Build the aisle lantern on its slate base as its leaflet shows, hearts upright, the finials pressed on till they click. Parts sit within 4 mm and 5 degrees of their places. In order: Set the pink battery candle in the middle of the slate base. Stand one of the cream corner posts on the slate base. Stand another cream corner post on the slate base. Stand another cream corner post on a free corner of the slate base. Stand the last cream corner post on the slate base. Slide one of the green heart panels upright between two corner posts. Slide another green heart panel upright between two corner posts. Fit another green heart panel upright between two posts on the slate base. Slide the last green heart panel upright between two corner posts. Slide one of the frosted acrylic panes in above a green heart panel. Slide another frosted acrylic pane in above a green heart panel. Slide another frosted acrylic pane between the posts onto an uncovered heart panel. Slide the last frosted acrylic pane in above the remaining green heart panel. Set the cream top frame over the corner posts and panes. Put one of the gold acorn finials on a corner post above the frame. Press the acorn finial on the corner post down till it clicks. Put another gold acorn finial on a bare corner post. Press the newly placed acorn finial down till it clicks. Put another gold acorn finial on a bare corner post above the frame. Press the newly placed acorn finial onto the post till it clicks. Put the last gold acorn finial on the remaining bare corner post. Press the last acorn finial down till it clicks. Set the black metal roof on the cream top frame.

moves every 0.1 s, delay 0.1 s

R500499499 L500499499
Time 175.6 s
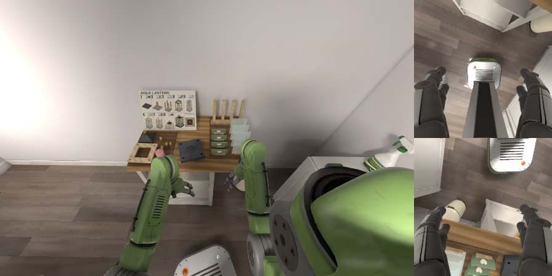C547 R542665330500600500405500468126t518426647i518574647m482574647r482426647e541629257 L464665312500600500595500532126t518574647i518426647m482426647r482574647e450618238

R500497499 L500497499
R500491499e500492500 L500491499e500492500
R500486499e500486500 L500486499e500486499
R500487498e500487499 L500487499e500486499
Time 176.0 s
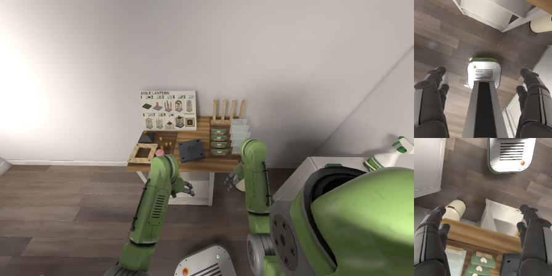C547 R542665330500600500405500468126t518426647i518574647m482574647r482426647e541629257 L464664312500600500595500532126t518574647i518426647m482426647r482574647e450618238

R500493498 L500494498
hold
L500499499
hold
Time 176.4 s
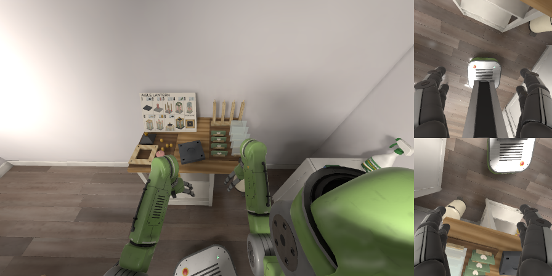C547 R542665330500600500405500468126t518426647i518574647m482574647r482426647e541628258 L464665312500600500595500532126t518574647i518426647m482426647r482574647e450617238

hold
L493498505501497499500t500497500i500503500m500503500r500497500
L486497513501493499500t500492500i500509500m500509500r500491500
L477496522502489499500t500488500i500512500m500512500r500488500
L470496529503485498500t500490500i500511500m500511500r500489500
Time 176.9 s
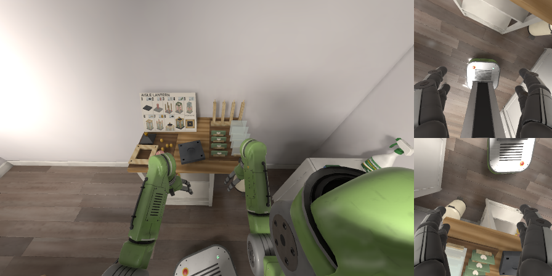C547 R542665330500600500405500468126t518426647i518574647m482574647r482426647e541628258 L461664316501600501593499537124t518570647i518430647m482430647r482570647e450617241

L464495534503483497500t500492500i500511500m500511500r500489500
L462494537503482498500t500494500i500511500m500511500r500489500
L461493538504481498500t500495500i500511500m500511500r500489500
L461493537505481499500t500494500i500511500m500511500r500489500
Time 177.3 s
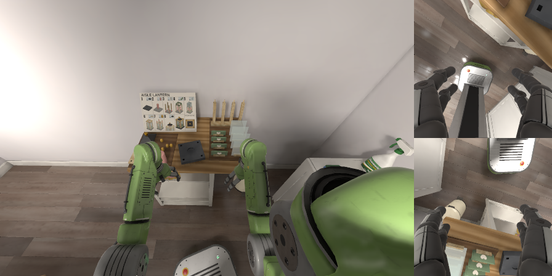C547 R542665330500600500405500468126t518426647i518574647m482574647r482426647e541628257 L445662332504600505579494561094t518557647i518447647m482447647r482553647e445617256

L462494537505481499500t500493500i500511500m500511500r500489500
L462494537505481499500t500492500i500510500m500510500r500489500
L462493537505481500500t500491500i500505500m500505500r500495500
L462493538506481500500t500491500i500504500m500504500r500496500
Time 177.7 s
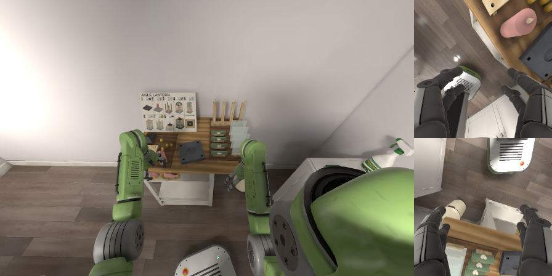C547 R542665330500600500405500468126t518426647i518574647m482574647r482426647e541628257 L431660347504599511562489578075t518549647i518458647m482458647r482542647e441615266

L462494538506481500500t500491500
L462494537505481500500t500496499i500512498m500512498r500488498
L462493537505481501500t500499500i500501500m500501500r500499500
L463493538506481502500t500499500
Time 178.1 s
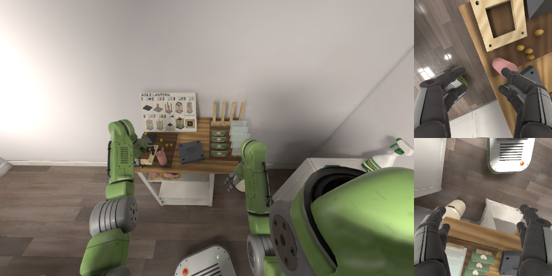C547 R542665329500600500405500468126t518426647i518574647m482574647r482426647e541628257 L414658363501599517538484591059t518539647i518464647m482464647r482536647e433610279

L465494536506482502500
L469494532505484501500
L476495524504487501500
L484496516504491501500
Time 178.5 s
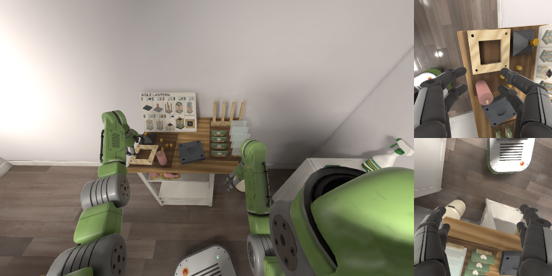C547 R542665329500600500405500468126t518426647i518574647m482574647r482426647e541628257 L399656379495597522513479597059t518538647i518463647m482463647r482537647e426600292

L493498507
L499498501501499501500
L501499499
hold
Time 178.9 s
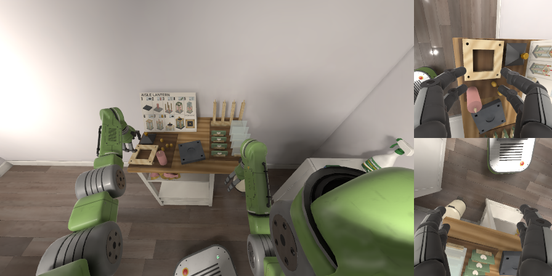C547 R542665329500600500405500468126t518426647i518574647m482574647r482426647e542628256 L394655384492597524505476597060t518538647i518462647m482462647r482537647e424597295

R499500500t500503500i500498500m500498500r500502500
R493497504t500508500i500492500m500492500r500508500
R485493508t500512500i500488500m500488500r500512500
R473488515t500510500i500489500m500489500r500511500e498487518 Le500500501
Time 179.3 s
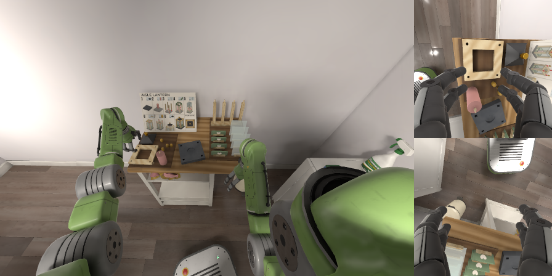C547 R541665330500600500405500468124t518430647i518570647m482570647r482430647e541628258 L394655384492597524506476597060t518538647i518462647m482462647r482537647e424597295

R464485521t500508500i500490500m500490500r500511500
R458482524t500505500i500489500m500489500r500511500
R456481525t500505500i500489500m500489500r500511500
R455480526t500506500i500489500m500489500r500511500
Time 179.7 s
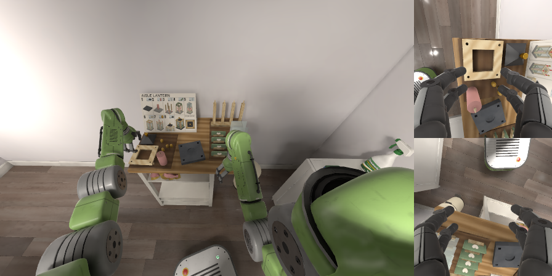C547 R527660339501600499405500468098t518442647i518556647m482556647r482445647e539624268 L395656384492597524506476597060t518538647i518462647m482462647r482537647e424598295

R455481525t500507500i500489500m500489500r500511500
R457481524t500508500i500489500m500489500r500511500
R461482522t500508500i500489500m500489500r500511500
R470486517t500509500i500488500m500488500r500512500
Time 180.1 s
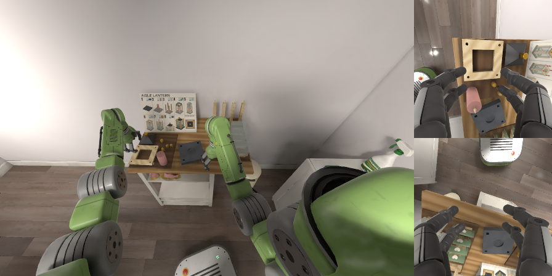C547 R506651351501600499405501468073t518452647i518541647m482541647r482460647e530615285 L395656384492597524506476597060t518538647i518462647m482462647r482537647e425598295

R480490511t500509500i500489500m500489500r500510500
R490494504t500509500i500494500m500494500r500506500
Rt500512499i500496499m500496499r500504499
R501499499t500503499i500494498m500494498r500506498
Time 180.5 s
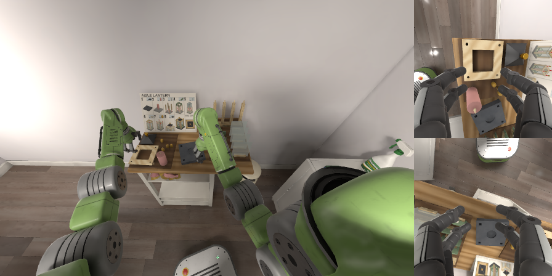C547 R498648355501600499405500468051t518463647i518530647m482530647r482470647e527613289 L395656384492597524506476597060t518538647i518462647m482462647r482537647e425598295

Rt500510498i500482495m500482495r500518495e503486496
Rt500504500i500501500m500501500r500499500
Rt500508499i500494499m500494499r500506499
Rt500500501i500509502m500509502r500491502
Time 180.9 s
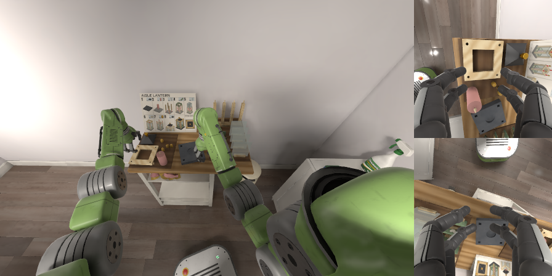C547 R498648356500600500405500468031t518472646i518519644m482519644r482481644e527613290 L395656384492597524506476597060t518538647i518462647m482462647r482537647e424598295

B504496500
B512489500
Rt500499500i500503501m500503501r500497501 B521480500
Rt500499500 B528472499
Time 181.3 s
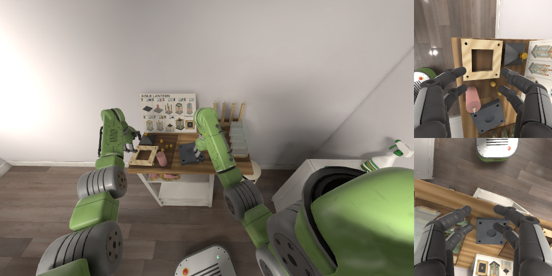C547 R499648357500600500405500468039t518472647i518527646m482527646r482473646e528613292 L395656385492597525506476597060t518538647i518462647m482462647r482537647e426598297

B535466499
B541461499
B545457499
B547454499
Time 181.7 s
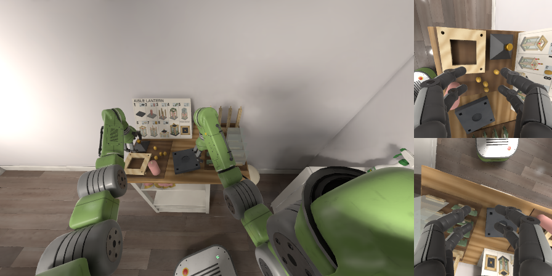C547 R499648356500600500405500468041t518472646i518529647m482529647r482471647e527613291 L395656385492597524506476597060t518538647i518462647m482462647r482537647e425598296

B547453499
B547454499
B545457499
B541461499
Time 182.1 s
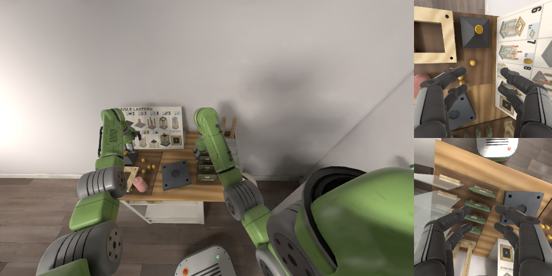C547 R498648356500600500405500468041t518472646i518529647m482529647r482471647e527613289 L395656384492597524506476597060t518538647i518462647m482462647r482537647e425598295

B535466499
B529472499
L499498495501500500500 B522479500
L498497494 B513487500
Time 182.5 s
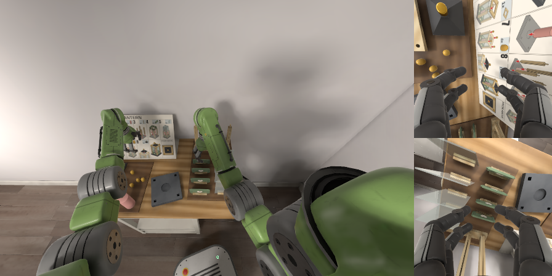C547 R498649355500600499405500468041t518472646i518529647m482529647r482471647e527613287 L394656383492597524506477597060t518538647i518462647m482462647r482537647e424598293

B505495500
hold
hold
hold
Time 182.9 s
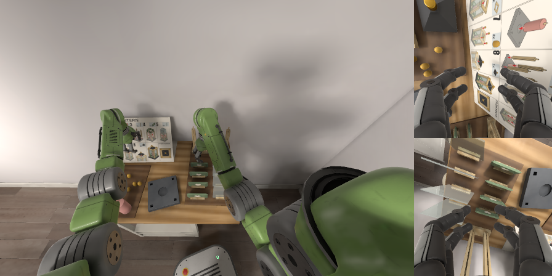C547 R498648355500600500405500468041t518472646i518529647m482529647r482471647e527613288 L394656383492597525506476597060t518538647i518462647m482462647r482537647e424599293

hold
hold
hold
hold
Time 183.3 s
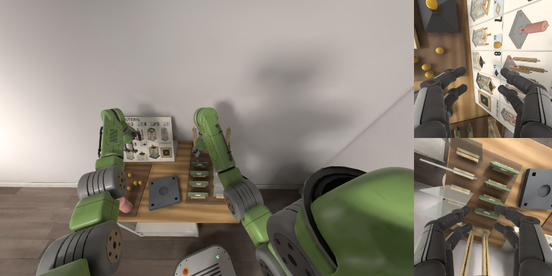C547 R498648356500600500405500468041t518472646i518529647m482529647r482471647e527613290 L395656384492597525506476597060t518538647i518462647m482462647r482537647e425598295

R500498497501500500500
hold
R500499498500500500500 L500499496
L501500490499500500500
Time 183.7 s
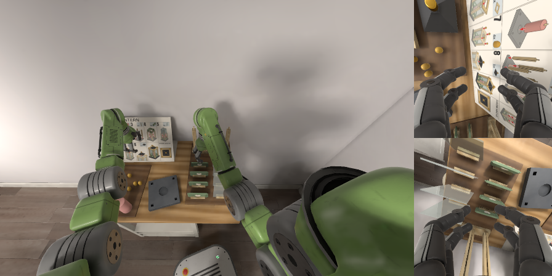C547 R498648356500600500405500468041t518472646i518529647m482529647r482471647e527613290 L395656384492597525506476597060t518538647i518462647m482462647r482537647e425599295

L501500481498500499500
L501501470497500499500
L500501460496500499500
L500502451495499498500
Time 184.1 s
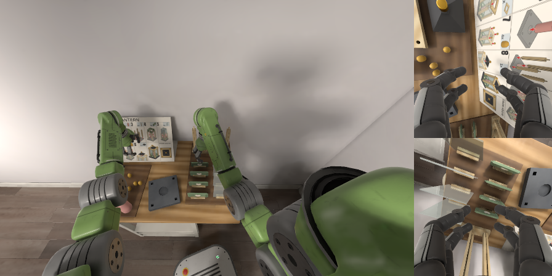C547 R498648356500600500405500468041t518472646i518529647m482529647r482471647e527613289 L395656376492597523505478597060t518538647i518462647m482462647r482538647e425604289

L499502447495499498500
L500503447494500498500
L500503448494500498500
L500503449494499498500
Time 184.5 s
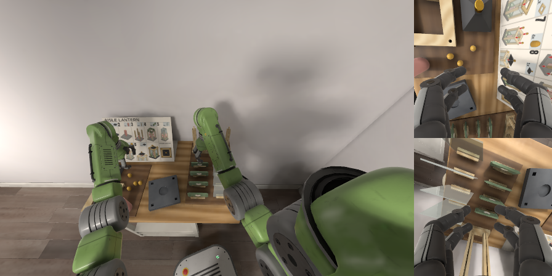C547 R498648356500600500405500468041t518472646i518529647m482529647r482471647e527613290 L394657356494598517504483599060t518538647i518462647m482462647r482538647e427613276

L500503448493499497500
L500503448493500497500
L500503447494500498500
L500504447494500498500
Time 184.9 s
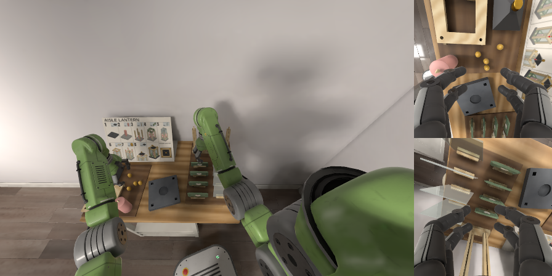C547 R498648356500600500405500468041t518472646i518529647m482529647r482471647e527613290 L394659334497600509503491600060t518538647i518462647m482462647r482538647e429618261

L500508451494499498500
L500519460494499498500
L500527472
L500525485497500499500
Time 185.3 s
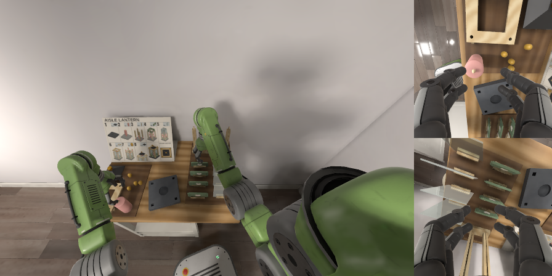C547 R498648356500600500405500468041t518472646i518529647m482529647r482471647e527613290 L393663314500600503502497600060t518538647i518462647m482462647r482538647e433620249

L500519493
L500509498
hold
hold
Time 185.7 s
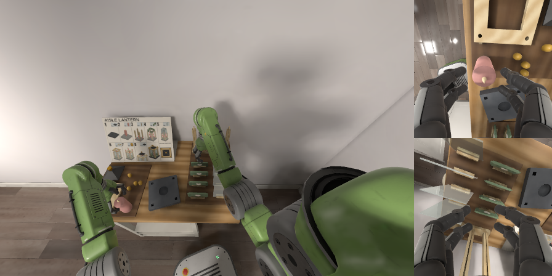C547 R498648356500600500405500468041t518472646i518529647m482529647r482471647e527613290 L393671310501600500502500600060t518538647i518462647m482462647r482538647e435624246

hold
hold
L501500499
L502499499
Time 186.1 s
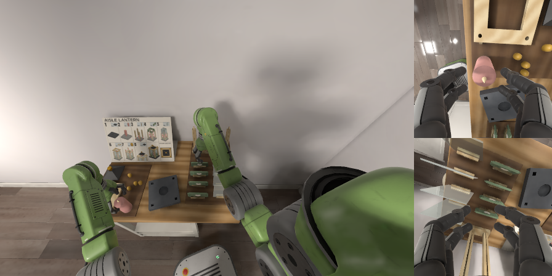C547 R498648356500600500405500468041t518472646i518529647m482529647r482471647e527613290 L393671310500600500502500600060t518538647i518462647m482462647r482538647e434624246

hold
hold
L500501499i500501500m500501500r500499500
L500508500t500494500i500506500m500506500r500494500
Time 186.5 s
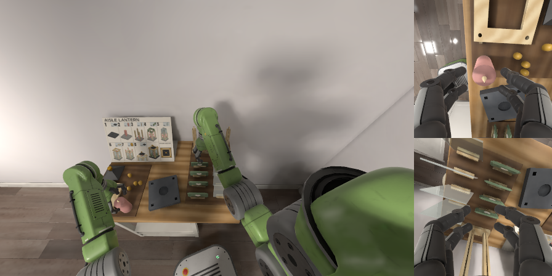C547 R498648356500600500405500468041t518472646i518529647m482529647r482471647e527613290 L394671310500600500502500600060t518538647i518462647m482462647r482538647e435624246

L500516502t500488500i500512500m500512500r500488500
L500519502t500488500i500512500m500512500r500488500
L501518500t500496499i500506499m500506499r500494499
L501511499t500488497i500518495m500518495r500482495
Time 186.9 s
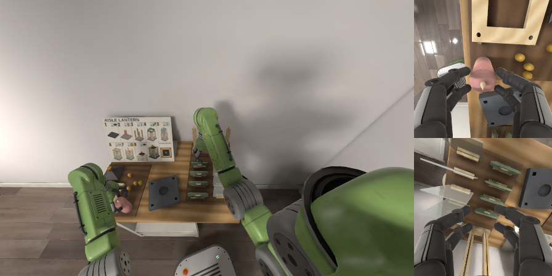C547 R498648356500600500405500468041t518472646i518529647m482529647r482471647e527613290 L393678311501600500502500600037t518527647i518473647m482473647r482527647e435627246

Lt500483494i500525491m500525491r500475491
Lt500480493i500529489m500528489r500471489
Lt500482494i500526490m500525491r500474490
Lt500484495i500523492m500522492r500477492
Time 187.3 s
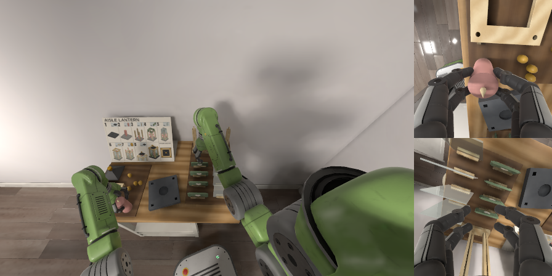C547 R498648356500600500405500468041t518472646i518529647m482529647r482471647e527613290 L394680310500600500502500600031t519524646i518476646m482477646r482523646e435628246

Lt499487496i500520493m500519493r500480493
Lt499488496i500518494m500517494r500482494
Lt499489497i500517495m500515495r500483495
Lt499490497i500516495r500484495
Li500515495m500514496r500485495
L501498499m500513496
L501492499t500490497r500486495
L502483500500501500500i500515496
L510476504500502500500r500486496
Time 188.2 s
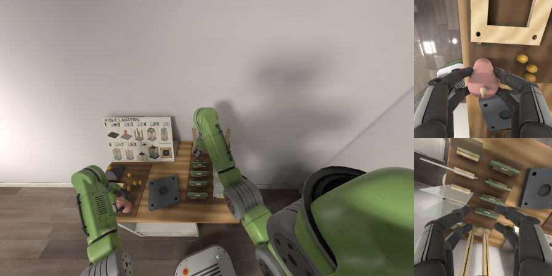C547 R498648356500600500405500468041t518472646i518529647m482529647r482471647e527613290 L394678310501600500502500600032t519525646i518476646m482477646r482524646e435626246

L522474510500504500500
L535481516500505500500
L544491520500506500500
L548496522500507500500
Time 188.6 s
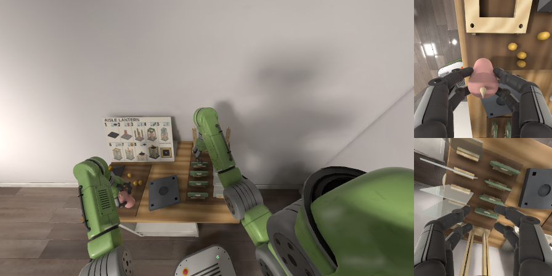C547 R498648356500600500405500468041t518472646i518529647m482529647r482471647e527613290 L405669316500600500508500600032t519524646i518476646m482477646r482524646e438624248

L548496522500508500500
L548496522500508499500
L547497521500507499500
L544500519501507500500
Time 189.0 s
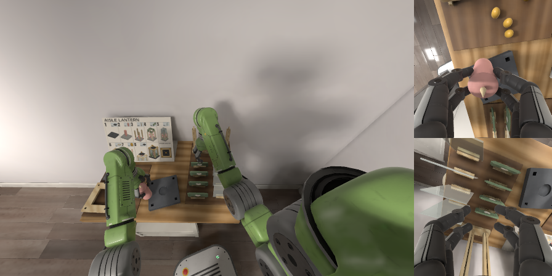C547 R498648356500600500405500468041t518472646i518529647m482529647r482471647e527613290 L422668324500600500518501598032t519524646i518476646m482477646r482524646e441623251

L537504516501506500500
L523511510
L509514504501501499500
L501509500
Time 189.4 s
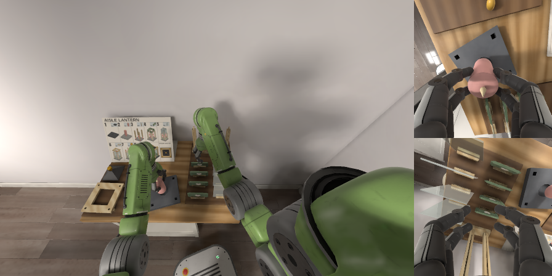C547 R498648356500600500405500468041t518472646i518529647m482529647r482471647e527613290 L438671331499600500526501597032t519524646i518476646m482477646r482524646e445625256

hold
L500499498
hold
hold
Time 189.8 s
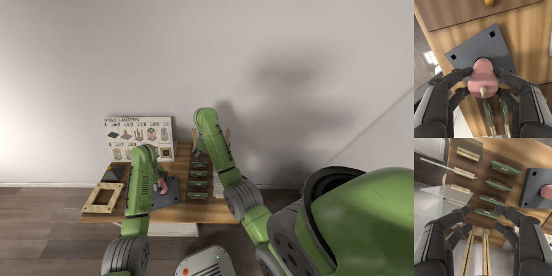C547 R498648356500600500405500468041t518472646i518529647m482529647r482471647e527613290 L438673331500600500526500597032t519524646i518476646m482477646r482524646e445625255

L500501499
L500503499
L499504499
L500504499
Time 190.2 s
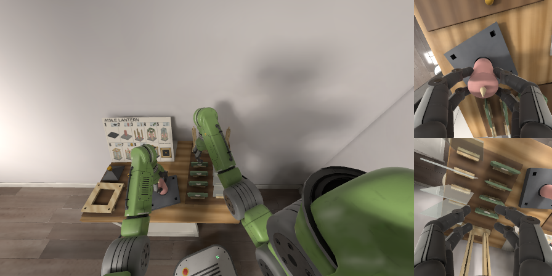C547 R498648356500600500405500468041t518472646i518529647m482529647r482471647e527613290 L438674331500600500526500597032t519524646i518476646m482477646r482524646e445626255

L500505498
L500505498
L500504499
L500503499
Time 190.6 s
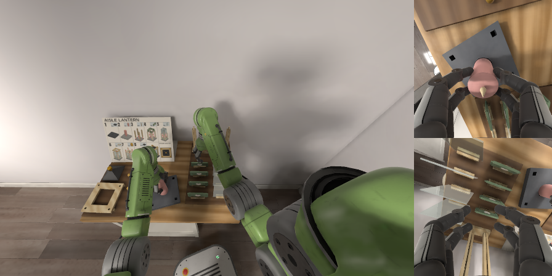C547 R498648356500600500405500468041t518472646i518529647m482529647r482471647e527613290 L438677331500600500526500597032t519524646i518476646m482477646r482524646e445627255

L501502499t499491497i501515495m501513496r501486496
hold
hold
R499498503500497500500 Li501513496m501512496r501487496
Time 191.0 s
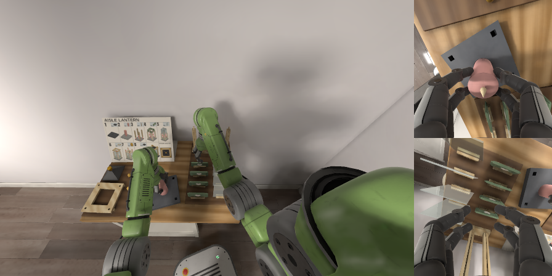C547 R498648356500600500405500468041t518472646i518529647m482529647r482471647e527613290 L438677331500600500526500597033t519525646i518476646m482477646r482524646e445627255

R498496507501494500500 Lt500496499i500506499m500505499r500494499
R497494513502490501500e497494511 Lt500501500i500499500m500499500r500500501
R495492518502487501500e496490513 L500499499r500501500
R494491521503484501500e495489516 L500492499t500502500i500499500m500499500r500502500e500499501
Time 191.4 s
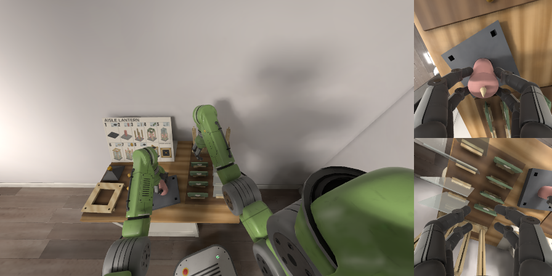C547 R497647361499600501409500458041t518472646i518529647m482529647r482471647e526612293 L438678331500600500526500597035t519526646i518474646m482475646r482525647e445627255

R494491522503483502500 L499483499t500502500i500498500m500498500r500502499
R494490523503482502500 L498473499t500504500i500497500m500496500r500503500
R494488523503482502500 L495468499t500509500i500489500m500489500r500510500
R494489523503482503500 L479475497t500509500m500489500r500510500
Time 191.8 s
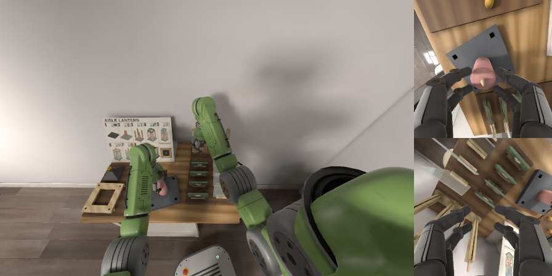C547 R494643371497600504423500436041t518472646i518529647m482529647r482471647e524608300 L438670331500600501526499597042t519530646i518472646m482472646r482528646e445625255

R494490523503482503500 L461486494r500508500
R493490523503482503500 L450496491
R493490524503483503500e498495511 L447502489e484493500
R493490524503483503500 L447504485
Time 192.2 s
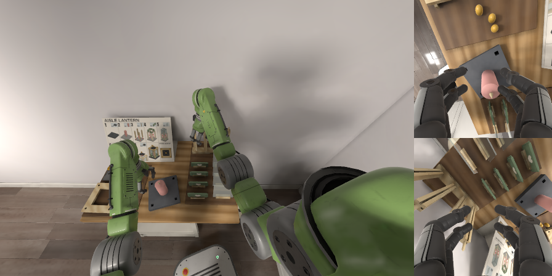C547 R491639383491599505445499416041t518472646i518529647m482529647r482471647e522602310 L418665328501600500526499597058t519538646i518463646m482463646r482537646e439621256

R493489523502482503500 L449504482r500501500
R494489523502482503500 L451504478
R495490524502482503500 L452503475499500501500
R495490524502482503500 L454504472
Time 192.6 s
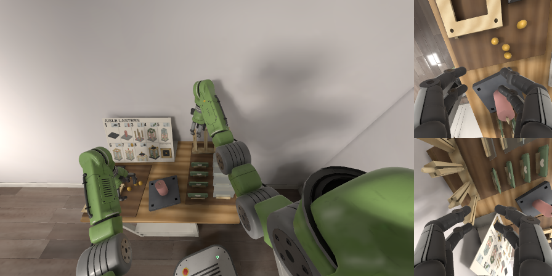C547 R488636392486599504466499406041t518472646i518529647m482529647r482471647e521597318 L399667321501600500526499596059t519538646i518463646m482463646r482538646e434620254

R494490523502482504500 L456504471
R494492521502484504500 L460503469
R496496519501486503500 L465502470
R498504512501490502500 L474502476
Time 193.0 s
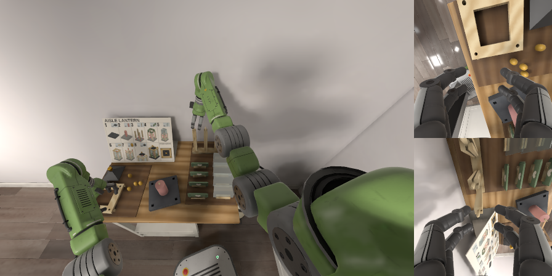C547 R485633402481598501491499400041t518472646i518528647m482529647r482471647e520587327 L380669309501600500526500597059t519538646i518463646m482463646r482538646e429620250

R499511505501495501500 L483501484
R501510501 L492500492
hold
L501499499
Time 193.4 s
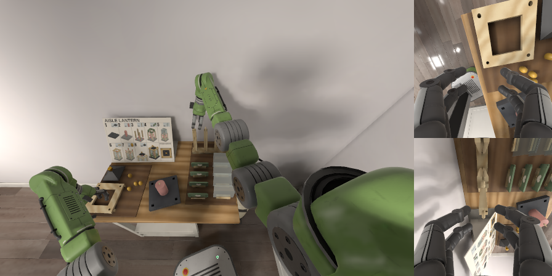C547 R485636405480598500498499400041t518472646i518528647m482529647r482471647e520584331 L374670303500600500526500596059t519538646i518463646m482463646r482538646e426620248

L502499499500500500500
hold
hold
R501499497
hold
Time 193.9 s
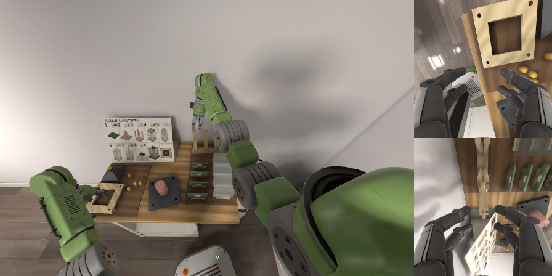C547 R485636405480598500498500400041t518472646i518528647m482529647r482471647e520584331 L374670303500600500526500596059t519538646i518463646m482463646r482538646e426620248

R501498497
hold
hold
hold
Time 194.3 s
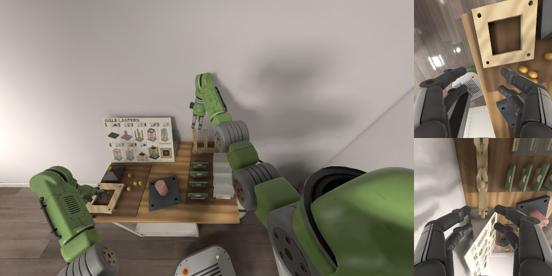C547 R485636405480598500498500400041t518472646i518528647m482529647r482471647e520584331 L374670303500600500526500596059t519538646i518463646m482463646r482538646e426620248

R502509498500500501500t500505500i500495500m500495500r500505500
R502519498
R502529498t500502500i500496499m500496499r500504499
R502532499501501500500t500510497i500485495m500485495r500515495
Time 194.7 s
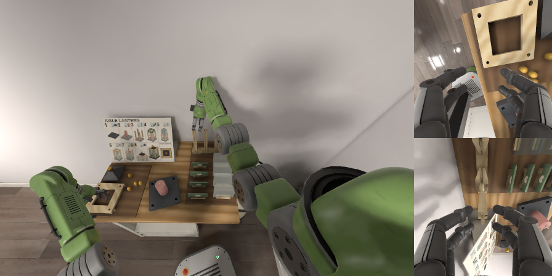C547 R485641405479598500498500400033t518476646i518525647m482525647r482475647e520587330 L374670303500600500526500596059t519538646i518463646m482463646r482538646e426620248

R501529499t500501500i500499500m500499500r500501500
R501522498
R501512498m500506502r500494502
R501504498
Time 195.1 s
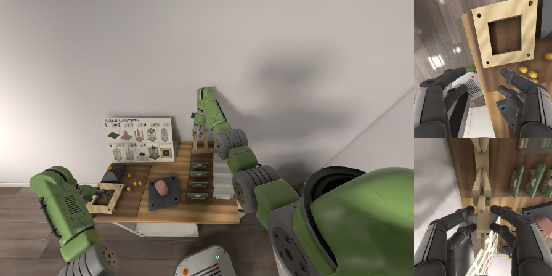C547 R485653404479598501497500400028t518478646i518521646m482522646r482478646e520593329 L374670303500600500526500596059t519538646i518463646m482463646r482538646e426620248

hold
R501499498
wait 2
Rm500492500r500508500
Rm500487496r500513496
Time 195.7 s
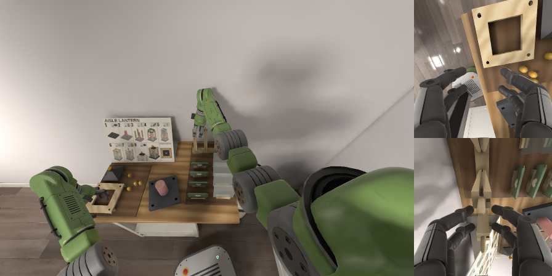C547 R485653405479598501497500400030t518477646i518523646m482524646r482476646e520594329 L374670303500600500526500596059t519538646i518463646m482463646r482538646e426620248

Rm500487496r500513496
Rm500486495r500514495
Rm500487495r500513495
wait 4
R501490498
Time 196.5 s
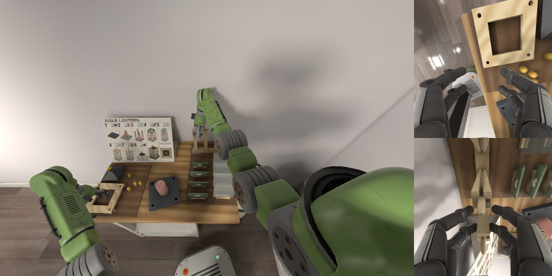C547 R485653405479598501497500400030t518477646i518523646m482517645r482484645e520594329 L374670303500600500526500596059t519538646i518463646m482463646r482538646e426620248

R501481497
R498473493500499500500
R493471485499498500500
R484479470499495500500
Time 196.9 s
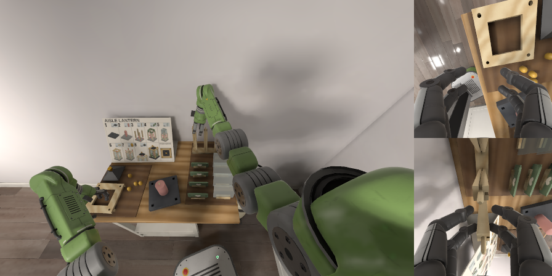C547 R484645403479598501498501400030t518477646i518523646m482517645r482484645e520592328 L374670303500600500526500596059t519538646i518463646m482463646r482538646e426620248

R477491456500493500500
R473498450500492500500
R472499449499492500500
R473500450499492500500
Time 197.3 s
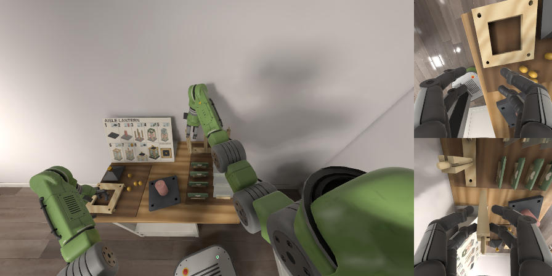C547 R476641388479598500506501400030t518477646i518523646m482517645r482484645e517598318 L374670303500600500526500596059t519538646i518463646m482463646r482538646e426620248

R473500450499492500500
R473500450499492500500
R473501451499493500500
R475504454499493500500
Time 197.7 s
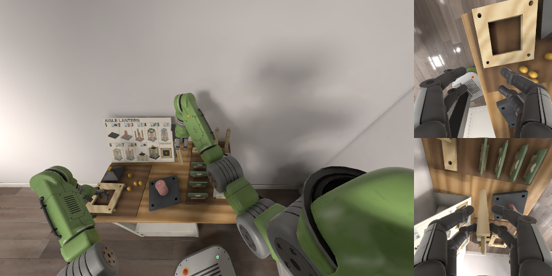C547 R464641368479598498517502402030t518477646i518523646m482517645r482484645e514605305 L374670304500600500526500596059t519538646i518463646m482463646r482538646e426620248

R479507460498494500500
R487512474499496500500
R495515489499498500500
R500511497
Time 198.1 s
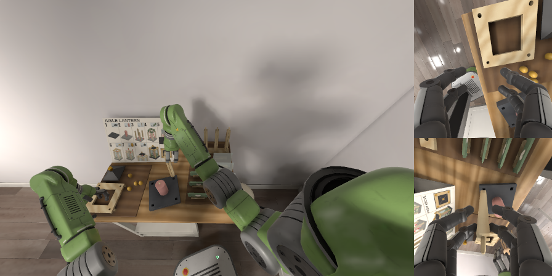C547 R454644352479598496525501403030t518477646i518523646m482516645r482484645e512609297 L374670304500600500526500596059t519538646i518463646m482463646r482538646e426620249

hold
hold
R502499499
hold
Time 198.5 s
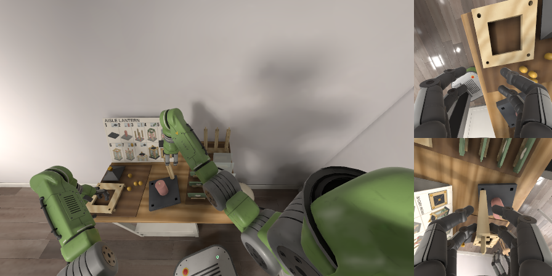C547 R454647351480598495526500403030t518477646i518523646m482516645r482484645e512611296 L374670304500600500526500596059t519538646i518463646m482463646r482538646e426620248

hold
hold
R502499500
hold
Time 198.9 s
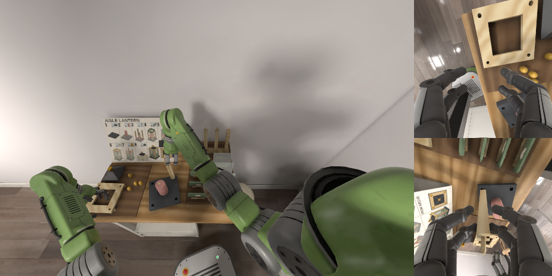C547 R454647351480598495526500403030t518477646i518523646m482516645r482484645e512611297 L374670304500600500526500596059t519538646i518463646m482463646r482538646e426620249

hold
L501499499
hold
R501500499
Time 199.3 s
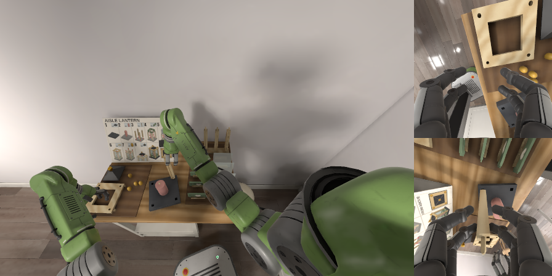C547 R454647351480598495526500403030t518477646i518523646m482516645r482484645e512611296 L374670304500600500526500596059t519538646i518463646m482463646r482538646e426620248

R501501500
hold
R501500500
R501501500
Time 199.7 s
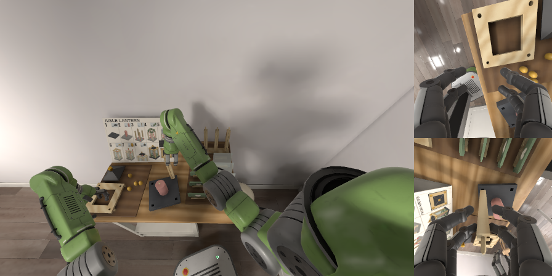C547 R454648351480598495526500403030t518477646i518523646m482516645r482484645e512611297 L374670304500600500526500596059t519538646i518463646m482463646r482538646e426620249

R501503500
R502505499
R502505499
R502505499
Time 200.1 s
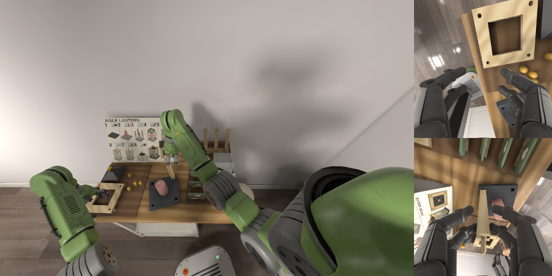C547 R454650352480598495526500403030t518477646i518523646m482516645r482484645e512612296 L374670304500600500526500596059t519538646i518463646m482463646r482538646e426620249

R501505499
R501505499
R501505499
R502505499
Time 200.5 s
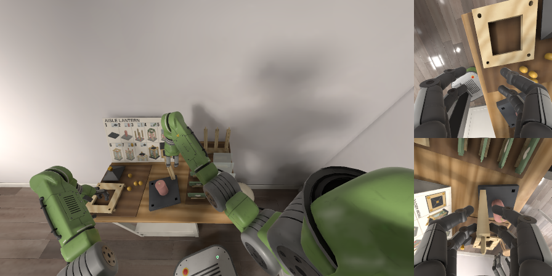C547 R454652352480598495526500403030t518477646i518523646m482516645r482484645e512613296 L374670304500600500526500596059t519538646i518463646m482463646r482538646e426620249

R502504499
hold
hold
R501501499m500491497r500509497
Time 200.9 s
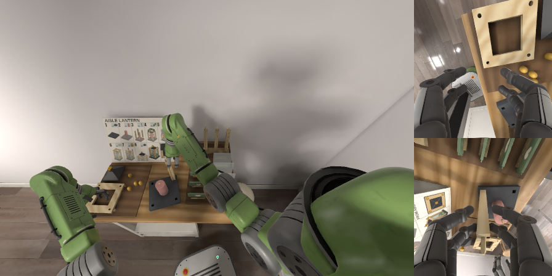C547 R454653352479598495526500403030t518477646i518523646m482516645r482484645e512614296 L374670304500600500526500596059t519538646i518463646m482463646r482538646e426620249

Rm500497499r500503499
Rt500499500m500501500r500499500
Rt500498500i500502500m500501500r500499500
Rt500497500i500503500m500502500r500498500
Rt500497500i500504500m500502500r500498500
Rt500496500i500504500m500507500r500493500
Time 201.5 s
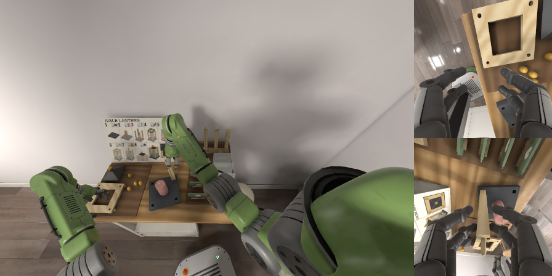C547 R454654352479598495526500403033t518475646i518524647m482519645r482482645e512614296 L374670304500600500526500596059t519538646i518463646m482463646r482538646e426620249

Rt500498500m500508501r500492501
Rm500507501r500493501
hold
hold
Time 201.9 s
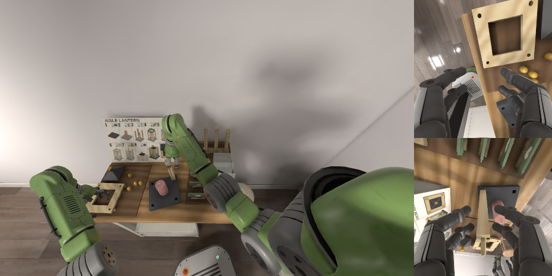C547 R454654352480598495526500403040t518472646i518528647m482526646r482474646e512614296 L374670304500600500526500596059t519538646i518463646m482463646r482538646e426620249

Rm500502500r500498500
R503498500
R509495502
R516492503
R519484504
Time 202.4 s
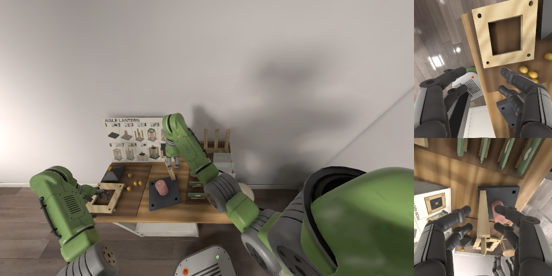C547 R455653352480598495526500403040t518472646i518528647m482529646r482472646e513614296 L374670304500600500526500596059t519538646i518463646m482463646r482538646e426620249

R520477508500501499500
R524476520500503498500
R528481531501505496500
R531485538501506495500
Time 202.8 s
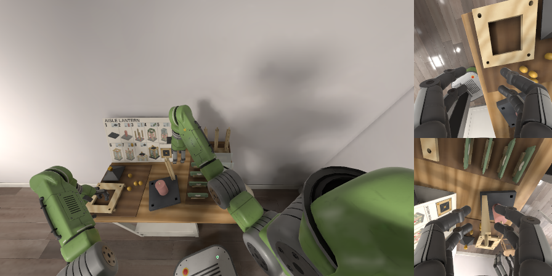C547 R464645357480598495524500403040t518472646i518528647m482529646r482471646e515609299 L374670304500600500526500596059t519538646i518463646m482463646r482538646e426620249

R532488540501506495500
R533489540501506495500
R534489539501506495500
R534489538501506495500
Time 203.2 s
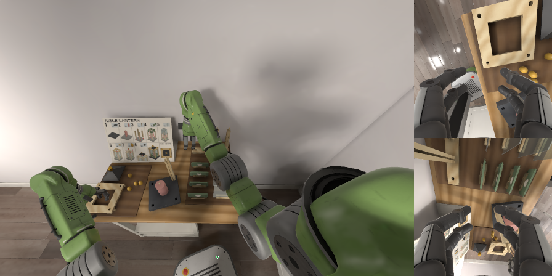C547 R477640374487599497515499401040t518472646i518528647m482529646r482471646e517601309 L374670304500600500526500596059t519538646i518463646m482463646r482538646e426620248

R533489538502507495500
R533489539502507495500
R532490539501506495500
R530493537501506495500
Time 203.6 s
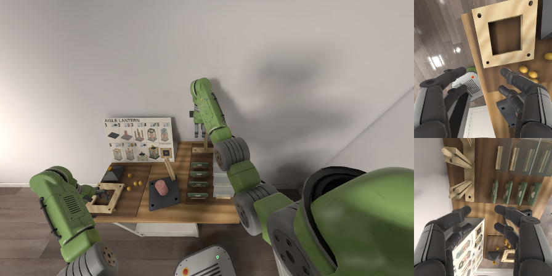C547 R492635391494600499505499400040t518472646i518528647m482529646r482471646e520592321 L374670303500600500526500596059t519538646i518463646m482463646r482538646e426620248

R525497531502505496500
R516505519502503498500
R508511508
R502508500501501499500
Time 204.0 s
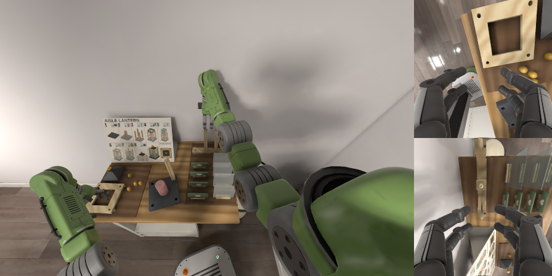C547 R502635404500600499499499400040t518472646i518528647m482529646r482471646e522584330 L374670303500600500526500596059t519538646i518463646m482463646r482538646e426620248

hold
R500499498501500500500
hold
R501502499t500503500i500497500m500497500r500503500
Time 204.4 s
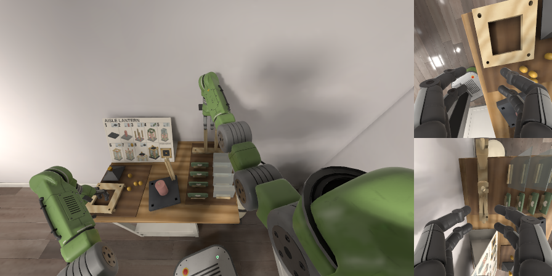C547 R503637405500600500498500400040t518472646i518528647m482529646r482471646e522585331 L374670303500600500526500596059t519538646i518463646m482463646r482538646e426620248

R501509498t500505500i500495500m500496500r500504500
R500516497t500504500m500496500r500504500
R500524497t500503499i500495499m500496499r500504499
R500528498t500510497i500486496m500486496r500514496
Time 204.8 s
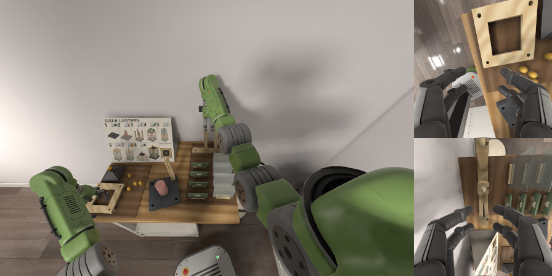C547 R503641404500600500498500400032t518476646i518524647m482525646r482475646e522588330 L374670303500600500526500596059t519538646i518463646m482463646r482538646e426620248

R501526498t500502500i500497500m500498500r500502500
R501518499t500505499i500492498m500492499r500508499
R501509498t500494502i500507502m500506503r500494503
Rm500505502r500495502
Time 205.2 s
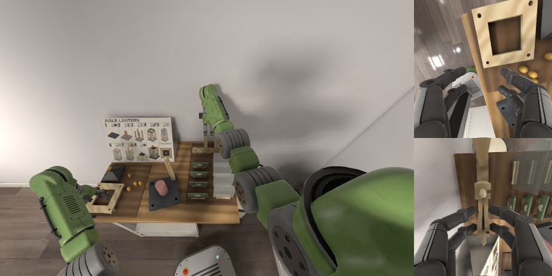C547 R502652404500600500498500400019t518481645i518517645m482519645r482481645e522593330 L374670303500600500526500596059t519538646i518463646m482463646r482538646e426620248

Rm500506501r500494501
Rm500502500r500498500
hold
Ri500501500m500499500r500501500
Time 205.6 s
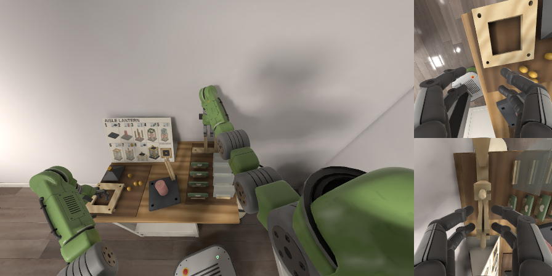C547 R502652404500600500498500400030t518476647i518523646m482524647r482476647e522594329 L374670303500600500526500596059t519538646i518463646m482463646r482538646e426620248

Rm500490499r500510499
Rm500487496r500513496
Rm500487496r500513496
Rm500486495r500514495
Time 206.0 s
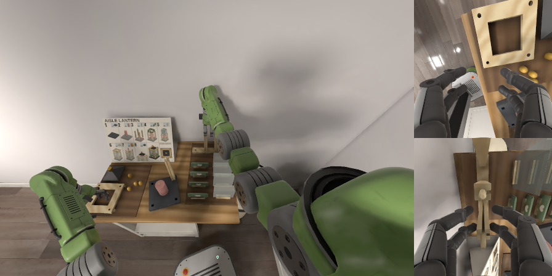C547 R502652404500600500498500400031t518476647i518523646m482517646r482483646e522594329 L374670303500600500526500596059t519538646i518463646m482463646r482538646e426620248

Rm500487495r500513495
Rm500487495
hold
Rr500513495
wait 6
R501490498
R499480497
R493472494
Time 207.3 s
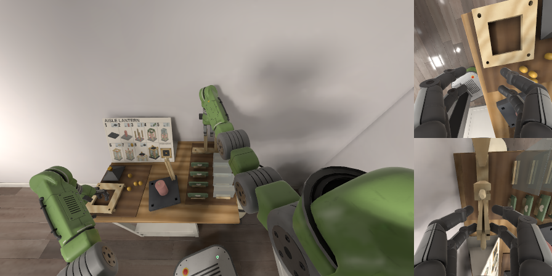C547 R502650404500600500498500400031t518476647i518523646m482517645r482484645e522592329 L374670303500600500526500596059t519538646i518463646m482463646r482538646e426620248

R485471490500499500500
R470480483500497500500
R456492477500496500500
R449498474500495500500
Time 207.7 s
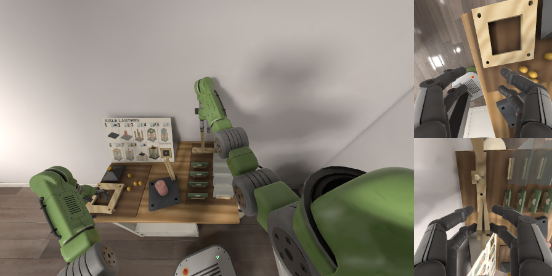C547 R495641401500600501500501400031t518476647i518523646m482517645r482484645e518590327 L374670303500600500526500596059t519538646i518463646m482463646r482538646e426620248

R448499473500495500500
R450500471500495500500
R453500470499496500500
R455499468499496501500
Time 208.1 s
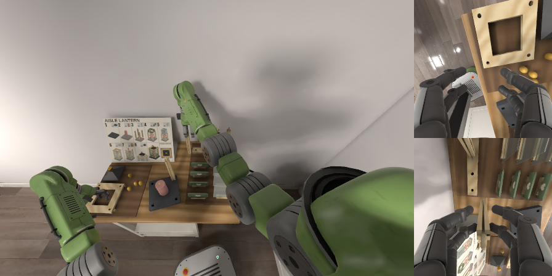C547 R473641390501600501507501400031t518476647i518523646m482517645r482484645e508592321 L374670303500600500526500596059t519538646i518463646m482463646r482538646e426620248

R456499465500495501500
R457499463500495501500
R459499461500495501500
R461499459500495501500
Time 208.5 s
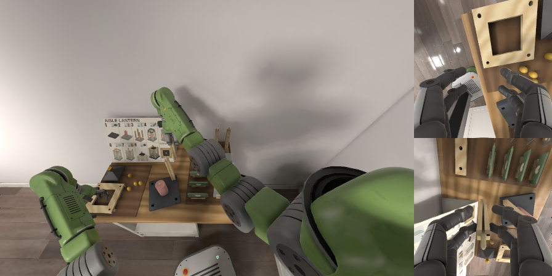C547 R453641376501600501514501401031t518476647i518523646m482517645r482484645e499593314 L374670303500600500526500596059t519538646i518463646m482463646r482538646e426620248

R463500458500495500500
R464500457499496500500
R465499456499496501500
R469502458500496501500
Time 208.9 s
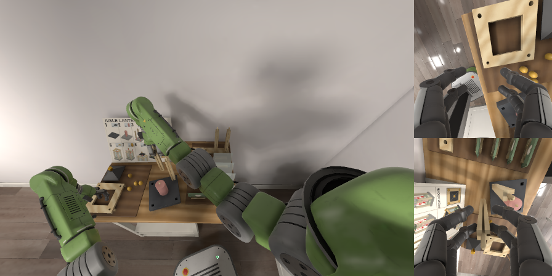C547 R436641359501600501521501402031t518476647i518523646m482517645r482484645e491595306 L374670303500600500526500596059t519538646i518463646m482463646r482538646e427620248

R473506463500496500500
R484512476
R494515490
R500511498
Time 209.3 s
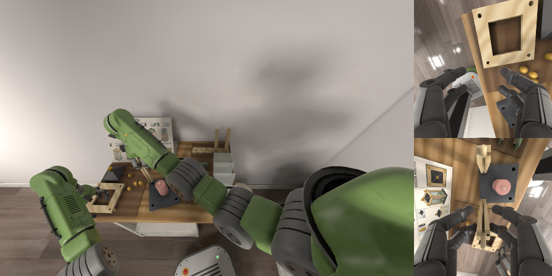C547 R424645344501600501525501403031t518476647i518523646m482517645r482484645e485598299 L374670304500600500526500596059t519538646i518463646m482463646r482538646e427620249

R502503500500499501500
hold
hold
hold
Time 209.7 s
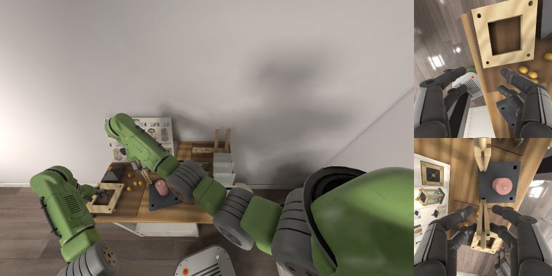C547 R424647344500600501526501403031t518476647i518523646m482517645r482484645e485599298 L374670304500600500526500596059t519538646i518463646m482463646r482538646e427620248

hold
hold
R502499499
R502498498500499500500
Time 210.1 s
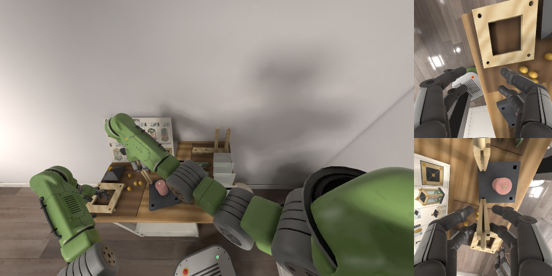C547 R424647344500600501526501403031t518476647i518523646m482517645r482484645e485599298 L374670304500600500526500596059t519538646i518463646m482463646r482538646e427620249

R502499498500498500500
R502501498
R502503498
R502504499
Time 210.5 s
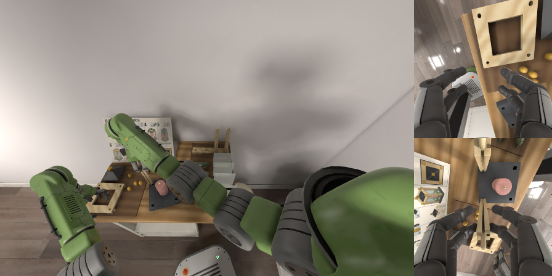C547 R424647343500600501528500404031t518476647i518523646m482517645r482484645e485599298 L374670304500600500526500596059t519538646i518463646m482463646r482538646e427620248

R502504499
R502505499
R502506499
R502499499500500500500
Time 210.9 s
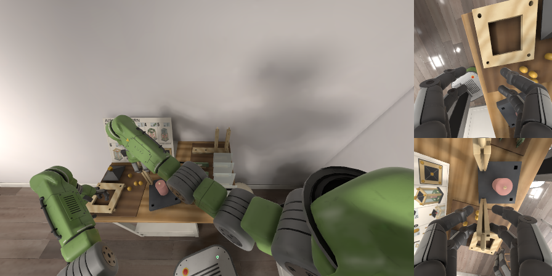C547 R423649343500600501528501404031t518476647i518523646m482516645r482484645e485600298 L374670304500600500526500596059t519538646i518463646m482463646r482538646e426620249

hold
hold
hold
hold
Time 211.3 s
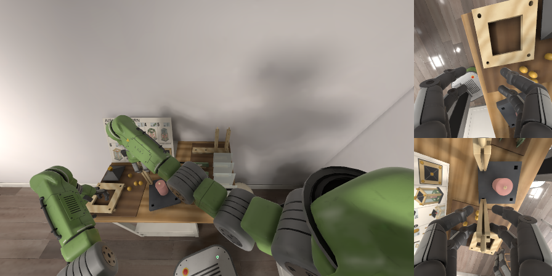C547 R424649343500600501528501404031t518476647i518523646m482516645r482484645e486600298 L374670304500600500526500596059t519538646i518463646m482463646r482538646e427620248

hold
hold
R502498499
R502496499
R502496500
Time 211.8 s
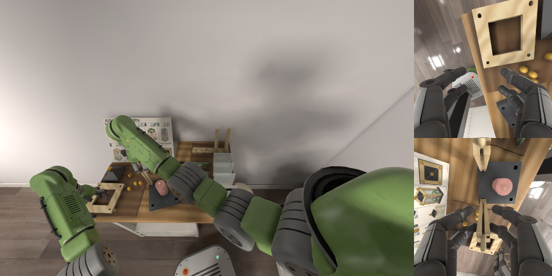C547 R424648343500600501528501404031t518476647i518523646m482516645r482484645e485600298 L374670304500600500526500596059t519538646i518463646m482463646r482538646e427620249

R502497500
R502498501500501499500
R502499501
R502501500
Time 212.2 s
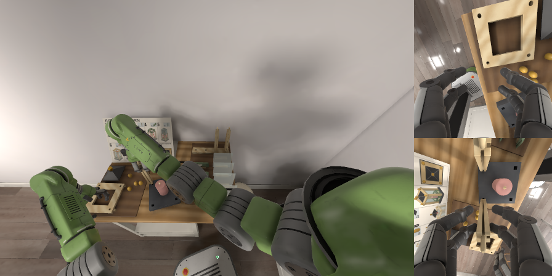C547 R424648344501600501527500404031t518476647i518523646m482516645r482484645e485599298 L374670304500600500526500596059t519538646i518463646m482463646r482538646e427620248

R502504499
R502504499
R502504499
R502505499
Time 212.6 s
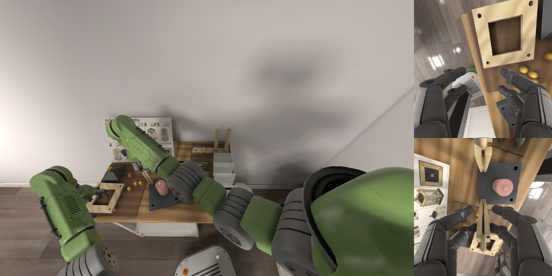C547 R424649344501600501527500404031t518476647i518523646m482516645r482484645e485600298 L374670304500600500526500596059t519538646i518463646m482463646r482538646e427620248

R502505499
R502505499
R502505499
R502505499
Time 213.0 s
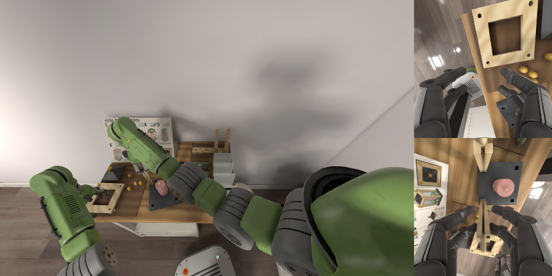C547 R424652344501600501527500404031t518476647i518523646m482516645r482484645e485601298 L374670304500600500526500596059t519538646i518463646m482463646r482538646e427620248

R502504499
hold
hold
Rm500489496r500512496
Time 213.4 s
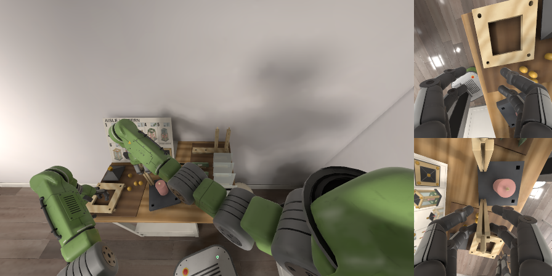C547 R424653344501600501527500404031t518476647i518523646m482516645r482484645e485602298 L374670304500600500526500596059t519538646i518463646m482463646r482538646e427620249

Rm500495498r500505498
Rm500500501r500499500
Rt500499500i500501500m500501500
Rt500498500i500502500m500502500r500499500
Rt500497500i500503500m500502499r500498500
Rt500495500i500505500m500504500r500496500
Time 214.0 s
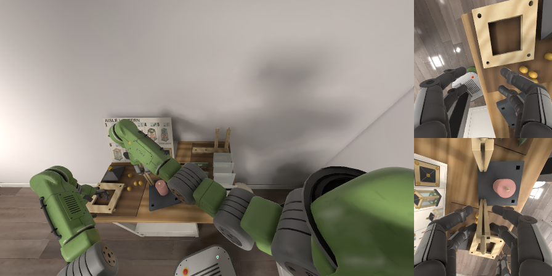C547 R424654344501600501527500404033t518475647i518524647m482518646r482482645e486602298 L374670304500600500526500596059t519538646i518463646m482463646r482538646e427620249

Rt500497500m500508501r500492501
Ri500502500m500508501r500492501
hold
hold
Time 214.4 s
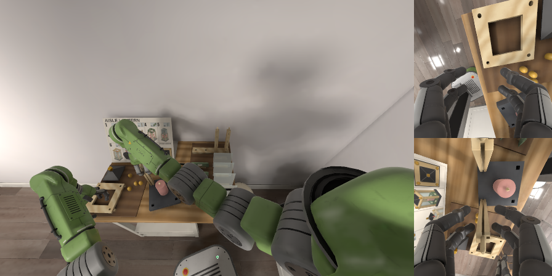C547 R424654344501600501527500404041t518471647i518529647m482525646r482475646e486602298 L374670304500600500526500596059t519538646i518463646m482463646r482538646e427620249

Rr500498500
hold
R507497501m500501500
R514493503
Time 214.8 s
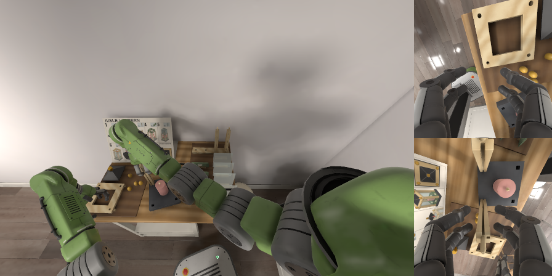C547 R424653344501600501527500404041t518471647i518529647m482527646r482472646e486602298 L374670304500600500526500596059t519538646i518463646m482463646r482538646e427620248

R518485504
R519477504
R518466506499500500500
R518457508499501501500
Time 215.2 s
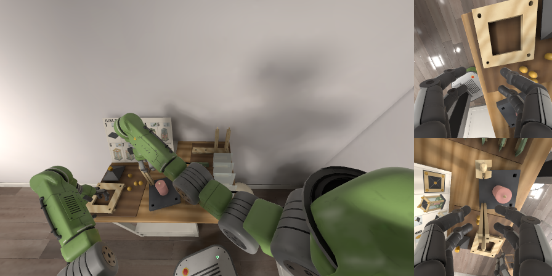C547 R431646346500600501527501404041t518471647i518529647m482528646r482472646e489602298 L374670304500600500526500596059t519538646i518463646m482463646r482538646e427620248

R524458514499502502500
R534468521498503504500
R543480527498504505500
R547490529498504505500
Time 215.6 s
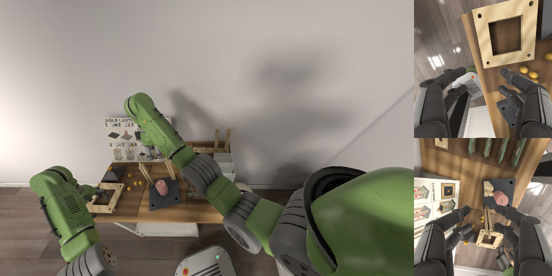C547 R442631353495600499524501403041t518471647i518529647m482528646r482472646e496595302 L374670304501600500526500596059t519538646i518463646m482463646r482538646e427620249

R548497529498504505500
R548499530498504505500
R547500529499504506500
R546500529499504506500
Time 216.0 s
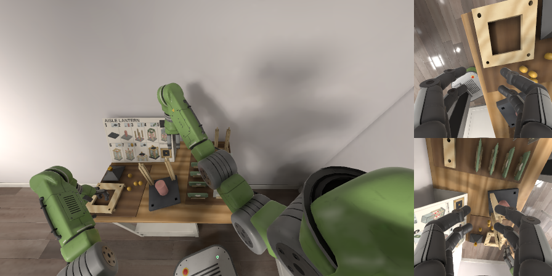C547 R462629366487599497518500402041t518471647i518529647m482528646r482472646e508596306 L374670304500600500526500596059t519538646i518463646m482463646r482538646e426620248

R547500529499505506500
R547500529499505506500
R547500529500504505500
R547499529500504506500
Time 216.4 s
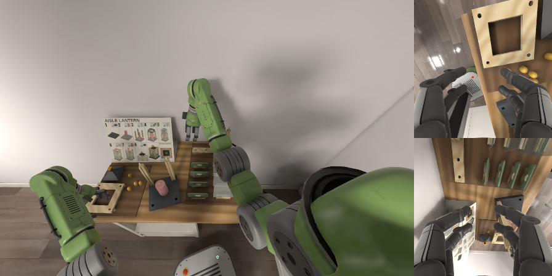C547 R481630379477597497511499401041t518471647i518529647m482528646r482472646e519598312 L374670304500600500526500596059t519538646i518463646m482463646r482538646e426620248

R547500528500504506500
R547500529500504506500
R547500529500505506500
R546500528500505506500
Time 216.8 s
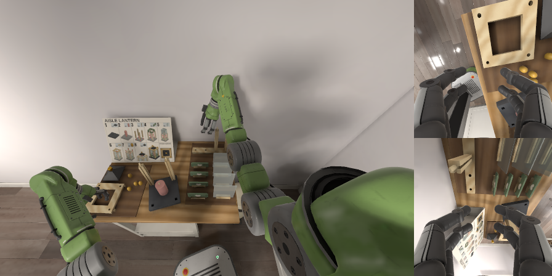C547 R501630392468595498505500400041t518471647i518529647m482528646r482472646e530597320 L374670303500600500526500596059t519538646i518463646m482463646r482538646e426620248

R544502526500504506500
R540504524501504505500
R528508517501503503500
R515513508
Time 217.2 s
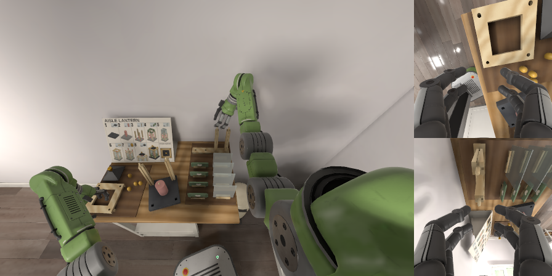C547 R518632403461592499499499400041t518471647i518529647m482528646r482472646e541594327 L374670303500600500526500596059t519538646i518463646m482463646r482538646e426620248

R505511501501501500500
hold
hold
R499499498
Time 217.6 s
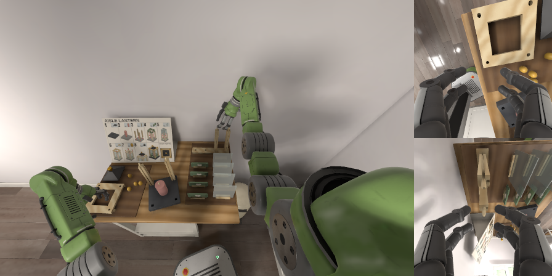C547 R520635404460592500498500400041t518471647i518529647m482528646r482472646e544595328 L374670303500600500526500596059t519538646i518463646m482463646r482538646e426620248

hold
hold
hold
R499500499
hold
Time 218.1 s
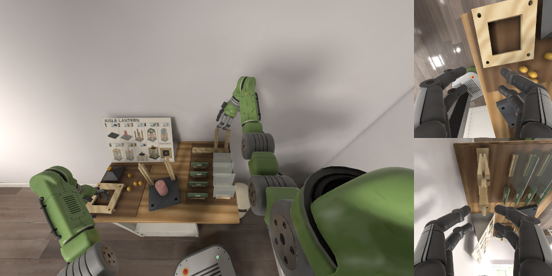C547 R520635404460592500498500400041t518471647i518529647m482528646r482472646e543595328 L374670303500600500526500596059t519538646i518463646m482463646r482538646e426620248

R500499498
hold
hold
R500505498500500501500t500504500i500496500m500497500r500503500
R500512497500501501500t500505500i500495500m500496500r500504500
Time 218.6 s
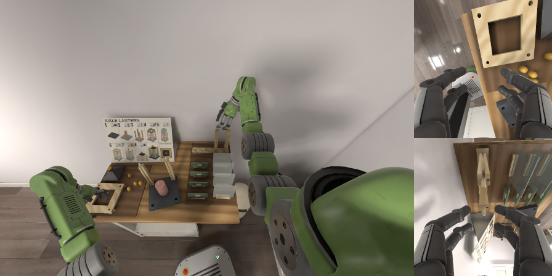C547 R520636404460592501498500400041t518471647i518528647m482528646r482472646e543596328 L374670303500600500526500596059t519538646i518463646m482463646r482538646e426620248

R500520496r500504500
R500525497t500504499i500495499m500496499r500505499
R500528498t500509497i500487496m500488497r500513497
R501527498t500501500i500498500m500499500r500501500
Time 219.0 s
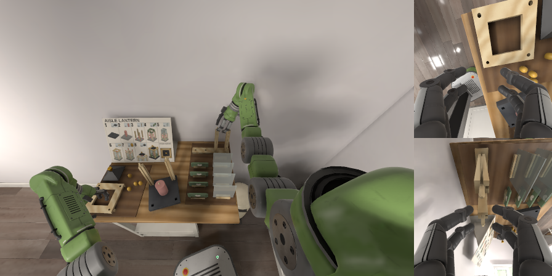C547 R520645404459591501497499400029t518478646i518522646m482523646r482477646e543601327 L374670303500600500526500596059t519538646i518463646m482463646r482538646e426620248

R501522498t500497501i500504501m500502501r500497501
R500515499i500507502m500505502r500494502
R500507499r500497501
hold
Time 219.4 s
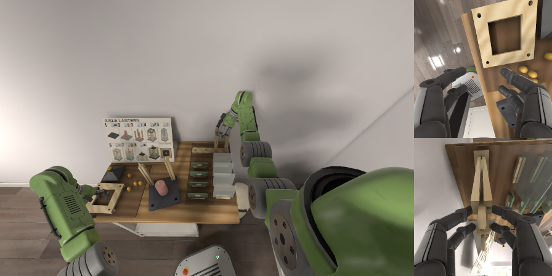C547 R520653404459591500498499400029t518477646i518522646m482522646r482477646e543604326 L374670303500600500526500596059t519538646i518463646m482463646r482538646e426620248

hold
hold
Rm500492500r500508500
Rm500487496r500513496
Rm500486496r500514496
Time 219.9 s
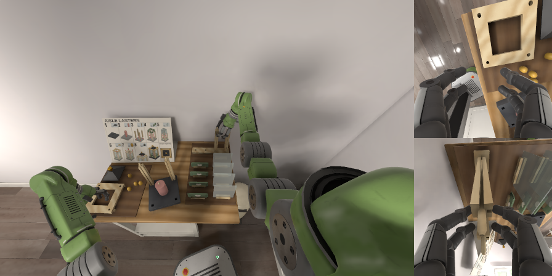C547 R520654404459591501497500400031t518477647i518523646m482522647r482478647e543605326 L374670303500600500526500596059t519538646i518463646m482463646r482538646e426620248

Rm500486495r500514495
Rm500487495r500513495
Rr500513495
hold
Rm500487495
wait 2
R500491498
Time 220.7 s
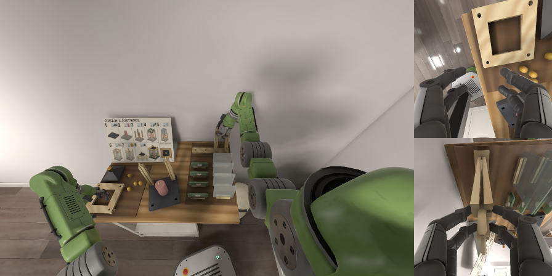C547 R520654404459591501497500400031t518477647i518523646m482516645r482483645e543605326 L374670303500600500526500596059t519538646i518463646m482463646r482538646e426620248

R500482498
R499473497501501500500
R496468493500502500500
R487468483500506500500
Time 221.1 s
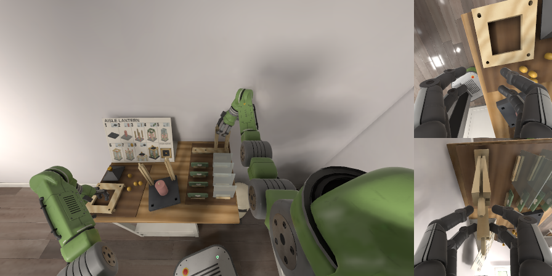C547 R520648403460591502497500400031t518477647i518523646m482516645r482483645e543603326 L374670303500600500526500596059t519538646i518463646m482463646r482538646e426620248

R477473472500511501500
R469485463499515501500
R465495459499517500500
R464502458499518500500
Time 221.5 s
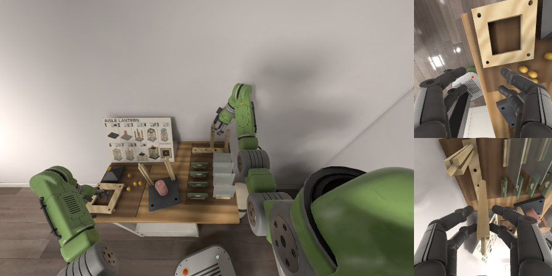C547 R511637394460591508482501402031t518476647i518523646m482516645r482483645e539609317 L374670303500600499526500596059t519538646i518463646m482463646r482538646e426620248

R464504459499518501500
R464504459499518501500
R464503459499518501500
R464504459499518500500
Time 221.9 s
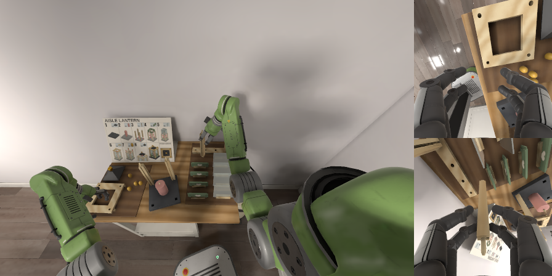C547 R496638377463591519456501410031t518476647i518523646m482516645r482483645e533621301 L374670304500600500526500596059t519538646i518463646m482463646r482538646e426620249

R464504459499517500500
R465503459499517501500
R466503458499518501500
R468503457499518500500
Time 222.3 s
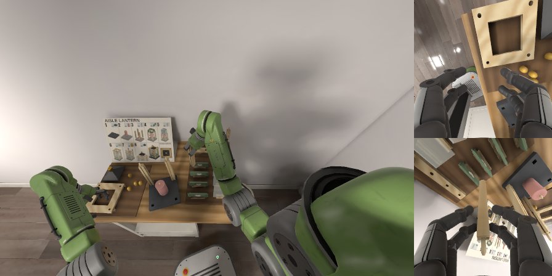C547 R480639360469591528434501425031t518476647i518524646m482516645r482483645e527628287 L374670304500600500526500596059t519538646i518463646m482463646r482538646e426620249

R470503456499517500500
R473502455499517501500
R475503453500518501500
R479503451500518500500
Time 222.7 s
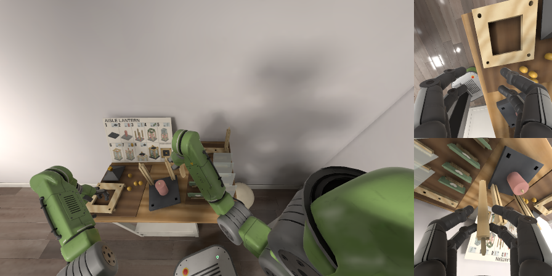C547 R466641340479591535414500448031t518476647i518524646m482516645r482483645e522632274 L374670304500600500526500596059t519538646i518463646m482463646r482538646e426620249

R483503451499516500500
R488507454499514501500
R493511461499512501500
R498514476499507500500e506502490
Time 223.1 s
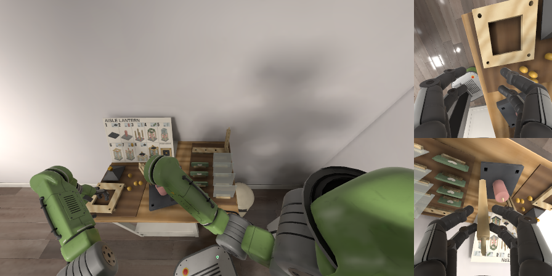C547 R459643322486591540405500468031t518476647i518524646m482516645r482483645e522632268 L374670304500600500526500596059t519538646i518463646m482463646r482538646e426620249

R500515491499503500500e506503495
R501510498e503503498
Re501502500
hold
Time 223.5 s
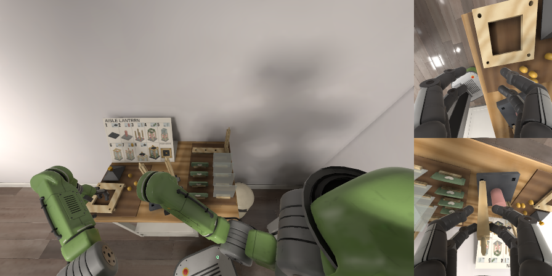C547 R458648316489591540403500475031t518476647i518524646m482516645r482483645e524634265 L374670304500600500526500596059t519538646i518463646m482463646r482538646e426620249

hold
hold
hold
R502500500
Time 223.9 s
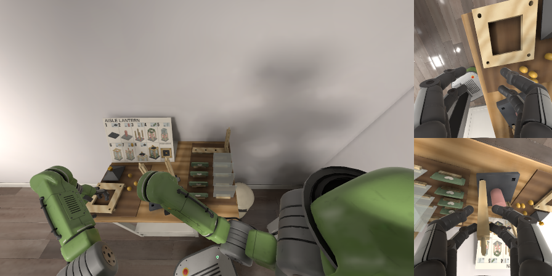C547 R458648316489591540403500474031t518476647i518524646m482516645r482483645e524634265 L374670304500600500526500596059t519538646i518463646m482463646r482538646e426620249

R503500501
hold
hold
hold
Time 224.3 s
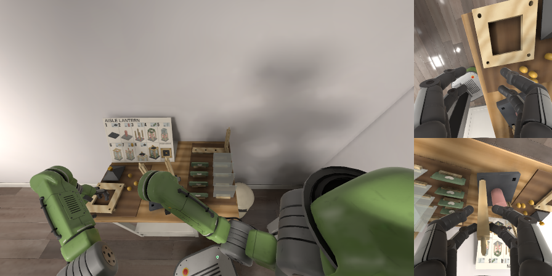C547 R459649316489591540403500474031t518476647i518524646m482516645r482483645e524634265 L374670304500600500526500596059t519538646i518463646m482463646r482538646e426620249

hold
hold
R502501499
R502503499
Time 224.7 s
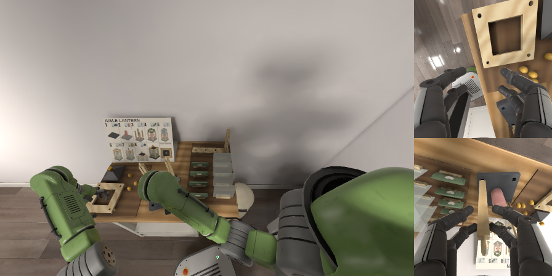C547 R459649316489591540403500474031t518476647i518524646m482516645r482483645e524634265 L374670304500600500526500596059t519538646i518463646m482463646r482538646e426620249

R502505499
R501505499
R501505499
R501505499
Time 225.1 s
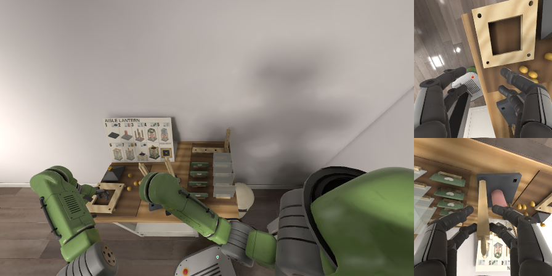C547 R459651316489591539403500474031t518476647i518524646m482516645r482483645e525635265 L374670304500600500526500596059t519538646i518463646m482463646r482538646e426620249

R501504500
R502505500
R502505499
R501504499
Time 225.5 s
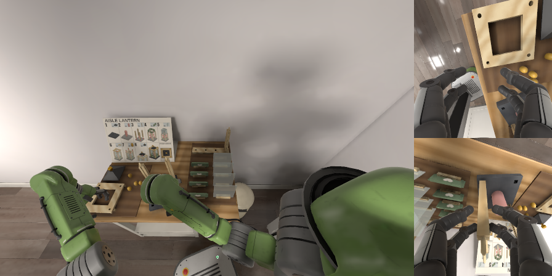C547 R459653316489591539403500474031t518476647i518524646m482516645r482483645e526636265 L374670304500600500526500596059t519538646i518463646m482463646r482538646e426620249

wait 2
R502500499
hold
Rm500493498r500507498
Rm500499500r500501500
Rt500499500i500501500m500501500r500499500
Rt500498500i500502500m500501500r500498500
Rt500497500i500503500m500502500r500498500
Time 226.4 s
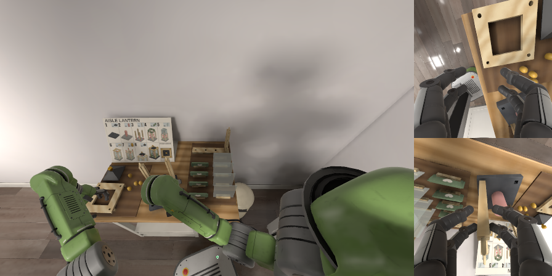C547 R459654316489591540403500474031t518476647i518524646m482518646r482482646e526637264 L374670304500600500526500596059t519538646i518463646m482463646r482538646e426620249

Rt500496500i500504500m500503500r500497500
Ri500504500m500508500r500492500
Ri500502500m500508501r500492501
Rm500507501
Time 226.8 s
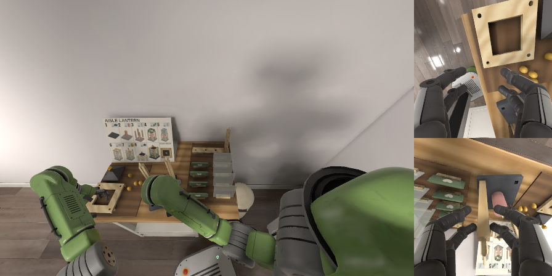C547 R459654316489591539403500474039t518472647i518528647m482521646r482478646e526637264 L374670304500600500526500596059t519538646i518463646m482463646r482538646e426620249

Rr500497501
Rr500498500
hold
R501495500
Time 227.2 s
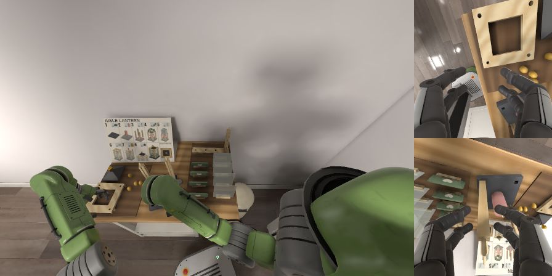C547 R459654316489591540403500474041t518472647i518528647m482528647r482472647e526637264 L374670304500600500526500596059t519538646i518463646m482463646r482538646e426620249

R501487500
R501478499
R502472499
R501468499
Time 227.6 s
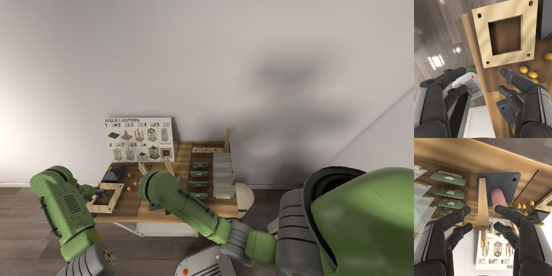C547 R459648316489591540403499474041t518472647i518528647m482528647r482472646e524634265 L374670304500600500526500596059t519538646i518463646m482463646r482538646e426620249

R501467499
R505467504499501500500
R512469512498501499500
R521477522497502499500
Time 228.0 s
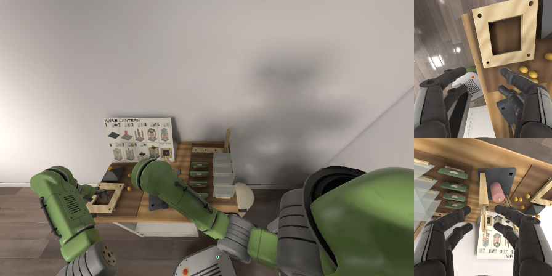C547 R460634318489592539403499475041t518472647i518528647m482528647r482472646e521625267 L374670304500600500526500596059t519538646i518463646m482463646r482538646e426620249

R530491533496503499500
R535500539495504499500
R537503540495504498500
R537503540495504498500
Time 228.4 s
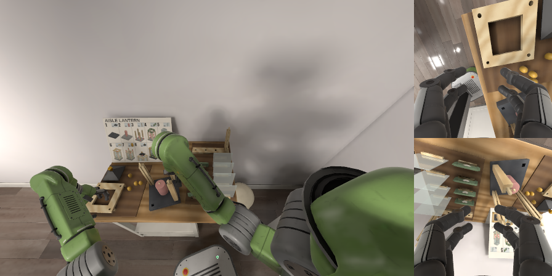C547 R472630332492594532402499479041t518472647i518528647m482528647r482472646e523619272 L374670304500600500526500596059t519538646i518463646m482463646r482538646e426620249

R536503540495505499500
R536503540495505499500
R536503539495504499500
R536503540495504499500
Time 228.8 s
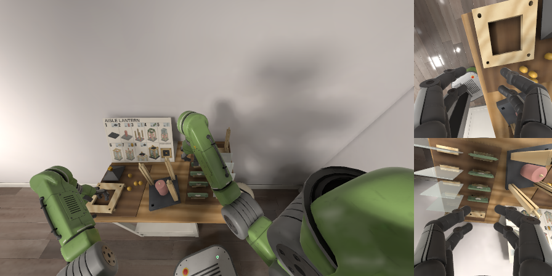C547 R488632349496597524401499486041t518472647i518528647m482528647r482472646e526616280 L374670304500600500526500596059t519538646i518463646m482463646r482538646e426620249

R536503540495504499500
R536503540495504499500
R536503540495504499500
R537503540495504499500
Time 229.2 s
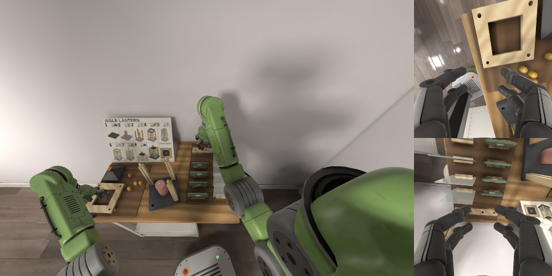C547 R505634368498599514400499492041t518472647i518528647m482528647r482472646e528610296 L374670304500600500526500596059t519538646i518463646m482463646r482538646e426620249

R536503540496504499500
R536502540496504499500
R536502540496504499500
R534503538496504499500
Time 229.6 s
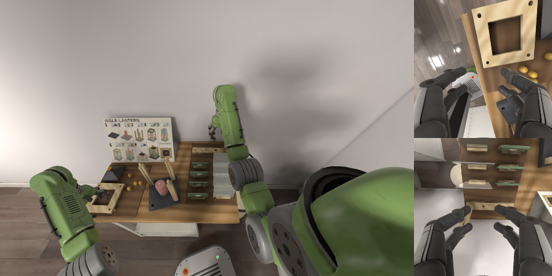C547 R519636383500600507400500497041t518472647i518528647m482528647r482472646e531606307 L374670304500600500526500596059t519538646i518463646m482463646r482538646e426620248

R531503535496504500500
R526501529497503500500
R519500521499502500500
R511500511500502499500
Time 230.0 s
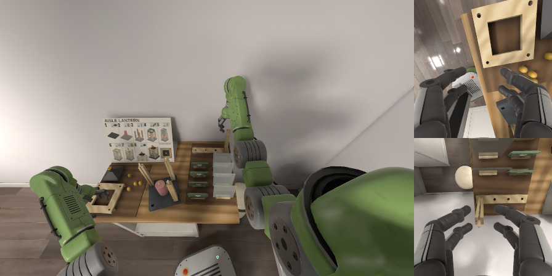C547 R531637397500600500400500502041t518472647i518528647m482528647r482472646e536599322 L374670303500600500526500596059t519538646i518463646m482463646r482538646e426620248

R504499503
hold
hold
hold
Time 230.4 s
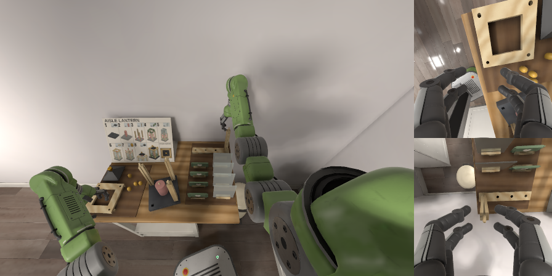C547 R533637399501600500400501504041t518472647i518528647m482528647r482472646e538598326 L374670303500600500526500596059t519538646i518463646m482463646r482538646e426620248

hold
hold
R499500499
hold
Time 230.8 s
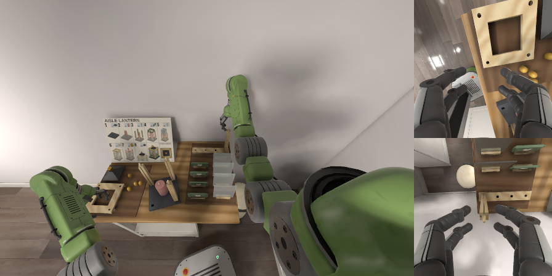C547 R533637399501600500400501504041t518472647i518528647m482528647r482472646e537598325 L374670303500600500526500596059t519538646i518463646m482463646r482538646e426620248

R499499498
hold
hold
R500507498t500503500i500497500m500497500r500503500
R500515497500499501500t500503499i500496499m500496499r500504499
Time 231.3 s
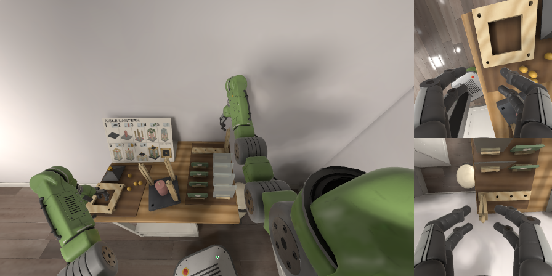C547 R533637399501600500400501504041t518472647i518528647m482528647r482472646e537598326 L374670303500600500526500596059t519538646i518463646m482463646r482538646e426620248

R500524497t500511497i500484496m500484496r500516496
R501528498t500503500i500497500m500497500r500503500
R501526498t500508498i500489497m500489497r500510497
R501518499t500497502i500505502m500505502r500495502
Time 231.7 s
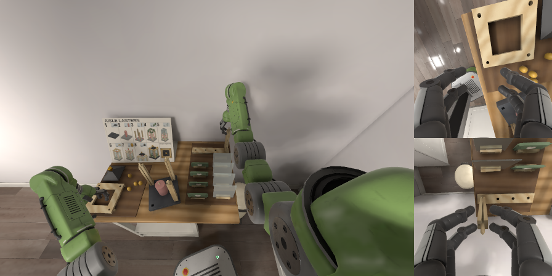C547 R532647399500600500400500503023t518479645i518518645m482518645r482481644e537604324 L374670303500600500526500596059t519538646i518463646m482463646r482538646e426620248

R500509499
Rm500507502r500494502
Rm500503501r500497501
R501499498m500501500r500499500
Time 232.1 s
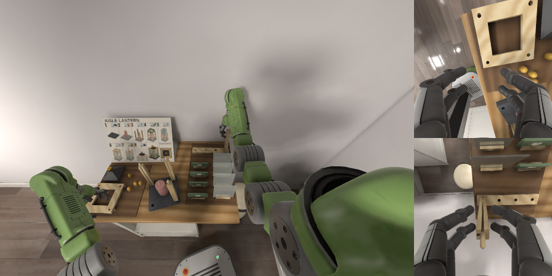C547 R532652399500600500400500503030t518477647i518523646m482523647r482477646e537607324 L374670303500600500526500596059t519538646i518463646m482463646r482538646e426620248

Rm500491500r500508500
Rm500486496r500513496
Rm500486495r500513496
Rm500486495r500514495
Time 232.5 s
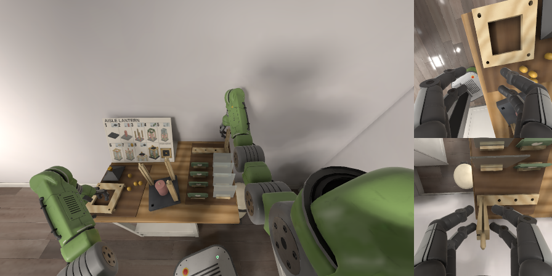C547 R533652399500600500400500503030t518477647i518523646m482517646r482483646e537607324 L374670303500600500526500596059t519538646i518463646m482463646r482538646e426620248

Rm500487495r500513495
Rm500487495
Rr500513495
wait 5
R500498498
hold
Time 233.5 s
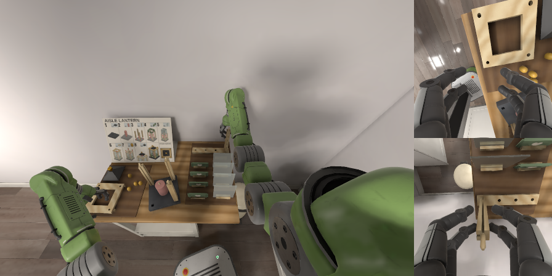C547 R533652399500600500400500503030t518477647i518523646m482516645r482483645e537607324 L374670303500600500526500596059t519538646i518463646m482463646r482538646e426620248

hold
hold
R501490499
R501480498
R498470497500499500500
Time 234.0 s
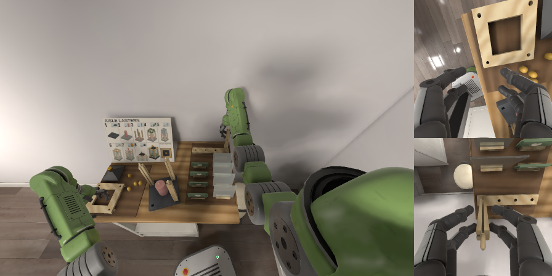C547 R533651399500600500400500503030t518477647i518523646m482516645r482483645e537607324 L374670303500600500526500596059t519538646i518463646m482463646r482538646e426620248

R493465495500497500500
R479466490500492500500
R466474485500486500500
R458485481499482500500
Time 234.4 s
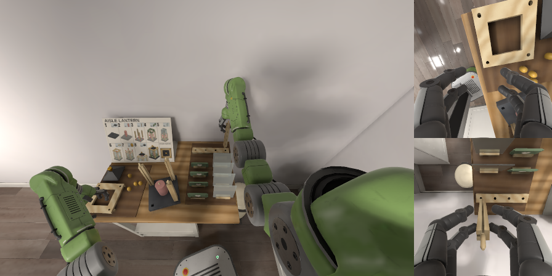C547 R528637397500600500400500497030t518477647i518523646m482516645r482483645e535599323 L374670303500600500526500596059t519538646i518463646m482463646r482538646e426620248

R454494479499481500500
R454499479500481500500
R455500480500481500500
R455500480499481500500
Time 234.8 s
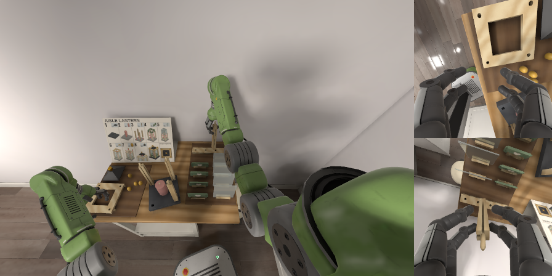C547 R507634388500600501406500467030t518477647i518523646m482516645r482483645e525598317 L374670303500600500526500596059t519538646i518463646m482463646r482538646e426620248

R455499480499481500500
R455499480500481500500
R455499480500481501500
R455499480500481501500
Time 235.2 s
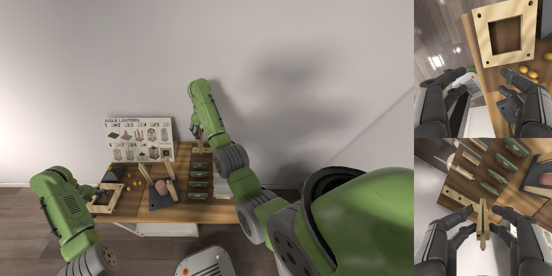C547 R487634380501600500419501442030t518477647i518523646m482516645r482483645e515597313 L374670303500600500526500596059t519538646i518463646m482463646r482538646e426620248

R455499480500481500500
R455499480500481500500
R456499480500481501500
R456499480500481501500
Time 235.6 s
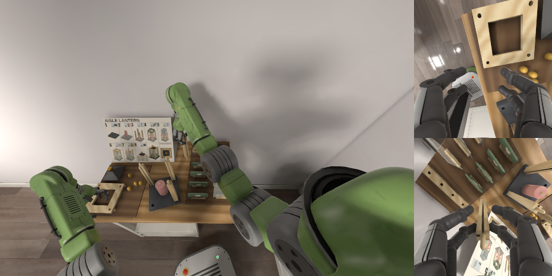C547 R467634373501600500439500421030t518477647i518523646m482516645r482483645e506595311 L374670303500600500526500596059t519538646i518463646m482463646r482538646e426620248

R456499479500481501500
R458499477500481501500
R460499475500481501500
R464499471500481500500
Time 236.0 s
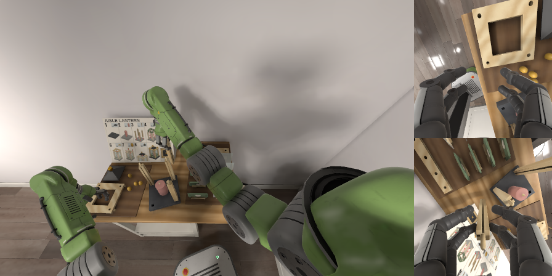C547 R450634365501600500460500408030t518477647i518523646m482516645r482483645e498594309 L374670303500600500526500596059t519538646i518463646m482463646r482538646e426620248

R469498465500481501500
R475498459500481501500
R480499453500482501500
R487499448500482500500
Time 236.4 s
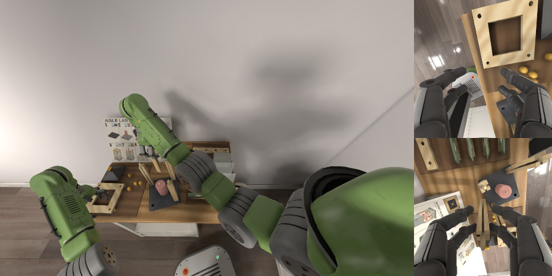C547 R436634351501600500488500401030t518477647i518523646m482516645r482483645e491593302 L374670303500600500526500596059t519538646i518463646m482463646r482538646e427620248

R493499446500483500500
R499501444499485500500
R503504446499486500500
R504515455499489500500
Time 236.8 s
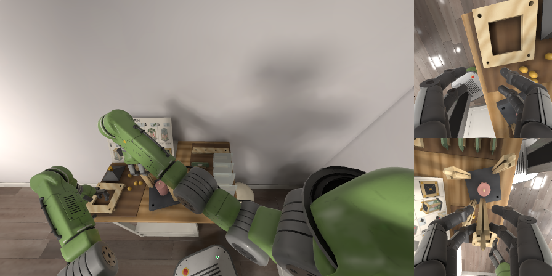C547 R431634329500600500513500401030t518477647i518523646m482516645r482483645e493596289 L374670304501600500526500596059t519538646i518463646m482463646r482538646e427620249

R504526467499492499500
R503528482499496499500
R501522493
R501512499
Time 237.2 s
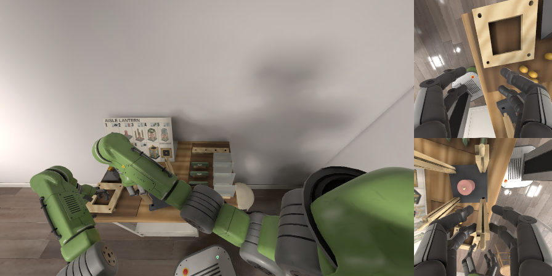C547 R432643314501600500525500403030t518477647i518523646m482516645r482483645e497604281 L374670304500600500526500596059t519538646i518463646m482463646r482538646e426620249

Re507481497
R502499499
hold
Re506478497
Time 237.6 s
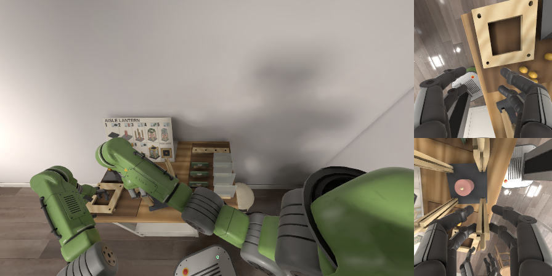C547 R432646314501600500525499403030t518477647i518523646m482516645r482483645e497607280 L374670304500600500526500596059t519538646i518463646m482463646r482538646e427620249

Re506478497
R502499500
hold
R502500500
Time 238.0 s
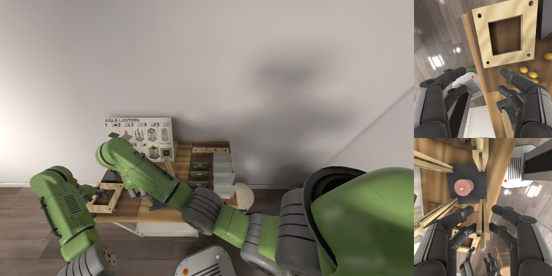C547 R432646314501600500525499403030t518477647i518523646m482516645r482483645e497607280 L374670304500600500526500596059t519538646i518463646m482463646r482538646e426620249

hold
R502499499
hold
hold
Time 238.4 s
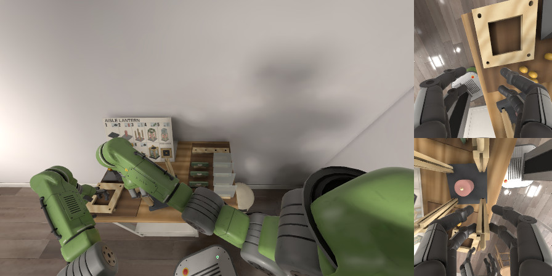C547 R432646314501600500525499403030t518477647i518523646m482516645r482483645e497607280 L374670304500600500526500596059t519538646i518463646m482463646r482538646e426620249

hold
R502500499
R503500499501500500500e502497499 Le499501501
R503501499e502498498
R502503499e501501499
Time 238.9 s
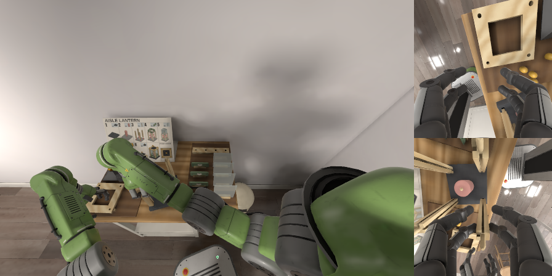C547 R432647314501600500525500403030t518477647i518523646m482516645r482483645e498607280 L374670304500600500526500596059t519538646i518463646m482463646r482538646e426621249

R502505499
R501505499
R501505499
R502505499
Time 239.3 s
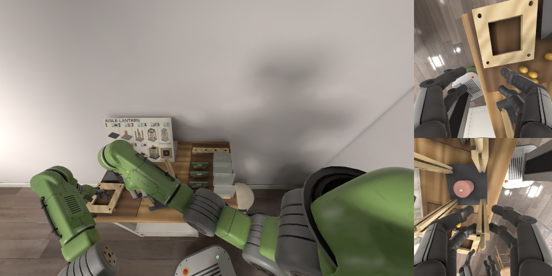C547 R432649314501600500525500403030t518477647i518523646m482516645r482483645e498608280 L374670304500600500526500596059t519538646i518463646m482463646r482538646e426621249

R502505499500500501500
R502505499
R501505499
R501504500
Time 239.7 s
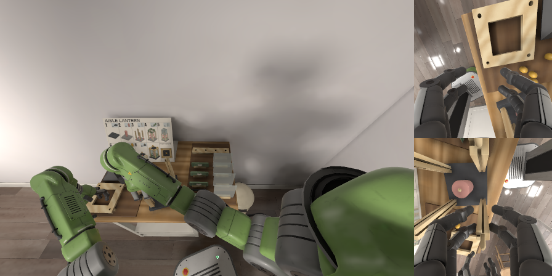C547 R432651314500600500525500403030t518477647i518523646m482516645r482483645e499610279 L374670304500600500526500596059t519538646i518463646m482463646r482538646e426621249

hold
R502500499
hold
hold
Rm500491497r500509497
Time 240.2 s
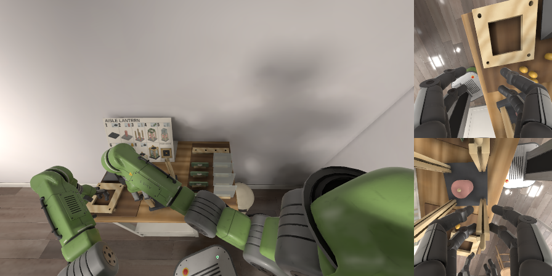C547 R432653314500600500525500403030t518477647i518523646m482516645r482483645e499610279 L374670304500600500526500596059t519538646i518463646m482463646r482538646e426621249

Rm500497499r500503499
Rt500499500m500501500r500499500
Rt500498500i500502500m500501500r500499500
Rt500497500i500503500m500502500r500498500
Rt500497500i500504500m500502500r500498500
Rt500495500i500505500m500508500r500493500
Rt500497500i500503500m500509501r500492501
Rt500499500
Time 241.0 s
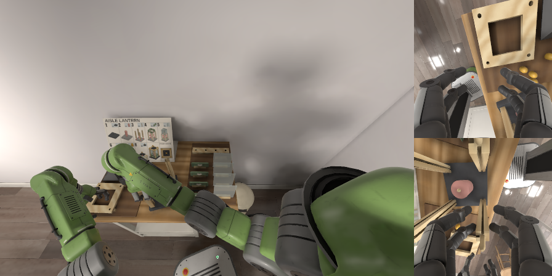C547 R432653314500600500525500403039t518472647i518527647m482520646r482479645e499610279 L374670304500600500526500596059t519538646i518463646m482463646r482538646e426621249

Rm500504501r500496501
Rm500502500
hold
R501497500m500501500
R501490500
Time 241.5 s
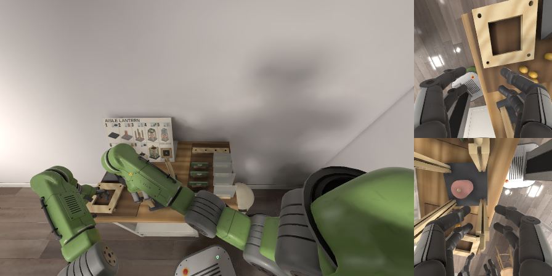C547 R432653314500600500525500403041t518471647i518529647m482528646r482472647e499610279 L374670304500600500526500596059t519538646i518463646m482463646r482538646e426621249

R502482499
R502473499
R501467499
R502464500
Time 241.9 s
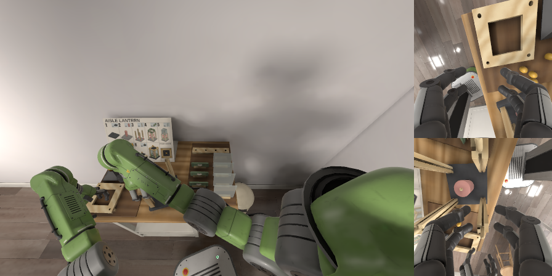C547 R432644314500600500525500403041t518471647i518529647m482528647r482472647e498603280 L374670304500600500526500596059t519538646i518463646m482463646r482538646e426621249

R506465503500501499500
R517469513500504500500
R529478523500506500500
R538495529500508500500e522490507 Le499501501
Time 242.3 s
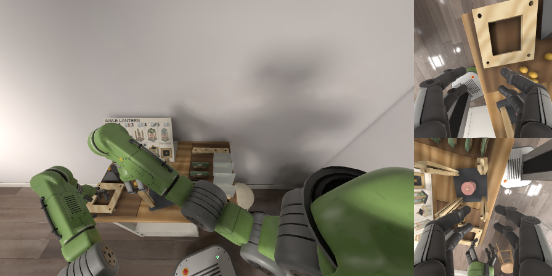C547 R437630318500600501522501402041t518471647i518529647m482528647r482472647e501594282 L374670304501600500526500596059t519538646i518463646m482463646r482538646e427621249

R541509532500509499500
R542517533500509499500
R541520531501508499500
R541524526501508500500
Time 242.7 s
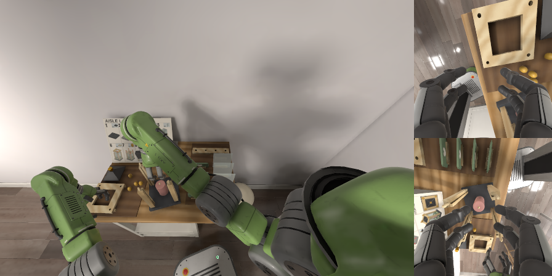C547 R453635331500600500509500400041t518471647i518529647m482528647r482472647e511598284 L374670304500600500526500597059t519538646i518463646m482463646r482538646e426621249

R540530519501508500500
R537537510501506499500
R534542501501504499500
R529545492
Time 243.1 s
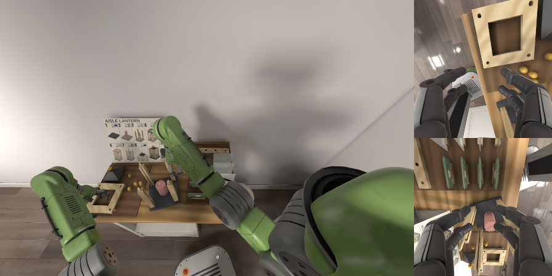C547 R470649338500600501499501400041t518471647i518529647m482528647r482472647e520610281 L374671304501600500526500596059t519538646i518463646m482463646r482538646e426621249

R523547485500501500500
R520548481500501500500
R518547480
R517544480
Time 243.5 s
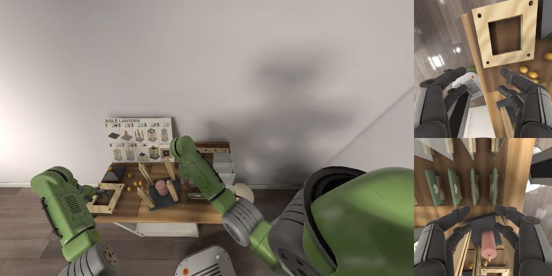C547 R478667333500600501497501400041t518471647i518529647m482528647r482472647e527620275 L374670304500600500526500596059t519538646i518463646m482463646r482538646e426621249

R516539482
R512529487
R508519491
R504509495
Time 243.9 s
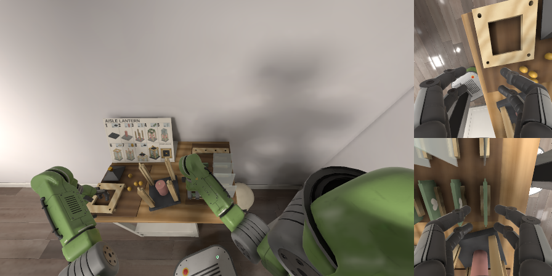C547 R484683326500600501497501400041t518471647i518529647m482528647r482472647e534628267 L374670304500600500526500596059t519538646i518463646m482463646r482538646e426621249

R502503498
hold
hold
R500506500t500504500i500497500m500497500r500503500
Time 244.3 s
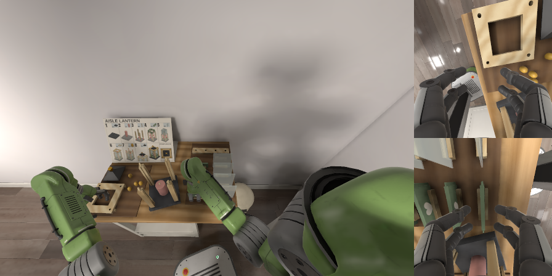C547 R485686325501600501497501400041t518471647i518529647m482528647r482472647e535629265 L374671304500600500526500596059t519538646i518463646m482463646r482538646e426621249

R499513500t500506500i500495500m500495500r500505500
R500516500t500506500i500495500r500505500
R501514499t500506500i500495500m500495500r500505500
R501509499t500506500i500495500m500495500r500505500
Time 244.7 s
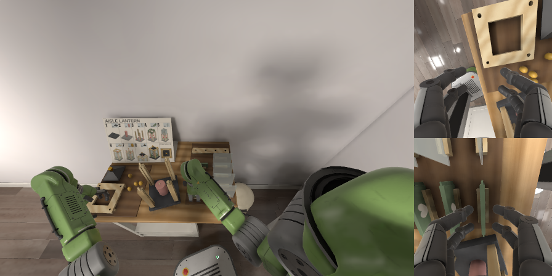C547 R485691325501600501497501400032t518477647i518525647m482524647r482476647e534631266 L374670304500600500526500596059t519538646i518463646m482463646r482538646e426621249

Rt500506500i500495500m500495500r500505500
Rt500506500i500495500m500495500r500505500
Rt500506500i500495500m500495500r500505500
Rt500506500i500495500m500495500r500505500
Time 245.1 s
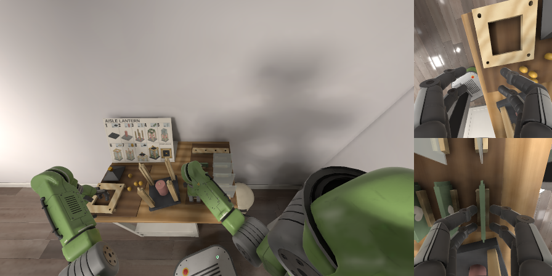C547 R485693325501600501497501400019t518484647i518519647m482519647r482482647e535631266 L374671304500600500526500596059t519538646i518463646m482463646r482538646e426621249

Ri500495500m500495500r500505500
Ri500495500m500495500r500505500
Ri500495500m500495500r500505500
Rt500504499i500496499m500496499r500504499
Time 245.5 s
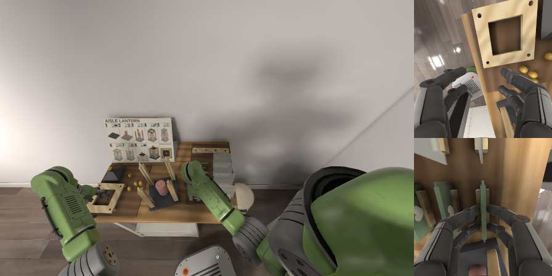C547 R485693325500600501497501400007t518490647i518513647m482512647r482488647e535631266 L374671304500600500526500596059t519538646i518463646m482463646r482538646e426621249

Rt500508496i500492496m500492496r500508496
Rt500511495i500489494m500489494r500511494
Rt500508496i500492496m500492496r500508496
Rt500508497i500491496m500491496
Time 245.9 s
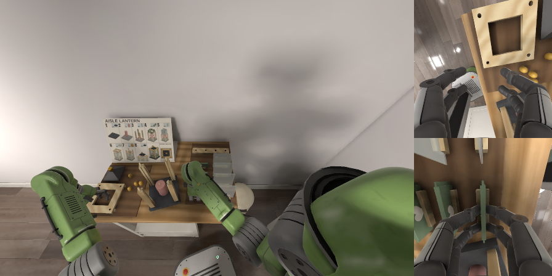C547 R485693325500600501497501400003t518491646i518511646m482511646r482491645e535631266 L374670304500600500526500596059t519538646i518463646m482463646r482538646e426621249

Rt500510496i500487495m500487495r500511496
R501498499t500511495i500486494m500486494r500512495
R501491499
R501483500t500510495i500487494m500488494r500511495
R499474501i500489495m500489495r500510496
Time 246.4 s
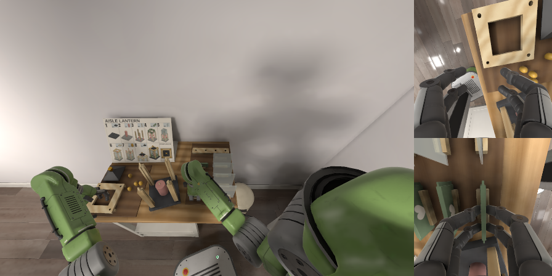C547 R485691325500600501497501400003t518492646i518511646m482510646r482491645e535631265 L374671304500600500526500596059t519538646i518463646m482463646r482538646e426621249

R497467503t500509496r500509496
R492461510
R486457517i500488495r500510496
R483456521
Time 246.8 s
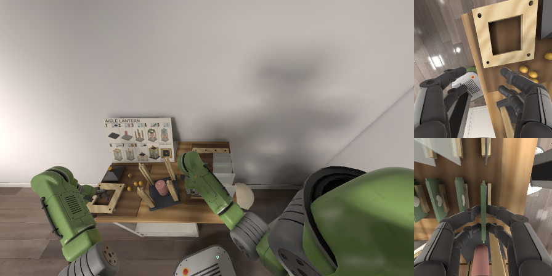C547 R482676329500600502497502400003t518492646i518511646m482510645r482491646e532626268 L374670304500600500526500596059t519538646i518463646m482463646r482538646e426621249

R481457521
R479457519500499500500
R476457515500498500500
R471459507500496500500
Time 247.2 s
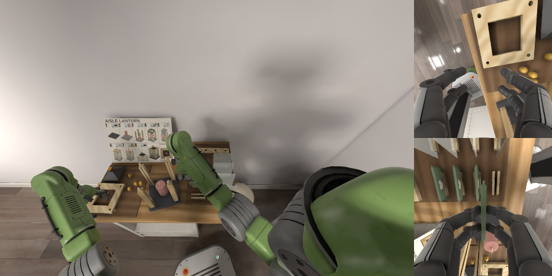C547 R473658337500600501498501400003t518492646i518511646m482510645r482491646e523616279 L374671304500600500526500596059t519538646i518463646m482463646r482538646e426621249

R466463500500494500500
R462469491500492499500
R459474483500491499500
R459479477500490499500
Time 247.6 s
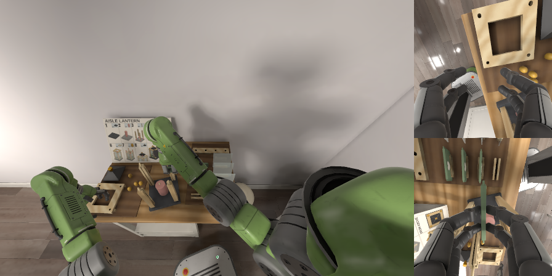C547 R455642335502600501510501400003t518492646i518511646m482510645r482491646e509602286 L374670304500600500526500596059t519538646i518463646m482463646r482538646e426621249

R461483474500489499500
R466487471500490500500
R474492471500492500500
R488497475500495500500
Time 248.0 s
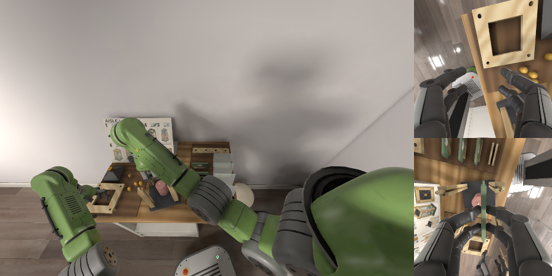C547 R440637324504600502524501403003t518492646i518511646m482510645r482491646e501597283 L374671304500600500526500596059t519538646i518463646m482463646r482538646e427621249

R499500481
R504501489
hold
hold
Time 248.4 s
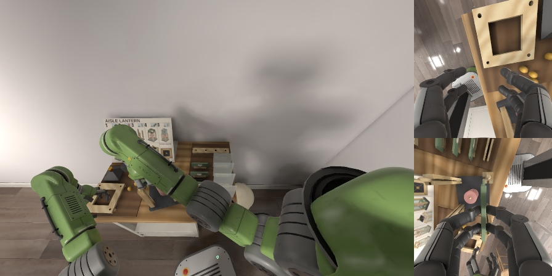C547 R439637319504600502526501403003t518492646i518511646m482510645r482491646e501597281 L374670304500600500526500596059t519538646i518463646m482463646r482538646e426621249

hold
hold
hold
R502500498
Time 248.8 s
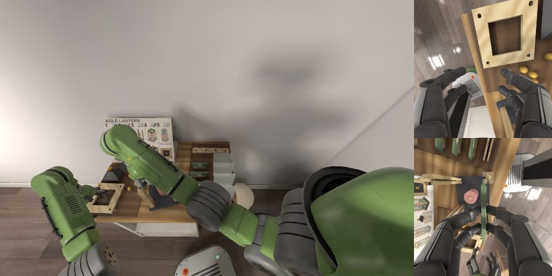C547 R439637319504600501525500403003t518492646i518511646m482510645r482491646e501597281 L374671304500600500526500596059t519538646i518463646m482463646r482538646e426621249

R503500496500499500500
R503500494500498500500
R503501494
R503502494500499499500
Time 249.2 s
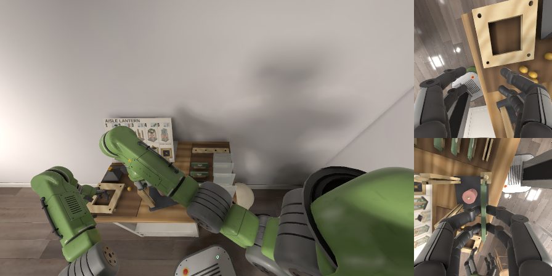C547 R440637317504600502527501404003t518492646i518511646m482510645r482491646e502598280 L374670304500600500526500596059t519538646i518463646m482463646r482538646e426621249

R503503496
R503504499
R501503500
R498502499
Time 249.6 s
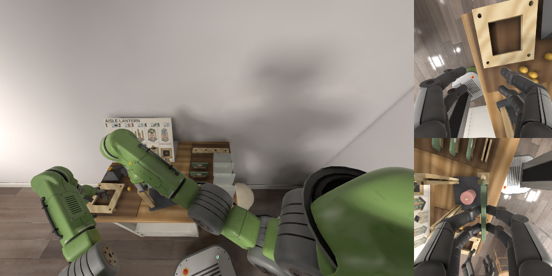C547 R440639316505600501528500404003t518492646i518511646m482510645r482491646e502599279 L374671304500600500526500596059t519538646i518463646m482463646r482538646e426621249

R497501498
R500503498
R502504499m500490496r500509496
R502504499
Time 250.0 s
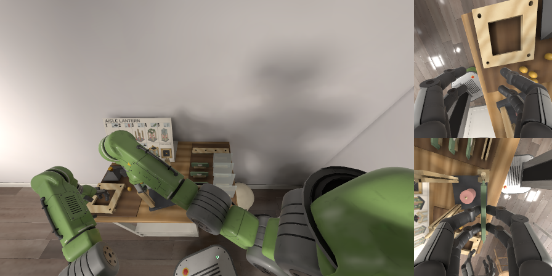C547 R439640316505600501528500404003t518492646i518511646m482510645r482491646e501599279 L374671304500600500526500596059t519538646i518463646m482463646r482538646e426621249

Re503492498
hold
hold
R502505500501500502500e504501499 Le499501501
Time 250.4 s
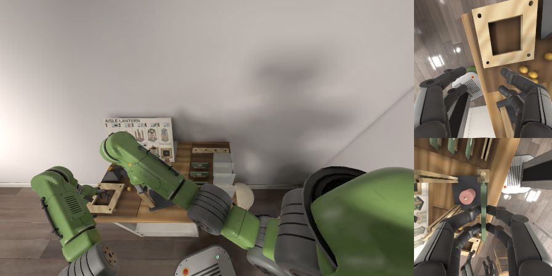C547 R439641316505600501528500404003t518492646i518511646m482510645r482491646e502599279 L374671304500600500526500596059t519538646i518463646m482463646r482538646e426621249

R503513500501500503500
R504520500503500503500
R504523499506500504500
R503525498508499504500
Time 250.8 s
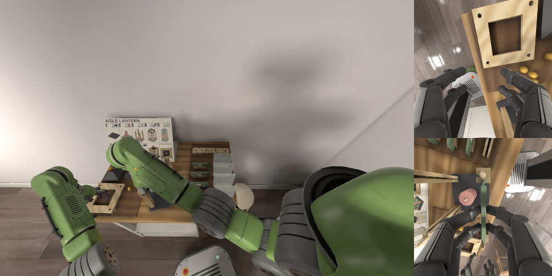C547 R440648317501600505528504404003t518492646i518511646m482510645r482491646e504603278 L374671304500600500526500597059t519538646i518463646m482463646r482538646e426622249

R502524498510499504500
R502524498511500503500
R502524498511501503500
R502524498511500503500
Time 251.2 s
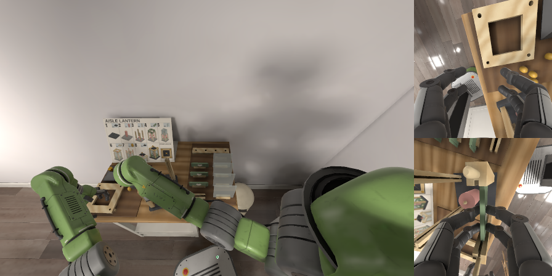C547 R440660316496598521527521406003t518491646i518511645m482510645r482490646e511616272 L374671304500600500526500596059t519538646i518463646m482463646r482538646e426622249

R502524498511500503500t500510495m500492497
R502527498510500503500
R502531498508500503500
R501534499505500502500
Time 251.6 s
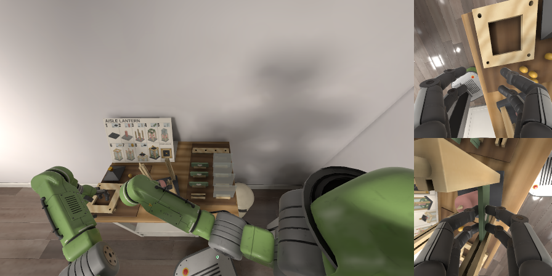C547 R440670316493594533526534410003t518491647i518510645m482509645r482490646e515622268 L374671304500600500526500596059t519538646i518463646m482463646r482538646e426622249

R501535500i500491497m500493498r500511495
R501532501
R501527501
R501520500
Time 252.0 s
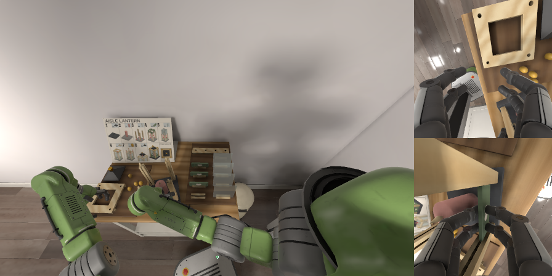C547 R440684316492593536526536411003t518491647i518510645m482510645r482490646e517628267 L374671304500600500526500596059t519538646i518463646m482463646r482538646e426622249

R502513500
R501506500
R501501500
hold
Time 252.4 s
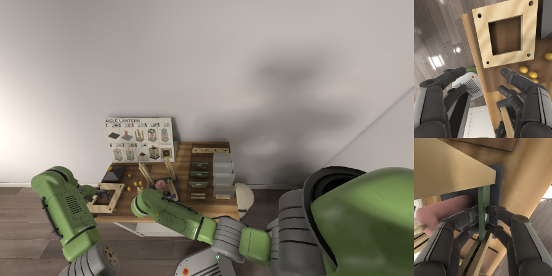C547 R440689316492593536526537411003t518491647i518510645m482510645r482490646e517630267 L374671304500600500526500596059t519538646i518463646m482463646r482538646e426622249

hold
Rt500508496i500493497m500495498r500509496
Rt500503499i500497500m500498500r500503499
Rt500499500i500501500m500501500r500499500
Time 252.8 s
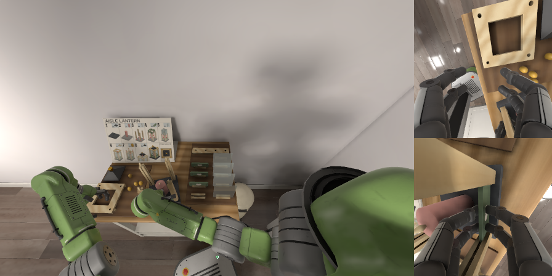C547 R440689316492593536526536411004t519491647i518511645m482510645r482489646e517630267 L374671304500600500526500596059t519538646i518463646m482463646r482538646e426622249

Rt500499500m500501500r500499500
Rt500498500i500501500m500502500r500498500
Rt500498500i500502500m500502500r500498500
Rt500493499i500506500m500506500r500495499
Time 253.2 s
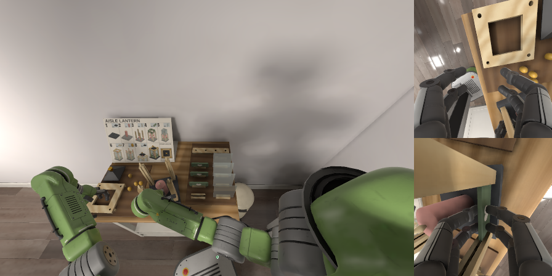C547 R440689316492593536526537411008t519488647i518512645m482512645r482487647e517630267 L374671304500600500526500596059t519538646i518463646m482463646r482538646e426622249

Rt500490500i500512501m500511501r500492500
Rt500492500i500510501r500492500
Ri500505501m500505501
Ri500500501
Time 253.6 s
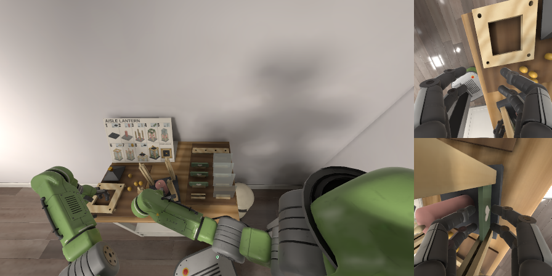C547 R440689316492593536526537411028t518479647i518523646m482522646r482480646e517630266 L374671304500600500526500596059t519538646i518463646m482463646r482538646e426622249

Ri500499500
Ri500499500
hold
R501497499
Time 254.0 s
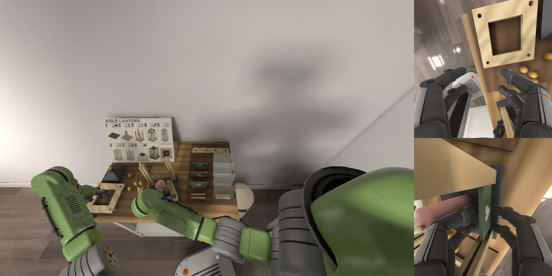C547 R440689316492593536526537411028t518478647i518522647m482522646r482478646e517630266 L374671304500600500526500596059t519538646i518463646m482463646r482538646e426622249

R501491499
R502484498
R503477493
R506472485
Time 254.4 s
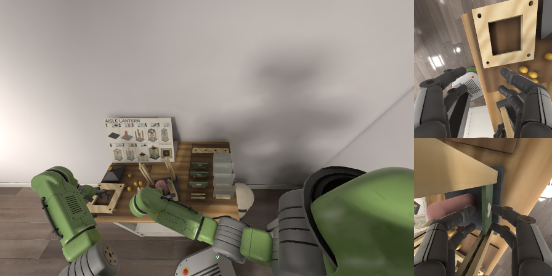C547 R440683315492593536526537411028t518478647i518522647m482522646r482478646e518629266 L374671304500600500526500596059t519538646i518463646m482463646r482538646e426622249

R511474472
R518481463
R531490469498502499500
R544497480495504499500
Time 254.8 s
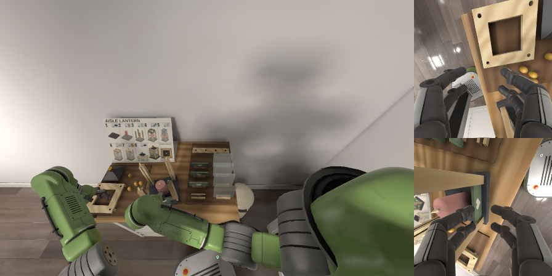C547 R446675304491593536526537411028t518478647i518522647m482522646r482478646e524628262 L374671304501600500526500596059t519538646i518463646m482463646r482538646e426622249

R551502490494505498500
R553504496493506498500
R552505503493507498500
R551506511492507498500
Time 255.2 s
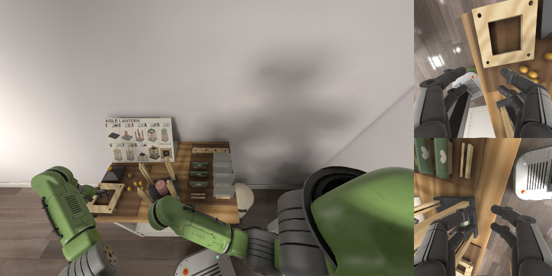C547 R466675300495596528519529406028t518478647i518522647m482522646r482478646e539628258 L374671304500600500526500596059t519538646i518463646m482463646r482538646e426622249

R545506522491507498500
R537506533491508498500
R525506543492508498500
R514506549493507499500
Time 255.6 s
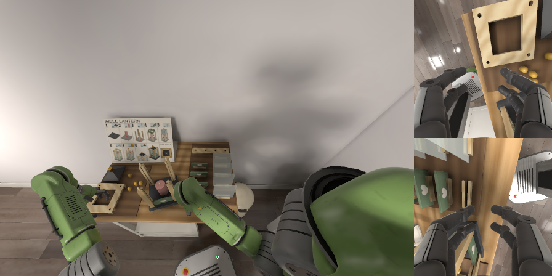C547 R484678311499599516509516402028t518478647i518522647m482522646r482478646e546627255 L373670304500600500526500596059t519538646i518463646m482463646r482538646e425622250

R505505552494506499500
R501505552494506499500
R498506548495505500500
R498507540496504501500
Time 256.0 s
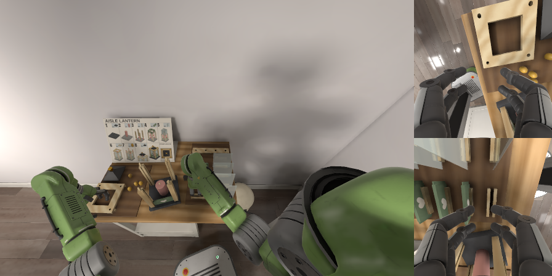C547 R486681332501600505501505400028t518478647i518522647m482522646r482478646e534627266 L374671304500600500526500596059t519538646i518463646m482463646r482538646e426622249

R499511525
R500513511500501500500
R501510503
hold
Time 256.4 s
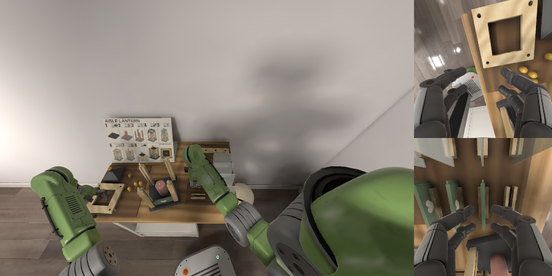C547 R485685341501600502498502400028t518478647i518522647m482522646r482478646e528626276 L374671304500600500526500596059t519538646i518463646m482463646r482538646e426622249

hold
hold
hold
hold
hold
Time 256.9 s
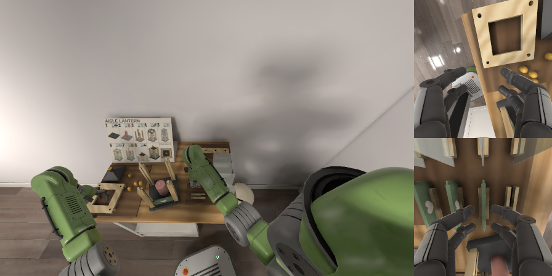C547 R485686342500600502498502400028t518478647i518522647m482522646r482478646e528627277 L374671304500600500526500596059t519538646i518463646m482463646r482538646e426622249

hold
hold
R501507498499501500500t500506500i500495500m500495500r500505500
R501514497
R502517498499500501500t500506500i500495500m500495500
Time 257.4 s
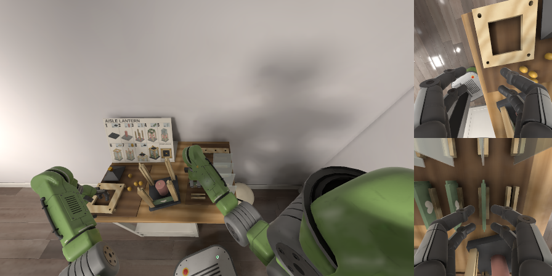C547 R485687342500600502497502400025t518480647i518521647m482521646r482479646e528627277 L374671304500600500526500596059t519538646i518463646m482463646r482538646e426622249

R501515499t500506500i500495500m500495500r500505500
R501509499t500506500i500495500m500495500r500505500
Ri500495500m500495500r500505500
Ri500495500m500495500r500505500
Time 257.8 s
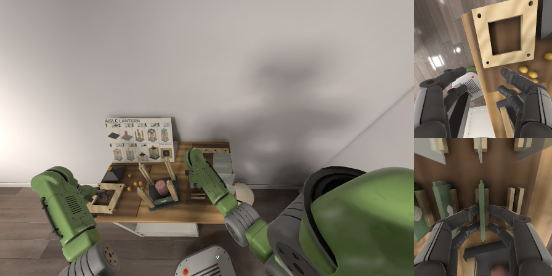C547 R485693341500600500497500400011t519488647i518515647m482515647r482485647e529629277 L374671304500600500526500596059t519538646i518463646m482463646r482538646e426622249

Rt500503499i500497499m500498499r500502499
Rt500507496i500492496m500492496r500508496
Rt500512494i500486493m500487493r500513493
Rm500487494r500513494
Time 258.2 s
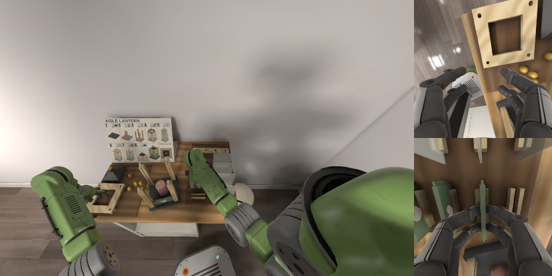C547 R485693341500600501497501400005t519490647i518511646m482511646r482489646e529629277 L374671304500600500526500596059t519538646i518463646m482463646r482538646e426622249

Rt500514493i500482491m500482491r500517492
Rt500517491i500478488m500479489r500520490
Rm500478489r500520490
R501498499i500477488r500520490
R501491499t500517491m500478488r500521489
R501482499500501500500
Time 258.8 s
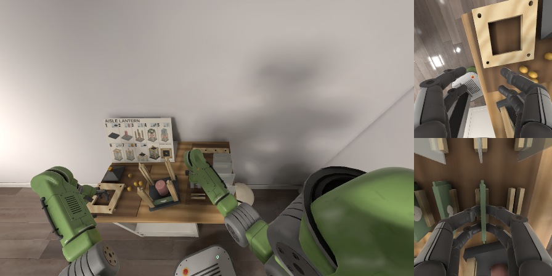C547 R485693341500600501498501400002t519491646i518510645m482509645r482491644e529629276 L374671304500600500526500596059t519538646i518463646m482463646r482538646e426622249

R499472499500503500500
R497465500500506500500
R493467499500511500500
R490472499499516500500
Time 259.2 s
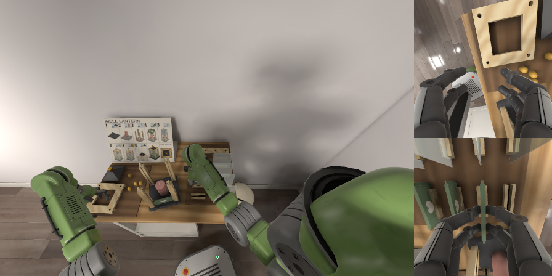C547 R484682341499600501493501400002t519491646i518510645m482509645r482491644e528626277 L374671304500600500526500596059t519538646i518463646m482463646r482538646e426622249

R489475499499518500500
R489476500500519500500
R489476499500519500500
R488476498500518501500
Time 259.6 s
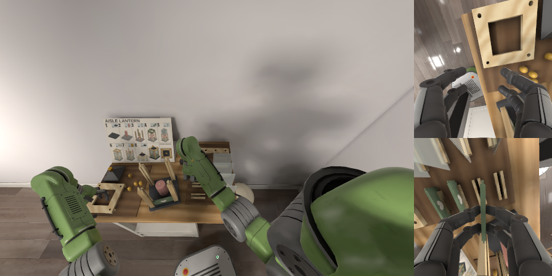C547 R479671341499600501468501405002t519491646i518510645m482509645r482491644e525622279 L374671304500600500526500596059t519538646i518463646m482463646r482538646e426622249

R488476499500518501500
R489476499500519501500
R489476499500519500500
R489477499500518500500
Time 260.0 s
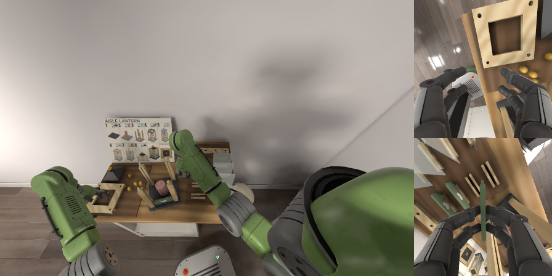C547 R474661341499600502443501418002t519491645i518510645m482509645r482491644e522619282 L374671304500600500526500596059t519538646i518463646m482463646r482538646e426622249

R489476499500518501500
R489476499500519501500
R489476498500519501500
R489476498500518501500
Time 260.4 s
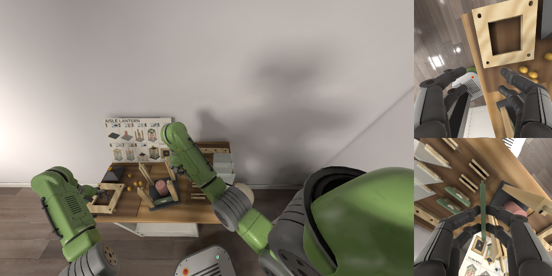C547 R469651341499600502422501437002t519491645i518510645m482509645r482491644e518614284 L374671304500600500526500596059t519538646i518463646m482463646r482538646e426622249

R489476499500518500500
R489476499500518500500
R486479498501517500500
R484483496501515501500
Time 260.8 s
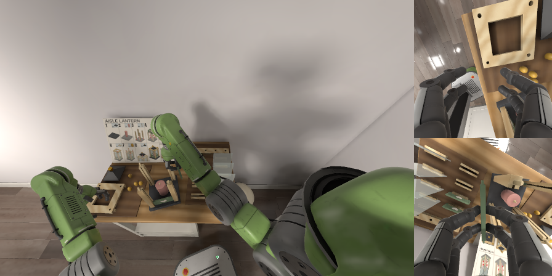C547 R463640340499600503407501463002t519491645i518510645m482509645r482491644e512606287 L374671304500600500526500596059t519538646i518463646m482463646r482538646e426622249

R483491495500509501500
R484498495
R491502496500501500500
hold
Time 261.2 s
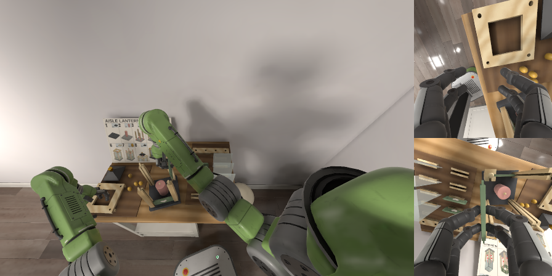C547 R456637339500600504403500474002t519491645i518510645m482509645r482491644e508604288 L374671304500600500526500596059t519538646i518463646m482463646r482538646e426622249

hold
hold
hold
hold
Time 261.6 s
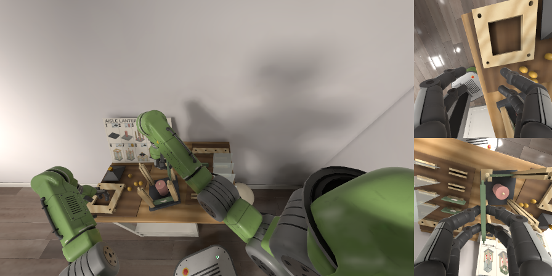C547 R455637339500600504403501475002t519491645i518510645m482509645r482491644e508605288 L374671304500600500526500596059t519538646i518463646m482463646r482538646e426622249

hold
R502498500
hold
R502499499
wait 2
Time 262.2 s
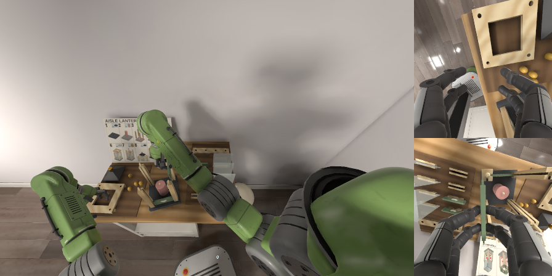C547 R455637339499600504403500474002t519491645i518510645m482509645r482491644e508605288 L374671304500600500526500596059t519538646i518463646m482463646r482538646e426622249

R500500498
R497501498499499501500
R496501498499499502500
R497501498499500502500
R499503498499500501500e499501501
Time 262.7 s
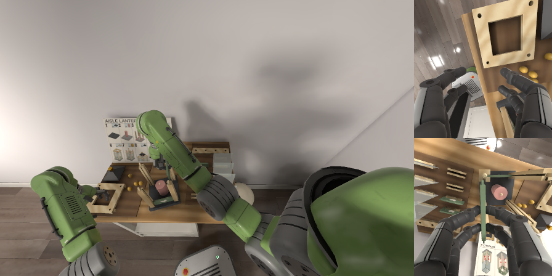C547 R454638339498600503404499474002t519491645i518510645m482509645r482491644e507605289 L374671304500600500526500596059t519538646i518463646m482463646r482538646e426622249

R500504500e499500501
R502504499e500501500
R503503497e501502498
R503502495e503500497 Le499501501
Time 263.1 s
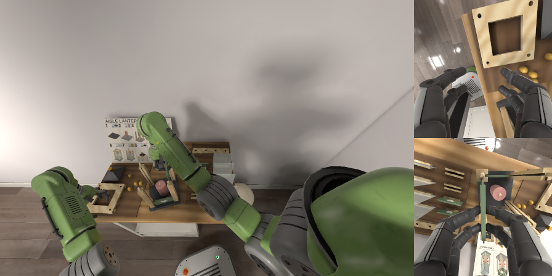C547 R453640338498600502404498474002t519491645i518510645m482509645r482491644e507606289 L374671304500600500526500596059t519538646i518463646m482463646r482538646e426622249

R502502496t500518490i500477487m500479489e501501498
R501504498e500502500
R501504500e499502501
Re499501501
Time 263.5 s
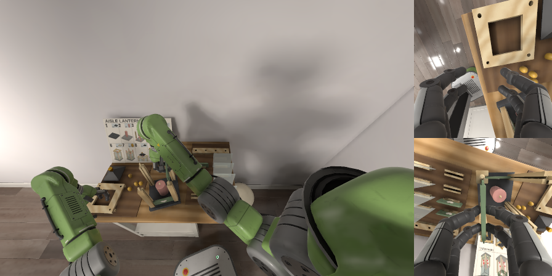C547 R453641337498600502404498474002t519492645i518510645m482509645r482491644e508607288 L374671304500600500526500596059t519538646i518463646m482463646r482538646e426622249

Ri500475486m500477488
hold
hold
R502506500499500500500t500516492i500479489m500481491r500518491e499500502
R501513501498500501500t500514493i500482491m500485493r500515493e500502503
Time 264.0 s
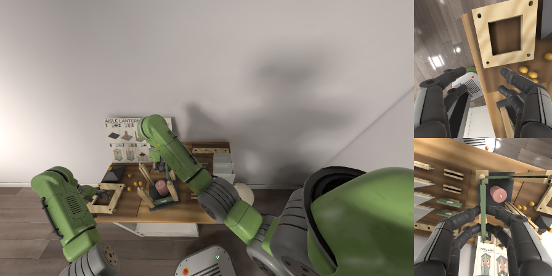C547 R453642337497600502404498474002t519492645i518510645m482509645r482491644e508607288 L374671304500600500526500596059t519538646i518463646m482463646r482538646e426622249

R502520502497500503500t500512495i500484493m500487495r500513495e505509503
R502524502496500506500t500511495i500486493m500488495r500511495
R503525501496500509500t500511495i500487494m500489495r500511495
R503523500497500510500t500510496m500490496r500510496
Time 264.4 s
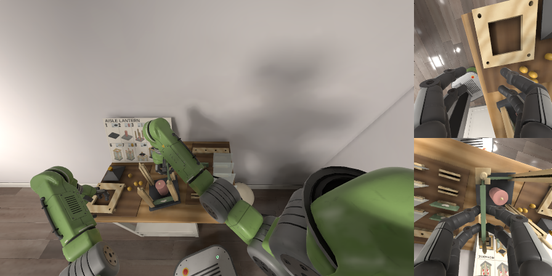C547 R453649338494600497404493474003t519491646i518510645m482510645r482491645e510610288 L374670304500600500526500596059t519538646i518463646m482463646r482538646e426622249

R504524499498500511500i500488495r500509496
R503524499498500511500t500509496r500508497
R503524499497500511500
R502525500497500511500t500508496i500487494m500490496
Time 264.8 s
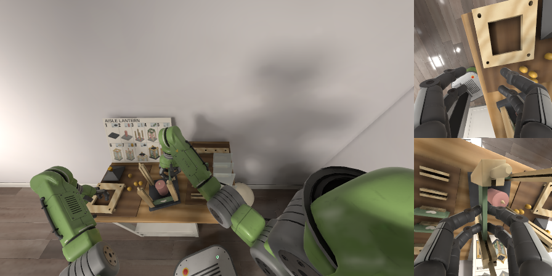C547 R453660338479598493406478474003t519492646i518511646m482511646r482491645e516621287 L374670304500600500526500596059t519538646i518463646m482463646r482538646e426622249

R502528500498500510500
R503530500498500509500i500487494r500507497
R502533499499500506500t500507497m500489495
R501534499
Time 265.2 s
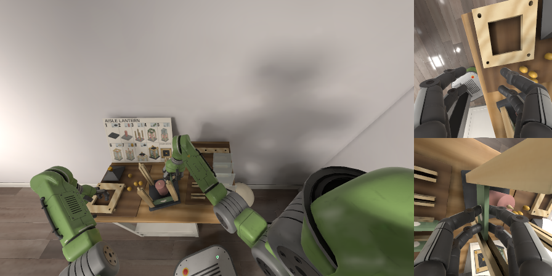C547 R453672338466593489410464475003t519492645i518512646m482511646r482491644e521628285 L374670304500600500526500596059t519538646i518463646m482463646r482538646e426622249

R501531499
R501528499
R501521499r500506499
R501514499
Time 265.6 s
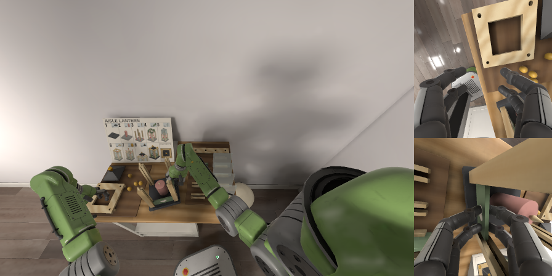C547 R453687338464593489411462475004t519492645i518512646m482511646r482491644e522633283 L374670304500600500526500596059t519538646i518463646m482463646r482538646e426622249

hold
R500501499
hold
hold
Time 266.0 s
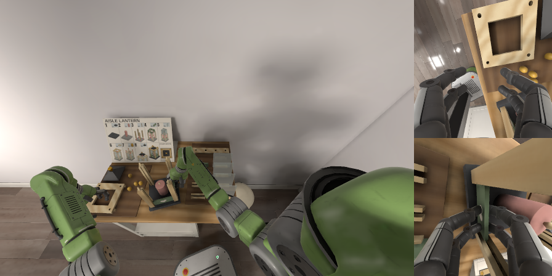C547 R453689338464593489411462475004t519492645i518512646m482511646r482491645e522634283 L374670304500600500526500596059t519538646i518463646m482463646r482538646e426622249

Rt500505498i500489495m500491496r500505498
Rt500502500i500496499m500497499r500502500
Rt500499500i500501500m500501500r500499500
Rt500499500i500501500m500501500r500498500
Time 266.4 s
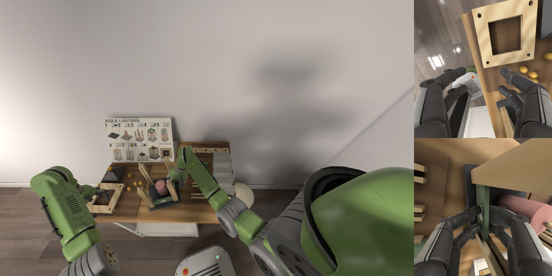C547 R453689338464593489411462475004t519492645i518512646m482512646r482491645e522634283 L374670304500600500526500596059t519538646i518463646m482463646r482538646e426622249

Rt500498500i500501500m500501500r500498500
Rt500498500i500502500m500502500r500497500
Rt500493500i500505500m500505500r500494501
Rt500488501i500508500m500508500r500491501
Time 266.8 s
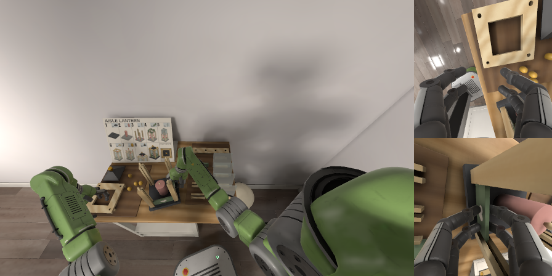C547 R453689338464593489411462475010t519489646i518515647m482514647r482488645e522634283 L374670304500600500526500596059t519538646i518463646m482463646r482538646e426622249

Rt500491501r500492501
hold
Rr500497500
Rt500499500
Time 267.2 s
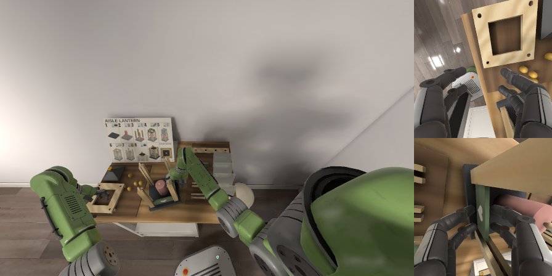C547 R453689338464593489411462475027t519479647i518522647m482522647r482479646e522634283 L374670304500600500526500596059t519538646i518463646m482463646r482538646e426622249

Rr500499500
hold
R502498499
R502491499
R502483499
R508475499500497499500
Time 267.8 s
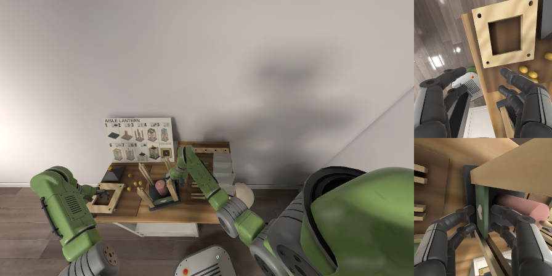C547 R454687338463592490411462475028t519478647i518522647m482522647r482478646e523634283 L374670304500600500526500596059t519538646i518463646m482463646r482538646e426622249

R516472499500493498500
R526474499501488496500
R535478498502485494500
R538479498503483493500
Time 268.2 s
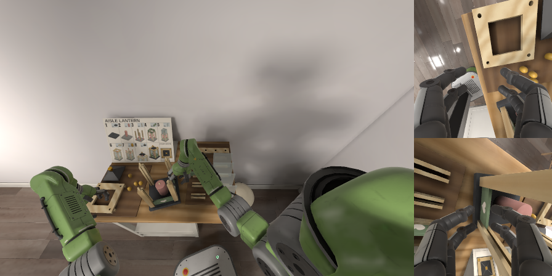C547 R462676338469594487413466464028t519478647i518522647m482522647r482478646e524631283 L374670304500600500526500596059t519538646i518463646m482463646r482538646e426622249

R538480500503482493500
R537480503503482494500e504495504 Le499499501
R537481505504482494500e504491503 Le500500501
R536480508504482494500
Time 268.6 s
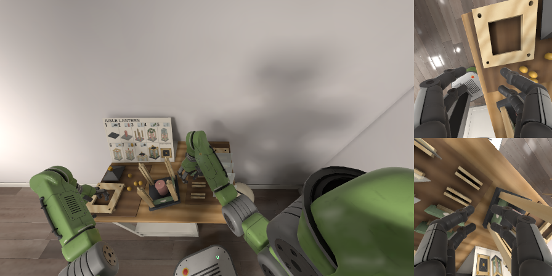C547 R480666339481597486425477439028t519478647i518522647m482522647r482478646e527627283 L374670304501600500526500596059t519538646i518463646m482463646r482538646e426622249

R535480510504482494500
R535481512505482494500
R534480515506482495500
R534480517506482495500
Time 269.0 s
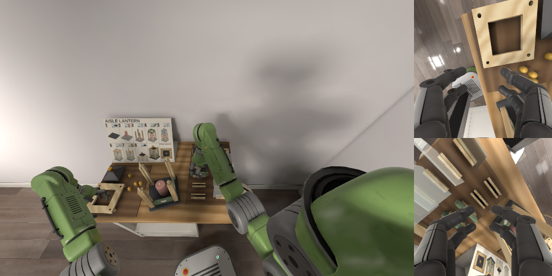C547 R494659344492599490442487420028t519478647i518522647m482522647r482478646e530618283 L374671304500600500526500596059t519538646i518463646m482463646r482538646e426622249

R533481519506483495500
R530482520505484496500
R527483519505485497500
R521487514505489498500
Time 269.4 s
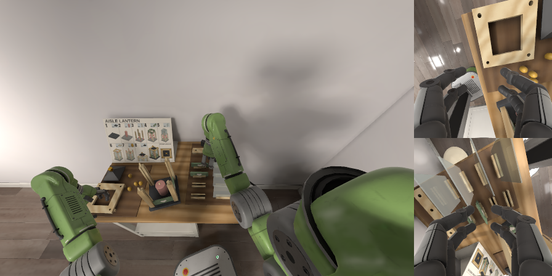C547 R506652352498600496460495408028t519478647i518522647m482522647r482478646e532612284 L374671304500600500526500596059t519538646i518463646m482463646r482538646e426622249

R514492508503493499500
R507495504502496499500
hold
hold
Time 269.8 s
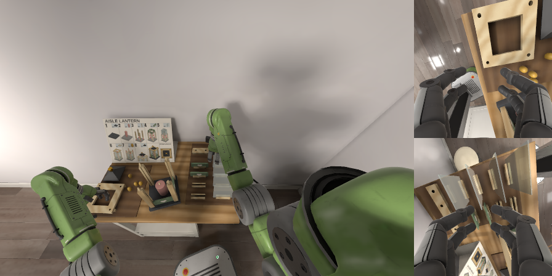C547 R511649356500600500469500405028t519478647i518522647m482522647r482478646e533609285 L374671304500600500526500596059t519538646i518463646m482463646r482538646e426622249

hold
R501500499
hold
R501500498
hold
R500500499
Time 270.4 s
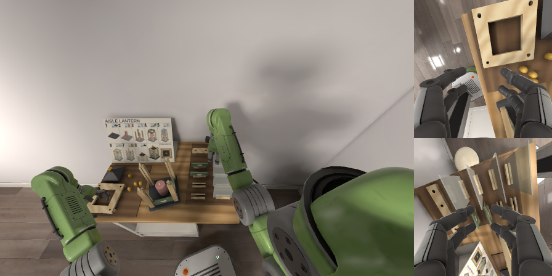C547 R511649355500600500469500405028t519478647i518522647m482522647r482478646e533610285 L374671304500600500526500596059t519538646i518463646m482463646r482538646e426622249

hold
hold
B500501501
B501507511
B502517528
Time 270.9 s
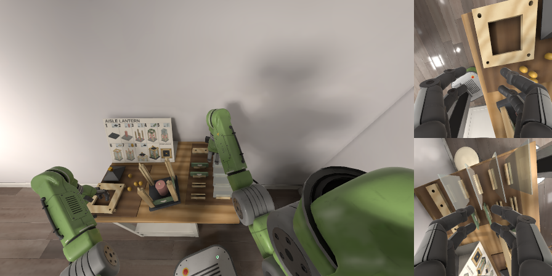C547 R510649355500600500469500405028t519478647i518522647m482522647r482478646e533610285 L374671304500600500526500596059t519538646i518463646m482463646r482538646e426622249

B502527545
B502532552
B502530548
B502522535
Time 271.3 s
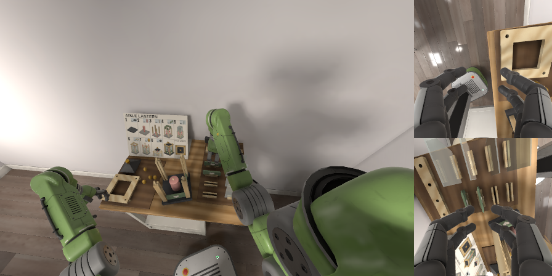C547 R509650355499600500469499405028t519478647i518522647m482522647r482478646e531610284 L372670303500600499526501597059t519538646i518463646m482463646r482538646e423622248

B501510517
hold
hold
hold
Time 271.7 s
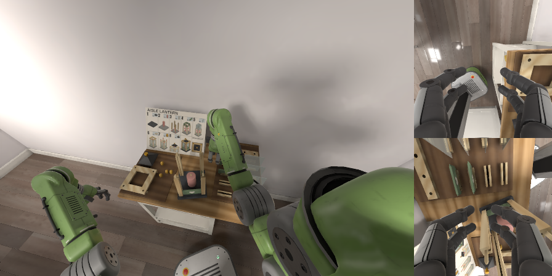C547 R513649356500600500469500405028t519478647i518522647m482522647r482478646e536610286 L376671304501600500526500596059t519538646i518463646m482463646r482538646e429622250

hold
hold
hold
hold
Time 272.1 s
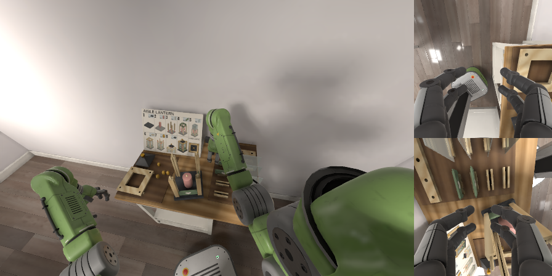C547 R510649355499600500469500405028t519478647i518522647m482522647r482478646e531610285 L373670304500600499526501596059t519538646i518463646m482463646r482538646e424622248

hold
hold
R508508501
R509517502500499500500
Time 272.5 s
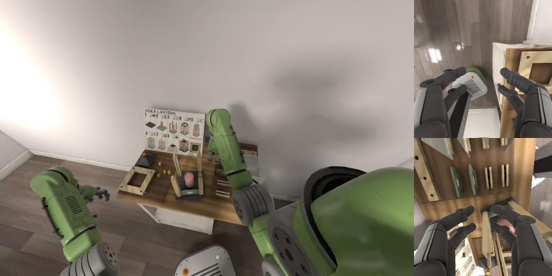C547 R511649356500600500469500405028t519478647i518522647m482522647r482478646e533610285 L374671304500600500526500596059t519538646i518463646m482463646r482538646e426622249

R511528503501497500500
R515538504501496500500
R519545504501496500500
R522547505501496500500
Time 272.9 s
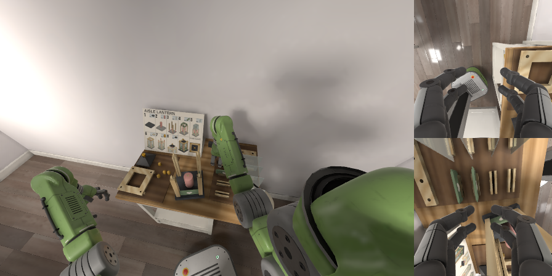C547 R516663357500600500473500404028t519478647i518522647m482522647r482478646e535620284 L374671304500600500526500596059t519538646i518463646m482463646r482538646e426622249

R522546505501496500500
R520542505501497500500
R515531504502498500500
R510520502502498500500
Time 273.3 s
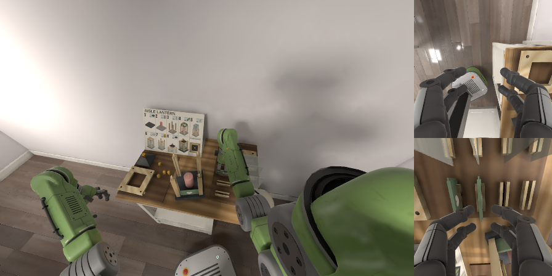C547 R524681359500600500478500403028t519478647i518522647m482522647r482478646e537626284 L374671304500600500526500596059t519538646i518463646m482463646r482538646e426622249

R504510500
hold
hold
hold
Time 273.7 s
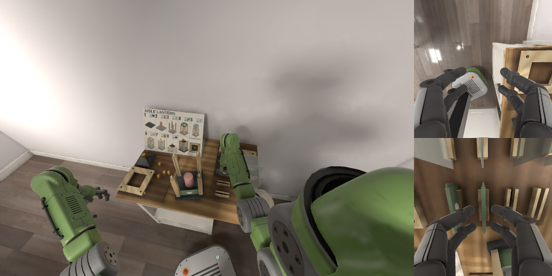C547 R526686360500600501479501402028t519478647i518522647m482522647r482478646e538628283 L374671304500600500526500596059t519538646i518463646m482463646r482538646e426622249

hold
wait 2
R500499500
hold
hold
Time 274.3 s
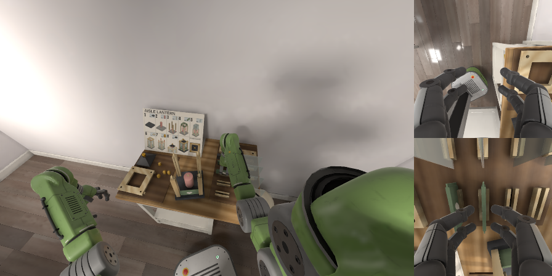C547 R526686360500600502479501402028t519478647i518522647m482522647r482478646e538628283 L374671304500600500526500596059t519538646i518463646m482463646r482538646e426622249

hold
R499506498t500505500i500494500m500495500r500504500
R498513497500500499500
R498516498t500505500i500494500m500495500r500504500
R499515499t500505500i500494500m500495500r500504500
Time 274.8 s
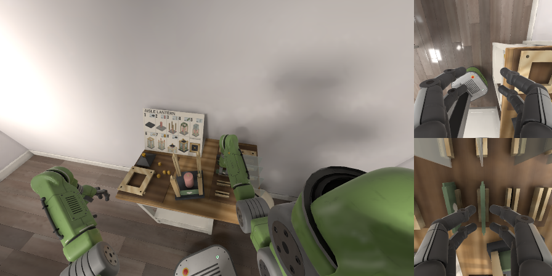C547 R525689360501600501479501402021t519482647i518518647m482519647r482481646e537629283 L374671304500600500526500596059t519538646i518463646m482463646r482538646e426622249

R500509499t500505500i500494500m500495500r500504500
R501503499t500505500i500494500m500495500r500504500
Rt500504500m500495500r500504500
Rr500504500
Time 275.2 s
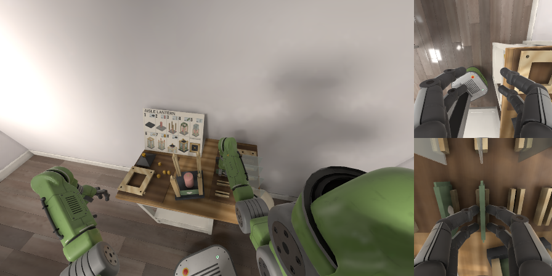C547 R525693360501600501479501402008t519488647i518512647m482513647r482485646e537630283 L374671304500600500526500596059t519538646i518463646m482463646r482538646e426622249

Rt500503499i500494498m500495498r500504499
Rt500510495i500483492m500485493r500513494
Rt500516492i500476487m500478488r500521489
Rt500513494i500480490m500483492r500517492
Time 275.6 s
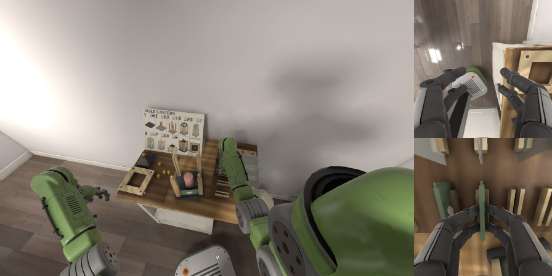C547 R525693360501600501479502402003t519490646i518509646m482509646r482489646e537630283 L374671304500600500526500596059t519538646i518463646m482463646r482538646e426622249

Ri500482491m500485492r500515493
Rt500512495m500485493
R500498499
R500491499
R500482499
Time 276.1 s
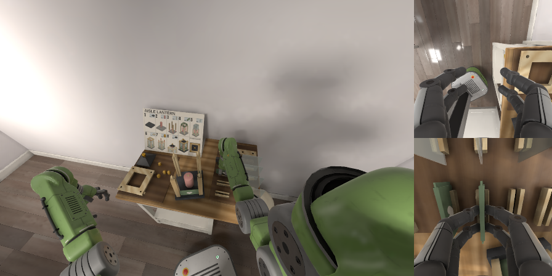C547 R525693360501600501479502402002t519490646i518509646m482508645r482490645e537630283 L374671304500600500526500596059t519538646i518463646m482463646r482538646e426622249

R499472501t500511495i500483492m500486494r500513494
R497464503500499500500i500484492m500487494
R489459511500498501500
R481459519499497501500r500512495
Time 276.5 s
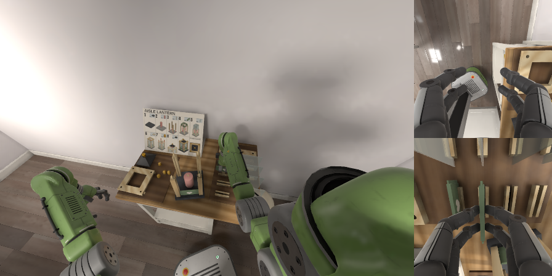C547 R524682361501600502480502402003t519490646i518509646m482509646r482490645e537627283 L374671304500600500526500596059t519538646i518463646m482463646r482538646e426622249

R474463526499496500500
R468468528499495500500
R464470526500494501500
R461469520500493501500
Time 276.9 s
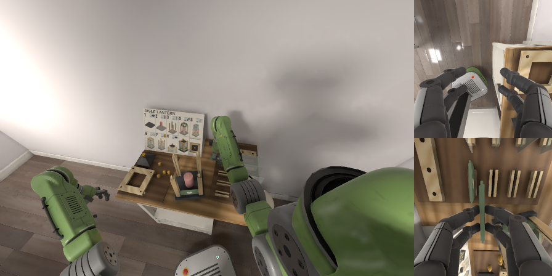C547 R514667371500600501485501401003t519490646i518509646m482509646r482490645e532618296 L374671304500600500526500596059t519538646i518463646m482463646r482538646e426622249

R460468512500494501500
R458467505500494502500i500485493m500488495
R458468497500494502500
R458469490500494501500
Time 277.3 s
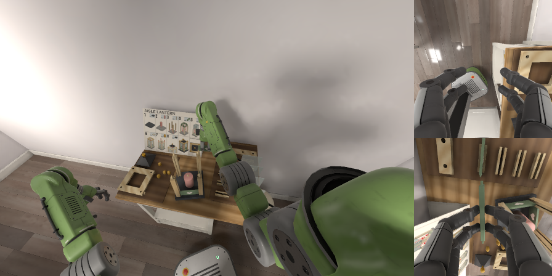C547 R496654377499600500495500400003t519490646i518509646m482509646r482490645e523607306 L374671303500600500526500596059t519538646i518463646m482463646r482538646e426622248

R459470484500494501500e481479498 Le499501501
R460472479500494501500e482481495 Le499502501
R465477474500495501500t500510495
R472482472500496501500
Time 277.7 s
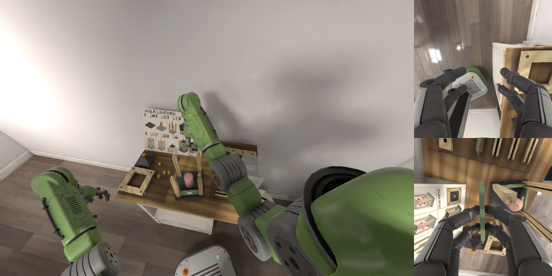C547 R478642372498600500504500400003t519490646i518509646m482509646r482490645e515599306 L374671304500600500526500596059t519538646i518463646m482463646r482538646e426624249

R485491475
R497498480
R502502488t500512494i500483492m500486494r500514494
Ri500482491m500486493
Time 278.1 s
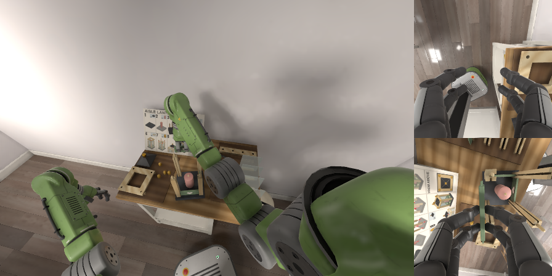C547 R470638362497600500507501400003t519490646i518509646m482509646r482490645e513599300 L374671304500600500526500596059t519538646i518463646m482463646r482538646e426624249

hold
Rt500513494m500485493r500515493
hold
R502499496500499500500i500481491
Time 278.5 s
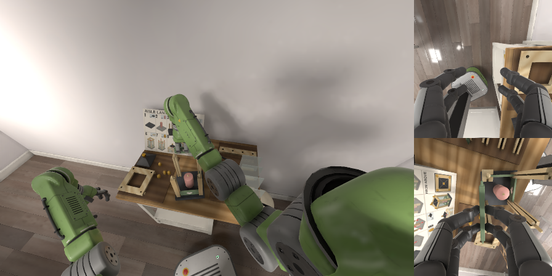C547 R470638361497600500507500400002t519490646i518509646m482508646r482490645e513599299 L374671304500600500526500596059t519538646i518463646m482463646r482538646e426624249

R503500494
R503500493
R503501494500499500500
R502502495
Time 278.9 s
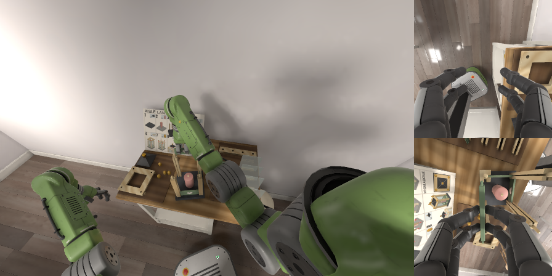C547 R471638359497600500508500400002t519490646i518509646m482508646r482490645e514600298 L374671304500600500526500596059t519538646i518463646m482463646r482538646e426624249

R501503497
R500504498
R502504499
R505502499
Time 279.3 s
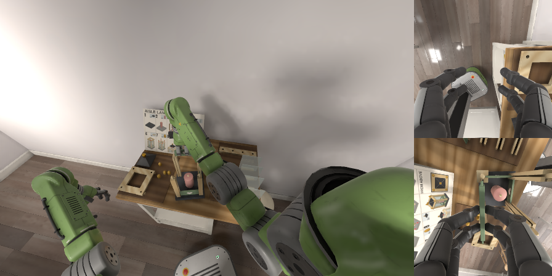C547 R471640358497600500509500400002t519490646i518509646m482508646r482490645e514601297 L374671304500600500526500596059t519538646i518463646m482463646r482538646e426624249

R505502499
R503503499
R502504499
R501503500
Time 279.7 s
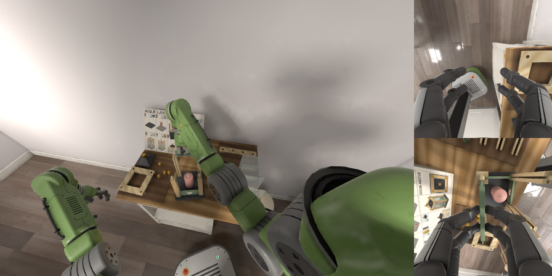C547 R472641358497600500509500400002t519490646i518509646m482508646r482490645e515602297 L374671304500600500526500596059t519538646i518463646m482463646r482538646e426624249

R501501500
Re502492498
hold
hold
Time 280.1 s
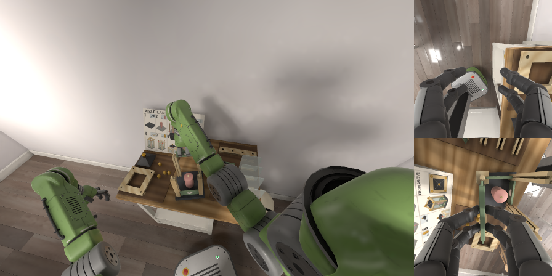C547 R472642358497600500509500400002t519490646i518509646m482508646r482490645e515602297 L374671304500600500526500596059t519538646i518463646m482463646r482538646e426624249

hold
R500506499501500499500t500512494i500483491m500488494r500513494
R499513499500500498500t500511495i500484492m500489495r500512495e497503500 Le499501501
R499520499497500497500t500510495i500485493m500490496r500511496
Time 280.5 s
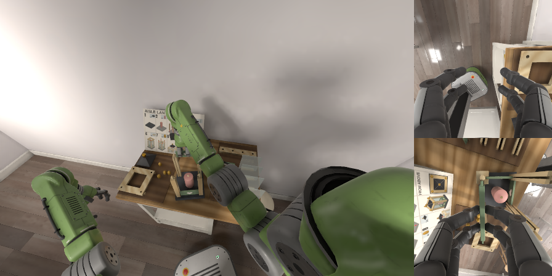C547 R471643358498600500509501400002t519490646i518509646m482509646r482490645e515602297 L374671304500600500526500596059t519538646i518463646m482463646r482538646e426624249

R500524499494500498500r500510496
R500525500492500499500i500486493m500490496
R501524501490500499500m500491496
R502524501489500499500t500509496r500509496
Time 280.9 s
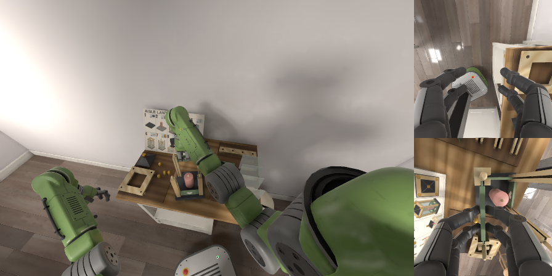C547 R471654358502600490509490401003t519490646i518509646m482509646r482490645e512603302 L374672304500600500526500596059t519538646i518463646m482463646r482538646e426624249

R502524501489500499500
R501524501490500500500m500490496
R501524501490500500500i500486493r500508497
R501527500491500500500
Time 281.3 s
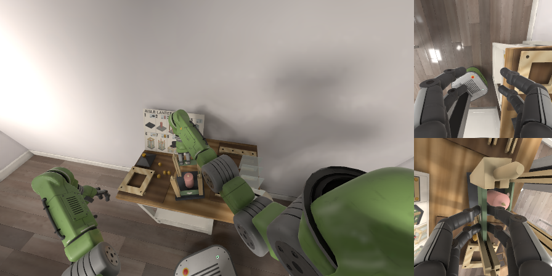C547 R471664358503597476509476403003t519491645i518510647m482510646r482490645e510603308 L374672304500600500526500596059t519538646i518463646m482463646r482538646e426624249

R501530500492500500500
R502533499
R502534499
R501532498t500507497m500488494r500507498
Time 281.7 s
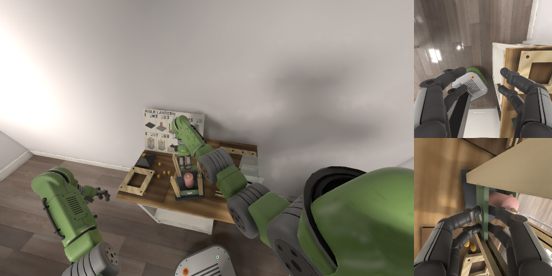C547 R471677358504593464509464407003t519492645i518511647m482510647r482491645e507604315 L374672303500600500526500596059t519538646i518463646m482463646r482538646e426624248

R501528498
R501520499
R501513499
R501506499
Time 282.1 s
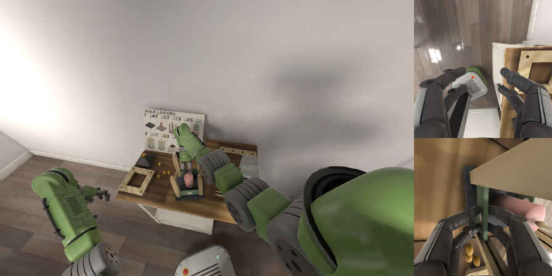C547 R471689358504593464509464407003t519491645i518511647m482510646r482490645e506608317 L374671303500600500526500596059t519538646i518463646m482463646r482538646e426624248

hold
hold
hold
hold
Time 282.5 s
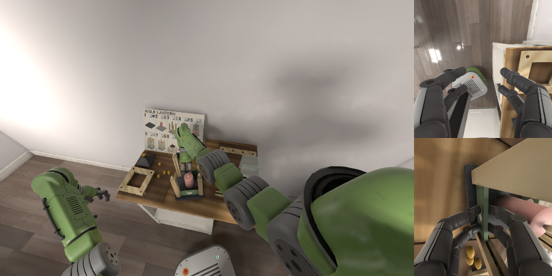C547 R471690359503594465509465407003t519491645i518511647m482510646r482490645e506608317 L374671304500600500526500596059t519538646i518463646m482463646r482538646e426624249

Rt500503499i500492497m500494498r500503499
Rt500499500i500499500m500499500r500501500
Ri500501500m500501500r500499500
Rt500498500i500501499m500501499r500498500
Rt500498500i500502499m500502499r500497500
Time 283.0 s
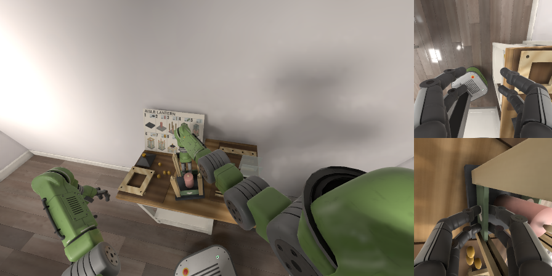C547 R471690359503594465509465407006t519490645i518513647m482512647r482489645e506608317 L374672304500600500526500596059t519538646i518463646m482463646r482538646e426624249

Rt500497500i500502500m500502500r500497500
Rt500490501i500510500m500510500r500491501
Ri500509500m500509500
Ri500506500r500493501
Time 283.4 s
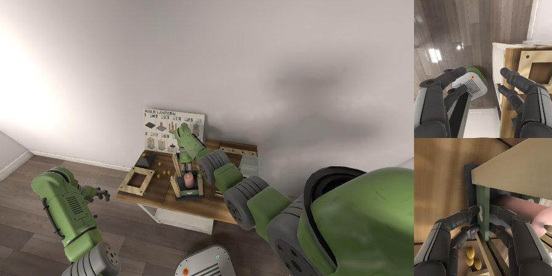C547 R471690358504594465509465407014t519485645i518516647m482515647r482485645e506608317 L374672303500600500526500596059t519538646i518463646m482463646r482538646e426624249

hold
Rt500499501
hold
R502495499
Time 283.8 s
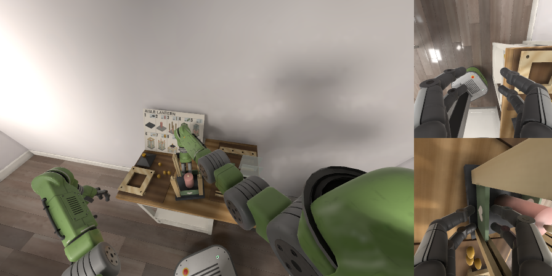C547 R471690358503594465509465407027t519479647i518522647m482522646r482479646e506608317 L374671303500600500526500596059t519538646i518463646m482463646r482538646e426624249

R502487499
R502479498
R501472498
R501468498
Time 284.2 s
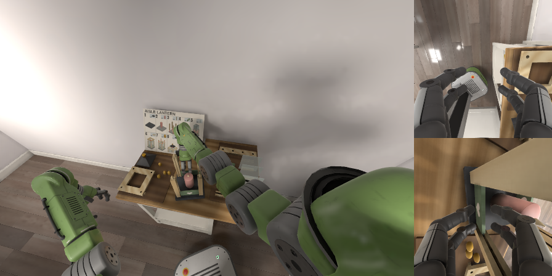C547 R471684358503594465509465407027t519478647i518522647m482522646r482479646e507608315 L374672303500600500526500596059t519538646i518463646m482463646r482538646e426624248

R501466499
R501466499
R501466499
R502461499
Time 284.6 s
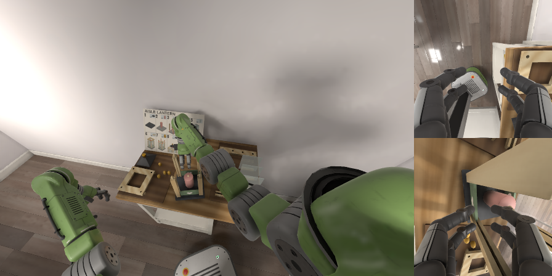C547 R471668359503594466509466407027t519478647i518522647m482522646r482479646e508602314 L374672303500600500526500596059t519538646i518463646m482463646r482538646e426624249

R502454500
R506455508500501499500e500474509
R512463522502502500500e501480516
R517479534504504500500 Le499498501
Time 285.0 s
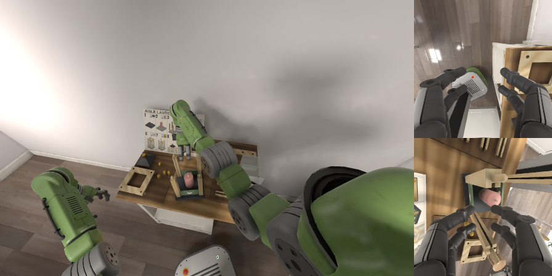C547 R472652362503594466508466406027t519478647i518522647m482522646r482479646e509594315 L374671304500600500526500596059t519538646i518463646m482463646r482538646e426624249

R521498541505504500500
R524514543506505500500
R525522541506505500500
R528526535507505500500
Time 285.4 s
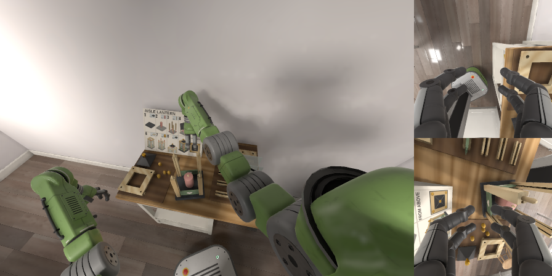C547 R481652379501596473501473404027t519479647i518522647m482522646r482479646e511591324 L374671303500600500526500596059t519538646i518463646m482463646r482538646e426623248

R532528529509505501500
R537530520510506500500
R541531509509507500500
R544531498509506500500
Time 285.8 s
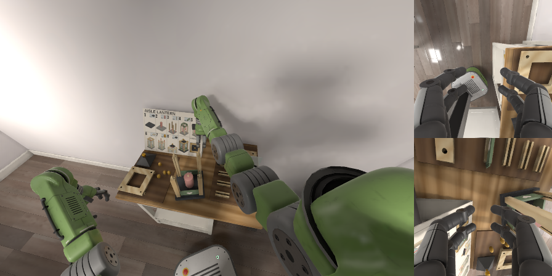C547 R497666391499599484492484402027t519479647i518522647m482522646r482479646e520602326 L374671303500600500526500596059t519538646i518463646m482463646r482538646e426623248

R544529489508505499500
R543527481507505499500
R542525476506505499500
R540523474505504499500
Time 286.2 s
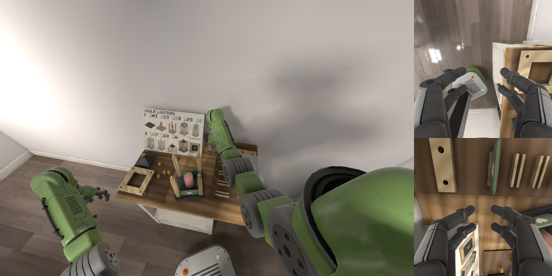C547 R512677386499600494486494401027t519479647i518522647m482522646r482479646e528616316 L374671303500600500526500596059t519538646i518463646m482463646r482538646e426623248

R537521475505504499500
R530517480504504499500
R521512486503502499500
R512507491501501499500
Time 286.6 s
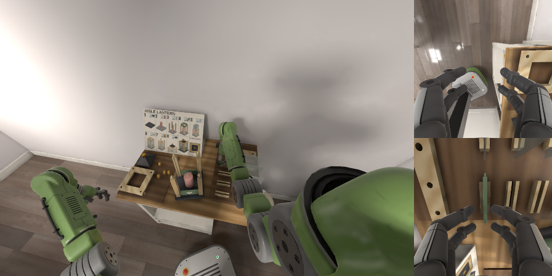C547 R527685377500600501480501402027t519479647i518522647m482522646r482479646e536629301 L374671304500600500526500596059t519538646i518463646m482463646r482538646e426623249

hold
R502501499
hold
hold
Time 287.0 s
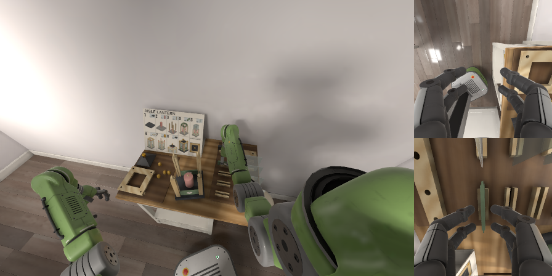C547 R529687376501600502479502402027t519479647i518522647m482522646r482479646e537631298 L374671304500600500526500596059t519538646i518463646m482463646r482538646e426623249

R500506499t500506500i500495500m500496500r500504500
R499513499
R499516499t500506499i500494499m500496500r500504500
R500514500t500506499i500494499m500496500r500504500
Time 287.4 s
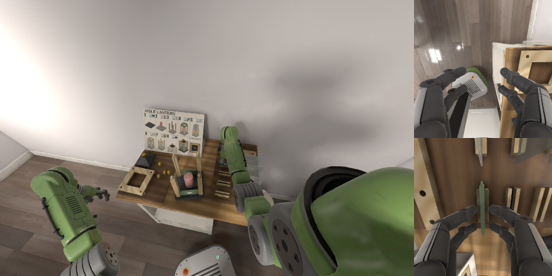C547 R528691376501600501480502402017t519484647i518517647m482519646r482482646e537632298 L374671304500600500526500596059t519538646i518463646m482463646r482538646e426623249

R501509499t500505500i500495500m500496500r500504500
Rt500504500i500496500m500496500r500504500
Ri500496500m500496500r500504500
R500499499i500497500m500496500r500504500
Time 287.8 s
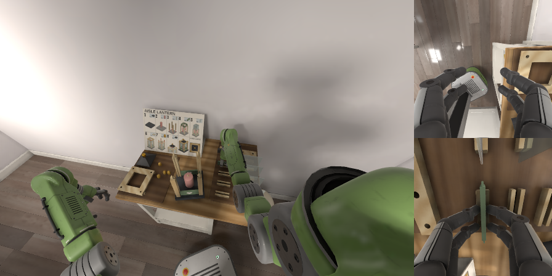C547 R529694375501600502479502402007t519489646i518512646m482515646r482486646e537632298 L374671304500600500526500596059t519538646i518463646m482463646r482538646e426623249

Ri500500501m500496500r500504500
Rt500505498i500493497m500494497r500506497
Rt500513494i500481491m500483492r500517492
Rt500519490i500473484m500476486r500524486
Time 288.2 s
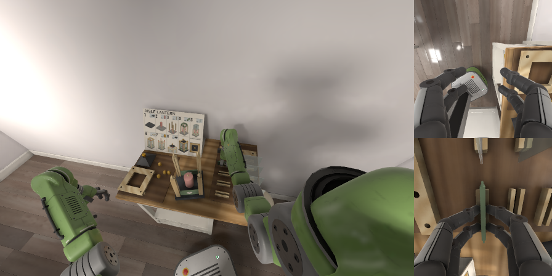C547 R528694376501600502479502402004t519490646i518511646m482511646r482490646e537632298 L374671304500600500526500596059t519538646i518463646m482463646r482538646e426623249

Rt500516492i500476487m500479489r500521489
Ri500478488m500481490r500519490
R501498499t500515493m500481491
R501490499
R499481499m500482491
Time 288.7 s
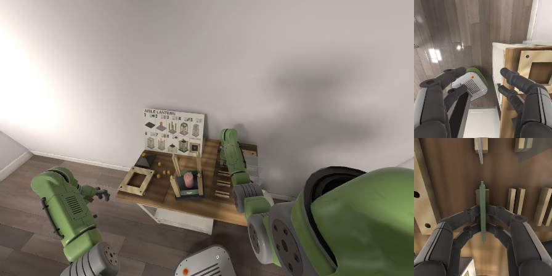C547 R529693376501600502479502402002t519491646i518510646m482510645r482491645e537632298 L374671304500600500526500596059t519538646i518463646m482463646r482538646e426623249

R494471501500502500500
R486464503500505500500t500514493i500479489r500518491
R473464507500510500500
R461467511499514500500m500483492r500517492
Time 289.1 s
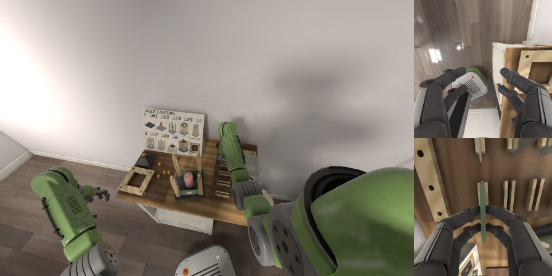C547 R522679377501600502472502404002t519491646i518510646m482510645r482491645e534628301 L374671304500600500526500596059t519538646i518463646m482463646r482538646e425623249

R455468514499516500500
R453469514499516500500
R453469512499517500500
R455468510500517500500
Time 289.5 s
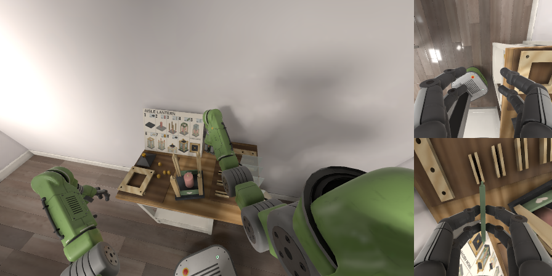C547 R505667383502600501452501412002t519491646i518510646m482510645r482491645e527621308 L374671304500600500526500596059t519538646i518463646m482463646r482538646e426623249

R455466506500518500500
R456465499500519500500
R458464492500519500500i500480489
R461464485500519501500m500484492r500516492
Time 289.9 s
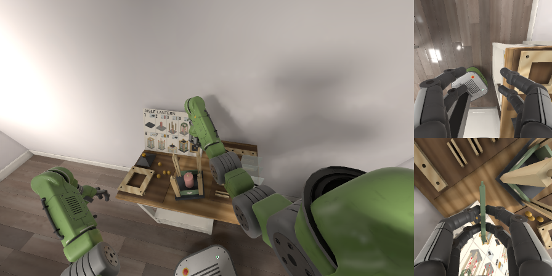C547 R486653385503600500430502429002t519491646i518510646m482510645r482491645e516610316 L374671303500600500526500596059t519538646i518463646m482463646r482538646e426623248

R465465477499519501500
R468465470499519501500
R473466463499518500500
R477467459499517500500
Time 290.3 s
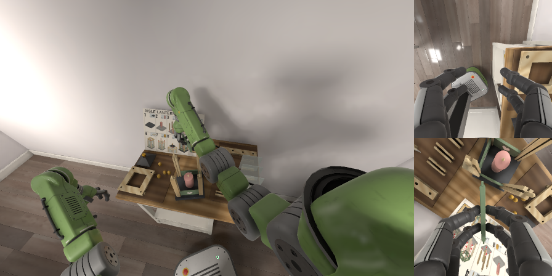C547 R470638375502600499413501451002t519491646i518510646m482510645r482491645e508602314 L374671303500600500526500596059t519538646i518463646m482463646r482538646e426623248

R480469456499517500500
R481471454498517500500
R481480453498517500500
R481492454498517500500e499487474 Le499501501
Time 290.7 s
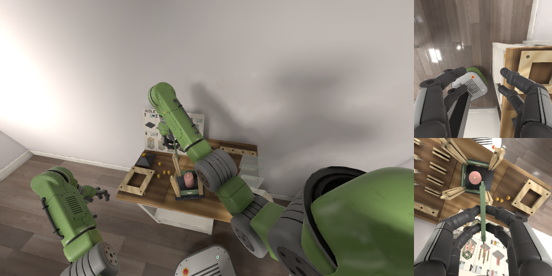C547 R460625356501600498403501475002t519491646i518510646m482510645r482491645e506591303 L374671304500600500526500596059t519538646i518463646m482463646r482538646e426623249

R486515465498513500500e500505480
R493533478499507500500e502519487 Le500499501
R501534490499503500500e504519492
R506522498e505510496
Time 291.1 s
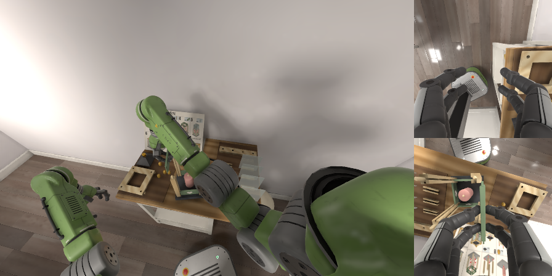C547 R455634344501600497400501492002t519491646i518510646m482510645r482491645e507593293 L374671304500600500526500596059t519538646i518463646m482463646r482538646e426623249

R506512500e504505499
hold
hold
hold
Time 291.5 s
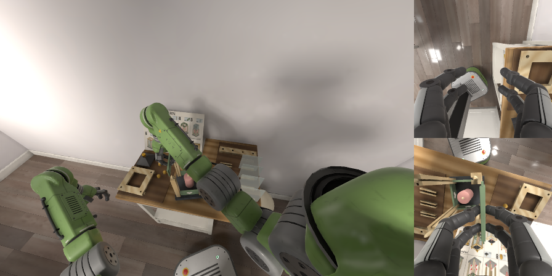C547 R456638344501600496400500492002t519491646i518510646m482510645r482491645e508594292 L374671304500600500526500596059t519538646i518463646m482463646r482538646e426623249

hold
hold
R504500500i500479489m500484493
R506501500
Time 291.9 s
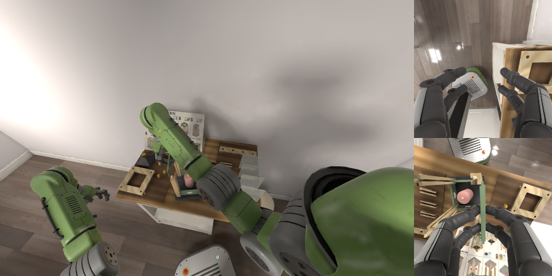C547 R456638344501600496400500492002t519491646i518510646m482510645r482491645e508595292 L374671304500600500526500596059t519538646i518463646m482463646r482538646e426623249

R507501500499500500500
R508500499
R507501499500499500500
R505503499500499500500
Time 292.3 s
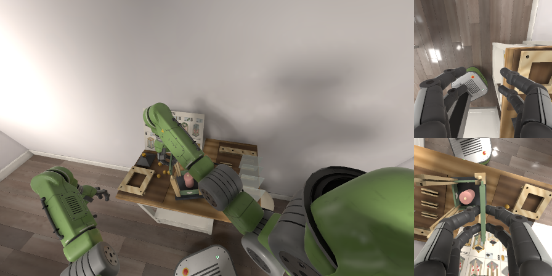C547 R458638344501600496400500492002t519491646i518510646m482510645r482491645e509595292 L374671304500600500526500596059t519538646i518463646m482463646r482538646e426623249

R503504499
R502503499
R501502502
R501501503
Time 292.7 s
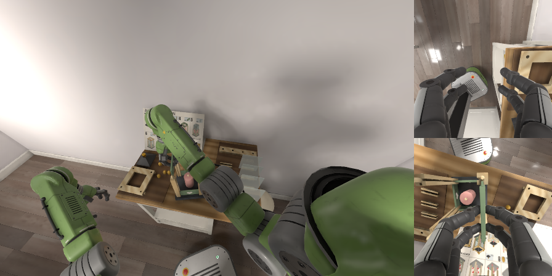C547 R459640344501600495400500491002t519491646i518510646m482510645r482491645e510596292 L374671304500600500526500596059t519538646i518463646m482463646r482538646e426623249

R501502502
R501504500
R502503499
R502501498
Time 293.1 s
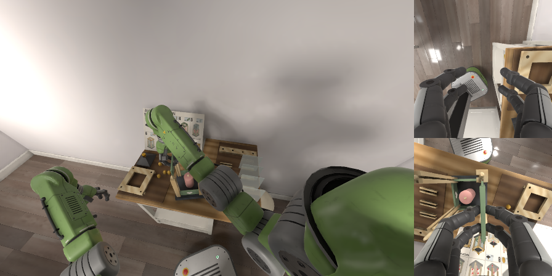C547 R459641345501600495400500491002t519491646i518510646m482510645r482491645e509597292 L374671304500600500526500596059t519538646i518463646m482463646r482538646e426623249

hold
hold
R502501500
R502506499501500500500t500513493i500481490m500487494r500513494
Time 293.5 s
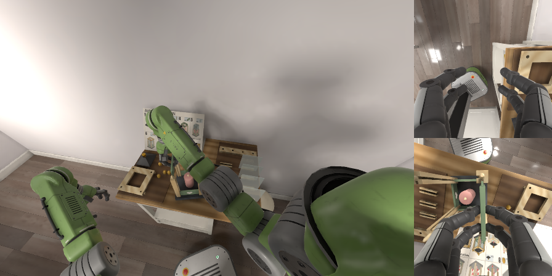C547 R459642345501600495400500491002t519491646i518510646m482510645r482491645e509597292 L374671304500600500526500596059t519538646i518463646m482463646r482538646e426623249

R502513498502501499500t500512494i500483491m500489495r500511495
R501520497503501497500t500511495i500484492m500490496r500510496
R500523498503500494500t500510495m500491496r500509496
R500525498502500491500i500485493m500491497r500509497
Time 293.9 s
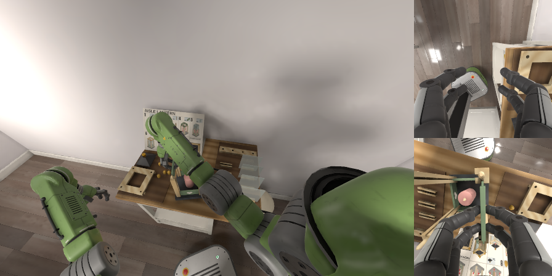C547 R459648344504600498400504492002t519491646i518510646m482510645r482491645e509601291 L374671304500600500526500596059t519538646i518463646m482463646r482538646e426623249

R500524499501500490500i500486493m500492497r500508497
R500524499501500490500t500510496i500486494
R500524499501500490500i500487494m500493497
R500524498501500489500t500510495
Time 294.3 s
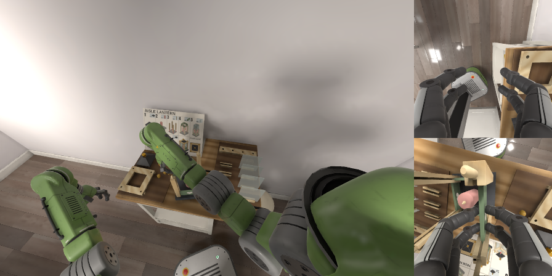C547 R459659344519598500402519492003t519491646i518510645m482510645r482490646e505603292 L374671304500600500526500596059t519538646i518463646m482463646r482538646e426623249

R500524499502500489500m500493498
R500527499502500490500i500488495m500494498
R501531499501500492500e486504505
R501534499
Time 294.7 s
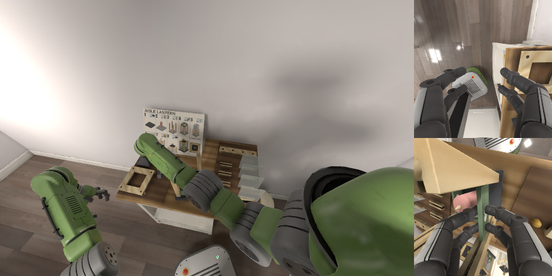C547 R459672344536593501407536492003t519490646i518509645m482510645r482489646e496605295 L374671304500600500526500596059t519538646i518463646m482463646r482538646e426623249

R501535499
R502532499
R502527499
R502520499
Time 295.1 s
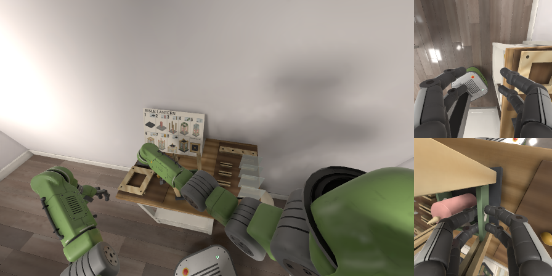C547 R459686344537593501407537492003t519490646i518509645m482510645r482489646e494611296 L374671304500600500526500596059t519538646i518463646m482463646r482538646e426623249

R502513499i500490496m500495499
R502506499
R502502500
hold
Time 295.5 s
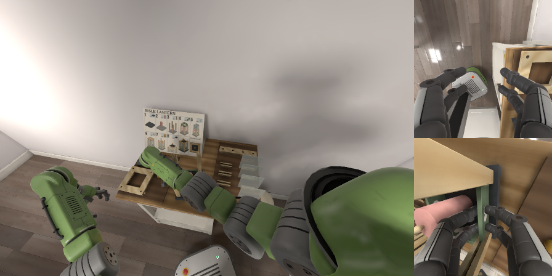C547 R459689344536593501407536492003t519490646i518509645m482510645r482489646e494612296 L374671304500600500526500596059t519538646i518463646m482463646r482538646e426623249

hold
R501500500
hold
hold
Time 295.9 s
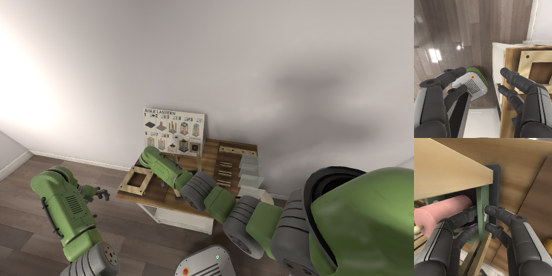C547 R458689344536593501407536492003t519490646i518509645m482510645r482490646e494612296 L374671304500600500526500596059t519538646i518463646m482463646r482538646e426623249

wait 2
Rt500506497i500495498m500497499r500506497
Rt500501500i500499500m500499500r500501500
Rt500499500i500501500m500501500r500499500
Rt500499500i500502500m500502500r500499500
R502500499t500498500i500502500m500503500r500498500
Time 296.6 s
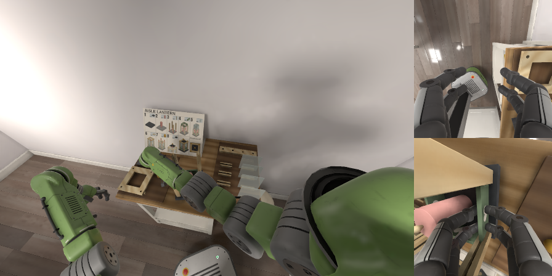C547 R458689344536593501407536492006t519488647i518510645m482510645r482488647e494612296 L374671304500600500526500596059t519538646i518463646m482463646r482538646e426623249

R502500499t500498500i500503500m500503500r500498500
Rt500492500i500509501m500508501r500492500
Rt500492500i500509501m500508501r500492500
Ri500507501m500507501
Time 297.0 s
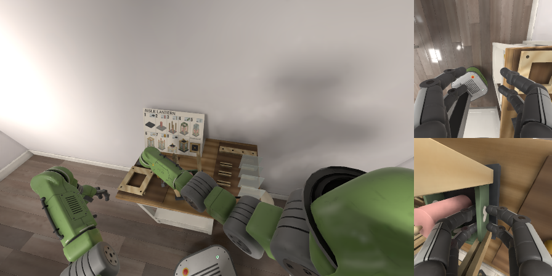C547 R459690344536593501407536492014t519484647i518514645m482515646r482485647e494612296 L374671304500600500526500596059t519538646i518463646m482463646r482538646e426623249

Ri500504501
hold
Rr500499500
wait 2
R501495499
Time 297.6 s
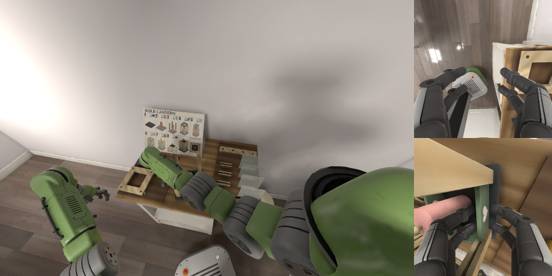C547 R459690344536593501407536492027t519479647i518522647m482521647r482478647e494612296 L374671304500600500526500596059t519538646i518463646m482463646r482538646e426623249

R501487499
R502479499
R502472499
R502467499500500499500
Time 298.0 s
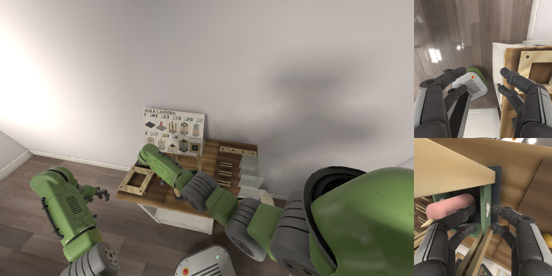C547 R459683344536593501407536492027t519479647i518522647m482521647r482478647e495611295 L374671304500600500526500596059t519538646i518463646m482463646r482538646e426623249

R501466499
R501466499
R502464500500499500500
R506465500501495501500
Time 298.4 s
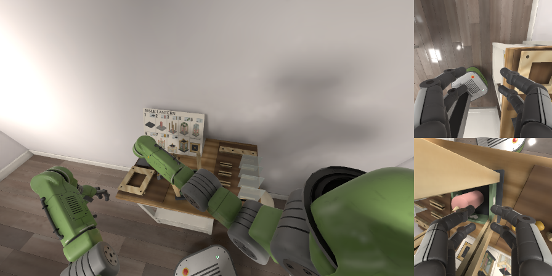C547 R458669344536593502407536492027t519479647i518522647m482521647r482478647e496605294 L374671304500600500526500596059t519538646i518463646m482463646r482538646e426623249

R512469500502489502500
R516474500503484504500
R518477500503482505500
R518479501502482505500
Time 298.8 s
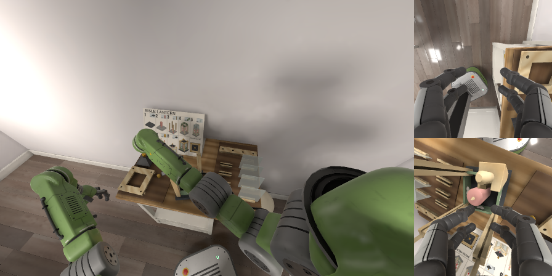C547 R463656345530595511408532477027t519479647i518522647m482521647r482478647e502602289 L374671304501600500526500596059t519538646i518463646m482463646r482538646e426623249

R518480502502482505500
R517480502502482505500e523505487
R517480502502482505500
R518480502501482506500
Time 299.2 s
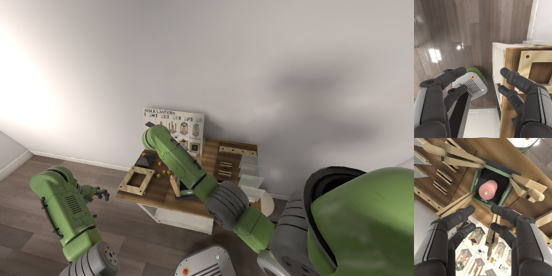C547 R470646346515596522417524450027t519479647i518522647m482521647r482478647e516603281 L374670304501600500526500597059t519538646i518463646m482463646r482538646e426622249

R518479502501482506500
R518480501500482506500
R518480501500482506500
R517481502500482506500
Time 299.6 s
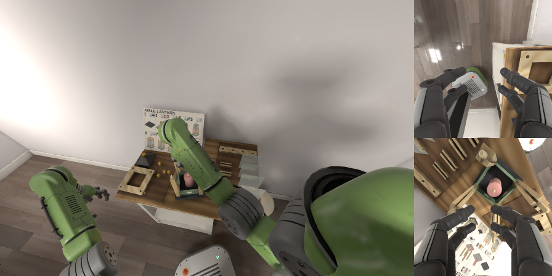C547 R475638347501597524429518432027t519479647i518522647m482521647r482478647e522604278 L374670304501600500526500596059t519538646i518463646m482463646r482538646e426622249

R516482502499484505500
R514485502499486504500
R510489501499490503500
R506493500499494502500
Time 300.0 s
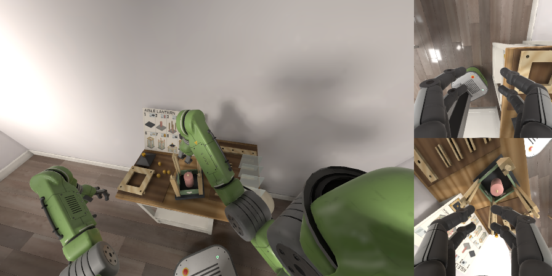C547 R481631348488597523445513417027t519479647i518522647m482521647r482478647e527607277 L374670304500600500526500596059t519538646i518463646m482463646r482538646e426622249

hold
hold
hold
hold
R502499499
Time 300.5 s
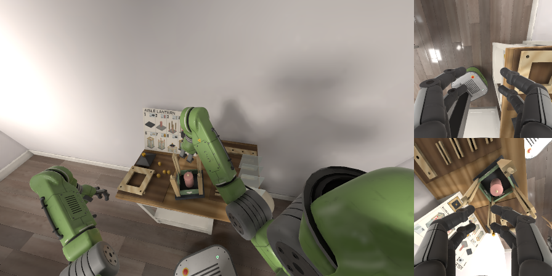C547 R482630348486597522448512416027t519479647i518522647m482521647r482478647e528607278 L374670304500600500526500596059t519538646i518463646m482463646r482538646e426622249

hold
R502500499
hold
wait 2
B497501497
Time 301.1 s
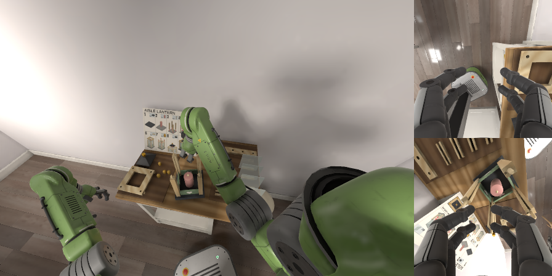C547 R482630348487597522448512416027t519479647i518522647m482521647r482478647e528607278 L374670304500600500526500596059t519538646i518463646m482463646r482538646e426622249

B487506487
B473514472
B461520460
B455522456
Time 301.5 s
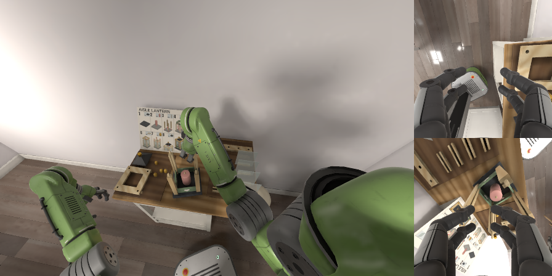C548 R482631346486597521448511415027t519479647i518522647m482521647r482478647e527606276 L374670302500600499526501596059t519538646i518463646m482463646r482538646e426622246

B457521458
B465517465
B479511478
R499505511
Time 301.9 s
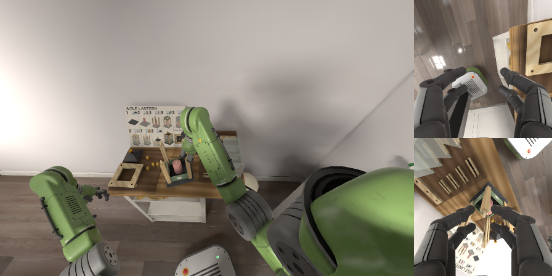C546 R482629350486596523448512416027t519479647i518522647m482521647r482478647e527607284 L373669306500600501526499596059t519538646i518463646m482463646r482538646e425623255

hold
hold
hold
hold
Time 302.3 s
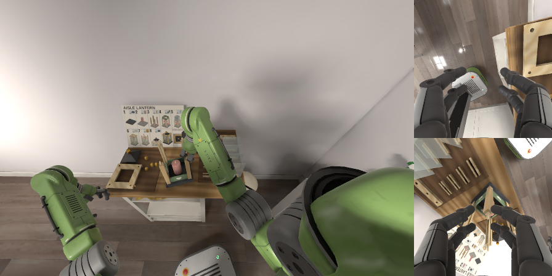C547 R483631347487597521448511416027t519479647i518522647m482521647r482478647e529607275 L374670303500600499526501596059t519538646i518463646m482463646r482538646e426622247

hold
hold
hold
hold
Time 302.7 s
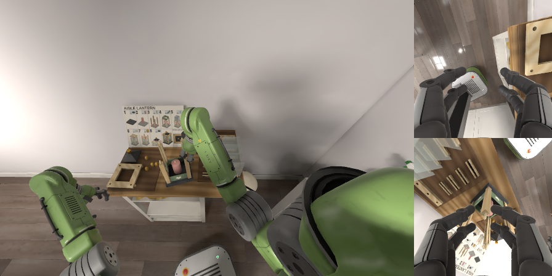C547 R482630348486597522448512416027t519479647i518522647m482521647r482478647e528607279 L374670304500600500526500597059t519538646i518463646m482463646r482538646e425623251

hold
R509503504500498501500
R518506506500496502500e506512503 Le500499500
R528512511500493503500 L502498496
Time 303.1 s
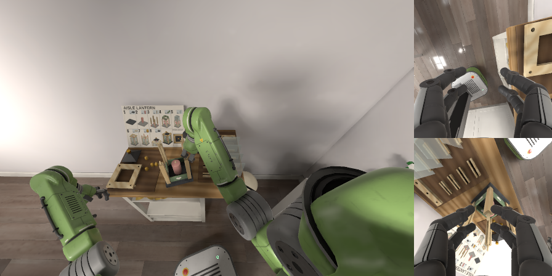C547 R484631349485597521449511414027t519479647i518522647m482521647r482478647e529607277 L374670304500600499526500596059t519538646i518463646m482463646r482538646e426622248

R537517516500490504500
R544521518500488505500
R547524517499487505500
R550524514499487505500
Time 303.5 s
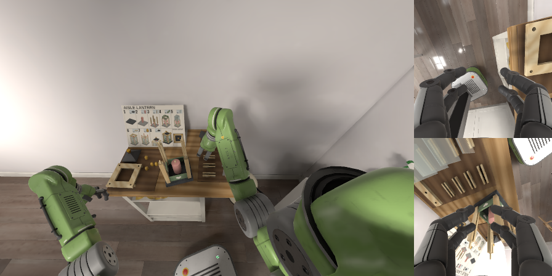C547 R500638356476595518462508408027t519479647i518522647m482521647r482478647e534612279 L374669304500600500526500596059t519538646i518463646m482463646r482538646e426621249

R551523510499487505500
R551523504499487505500
R550523500499487505500
R548522497498488504500
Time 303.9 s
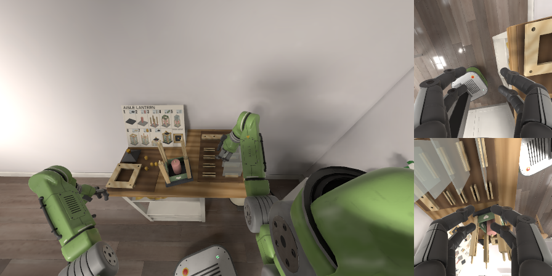C547 R521649359465593510481503402027t519479647i518522647m482521647r482478647e541615280 L374669304500600500526500596059t519538646i518463646m482463646r482538646e426621249

R543519495498489503500
R533514495499492502500
R522510496500494501500
R511504497500497500500
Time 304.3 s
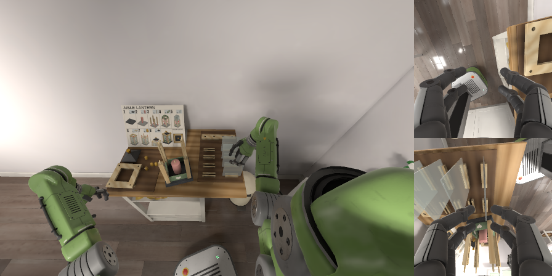C547 R537656357459591502495500400027t519479647i518522647m482521647r482478647e546614282 L373669304500600500526500596059t519538646i518463646m482463646r482538646e425621249

hold
hold
hold
hold
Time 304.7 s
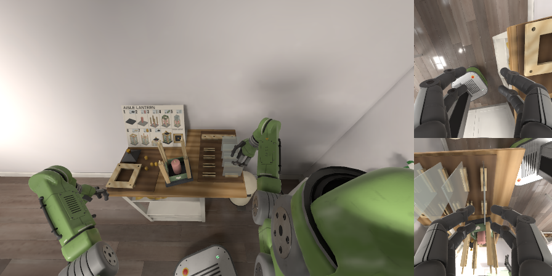C547 R538657357459591501497500400027t519479647i518522647m482521647r482478647e547613282 L374669304500600500526500596059t519538646i518463646m482463646r482538646e426621249

hold
R501505498t500506500i500495500m500495500r500505500
R500512496
R500518496t500506500i500495500m500495500r500505500
R500521498t500506500i500495500m500495500r500505500
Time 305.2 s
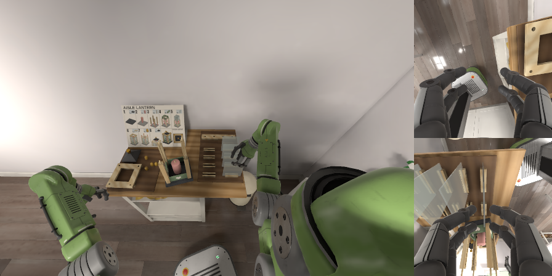C547 R538659356460591501497500400019t519483647i518518647m482518647r482481647e547615281 L374669304500600500526500596059t519538646i518463646m482463646r482538646e425621249

R501519499500500500500t500506500i500495500m500495500r500505500
R501514499t500506500i500495500m500495500r500505500
R500507499t500506500i500495500m500495500r500505500
Rt500506500i500495500m500495500r500505500
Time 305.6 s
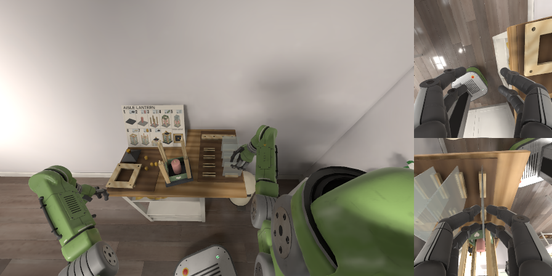C547 R538668356460591501497500400005t519491647i518512647m482512647r482487647e547619281 L374669304500600500526500596059t519538646i518463646m482463646r482538646e426621249

Ri500494500m500495500r500505500
Rt500501500i500499500m500499500r500506500
Rt499506497i500493497m500493497r500506497
Rt499516491i500480489m500480489r500518490
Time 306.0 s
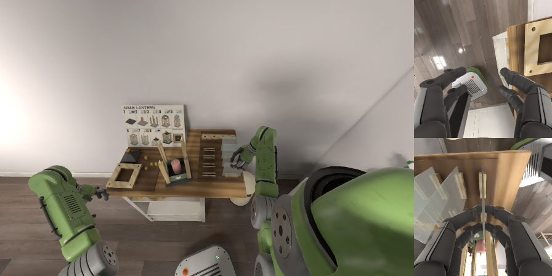C547 R538668356460592501497500400000t519493648i518510648m482510647r482493647e547619281 L374669304500600500526500596059t519538646i518463646m482463646r482538646e426621249

Rt500524486i500468480m500468480r500529481
Rt500526484i500465477m500465477r500531479
hold
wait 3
R500498498
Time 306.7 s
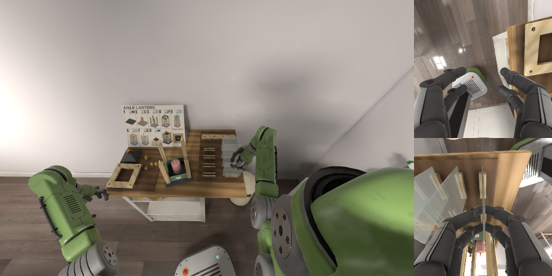C547 R538668356460592501497500400000t518495646i518508646m482508646r482495645e547619281 L374669304500600500526500596059t519538646i518463646m482463646r482538646e426621249

hold
hold
hold
R500491499
R499481499
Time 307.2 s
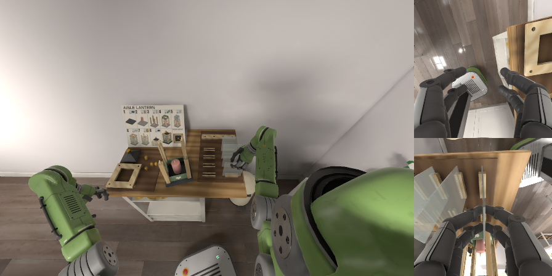C547 R538668356460592501497500400000t518495646i518508646m482508646r482495645e547618280 L374669304500600500526500596059t519538646i518463646m482463646r482538646e425621249

R495472500
R489466502500499500500
R475466507500497501500
R461470511499496501500
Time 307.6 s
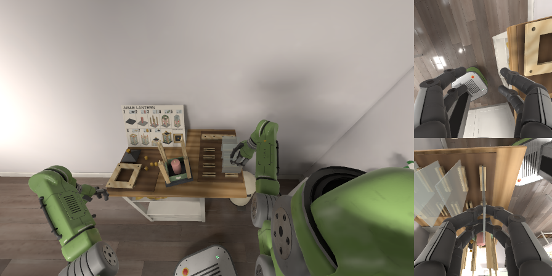C547 R536657357460592501498500400000t518496646i518508646m482507646r482495645e546614281 L374669304500600500526500596059t519538646i518463646m482463646r482538646e425621249

R455473512499495501500
R454473511500495501500
R454472509500496501500
R454472507500496501500
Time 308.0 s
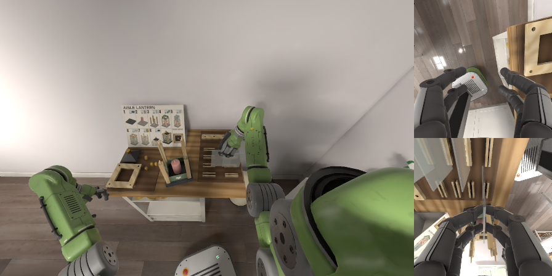C547 R518645362459591498504499400000t518496646i518508646m482507646r482495645e542609289 L374669304500600500526500596059t519538646i518463646m482463646r482538646e426621249

R454472504501495501500i500465477r500530481
R453472502501495502500
R453472499500495502500
R454473497500496501500
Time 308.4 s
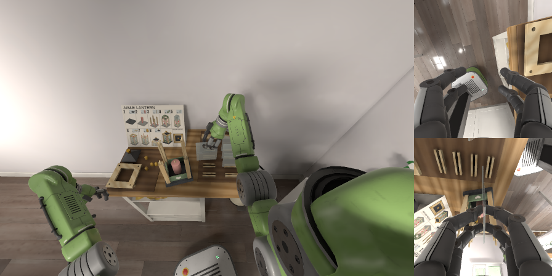C547 R498633364459591495511500401000t518496646i518508646m482507646r482495645e535604296 L374669304500600500526500596059t519538646i518463646m482463646r482538646e426621249

R454473494500496501500
R454472492500495501500
R454472489501495502500
R455473487501496502500
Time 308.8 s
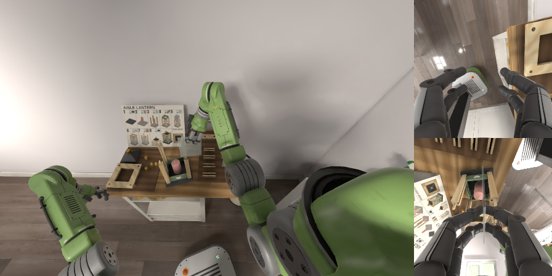C547 R477622363459591492518499402000t518496646i518508646m482507646r482495645e526597301 L374669303500600500526500596059t519538646i518463646m482463646r482538646e426621249

R460476484500496501500
R467481482500497501500
R482489480500498501500
R497497481
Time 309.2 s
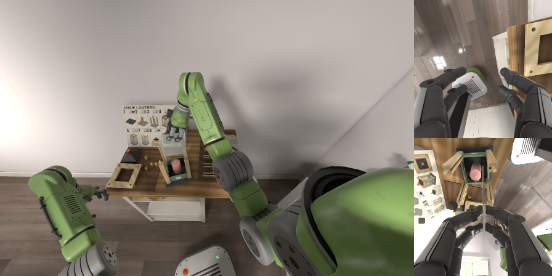C547 R460612357459590489524500403000t518496646i518508646m482507646r482495645e518592303 L374669303500600500526500596059t519538646i518463646m482463646r482538646e426621249

R504501488
hold
hold
hold
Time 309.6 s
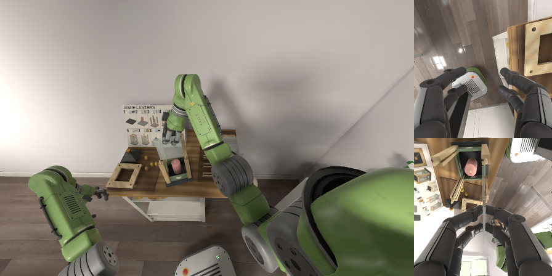C547 R458612352458590489525500403000t518496646i518508646m482507646r482495645e517593300 L374669304500600500526500596059t519538646i518463646m482463646r482538646e426621249

hold
R501499499
R502499497
R504500495500499500500
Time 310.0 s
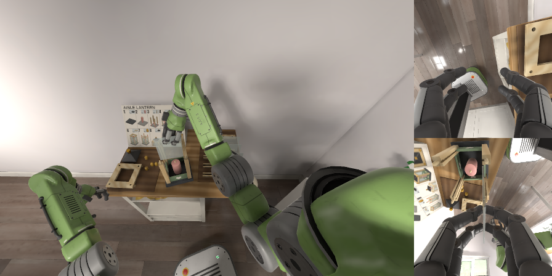C547 R458612352458590489525500403000t518496646i518508646m482507646r482495645e518593300 L374669303500600500526500596059t519538646i518463646m482463646r482538646e426621249

R504500494500498500500
R504500494t501526483i499465476m499467478r499529481
R503501495500499500500
R502503497
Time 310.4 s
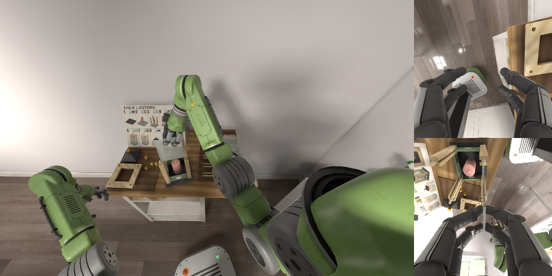C547 R459612350458590488526500404000t519496646i518508646m482507646r482495645e518593299 L374669303500600500526500596059t519538646i518463646m482463646r482538646e426621249

R501504498
R502504499
R504502500
R505502500
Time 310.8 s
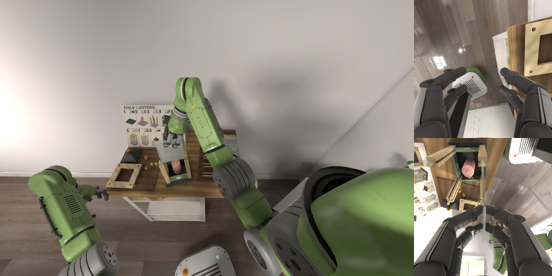C547 R459614350459590488527500404000t519496646i518508646m482507646r482495645e519595298 L374669303500600500526500596059t519538646i518463646m482463646r482538646e426621249

R504503499
R502504499
R501503499
hold
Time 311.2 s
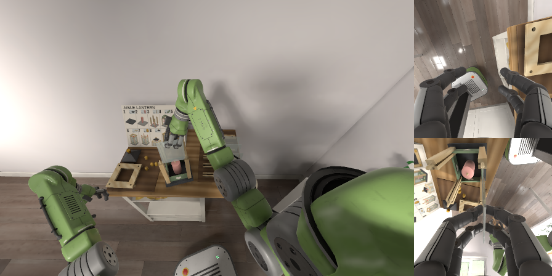C547 R460616350458590488527500404000t519496646i518508646m482507646r482495645e519596298 L374669303500600500526500596059t519538646i518463646m482463646r482538646e426621249

hold
hold
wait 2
R503500499
hold
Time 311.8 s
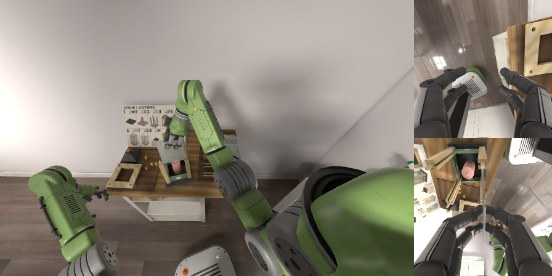C547 R460616350458590488527500404000t519496646i518508646m482507646r482495645e519596298 L374669303500600500526500596059t519538646i518463646m482463646r482538646e426621249

hold
R498506499500500499500
R496514499501499497500
R496522499
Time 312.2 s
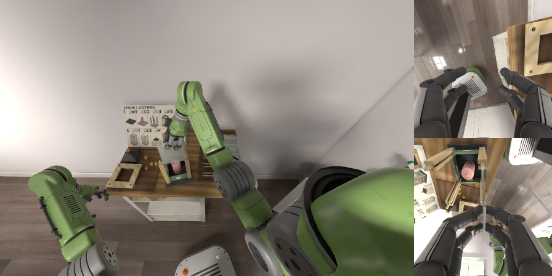C547 R460619350460591488527499404000t519496646i518508646m482507646r482495645e519597298 L374669304500600500526500596059t519538646i518463646m482463646r482538646e426621249

R497529499501500498500
R499534499t500525484i499465476m499467478r499529482
R501537498e503520494
R502537498
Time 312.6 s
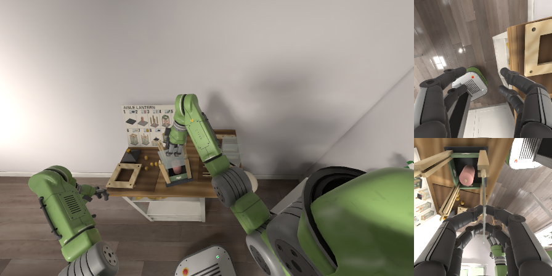C547 R459634350462592489528499404000t519496646i518508646m482507646r482495645e519606296 L374669303500600500526500596059t519538646i518463646m482463646r482538646e426621249

R502537499
R501534499
R501530499
R501522499
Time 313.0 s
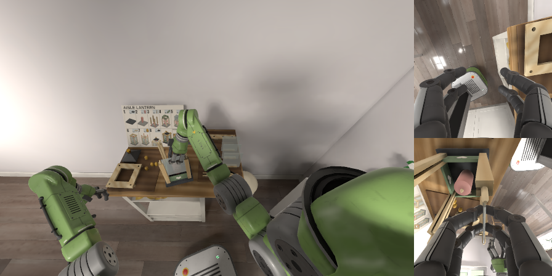C547 R458649350462592489528499404000t519496646i518508646m482507646r482495645e520614293 L374669304500600500526500596059t519538646i518463646m482463646r482538646e426621249

R501515499
R502507499
hold
hold
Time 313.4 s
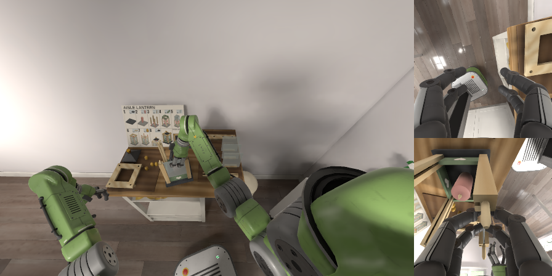C547 R459653350462592489527500404000t519496646i518508646m482507646r482495645e521616293 L374669304500600500526500596059t519538646i518463646m482463646r482538646e426621249

hold
Rt500520489i499472483m499474485r499522488
Rt500507497i500490496m500490496r500508497
Rt500499500i500501500m500501500r500499500
Rt500499500m500501500
Rt500498500i500501500m500501500r500499500
Ri500501500m500502500r500498500
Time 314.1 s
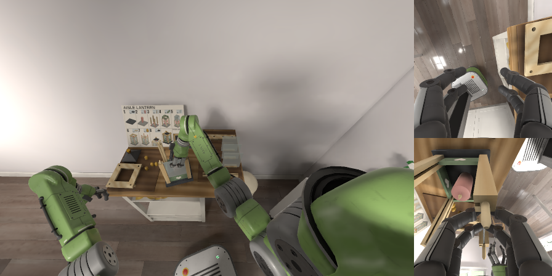C547 R459653350462592489527500404001t519493647i518510647m482509646r482493646e521616293 L374669304500600500526500596059t519538646i518463646m482463646r482538646e426621249

Rt500493500i500505500m500505500r500494500
Rt500488500i500512500m500512500r500487500
Rt500487500i500512500m500512500r500488501
Ri500507500m500507500
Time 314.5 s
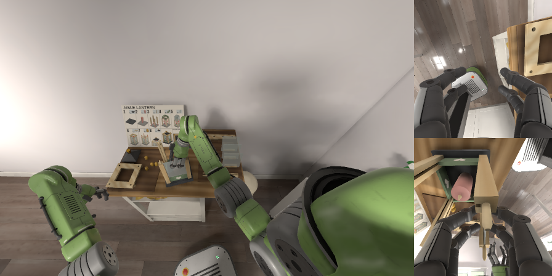C547 R459653350462592489527500404017t519484647i518518647m482517646r482484646e521616293 L374669304500600500526500596059t519538646i518463646m482463646r482538646e426621249

Rm500503500
Rr500498500
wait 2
R501498499
R501491499
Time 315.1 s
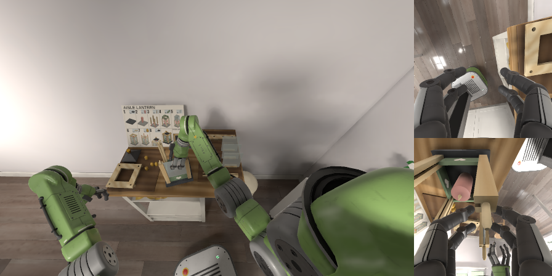C547 R459653350462592489527500404028t519478647i518522647m482522646r482478647e521616293 L374669304500600500526500596059t519538646i518463646m482463646r482538646e426621249

R501482499
R501474500
R502468500
R507463501500501499500
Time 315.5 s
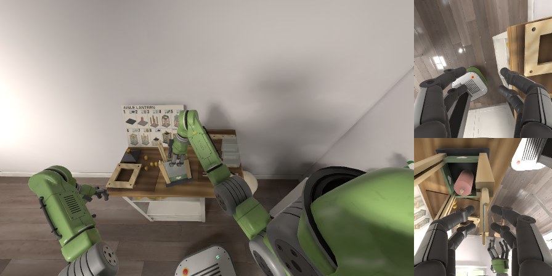C547 R459645350462592489527500404028t519478647i518522647m482522646r482478647e520613294 L374669304500600500526500596059t519538646i518463646m482463646r482538646e426621249

R515463503500502498500
R530478508501503496500
R544496512502504494500
R550510513501505493500
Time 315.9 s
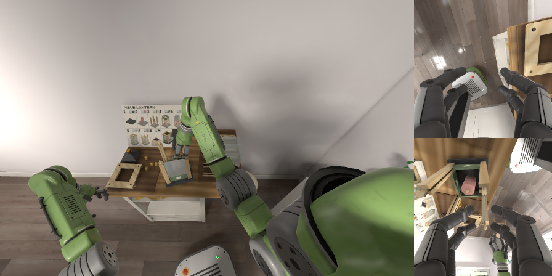C547 R470633353466594492523500403028t519478647i518522647m482522646r482478647e524605294 L374669304501600500526500596059t519538646i518463646m482463646r482538646e426621249

R551516513501505492500
R551519513501505492500
R550519514502505492500
R550519514502506492500
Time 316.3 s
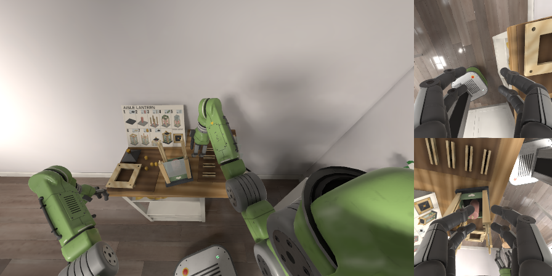C547 R489640358475597495516500401028t519478647i518522647m482522646r482478647e528605293 L374669304500600500526500596059t519538646i518463646m482463646r482538646e426621249

R550518513501506492500
R549518513501505492500
R549519513501505492500
R550519513501505491500
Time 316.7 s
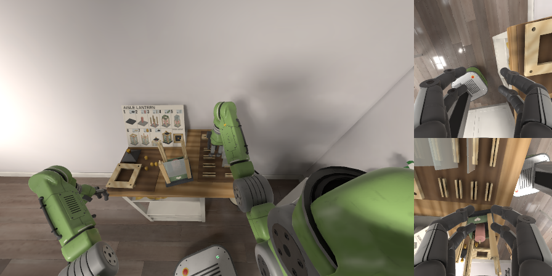C547 R510648365485599499508500400028t519478647i518522647m482522646r482478647e534607293 L374669304500600500526500596059t519538646i518463646m482463646r482538646e426621249

R549518513501505492500
R546517513501505493500e510501506
R541514511501505493500
R532511508501504494500
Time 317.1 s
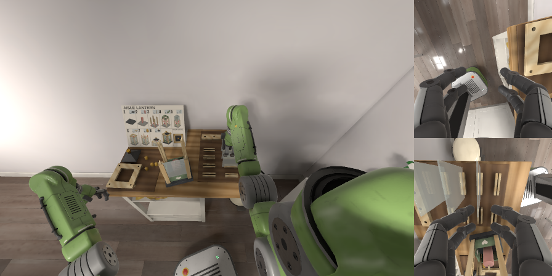C547 R531656370495600500501500400028t519478647i518522647m482522646r482478647e538610294 L374670304500600500526500596059t519538646i518463646m482463646r482538646e426622249

R521508505501502496500
R511503502501501498500
hold
R500499499
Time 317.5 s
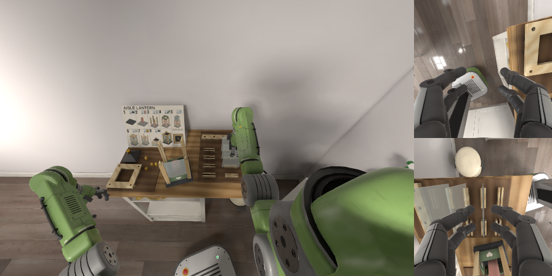C547 R539659372500600500498500400028t519478647i518522647m482522646r482478647e540610296 L374670303500600500526500596059t519538646i518463646m482463646r482538646e426622249

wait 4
R500499499
hold
hold
R500509499t500503500i500497500m500498500r500503500
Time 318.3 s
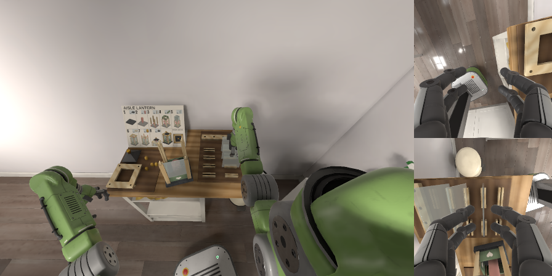C547 R538659372500600501498501400028t519478647i518522647m482522646r482478647e540610296 L374670304500600500526500596059t519538646i518463646m482463646r482538646e426622249

R499518498499501500500t500506500i500495500m500495500r500505500
R500521498i500495500r500505500
R500519499t500506500i500495500m500495500r500505500
R501512499t500506500i500495500m500495500r500505500
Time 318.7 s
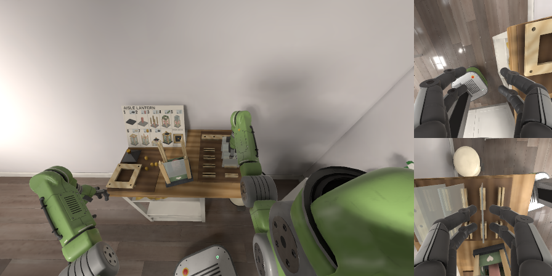C547 R538665372500600499497499400019t519483647i518518647m482518646r482482647e540613296 L374670304500600500526500596059t519538646i518463646m482463646r482538646e426622249

Rt500506500i500495500m500495500r500505500
Rt500506500i500495500m500495500r500505500
Rt500506500i500495500m500495500r500505500
R500499499t500506500i500495500m500495500r500505500
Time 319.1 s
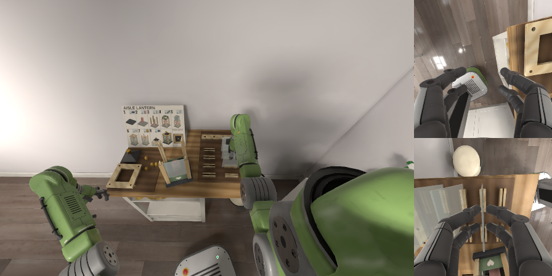C547 R538669372500600500497500400006t519490647i518513647m482513647r482488647e540615295 L374670303500600500526500596059t519538646i518463646m482463646r482538646e426622249

Ri500494500m500495500r500505500
Rt500500499i500499500m500499500r500505500
Rt500507497i500491496m500492497r500507497
Rt500517491i500478488m500479489r500520489
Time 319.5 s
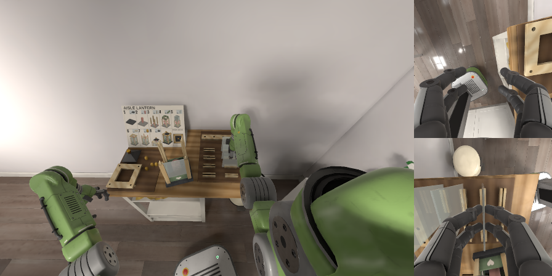C547 R538668372500600500497500400000t519493647i518509647m482509647r482493647e540615296 L374670304500600500526500596059t519538646i518463646m482463646r482538646e426622249

Rt500525485i500467478m500467479r500530479
R500498499t500526484i500465476m500466477r500531478
R500490499
R500481499i500466477r500530480
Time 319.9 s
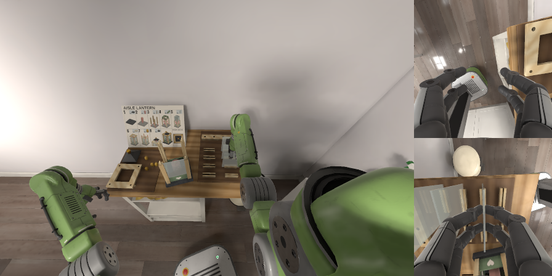C547 R538668372500600500497500400000t519496646i518508646m482508646r482495645e540615295 L374670303500600500526500596059t519538646i518463646m482463646r482538646e426622249

R495471499m500467478
R487465498500499500500
R472466498500497500500
R459470498500496501500
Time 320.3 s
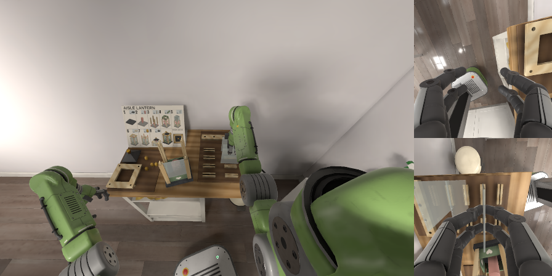C547 R534656372500600500498500400000t519496646i518508646m482508646r482495645e539610296 L374670303500600500526500596059t519538646i518463646m482463646r482538646e426622249

R452472498499495501500
R451473497499495501500
R451473497500496501500
R452473498500496501500
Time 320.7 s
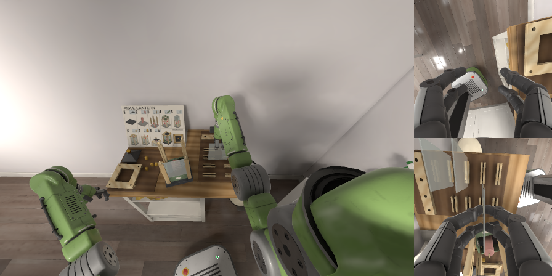C547 R514644372500600500505500400000t519496646i518508646m482508646r482495645e533603299 L374670304500600500526500596059t519538646i518463646m482463646r482538646e426622249

R452473498500495501500
R452473497500495501500e478474510 Le499501501
R452472497500495501500e477472510 Le499502501
R452472497500495501500
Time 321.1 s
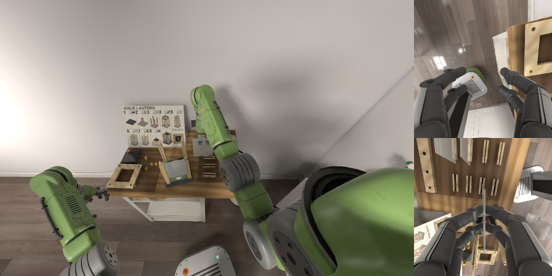C547 R492633371499600499512500401000t519496646i518508646m482508646r482495645e523594303 L374670303500600500526500597059t519538646i518463646m482463646r482538646e426623249

R452474497500496502500
R453473498500496502500
R453472498500495501500
R453473498500495501500
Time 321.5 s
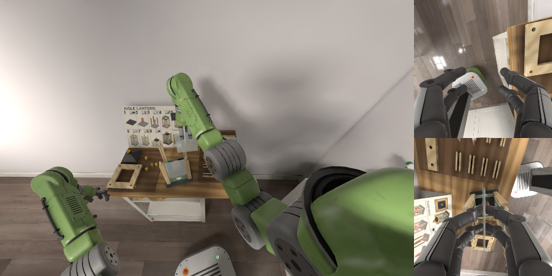C547 R472623371499600499519499402000t519496646i518508646m482508646r482495645e512584307 L374671303500600500526500596059t519538646i518463646m482463646r482538646e426623249

R456476501501496502500
R462480506501497502500
R476489511
R489498514
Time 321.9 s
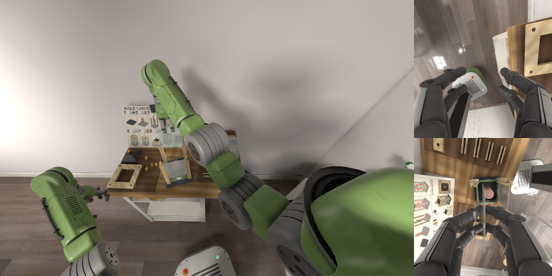C547 R452613373498600498524499403000t519496646i518508646m482508646r482495645e499572315 L374671303500600500526500596059t519538646i518463646m482463646r482538646e427623249

R499502511
hold
hold
hold
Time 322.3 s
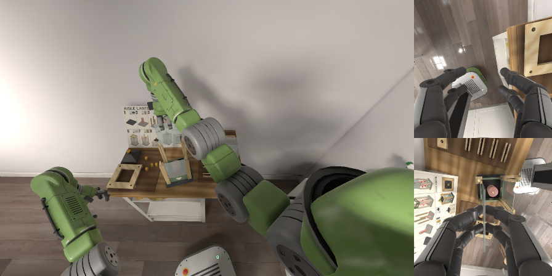C547 R451614376497600499524499403000t519496646i518508646m482508646r482495645e498572316 L374671303500600500526500596059t519538646i518463646m482463646r482538646e426623248

hold
hold
R502500499500499500500
hold
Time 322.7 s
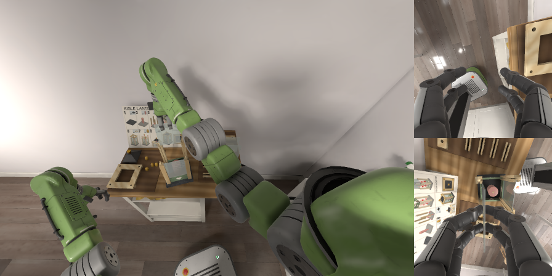C547 R451614376497600499524500403000t519496646i518508646m482508646r482495645e498572317 L374671303500600500526500596059t519538646i518463646m482463646r482538646e426623249

hold
Rt499525484i500465476r500529481
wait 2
R502499500
R502499503
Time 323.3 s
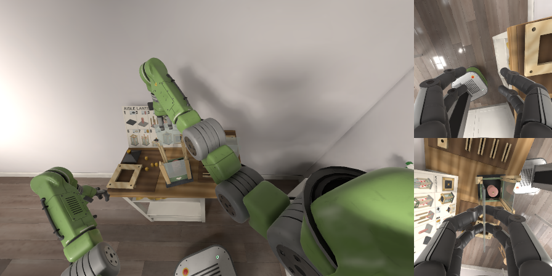C547 R451614376497600499525500403000t518496646i518508646m482508646r482495645e498572317 L374671303500600500526500596059t519538646i518463646m482463646r482538646e426623248

R501500504499499499500
R501500504
R501499505
R501500504500499500500
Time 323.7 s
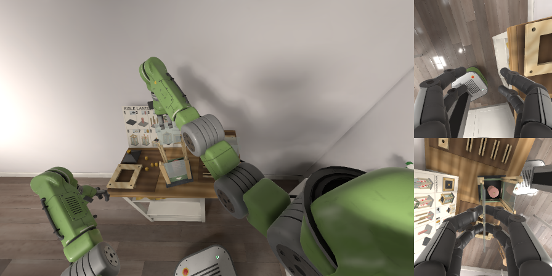C547 R451614379499600498526498403000t518496646i518508646m482508646r482495645e497570319 L374671303500600500526500596059t519538646i518463646m482463646r482538646e426623248

R501502501
R501504498
R503503499
R506501500
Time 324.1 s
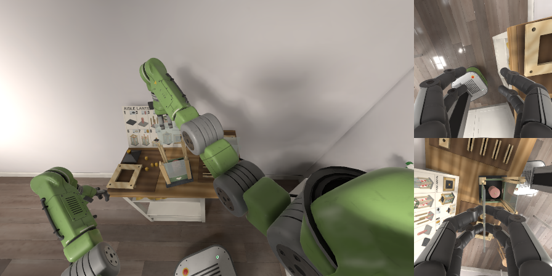C547 R451616379499600497527498404000t518496646i518508646m482508646r482495645e496570320 L374671303500600500526500596059t519538646i518463646m482463646r482538646e426623248

R506501500
R504503499
R502505498
hold
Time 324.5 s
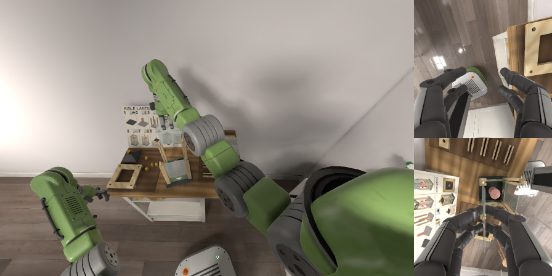C547 R452617380499600497527498404000t518496646i518508646m482508646r482495645e497571320 L374671303500600500526500596059t519538646i518463646m482463646r482538646e426623248

hold
R502499499
hold
R502500499
R501505498500500499500
R499513498501500498500
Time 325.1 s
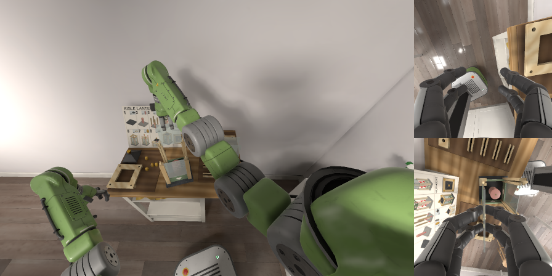C547 R452618380499600497527498404000t518496646i518508646m482508646r482495645e497572320 L374671303500600500526500596059t519538646i518463646m482463646r482538646e426623248

R498522498501500497500
R499530497
R500534498
R502537499
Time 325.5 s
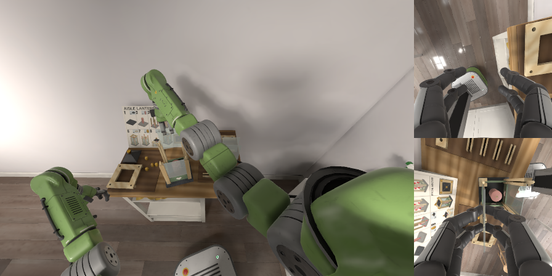C547 R451629379502600498527497404000t518496646i518508646m482508646r482495645e495580319 L374671303500600500526500596059t519538646i518463646m482463646r482538646e426623248

R503537499
R503537499t500525484r500528482
R502534498
R502530498
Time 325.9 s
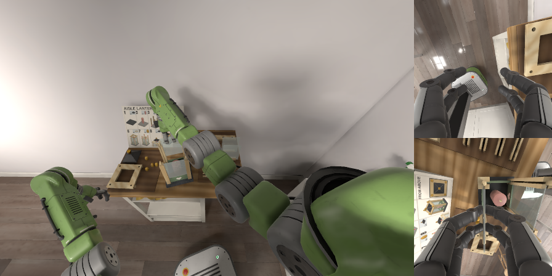C547 R451643379502600498527497404000t519496646i518508646m482508646r482495645e496588319 L374671303500600500526500596059t519538646i518463646m482463646r482538646e426623248

R501522498
R502515499
R502507499
hold
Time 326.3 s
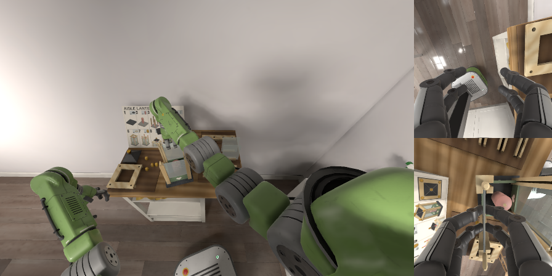C547 R451654379502600498527497404000t519496646i518508646m482507646r482495645e496593318 L374671303500600500526500596059t519538646i518463646m482463646r482538646e426623248

hold
R502499499
hold
hold
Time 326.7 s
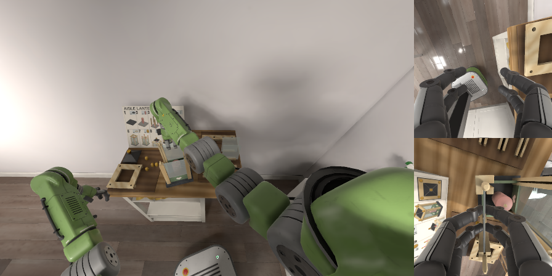C547 R451654380502600498527498404000t519496646i518508646m482507646r482495645e496593319 L374671303500600500526500596059t519538646i518463646m482463646r482538646e426623249

hold
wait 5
Rt500521487i500469480m500472482r500524486
Rt500509495i500486493m500488494r500510495
R502501498t500499500i500501500m500501500r500499500
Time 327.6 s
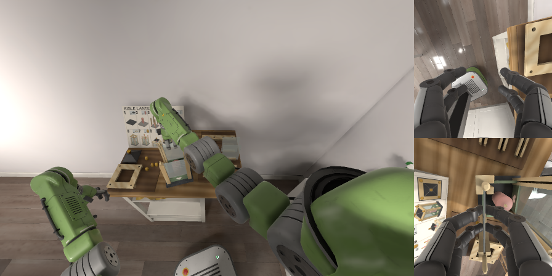C547 R451654379502600498527498404000t519495646i518508646m482508646r482494645e496593318 L374671303500600500526500596059t519538646i518463646m482463646r482538646e426623248

Rt500498500i500502500m500502500r500499500
Rt500498500i500502500m500502500r500499500
Rt500498500i500502500m500502500r500498500
Rt500496500i500503500m500503500r500496500
Rt500489500i500509500m500510500r500489500
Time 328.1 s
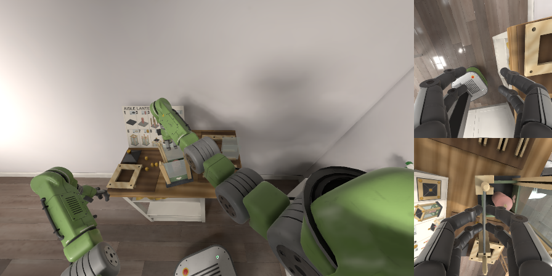C547 R451655379502600498527498404003t519493646i518511647m482511646r482492646e496593318 L374671303500600500526500596059t519538646i518463646m482463646r482538646e426623249

Rt500487500i500511500m500512501r500487501
Ri500508500m500508501
hold
Rm500501500
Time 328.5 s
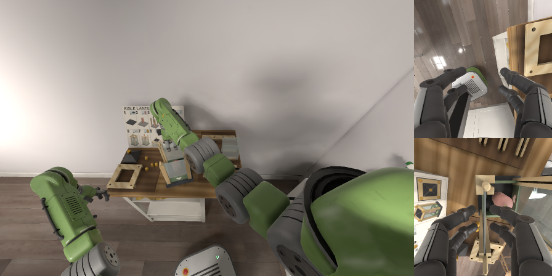C547 R451655379502600498527498404025t519480647i518521647m482521647r482480646e496593318 L374671303500600500526500596059t519538646i518463646m482463646r482538646e426623248

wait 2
R502498499
R502492498
R502484498
R502476498
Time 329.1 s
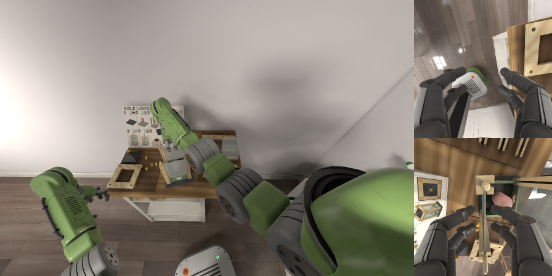C547 R451653379502600498527498404027t519479646i518522647m482522647r482479647e496593318 L374671303500600500526500596059t519538646i518463646m482463646r482538646e426623248

R503470498
R510465499
R519462501500501500500
R534474503500503500500
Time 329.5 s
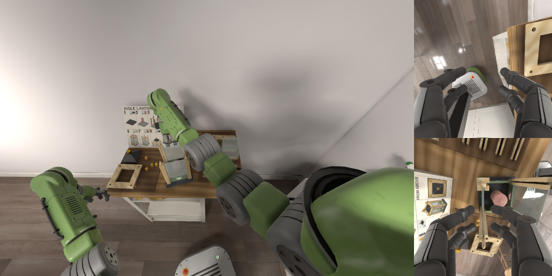C547 R453639379502600499526498404028t519478646i518522647m482522647r482478647e498587318 L374671303501600500526500596059t519538646i518463646m482463646r482538646e426623248

R547491504500505500500
R554503504500505499500
R555507505500505499500
R555510505499505500500
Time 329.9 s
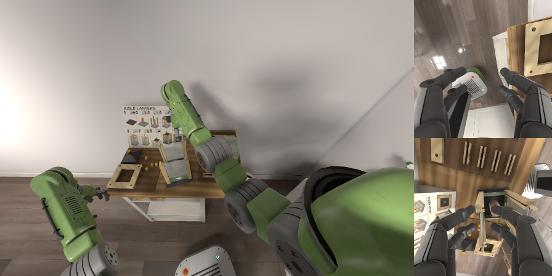C547 R469635381501600500521499402028t519478646i518522647m482522647r482478647e507591316 L374671303501600500526500596059t519538646i518463646m482463646r482538646e426623249

R554511505499505500500
R554510505500505499500
R554510504500505499500
R554510505500505500500
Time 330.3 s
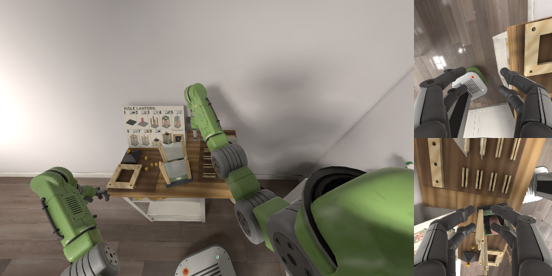C547 R491640383501600500514499401028t519478646i518522647m482522647r482478647e519597314 L374671303500600500526500596059t519538646i518463646m482463646r482538646e426623248

R553510505500505500500
R553510505500505499500
R553509505501505499500
R552510504501505500500
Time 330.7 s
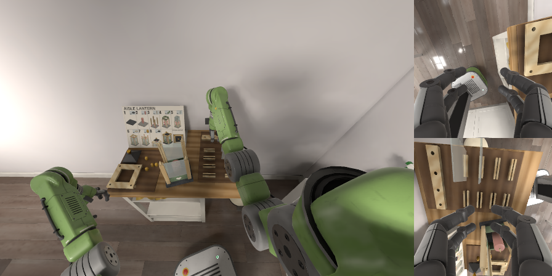C547 R514644386500600500506500400028t519478646i518522647m482522647r482478647e529601313 L374671303500600500526500596059t519538646i518463646m482463646r482538646e426623249

R551513504501505500500
R543520503500504499500
R532528502500503499500
R518528501
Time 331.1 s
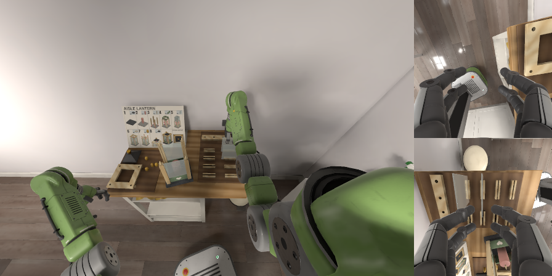C547 R536652388501600500499500400028t519478646i518522647m482522647r482478647e540607312 L374671303500600500526500596059t519538646i518463646m482463646r482538646e426623249

R508522500
R502512499
hold
hold
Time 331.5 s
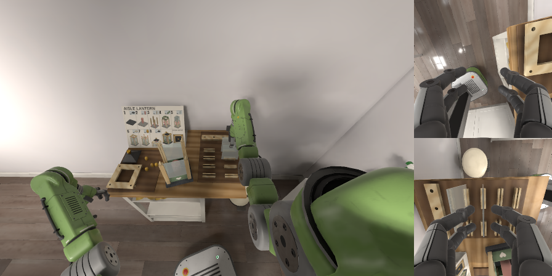C547 R539660388501600500498500400028t519478646i518522647m482522647r482478647e540611312 L374671303500600500526500596059t519538646i518463646m482463646r482538646e426623248

hold
hold
hold
hold
R500499500
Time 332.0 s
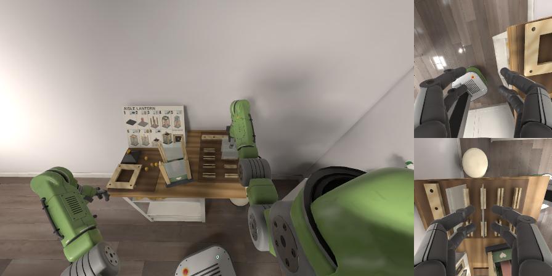C547 R539660388501600501498501400028t519478646i518522647m482522647r482478647e540611312 L374671303500600500526500596059t519538646i518463646m482463646r482538646e426623249

hold
hold
hold
R499506498500501501500t500504500i500496500m500495500r500504500
R498513498t500505500i500495500r500505500
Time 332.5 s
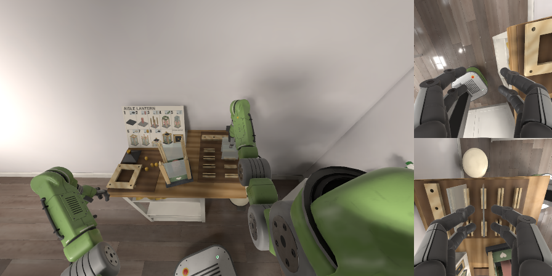C547 R539660389501600501498501400028t519478646i518522647m482522647r482478647e540611312 L374671303500600500526500596059t519538646i518463646m482463646r482538646e426623249

R499521498t500505500i500495500m500495500r500505500
R500526498t500505500i500495500m500495500r500505500
R500524498t500505500i500495500m500495500r500505500
R500516499t500505500i500495500m500495500r500505500
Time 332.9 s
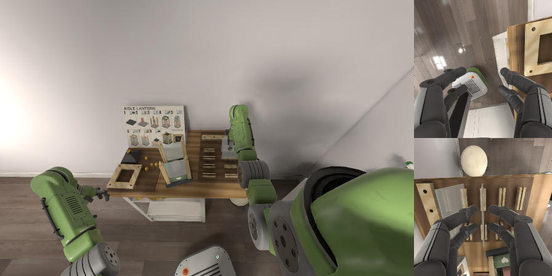C547 R539669388500600500497500400016t519484646i518517647m482516647r482484647e540615311 L374671303500600500526500596059t519538646i518463646m482463646r482538646e426623249

R501508499t500505500i500495500m500495500r500505500
Rt500505500i500495500m500495500r500505500
Rt500505500i500495500m500495500r500505500
Rt500505500i500495500m500495500r500505500
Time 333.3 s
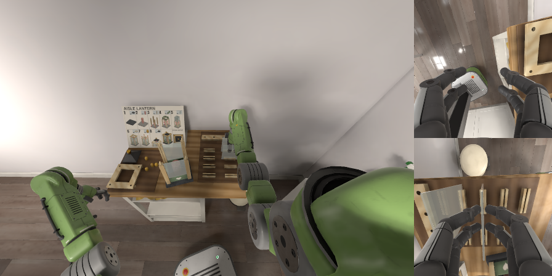C547 R539673388500600500497500400004t519491647i518511647m482510647r482490647e540617311 L374671303500600500526500596059t519538646i518463646m482463646r482538646e426623248

Rt499500500i500495500m500497500r500505500
Rt500509495i500487493m500486493r500513493
Rt500518489i500474484m500473484r500525484
Rt500526484i500466476m500465475r500534476
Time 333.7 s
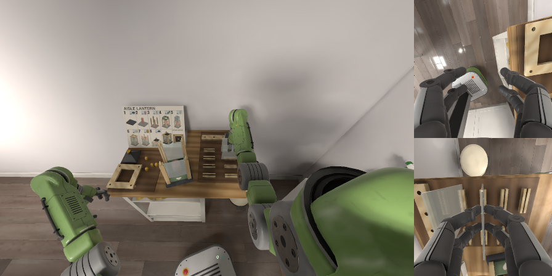C547 R539673388500600500497500400000t518493647i518508647m482508647r482493647e540617311 L374671303500600500526500596059t519538646i518463646m482463646r482538646e426623249

Ri500467478m500466477
Rt500523486r500532478
R500497498
R500490498
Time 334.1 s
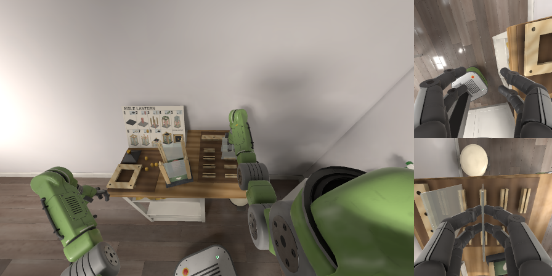C547 R539673388500600500497500400000t519494646i518507646m482507646r482494646e540617311 L374671303500600500526500596059t519538646i518463646m482463646r482538646e426623248

R499482499
R496472498500503501500e498485503 Le499501501
R491465496500506501500
R482466493500511500500
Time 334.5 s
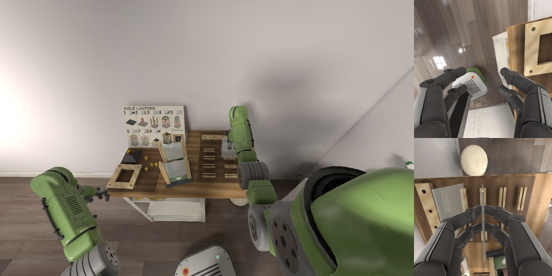C547 R538667388500600501495501400000t519494646i518507646m482507646r482494646e540614311 L374671303500600500526500596059t519538646i518463646m482463646r482538646e426624248

R473472490499516500500
R469475489499519501500
R468475489500519501500
R469476489500519500500
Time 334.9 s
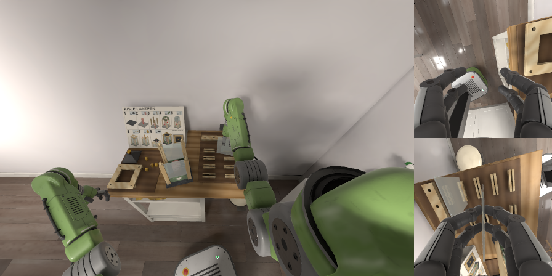C547 R526653384499600501471501404000t519494646i518507646m482507646r482494646e535610309 L374672303500600500526500596059t519538646i518463646m482463646r482538646e426624249

R469476489499519500500
R469475489499519501500
R469475489500519501500
R470476489500518501500
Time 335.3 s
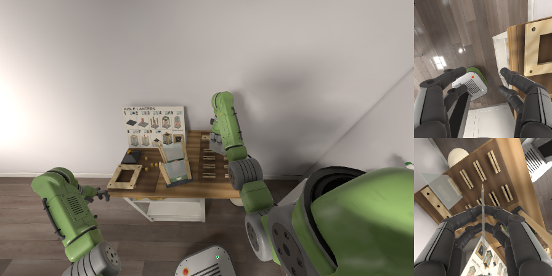C547 R514645381499600501448501414000t519494646i518507646m482507646r482494646e530607308 L374672303500600500526500596059t519538646i518463646m482463646r482538646e426624249

R470476489500518501500
R470475489500519501500
R469476489500519501500
R469476489500518501500
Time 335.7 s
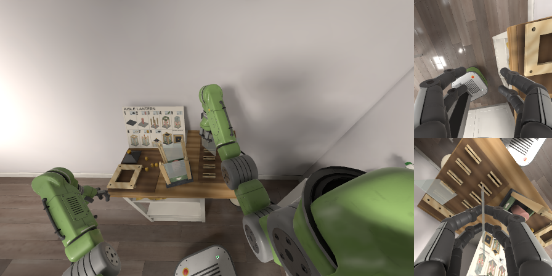C547 R501634377499600502427501432000t519494646i518507646m482506646r482494646e525601307 L374672303500600500526500596059t519538646i518463646m482463646r482538646e426624249

R470476489500518501500
R471475489500519501500
R470476488500519501500
R469479488500517500500
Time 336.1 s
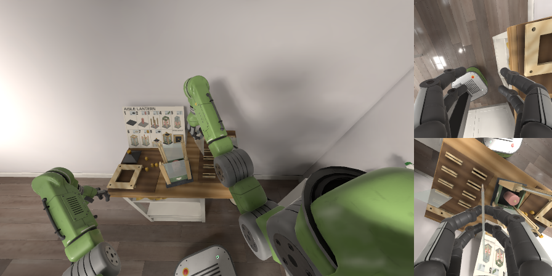C547 R488624373499600503411500455000t519494646i518507646m482507646r482494646e519592306 L374672303500600500526500596059t519538646i518463646m482463646r482538646e426624249

R470483489500514500500
R475491491500508501500
R481499494500503501500
R490501496
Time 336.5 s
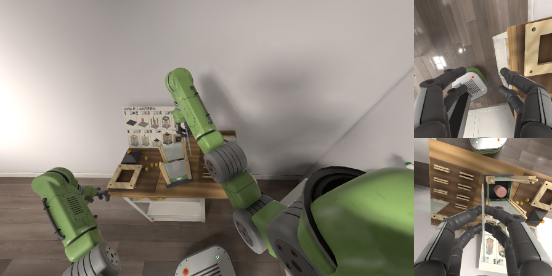C547 R475618369500600503403501474000t519494646i518507646m482507646r482494646e512585306 L374672303500600500526500596059t519538646i518463646m482463646r482538646e426624249

hold
R502499499
hold
hold
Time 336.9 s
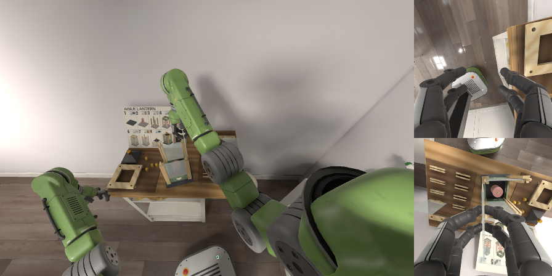C547 R472618368499600503403500475000t519494646i518507646m482507646r482494646e511586306 L374672303500600500526500596059t519538646i518463646m482463646r482538646e426624249

R500500498
R497501497
R496502497
R497501497499499501500
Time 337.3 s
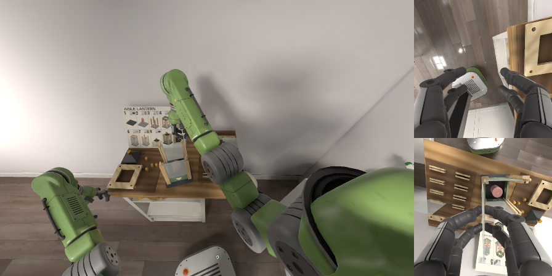C547 R471619368499600503403500475000t519494646i518507646m482507646r482494646e510586306 L374672303500600500526500596059t519538646i518463646m482463646r482538646e426624249

R499502498e499500502
R501504500e500501502
R502504499e500502500
R503502496e501501498
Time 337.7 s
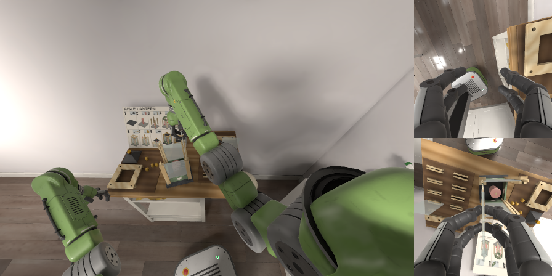C547 R470620367498600502404499474000t519494646i518507646m482507646r482494646e510587306 L374672303500600500526500596059t519538646i518463646m482463646r482538646e426624249

R502501495e502500497
R502503496e501502499
R502504498e500503500
R501504499e500502501
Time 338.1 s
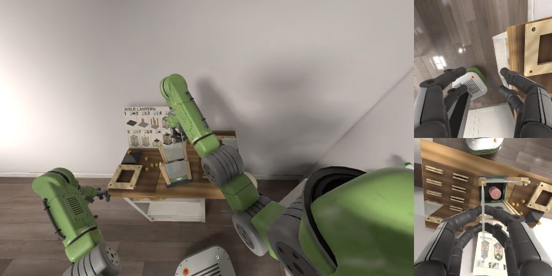C547 R470622366498600502404499474000t519494646i518507646m482507646r482494646e511588304 L374672303500600500526500596059t519538646i518463646m482463646r482538646e426625249

Re500500502
hold
hold
hold
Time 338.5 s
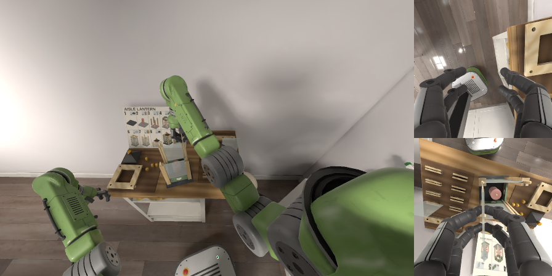C547 R470623366498600502404499474000t519494646i518507646m482507646r482494646e511588304 L374672303500600500526500596059t519538646i518463646m482463646r482538646e426625249

hold
R503499499
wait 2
R501500499
R500506501499500499500e498499503
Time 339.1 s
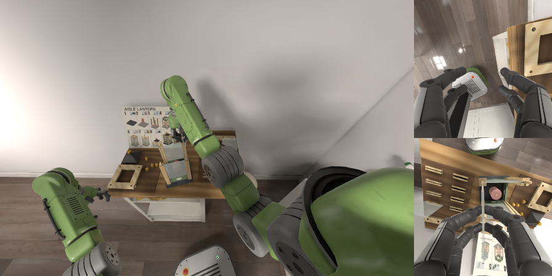C547 R470623366498600502404499474000t519494646i518507646m482507646r482494646e511588304 L374672303500600500526500596059t519538646i518463646m482463646r482538646e426625249

R500513503498500499500e498501506
R500522503e498509505
R500530502499501500500
R501535501499500500500
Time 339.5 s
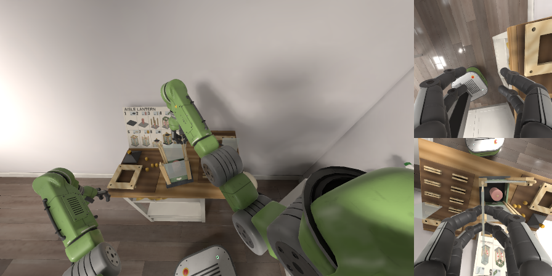C547 R470630368500600500403500474000t519494646i518507646m482507646r482494646e510591306 L374672303500600500526500597059t519538646i518463646m482463646r482538646e426625249

R502536500
R502537499
R502536499i499467477m499467478r499532479
R502535498
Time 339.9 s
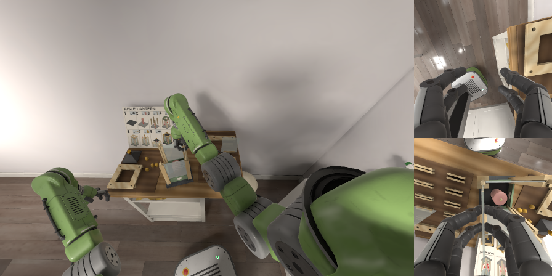C547 R470644368500600499404500474000t519494646i518507646m482506646r482494646e511600305 L374672303500600500526500596059t519538646i518463646m482463646r482538646e426624249

R501530499
R501523499
R501514499
R502507499
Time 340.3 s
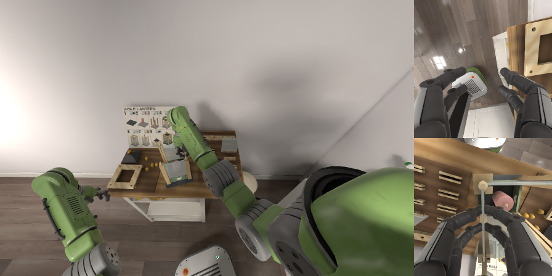C547 R470657368500600499403500474000t519494646i518507646m482507646r482494646e511608304 L374672303500600500526500596059t519538646i518463646m482463646r482538646e426624249

hold
hold
R501499499
hold
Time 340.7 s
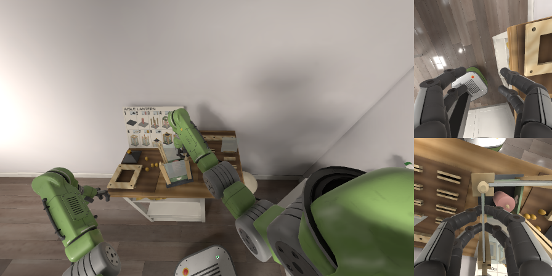C547 R470659368500600499404499474000t519494646i518507646m482507646r482494646e511609304 L374672304500600500526500596059t519538646i518463646m482463646r482538646e426624249

hold
hold
Rt500515492i500479488m500479488r500520489
R501500499t500503499i500496499m500496499r500504499
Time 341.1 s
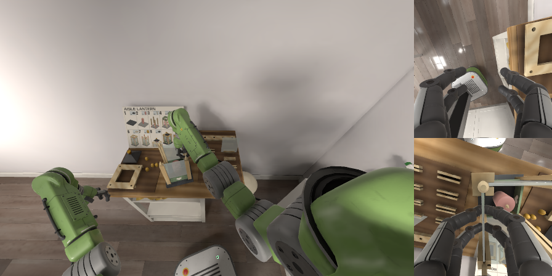C547 R470659368500600499404499474000t519494646i518507646m482507646r482494646e511609304 L374672303500600500526500596059t519538646i518463646m482463646r482538646e426624249

Rt500499500i500501500m500501500r500499500
R502501499t500498500i500501500m500501500r500499500
R502501499t500498499i500501499m500501499r500499499
Rt500498500i500502500m500502500r500498500
Rt500492500i500507500m500508500r500492500
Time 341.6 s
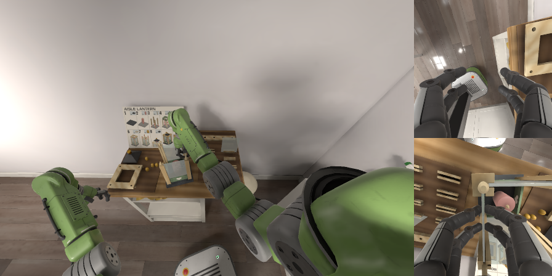C547 R470659368500600499404499474002t519492646i518509646m482509646r482492646e511609304 L374672304500600500526500596059t519538646i518463646m482463646r482538646e426624249

Rt500488500i500513500m500513500r500486500
Rt500489500i500511500m500511500r500488500
hold
Rt500498501r500498501
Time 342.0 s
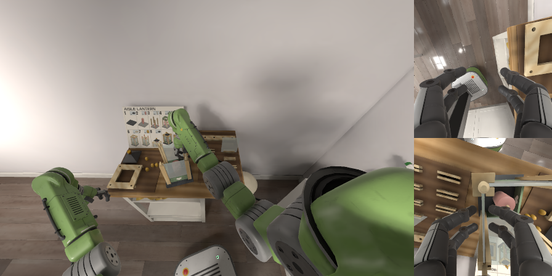C547 R470659368500600499404499474023t519480646i518520646m482520646r482480646e511609304 L374672303500600500526500596059t519538646i518463646m482463646r482538646e426624249

hold
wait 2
R501496499
R501489499
R501481499
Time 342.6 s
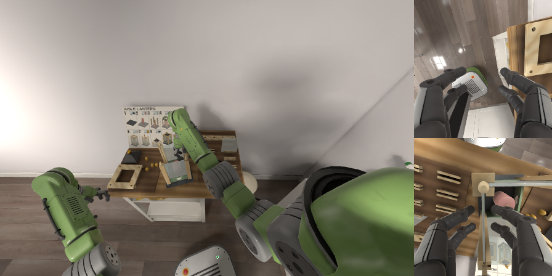C547 R470659368500600499404499474028t519478647i518522646m482522646r482478647e511609304 L374672303500600500526500596059t519538646i518463646m482463646r482538646e426624249

R501473499
R503468499
R505465501500499500500
R511471505500495500500
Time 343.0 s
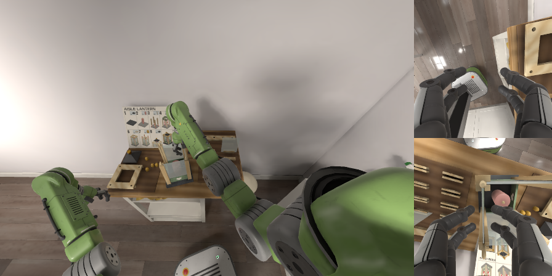C547 R470648368499600500404499474028t519478647i518522646m482522646r482478647e511603305 L374672303500600500526500596059t519538646i518463646m482463646r482538646e426624249

R523486511500488499500
R533501516500484499500
R537508518500482500500
R537510517500482500500
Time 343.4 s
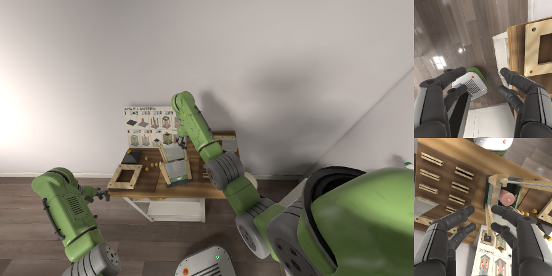C547 R478642373500600500409500460028t519478647i518522646m482522646r482478647e515598307 L374672304500600500526500596059t519538646i518463646m482463646r482538646e426624249

R536511517500482499500
R535511517500482499500
R536510517501482500500
R536510517501482500500
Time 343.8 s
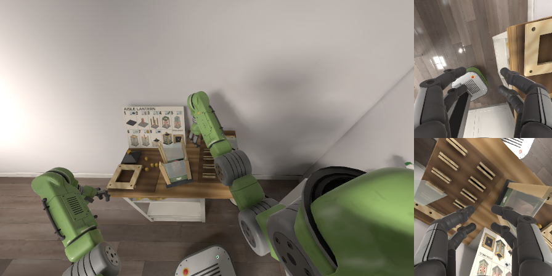C547 R493647380500600499423500436028t519478647i518522646m482522646r482478647e521599310 L374672303500600500526500596059t519538646i518463646m482463646r482538646e426624249

R535510517501482500500e514496511
R535510518500482500500
R536510517501482500500
R536510517501482500500
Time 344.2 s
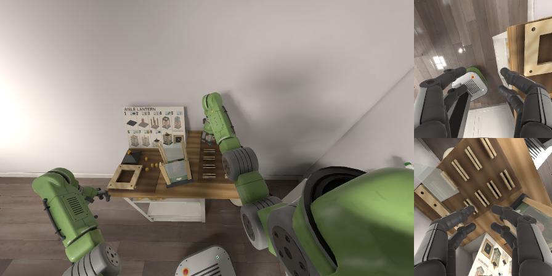C547 R508652388500600499443499418028t519478647i518522646m482522646r482478647e527598314 L374672303500600500526500596059t519538646i518463646m482463646r482538646e426625249

R535510517501482500500
R535510517501482499500
R535510517501482499500e514500515
R534509517501483500500e514499515
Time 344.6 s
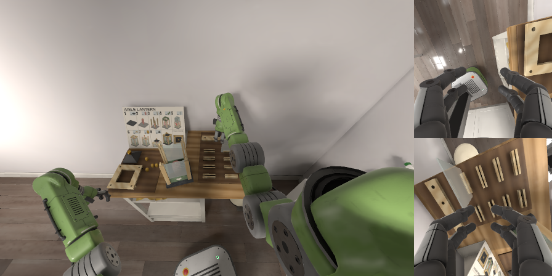C547 R523657396500600499467500406028t519478647i518522646m482522646r482478647e533597319 L374672303500600500526500596059t519538646i518463646m482463646r482538646e426625248

R532508515501484500500
R527506513501486500500
R520505509501490500500
R513503505501494500500
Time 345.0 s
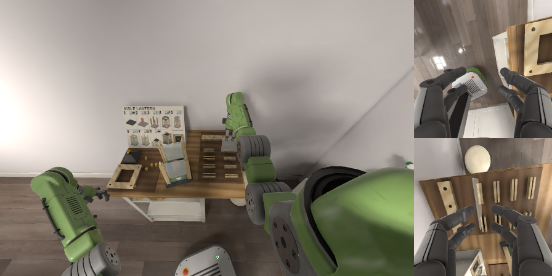C547 R536659403500600500491500400028t519478647i518522646m482522646r482478647e539594325 L374671303500600500526500596059t519538646i518463646m482463646r482538646e426624248

R506501501501497499500
hold
hold
hold
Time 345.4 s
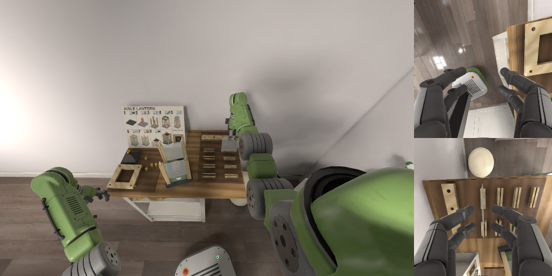C547 R540661404501600500497500400028t519478647i518522646m482522646r482478647e540593327 L374671303500600500526500596059t519538646i518463646m482463646r482538646e426624248

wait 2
R500499499
hold
R499499498
hold
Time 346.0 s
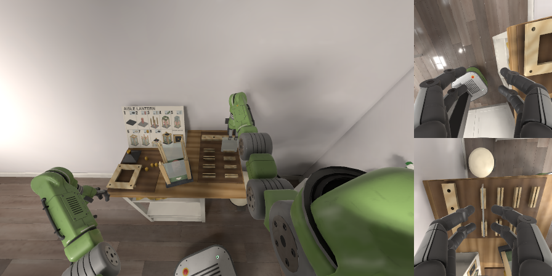C547 R539661404501600500496500400028t519478647i518522646m482522646r482478647e540594327 L374671303500600500526500596059t519538646i518463646m482463646r482538646e426624248

hold
R500508498500500501500t500502500i500499500m500499500r500502500
R500517499t500505500i500496500m500496500r500506500
R501521499t500505500
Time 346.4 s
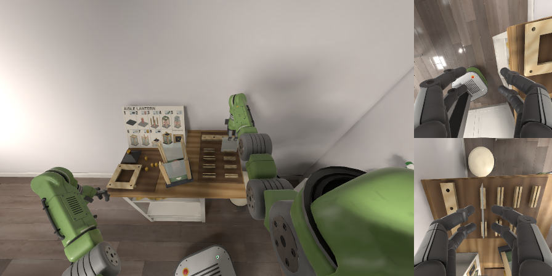C547 R539663404500600500496500400026t519480647i518522646m482522646r482479647e540594327 L374671303500600500526500596059t519538646i518463646m482463646r482538646e426624249

R501518499t500505500i500496501m500496501r500506500
R500511498t500505500i500496501m500495501r500506500
R500503498t500505500i500495500m500495500r500506500
Rt500505500i500494500m500493500r500506500
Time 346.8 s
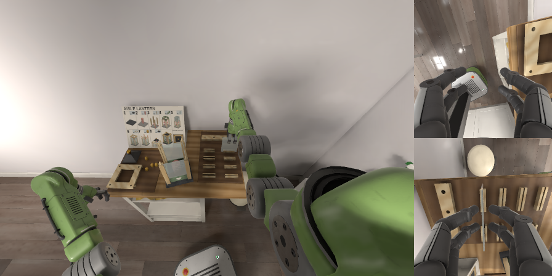C547 R539670404500600500496500400015t519486647i518517647m482517647r482487647e541597327 L374671303500600500526500596059t519538646i518463646m482463646r482538646e426624248

Rt500505500i500494500m500493500r500506500
Rt500505500i500494500m500494500r500506500
Rt500505500i500494500m500493500r500505500
Ri500494499m500498499r500504499
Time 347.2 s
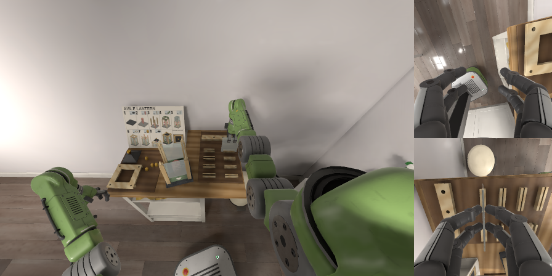C547 R539670404500600500496500400002t519492647i518510647m482510648r482493647e541598327 L374671303500600500526500596059t519538646i518463646m482463646r482538646e426624249

Rt500505498i500493497m500492496r500508496
Rt500514492i500480489m500478488r500522488
Rt500522486i500469480m500467479r500533478
R500498498t500524485i500465477m500464476r500536475
R500490498e500502501 Le499499501
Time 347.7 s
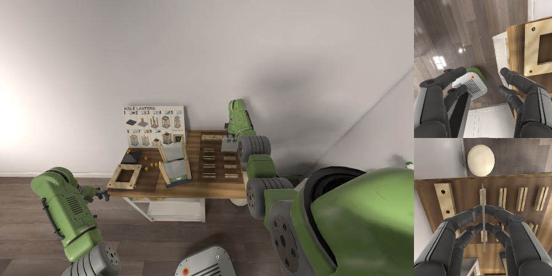C547 R539670404500600500496500400000t519495646i518508646m482508647r482495647e541598327 L374671303500600500526500596059t519538646i518463646m482463646r482538646e426624248

R500480499
R500469499r500534476
R500461498
R497452496
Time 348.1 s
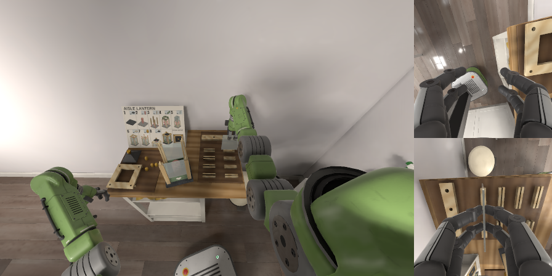C547 R539662404500600501496501400000t519495646i518508646m482508646r482495646e540596326 L374671303500600500526500596059t519538646i518463646m482463646r482538646e426624248

R493447495499502500500e496480502 Le499499502
R485447493499506500500e492480501
R476450491499509500500e488480501
R467457488499512500500e483480498 Le499499501
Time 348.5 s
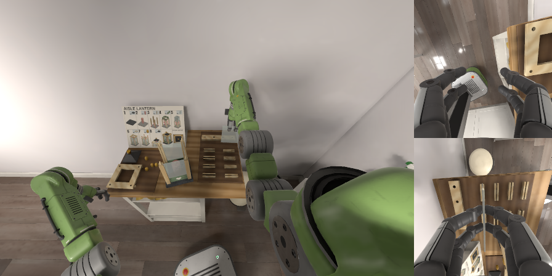C547 R536642403500600501493501400000t519495646i518508646m482508646r482495646e539589326 L374671303500600499526500596059t519538646i518463646m482463646r482538646e426624248

R460464485499515500500e480482496 Le499502501
R454471483499517500500
R451476482499518499500
R450478481499518499500
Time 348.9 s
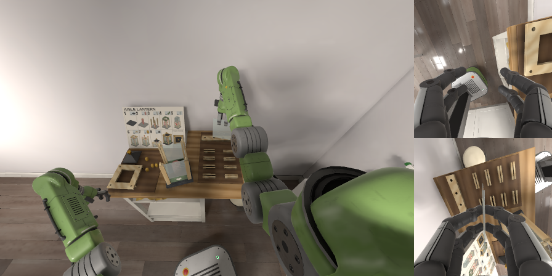C547 R517626397501600501469501405000t519495646i518508646m482508646r482495646e529583323 L374672303500600500526500597059t519538646i518463646m482463646r482538646e426625248

R450478481499518500500
R451479482499518500500
R452479482499518500500
R451479482499518500500
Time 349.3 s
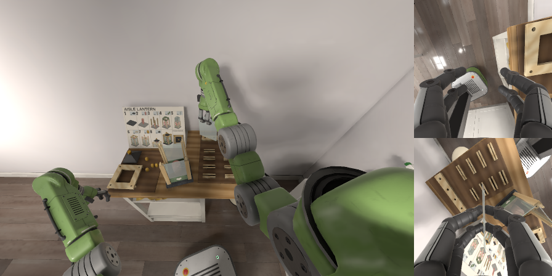C547 R498618391502600500447501415000t519495646i518508646m482508646r482495646e521579321 L374672303500600500526500596059t519538646i518463646m482463646r482538646e426625248

R451479482500518500500
R452479482500518500500
R452479482500518501500
R452478482499518501500
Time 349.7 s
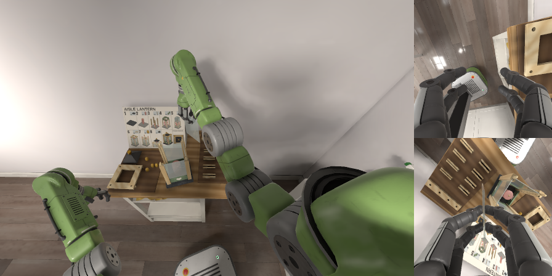C547 R477609384502600499426501432000t519495646i518508646m482508646r482495646e509573320 L374672303500600500526500596059t519538646i518463646m482463646r482538646e426625248

R453479481499518501500
R453481480500519500500
R456486478500519500500
R466502473500517501500
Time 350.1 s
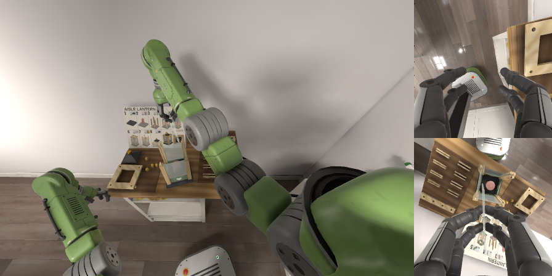C547 R456601377502600497411501455000t519495646i518508646m482508646r482495646e497564319 L374672303500600500526500596059t519538646i518463646m482463646r482538646e426625248

R479520469500514501500
R494533471500508501500
R503535476500503501500e506532483
R499526484e502520490
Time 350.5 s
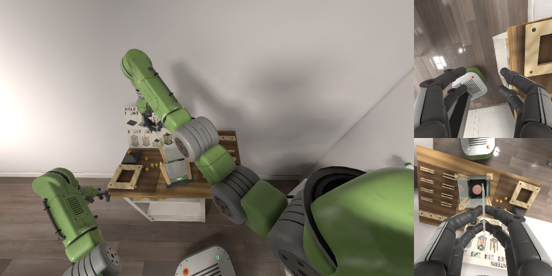C547 R445607365501600497403501474000t519495646i518508646m482508646r482495646e493571312 L374672303501600500526500596059t519538646i518463646m482463646r482538646e427625249

R491513490e494507497
R491504495e493499501
hold
R501499499
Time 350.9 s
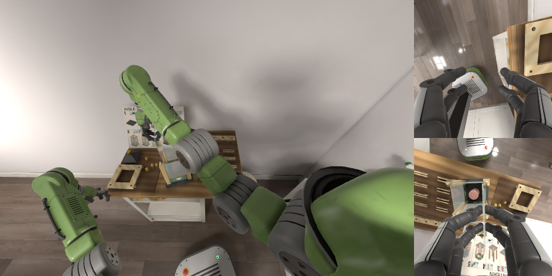C547 R442615361501600497403500474000t519495646i518508646m482508646r482495646e492575309 L374672303500600500526500596059t519538646i518463646m482463646r482538646e426625249

hold
hold
hold
R503499499
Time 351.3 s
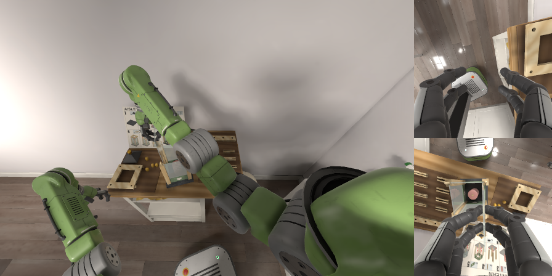C547 R442615361501600497403500474000t519495646i518508646m482508646r482495646e493575309 L374672303500600500526500596059t519538646i518463646m482463646r482538646e426625249

R504499499
hold
hold
hold
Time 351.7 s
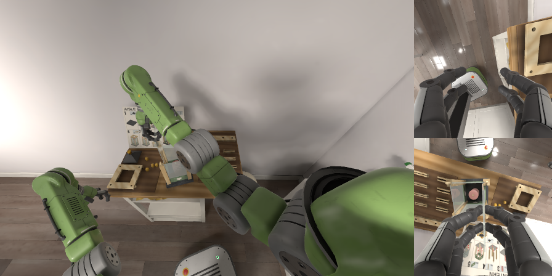C547 R443615361501600497403500474000t519495646i518508646m482508646r482495646e493576309 L374672303500600500526500596059t519538646i518463646m482463646r482538646e426625249

R502499499
R500499499
R497500499500501501500
R496501499
R496500499500500502500
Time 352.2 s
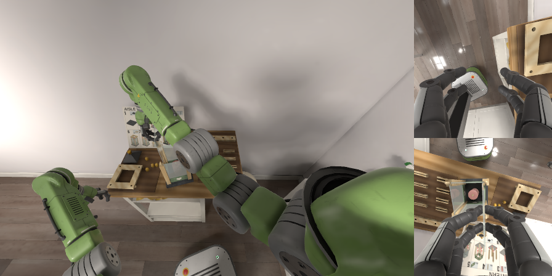C547 R442615361501600497403500475000t519495646i518508646m482508646r482495646e492576309 L374672303500600500526500596059t519538646i518463646m482463646r482538646e426625249

R498501498
R501503498e500502500
R502504498e501501500
R502502500e500500502
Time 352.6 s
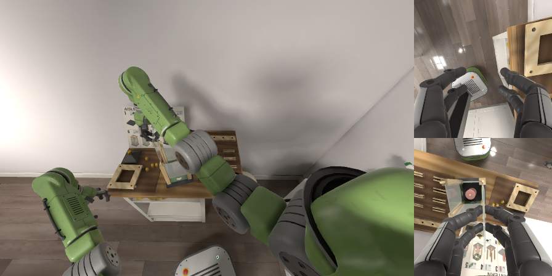C547 R440616361499600497403498475000t519495646i518508646m482508646r482495646e492577309 L374672303500600500526500596059t519538646i518463646m482463646r482538646e426625248

R501501503e498500504
R501502503e498501504
R501504500e499503502
R502504498e500504501
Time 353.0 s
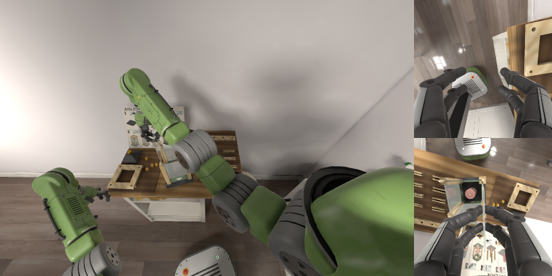C547 R440618362499600497403498475000t519495646i518508646m482508646r482495646e492577310 L374672303500600500526500596059t519538646i518463646m482463646r482538646e426625249

Ri500465476m500465477e500502500
hold
hold
hold
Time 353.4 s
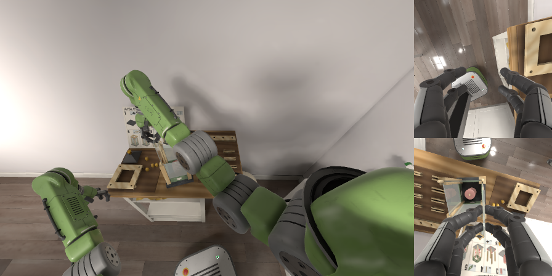C547 R440619362499600497403498475000t519495646i518508646m482508646r482495646e492578310 L374672303500600500526500596059t519538646i518463646m482463646r482538646e426625249

hold
hold
R501499499
R501499499
R501499499
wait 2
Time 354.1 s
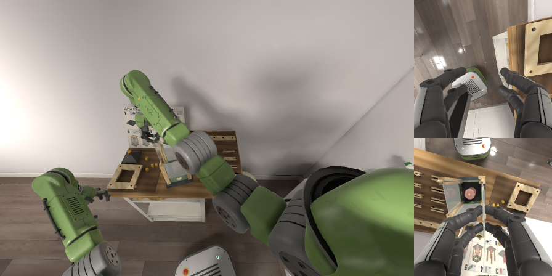C547 R439619362499600497403498475000t519495646i518508646m482508646r482495646e491578310 L374672303500600500526500596059t519538646i518463646m482463646r482538646e426625249

R503506497502500500500
R504514495503501501500
R504523494503501501500
R503530496502500501500
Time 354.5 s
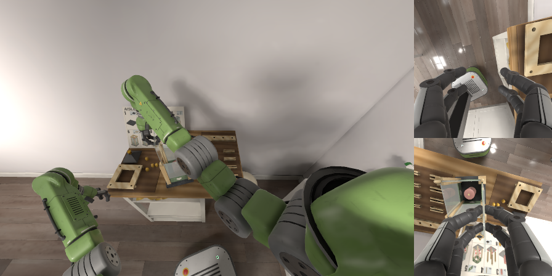C547 R440623361498600500403498476000t519495646i518508646m482508646r482495646e492582308 L374672303500600500526500596059t519538646i518463646m482463646r482538646e426625249

R503535497
R502537499
R502538500
R502537499
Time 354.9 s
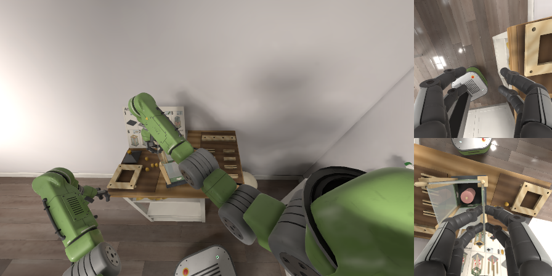C547 R440639360498600501403498475000t519495646i518508646m482508646r482495646e494594306 L374672303500600500526500596059t519538646i518463646m482463646r482538646e426625249

R502533499
R502529499501500500500
R502522499
R502515499
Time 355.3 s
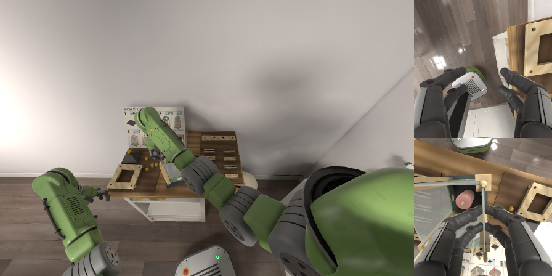C547 R440654360499600501403499475000t519495646i518508646m482508646r482495646e495604305 L374672303500600500526500596059t519538646i518463646m482463646r482538646e426625249

R501507499
hold
hold
hold
R501499500
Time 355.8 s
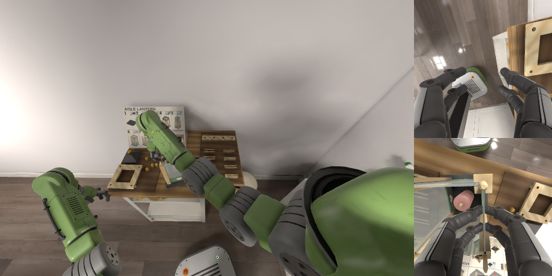C547 R440655361498600501403499475000t519495646i518508646m482508646r482495646e495605305 L374672304500600500526500596059t519538646i518463646m482463646r482538646e426625249

hold
hold
hold
Rt500521487i500468479m500468480r500531479
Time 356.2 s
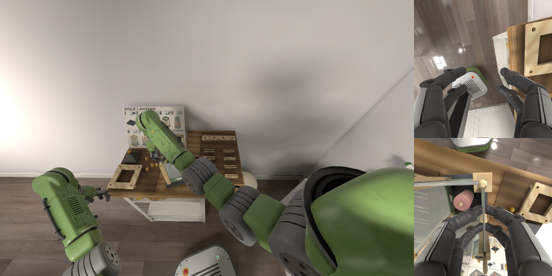C547 R440655361498600501403499475000t519495646i518508646m482508646r482495646e494605305 L374672303500600500526500596059t519538646i518463646m482463646r482538646e426625249

R503500498t500510495i500484492m500484492r500515492
R503501498t500499500i500500501m500500501r500500501
Rt500499500i500501500m500501500r500499500
Rt500499500i500501500m500501500r500499500
Rt500499499i500501499m500502499r500499499
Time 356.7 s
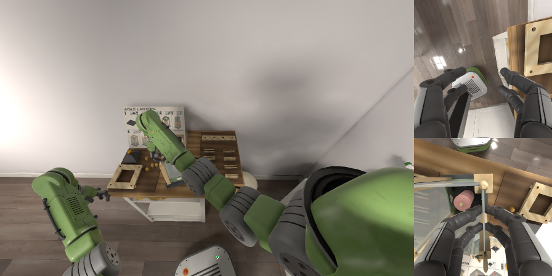C547 R440655361498600501403499475000t519493646i518509647m482510647r482493647e495605305 L374672303500600500526500596059t519538646i518463646m482463646r482538646e426625249

Rt500497499i500503499m500503499r500497499
Rt500489500i500510499m500510499r500488499
Rt500484501i500516500m500514500r500483500
Rt500483501i500517501m500516500r500482500
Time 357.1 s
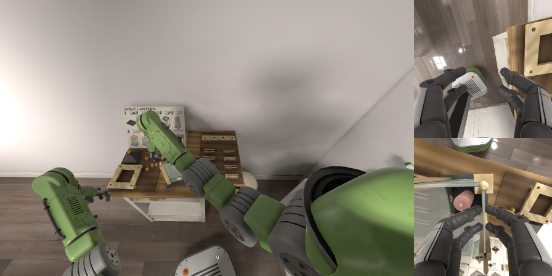C547 R440656360498600501403499475008t519489646i518513646m482513646r482490646e495605305 L374672303500600500526500596059t519538646i518463646m482463646r482538646e426625249

Ri500510501m500510501
Rm500505500
hold
hold
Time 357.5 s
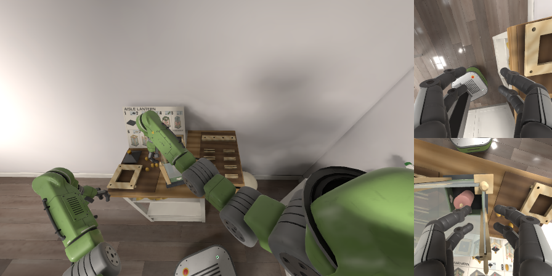C547 R440656360498600501403499475040t519472647i518528647m482528647r482472646e495605305 L374672303500600500526500596059t519538646i518463646m482463646r482538646e426625249

hold
R502493499
R502485499
R502476499
R502470499
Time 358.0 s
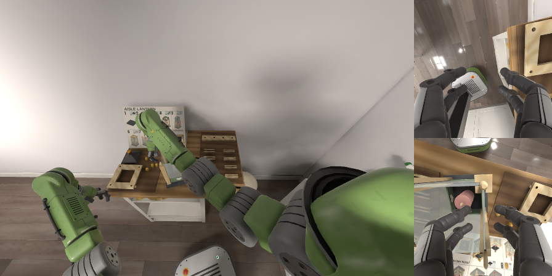C547 R440652360498600501403499475040t519472647i518528647m482528646r482472646e495603305 L374672303500600500526500596059t519538646i518463646m482463646r482538646e426625249

R514470501
R530476504
R545488505
R553498506
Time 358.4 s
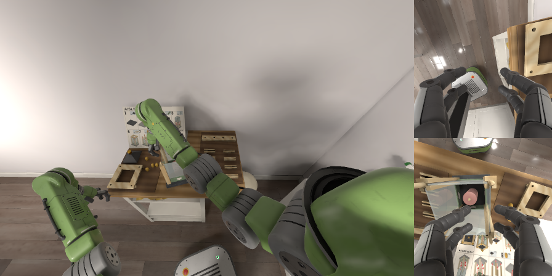C547 R446641361498600502403498475040t519472647i518528647m482528646r482472646e498600305 L374672303501600500526500596059t519538646i518463646m482463646r482538646e427625249

R556504507
R556505507499500499500
R555505507
R555505507
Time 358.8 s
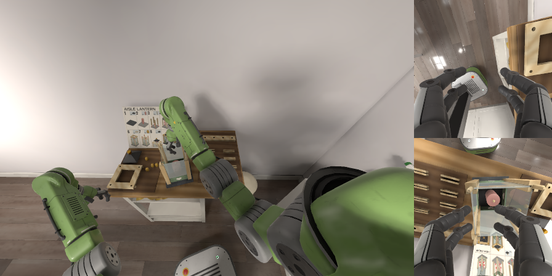C547 R468642364497600502403498475040t519472647i518528647m482528646r482472646e510604303 L374672303500600500526500596059t519538646i518463646m482463646r482538646e426625249

R556505507
R556505506
R556505506
R556505507
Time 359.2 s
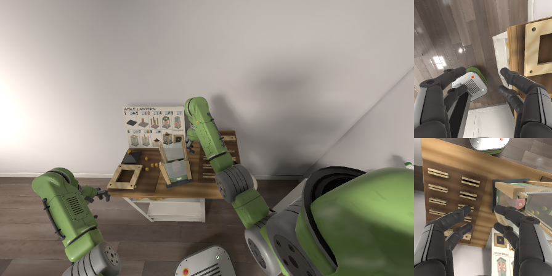C547 R491644367498600501403498475040t519472647i518528647m482528646r482472646e523607300 L374672303501600500526500596059t519538646i518463646m482463646r482538646e426625249

R555505507499500498500
R555505507
R555504507
R554504506
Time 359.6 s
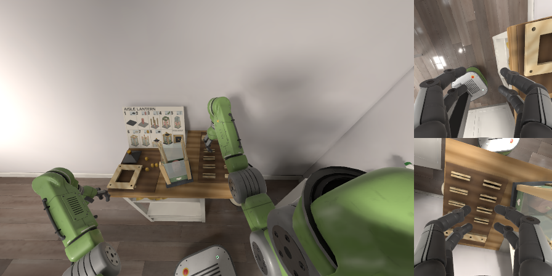C547 R517646371499600500403499475040t519472647i518528647m482528646r482472646e534608299 L374672304500600500526500596059t519538646i518463646m482463646r482538646e426625249

R554504506
R554504507
R554504507
R555504507
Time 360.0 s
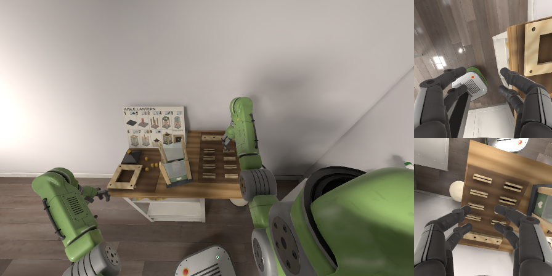C547 R537648373499600500403499475040t519472647i518528647m482528646r482472646e540608300 L374672304500600500526500596059t519538646i518463646m482463646r482538646e426625249

R554504506
R554503507
R554504506
R554504506500500499500
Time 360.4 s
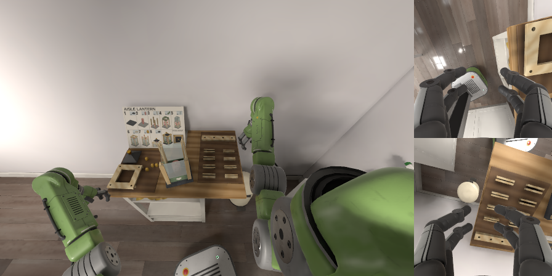C547 R560650377499600500403499475040t519472647i518528647m482528646r482472646e549607303 L374672303500600500526500596059t519538646i518463646m482463646r482538646e426625249

R550503506
R545502505
R536502504
R527501503
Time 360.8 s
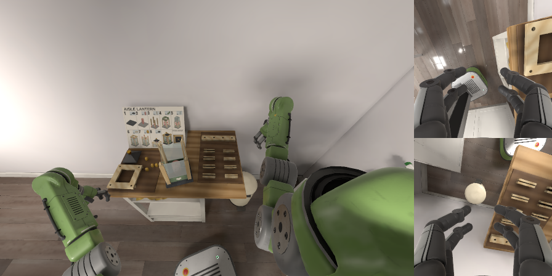C547 R584652379499600499403499475040t519472647i518528647m482528646r482472646e560605309 L373672303500600500526500596059t519538646i518463646m482463646r482538646e425625249

R515500501
R505499499
hold
hold
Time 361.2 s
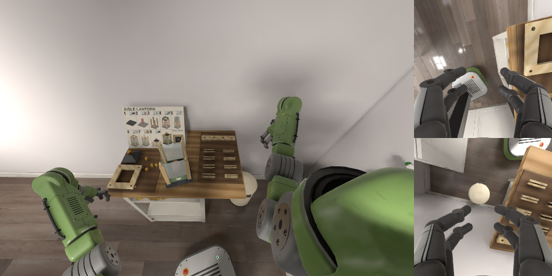C547 R590652380499600500403499475040t519472647i518528647m482528646r482472646e562604310 L373672303500600500526500596059t519538646i518463646m482463646r482538646e425625249

hold
hold
R499500499
R498500498
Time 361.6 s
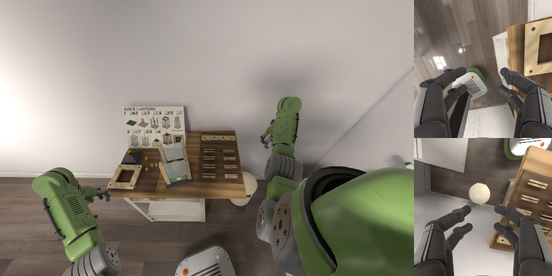C547 R589652380499600500403499475040t519472647i518528647m482528646r482472646e562604310 L374672303500600500526500596059t519538646i518463646m482463646r482538646e425625249

hold
hold
hold
B502503500
B508510500
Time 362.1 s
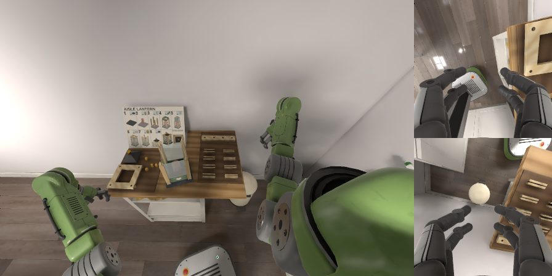C547 R589652380499600500403499475040t519472647i518528647m482528646r482472646e562605310 L373672303500600500526500596059t519538646i518463646m482463646r482538646e425625249

B515520500
R495498500500500499500 B522529500
B529538500
B534544500
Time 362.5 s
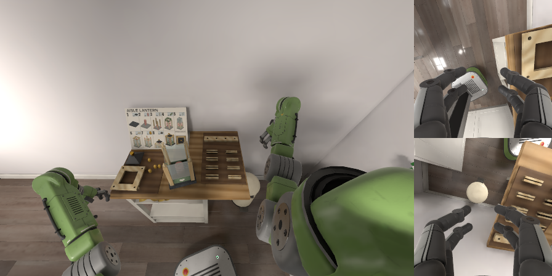C547 R587652381499600500403499475040t519472647i518528647m482528646r482472646e556605311 L372671304500600500526500597059t519538646i518463646m482463646r482538646e419625251

B538549500
B539551500
B539552499
B538549499
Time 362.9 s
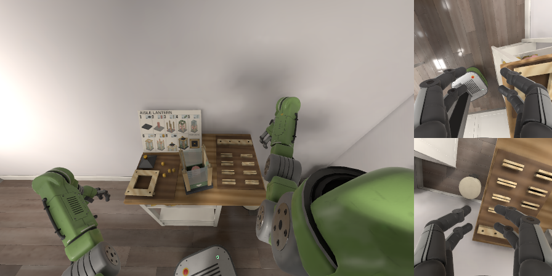C547 R589652380500600500403500475040t519472647i518528647m482528646r482472646e562605309 L373672304500600500526500596059t519538646i518463646m482463646r482538646e426625249

B535546500
B530540500
B525532500
B518523500
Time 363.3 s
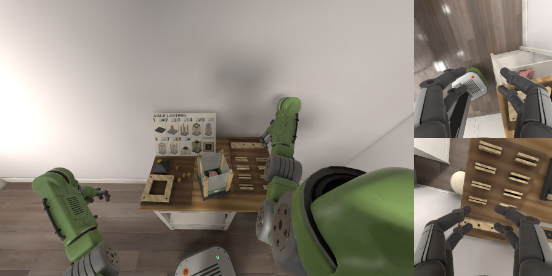C547 R590652380500600500403500475040t519472647i518528647m482528646r482472646e563605309 L374672303501600500526500596059t519538646i518463646m482463646r482538646e427625248

B510514500
hold
hold
hold
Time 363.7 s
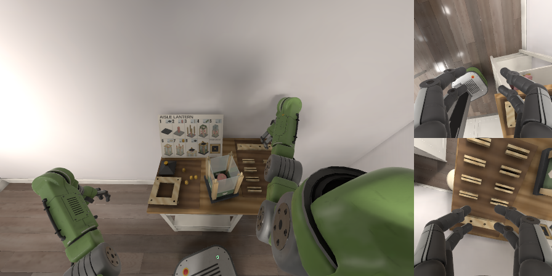C547 R590652379500600500403500475040t519472647i518528647m482528646r482472646e564605308 L375672303501600500526500596059t519538646i518463646m482463646r482538646e428625247

hold
hold
R496499501
hold
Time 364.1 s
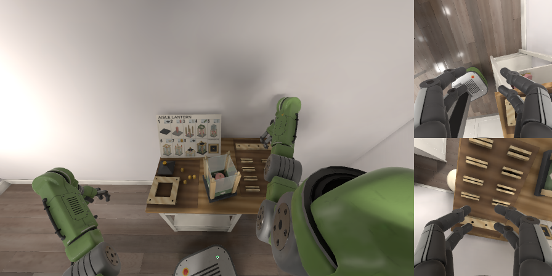C547 R589652380500600500403500475040t519472647i518528647m482528646r482472646e561605310 L373672304500600500526500597059t519538646i518463646m482463646r482538646e424625249

hold
hold
hold
L507501501500503500500t500499500i500501500m500501500r500498500
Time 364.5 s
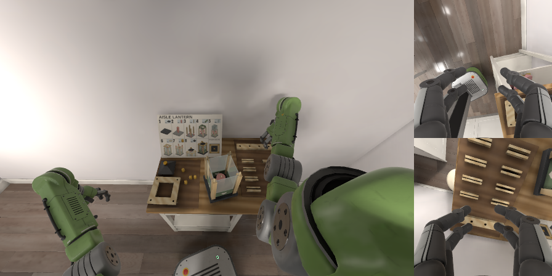C547 R589652380500600500403500475040t519472647i518528647m482528646r482472646e562605309 L374672303500600500526500596059t519538646i518463646m482463646r482538646e426625249

L514503505500507500500t500495499i500508499m500507499r500492499
L522506508500511500500t500498500i500501500m500501500r500498500
L530507511500515500500t500495500i500506500m500506500r500494500
L536508512500517500500t500501501i500497501m500498501r500503501
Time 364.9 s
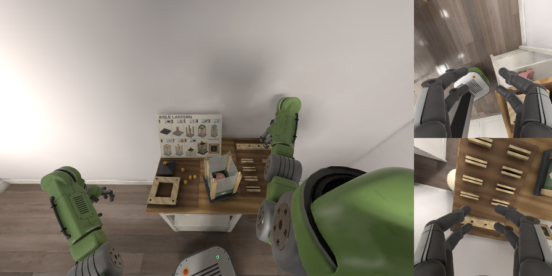C547 R589652380500600500403500475040t519472647i518528647m482528646r482472646e562605310 L379673306500600499535501594051t519535646i518467646m482466646r482533646e428626248

L539508513501518500500
L539509513501519499500
L539510513500519499500
L539510514500519500500
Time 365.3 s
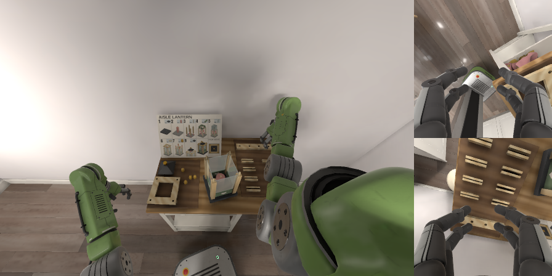C547 R589652380500600500403500475040t519472647i518528647m482528646r482472646e562605309 L395677311500600500559500581054t519535647i518465647m482465647r482536647e435628246

L539510514500519500500
R499499499 L539509514501519499500
L539509514501519499500
L539509513501519499500
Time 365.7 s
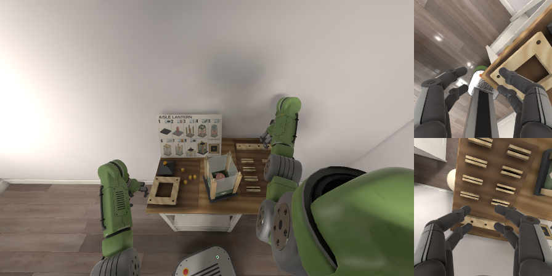C547 R589652380500600500403500475040t519472647i518528647m482528646r482472646e562605309 L412681318499600499579501561055t519535647i518464647m482465647r482536647e440629246

L539509513500519499500
L538509513500519499500
L538509514501519499500
L538509514501519499500
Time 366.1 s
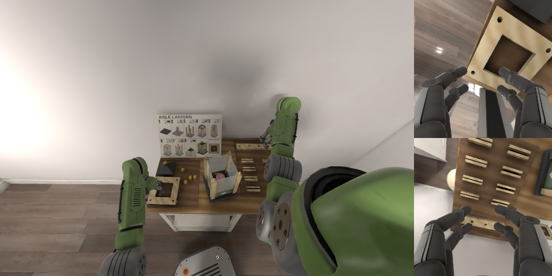C547 R589652380500600500403500475040t519472647i518528647m482528646r482472646e562605310 L431686325500600499595501533055t519535647i518464647m482465647r482536647e444630250

L538509513501519500500
L536508513501518499500
L532507511501516499500
L525505508501512499500
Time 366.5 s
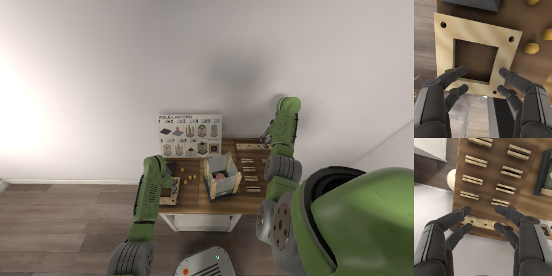C547 R589652380500600500403500475040t519472647i518528647m482528646r482472646e562605309 L446690330499600499600501509055t519535647i518464647m482465647r482536647e447630253

L517503505501508499500
L508501502500504500500
hold
L499499499
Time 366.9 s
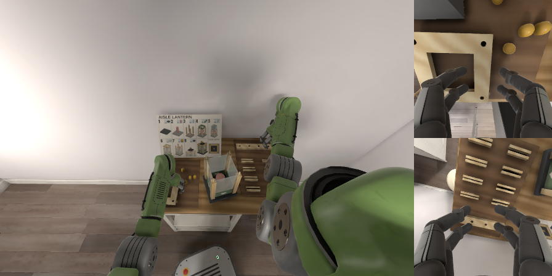C547 R589652380500600500403500475040t519472647i518528647m482528646r482472646e561605309 L454692333499600499600501495055t519535647i518464647m482465647r482536647e449630256

hold
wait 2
L499499499
L498499499
hold
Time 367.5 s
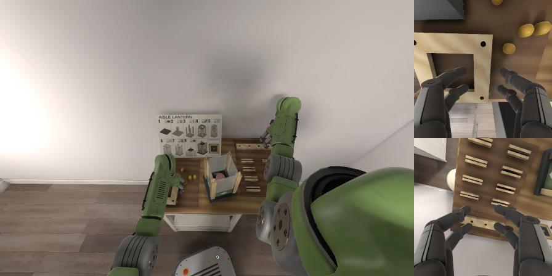C547 R589652380500600500403500475040t519472647i518528647m482528646r482472646e561605309 L454692333500600500600500495055t519535647i518464647m482465647r482536647e449630256

hold
hold
L499506499501500499500t500494500i500506500m500506500r500494500
L499513499t500489500i500512500m500511500r500488500
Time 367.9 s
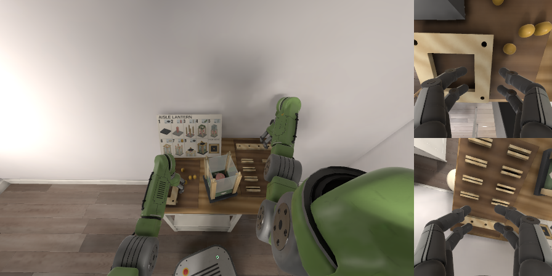C547 R589652380500600500403500475040t519472647i518528647m482528646r482472646e562605309 L453692333500600500600500495055t519535647i518464647m482465647r482536647e449630256

L499515499t500488500i500512500m500512500r500488500
L499513499t500496499i500505499m500505499r500495499
L500508498t500488497i500517495m500517495r500483495
Lt500480493i500528489m500527489r500472489
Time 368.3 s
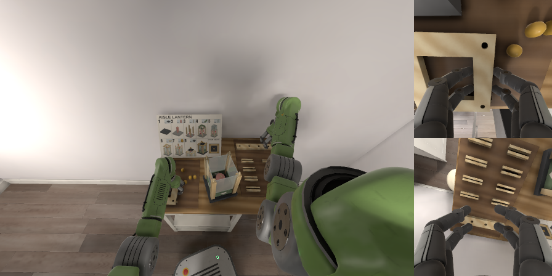C547 R589652380500600500403500475040t519472647i518528647m482528646r482472646e562605309 L453698333500600500600500495030t519523646i518477646m482477646r482523646e449632256

Lt500476490i500533485m500533485r500467485
Lt500478491i500531486m500531486r500469486
Lt500480492i500528488m500528488r500473488
Lt500482493i500526489m500526489r500475489
L499500499t500483493i500525490m500525490r500476490
Lt500484494i500524491m500524491r500477491
Li500523491m500523491r500478491
hold
L499498499
L499491499
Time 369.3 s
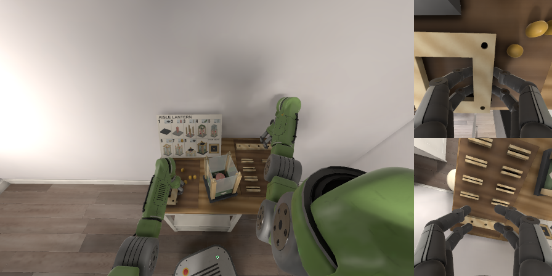C547 R589652380500600500403500475040t519472647i518528647m482528646r482472646e561605309 L453698333500600500600500495028t519522646i518478646m482478645r482522646e449632256

L499482499
L499471499500498500500t500485495m500523492r500479492
L500463498500496500500
L500453499500495500500
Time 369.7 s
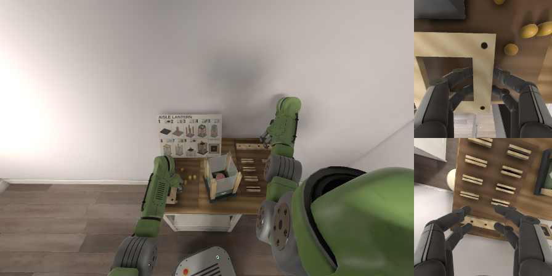C547 R589652380500600500403500475040t519472647i518528647m482528646r482472646e562604309 L453691333501600500600499496028t519522646i518478646m482478646r482522646e449630255

L500447499500494500500i500522491
L503444500499493500500
L507446500499493500500i500521492m500522492r500480493
L515448502499493501500
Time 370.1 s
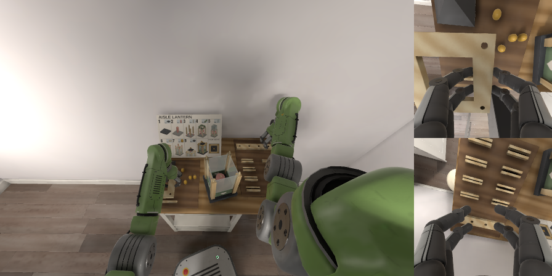C547 R589652380500600500403500475040t519472647i518528647m482528646r482472646e562605309 L454670333501600501600499505028t519522646i518478646m482478646r482522646e449623257

L524452503499494501500
L534459505499495500500
L541466506500496500500t499486495m500521493
L547474506500497500500
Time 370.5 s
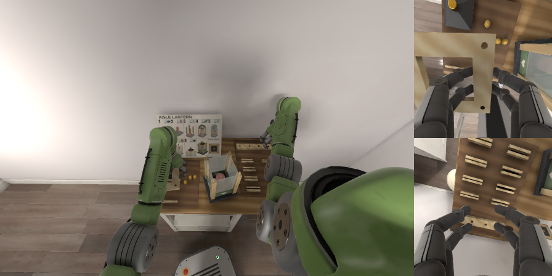C547 R589652380500600500403500475040t519472647i518528647m482528646r482472646e562605309 L464651335500600500599500514028t519522646i518478646m482478646r482522646e453612262

L550480506500497500500
L550482507
L550483507500498499500t500486495i500520493m500521492r500481493
L550483507500498499500
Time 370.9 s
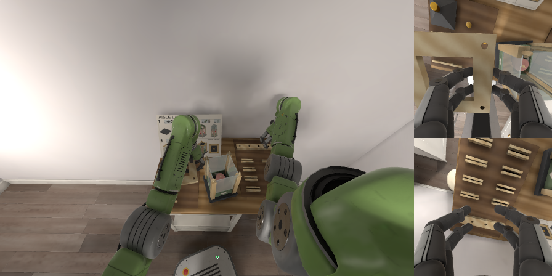C547 R589652380500600500403500475040t519472647i518528647m482528646r482472646e561605309 L485641338500600500598500518028t518522646i518478646m482477646r482522646e462605269

L550484507501498500500
L551483506501498500500
L551483506501498499500
L550484507501498499500
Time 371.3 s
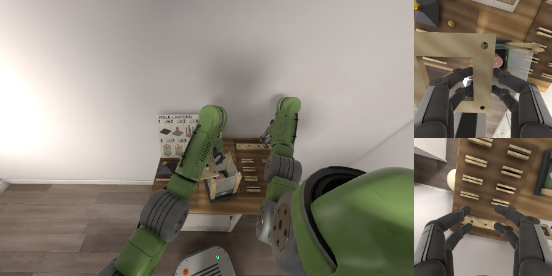C547 R589652380500600500403500475040t519472647i518528647m482528646r482472646e561605309 L507635341499600500598501522028t518522646i518477646m482477646r482522646e474598276

L549488507501498499500
L542501506501498499500
L532516504
L517522501
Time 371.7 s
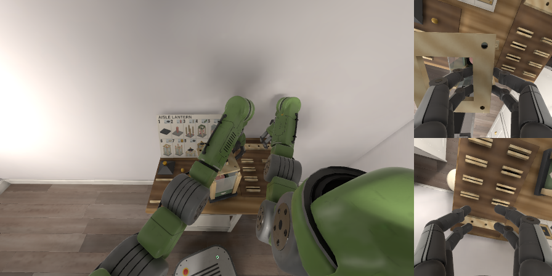C547 R588652380500600500403500475040t519472647i518528647m482528646r482472646e561605309 L529632345499600499597501525028t518522646i518477646m482477646r482522646e488593284

L505519499
L499511498
hold
hold
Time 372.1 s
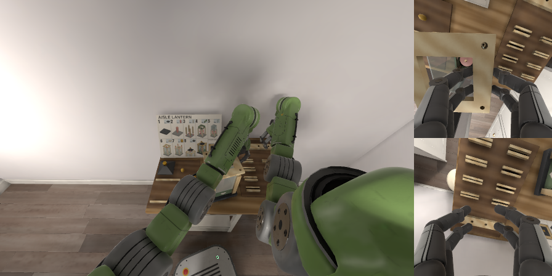C547 R588652380500600500403500475040t519472647i518528647m482528646r482472646e561605309 L532639345500600500597500525028t518522646i518477646m482477646r482522646e489596284

Le499478499
hold
hold
hold
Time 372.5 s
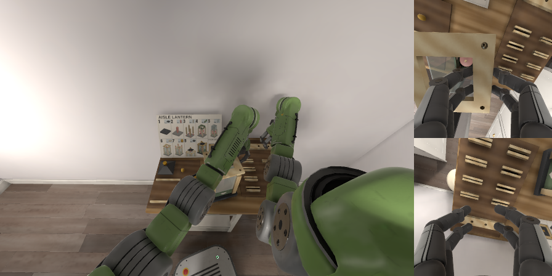C547 R589652380500600500403500475040t519472647i518528647m482528646r482472646e561605309 L532639346500600500597499525028t518522646i518477646m482477646r482522646e489597284

L498499498500499501500
L498500498499499502500
L499502498
L499504498
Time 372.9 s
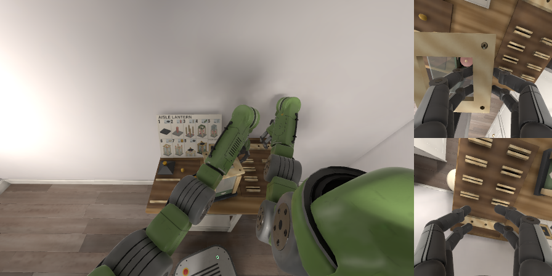C547 R588652380500600500403500475040t519472647i518528647m482528646r482472646e561605309 L532639346499600500597501526028t518522646i518477646m482477646r482522646e489596284

L499505498
L499505498
L499504498
L499504498
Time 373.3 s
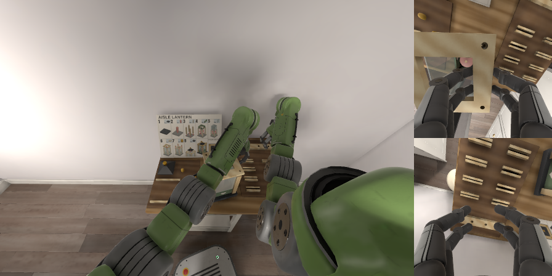C547 R588652380500600500403500475040t519472647i518528647m482528646r482472646e561605309 L532642346499600500597502526028t518522646i518478646m482478646r482522646e489597284

L499505498
L499506498
L499505498
L499505498t500485494m499520492r499479492
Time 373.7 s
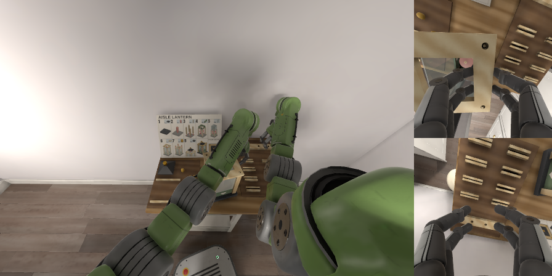C547 R588652380500600500403500475040t519472647i518528647m482528646r482472646e561605309 L532644346498600500597502526028t518522646i518478645m482478645r482523646e489598284

L499506498
L499506498t500484494i499519494m499521492r499478491
L499504498t500482493i499520493m499521492r499476490
L499499498500500500500i499521493m499522492r499474489
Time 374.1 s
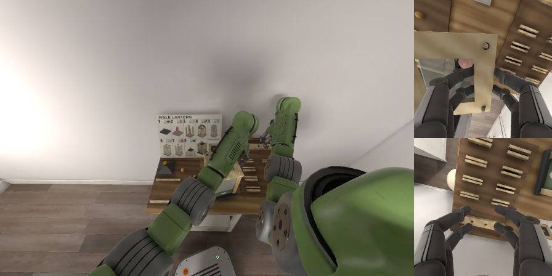C547 R588652380500600500403500475040t519472647i518528647m482528646r482472646e561605309 L532646346498600500597502526028t518523646i518479645m482479645r482523647e489599284

Lt500481493i499521493m499521493
L499499499i499521493m499522492r499474489
hold
hold
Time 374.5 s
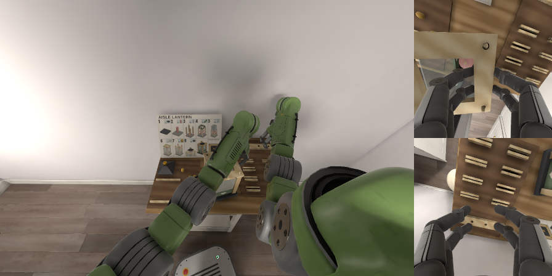C547 R588652380500600500403500475040t519472647i518528647m482528646r482472646e561605309 L532646346497600500597503526028t519523646i518479645m482479645r482523647e490598284

hold
Lt500484493i499523491m499523491r499477491
L498496498500500499500t500484494i499522492m499522492r499478492
L498494498
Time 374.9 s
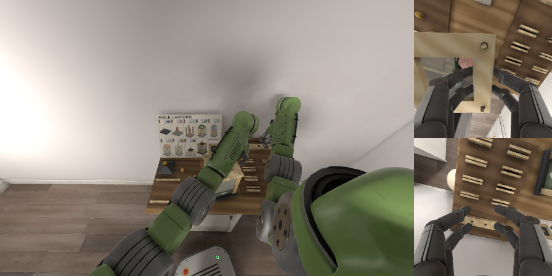C547 R588652380500600500403500475040t519472647i518528647m482528646r482472646e561605309 L532646346498600500597502526028t519522646i518477646m482478646r482522646e489599284

L499493498i499523492m499523491r499478492
L499493498
L499493498
L499493498t500485494i499522491m499523491r499479492
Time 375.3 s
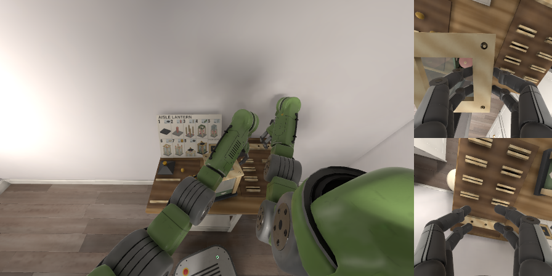C547 R588652380500600500403500475040t519472647i518528647m482528646r482472646e561605309 L532644346499600499597502526028t519521646i518477646m482478646r482522646e489598284

L499493498i499522491m499522491r499479492
L499493498
L499493497
L499493498i499523491m499523491r499478492
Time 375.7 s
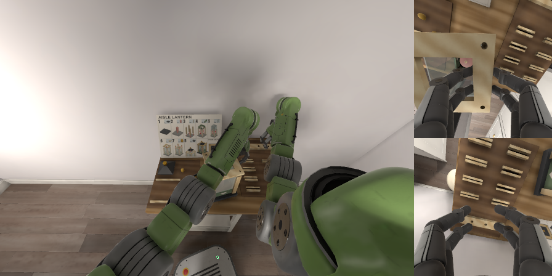C547 R588652380500600500403500475040t519472647i518528647m482528646r482472646e561605309 L532642346499600500597502526028t519522646i518477646m482478646r482522646e489597284

L499493498500500499500
L498496498500500496500
L497499498500501494500
L497502497500501496500
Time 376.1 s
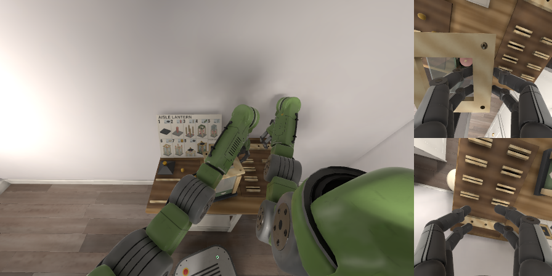C547 R588652380500600500403500475040t519472647i518528647m482528646r482472646e561605309 L532640346502600499597498526028t519522646i518477646m482478646r482522646e487598284

L498503498
L499505498
L500504498
L500504498
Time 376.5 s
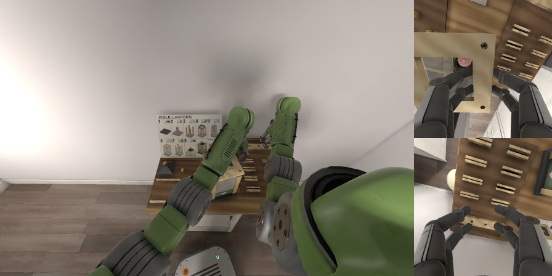C547 R589652380500600500403500475040t519472647i518528647m482528646r482472646e561605309 L532642346505600499597495525028t519522646i518477646m482478646r482522646e487600284

L499505498
L499505498
L499504498
L499504498
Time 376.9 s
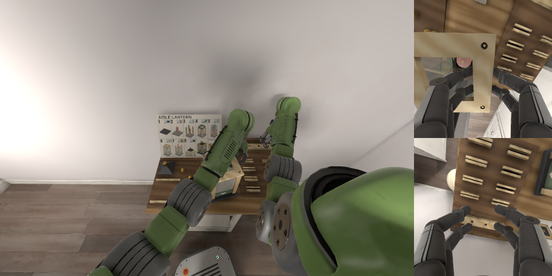C547 R588652380500600500403500475040t519472647i518528647m482528646r482472646e561605309 L532644345505600499597496525028t519522646i518477646m482478646r482522646e487601283

L499505498
L499505498
L499504498
L499503498
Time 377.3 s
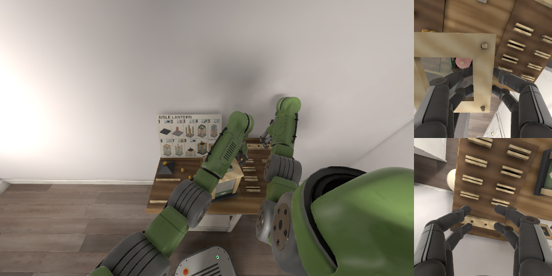C547 R589652380500600500403500475040t519472647i518528647m482528646r482472646e561605309 L532646346505600499597496525028t519522646i518477646m482478646r482522646e487602283

L499501498501500499500
hold
hold
L499501498500500500500
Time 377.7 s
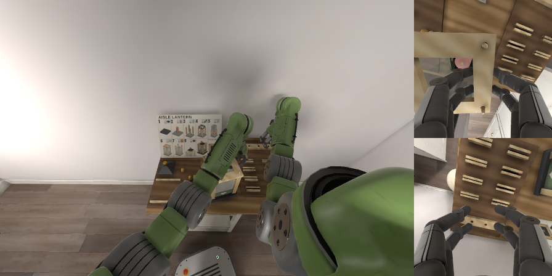C547 R589652380500600500403500475040t519472647i518528647m482528646r482472646e561605309 L532647346505600500597495525028t519522646i518478646m482478645r482522646e487603283

Lt500491497i499513496m499513496r499487496
Lt500499500i500501500m500501500r500499500
Lt500501500i500499500m500499500r500501500
Lt500501500i500499500m500499500r500501500
Lt500502500i500498500m500499500r500502500
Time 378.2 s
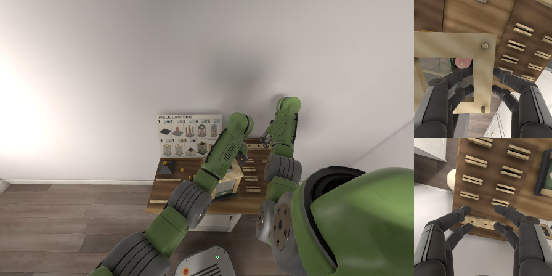C547 R589652380500600500403500475040t519472647i518528647m482528646r482472646e561605309 L532647346505600500597495525032t519524646i518476646m482476646r482524646e487603283

Lt500502500i500498500m500498500r500502500
Lt500502500i500498500m500498500r500502500
hold
Lt500501500i500498500m500498500r500502500
Lt500502500
hold
L499498499i500499500m500499500r500501500
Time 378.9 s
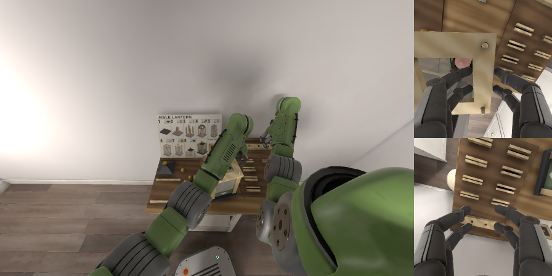C547 R588652380500600500403500475040t519472647i518528647m482528646r482472646e561605309 L532648345505600500597495525039t519528646i518472646m482473646r482528646e486603283

L499494499
L499487498
L499479498
L498470498
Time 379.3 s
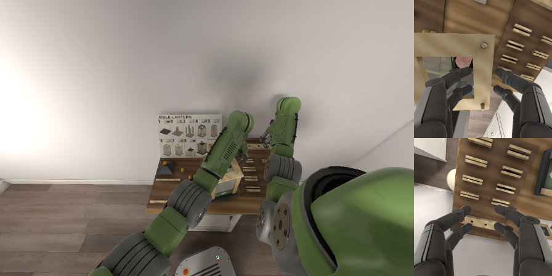C547 R588652380500600500403500475040t519472647i518528647m482528646r482472646e561605309 L532643345505600500597495525040t519528646i518472646m482472646r482528646e487600283

L495462502500498500500
L489458508500494500500
L481466516500490501500
L473485524500486501500e491480518
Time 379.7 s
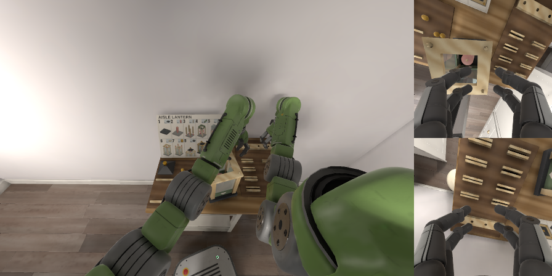C547 R588652380500600500403500475040t519472647i518528647m482528646r482472646e561605309 L529629349505600501595495531040t519528646i518472646m482472646r482528646e486593286

L468504529499482501500e488490517
L467517530500481501500
L466524528500481501500
L466526524501482500500
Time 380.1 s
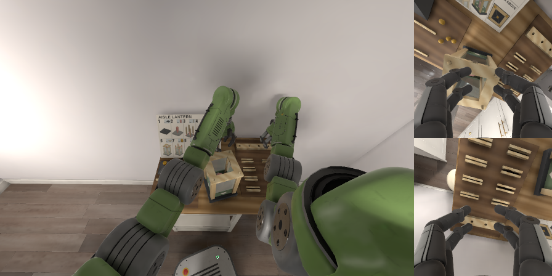C547 R589652380500600500403500475040t519472647i518528647m482528646r482472646e561604309 L516631361503600500584497554040t519528646i518472646m482472646r482528646e482588293

L465526520501482500500
L464526516501481501500
L462526513501481501500
L461526509500482500500
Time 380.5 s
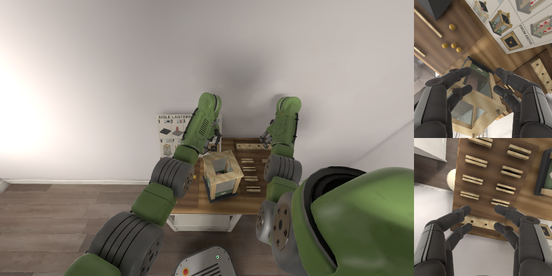C547 R589652380500600500403500475040t519472647i518528647m482528646r482472646e561604309 L501643371502600501566498575040t519528646i518472646m482472646r482528646e475591297

L460526505500482500500
L459526500500481501500
L458526495500481501500
L457525492500482501500
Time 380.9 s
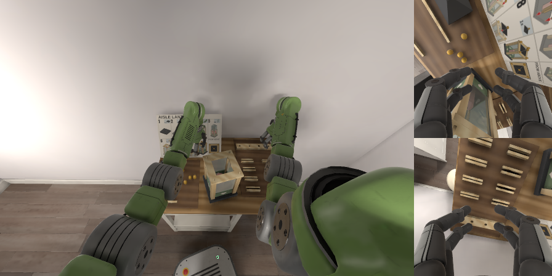C547 R589652380500600500403500475040t519472647i518528647m482528646r482472646e561604309 L484654373501600501543499590040t519528646i518472646m482472646r482528646e466599298

L457527489500482501500
L457529488500482501500
L460534488500484500500
L466539490499486500500
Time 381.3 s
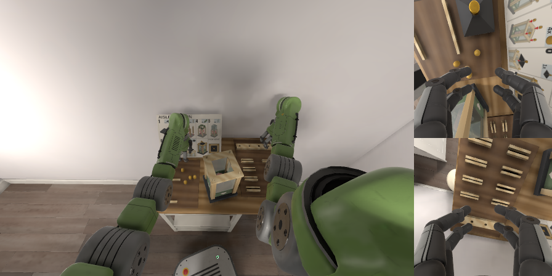C547 R589652380500600500403500475040t519472647i518528647m482528646r482472646e561604309 L466667370500600501517499598040t519528646i518472646m482472646r482528646e457610293

L474543492499489500500
L483544494500493501500
L490539496501496501500
L495528497501498500500
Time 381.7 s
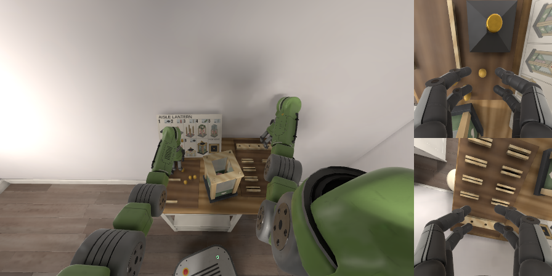C547 R589652380500600500403500475040t519472647i518528647m482528646r482472646e562604309 L456687367500600499503501600040t519528646i518472646m482472646r482528646e452616290

L498516497
L499506498
hold
hold
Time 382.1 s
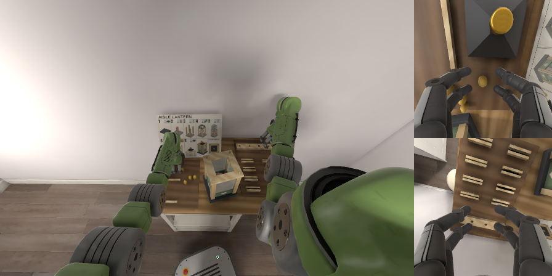C547 R589652380500600500403500475040t519472647i518528647m482528646r482472646e561604309 L456692367500600500502500600040t519528646i518472646m482472646r482528646e451617291

hold
hold
hold
L500498498
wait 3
L499506498t500496500i500504500m500504500r500495500
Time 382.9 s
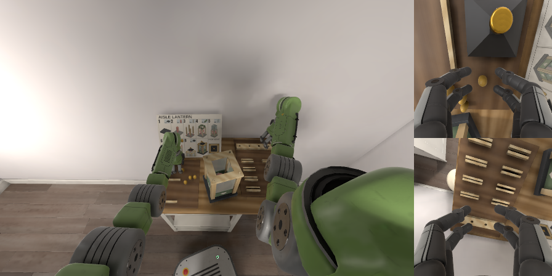C547 R589652380500600500403500475040t519472647i518528647m482528646r482472646e561604309 L456692367500600500502500600040t519528646i518472646m482472646r482528646e451617290

L499513498
L499516498t500496500i500504500
L500514498t500495499i500508498m500507499r500492498
L500509498t500499500i500501500m500501500r500499500
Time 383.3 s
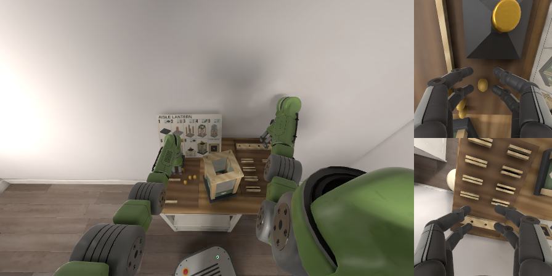C547 R589652380500600500403500475040t519472647i518528647m482528646r482472646e561604309 L456697367500600500502500600033t519524646i518475646m482476646r482524646e451615292

Lt500496499i500507499m500506499r500493498
Lt500502501i500498501m500498501r500503501
hold
Lt500502501i500496501m500506501r500494501
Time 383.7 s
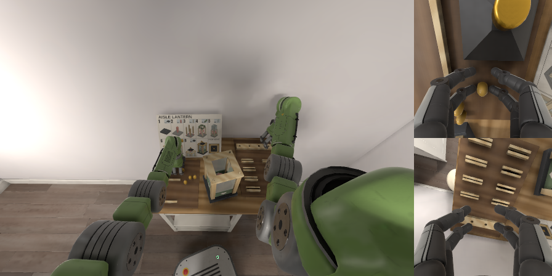C547 R589652380500600500403500475040t519472647i518528647m482528646r482472646e561604309 L456699367500600500502500600024t519521646i518480646m482480645r482519645e451614293

Lm500513496r500487496
Lm500513496r500487496
Lm500514495r500486495
Lm500513495r500487495
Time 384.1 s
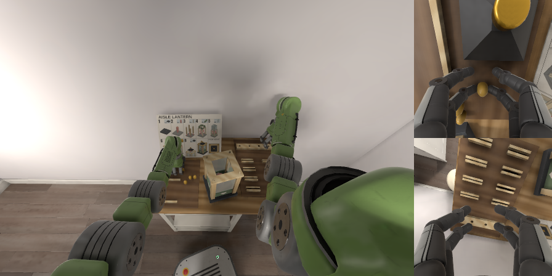C547 R589652380500600500403500475040t519472647i518528647m482528646r482472646e561604309 L456699367500600500502500600030t519523647i518477646m482483645r482516645e451614293

hold
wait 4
L499490497
L499480497
L500469496500499500500
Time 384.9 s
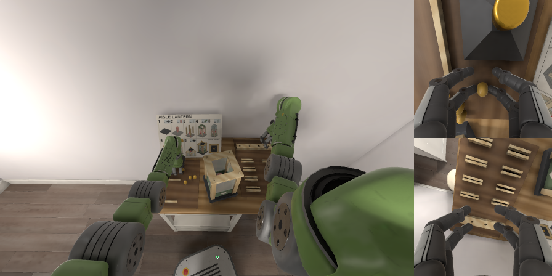C547 R589652380500600500403500475040t519472647i518528647m482528646r482472646e561604309 L456697367500600500502500600030t519523647i518477646m482484645r482515645e451616291

L503461494500497500500
L510454489500494500500
L516452484499490500500
L522453479499485500500
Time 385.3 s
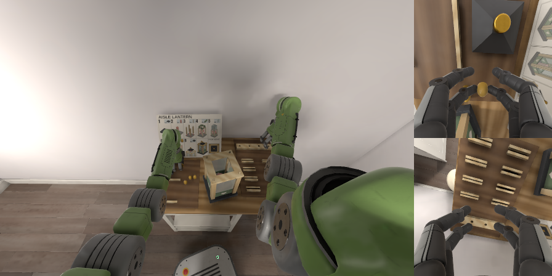C547 R589652380500600500403500475040t519472647i518528647m482528646r482472646e562604309 L458682365500600501497499600030t519523647i518477646m482484645r482515645e452620287

L526456475499482500500
L529457474498481500500e513499492
L530457475498480499500e514493496
L531458478498480499500
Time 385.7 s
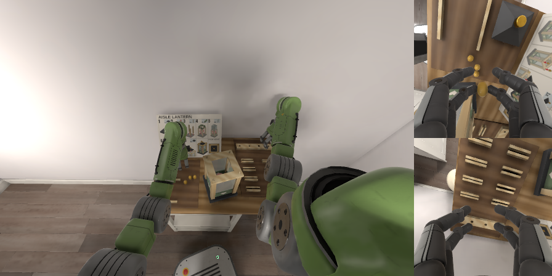C547 R589652380500600500403500475040t519472647i518528647m482528646r482472646e561604309 L470661355500600501470499595030t519523647i518477646m482484645r482515645e458621280

L532458481498481500500
L534459485498481500500
L535458489499481500500
L536464498499482500500
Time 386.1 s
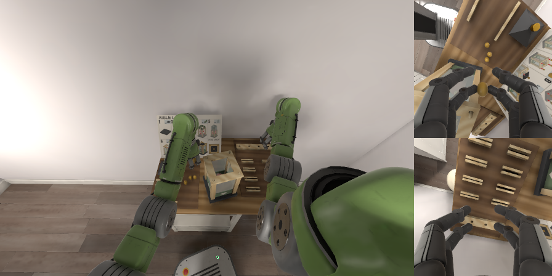C547 R589653380500600500403500475040t519472647i518528647m482528646r482472646e561605309 L482646348500600501447500585030t519523647i518477646m482484645r482515645e462612278

L533474505499485500500
L521492506499491500500
L508508502
L500510499
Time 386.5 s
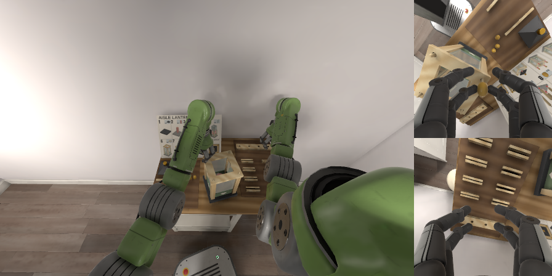C547 R589653380500600500403500475040t519472647i518528647m482528646r482472646e561605309 L495636349499600499430500571030t519523647i518477646m482484645r482515645e469601282

L498503498501500499500
hold
hold
hold
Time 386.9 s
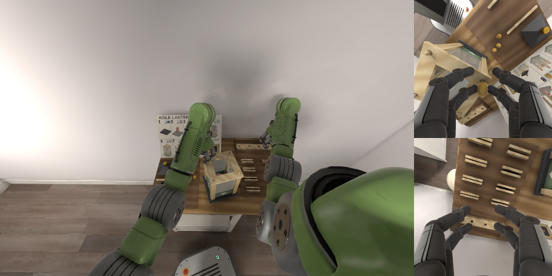C547 R589653380500600500403500475040t519472647i518528647m482528646r482472646e561605309 L495639349500600500430500571030t519523647i518477646m482484645r482515645e469604282

hold
L499500499
L499500499
hold
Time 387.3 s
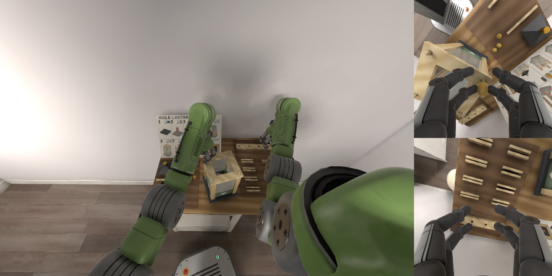C547 R589653380500600500403500475040t519472647i518528647m482528646r482472646e561605309 L495639350500600500430500571030t519523647i518477646m482484645r482515645e469604282

hold
hold
hold
L499502498502500499500
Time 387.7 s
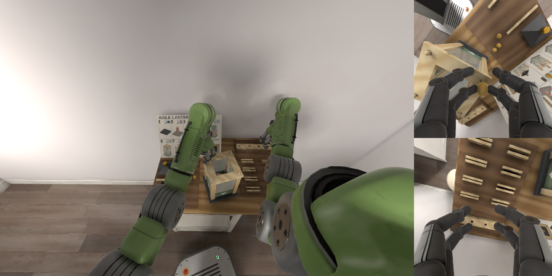C547 R589653380500600500403500475040t519472647i518528647m482528646r482472646e561605309 L495639350500600500430500571030t519523647i518477646m482484645r482515645e469604282

L498505498503500497500
R499498498 L498509498
L499510498e499507499
L499507498e500503500
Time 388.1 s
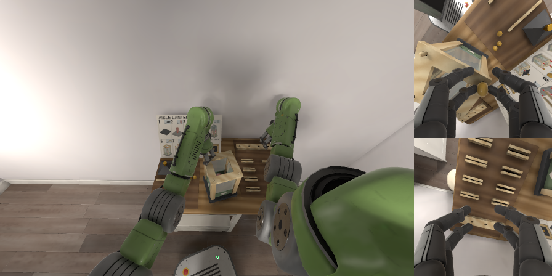C547 R589653380500600500403500475040t519472647i518528647m482528646r482472646e561605309 L495642350503600502430500571030t519523647i518477646m482484645r482515645e468608281

hold
hold
hold
hold
hold
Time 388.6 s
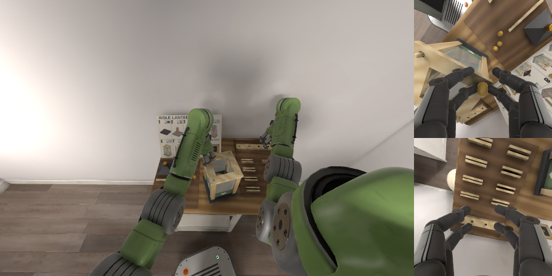C547 R589653380500600500403500475040t519472647i518528647m482528646r482472646e561605309 L495644350503600502430500571030t519523647i518477646m482484645r482515645e468609280

L498499497
hold
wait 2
Lm500507498r500494498
Lm500501500r500499500
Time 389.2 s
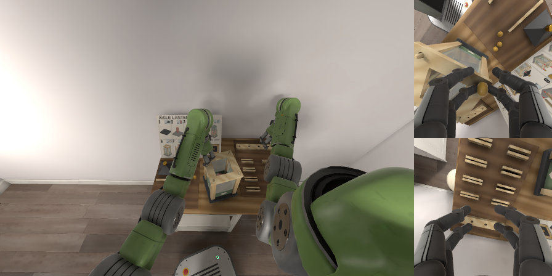C547 R589653380500600500403500475040t519472647i518528647m482528646r482472646e561605309 L495644349503600502430500571030t519523647i518477646m482484645r482516645e468609280

Lt500501500i500499500m500499500r500501500
Lt500502500i500498500m500498500r500501500e500496500
Lt500503500i500497500m500498500r500502500
Lt500503500i500497500m500497500r500502500
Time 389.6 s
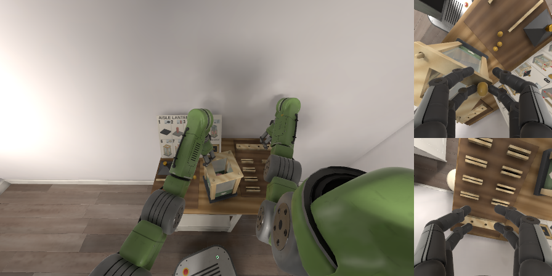C547 R589653380500600500403500475040t519472647i518528647m482528646r482472646e561605309 L495644349503600502430501571032t519524647i518476647m482482646r482517646e468609280

Lt500501500i500499500m500498500r500502500
Lm500495500r500506500
Lm500495501r500506501
Lr500505501
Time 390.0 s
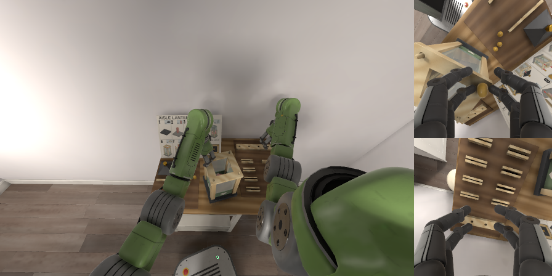C547 R589653380500600500403500475040t519472647i518528647m482528646r482472646e561605309 L495644349503600502430500571036t519526647i518474647m482479646r482520646e468608280

L499496498
L499493498m500498500r500502500e500491501
L499487498e500486501
L499481498e501482501
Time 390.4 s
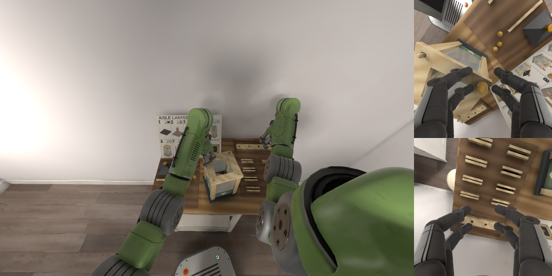C547 R589653380500600500403500475040t519472647i518528647m482528646r482472646e561605309 L495643349503600502430501571036t519526647i518474647m482475647r482525647e468607280

L499483498e501483502
L499491498
hold
hold
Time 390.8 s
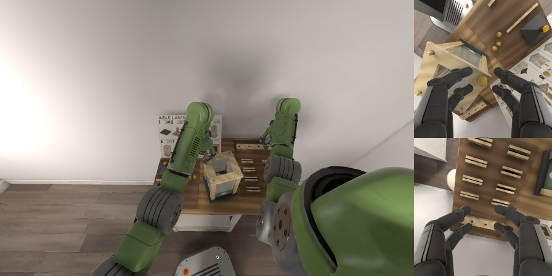C547 R589653380500600500403500475040t519472647i518528647m482528646r482472646e561605309 L495637349503600502430500571036t519526647i518474647m482474647r482526647e468601280

hold
Lm500507501r500493501
hold
Lm500507501r500493501
Lm500509499r500491499
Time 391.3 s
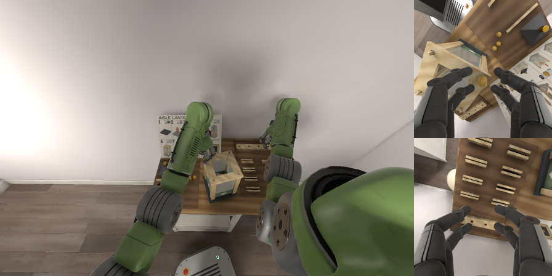C547 R589653380500600500403500475040t519472647i518528647m482528646r482472646e561605309 L495637349503600502430500571036t519526647i518474647m482478647r482522647e468601280

Lm500510499r500490499
Lm500510498r500490498
Lm500508498r500492498
Lr500495499
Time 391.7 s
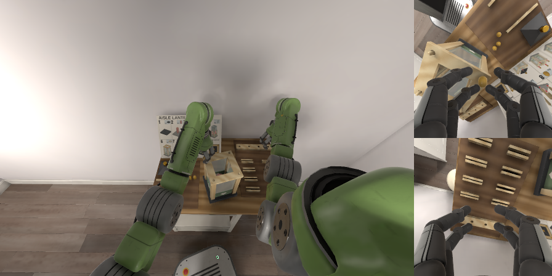C547 R589653380500600500403500475040t519472647i518528647m482528646r482472646e561605309 L495637349503600502430500571036t519526647i518474647m482489647r482511647e468601280

hold
hold
L499502499
L499506499
L500508498e500503499
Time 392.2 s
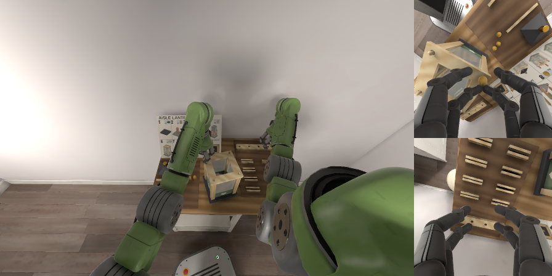C547 R589653380500600500403500475040t519472647i518528647m482528646r482472646e561605309 L495637349503600502430500571036t519526647i518474647m482492645r482507646e468601280

L500509497m500502500e500502498
L499511498m500503501r500496498
L498512498m500504501r500492497
Lm500506501r500489496
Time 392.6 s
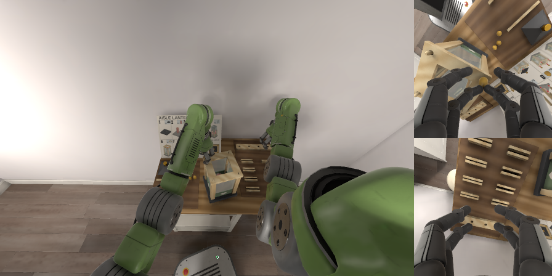C547 R589653380500600500403500475040t519472647i518528647m482528646r482472646e561605310 L495639350504600503430500571036t519526647i518474647m482493644r482510647e467602280

R499500501 L498510499m500506500
L498502499m500505501r500487494
L498494498
L499493498
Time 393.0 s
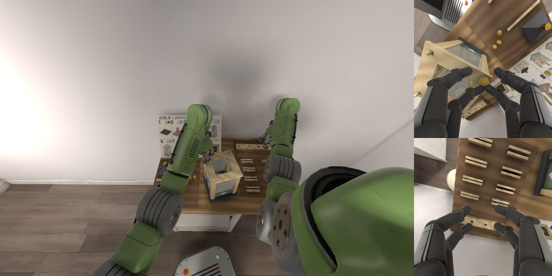C547 R589654381500600500403500475040t519472647i518528647m482528646r482472646e561605310 L495638350504600504430500571036t519526647i518474647m482495645r482511647e467602280

Lm500499498r500499500
Lm500500498
hold
hold
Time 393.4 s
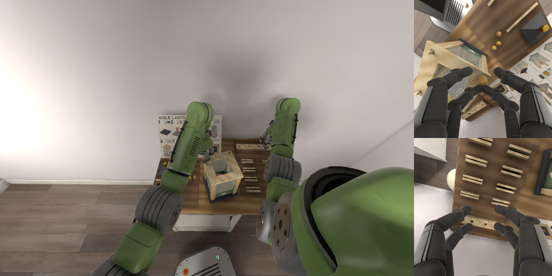C547 R589653380500600500403500475040t519472647i518528647m482528646r482472646e561605309 L495637349503600502430500571036t519526647i518474647m482492646r482506645e468600279

hold
L499491499m500482500r500519501e500488501
L497483499500499500500t500502500i500498500m500479500r500522501e499480500
L491482497500494500500e496481498
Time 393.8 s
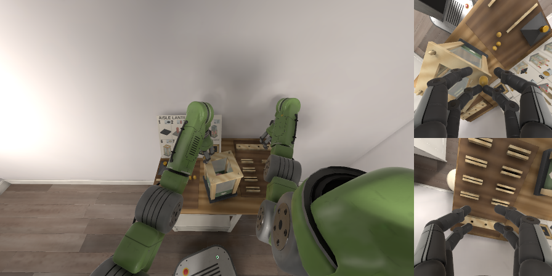C547 R589653380500600500403500475040t519472647i518528647m482528646r482472646e561605309 L495636349503600502430501571036t519526647i518474647m482490646r482510646e468598279

L485490494500489500500e493489495
L480510492500485501500e490503491
L476530491499482501500e489519490
L475540492499481500500
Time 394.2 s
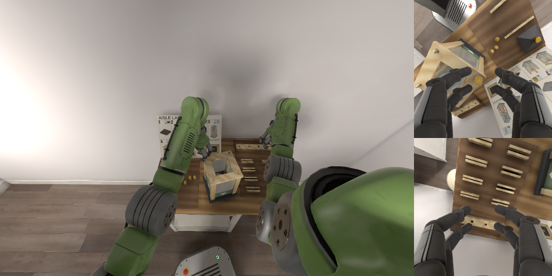C547 R589653380500600500403500475040t519472647i518528647m482528646r482472646e561605309 L490633348502600503420500560040t519528647i518472647m482472646r482528646e464594276

L475542493499481500500
L476542493499481501500
L476543492499482501500
L477544491500482500500
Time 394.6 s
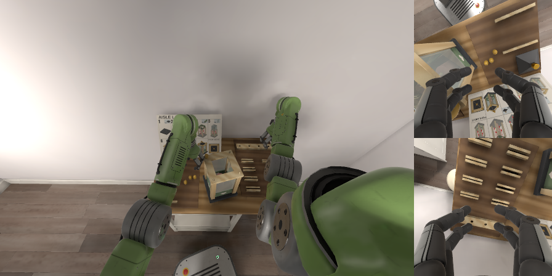C547 R589652380500600500403500475040t519472647i518528647m482528646r482472646e561604309 L478652345501600501405500532040t519528647i518472647m482472646r482528646e459609271

L477547491500483500500
L480549493500485500500
L484551495500488500500
L489549496500492500500
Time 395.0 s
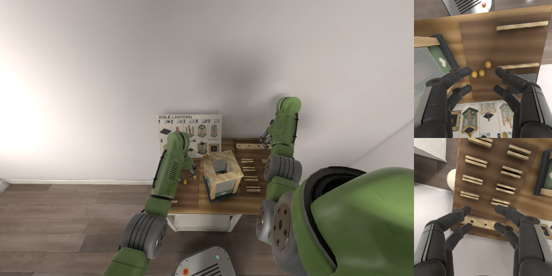C547 R589652380500600500403500475040t519472647i518528647m482528646r482472646e561605309 L470670343501600500401501511040t519528647i518472647m482472646r482529646e455619267

L494545497500495500500
L497534498
L499523498
L500510499501500500500
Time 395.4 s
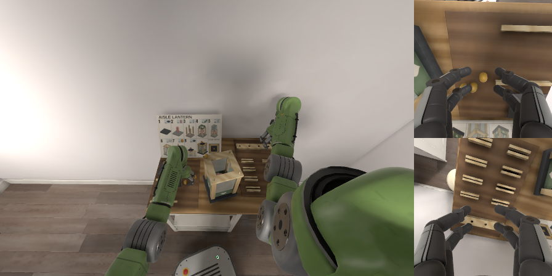C547 R589652380500600500403500475040t519472647i518528647m482528646r482472646e561605309 L467689342500600499400500502040t519528647i518472647m482472646r482529646e454627265

L500503498
hold
hold
hold
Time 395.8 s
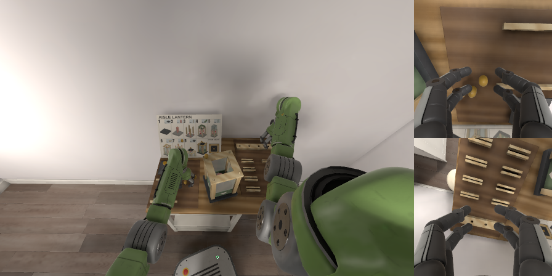C547 R589652380500600500403500475040t519472647i518528647m482528646r482472646e561605309 L467692342500600500400500502040t519528647i518472647m482472646r482529646e454628265

L499499499
L499499500
hold
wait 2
L499507498t500495500i500505500m500504500r500495500
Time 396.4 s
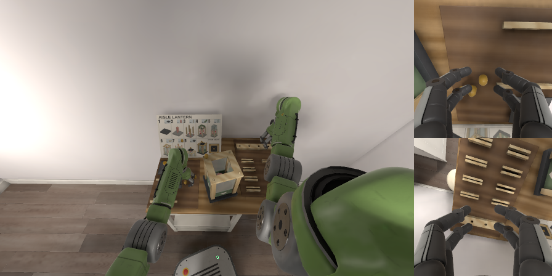C547 R589652380500600500403500475040t519472647i518528647m482528646r482472646e561605309 L467692342500600500400500502040t519528647i518472647m482472646r482529646e454627265

L498514497
L498517497i500504500m500504500
L499515499t500494498i500508498m500508498r500492498
L500509499t499500500i500501500m500501500r500499500
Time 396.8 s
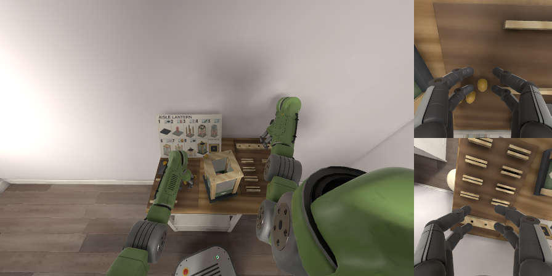C547 R589652380500600500403500475040t519472647i518528647m482528646r482472646e561605309 L467698342500600500400500502030t519523647i518476647m482476646r482524646e454629266

Lt500501500i500499500
Li500497501m500498501r500503501
hold
Lm500507501r500493501
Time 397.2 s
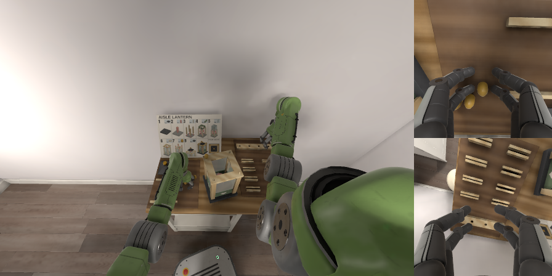C547 R589652380500600500403500475040t519472647i518528647m482528646r482472646e561605309 L467700342500600500400500502029t519523646i518477646m482477646r482523646e454629265

Lm500513496r500487496
Lm500514495r500486495
Lm500514495r500486495
Lm500513494r500487494
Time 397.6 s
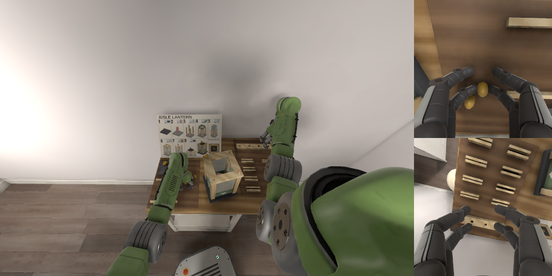C547 R589652380500600500403500475040t519472647i518528647m482528646r482472646e561605309 L467700342500600500400500502030t519523646i518477647m482483645r482516645e454629265

hold
hold
Lm500513495r500487495
hold
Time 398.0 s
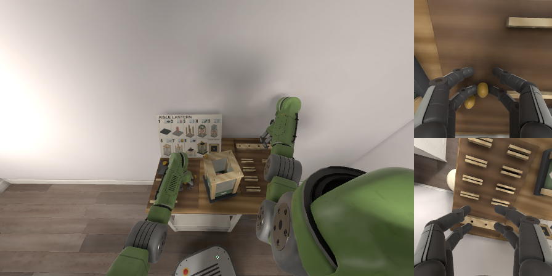C547 R589652380500600500403500475040t519472647i518528647m482528646r482472646e561605309 L467699342500600500400500502030t519523646i518477647m482484644r482516645e454629265

hold
R506499495 L499491499
R513499492 L499482499
R520499489 L499472499
R525498487 L500464498
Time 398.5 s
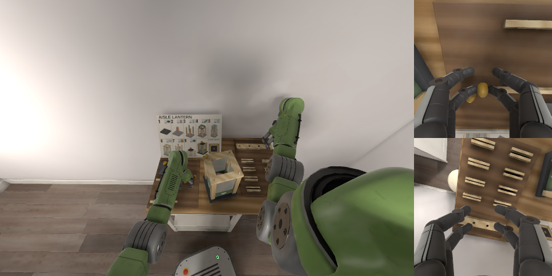C547 R593652378500600500403500475040t519472647i518528647m482528646r482472646e563605308 L467695342500600500400500502030t519523646i518477647m482484644r482516645e454629265

R527498486 L500455498
R526499486 L499449498
R526499486 L499446499e501475507
R526498487 L499445499
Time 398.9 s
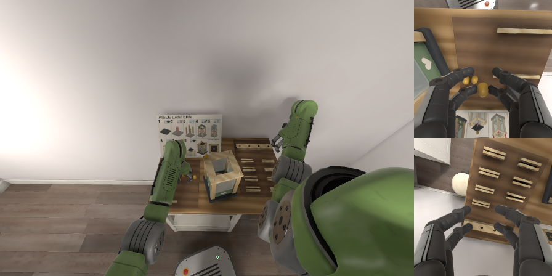C547 R604652373499600500403499475040t519472647i518528647m482528646r482472646e567604307 L466675342501600501400501502030t519523646i518477647m482484644r482516645e454624265

R526498487 L499445499
R525500487 L499446499
R521499489 L503446501499501500500
R516499491 L508447502499503500500e505456511
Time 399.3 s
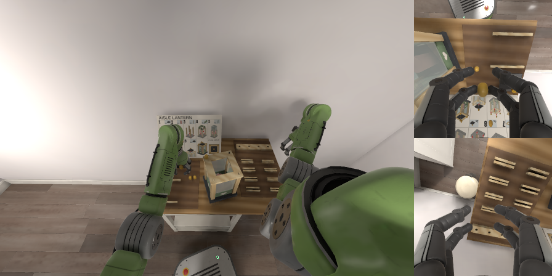C547 R615653368499600500403499475040t519472647i518528647m482528646r482472646e573604305 L467653342501600501400501502030t519523646i518477647m482484644r482516645e454614267

R508499494 L518452506499506500500e509452512
L529460509500509500500e514459516
L539472514500511500500
L545483517500513500500
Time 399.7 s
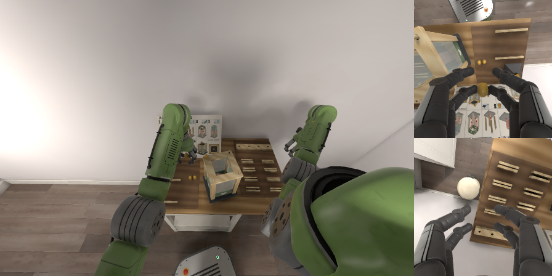C547 R619653367500600500403500475040t519472647i518528647m482528646r482472646e575603304 L476634345501600500401500512030t519523646i518477647m482484644r482516645e458596272

L548493518500514500500
L549498517501515500500
L550500516501515499500
R499498498 L551501513501515499500
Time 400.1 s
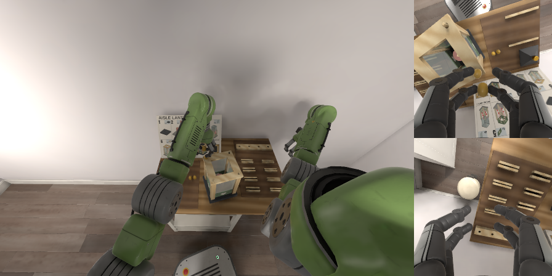C547 R618654366500600500403500475040t519472647i518528647m482528646r482472646e574603304 L497632353499600499406500533030t519523646i518477647m482484644r482516645e468589282

L551501505501516499500
L551501496502517499500
L547502482502516499500
L540502468501515499500
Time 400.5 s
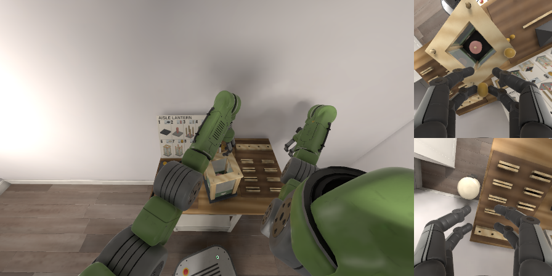C547 R618653366500600500403500475040t519472647i518528647m482528646r482472646e574603303 L519632354499600499416500554030t519523646i518477647m482484644r482516645e481584288

L530501456501513499500e510509474
L520501451501510499500
L512505452500507499500
L507509458499505500500
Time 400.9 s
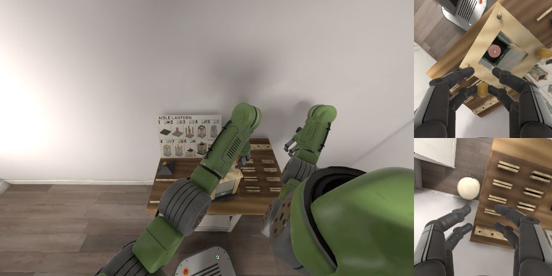C547 R618653366500600500403500475040t519472647i518528647m482528646r482472646e574603304 L531633337500600501427500568030t519523646i518477647m482484644r482516645e485588277

L504514473499503500500
L501517488
L500511497
hold
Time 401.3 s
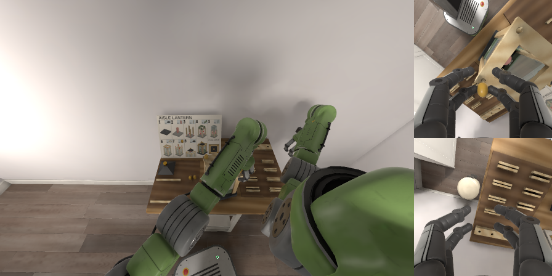C547 R618653367500600500403500475040t519472647i518528647m482528646r482472646e574603305 L533639328501600500429500571030t519523646i518477647m482484644r482516645e484595270

L499500499
hold
hold
hold
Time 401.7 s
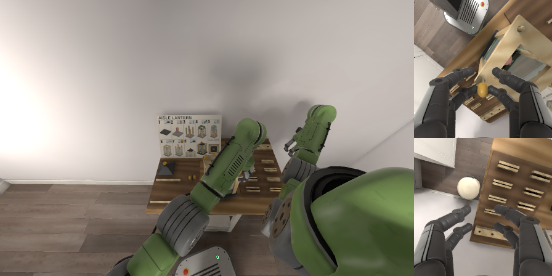C547 R618654367500600500403500475040t519472647i518528647m482528646r482472646e574603304 L533639327501600500429500571030t519523646i518477647m482484644r482516645e484595269

R499498498 L499500498
L499500498
R499499498
hold
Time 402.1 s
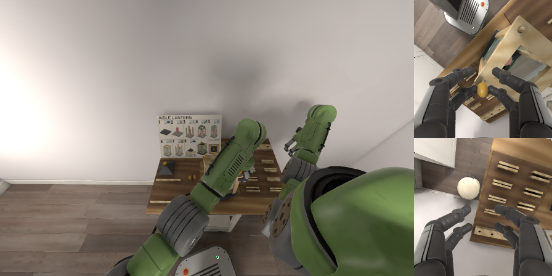C547 R618653366500600500403500475040t519472647i518528647m482528646r482472646e574603304 L533640327501600500429500571030t519523646i518477647m482484644r482516645e484595269

hold
hold
L498503498501500500500
L498508498502500500500
L499510498
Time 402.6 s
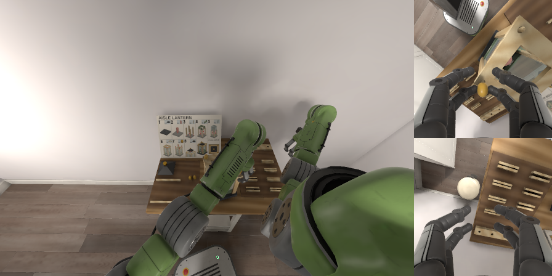C547 R618653366500600500403500475040t519472647i518528647m482528646r482472646e574603304 L533641327501600501429500571030t519523646i518477647m482484644r482516645e484596269

L499509499
L499506499
hold
hold
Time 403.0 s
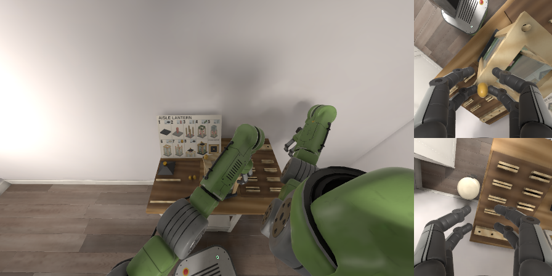C547 R618653366500600500403500475040t519472647i518528647m482528646r482472646e574603304 L533644328501600502429499571030t519523646i518477647m482484644r482516645e483599269

hold
Lm500507498r500493498
Lm500501500r500499500
Lt500501500i500499500m500499500r500501500
Lt500502500i500498500m500498500r500501500
Lt500503500i500497500m500498500r500502500
Lt500501500
hold
Lm500496501r500505501
Lm500494501r500506501
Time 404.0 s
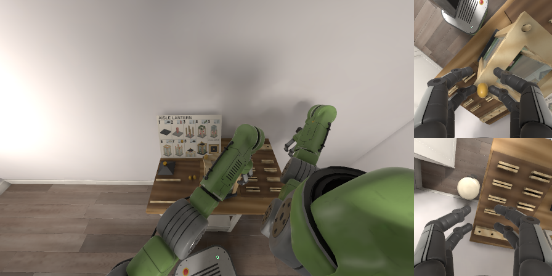C547 R618653366500600500403500475040t519472647i518528647m482528646r482472646e574603304 L533644327501600502429499571035t519525646i518474647m482481645r482519645e483599268

L499498498t500501500
L499496498m500496501r500503501
L499493498r500502500
L499487499
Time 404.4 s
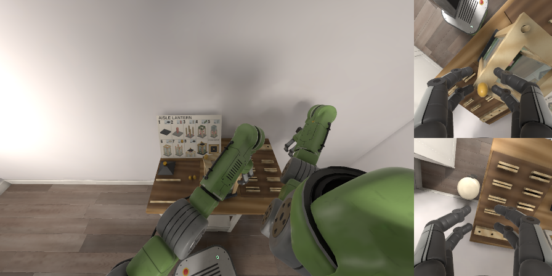C547 R618653366500600500403500475040t519472647i518528647m482528646r482472646e574603304 L533643327501600502429499571036t519526646i518474647m482475646r482525646e483598268

L499481499r500501500
L499483498
L499491498
hold
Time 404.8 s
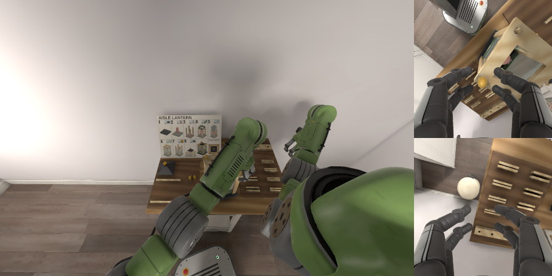C547 R618653366500600500403500475040t519472647i518528647m482528646r482472646e574603304 L533637327501600502429499571036t519526646i518474647m482475647r482526646e484595269

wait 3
Lm500507501r500493501
hold
Lm500507501r500493501
Lm500509499r500491499
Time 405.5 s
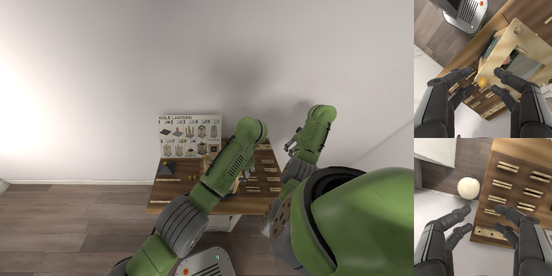C547 R618653366500600500403500475040t519472647i518528647m482528646r482472646e574603304 L533637327501600502429499571036t519526646i518474647m482479647r482522647e484594269

Lm500510499r500491499
Lm500510498r500490498
Lm500508498r500492498
Lm500505499
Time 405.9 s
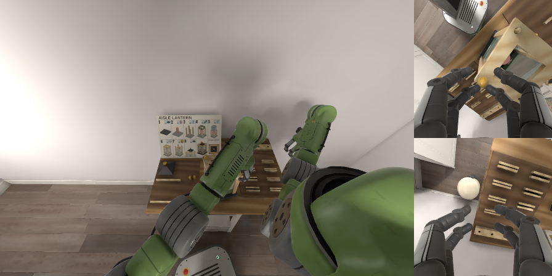C547 R618653366500600500403500475040t519472647i518528647m482528646r482472646e574603304 L533637327501600502429499571036t519526646i518474647m482490646r482510646e484594269

Lr500497500
Lm500501500
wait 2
L499502498
L499506498
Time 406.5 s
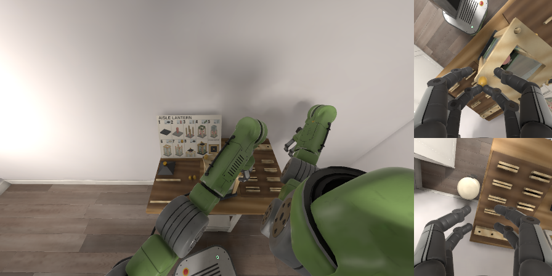C547 R618653366500600500403500475040t519472647i518528647m482528646r482472646e574603304 L533637327501600502429499571036t519526646i518474647m482493646r482507646e484594269

L499508498
L499510498m500502499r500498499
L499513498m500503499r500497499
L499514499m500504500r500496499
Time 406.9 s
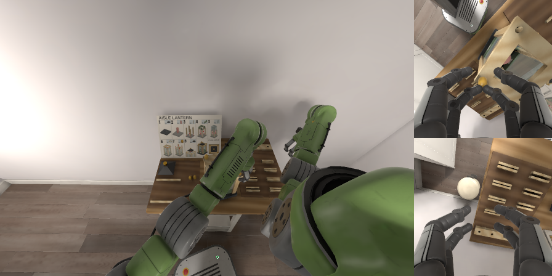C547 R618653367500600500403500475040t519472647i518528647m482528646r482472646e574604305 L533638328502600503429499571036t519526646i518474647m482493645r482507645e484596269

Lm500505500r500495499
L498512498m500506500r500493499
L497504498m500506500r500492499
L497496498
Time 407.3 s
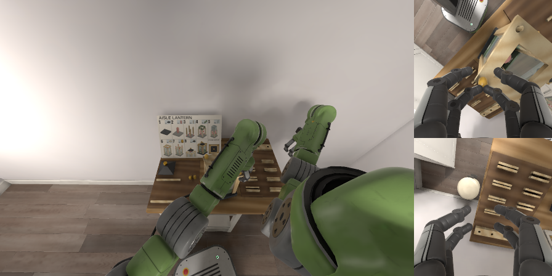C547 R618653367500600500403500475040t519472647i518528647m482528646r482472646e574604305 L533638328502600503429499571036t519526646i518474647m482493646r482508646e484596270

L498495498
L499496498m500501498r500499499
Lr500500499
Lm500501499
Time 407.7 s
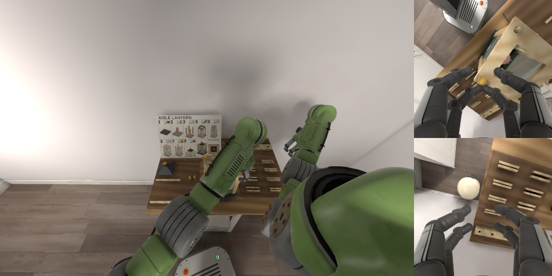C547 R618653366500600500403500475040t519472647i518528647m482528646r482472646e574603304 L533637327501600502429499571036t519526646i518474647m482493646r482506647e484595268

hold
hold
L498491500m500481500r500519500
L495483500t500502500i500498500m500479500r500521500
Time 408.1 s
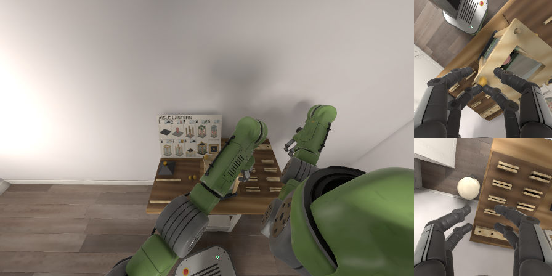C547 R618653366500600500403500475040t519472647i518528647m482528646r482472646e574603304 L532636328501600502429499571036t519526646i518474647m482490646r482510646e484594269

L480486502500502500500
L462496504500505500500i500498500r500509500
L450506506500506500500t500501500e474502495
L446511508500506500500
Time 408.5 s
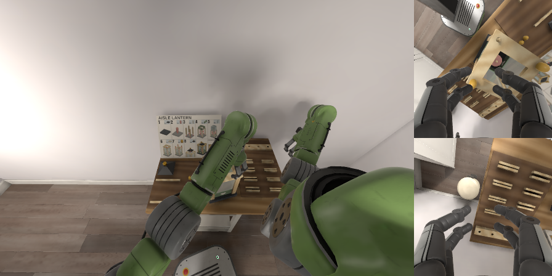C547 R618653366500600500403500475040t519472647i518528647m482528646r482472646e573603304 L522633329501600502433499574040t519528646i518472647m482472646r482527646e479592268

L446514508499507501500
L446515508499507501500
L447516509500506501500e477513498
Re501501501 L447516509500506501500e479514499
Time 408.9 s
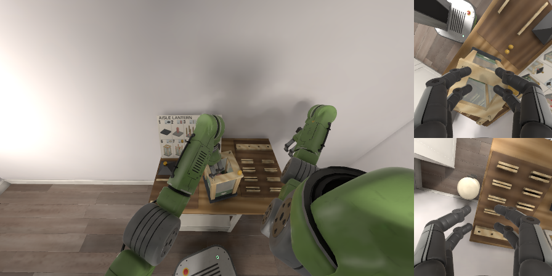C547 R618653366500600500403500475040t519472647i518528647m482528646r482472646e574603304 L499639334501600501440500580040t519528646i518472647m482472646r482528646e468595266

L448518509499507501500
L450522509500506501500
L456531510500505501500
L464538512500504501500
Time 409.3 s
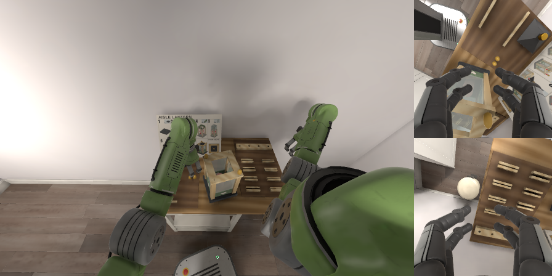C547 R618652366500600500403500475040t519472647i518528647m482528646r482472646e574602304 L476649339501600500449500586041t519528646i518472647m482472646r482528646e457601265

L475545514500503500500
L486550515501502500500
L495552515
L500552514
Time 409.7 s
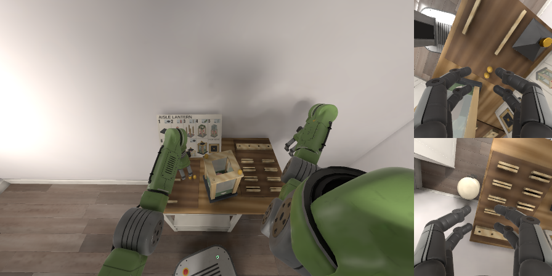C547 R618652366500600500403500475040t519472647i518528647m482528646r482472646e575602304 L469667345501600499452501588041t519528646i518472647m482472646r482528646e455608269

L502550513e503512514
L503545511
L502534508
L502523505
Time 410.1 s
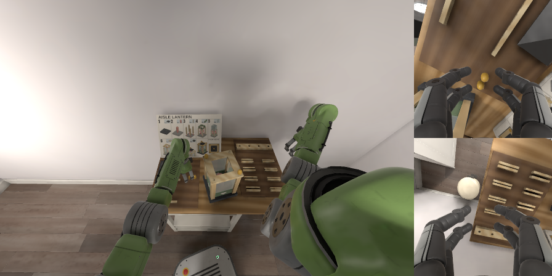C547 R618652366500600500403500475040t519472647i518528647m482528646r482472646e574602304 L469687351500600499452501588041t519528646i518472647m482472646r482528646e456614275

L502511502
L501502499501500500500
hold
L500499499
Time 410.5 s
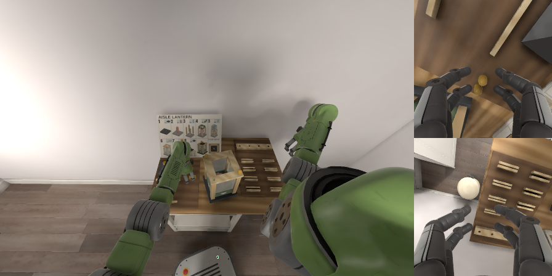C547 R618652366500600500403500475040t519472647i518528647m482528646r482472646e574602304 L470692352500600500452500587041t519528646i518472647m482472646r482528646e456615276

hold
hold
hold
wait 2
L500499499
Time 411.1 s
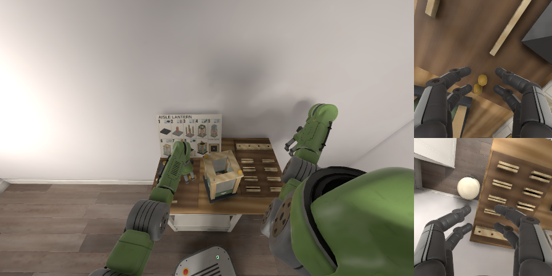C547 R618652366500600500403500475040t519472647i518528647m482528646r482472646e574602304 L470692352500600500452500587041t519528646i518472647m482472646r482528646e456615277

hold
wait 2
L499506498t500496500i500505500m500504500r500496500
L498514497
L498517497t500499500i500501500m500501500r500499500
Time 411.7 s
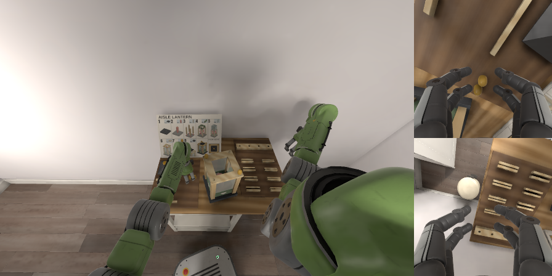C547 R618652366500600500403500475040t519472647i518528647m482528646r482472646e574602304 L470694352500600500452500588036t519526646i518474647m482474646r482527646e456616277

L499515498t500494499i500510498m500509498r500491498
L499509499t500498500i500501500m500502500r500498500
Lt500495499i500509498m500508499r500492499
Lt500501501i500497501m500498501r500502501
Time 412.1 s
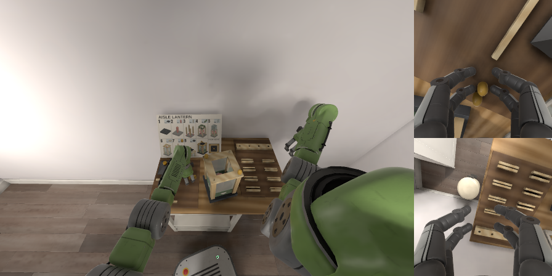C547 R618652366500600500403500475040t519472647i518528647m482528646r482472646e574602304 L469699352500600500452500588027t519522646i518479646m482479646r482521646e456617278

Lm500497501
L500499498m500506501r500494501
Lm500513496r500487496
Lm500514496r500487496
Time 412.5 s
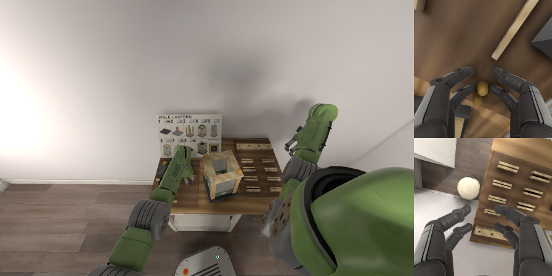C547 R618652366500600500403500475040t519472647i518528647m482528646r482472646e574602304 L470699352500600500452500588029t519523647i518477647m482481647r482519647e456618278

Lm500514495r500486495
Lm500513495r500487495
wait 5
L499492499
L499482499
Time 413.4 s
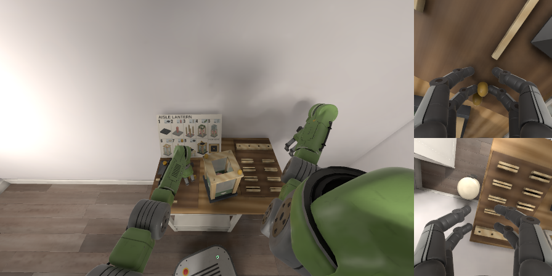C547 R618652366500600500403500475040t519472647i518528647m482528646r482472646e574602304 L470699352500600500452500588030t519523647i518477647m482484646r482516646e456618278

L500472500
L500466502
L501459510
L502455517
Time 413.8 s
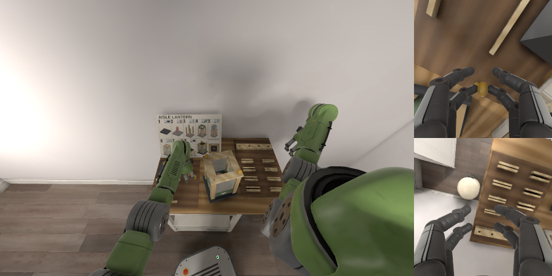C547 R618652366500600500403500475040t519472647i518528647m482528646r482472646e574602304 L470689353501600501452500588030t519523647i518477647m482484646r482516646e456615276

L503452522
L504452522
L504452522
L504452522
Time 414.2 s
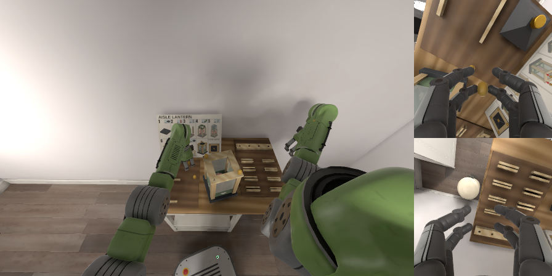C547 R618652366500600500403500475040t519472647i518528647m482528646r482472646e574602304 L471669361501600500452500587030t519523647i518477647m482484646r482516646e457604285

L508453519500501500500
L514454516500502500500
L524457510500503500500
L533462504500505500500
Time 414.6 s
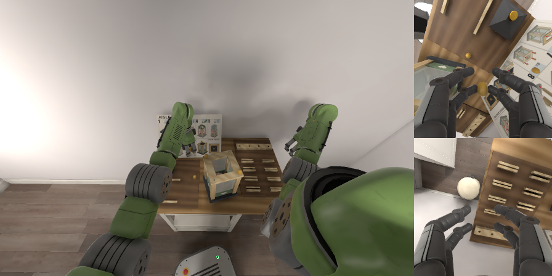C547 R618652366500600500403500475040t519472647i518528647m482528646r482472646e574602304 L475650370501600500453500588030t519523647i518477647m482484646r482516646e460589294

L542472496500506500500
L546481489500506500500
L547487484501507500500
L548490482501507500500
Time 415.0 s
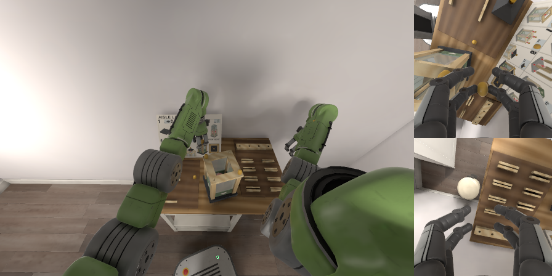C547 R618652366500600500403500475040t519472647i518528647m482528646r482472646e574602303 L495637369500600500461500592030t519523647i518477647m482484646r482516646e472579295

L548492482500507499500
L547493482500507499500
L544497483500506499500
L537502485500505500500
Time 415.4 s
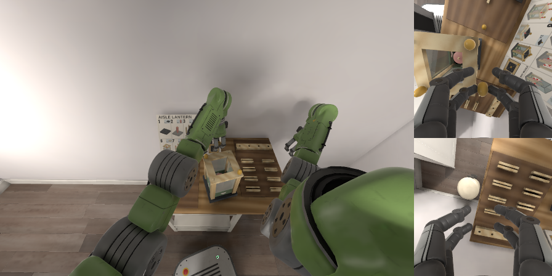C547 R618652366500600500403500475040t519472647i518528647m482528646r482472646e574602304 L513634363500600500470500595030t519523647i518477647m482484646r482516646e479578293

L522509490500503500500
L508513495
L501509497
hold
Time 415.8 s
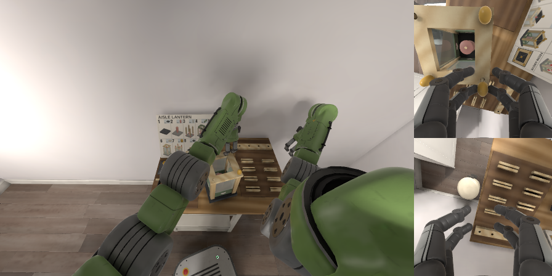C547 R618652366500600500403500475040t519472647i518528647m482528646r482472646e573602304 L524638360500600500474500597030t519523647i518477647m482484646r482516646e485579292

L498499498
hold
hold
hold
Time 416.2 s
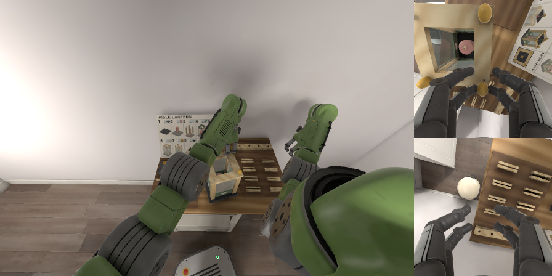C547 R618652366500600500403500475040t519472647i518528647m482528646r482472646e574602304 L524638360500600500474500597030t519523647i518477647m482484646r482516646e485579292

L499499497
hold
L498499497
hold
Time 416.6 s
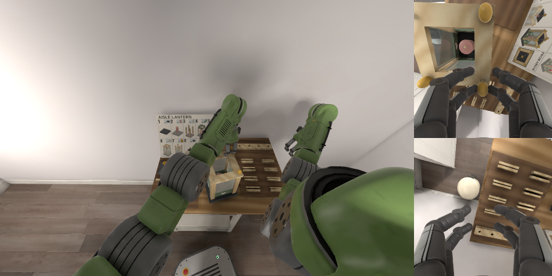C547 R618652366500600500403500475040t519472647i518528647m482528646r482472646e574602304 L524638359500600500474500597030t519523647i518477647m482484646r482516646e485580292

hold
hold
L499504498
L498509498500500499500
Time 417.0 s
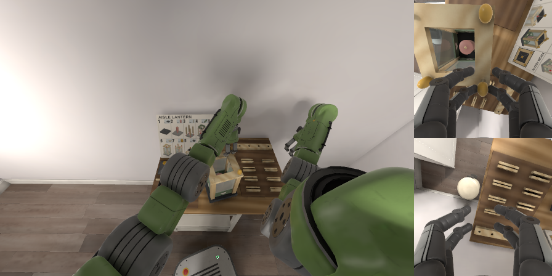C547 R618652366500600500403500475040t519472647i518528647m482528646r482472646e574602304 L524638359500600500474500597030t519523647i518477647m482484646r482516646e485580292

Re501499502 L498510497e499513501
L498508498
L499505498
hold
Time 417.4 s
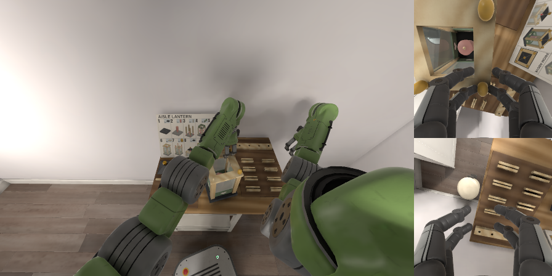C547 R618651366500600500403500475040t519472647i518528647m482528646r482472646e574601304 L524642359501600500474500597030t519523647i518477647m482484646r482516645e485583292

hold
Lm500510497r500490497
Lm500503499r500497499
Lm500499500r500501500
Lt500502500i500498500m500499500r500501500
Lt500503500i500497500m500498500r500502500
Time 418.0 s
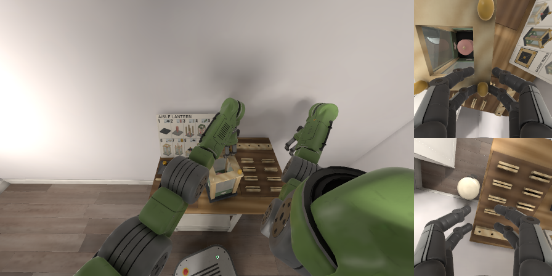C547 R618651366500600500403500475040t519472647i518528647m482528646r482472646e574601304 L524642360501600500474500597030t519523647i518477647m482483646r482517646e485583292

Lt500504500i500496500m500498500r500502500
R499499498 Lm500497500r500503500
Lt500501500i500499500m500494500r500506500
Lt500499500
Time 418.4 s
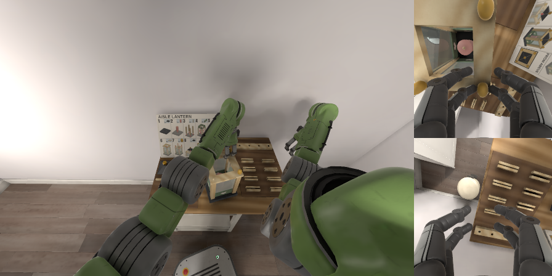C547 R618651366500600500403500475040t519472647i518528647m482528646r482472646e574601304 L524642359501600500474500597037t519527647i518473647m482481646r482519646e485583292

Li500501500m500495501r500505501
L499497498
L499494498
L499490497m500499500
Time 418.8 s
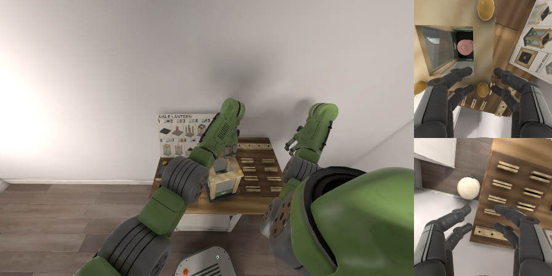C547 R618651366500600500403500475040t519472647i518528647m482528646r482472646e574601304 L524642359501600500474500597036t519526647i518474647m482475647r482525646e485583292

L499484497
L498481497
L498485498
hold
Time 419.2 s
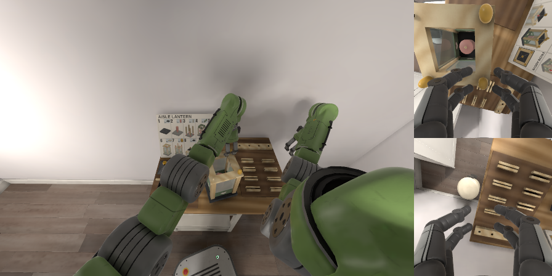C547 R618651366500600500403500475040t519472647i518528647m482528646r482472646e574601304 L524635359501600500474500597036t519526647i518474647m482474647r482525647e485580292

hold
hold
Lm500507501r500493501
hold
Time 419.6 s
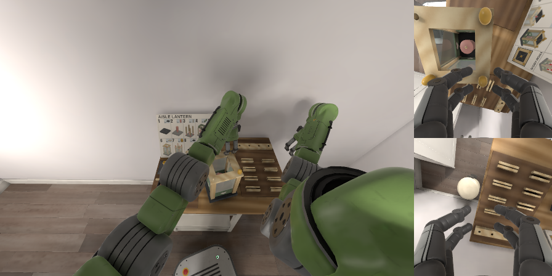C547 R618651366500600500403500475040t519472647i518528647m482528646r482472646e574601304 L524635359501600500474500597036t519526647i518474647m482475647r482525647e485579292

Lm500508501r500492501
Lm500509499r500491499
Lm500510499r500490499
Lm500510498r500489498
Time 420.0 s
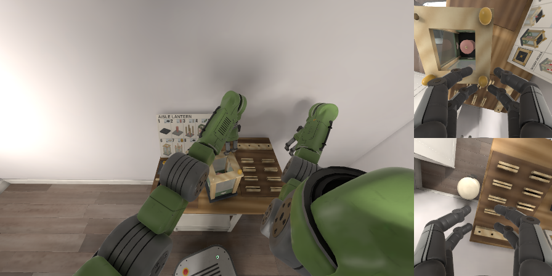C547 R618651366500600500403500475040t519472647i518528647m482528646r482472646e574601304 L524635359501600500474500597036t519526647i518474647m482484647r482515647e485579292

Lm500508499
Lm500505499
hold
hold
L499502498
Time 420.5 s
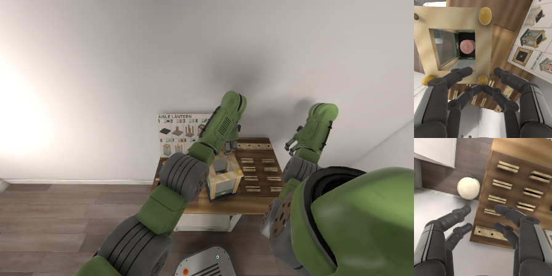C547 R618651366500600500403500475040t519472647i518528647m482528646r482472646e574601304 L524635359501600500474500597036t519526647i518474647m482493646r482507646e485579292

L499506498
L499508497
L499510497m500502499r500498499
L498513497m500503499r500497499
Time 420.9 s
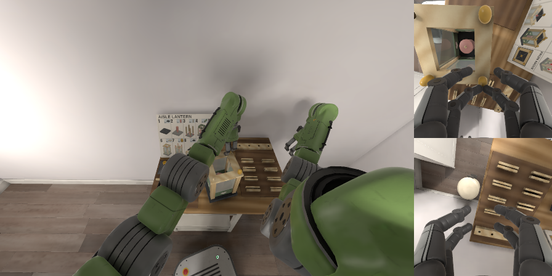C547 R618651366500600500403500475040t519472647i518528647m482528646r482472646e574602304 L524636360502600501474500597036t519526647i518474647m482493646r482507646e485580292

L498514498m500504499r500496499
L498514498m500505499r500495499
L498512497m500507499r500494499
L497504496m500508499r500492499
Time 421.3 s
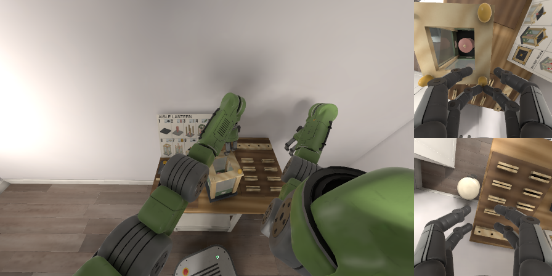C547 R618651367500600500403500475040t519472647i518528647m482528646r482472646e574602305 L525636361503600502474499597036t519526647i518474647m482493645r482508645e485581293

L497496496
L498495498
Lm500500498r500499498
L499497496m500500499r500500499
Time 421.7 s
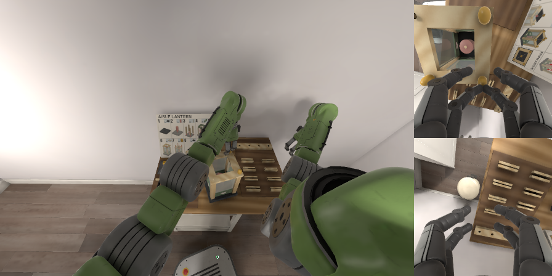C547 R618651366500600500403500475040t519472647i518528647m482528646r482472646e574601303 L524635359501600500474501597036t519526647i518474647m482494647r482506647e485580292

hold
L498498497t500496500i500504500m500485501r500516501
L494498500501502500500t500502500i500498500m500479501r500521501
L489498504500505500500
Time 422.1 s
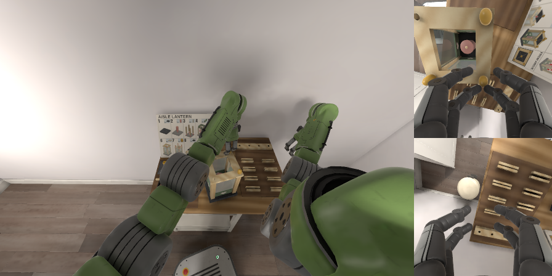C547 R618651366500600500403500475040t519472647i518528647m482528646r482472646e574601304 L524634360501600500475500597032t519524647i518475647m482487646r482514647e485580292

L480502508500510500500t500504500
L473505511500514500500
L467508512500517500500
L465507515501518500500
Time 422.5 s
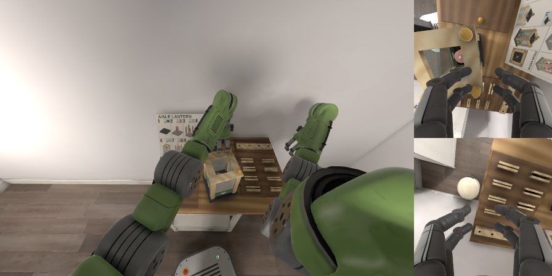C547 R618651366500600500403500475040t519472647i518528647m482528646r482472646e574601304 L515636364501600500491501600040t519528647i518472647m482472647r482528647e481579293

L464509514501518500500
L465509514501519501500
L465509515501519501500
L465510514500518500500
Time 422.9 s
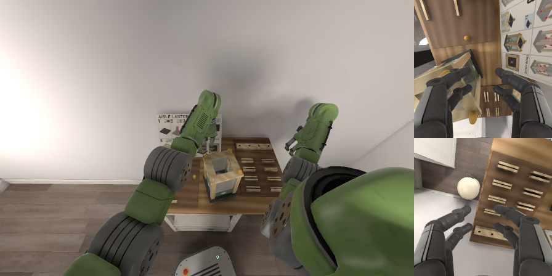C547 R618651366500600500403500475040t519472647i518528647m482528646r482472646e574601304 L498641372500600500522500597040t519528647i518472647m482472647r482528647e473578299

L464516511500518500500
L464523506501518500500
L468533497501515500500
L475541488501511500500
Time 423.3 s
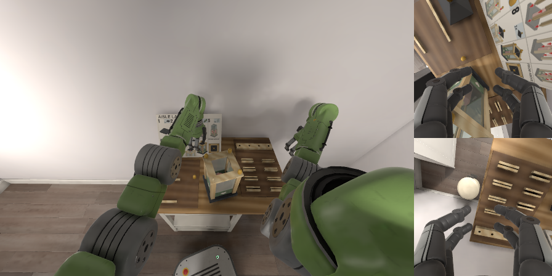C547 R618651366500600500403500475040t519472647i518528647m482528646r482472646e574601303 L484651376501600500546500589040t519528647i518472647m482472647r482528647e465583300

L482546480501506501500
L489547475501503500500
L493547473500501500500
L494546473
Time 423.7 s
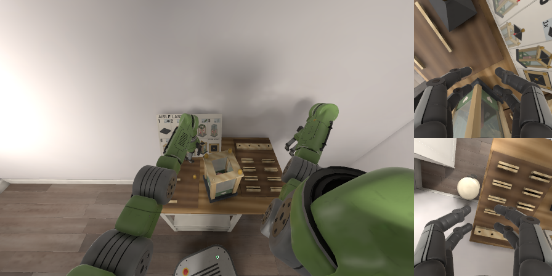C547 R618651366500600500403500475040t519472647i518528647m482528646r482472646e574601304 L479669368501600500552499585040t519528647i518472647m482472647r482528647e462595294

L494543475
L495540476
L496530482
L497520487
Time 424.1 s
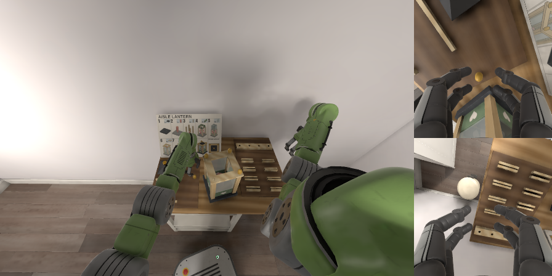C547 R618651366500600500403500475040t519472647i518528647m482528646r482472646e574601304 L477687359500600500552500585040t519528647i518472647m482472647r482528647e460609285

L498509493
L499502497
hold
hold
L499507499t500499499i500502499m500502499r500498499
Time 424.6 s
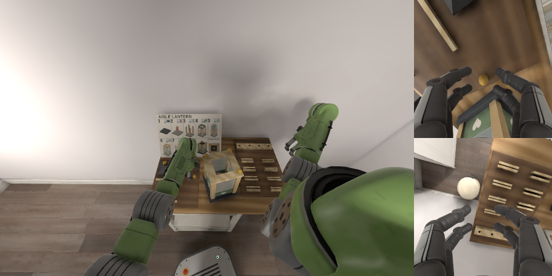C547 R618651366500600500403500475040t519472647i518528647m482528646r482472646e574601304 L476691357500600500552500585040t519528647i518472647m482472647r482528647e460612282

L499515500t500492498i500511497m500512497r500488497
L500518500t500497500i500503500m500503500r500497500
L500515499t500496499i500506499m500506499r500494499
L500509498t500488496i500517494m500517494r500483494
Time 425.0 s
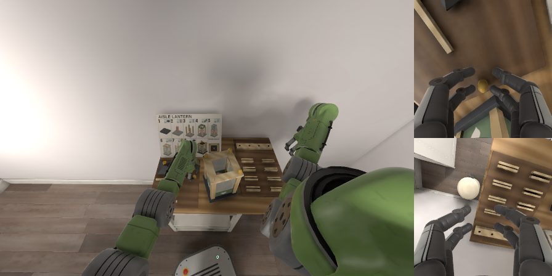C547 R618651366500600500403500475040t519472647i518528647m482528646r482472646e574601304 L476697357500600500552500585030t519524646i518478646m482478646r482522646e460613284

Lt500500501i500499501m500498501r500502501
Lm500494502
L499499498m500492503r500508503
Lm500496501r500504501
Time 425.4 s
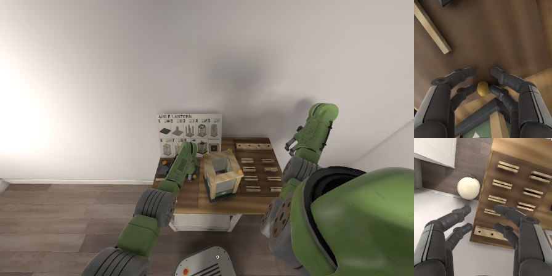C547 R618651366500600500403500475040t519472647i518528647m482528646r482472646e574601304 L476699357500600500552500585027t519522647i518479646m482478646r482522646e460614284

Lm500499500r500501500
L499499500
hold
hold
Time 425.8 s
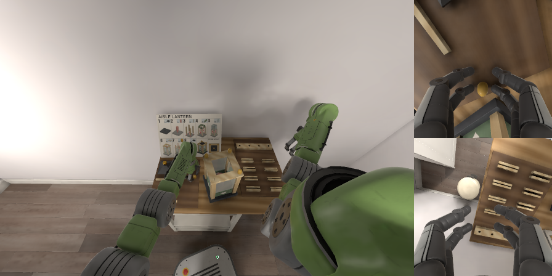C547 R618651366500600500403500475040t519472647i518528647m482528646r482472646e574601304 L476699357500600500552500585030t519523647i518477647m482476647r482524647e460614284

hold
Lm500508500r500491500
Lm500513496r500486496
Lm500514496r500486496
Lm500514495r500486495
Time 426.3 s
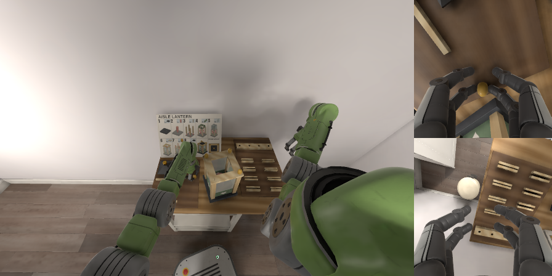C547 R618651366500600500403500475040t519472647i518528647m482528646r482472646e574601304 L476699357500600500552500585030t519523647i518477647m482483645r482516646e460614284

Lm500513495r500487495
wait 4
L499490498m500513495
L499480498
L499468499
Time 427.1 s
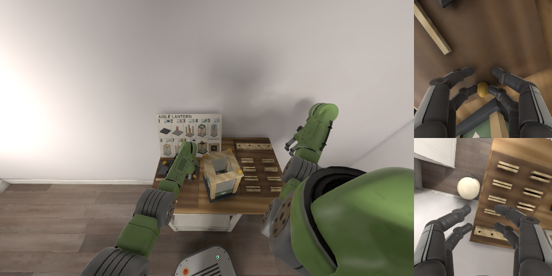C547 R618651366500600500403500475040t519472647i518528647m482528646r482472646e574601304 L476697357500600500552500585030t519523647i518477647m482484645r482516646e460614284

L500460498
L499451496
L499446493499502500500
L499445487499505500500
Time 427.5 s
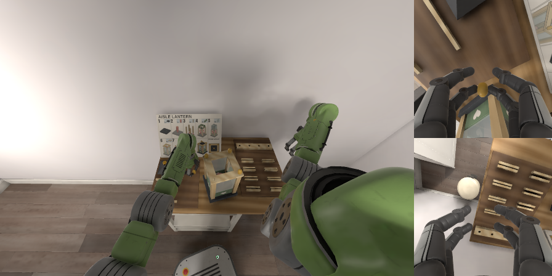C547 R618651366500600500403500475040t519472647i518528647m482528646r482472646e574601304 L476678357500600501552499585030t519524647i518477647m482484645r482516646e459608280

L498448478499507500500
L498455466499511500500
L499462458499515501500
L505468457498518501500
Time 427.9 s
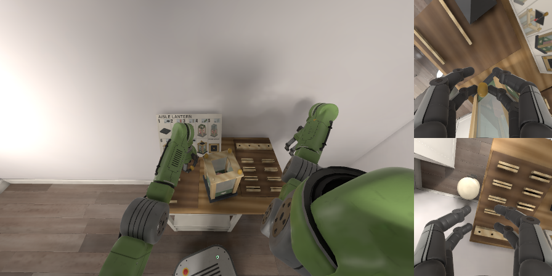C547 R618651366500600500403500475040t519472647i518528647m482528646r482472646e574601304 L476657346501600502563498578030t519524647i518477647m482484645r482516646e457604267

L513471460498519500500e502491476
L521473468498520500500e506495484
L529473476498520501500e510495493
L537473484498520501500e515492502
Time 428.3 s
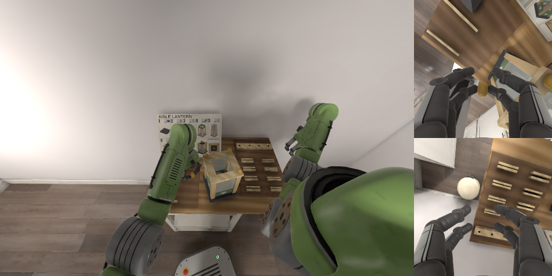C547 R618651367500600500403500475040t519472647i518528647m482528646r482472646e575601305 L481646333501600501580499560030t519524647i518477647m482484645r482516646e458602260

L542473490499520500500e519489508
L544477494499519499500
L541483496499516500500
L527497497500510500500
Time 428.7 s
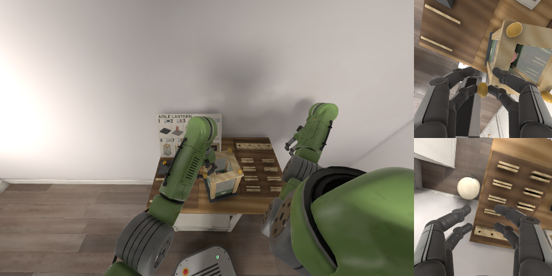C547 R618651366500600500403500475040t519472647i518528647m482528646r482472646e574601304 L498635328500600500594500535030t519524647i518477647m482484645r482516646e465597262

L512509498500505499500
L502510498
hold
L498500499
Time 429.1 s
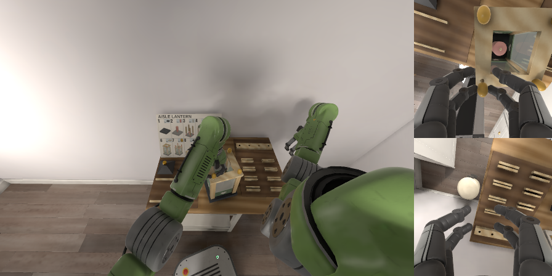C547 R618651366500600500403500475040t519472647i518528647m482528646r482472646e574601304 L505637328500600499597500525030t519524647i518477647m482484645r482516646e468597263

hold
L500500498
L500504498499500499500
L499508498497500499500
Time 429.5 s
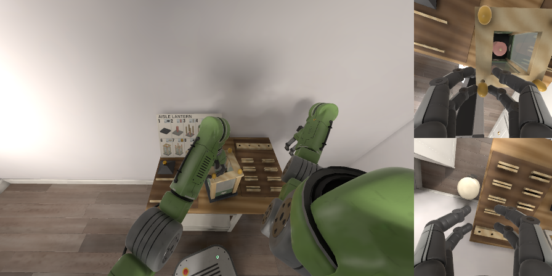C547 R618651366500600500403500475040t519472647i518528647m482528646r482472646e574601304 L505637328501600499597500525030t519524647i518477647m482484645r482516646e468598263

L498510498
L498510499
L499507499
hold
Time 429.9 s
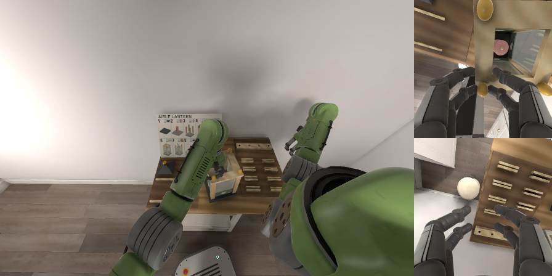C547 R618651366500600500403500475040t519472647i518528647m482528646r482472646e574601304 L505641328501600497597500525030t519524647i518477647m482484645r482516646e468600264

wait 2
Lm500510497r500490497
Lm500503499r500497499
Lm500499500r500501500
Lt500502500i500498500m500499500r500501500
Lt500503500i500497500m500499500r500502500
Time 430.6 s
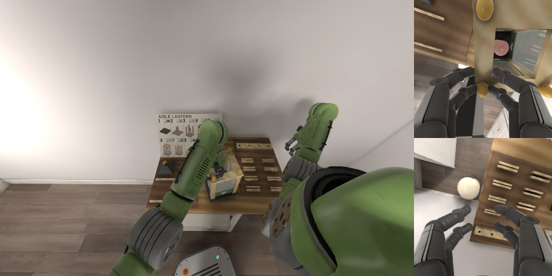C547 R618651366500600500403500475040t519472647i518528647m482528646r482472646e574601304 L505642328501600497597500525030t519524647i518477647m482483645r482517646e468600264

L499499498t500503500i500496500m500498500r500502500
Lt500502500m500497500r500503500
Li500499500m500496500r500503500
Lt500499500m500495501r500506501
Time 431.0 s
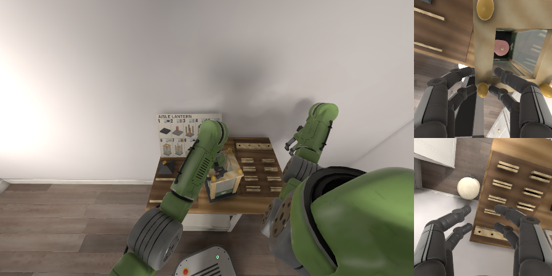C547 R618651366500600500403500475040t519472647i518528647m482528646r482472646e574601304 L505642327501600497597500525038t519527647i518473647m482480646r482519646e468600264

Li500501500m500495501
L499498499r500504501
L499495499
L499490498r500502500
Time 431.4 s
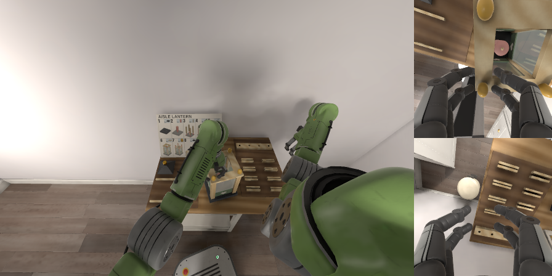C547 R618651366500600500403500475040t519472647i518528647m482528646r482472646e574601304 L505641328501600497597500525036t519526647i518474647m482475646r482525647e468599264

L499484498m500499500
L499481498
L500486498
hold
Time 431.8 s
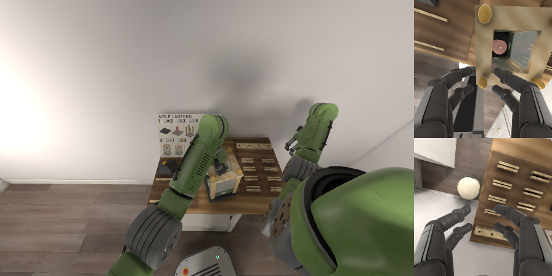C547 R618651366500600500403500475040t519472647i518528647m482528646r482472646e574601304 L505635327501600497597499525036t519526647i518474647m482474646r482526647e468596264

L499499499
hold
Lm500508500r500492500
Lm500507501r500493501
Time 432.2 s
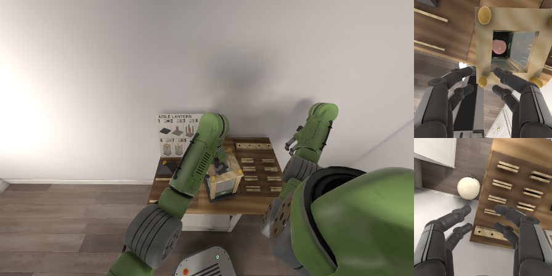C547 R618651366500600500403500475040t519472647i518528647m482528646r482472646e574601304 L505635328501600497597500525036t519526647i518474647m482474647r482526647e469595264

Lm500507501r500493501
Lm500508500r500492500
Lm500509499r500490499
Lm500510499r500490499
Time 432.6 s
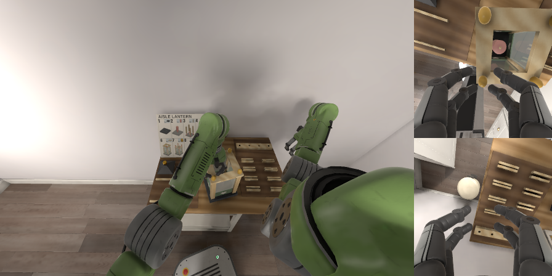C547 R618651366500600500403500475040t519472647i518528647m482528646r482472646e574601304 L505635328501600497597500525036t519526647i518474647m482484647r482516647e469595264

Lm500508499r500492499
Lm500505499r500495499
Lm500503499r500497499
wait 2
L499503498
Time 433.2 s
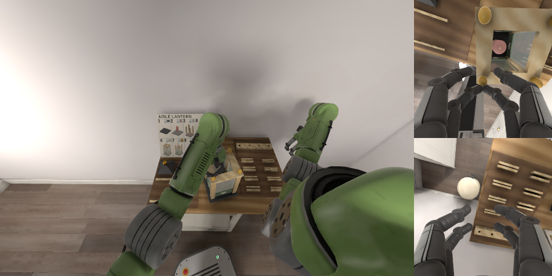C547 R618651366500600500403500475040t519472647i518528647m482528646r482472646e574601304 L505635328501600497597500525036t519526647i518474647m482493646r482507646e469595264

L499506498
L499508498
L499510498r500498499
L499513499m500503500r500496499
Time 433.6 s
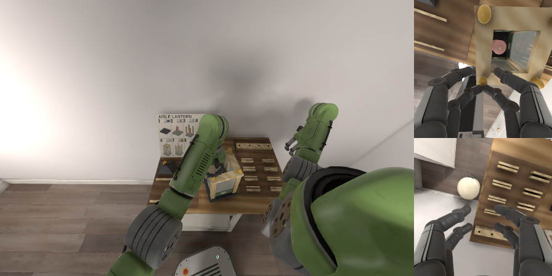C547 R618651367500600500403500475040t519472647i518528647m482528646r482472646e574601304 L505636328502600497597499526036t519526647i518474647m482493645r482509646e469596265

L499514499m500503500r500493497
Lm500503501r500490496
L498512499m500505501r500488496
L498503499m500507501r500489496
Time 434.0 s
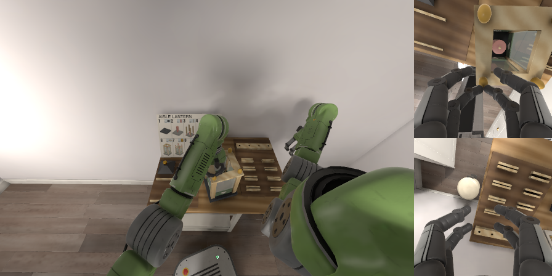C547 R618651367500600500403500475040t519472647i518528647m482528646r482472646e574601305 L506636329502600497597499525036t519526647i518474647m482494644r482510646e469596266

L498495498
L499495498m500499500r500495498
L499496498
Lm500500498r500499500
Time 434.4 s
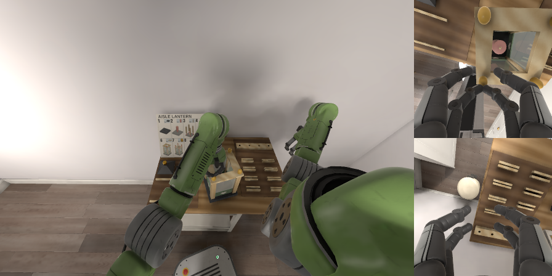C547 R618651366500600500403500475040t519472647i518528647m482528646r482472646e574601304 L505635327501600496597500525036t519526647i518474647m482493647r482506646e469595264

hold
hold
hold
L495499502500497500500t500499500i500501500m500482501r500518501
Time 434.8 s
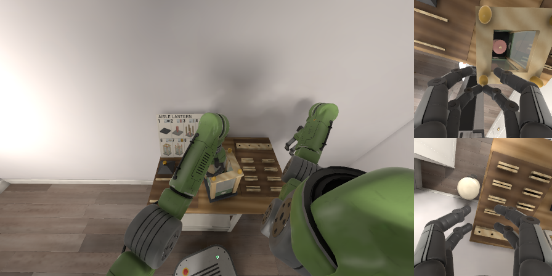C547 R618651366500600500403500475040t519472647i518528647m482528646r482472646e574601304 L505634328501600497597500525036t519526647i518474647m482493646r482507646e469595265

L490499504500494500500t500504500i500496500m500477501r500523501
L483501507500489500500
L478505510501485500500m500490500
L474508512501483500500
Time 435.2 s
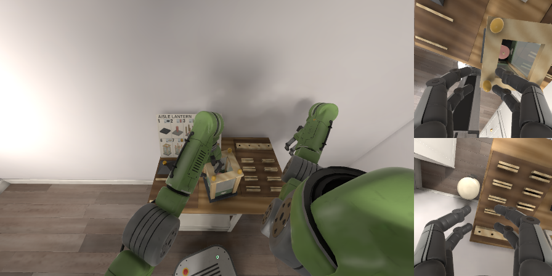C547 R618651366500600500403500475040t519472647i518528647m482528646r482472646e574601304 L500635330502600497593500537042t519529647i518471647m482472647r482527647e467595265

L472509513500482501500
L471509514500481501500e490504507
L471509514501480500500e490502507
L471509514501480500500
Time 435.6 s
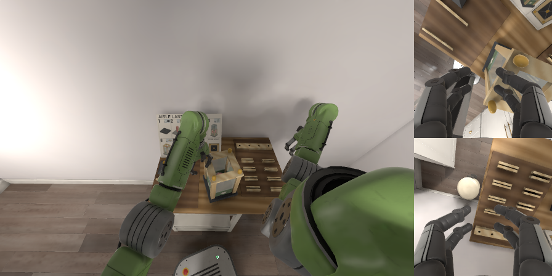C547 R618651366500600500403500475040t519472647i518528647m482528646r482472646e574602304 L488639337502600498579500561043t519530647i518470647m482470647r482530647e463598268

L471509514501481501500
L471508514501481501500
L471509514501481501500
L471509514501480500500
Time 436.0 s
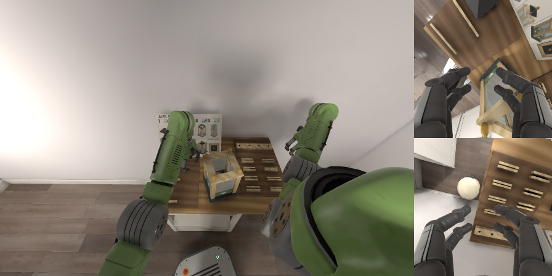C547 R618651366500600500403500475040t519472647i518528647m482528646r482472646e574601304 L476643344502600499558500581043t519530647i518470647m482470647r482530647e459601271

L471509514500480500500
L472509514500481501500
L472509514501481501500
L471509513501481501500
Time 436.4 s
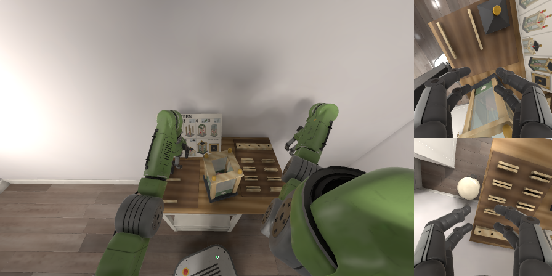C547 R618651366500600500403500475040t519472647i518528647m482528646r482472646e574601304 L464648351501600499532501595043t519530647i518470647m482470647r482530647e454604276

L471509513501481500500
L471509514501481500500
L471508514501481501500
L471508514500481501500
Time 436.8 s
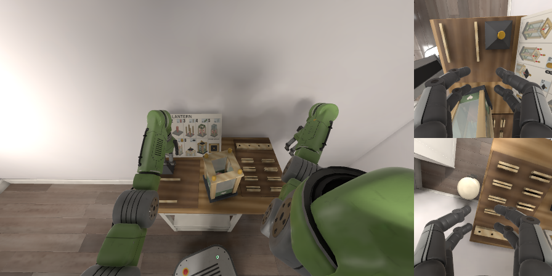C547 R618651366500600500403500475040t519472647i518528647m482528646r482472646e574601304 L452652357501600500504500600043t519530647i518470647m482470647r482530647e449606281

L472509514500480501500
L472509514501480501500
L471512513501481501500
L472520513501481500500
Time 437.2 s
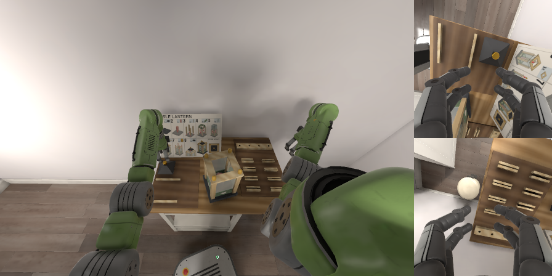C547 R618651366500600500403500475040t519472647i518528647m482528646r482472646e574601304 L439657365500600499472501596043t519530647i518470647m482470647r482530647e443606289

L474530512501482500500
L480539509501487500500
L487543505501492501500
L495536502501496501500
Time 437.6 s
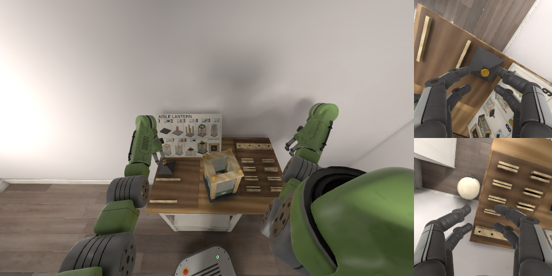C547 R619651366500600500403500475040t519472647i518528647m482528646r482472646e575601304 L430673370500600498453502588044t519530647i518470647m482470647r482530647e439607293

L498524499
L500512498
hold
hold
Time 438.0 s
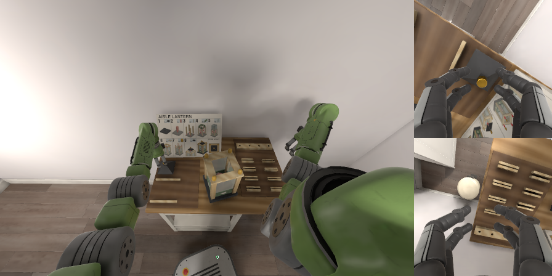C547 R619651366500600500403500475040t519472647i518528647m482528646r482472646e575601303 L430680370500600499451501587044t519530647i518470647m482470647r482530647e439609294

hold
L500506497501500499500t500496500i500503500m500503500r500496500
L500512497t500496499i500505499m500505499r500495499
L499515497t500488496i500517495m500517495r500482495
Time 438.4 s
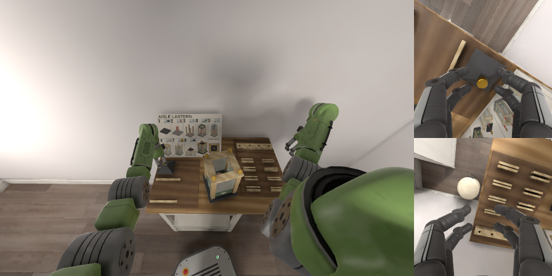C547 R618651366500600500403500475040t519472647i518528647m482528646r482472646e575601304 L430682370500600500452500587040t519528647i518471647m482471647r482528647e439609293

L499513498t500499500i500501500m500501500r500498500
L500508498t500492498i500510497m500510497r500489497
L500502498t500504502i500495502m500494502r500507502
hold
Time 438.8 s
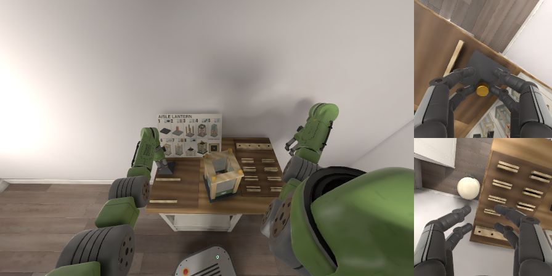C547 R619651366500600500403500475040t519472647i518528647m482528646r482472646e575601304 L430686370501600500452500587023t519520645i518481644m482481645r482518645e439610294

Li500494502m500494502r500508502
Lr500503501
hold
Lm500508500r500493501
Lm500513497r500486496
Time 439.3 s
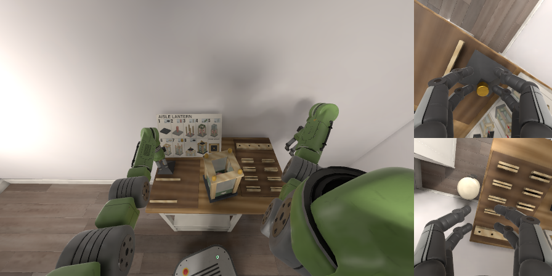C547 R619651366500600500403500475040t519472647i518528647m482528646r482472646e575601304 L430686370501600500452500587033t519525647i518476646m482476647r482524647e439610294

Lm500513496r500486496
Lm500514495r500486495
Lm500513495r500486495
Lm500513495
Lr500487495
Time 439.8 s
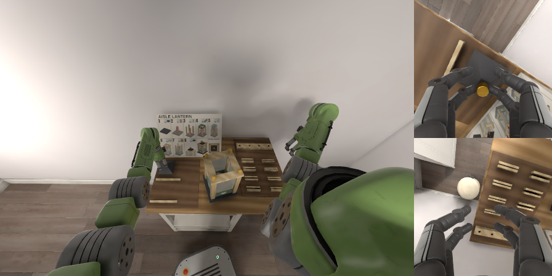C547 R619651366500600500403500475040t519472647i518528647m482528646r482472646e575601304 L430686370500600500452500587033t519525647i518475646m482483645r482517646e439610293

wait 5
L500498497
hold
hold
hold
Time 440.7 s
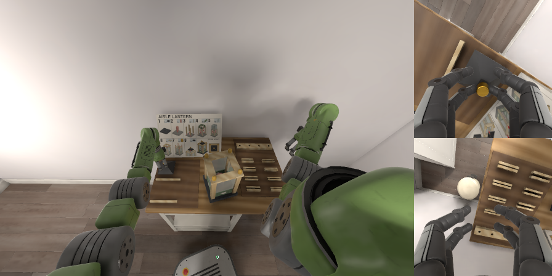C547 R619651366500600500403500475040t519472647i518528647m482528646r482472646e575601304 L430686369500600500452500587033t519525647i518475646m482483645r482517646e439611293

L499490498
L499480498
L499467497
L500458493
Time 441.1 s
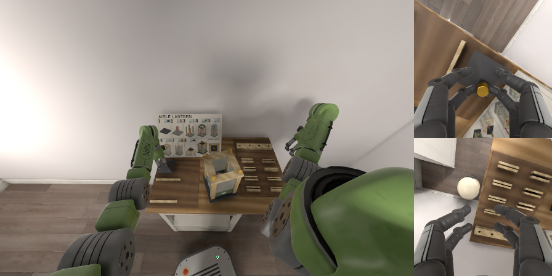C547 R619651366500600500403500475040t519472647i518528647m482528646r482472646e575601303 L430681369500600500452500587033t519525647i518475646m482483645r482517646e439611292

L501450489
L501447486
L501445485
L502445485
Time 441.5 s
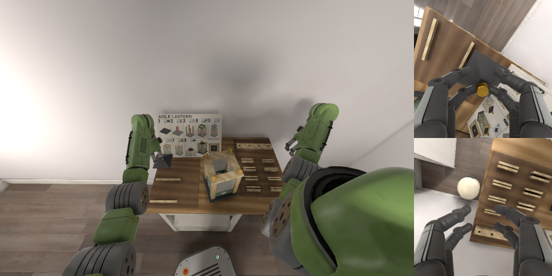C547 R619651366500600500403500475040t519472647i518528647m482528646r482472646e575601304 L430660365500600501452499587033t519525647i518475646m482483645r482517646e439610289

L505446484
L509448484499499500500
L518451483499498500500
L529456483499498499500
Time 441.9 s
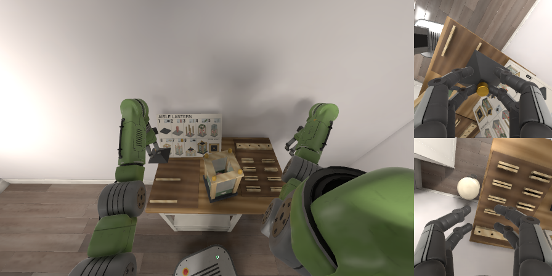C547 R619651366500600500403500475040t519472647i518528647m482528646r482472646e575601304 L433638359500600502450498587033t519525647i518475646m482483645r482517646e441601285

L539466483498497499500
L546475483498496500500
L551483485499495500500
L553488486499495500500
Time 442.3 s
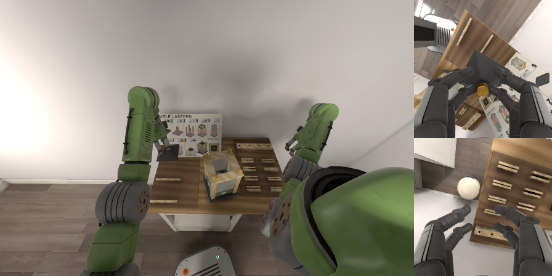C547 R618651366500600500403500475040t519472647i518528647m482528646r482472646e575601304 L453624352500600501445499584033t519525647i518475646m482483645r482517646e450590279

L553491487499495499500
L553491487499495499500
Re500501501 L553491486500495499500e522487495
L553491486500495499500
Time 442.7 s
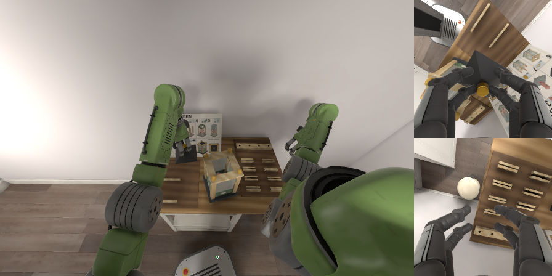C547 R618651366500600500403500475040t519472647i518528647m482528646r482472646e574601304 L474621348500600500440500580033t519525647i518475646m482483645r482517646e457587277

L553491486500495499500
L553491487500495500500
L552491487500495500500
L551495487500495499500
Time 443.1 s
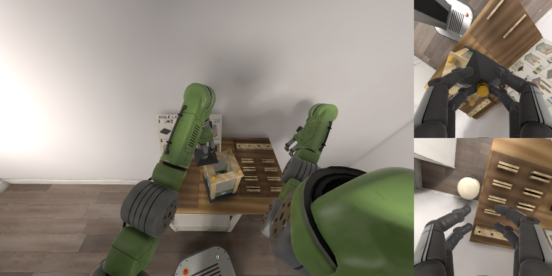C547 R618652366500600500403500475040t519472647i518528647m482528646r482472646e574602304 L497618342500600501434499575033t519525647i518475646m482483645r482517646e467584275

L543508489500496499500e521505501
L532521491500497499500e515511498
L517525494
L505520497
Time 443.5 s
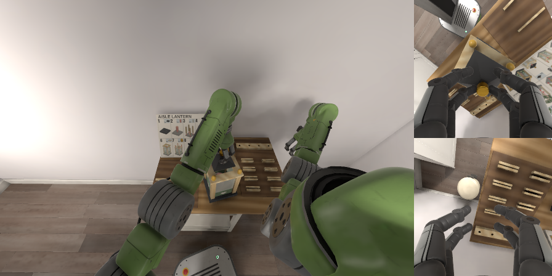C547 R618651366500600500403500475040t519472647i518528647m482528646r482472646e574602304 L514624338500600500430500571033t519525647i518475646m482483645r482517646e476586275

L499511499
hold
hold
hold
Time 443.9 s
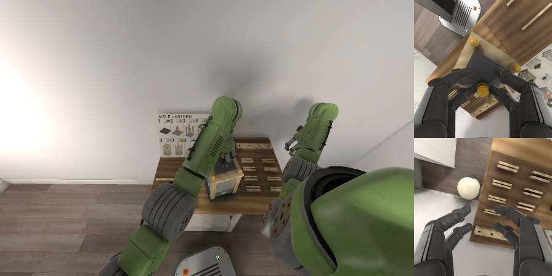C547 R618651366500600500403500475040t519472647i518528647m482528646r482472646e574602304 L514627339500600500430500571033t519525647i518475646m482483645r482517646e477589275

L499499498
L498501498
L498503499500501501500
L498505499
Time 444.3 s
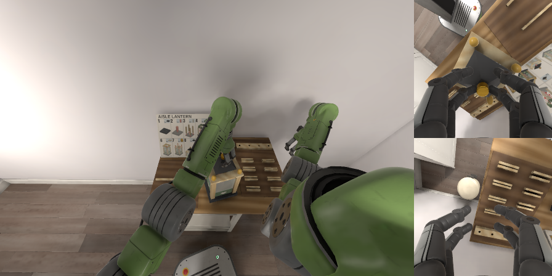C547 R618651366500600500403500475040t519472647i518528647m482528646r482472646e574602304 L514627339500600500430500571033t519525647i518475646m482483645r482517646e476589275

L499505499
L499505498
L499504498
L499504498
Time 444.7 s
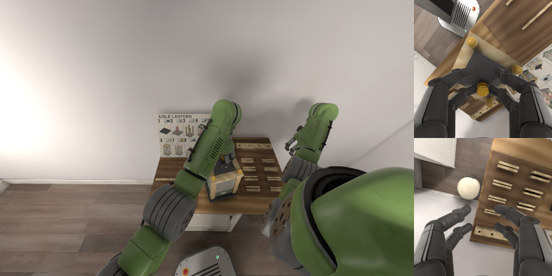C547 R618651366500600500403500475040t519472647i518528647m482528646r482472646e574602304 L514630339499600500430500572033t519525647i518475646m482483645r482517646e477590275

L499504498
L499503498e500500502
Le500498502
hold
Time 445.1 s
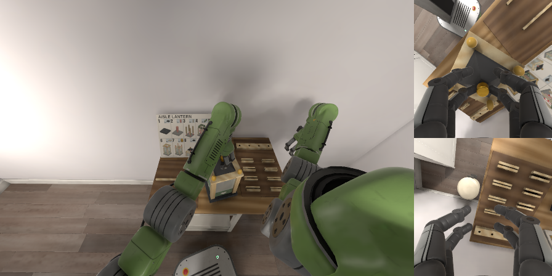C547 R618651366500600500403500475040t519472647i518528647m482528646r482472646e574602304 L514632339499600500430500572033t519525647i518475646m482483645r482517645e476592275

hold
Lm500510497r500490497
Lm500503499r500497499
Lm500499500r500501500
Lt500502500i500498500m500499500r500501500
Lt500503500i500497500m500498500r500502500
Lt500503500i500496500m500498500r500502500
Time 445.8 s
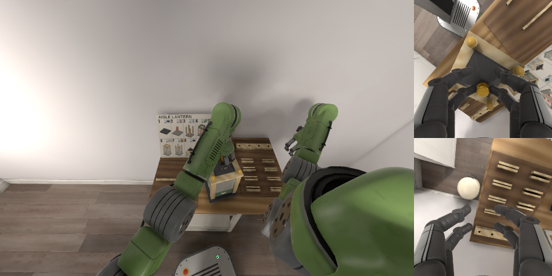C547 R618652366500600500403500475040t519472647i518528647m482528646r482472646e574602304 L514632339499600500430500572034t519526647i518475646m482481645r482519646e476592275

Lt500506500i500494500m500492500r500507500
Lt500506500i500493500m500488501r500512501
Lt500504500i500496500r500511501
Lm500493501
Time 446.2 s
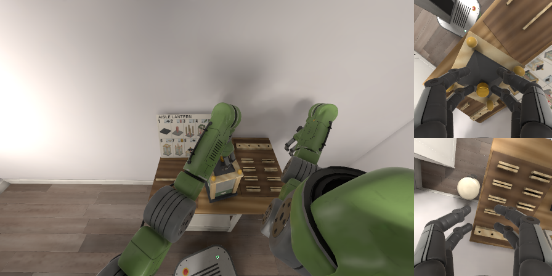C547 R618652366500600500403500475040t519472647i518528647m482528646r482472646e574602304 L514632339499600500430500572048t519533647i518468646m482472646r482527646e476592275

hold
Lr500502500
L499497498
L499490498
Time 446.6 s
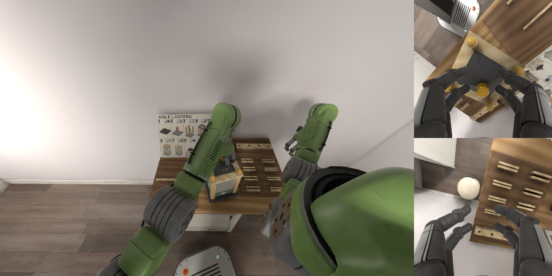C547 R618652366500600500403500475040t519472647i518528647m482528646r482472646e574602304 L514632339499600500430500572049t519533647i518467646m482468647r482532647e476592275

L498483498
L491476499
L482475498
L466488499
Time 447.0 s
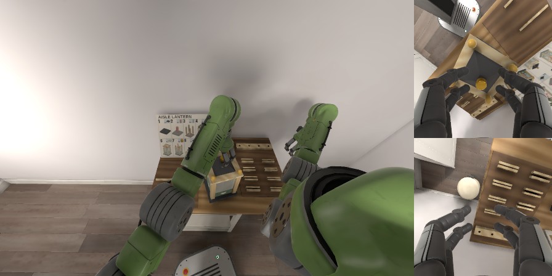C547 R618652366500600500403500475040t519472647i518528647m482528646r482472646e574602304 L511625339500600500430499572049t519533647i518467646m482468647r482533647e476587275

L453506499
L447515499
L447515499
L450515499
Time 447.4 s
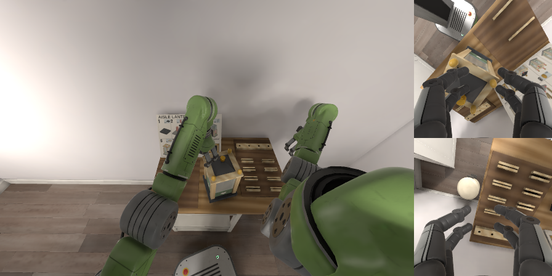C547 R618651366500600500403500475040t519472647i518528647m482528646r482472646e574602304 L493627339500600500430500572049t519533647i518467646m482468647r482533647e467588271

L456513499
L467510499
L477507499
L488503498
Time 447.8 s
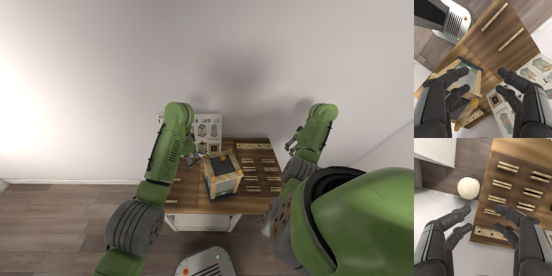C547 R618652366500600500403500475040t519472647i518528647m482528646r482472646e575602304 L475632340500600500430500572049t519533647i518467646m482468647r482533647e458593268

hold
hold
hold
hold
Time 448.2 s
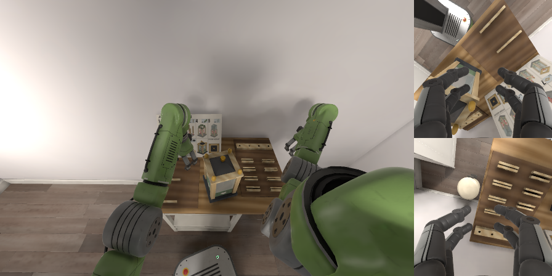C547 R618652366500600500403500475040t519472647i518528647m482528646r482472646e574602304 L474632340499600500430500572049t519533647i518467646m482468647r482533647e457593268

hold
L499501499
hold
hold
hold
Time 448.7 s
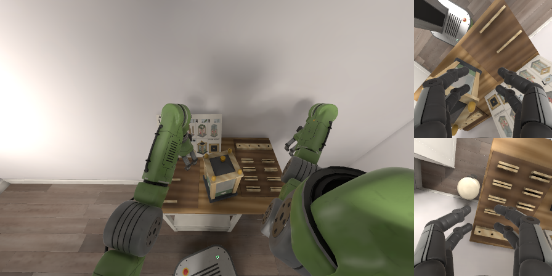C547 R618652366500600500403500475040t519472647i518528647m482528646r482472646e574602304 L474633340499600500430500572049t519533647i518467646m482468647r482533647e457593268

hold
hold
hold
hold
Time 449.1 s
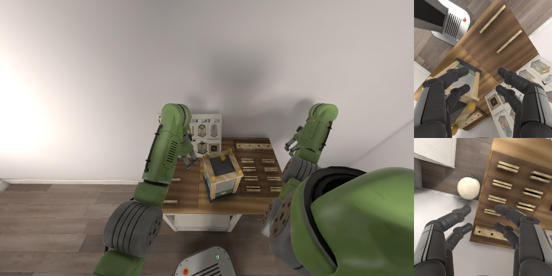C547 R618652366500600500403500475040t519472647i518528647m482528646r482472646e574602304 L474633340499600500430500572049t519533647i518467646m482468647r482533647e457593268

hold
hold
hold
hold
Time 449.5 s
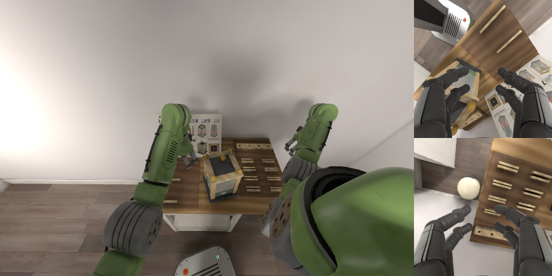C547 R618652366500600500403500475040t519472647i518528647m482528646r482472646e574602304 L474633340499600500430500572049t519533647i518467646m482468647r482533647e457593268

done
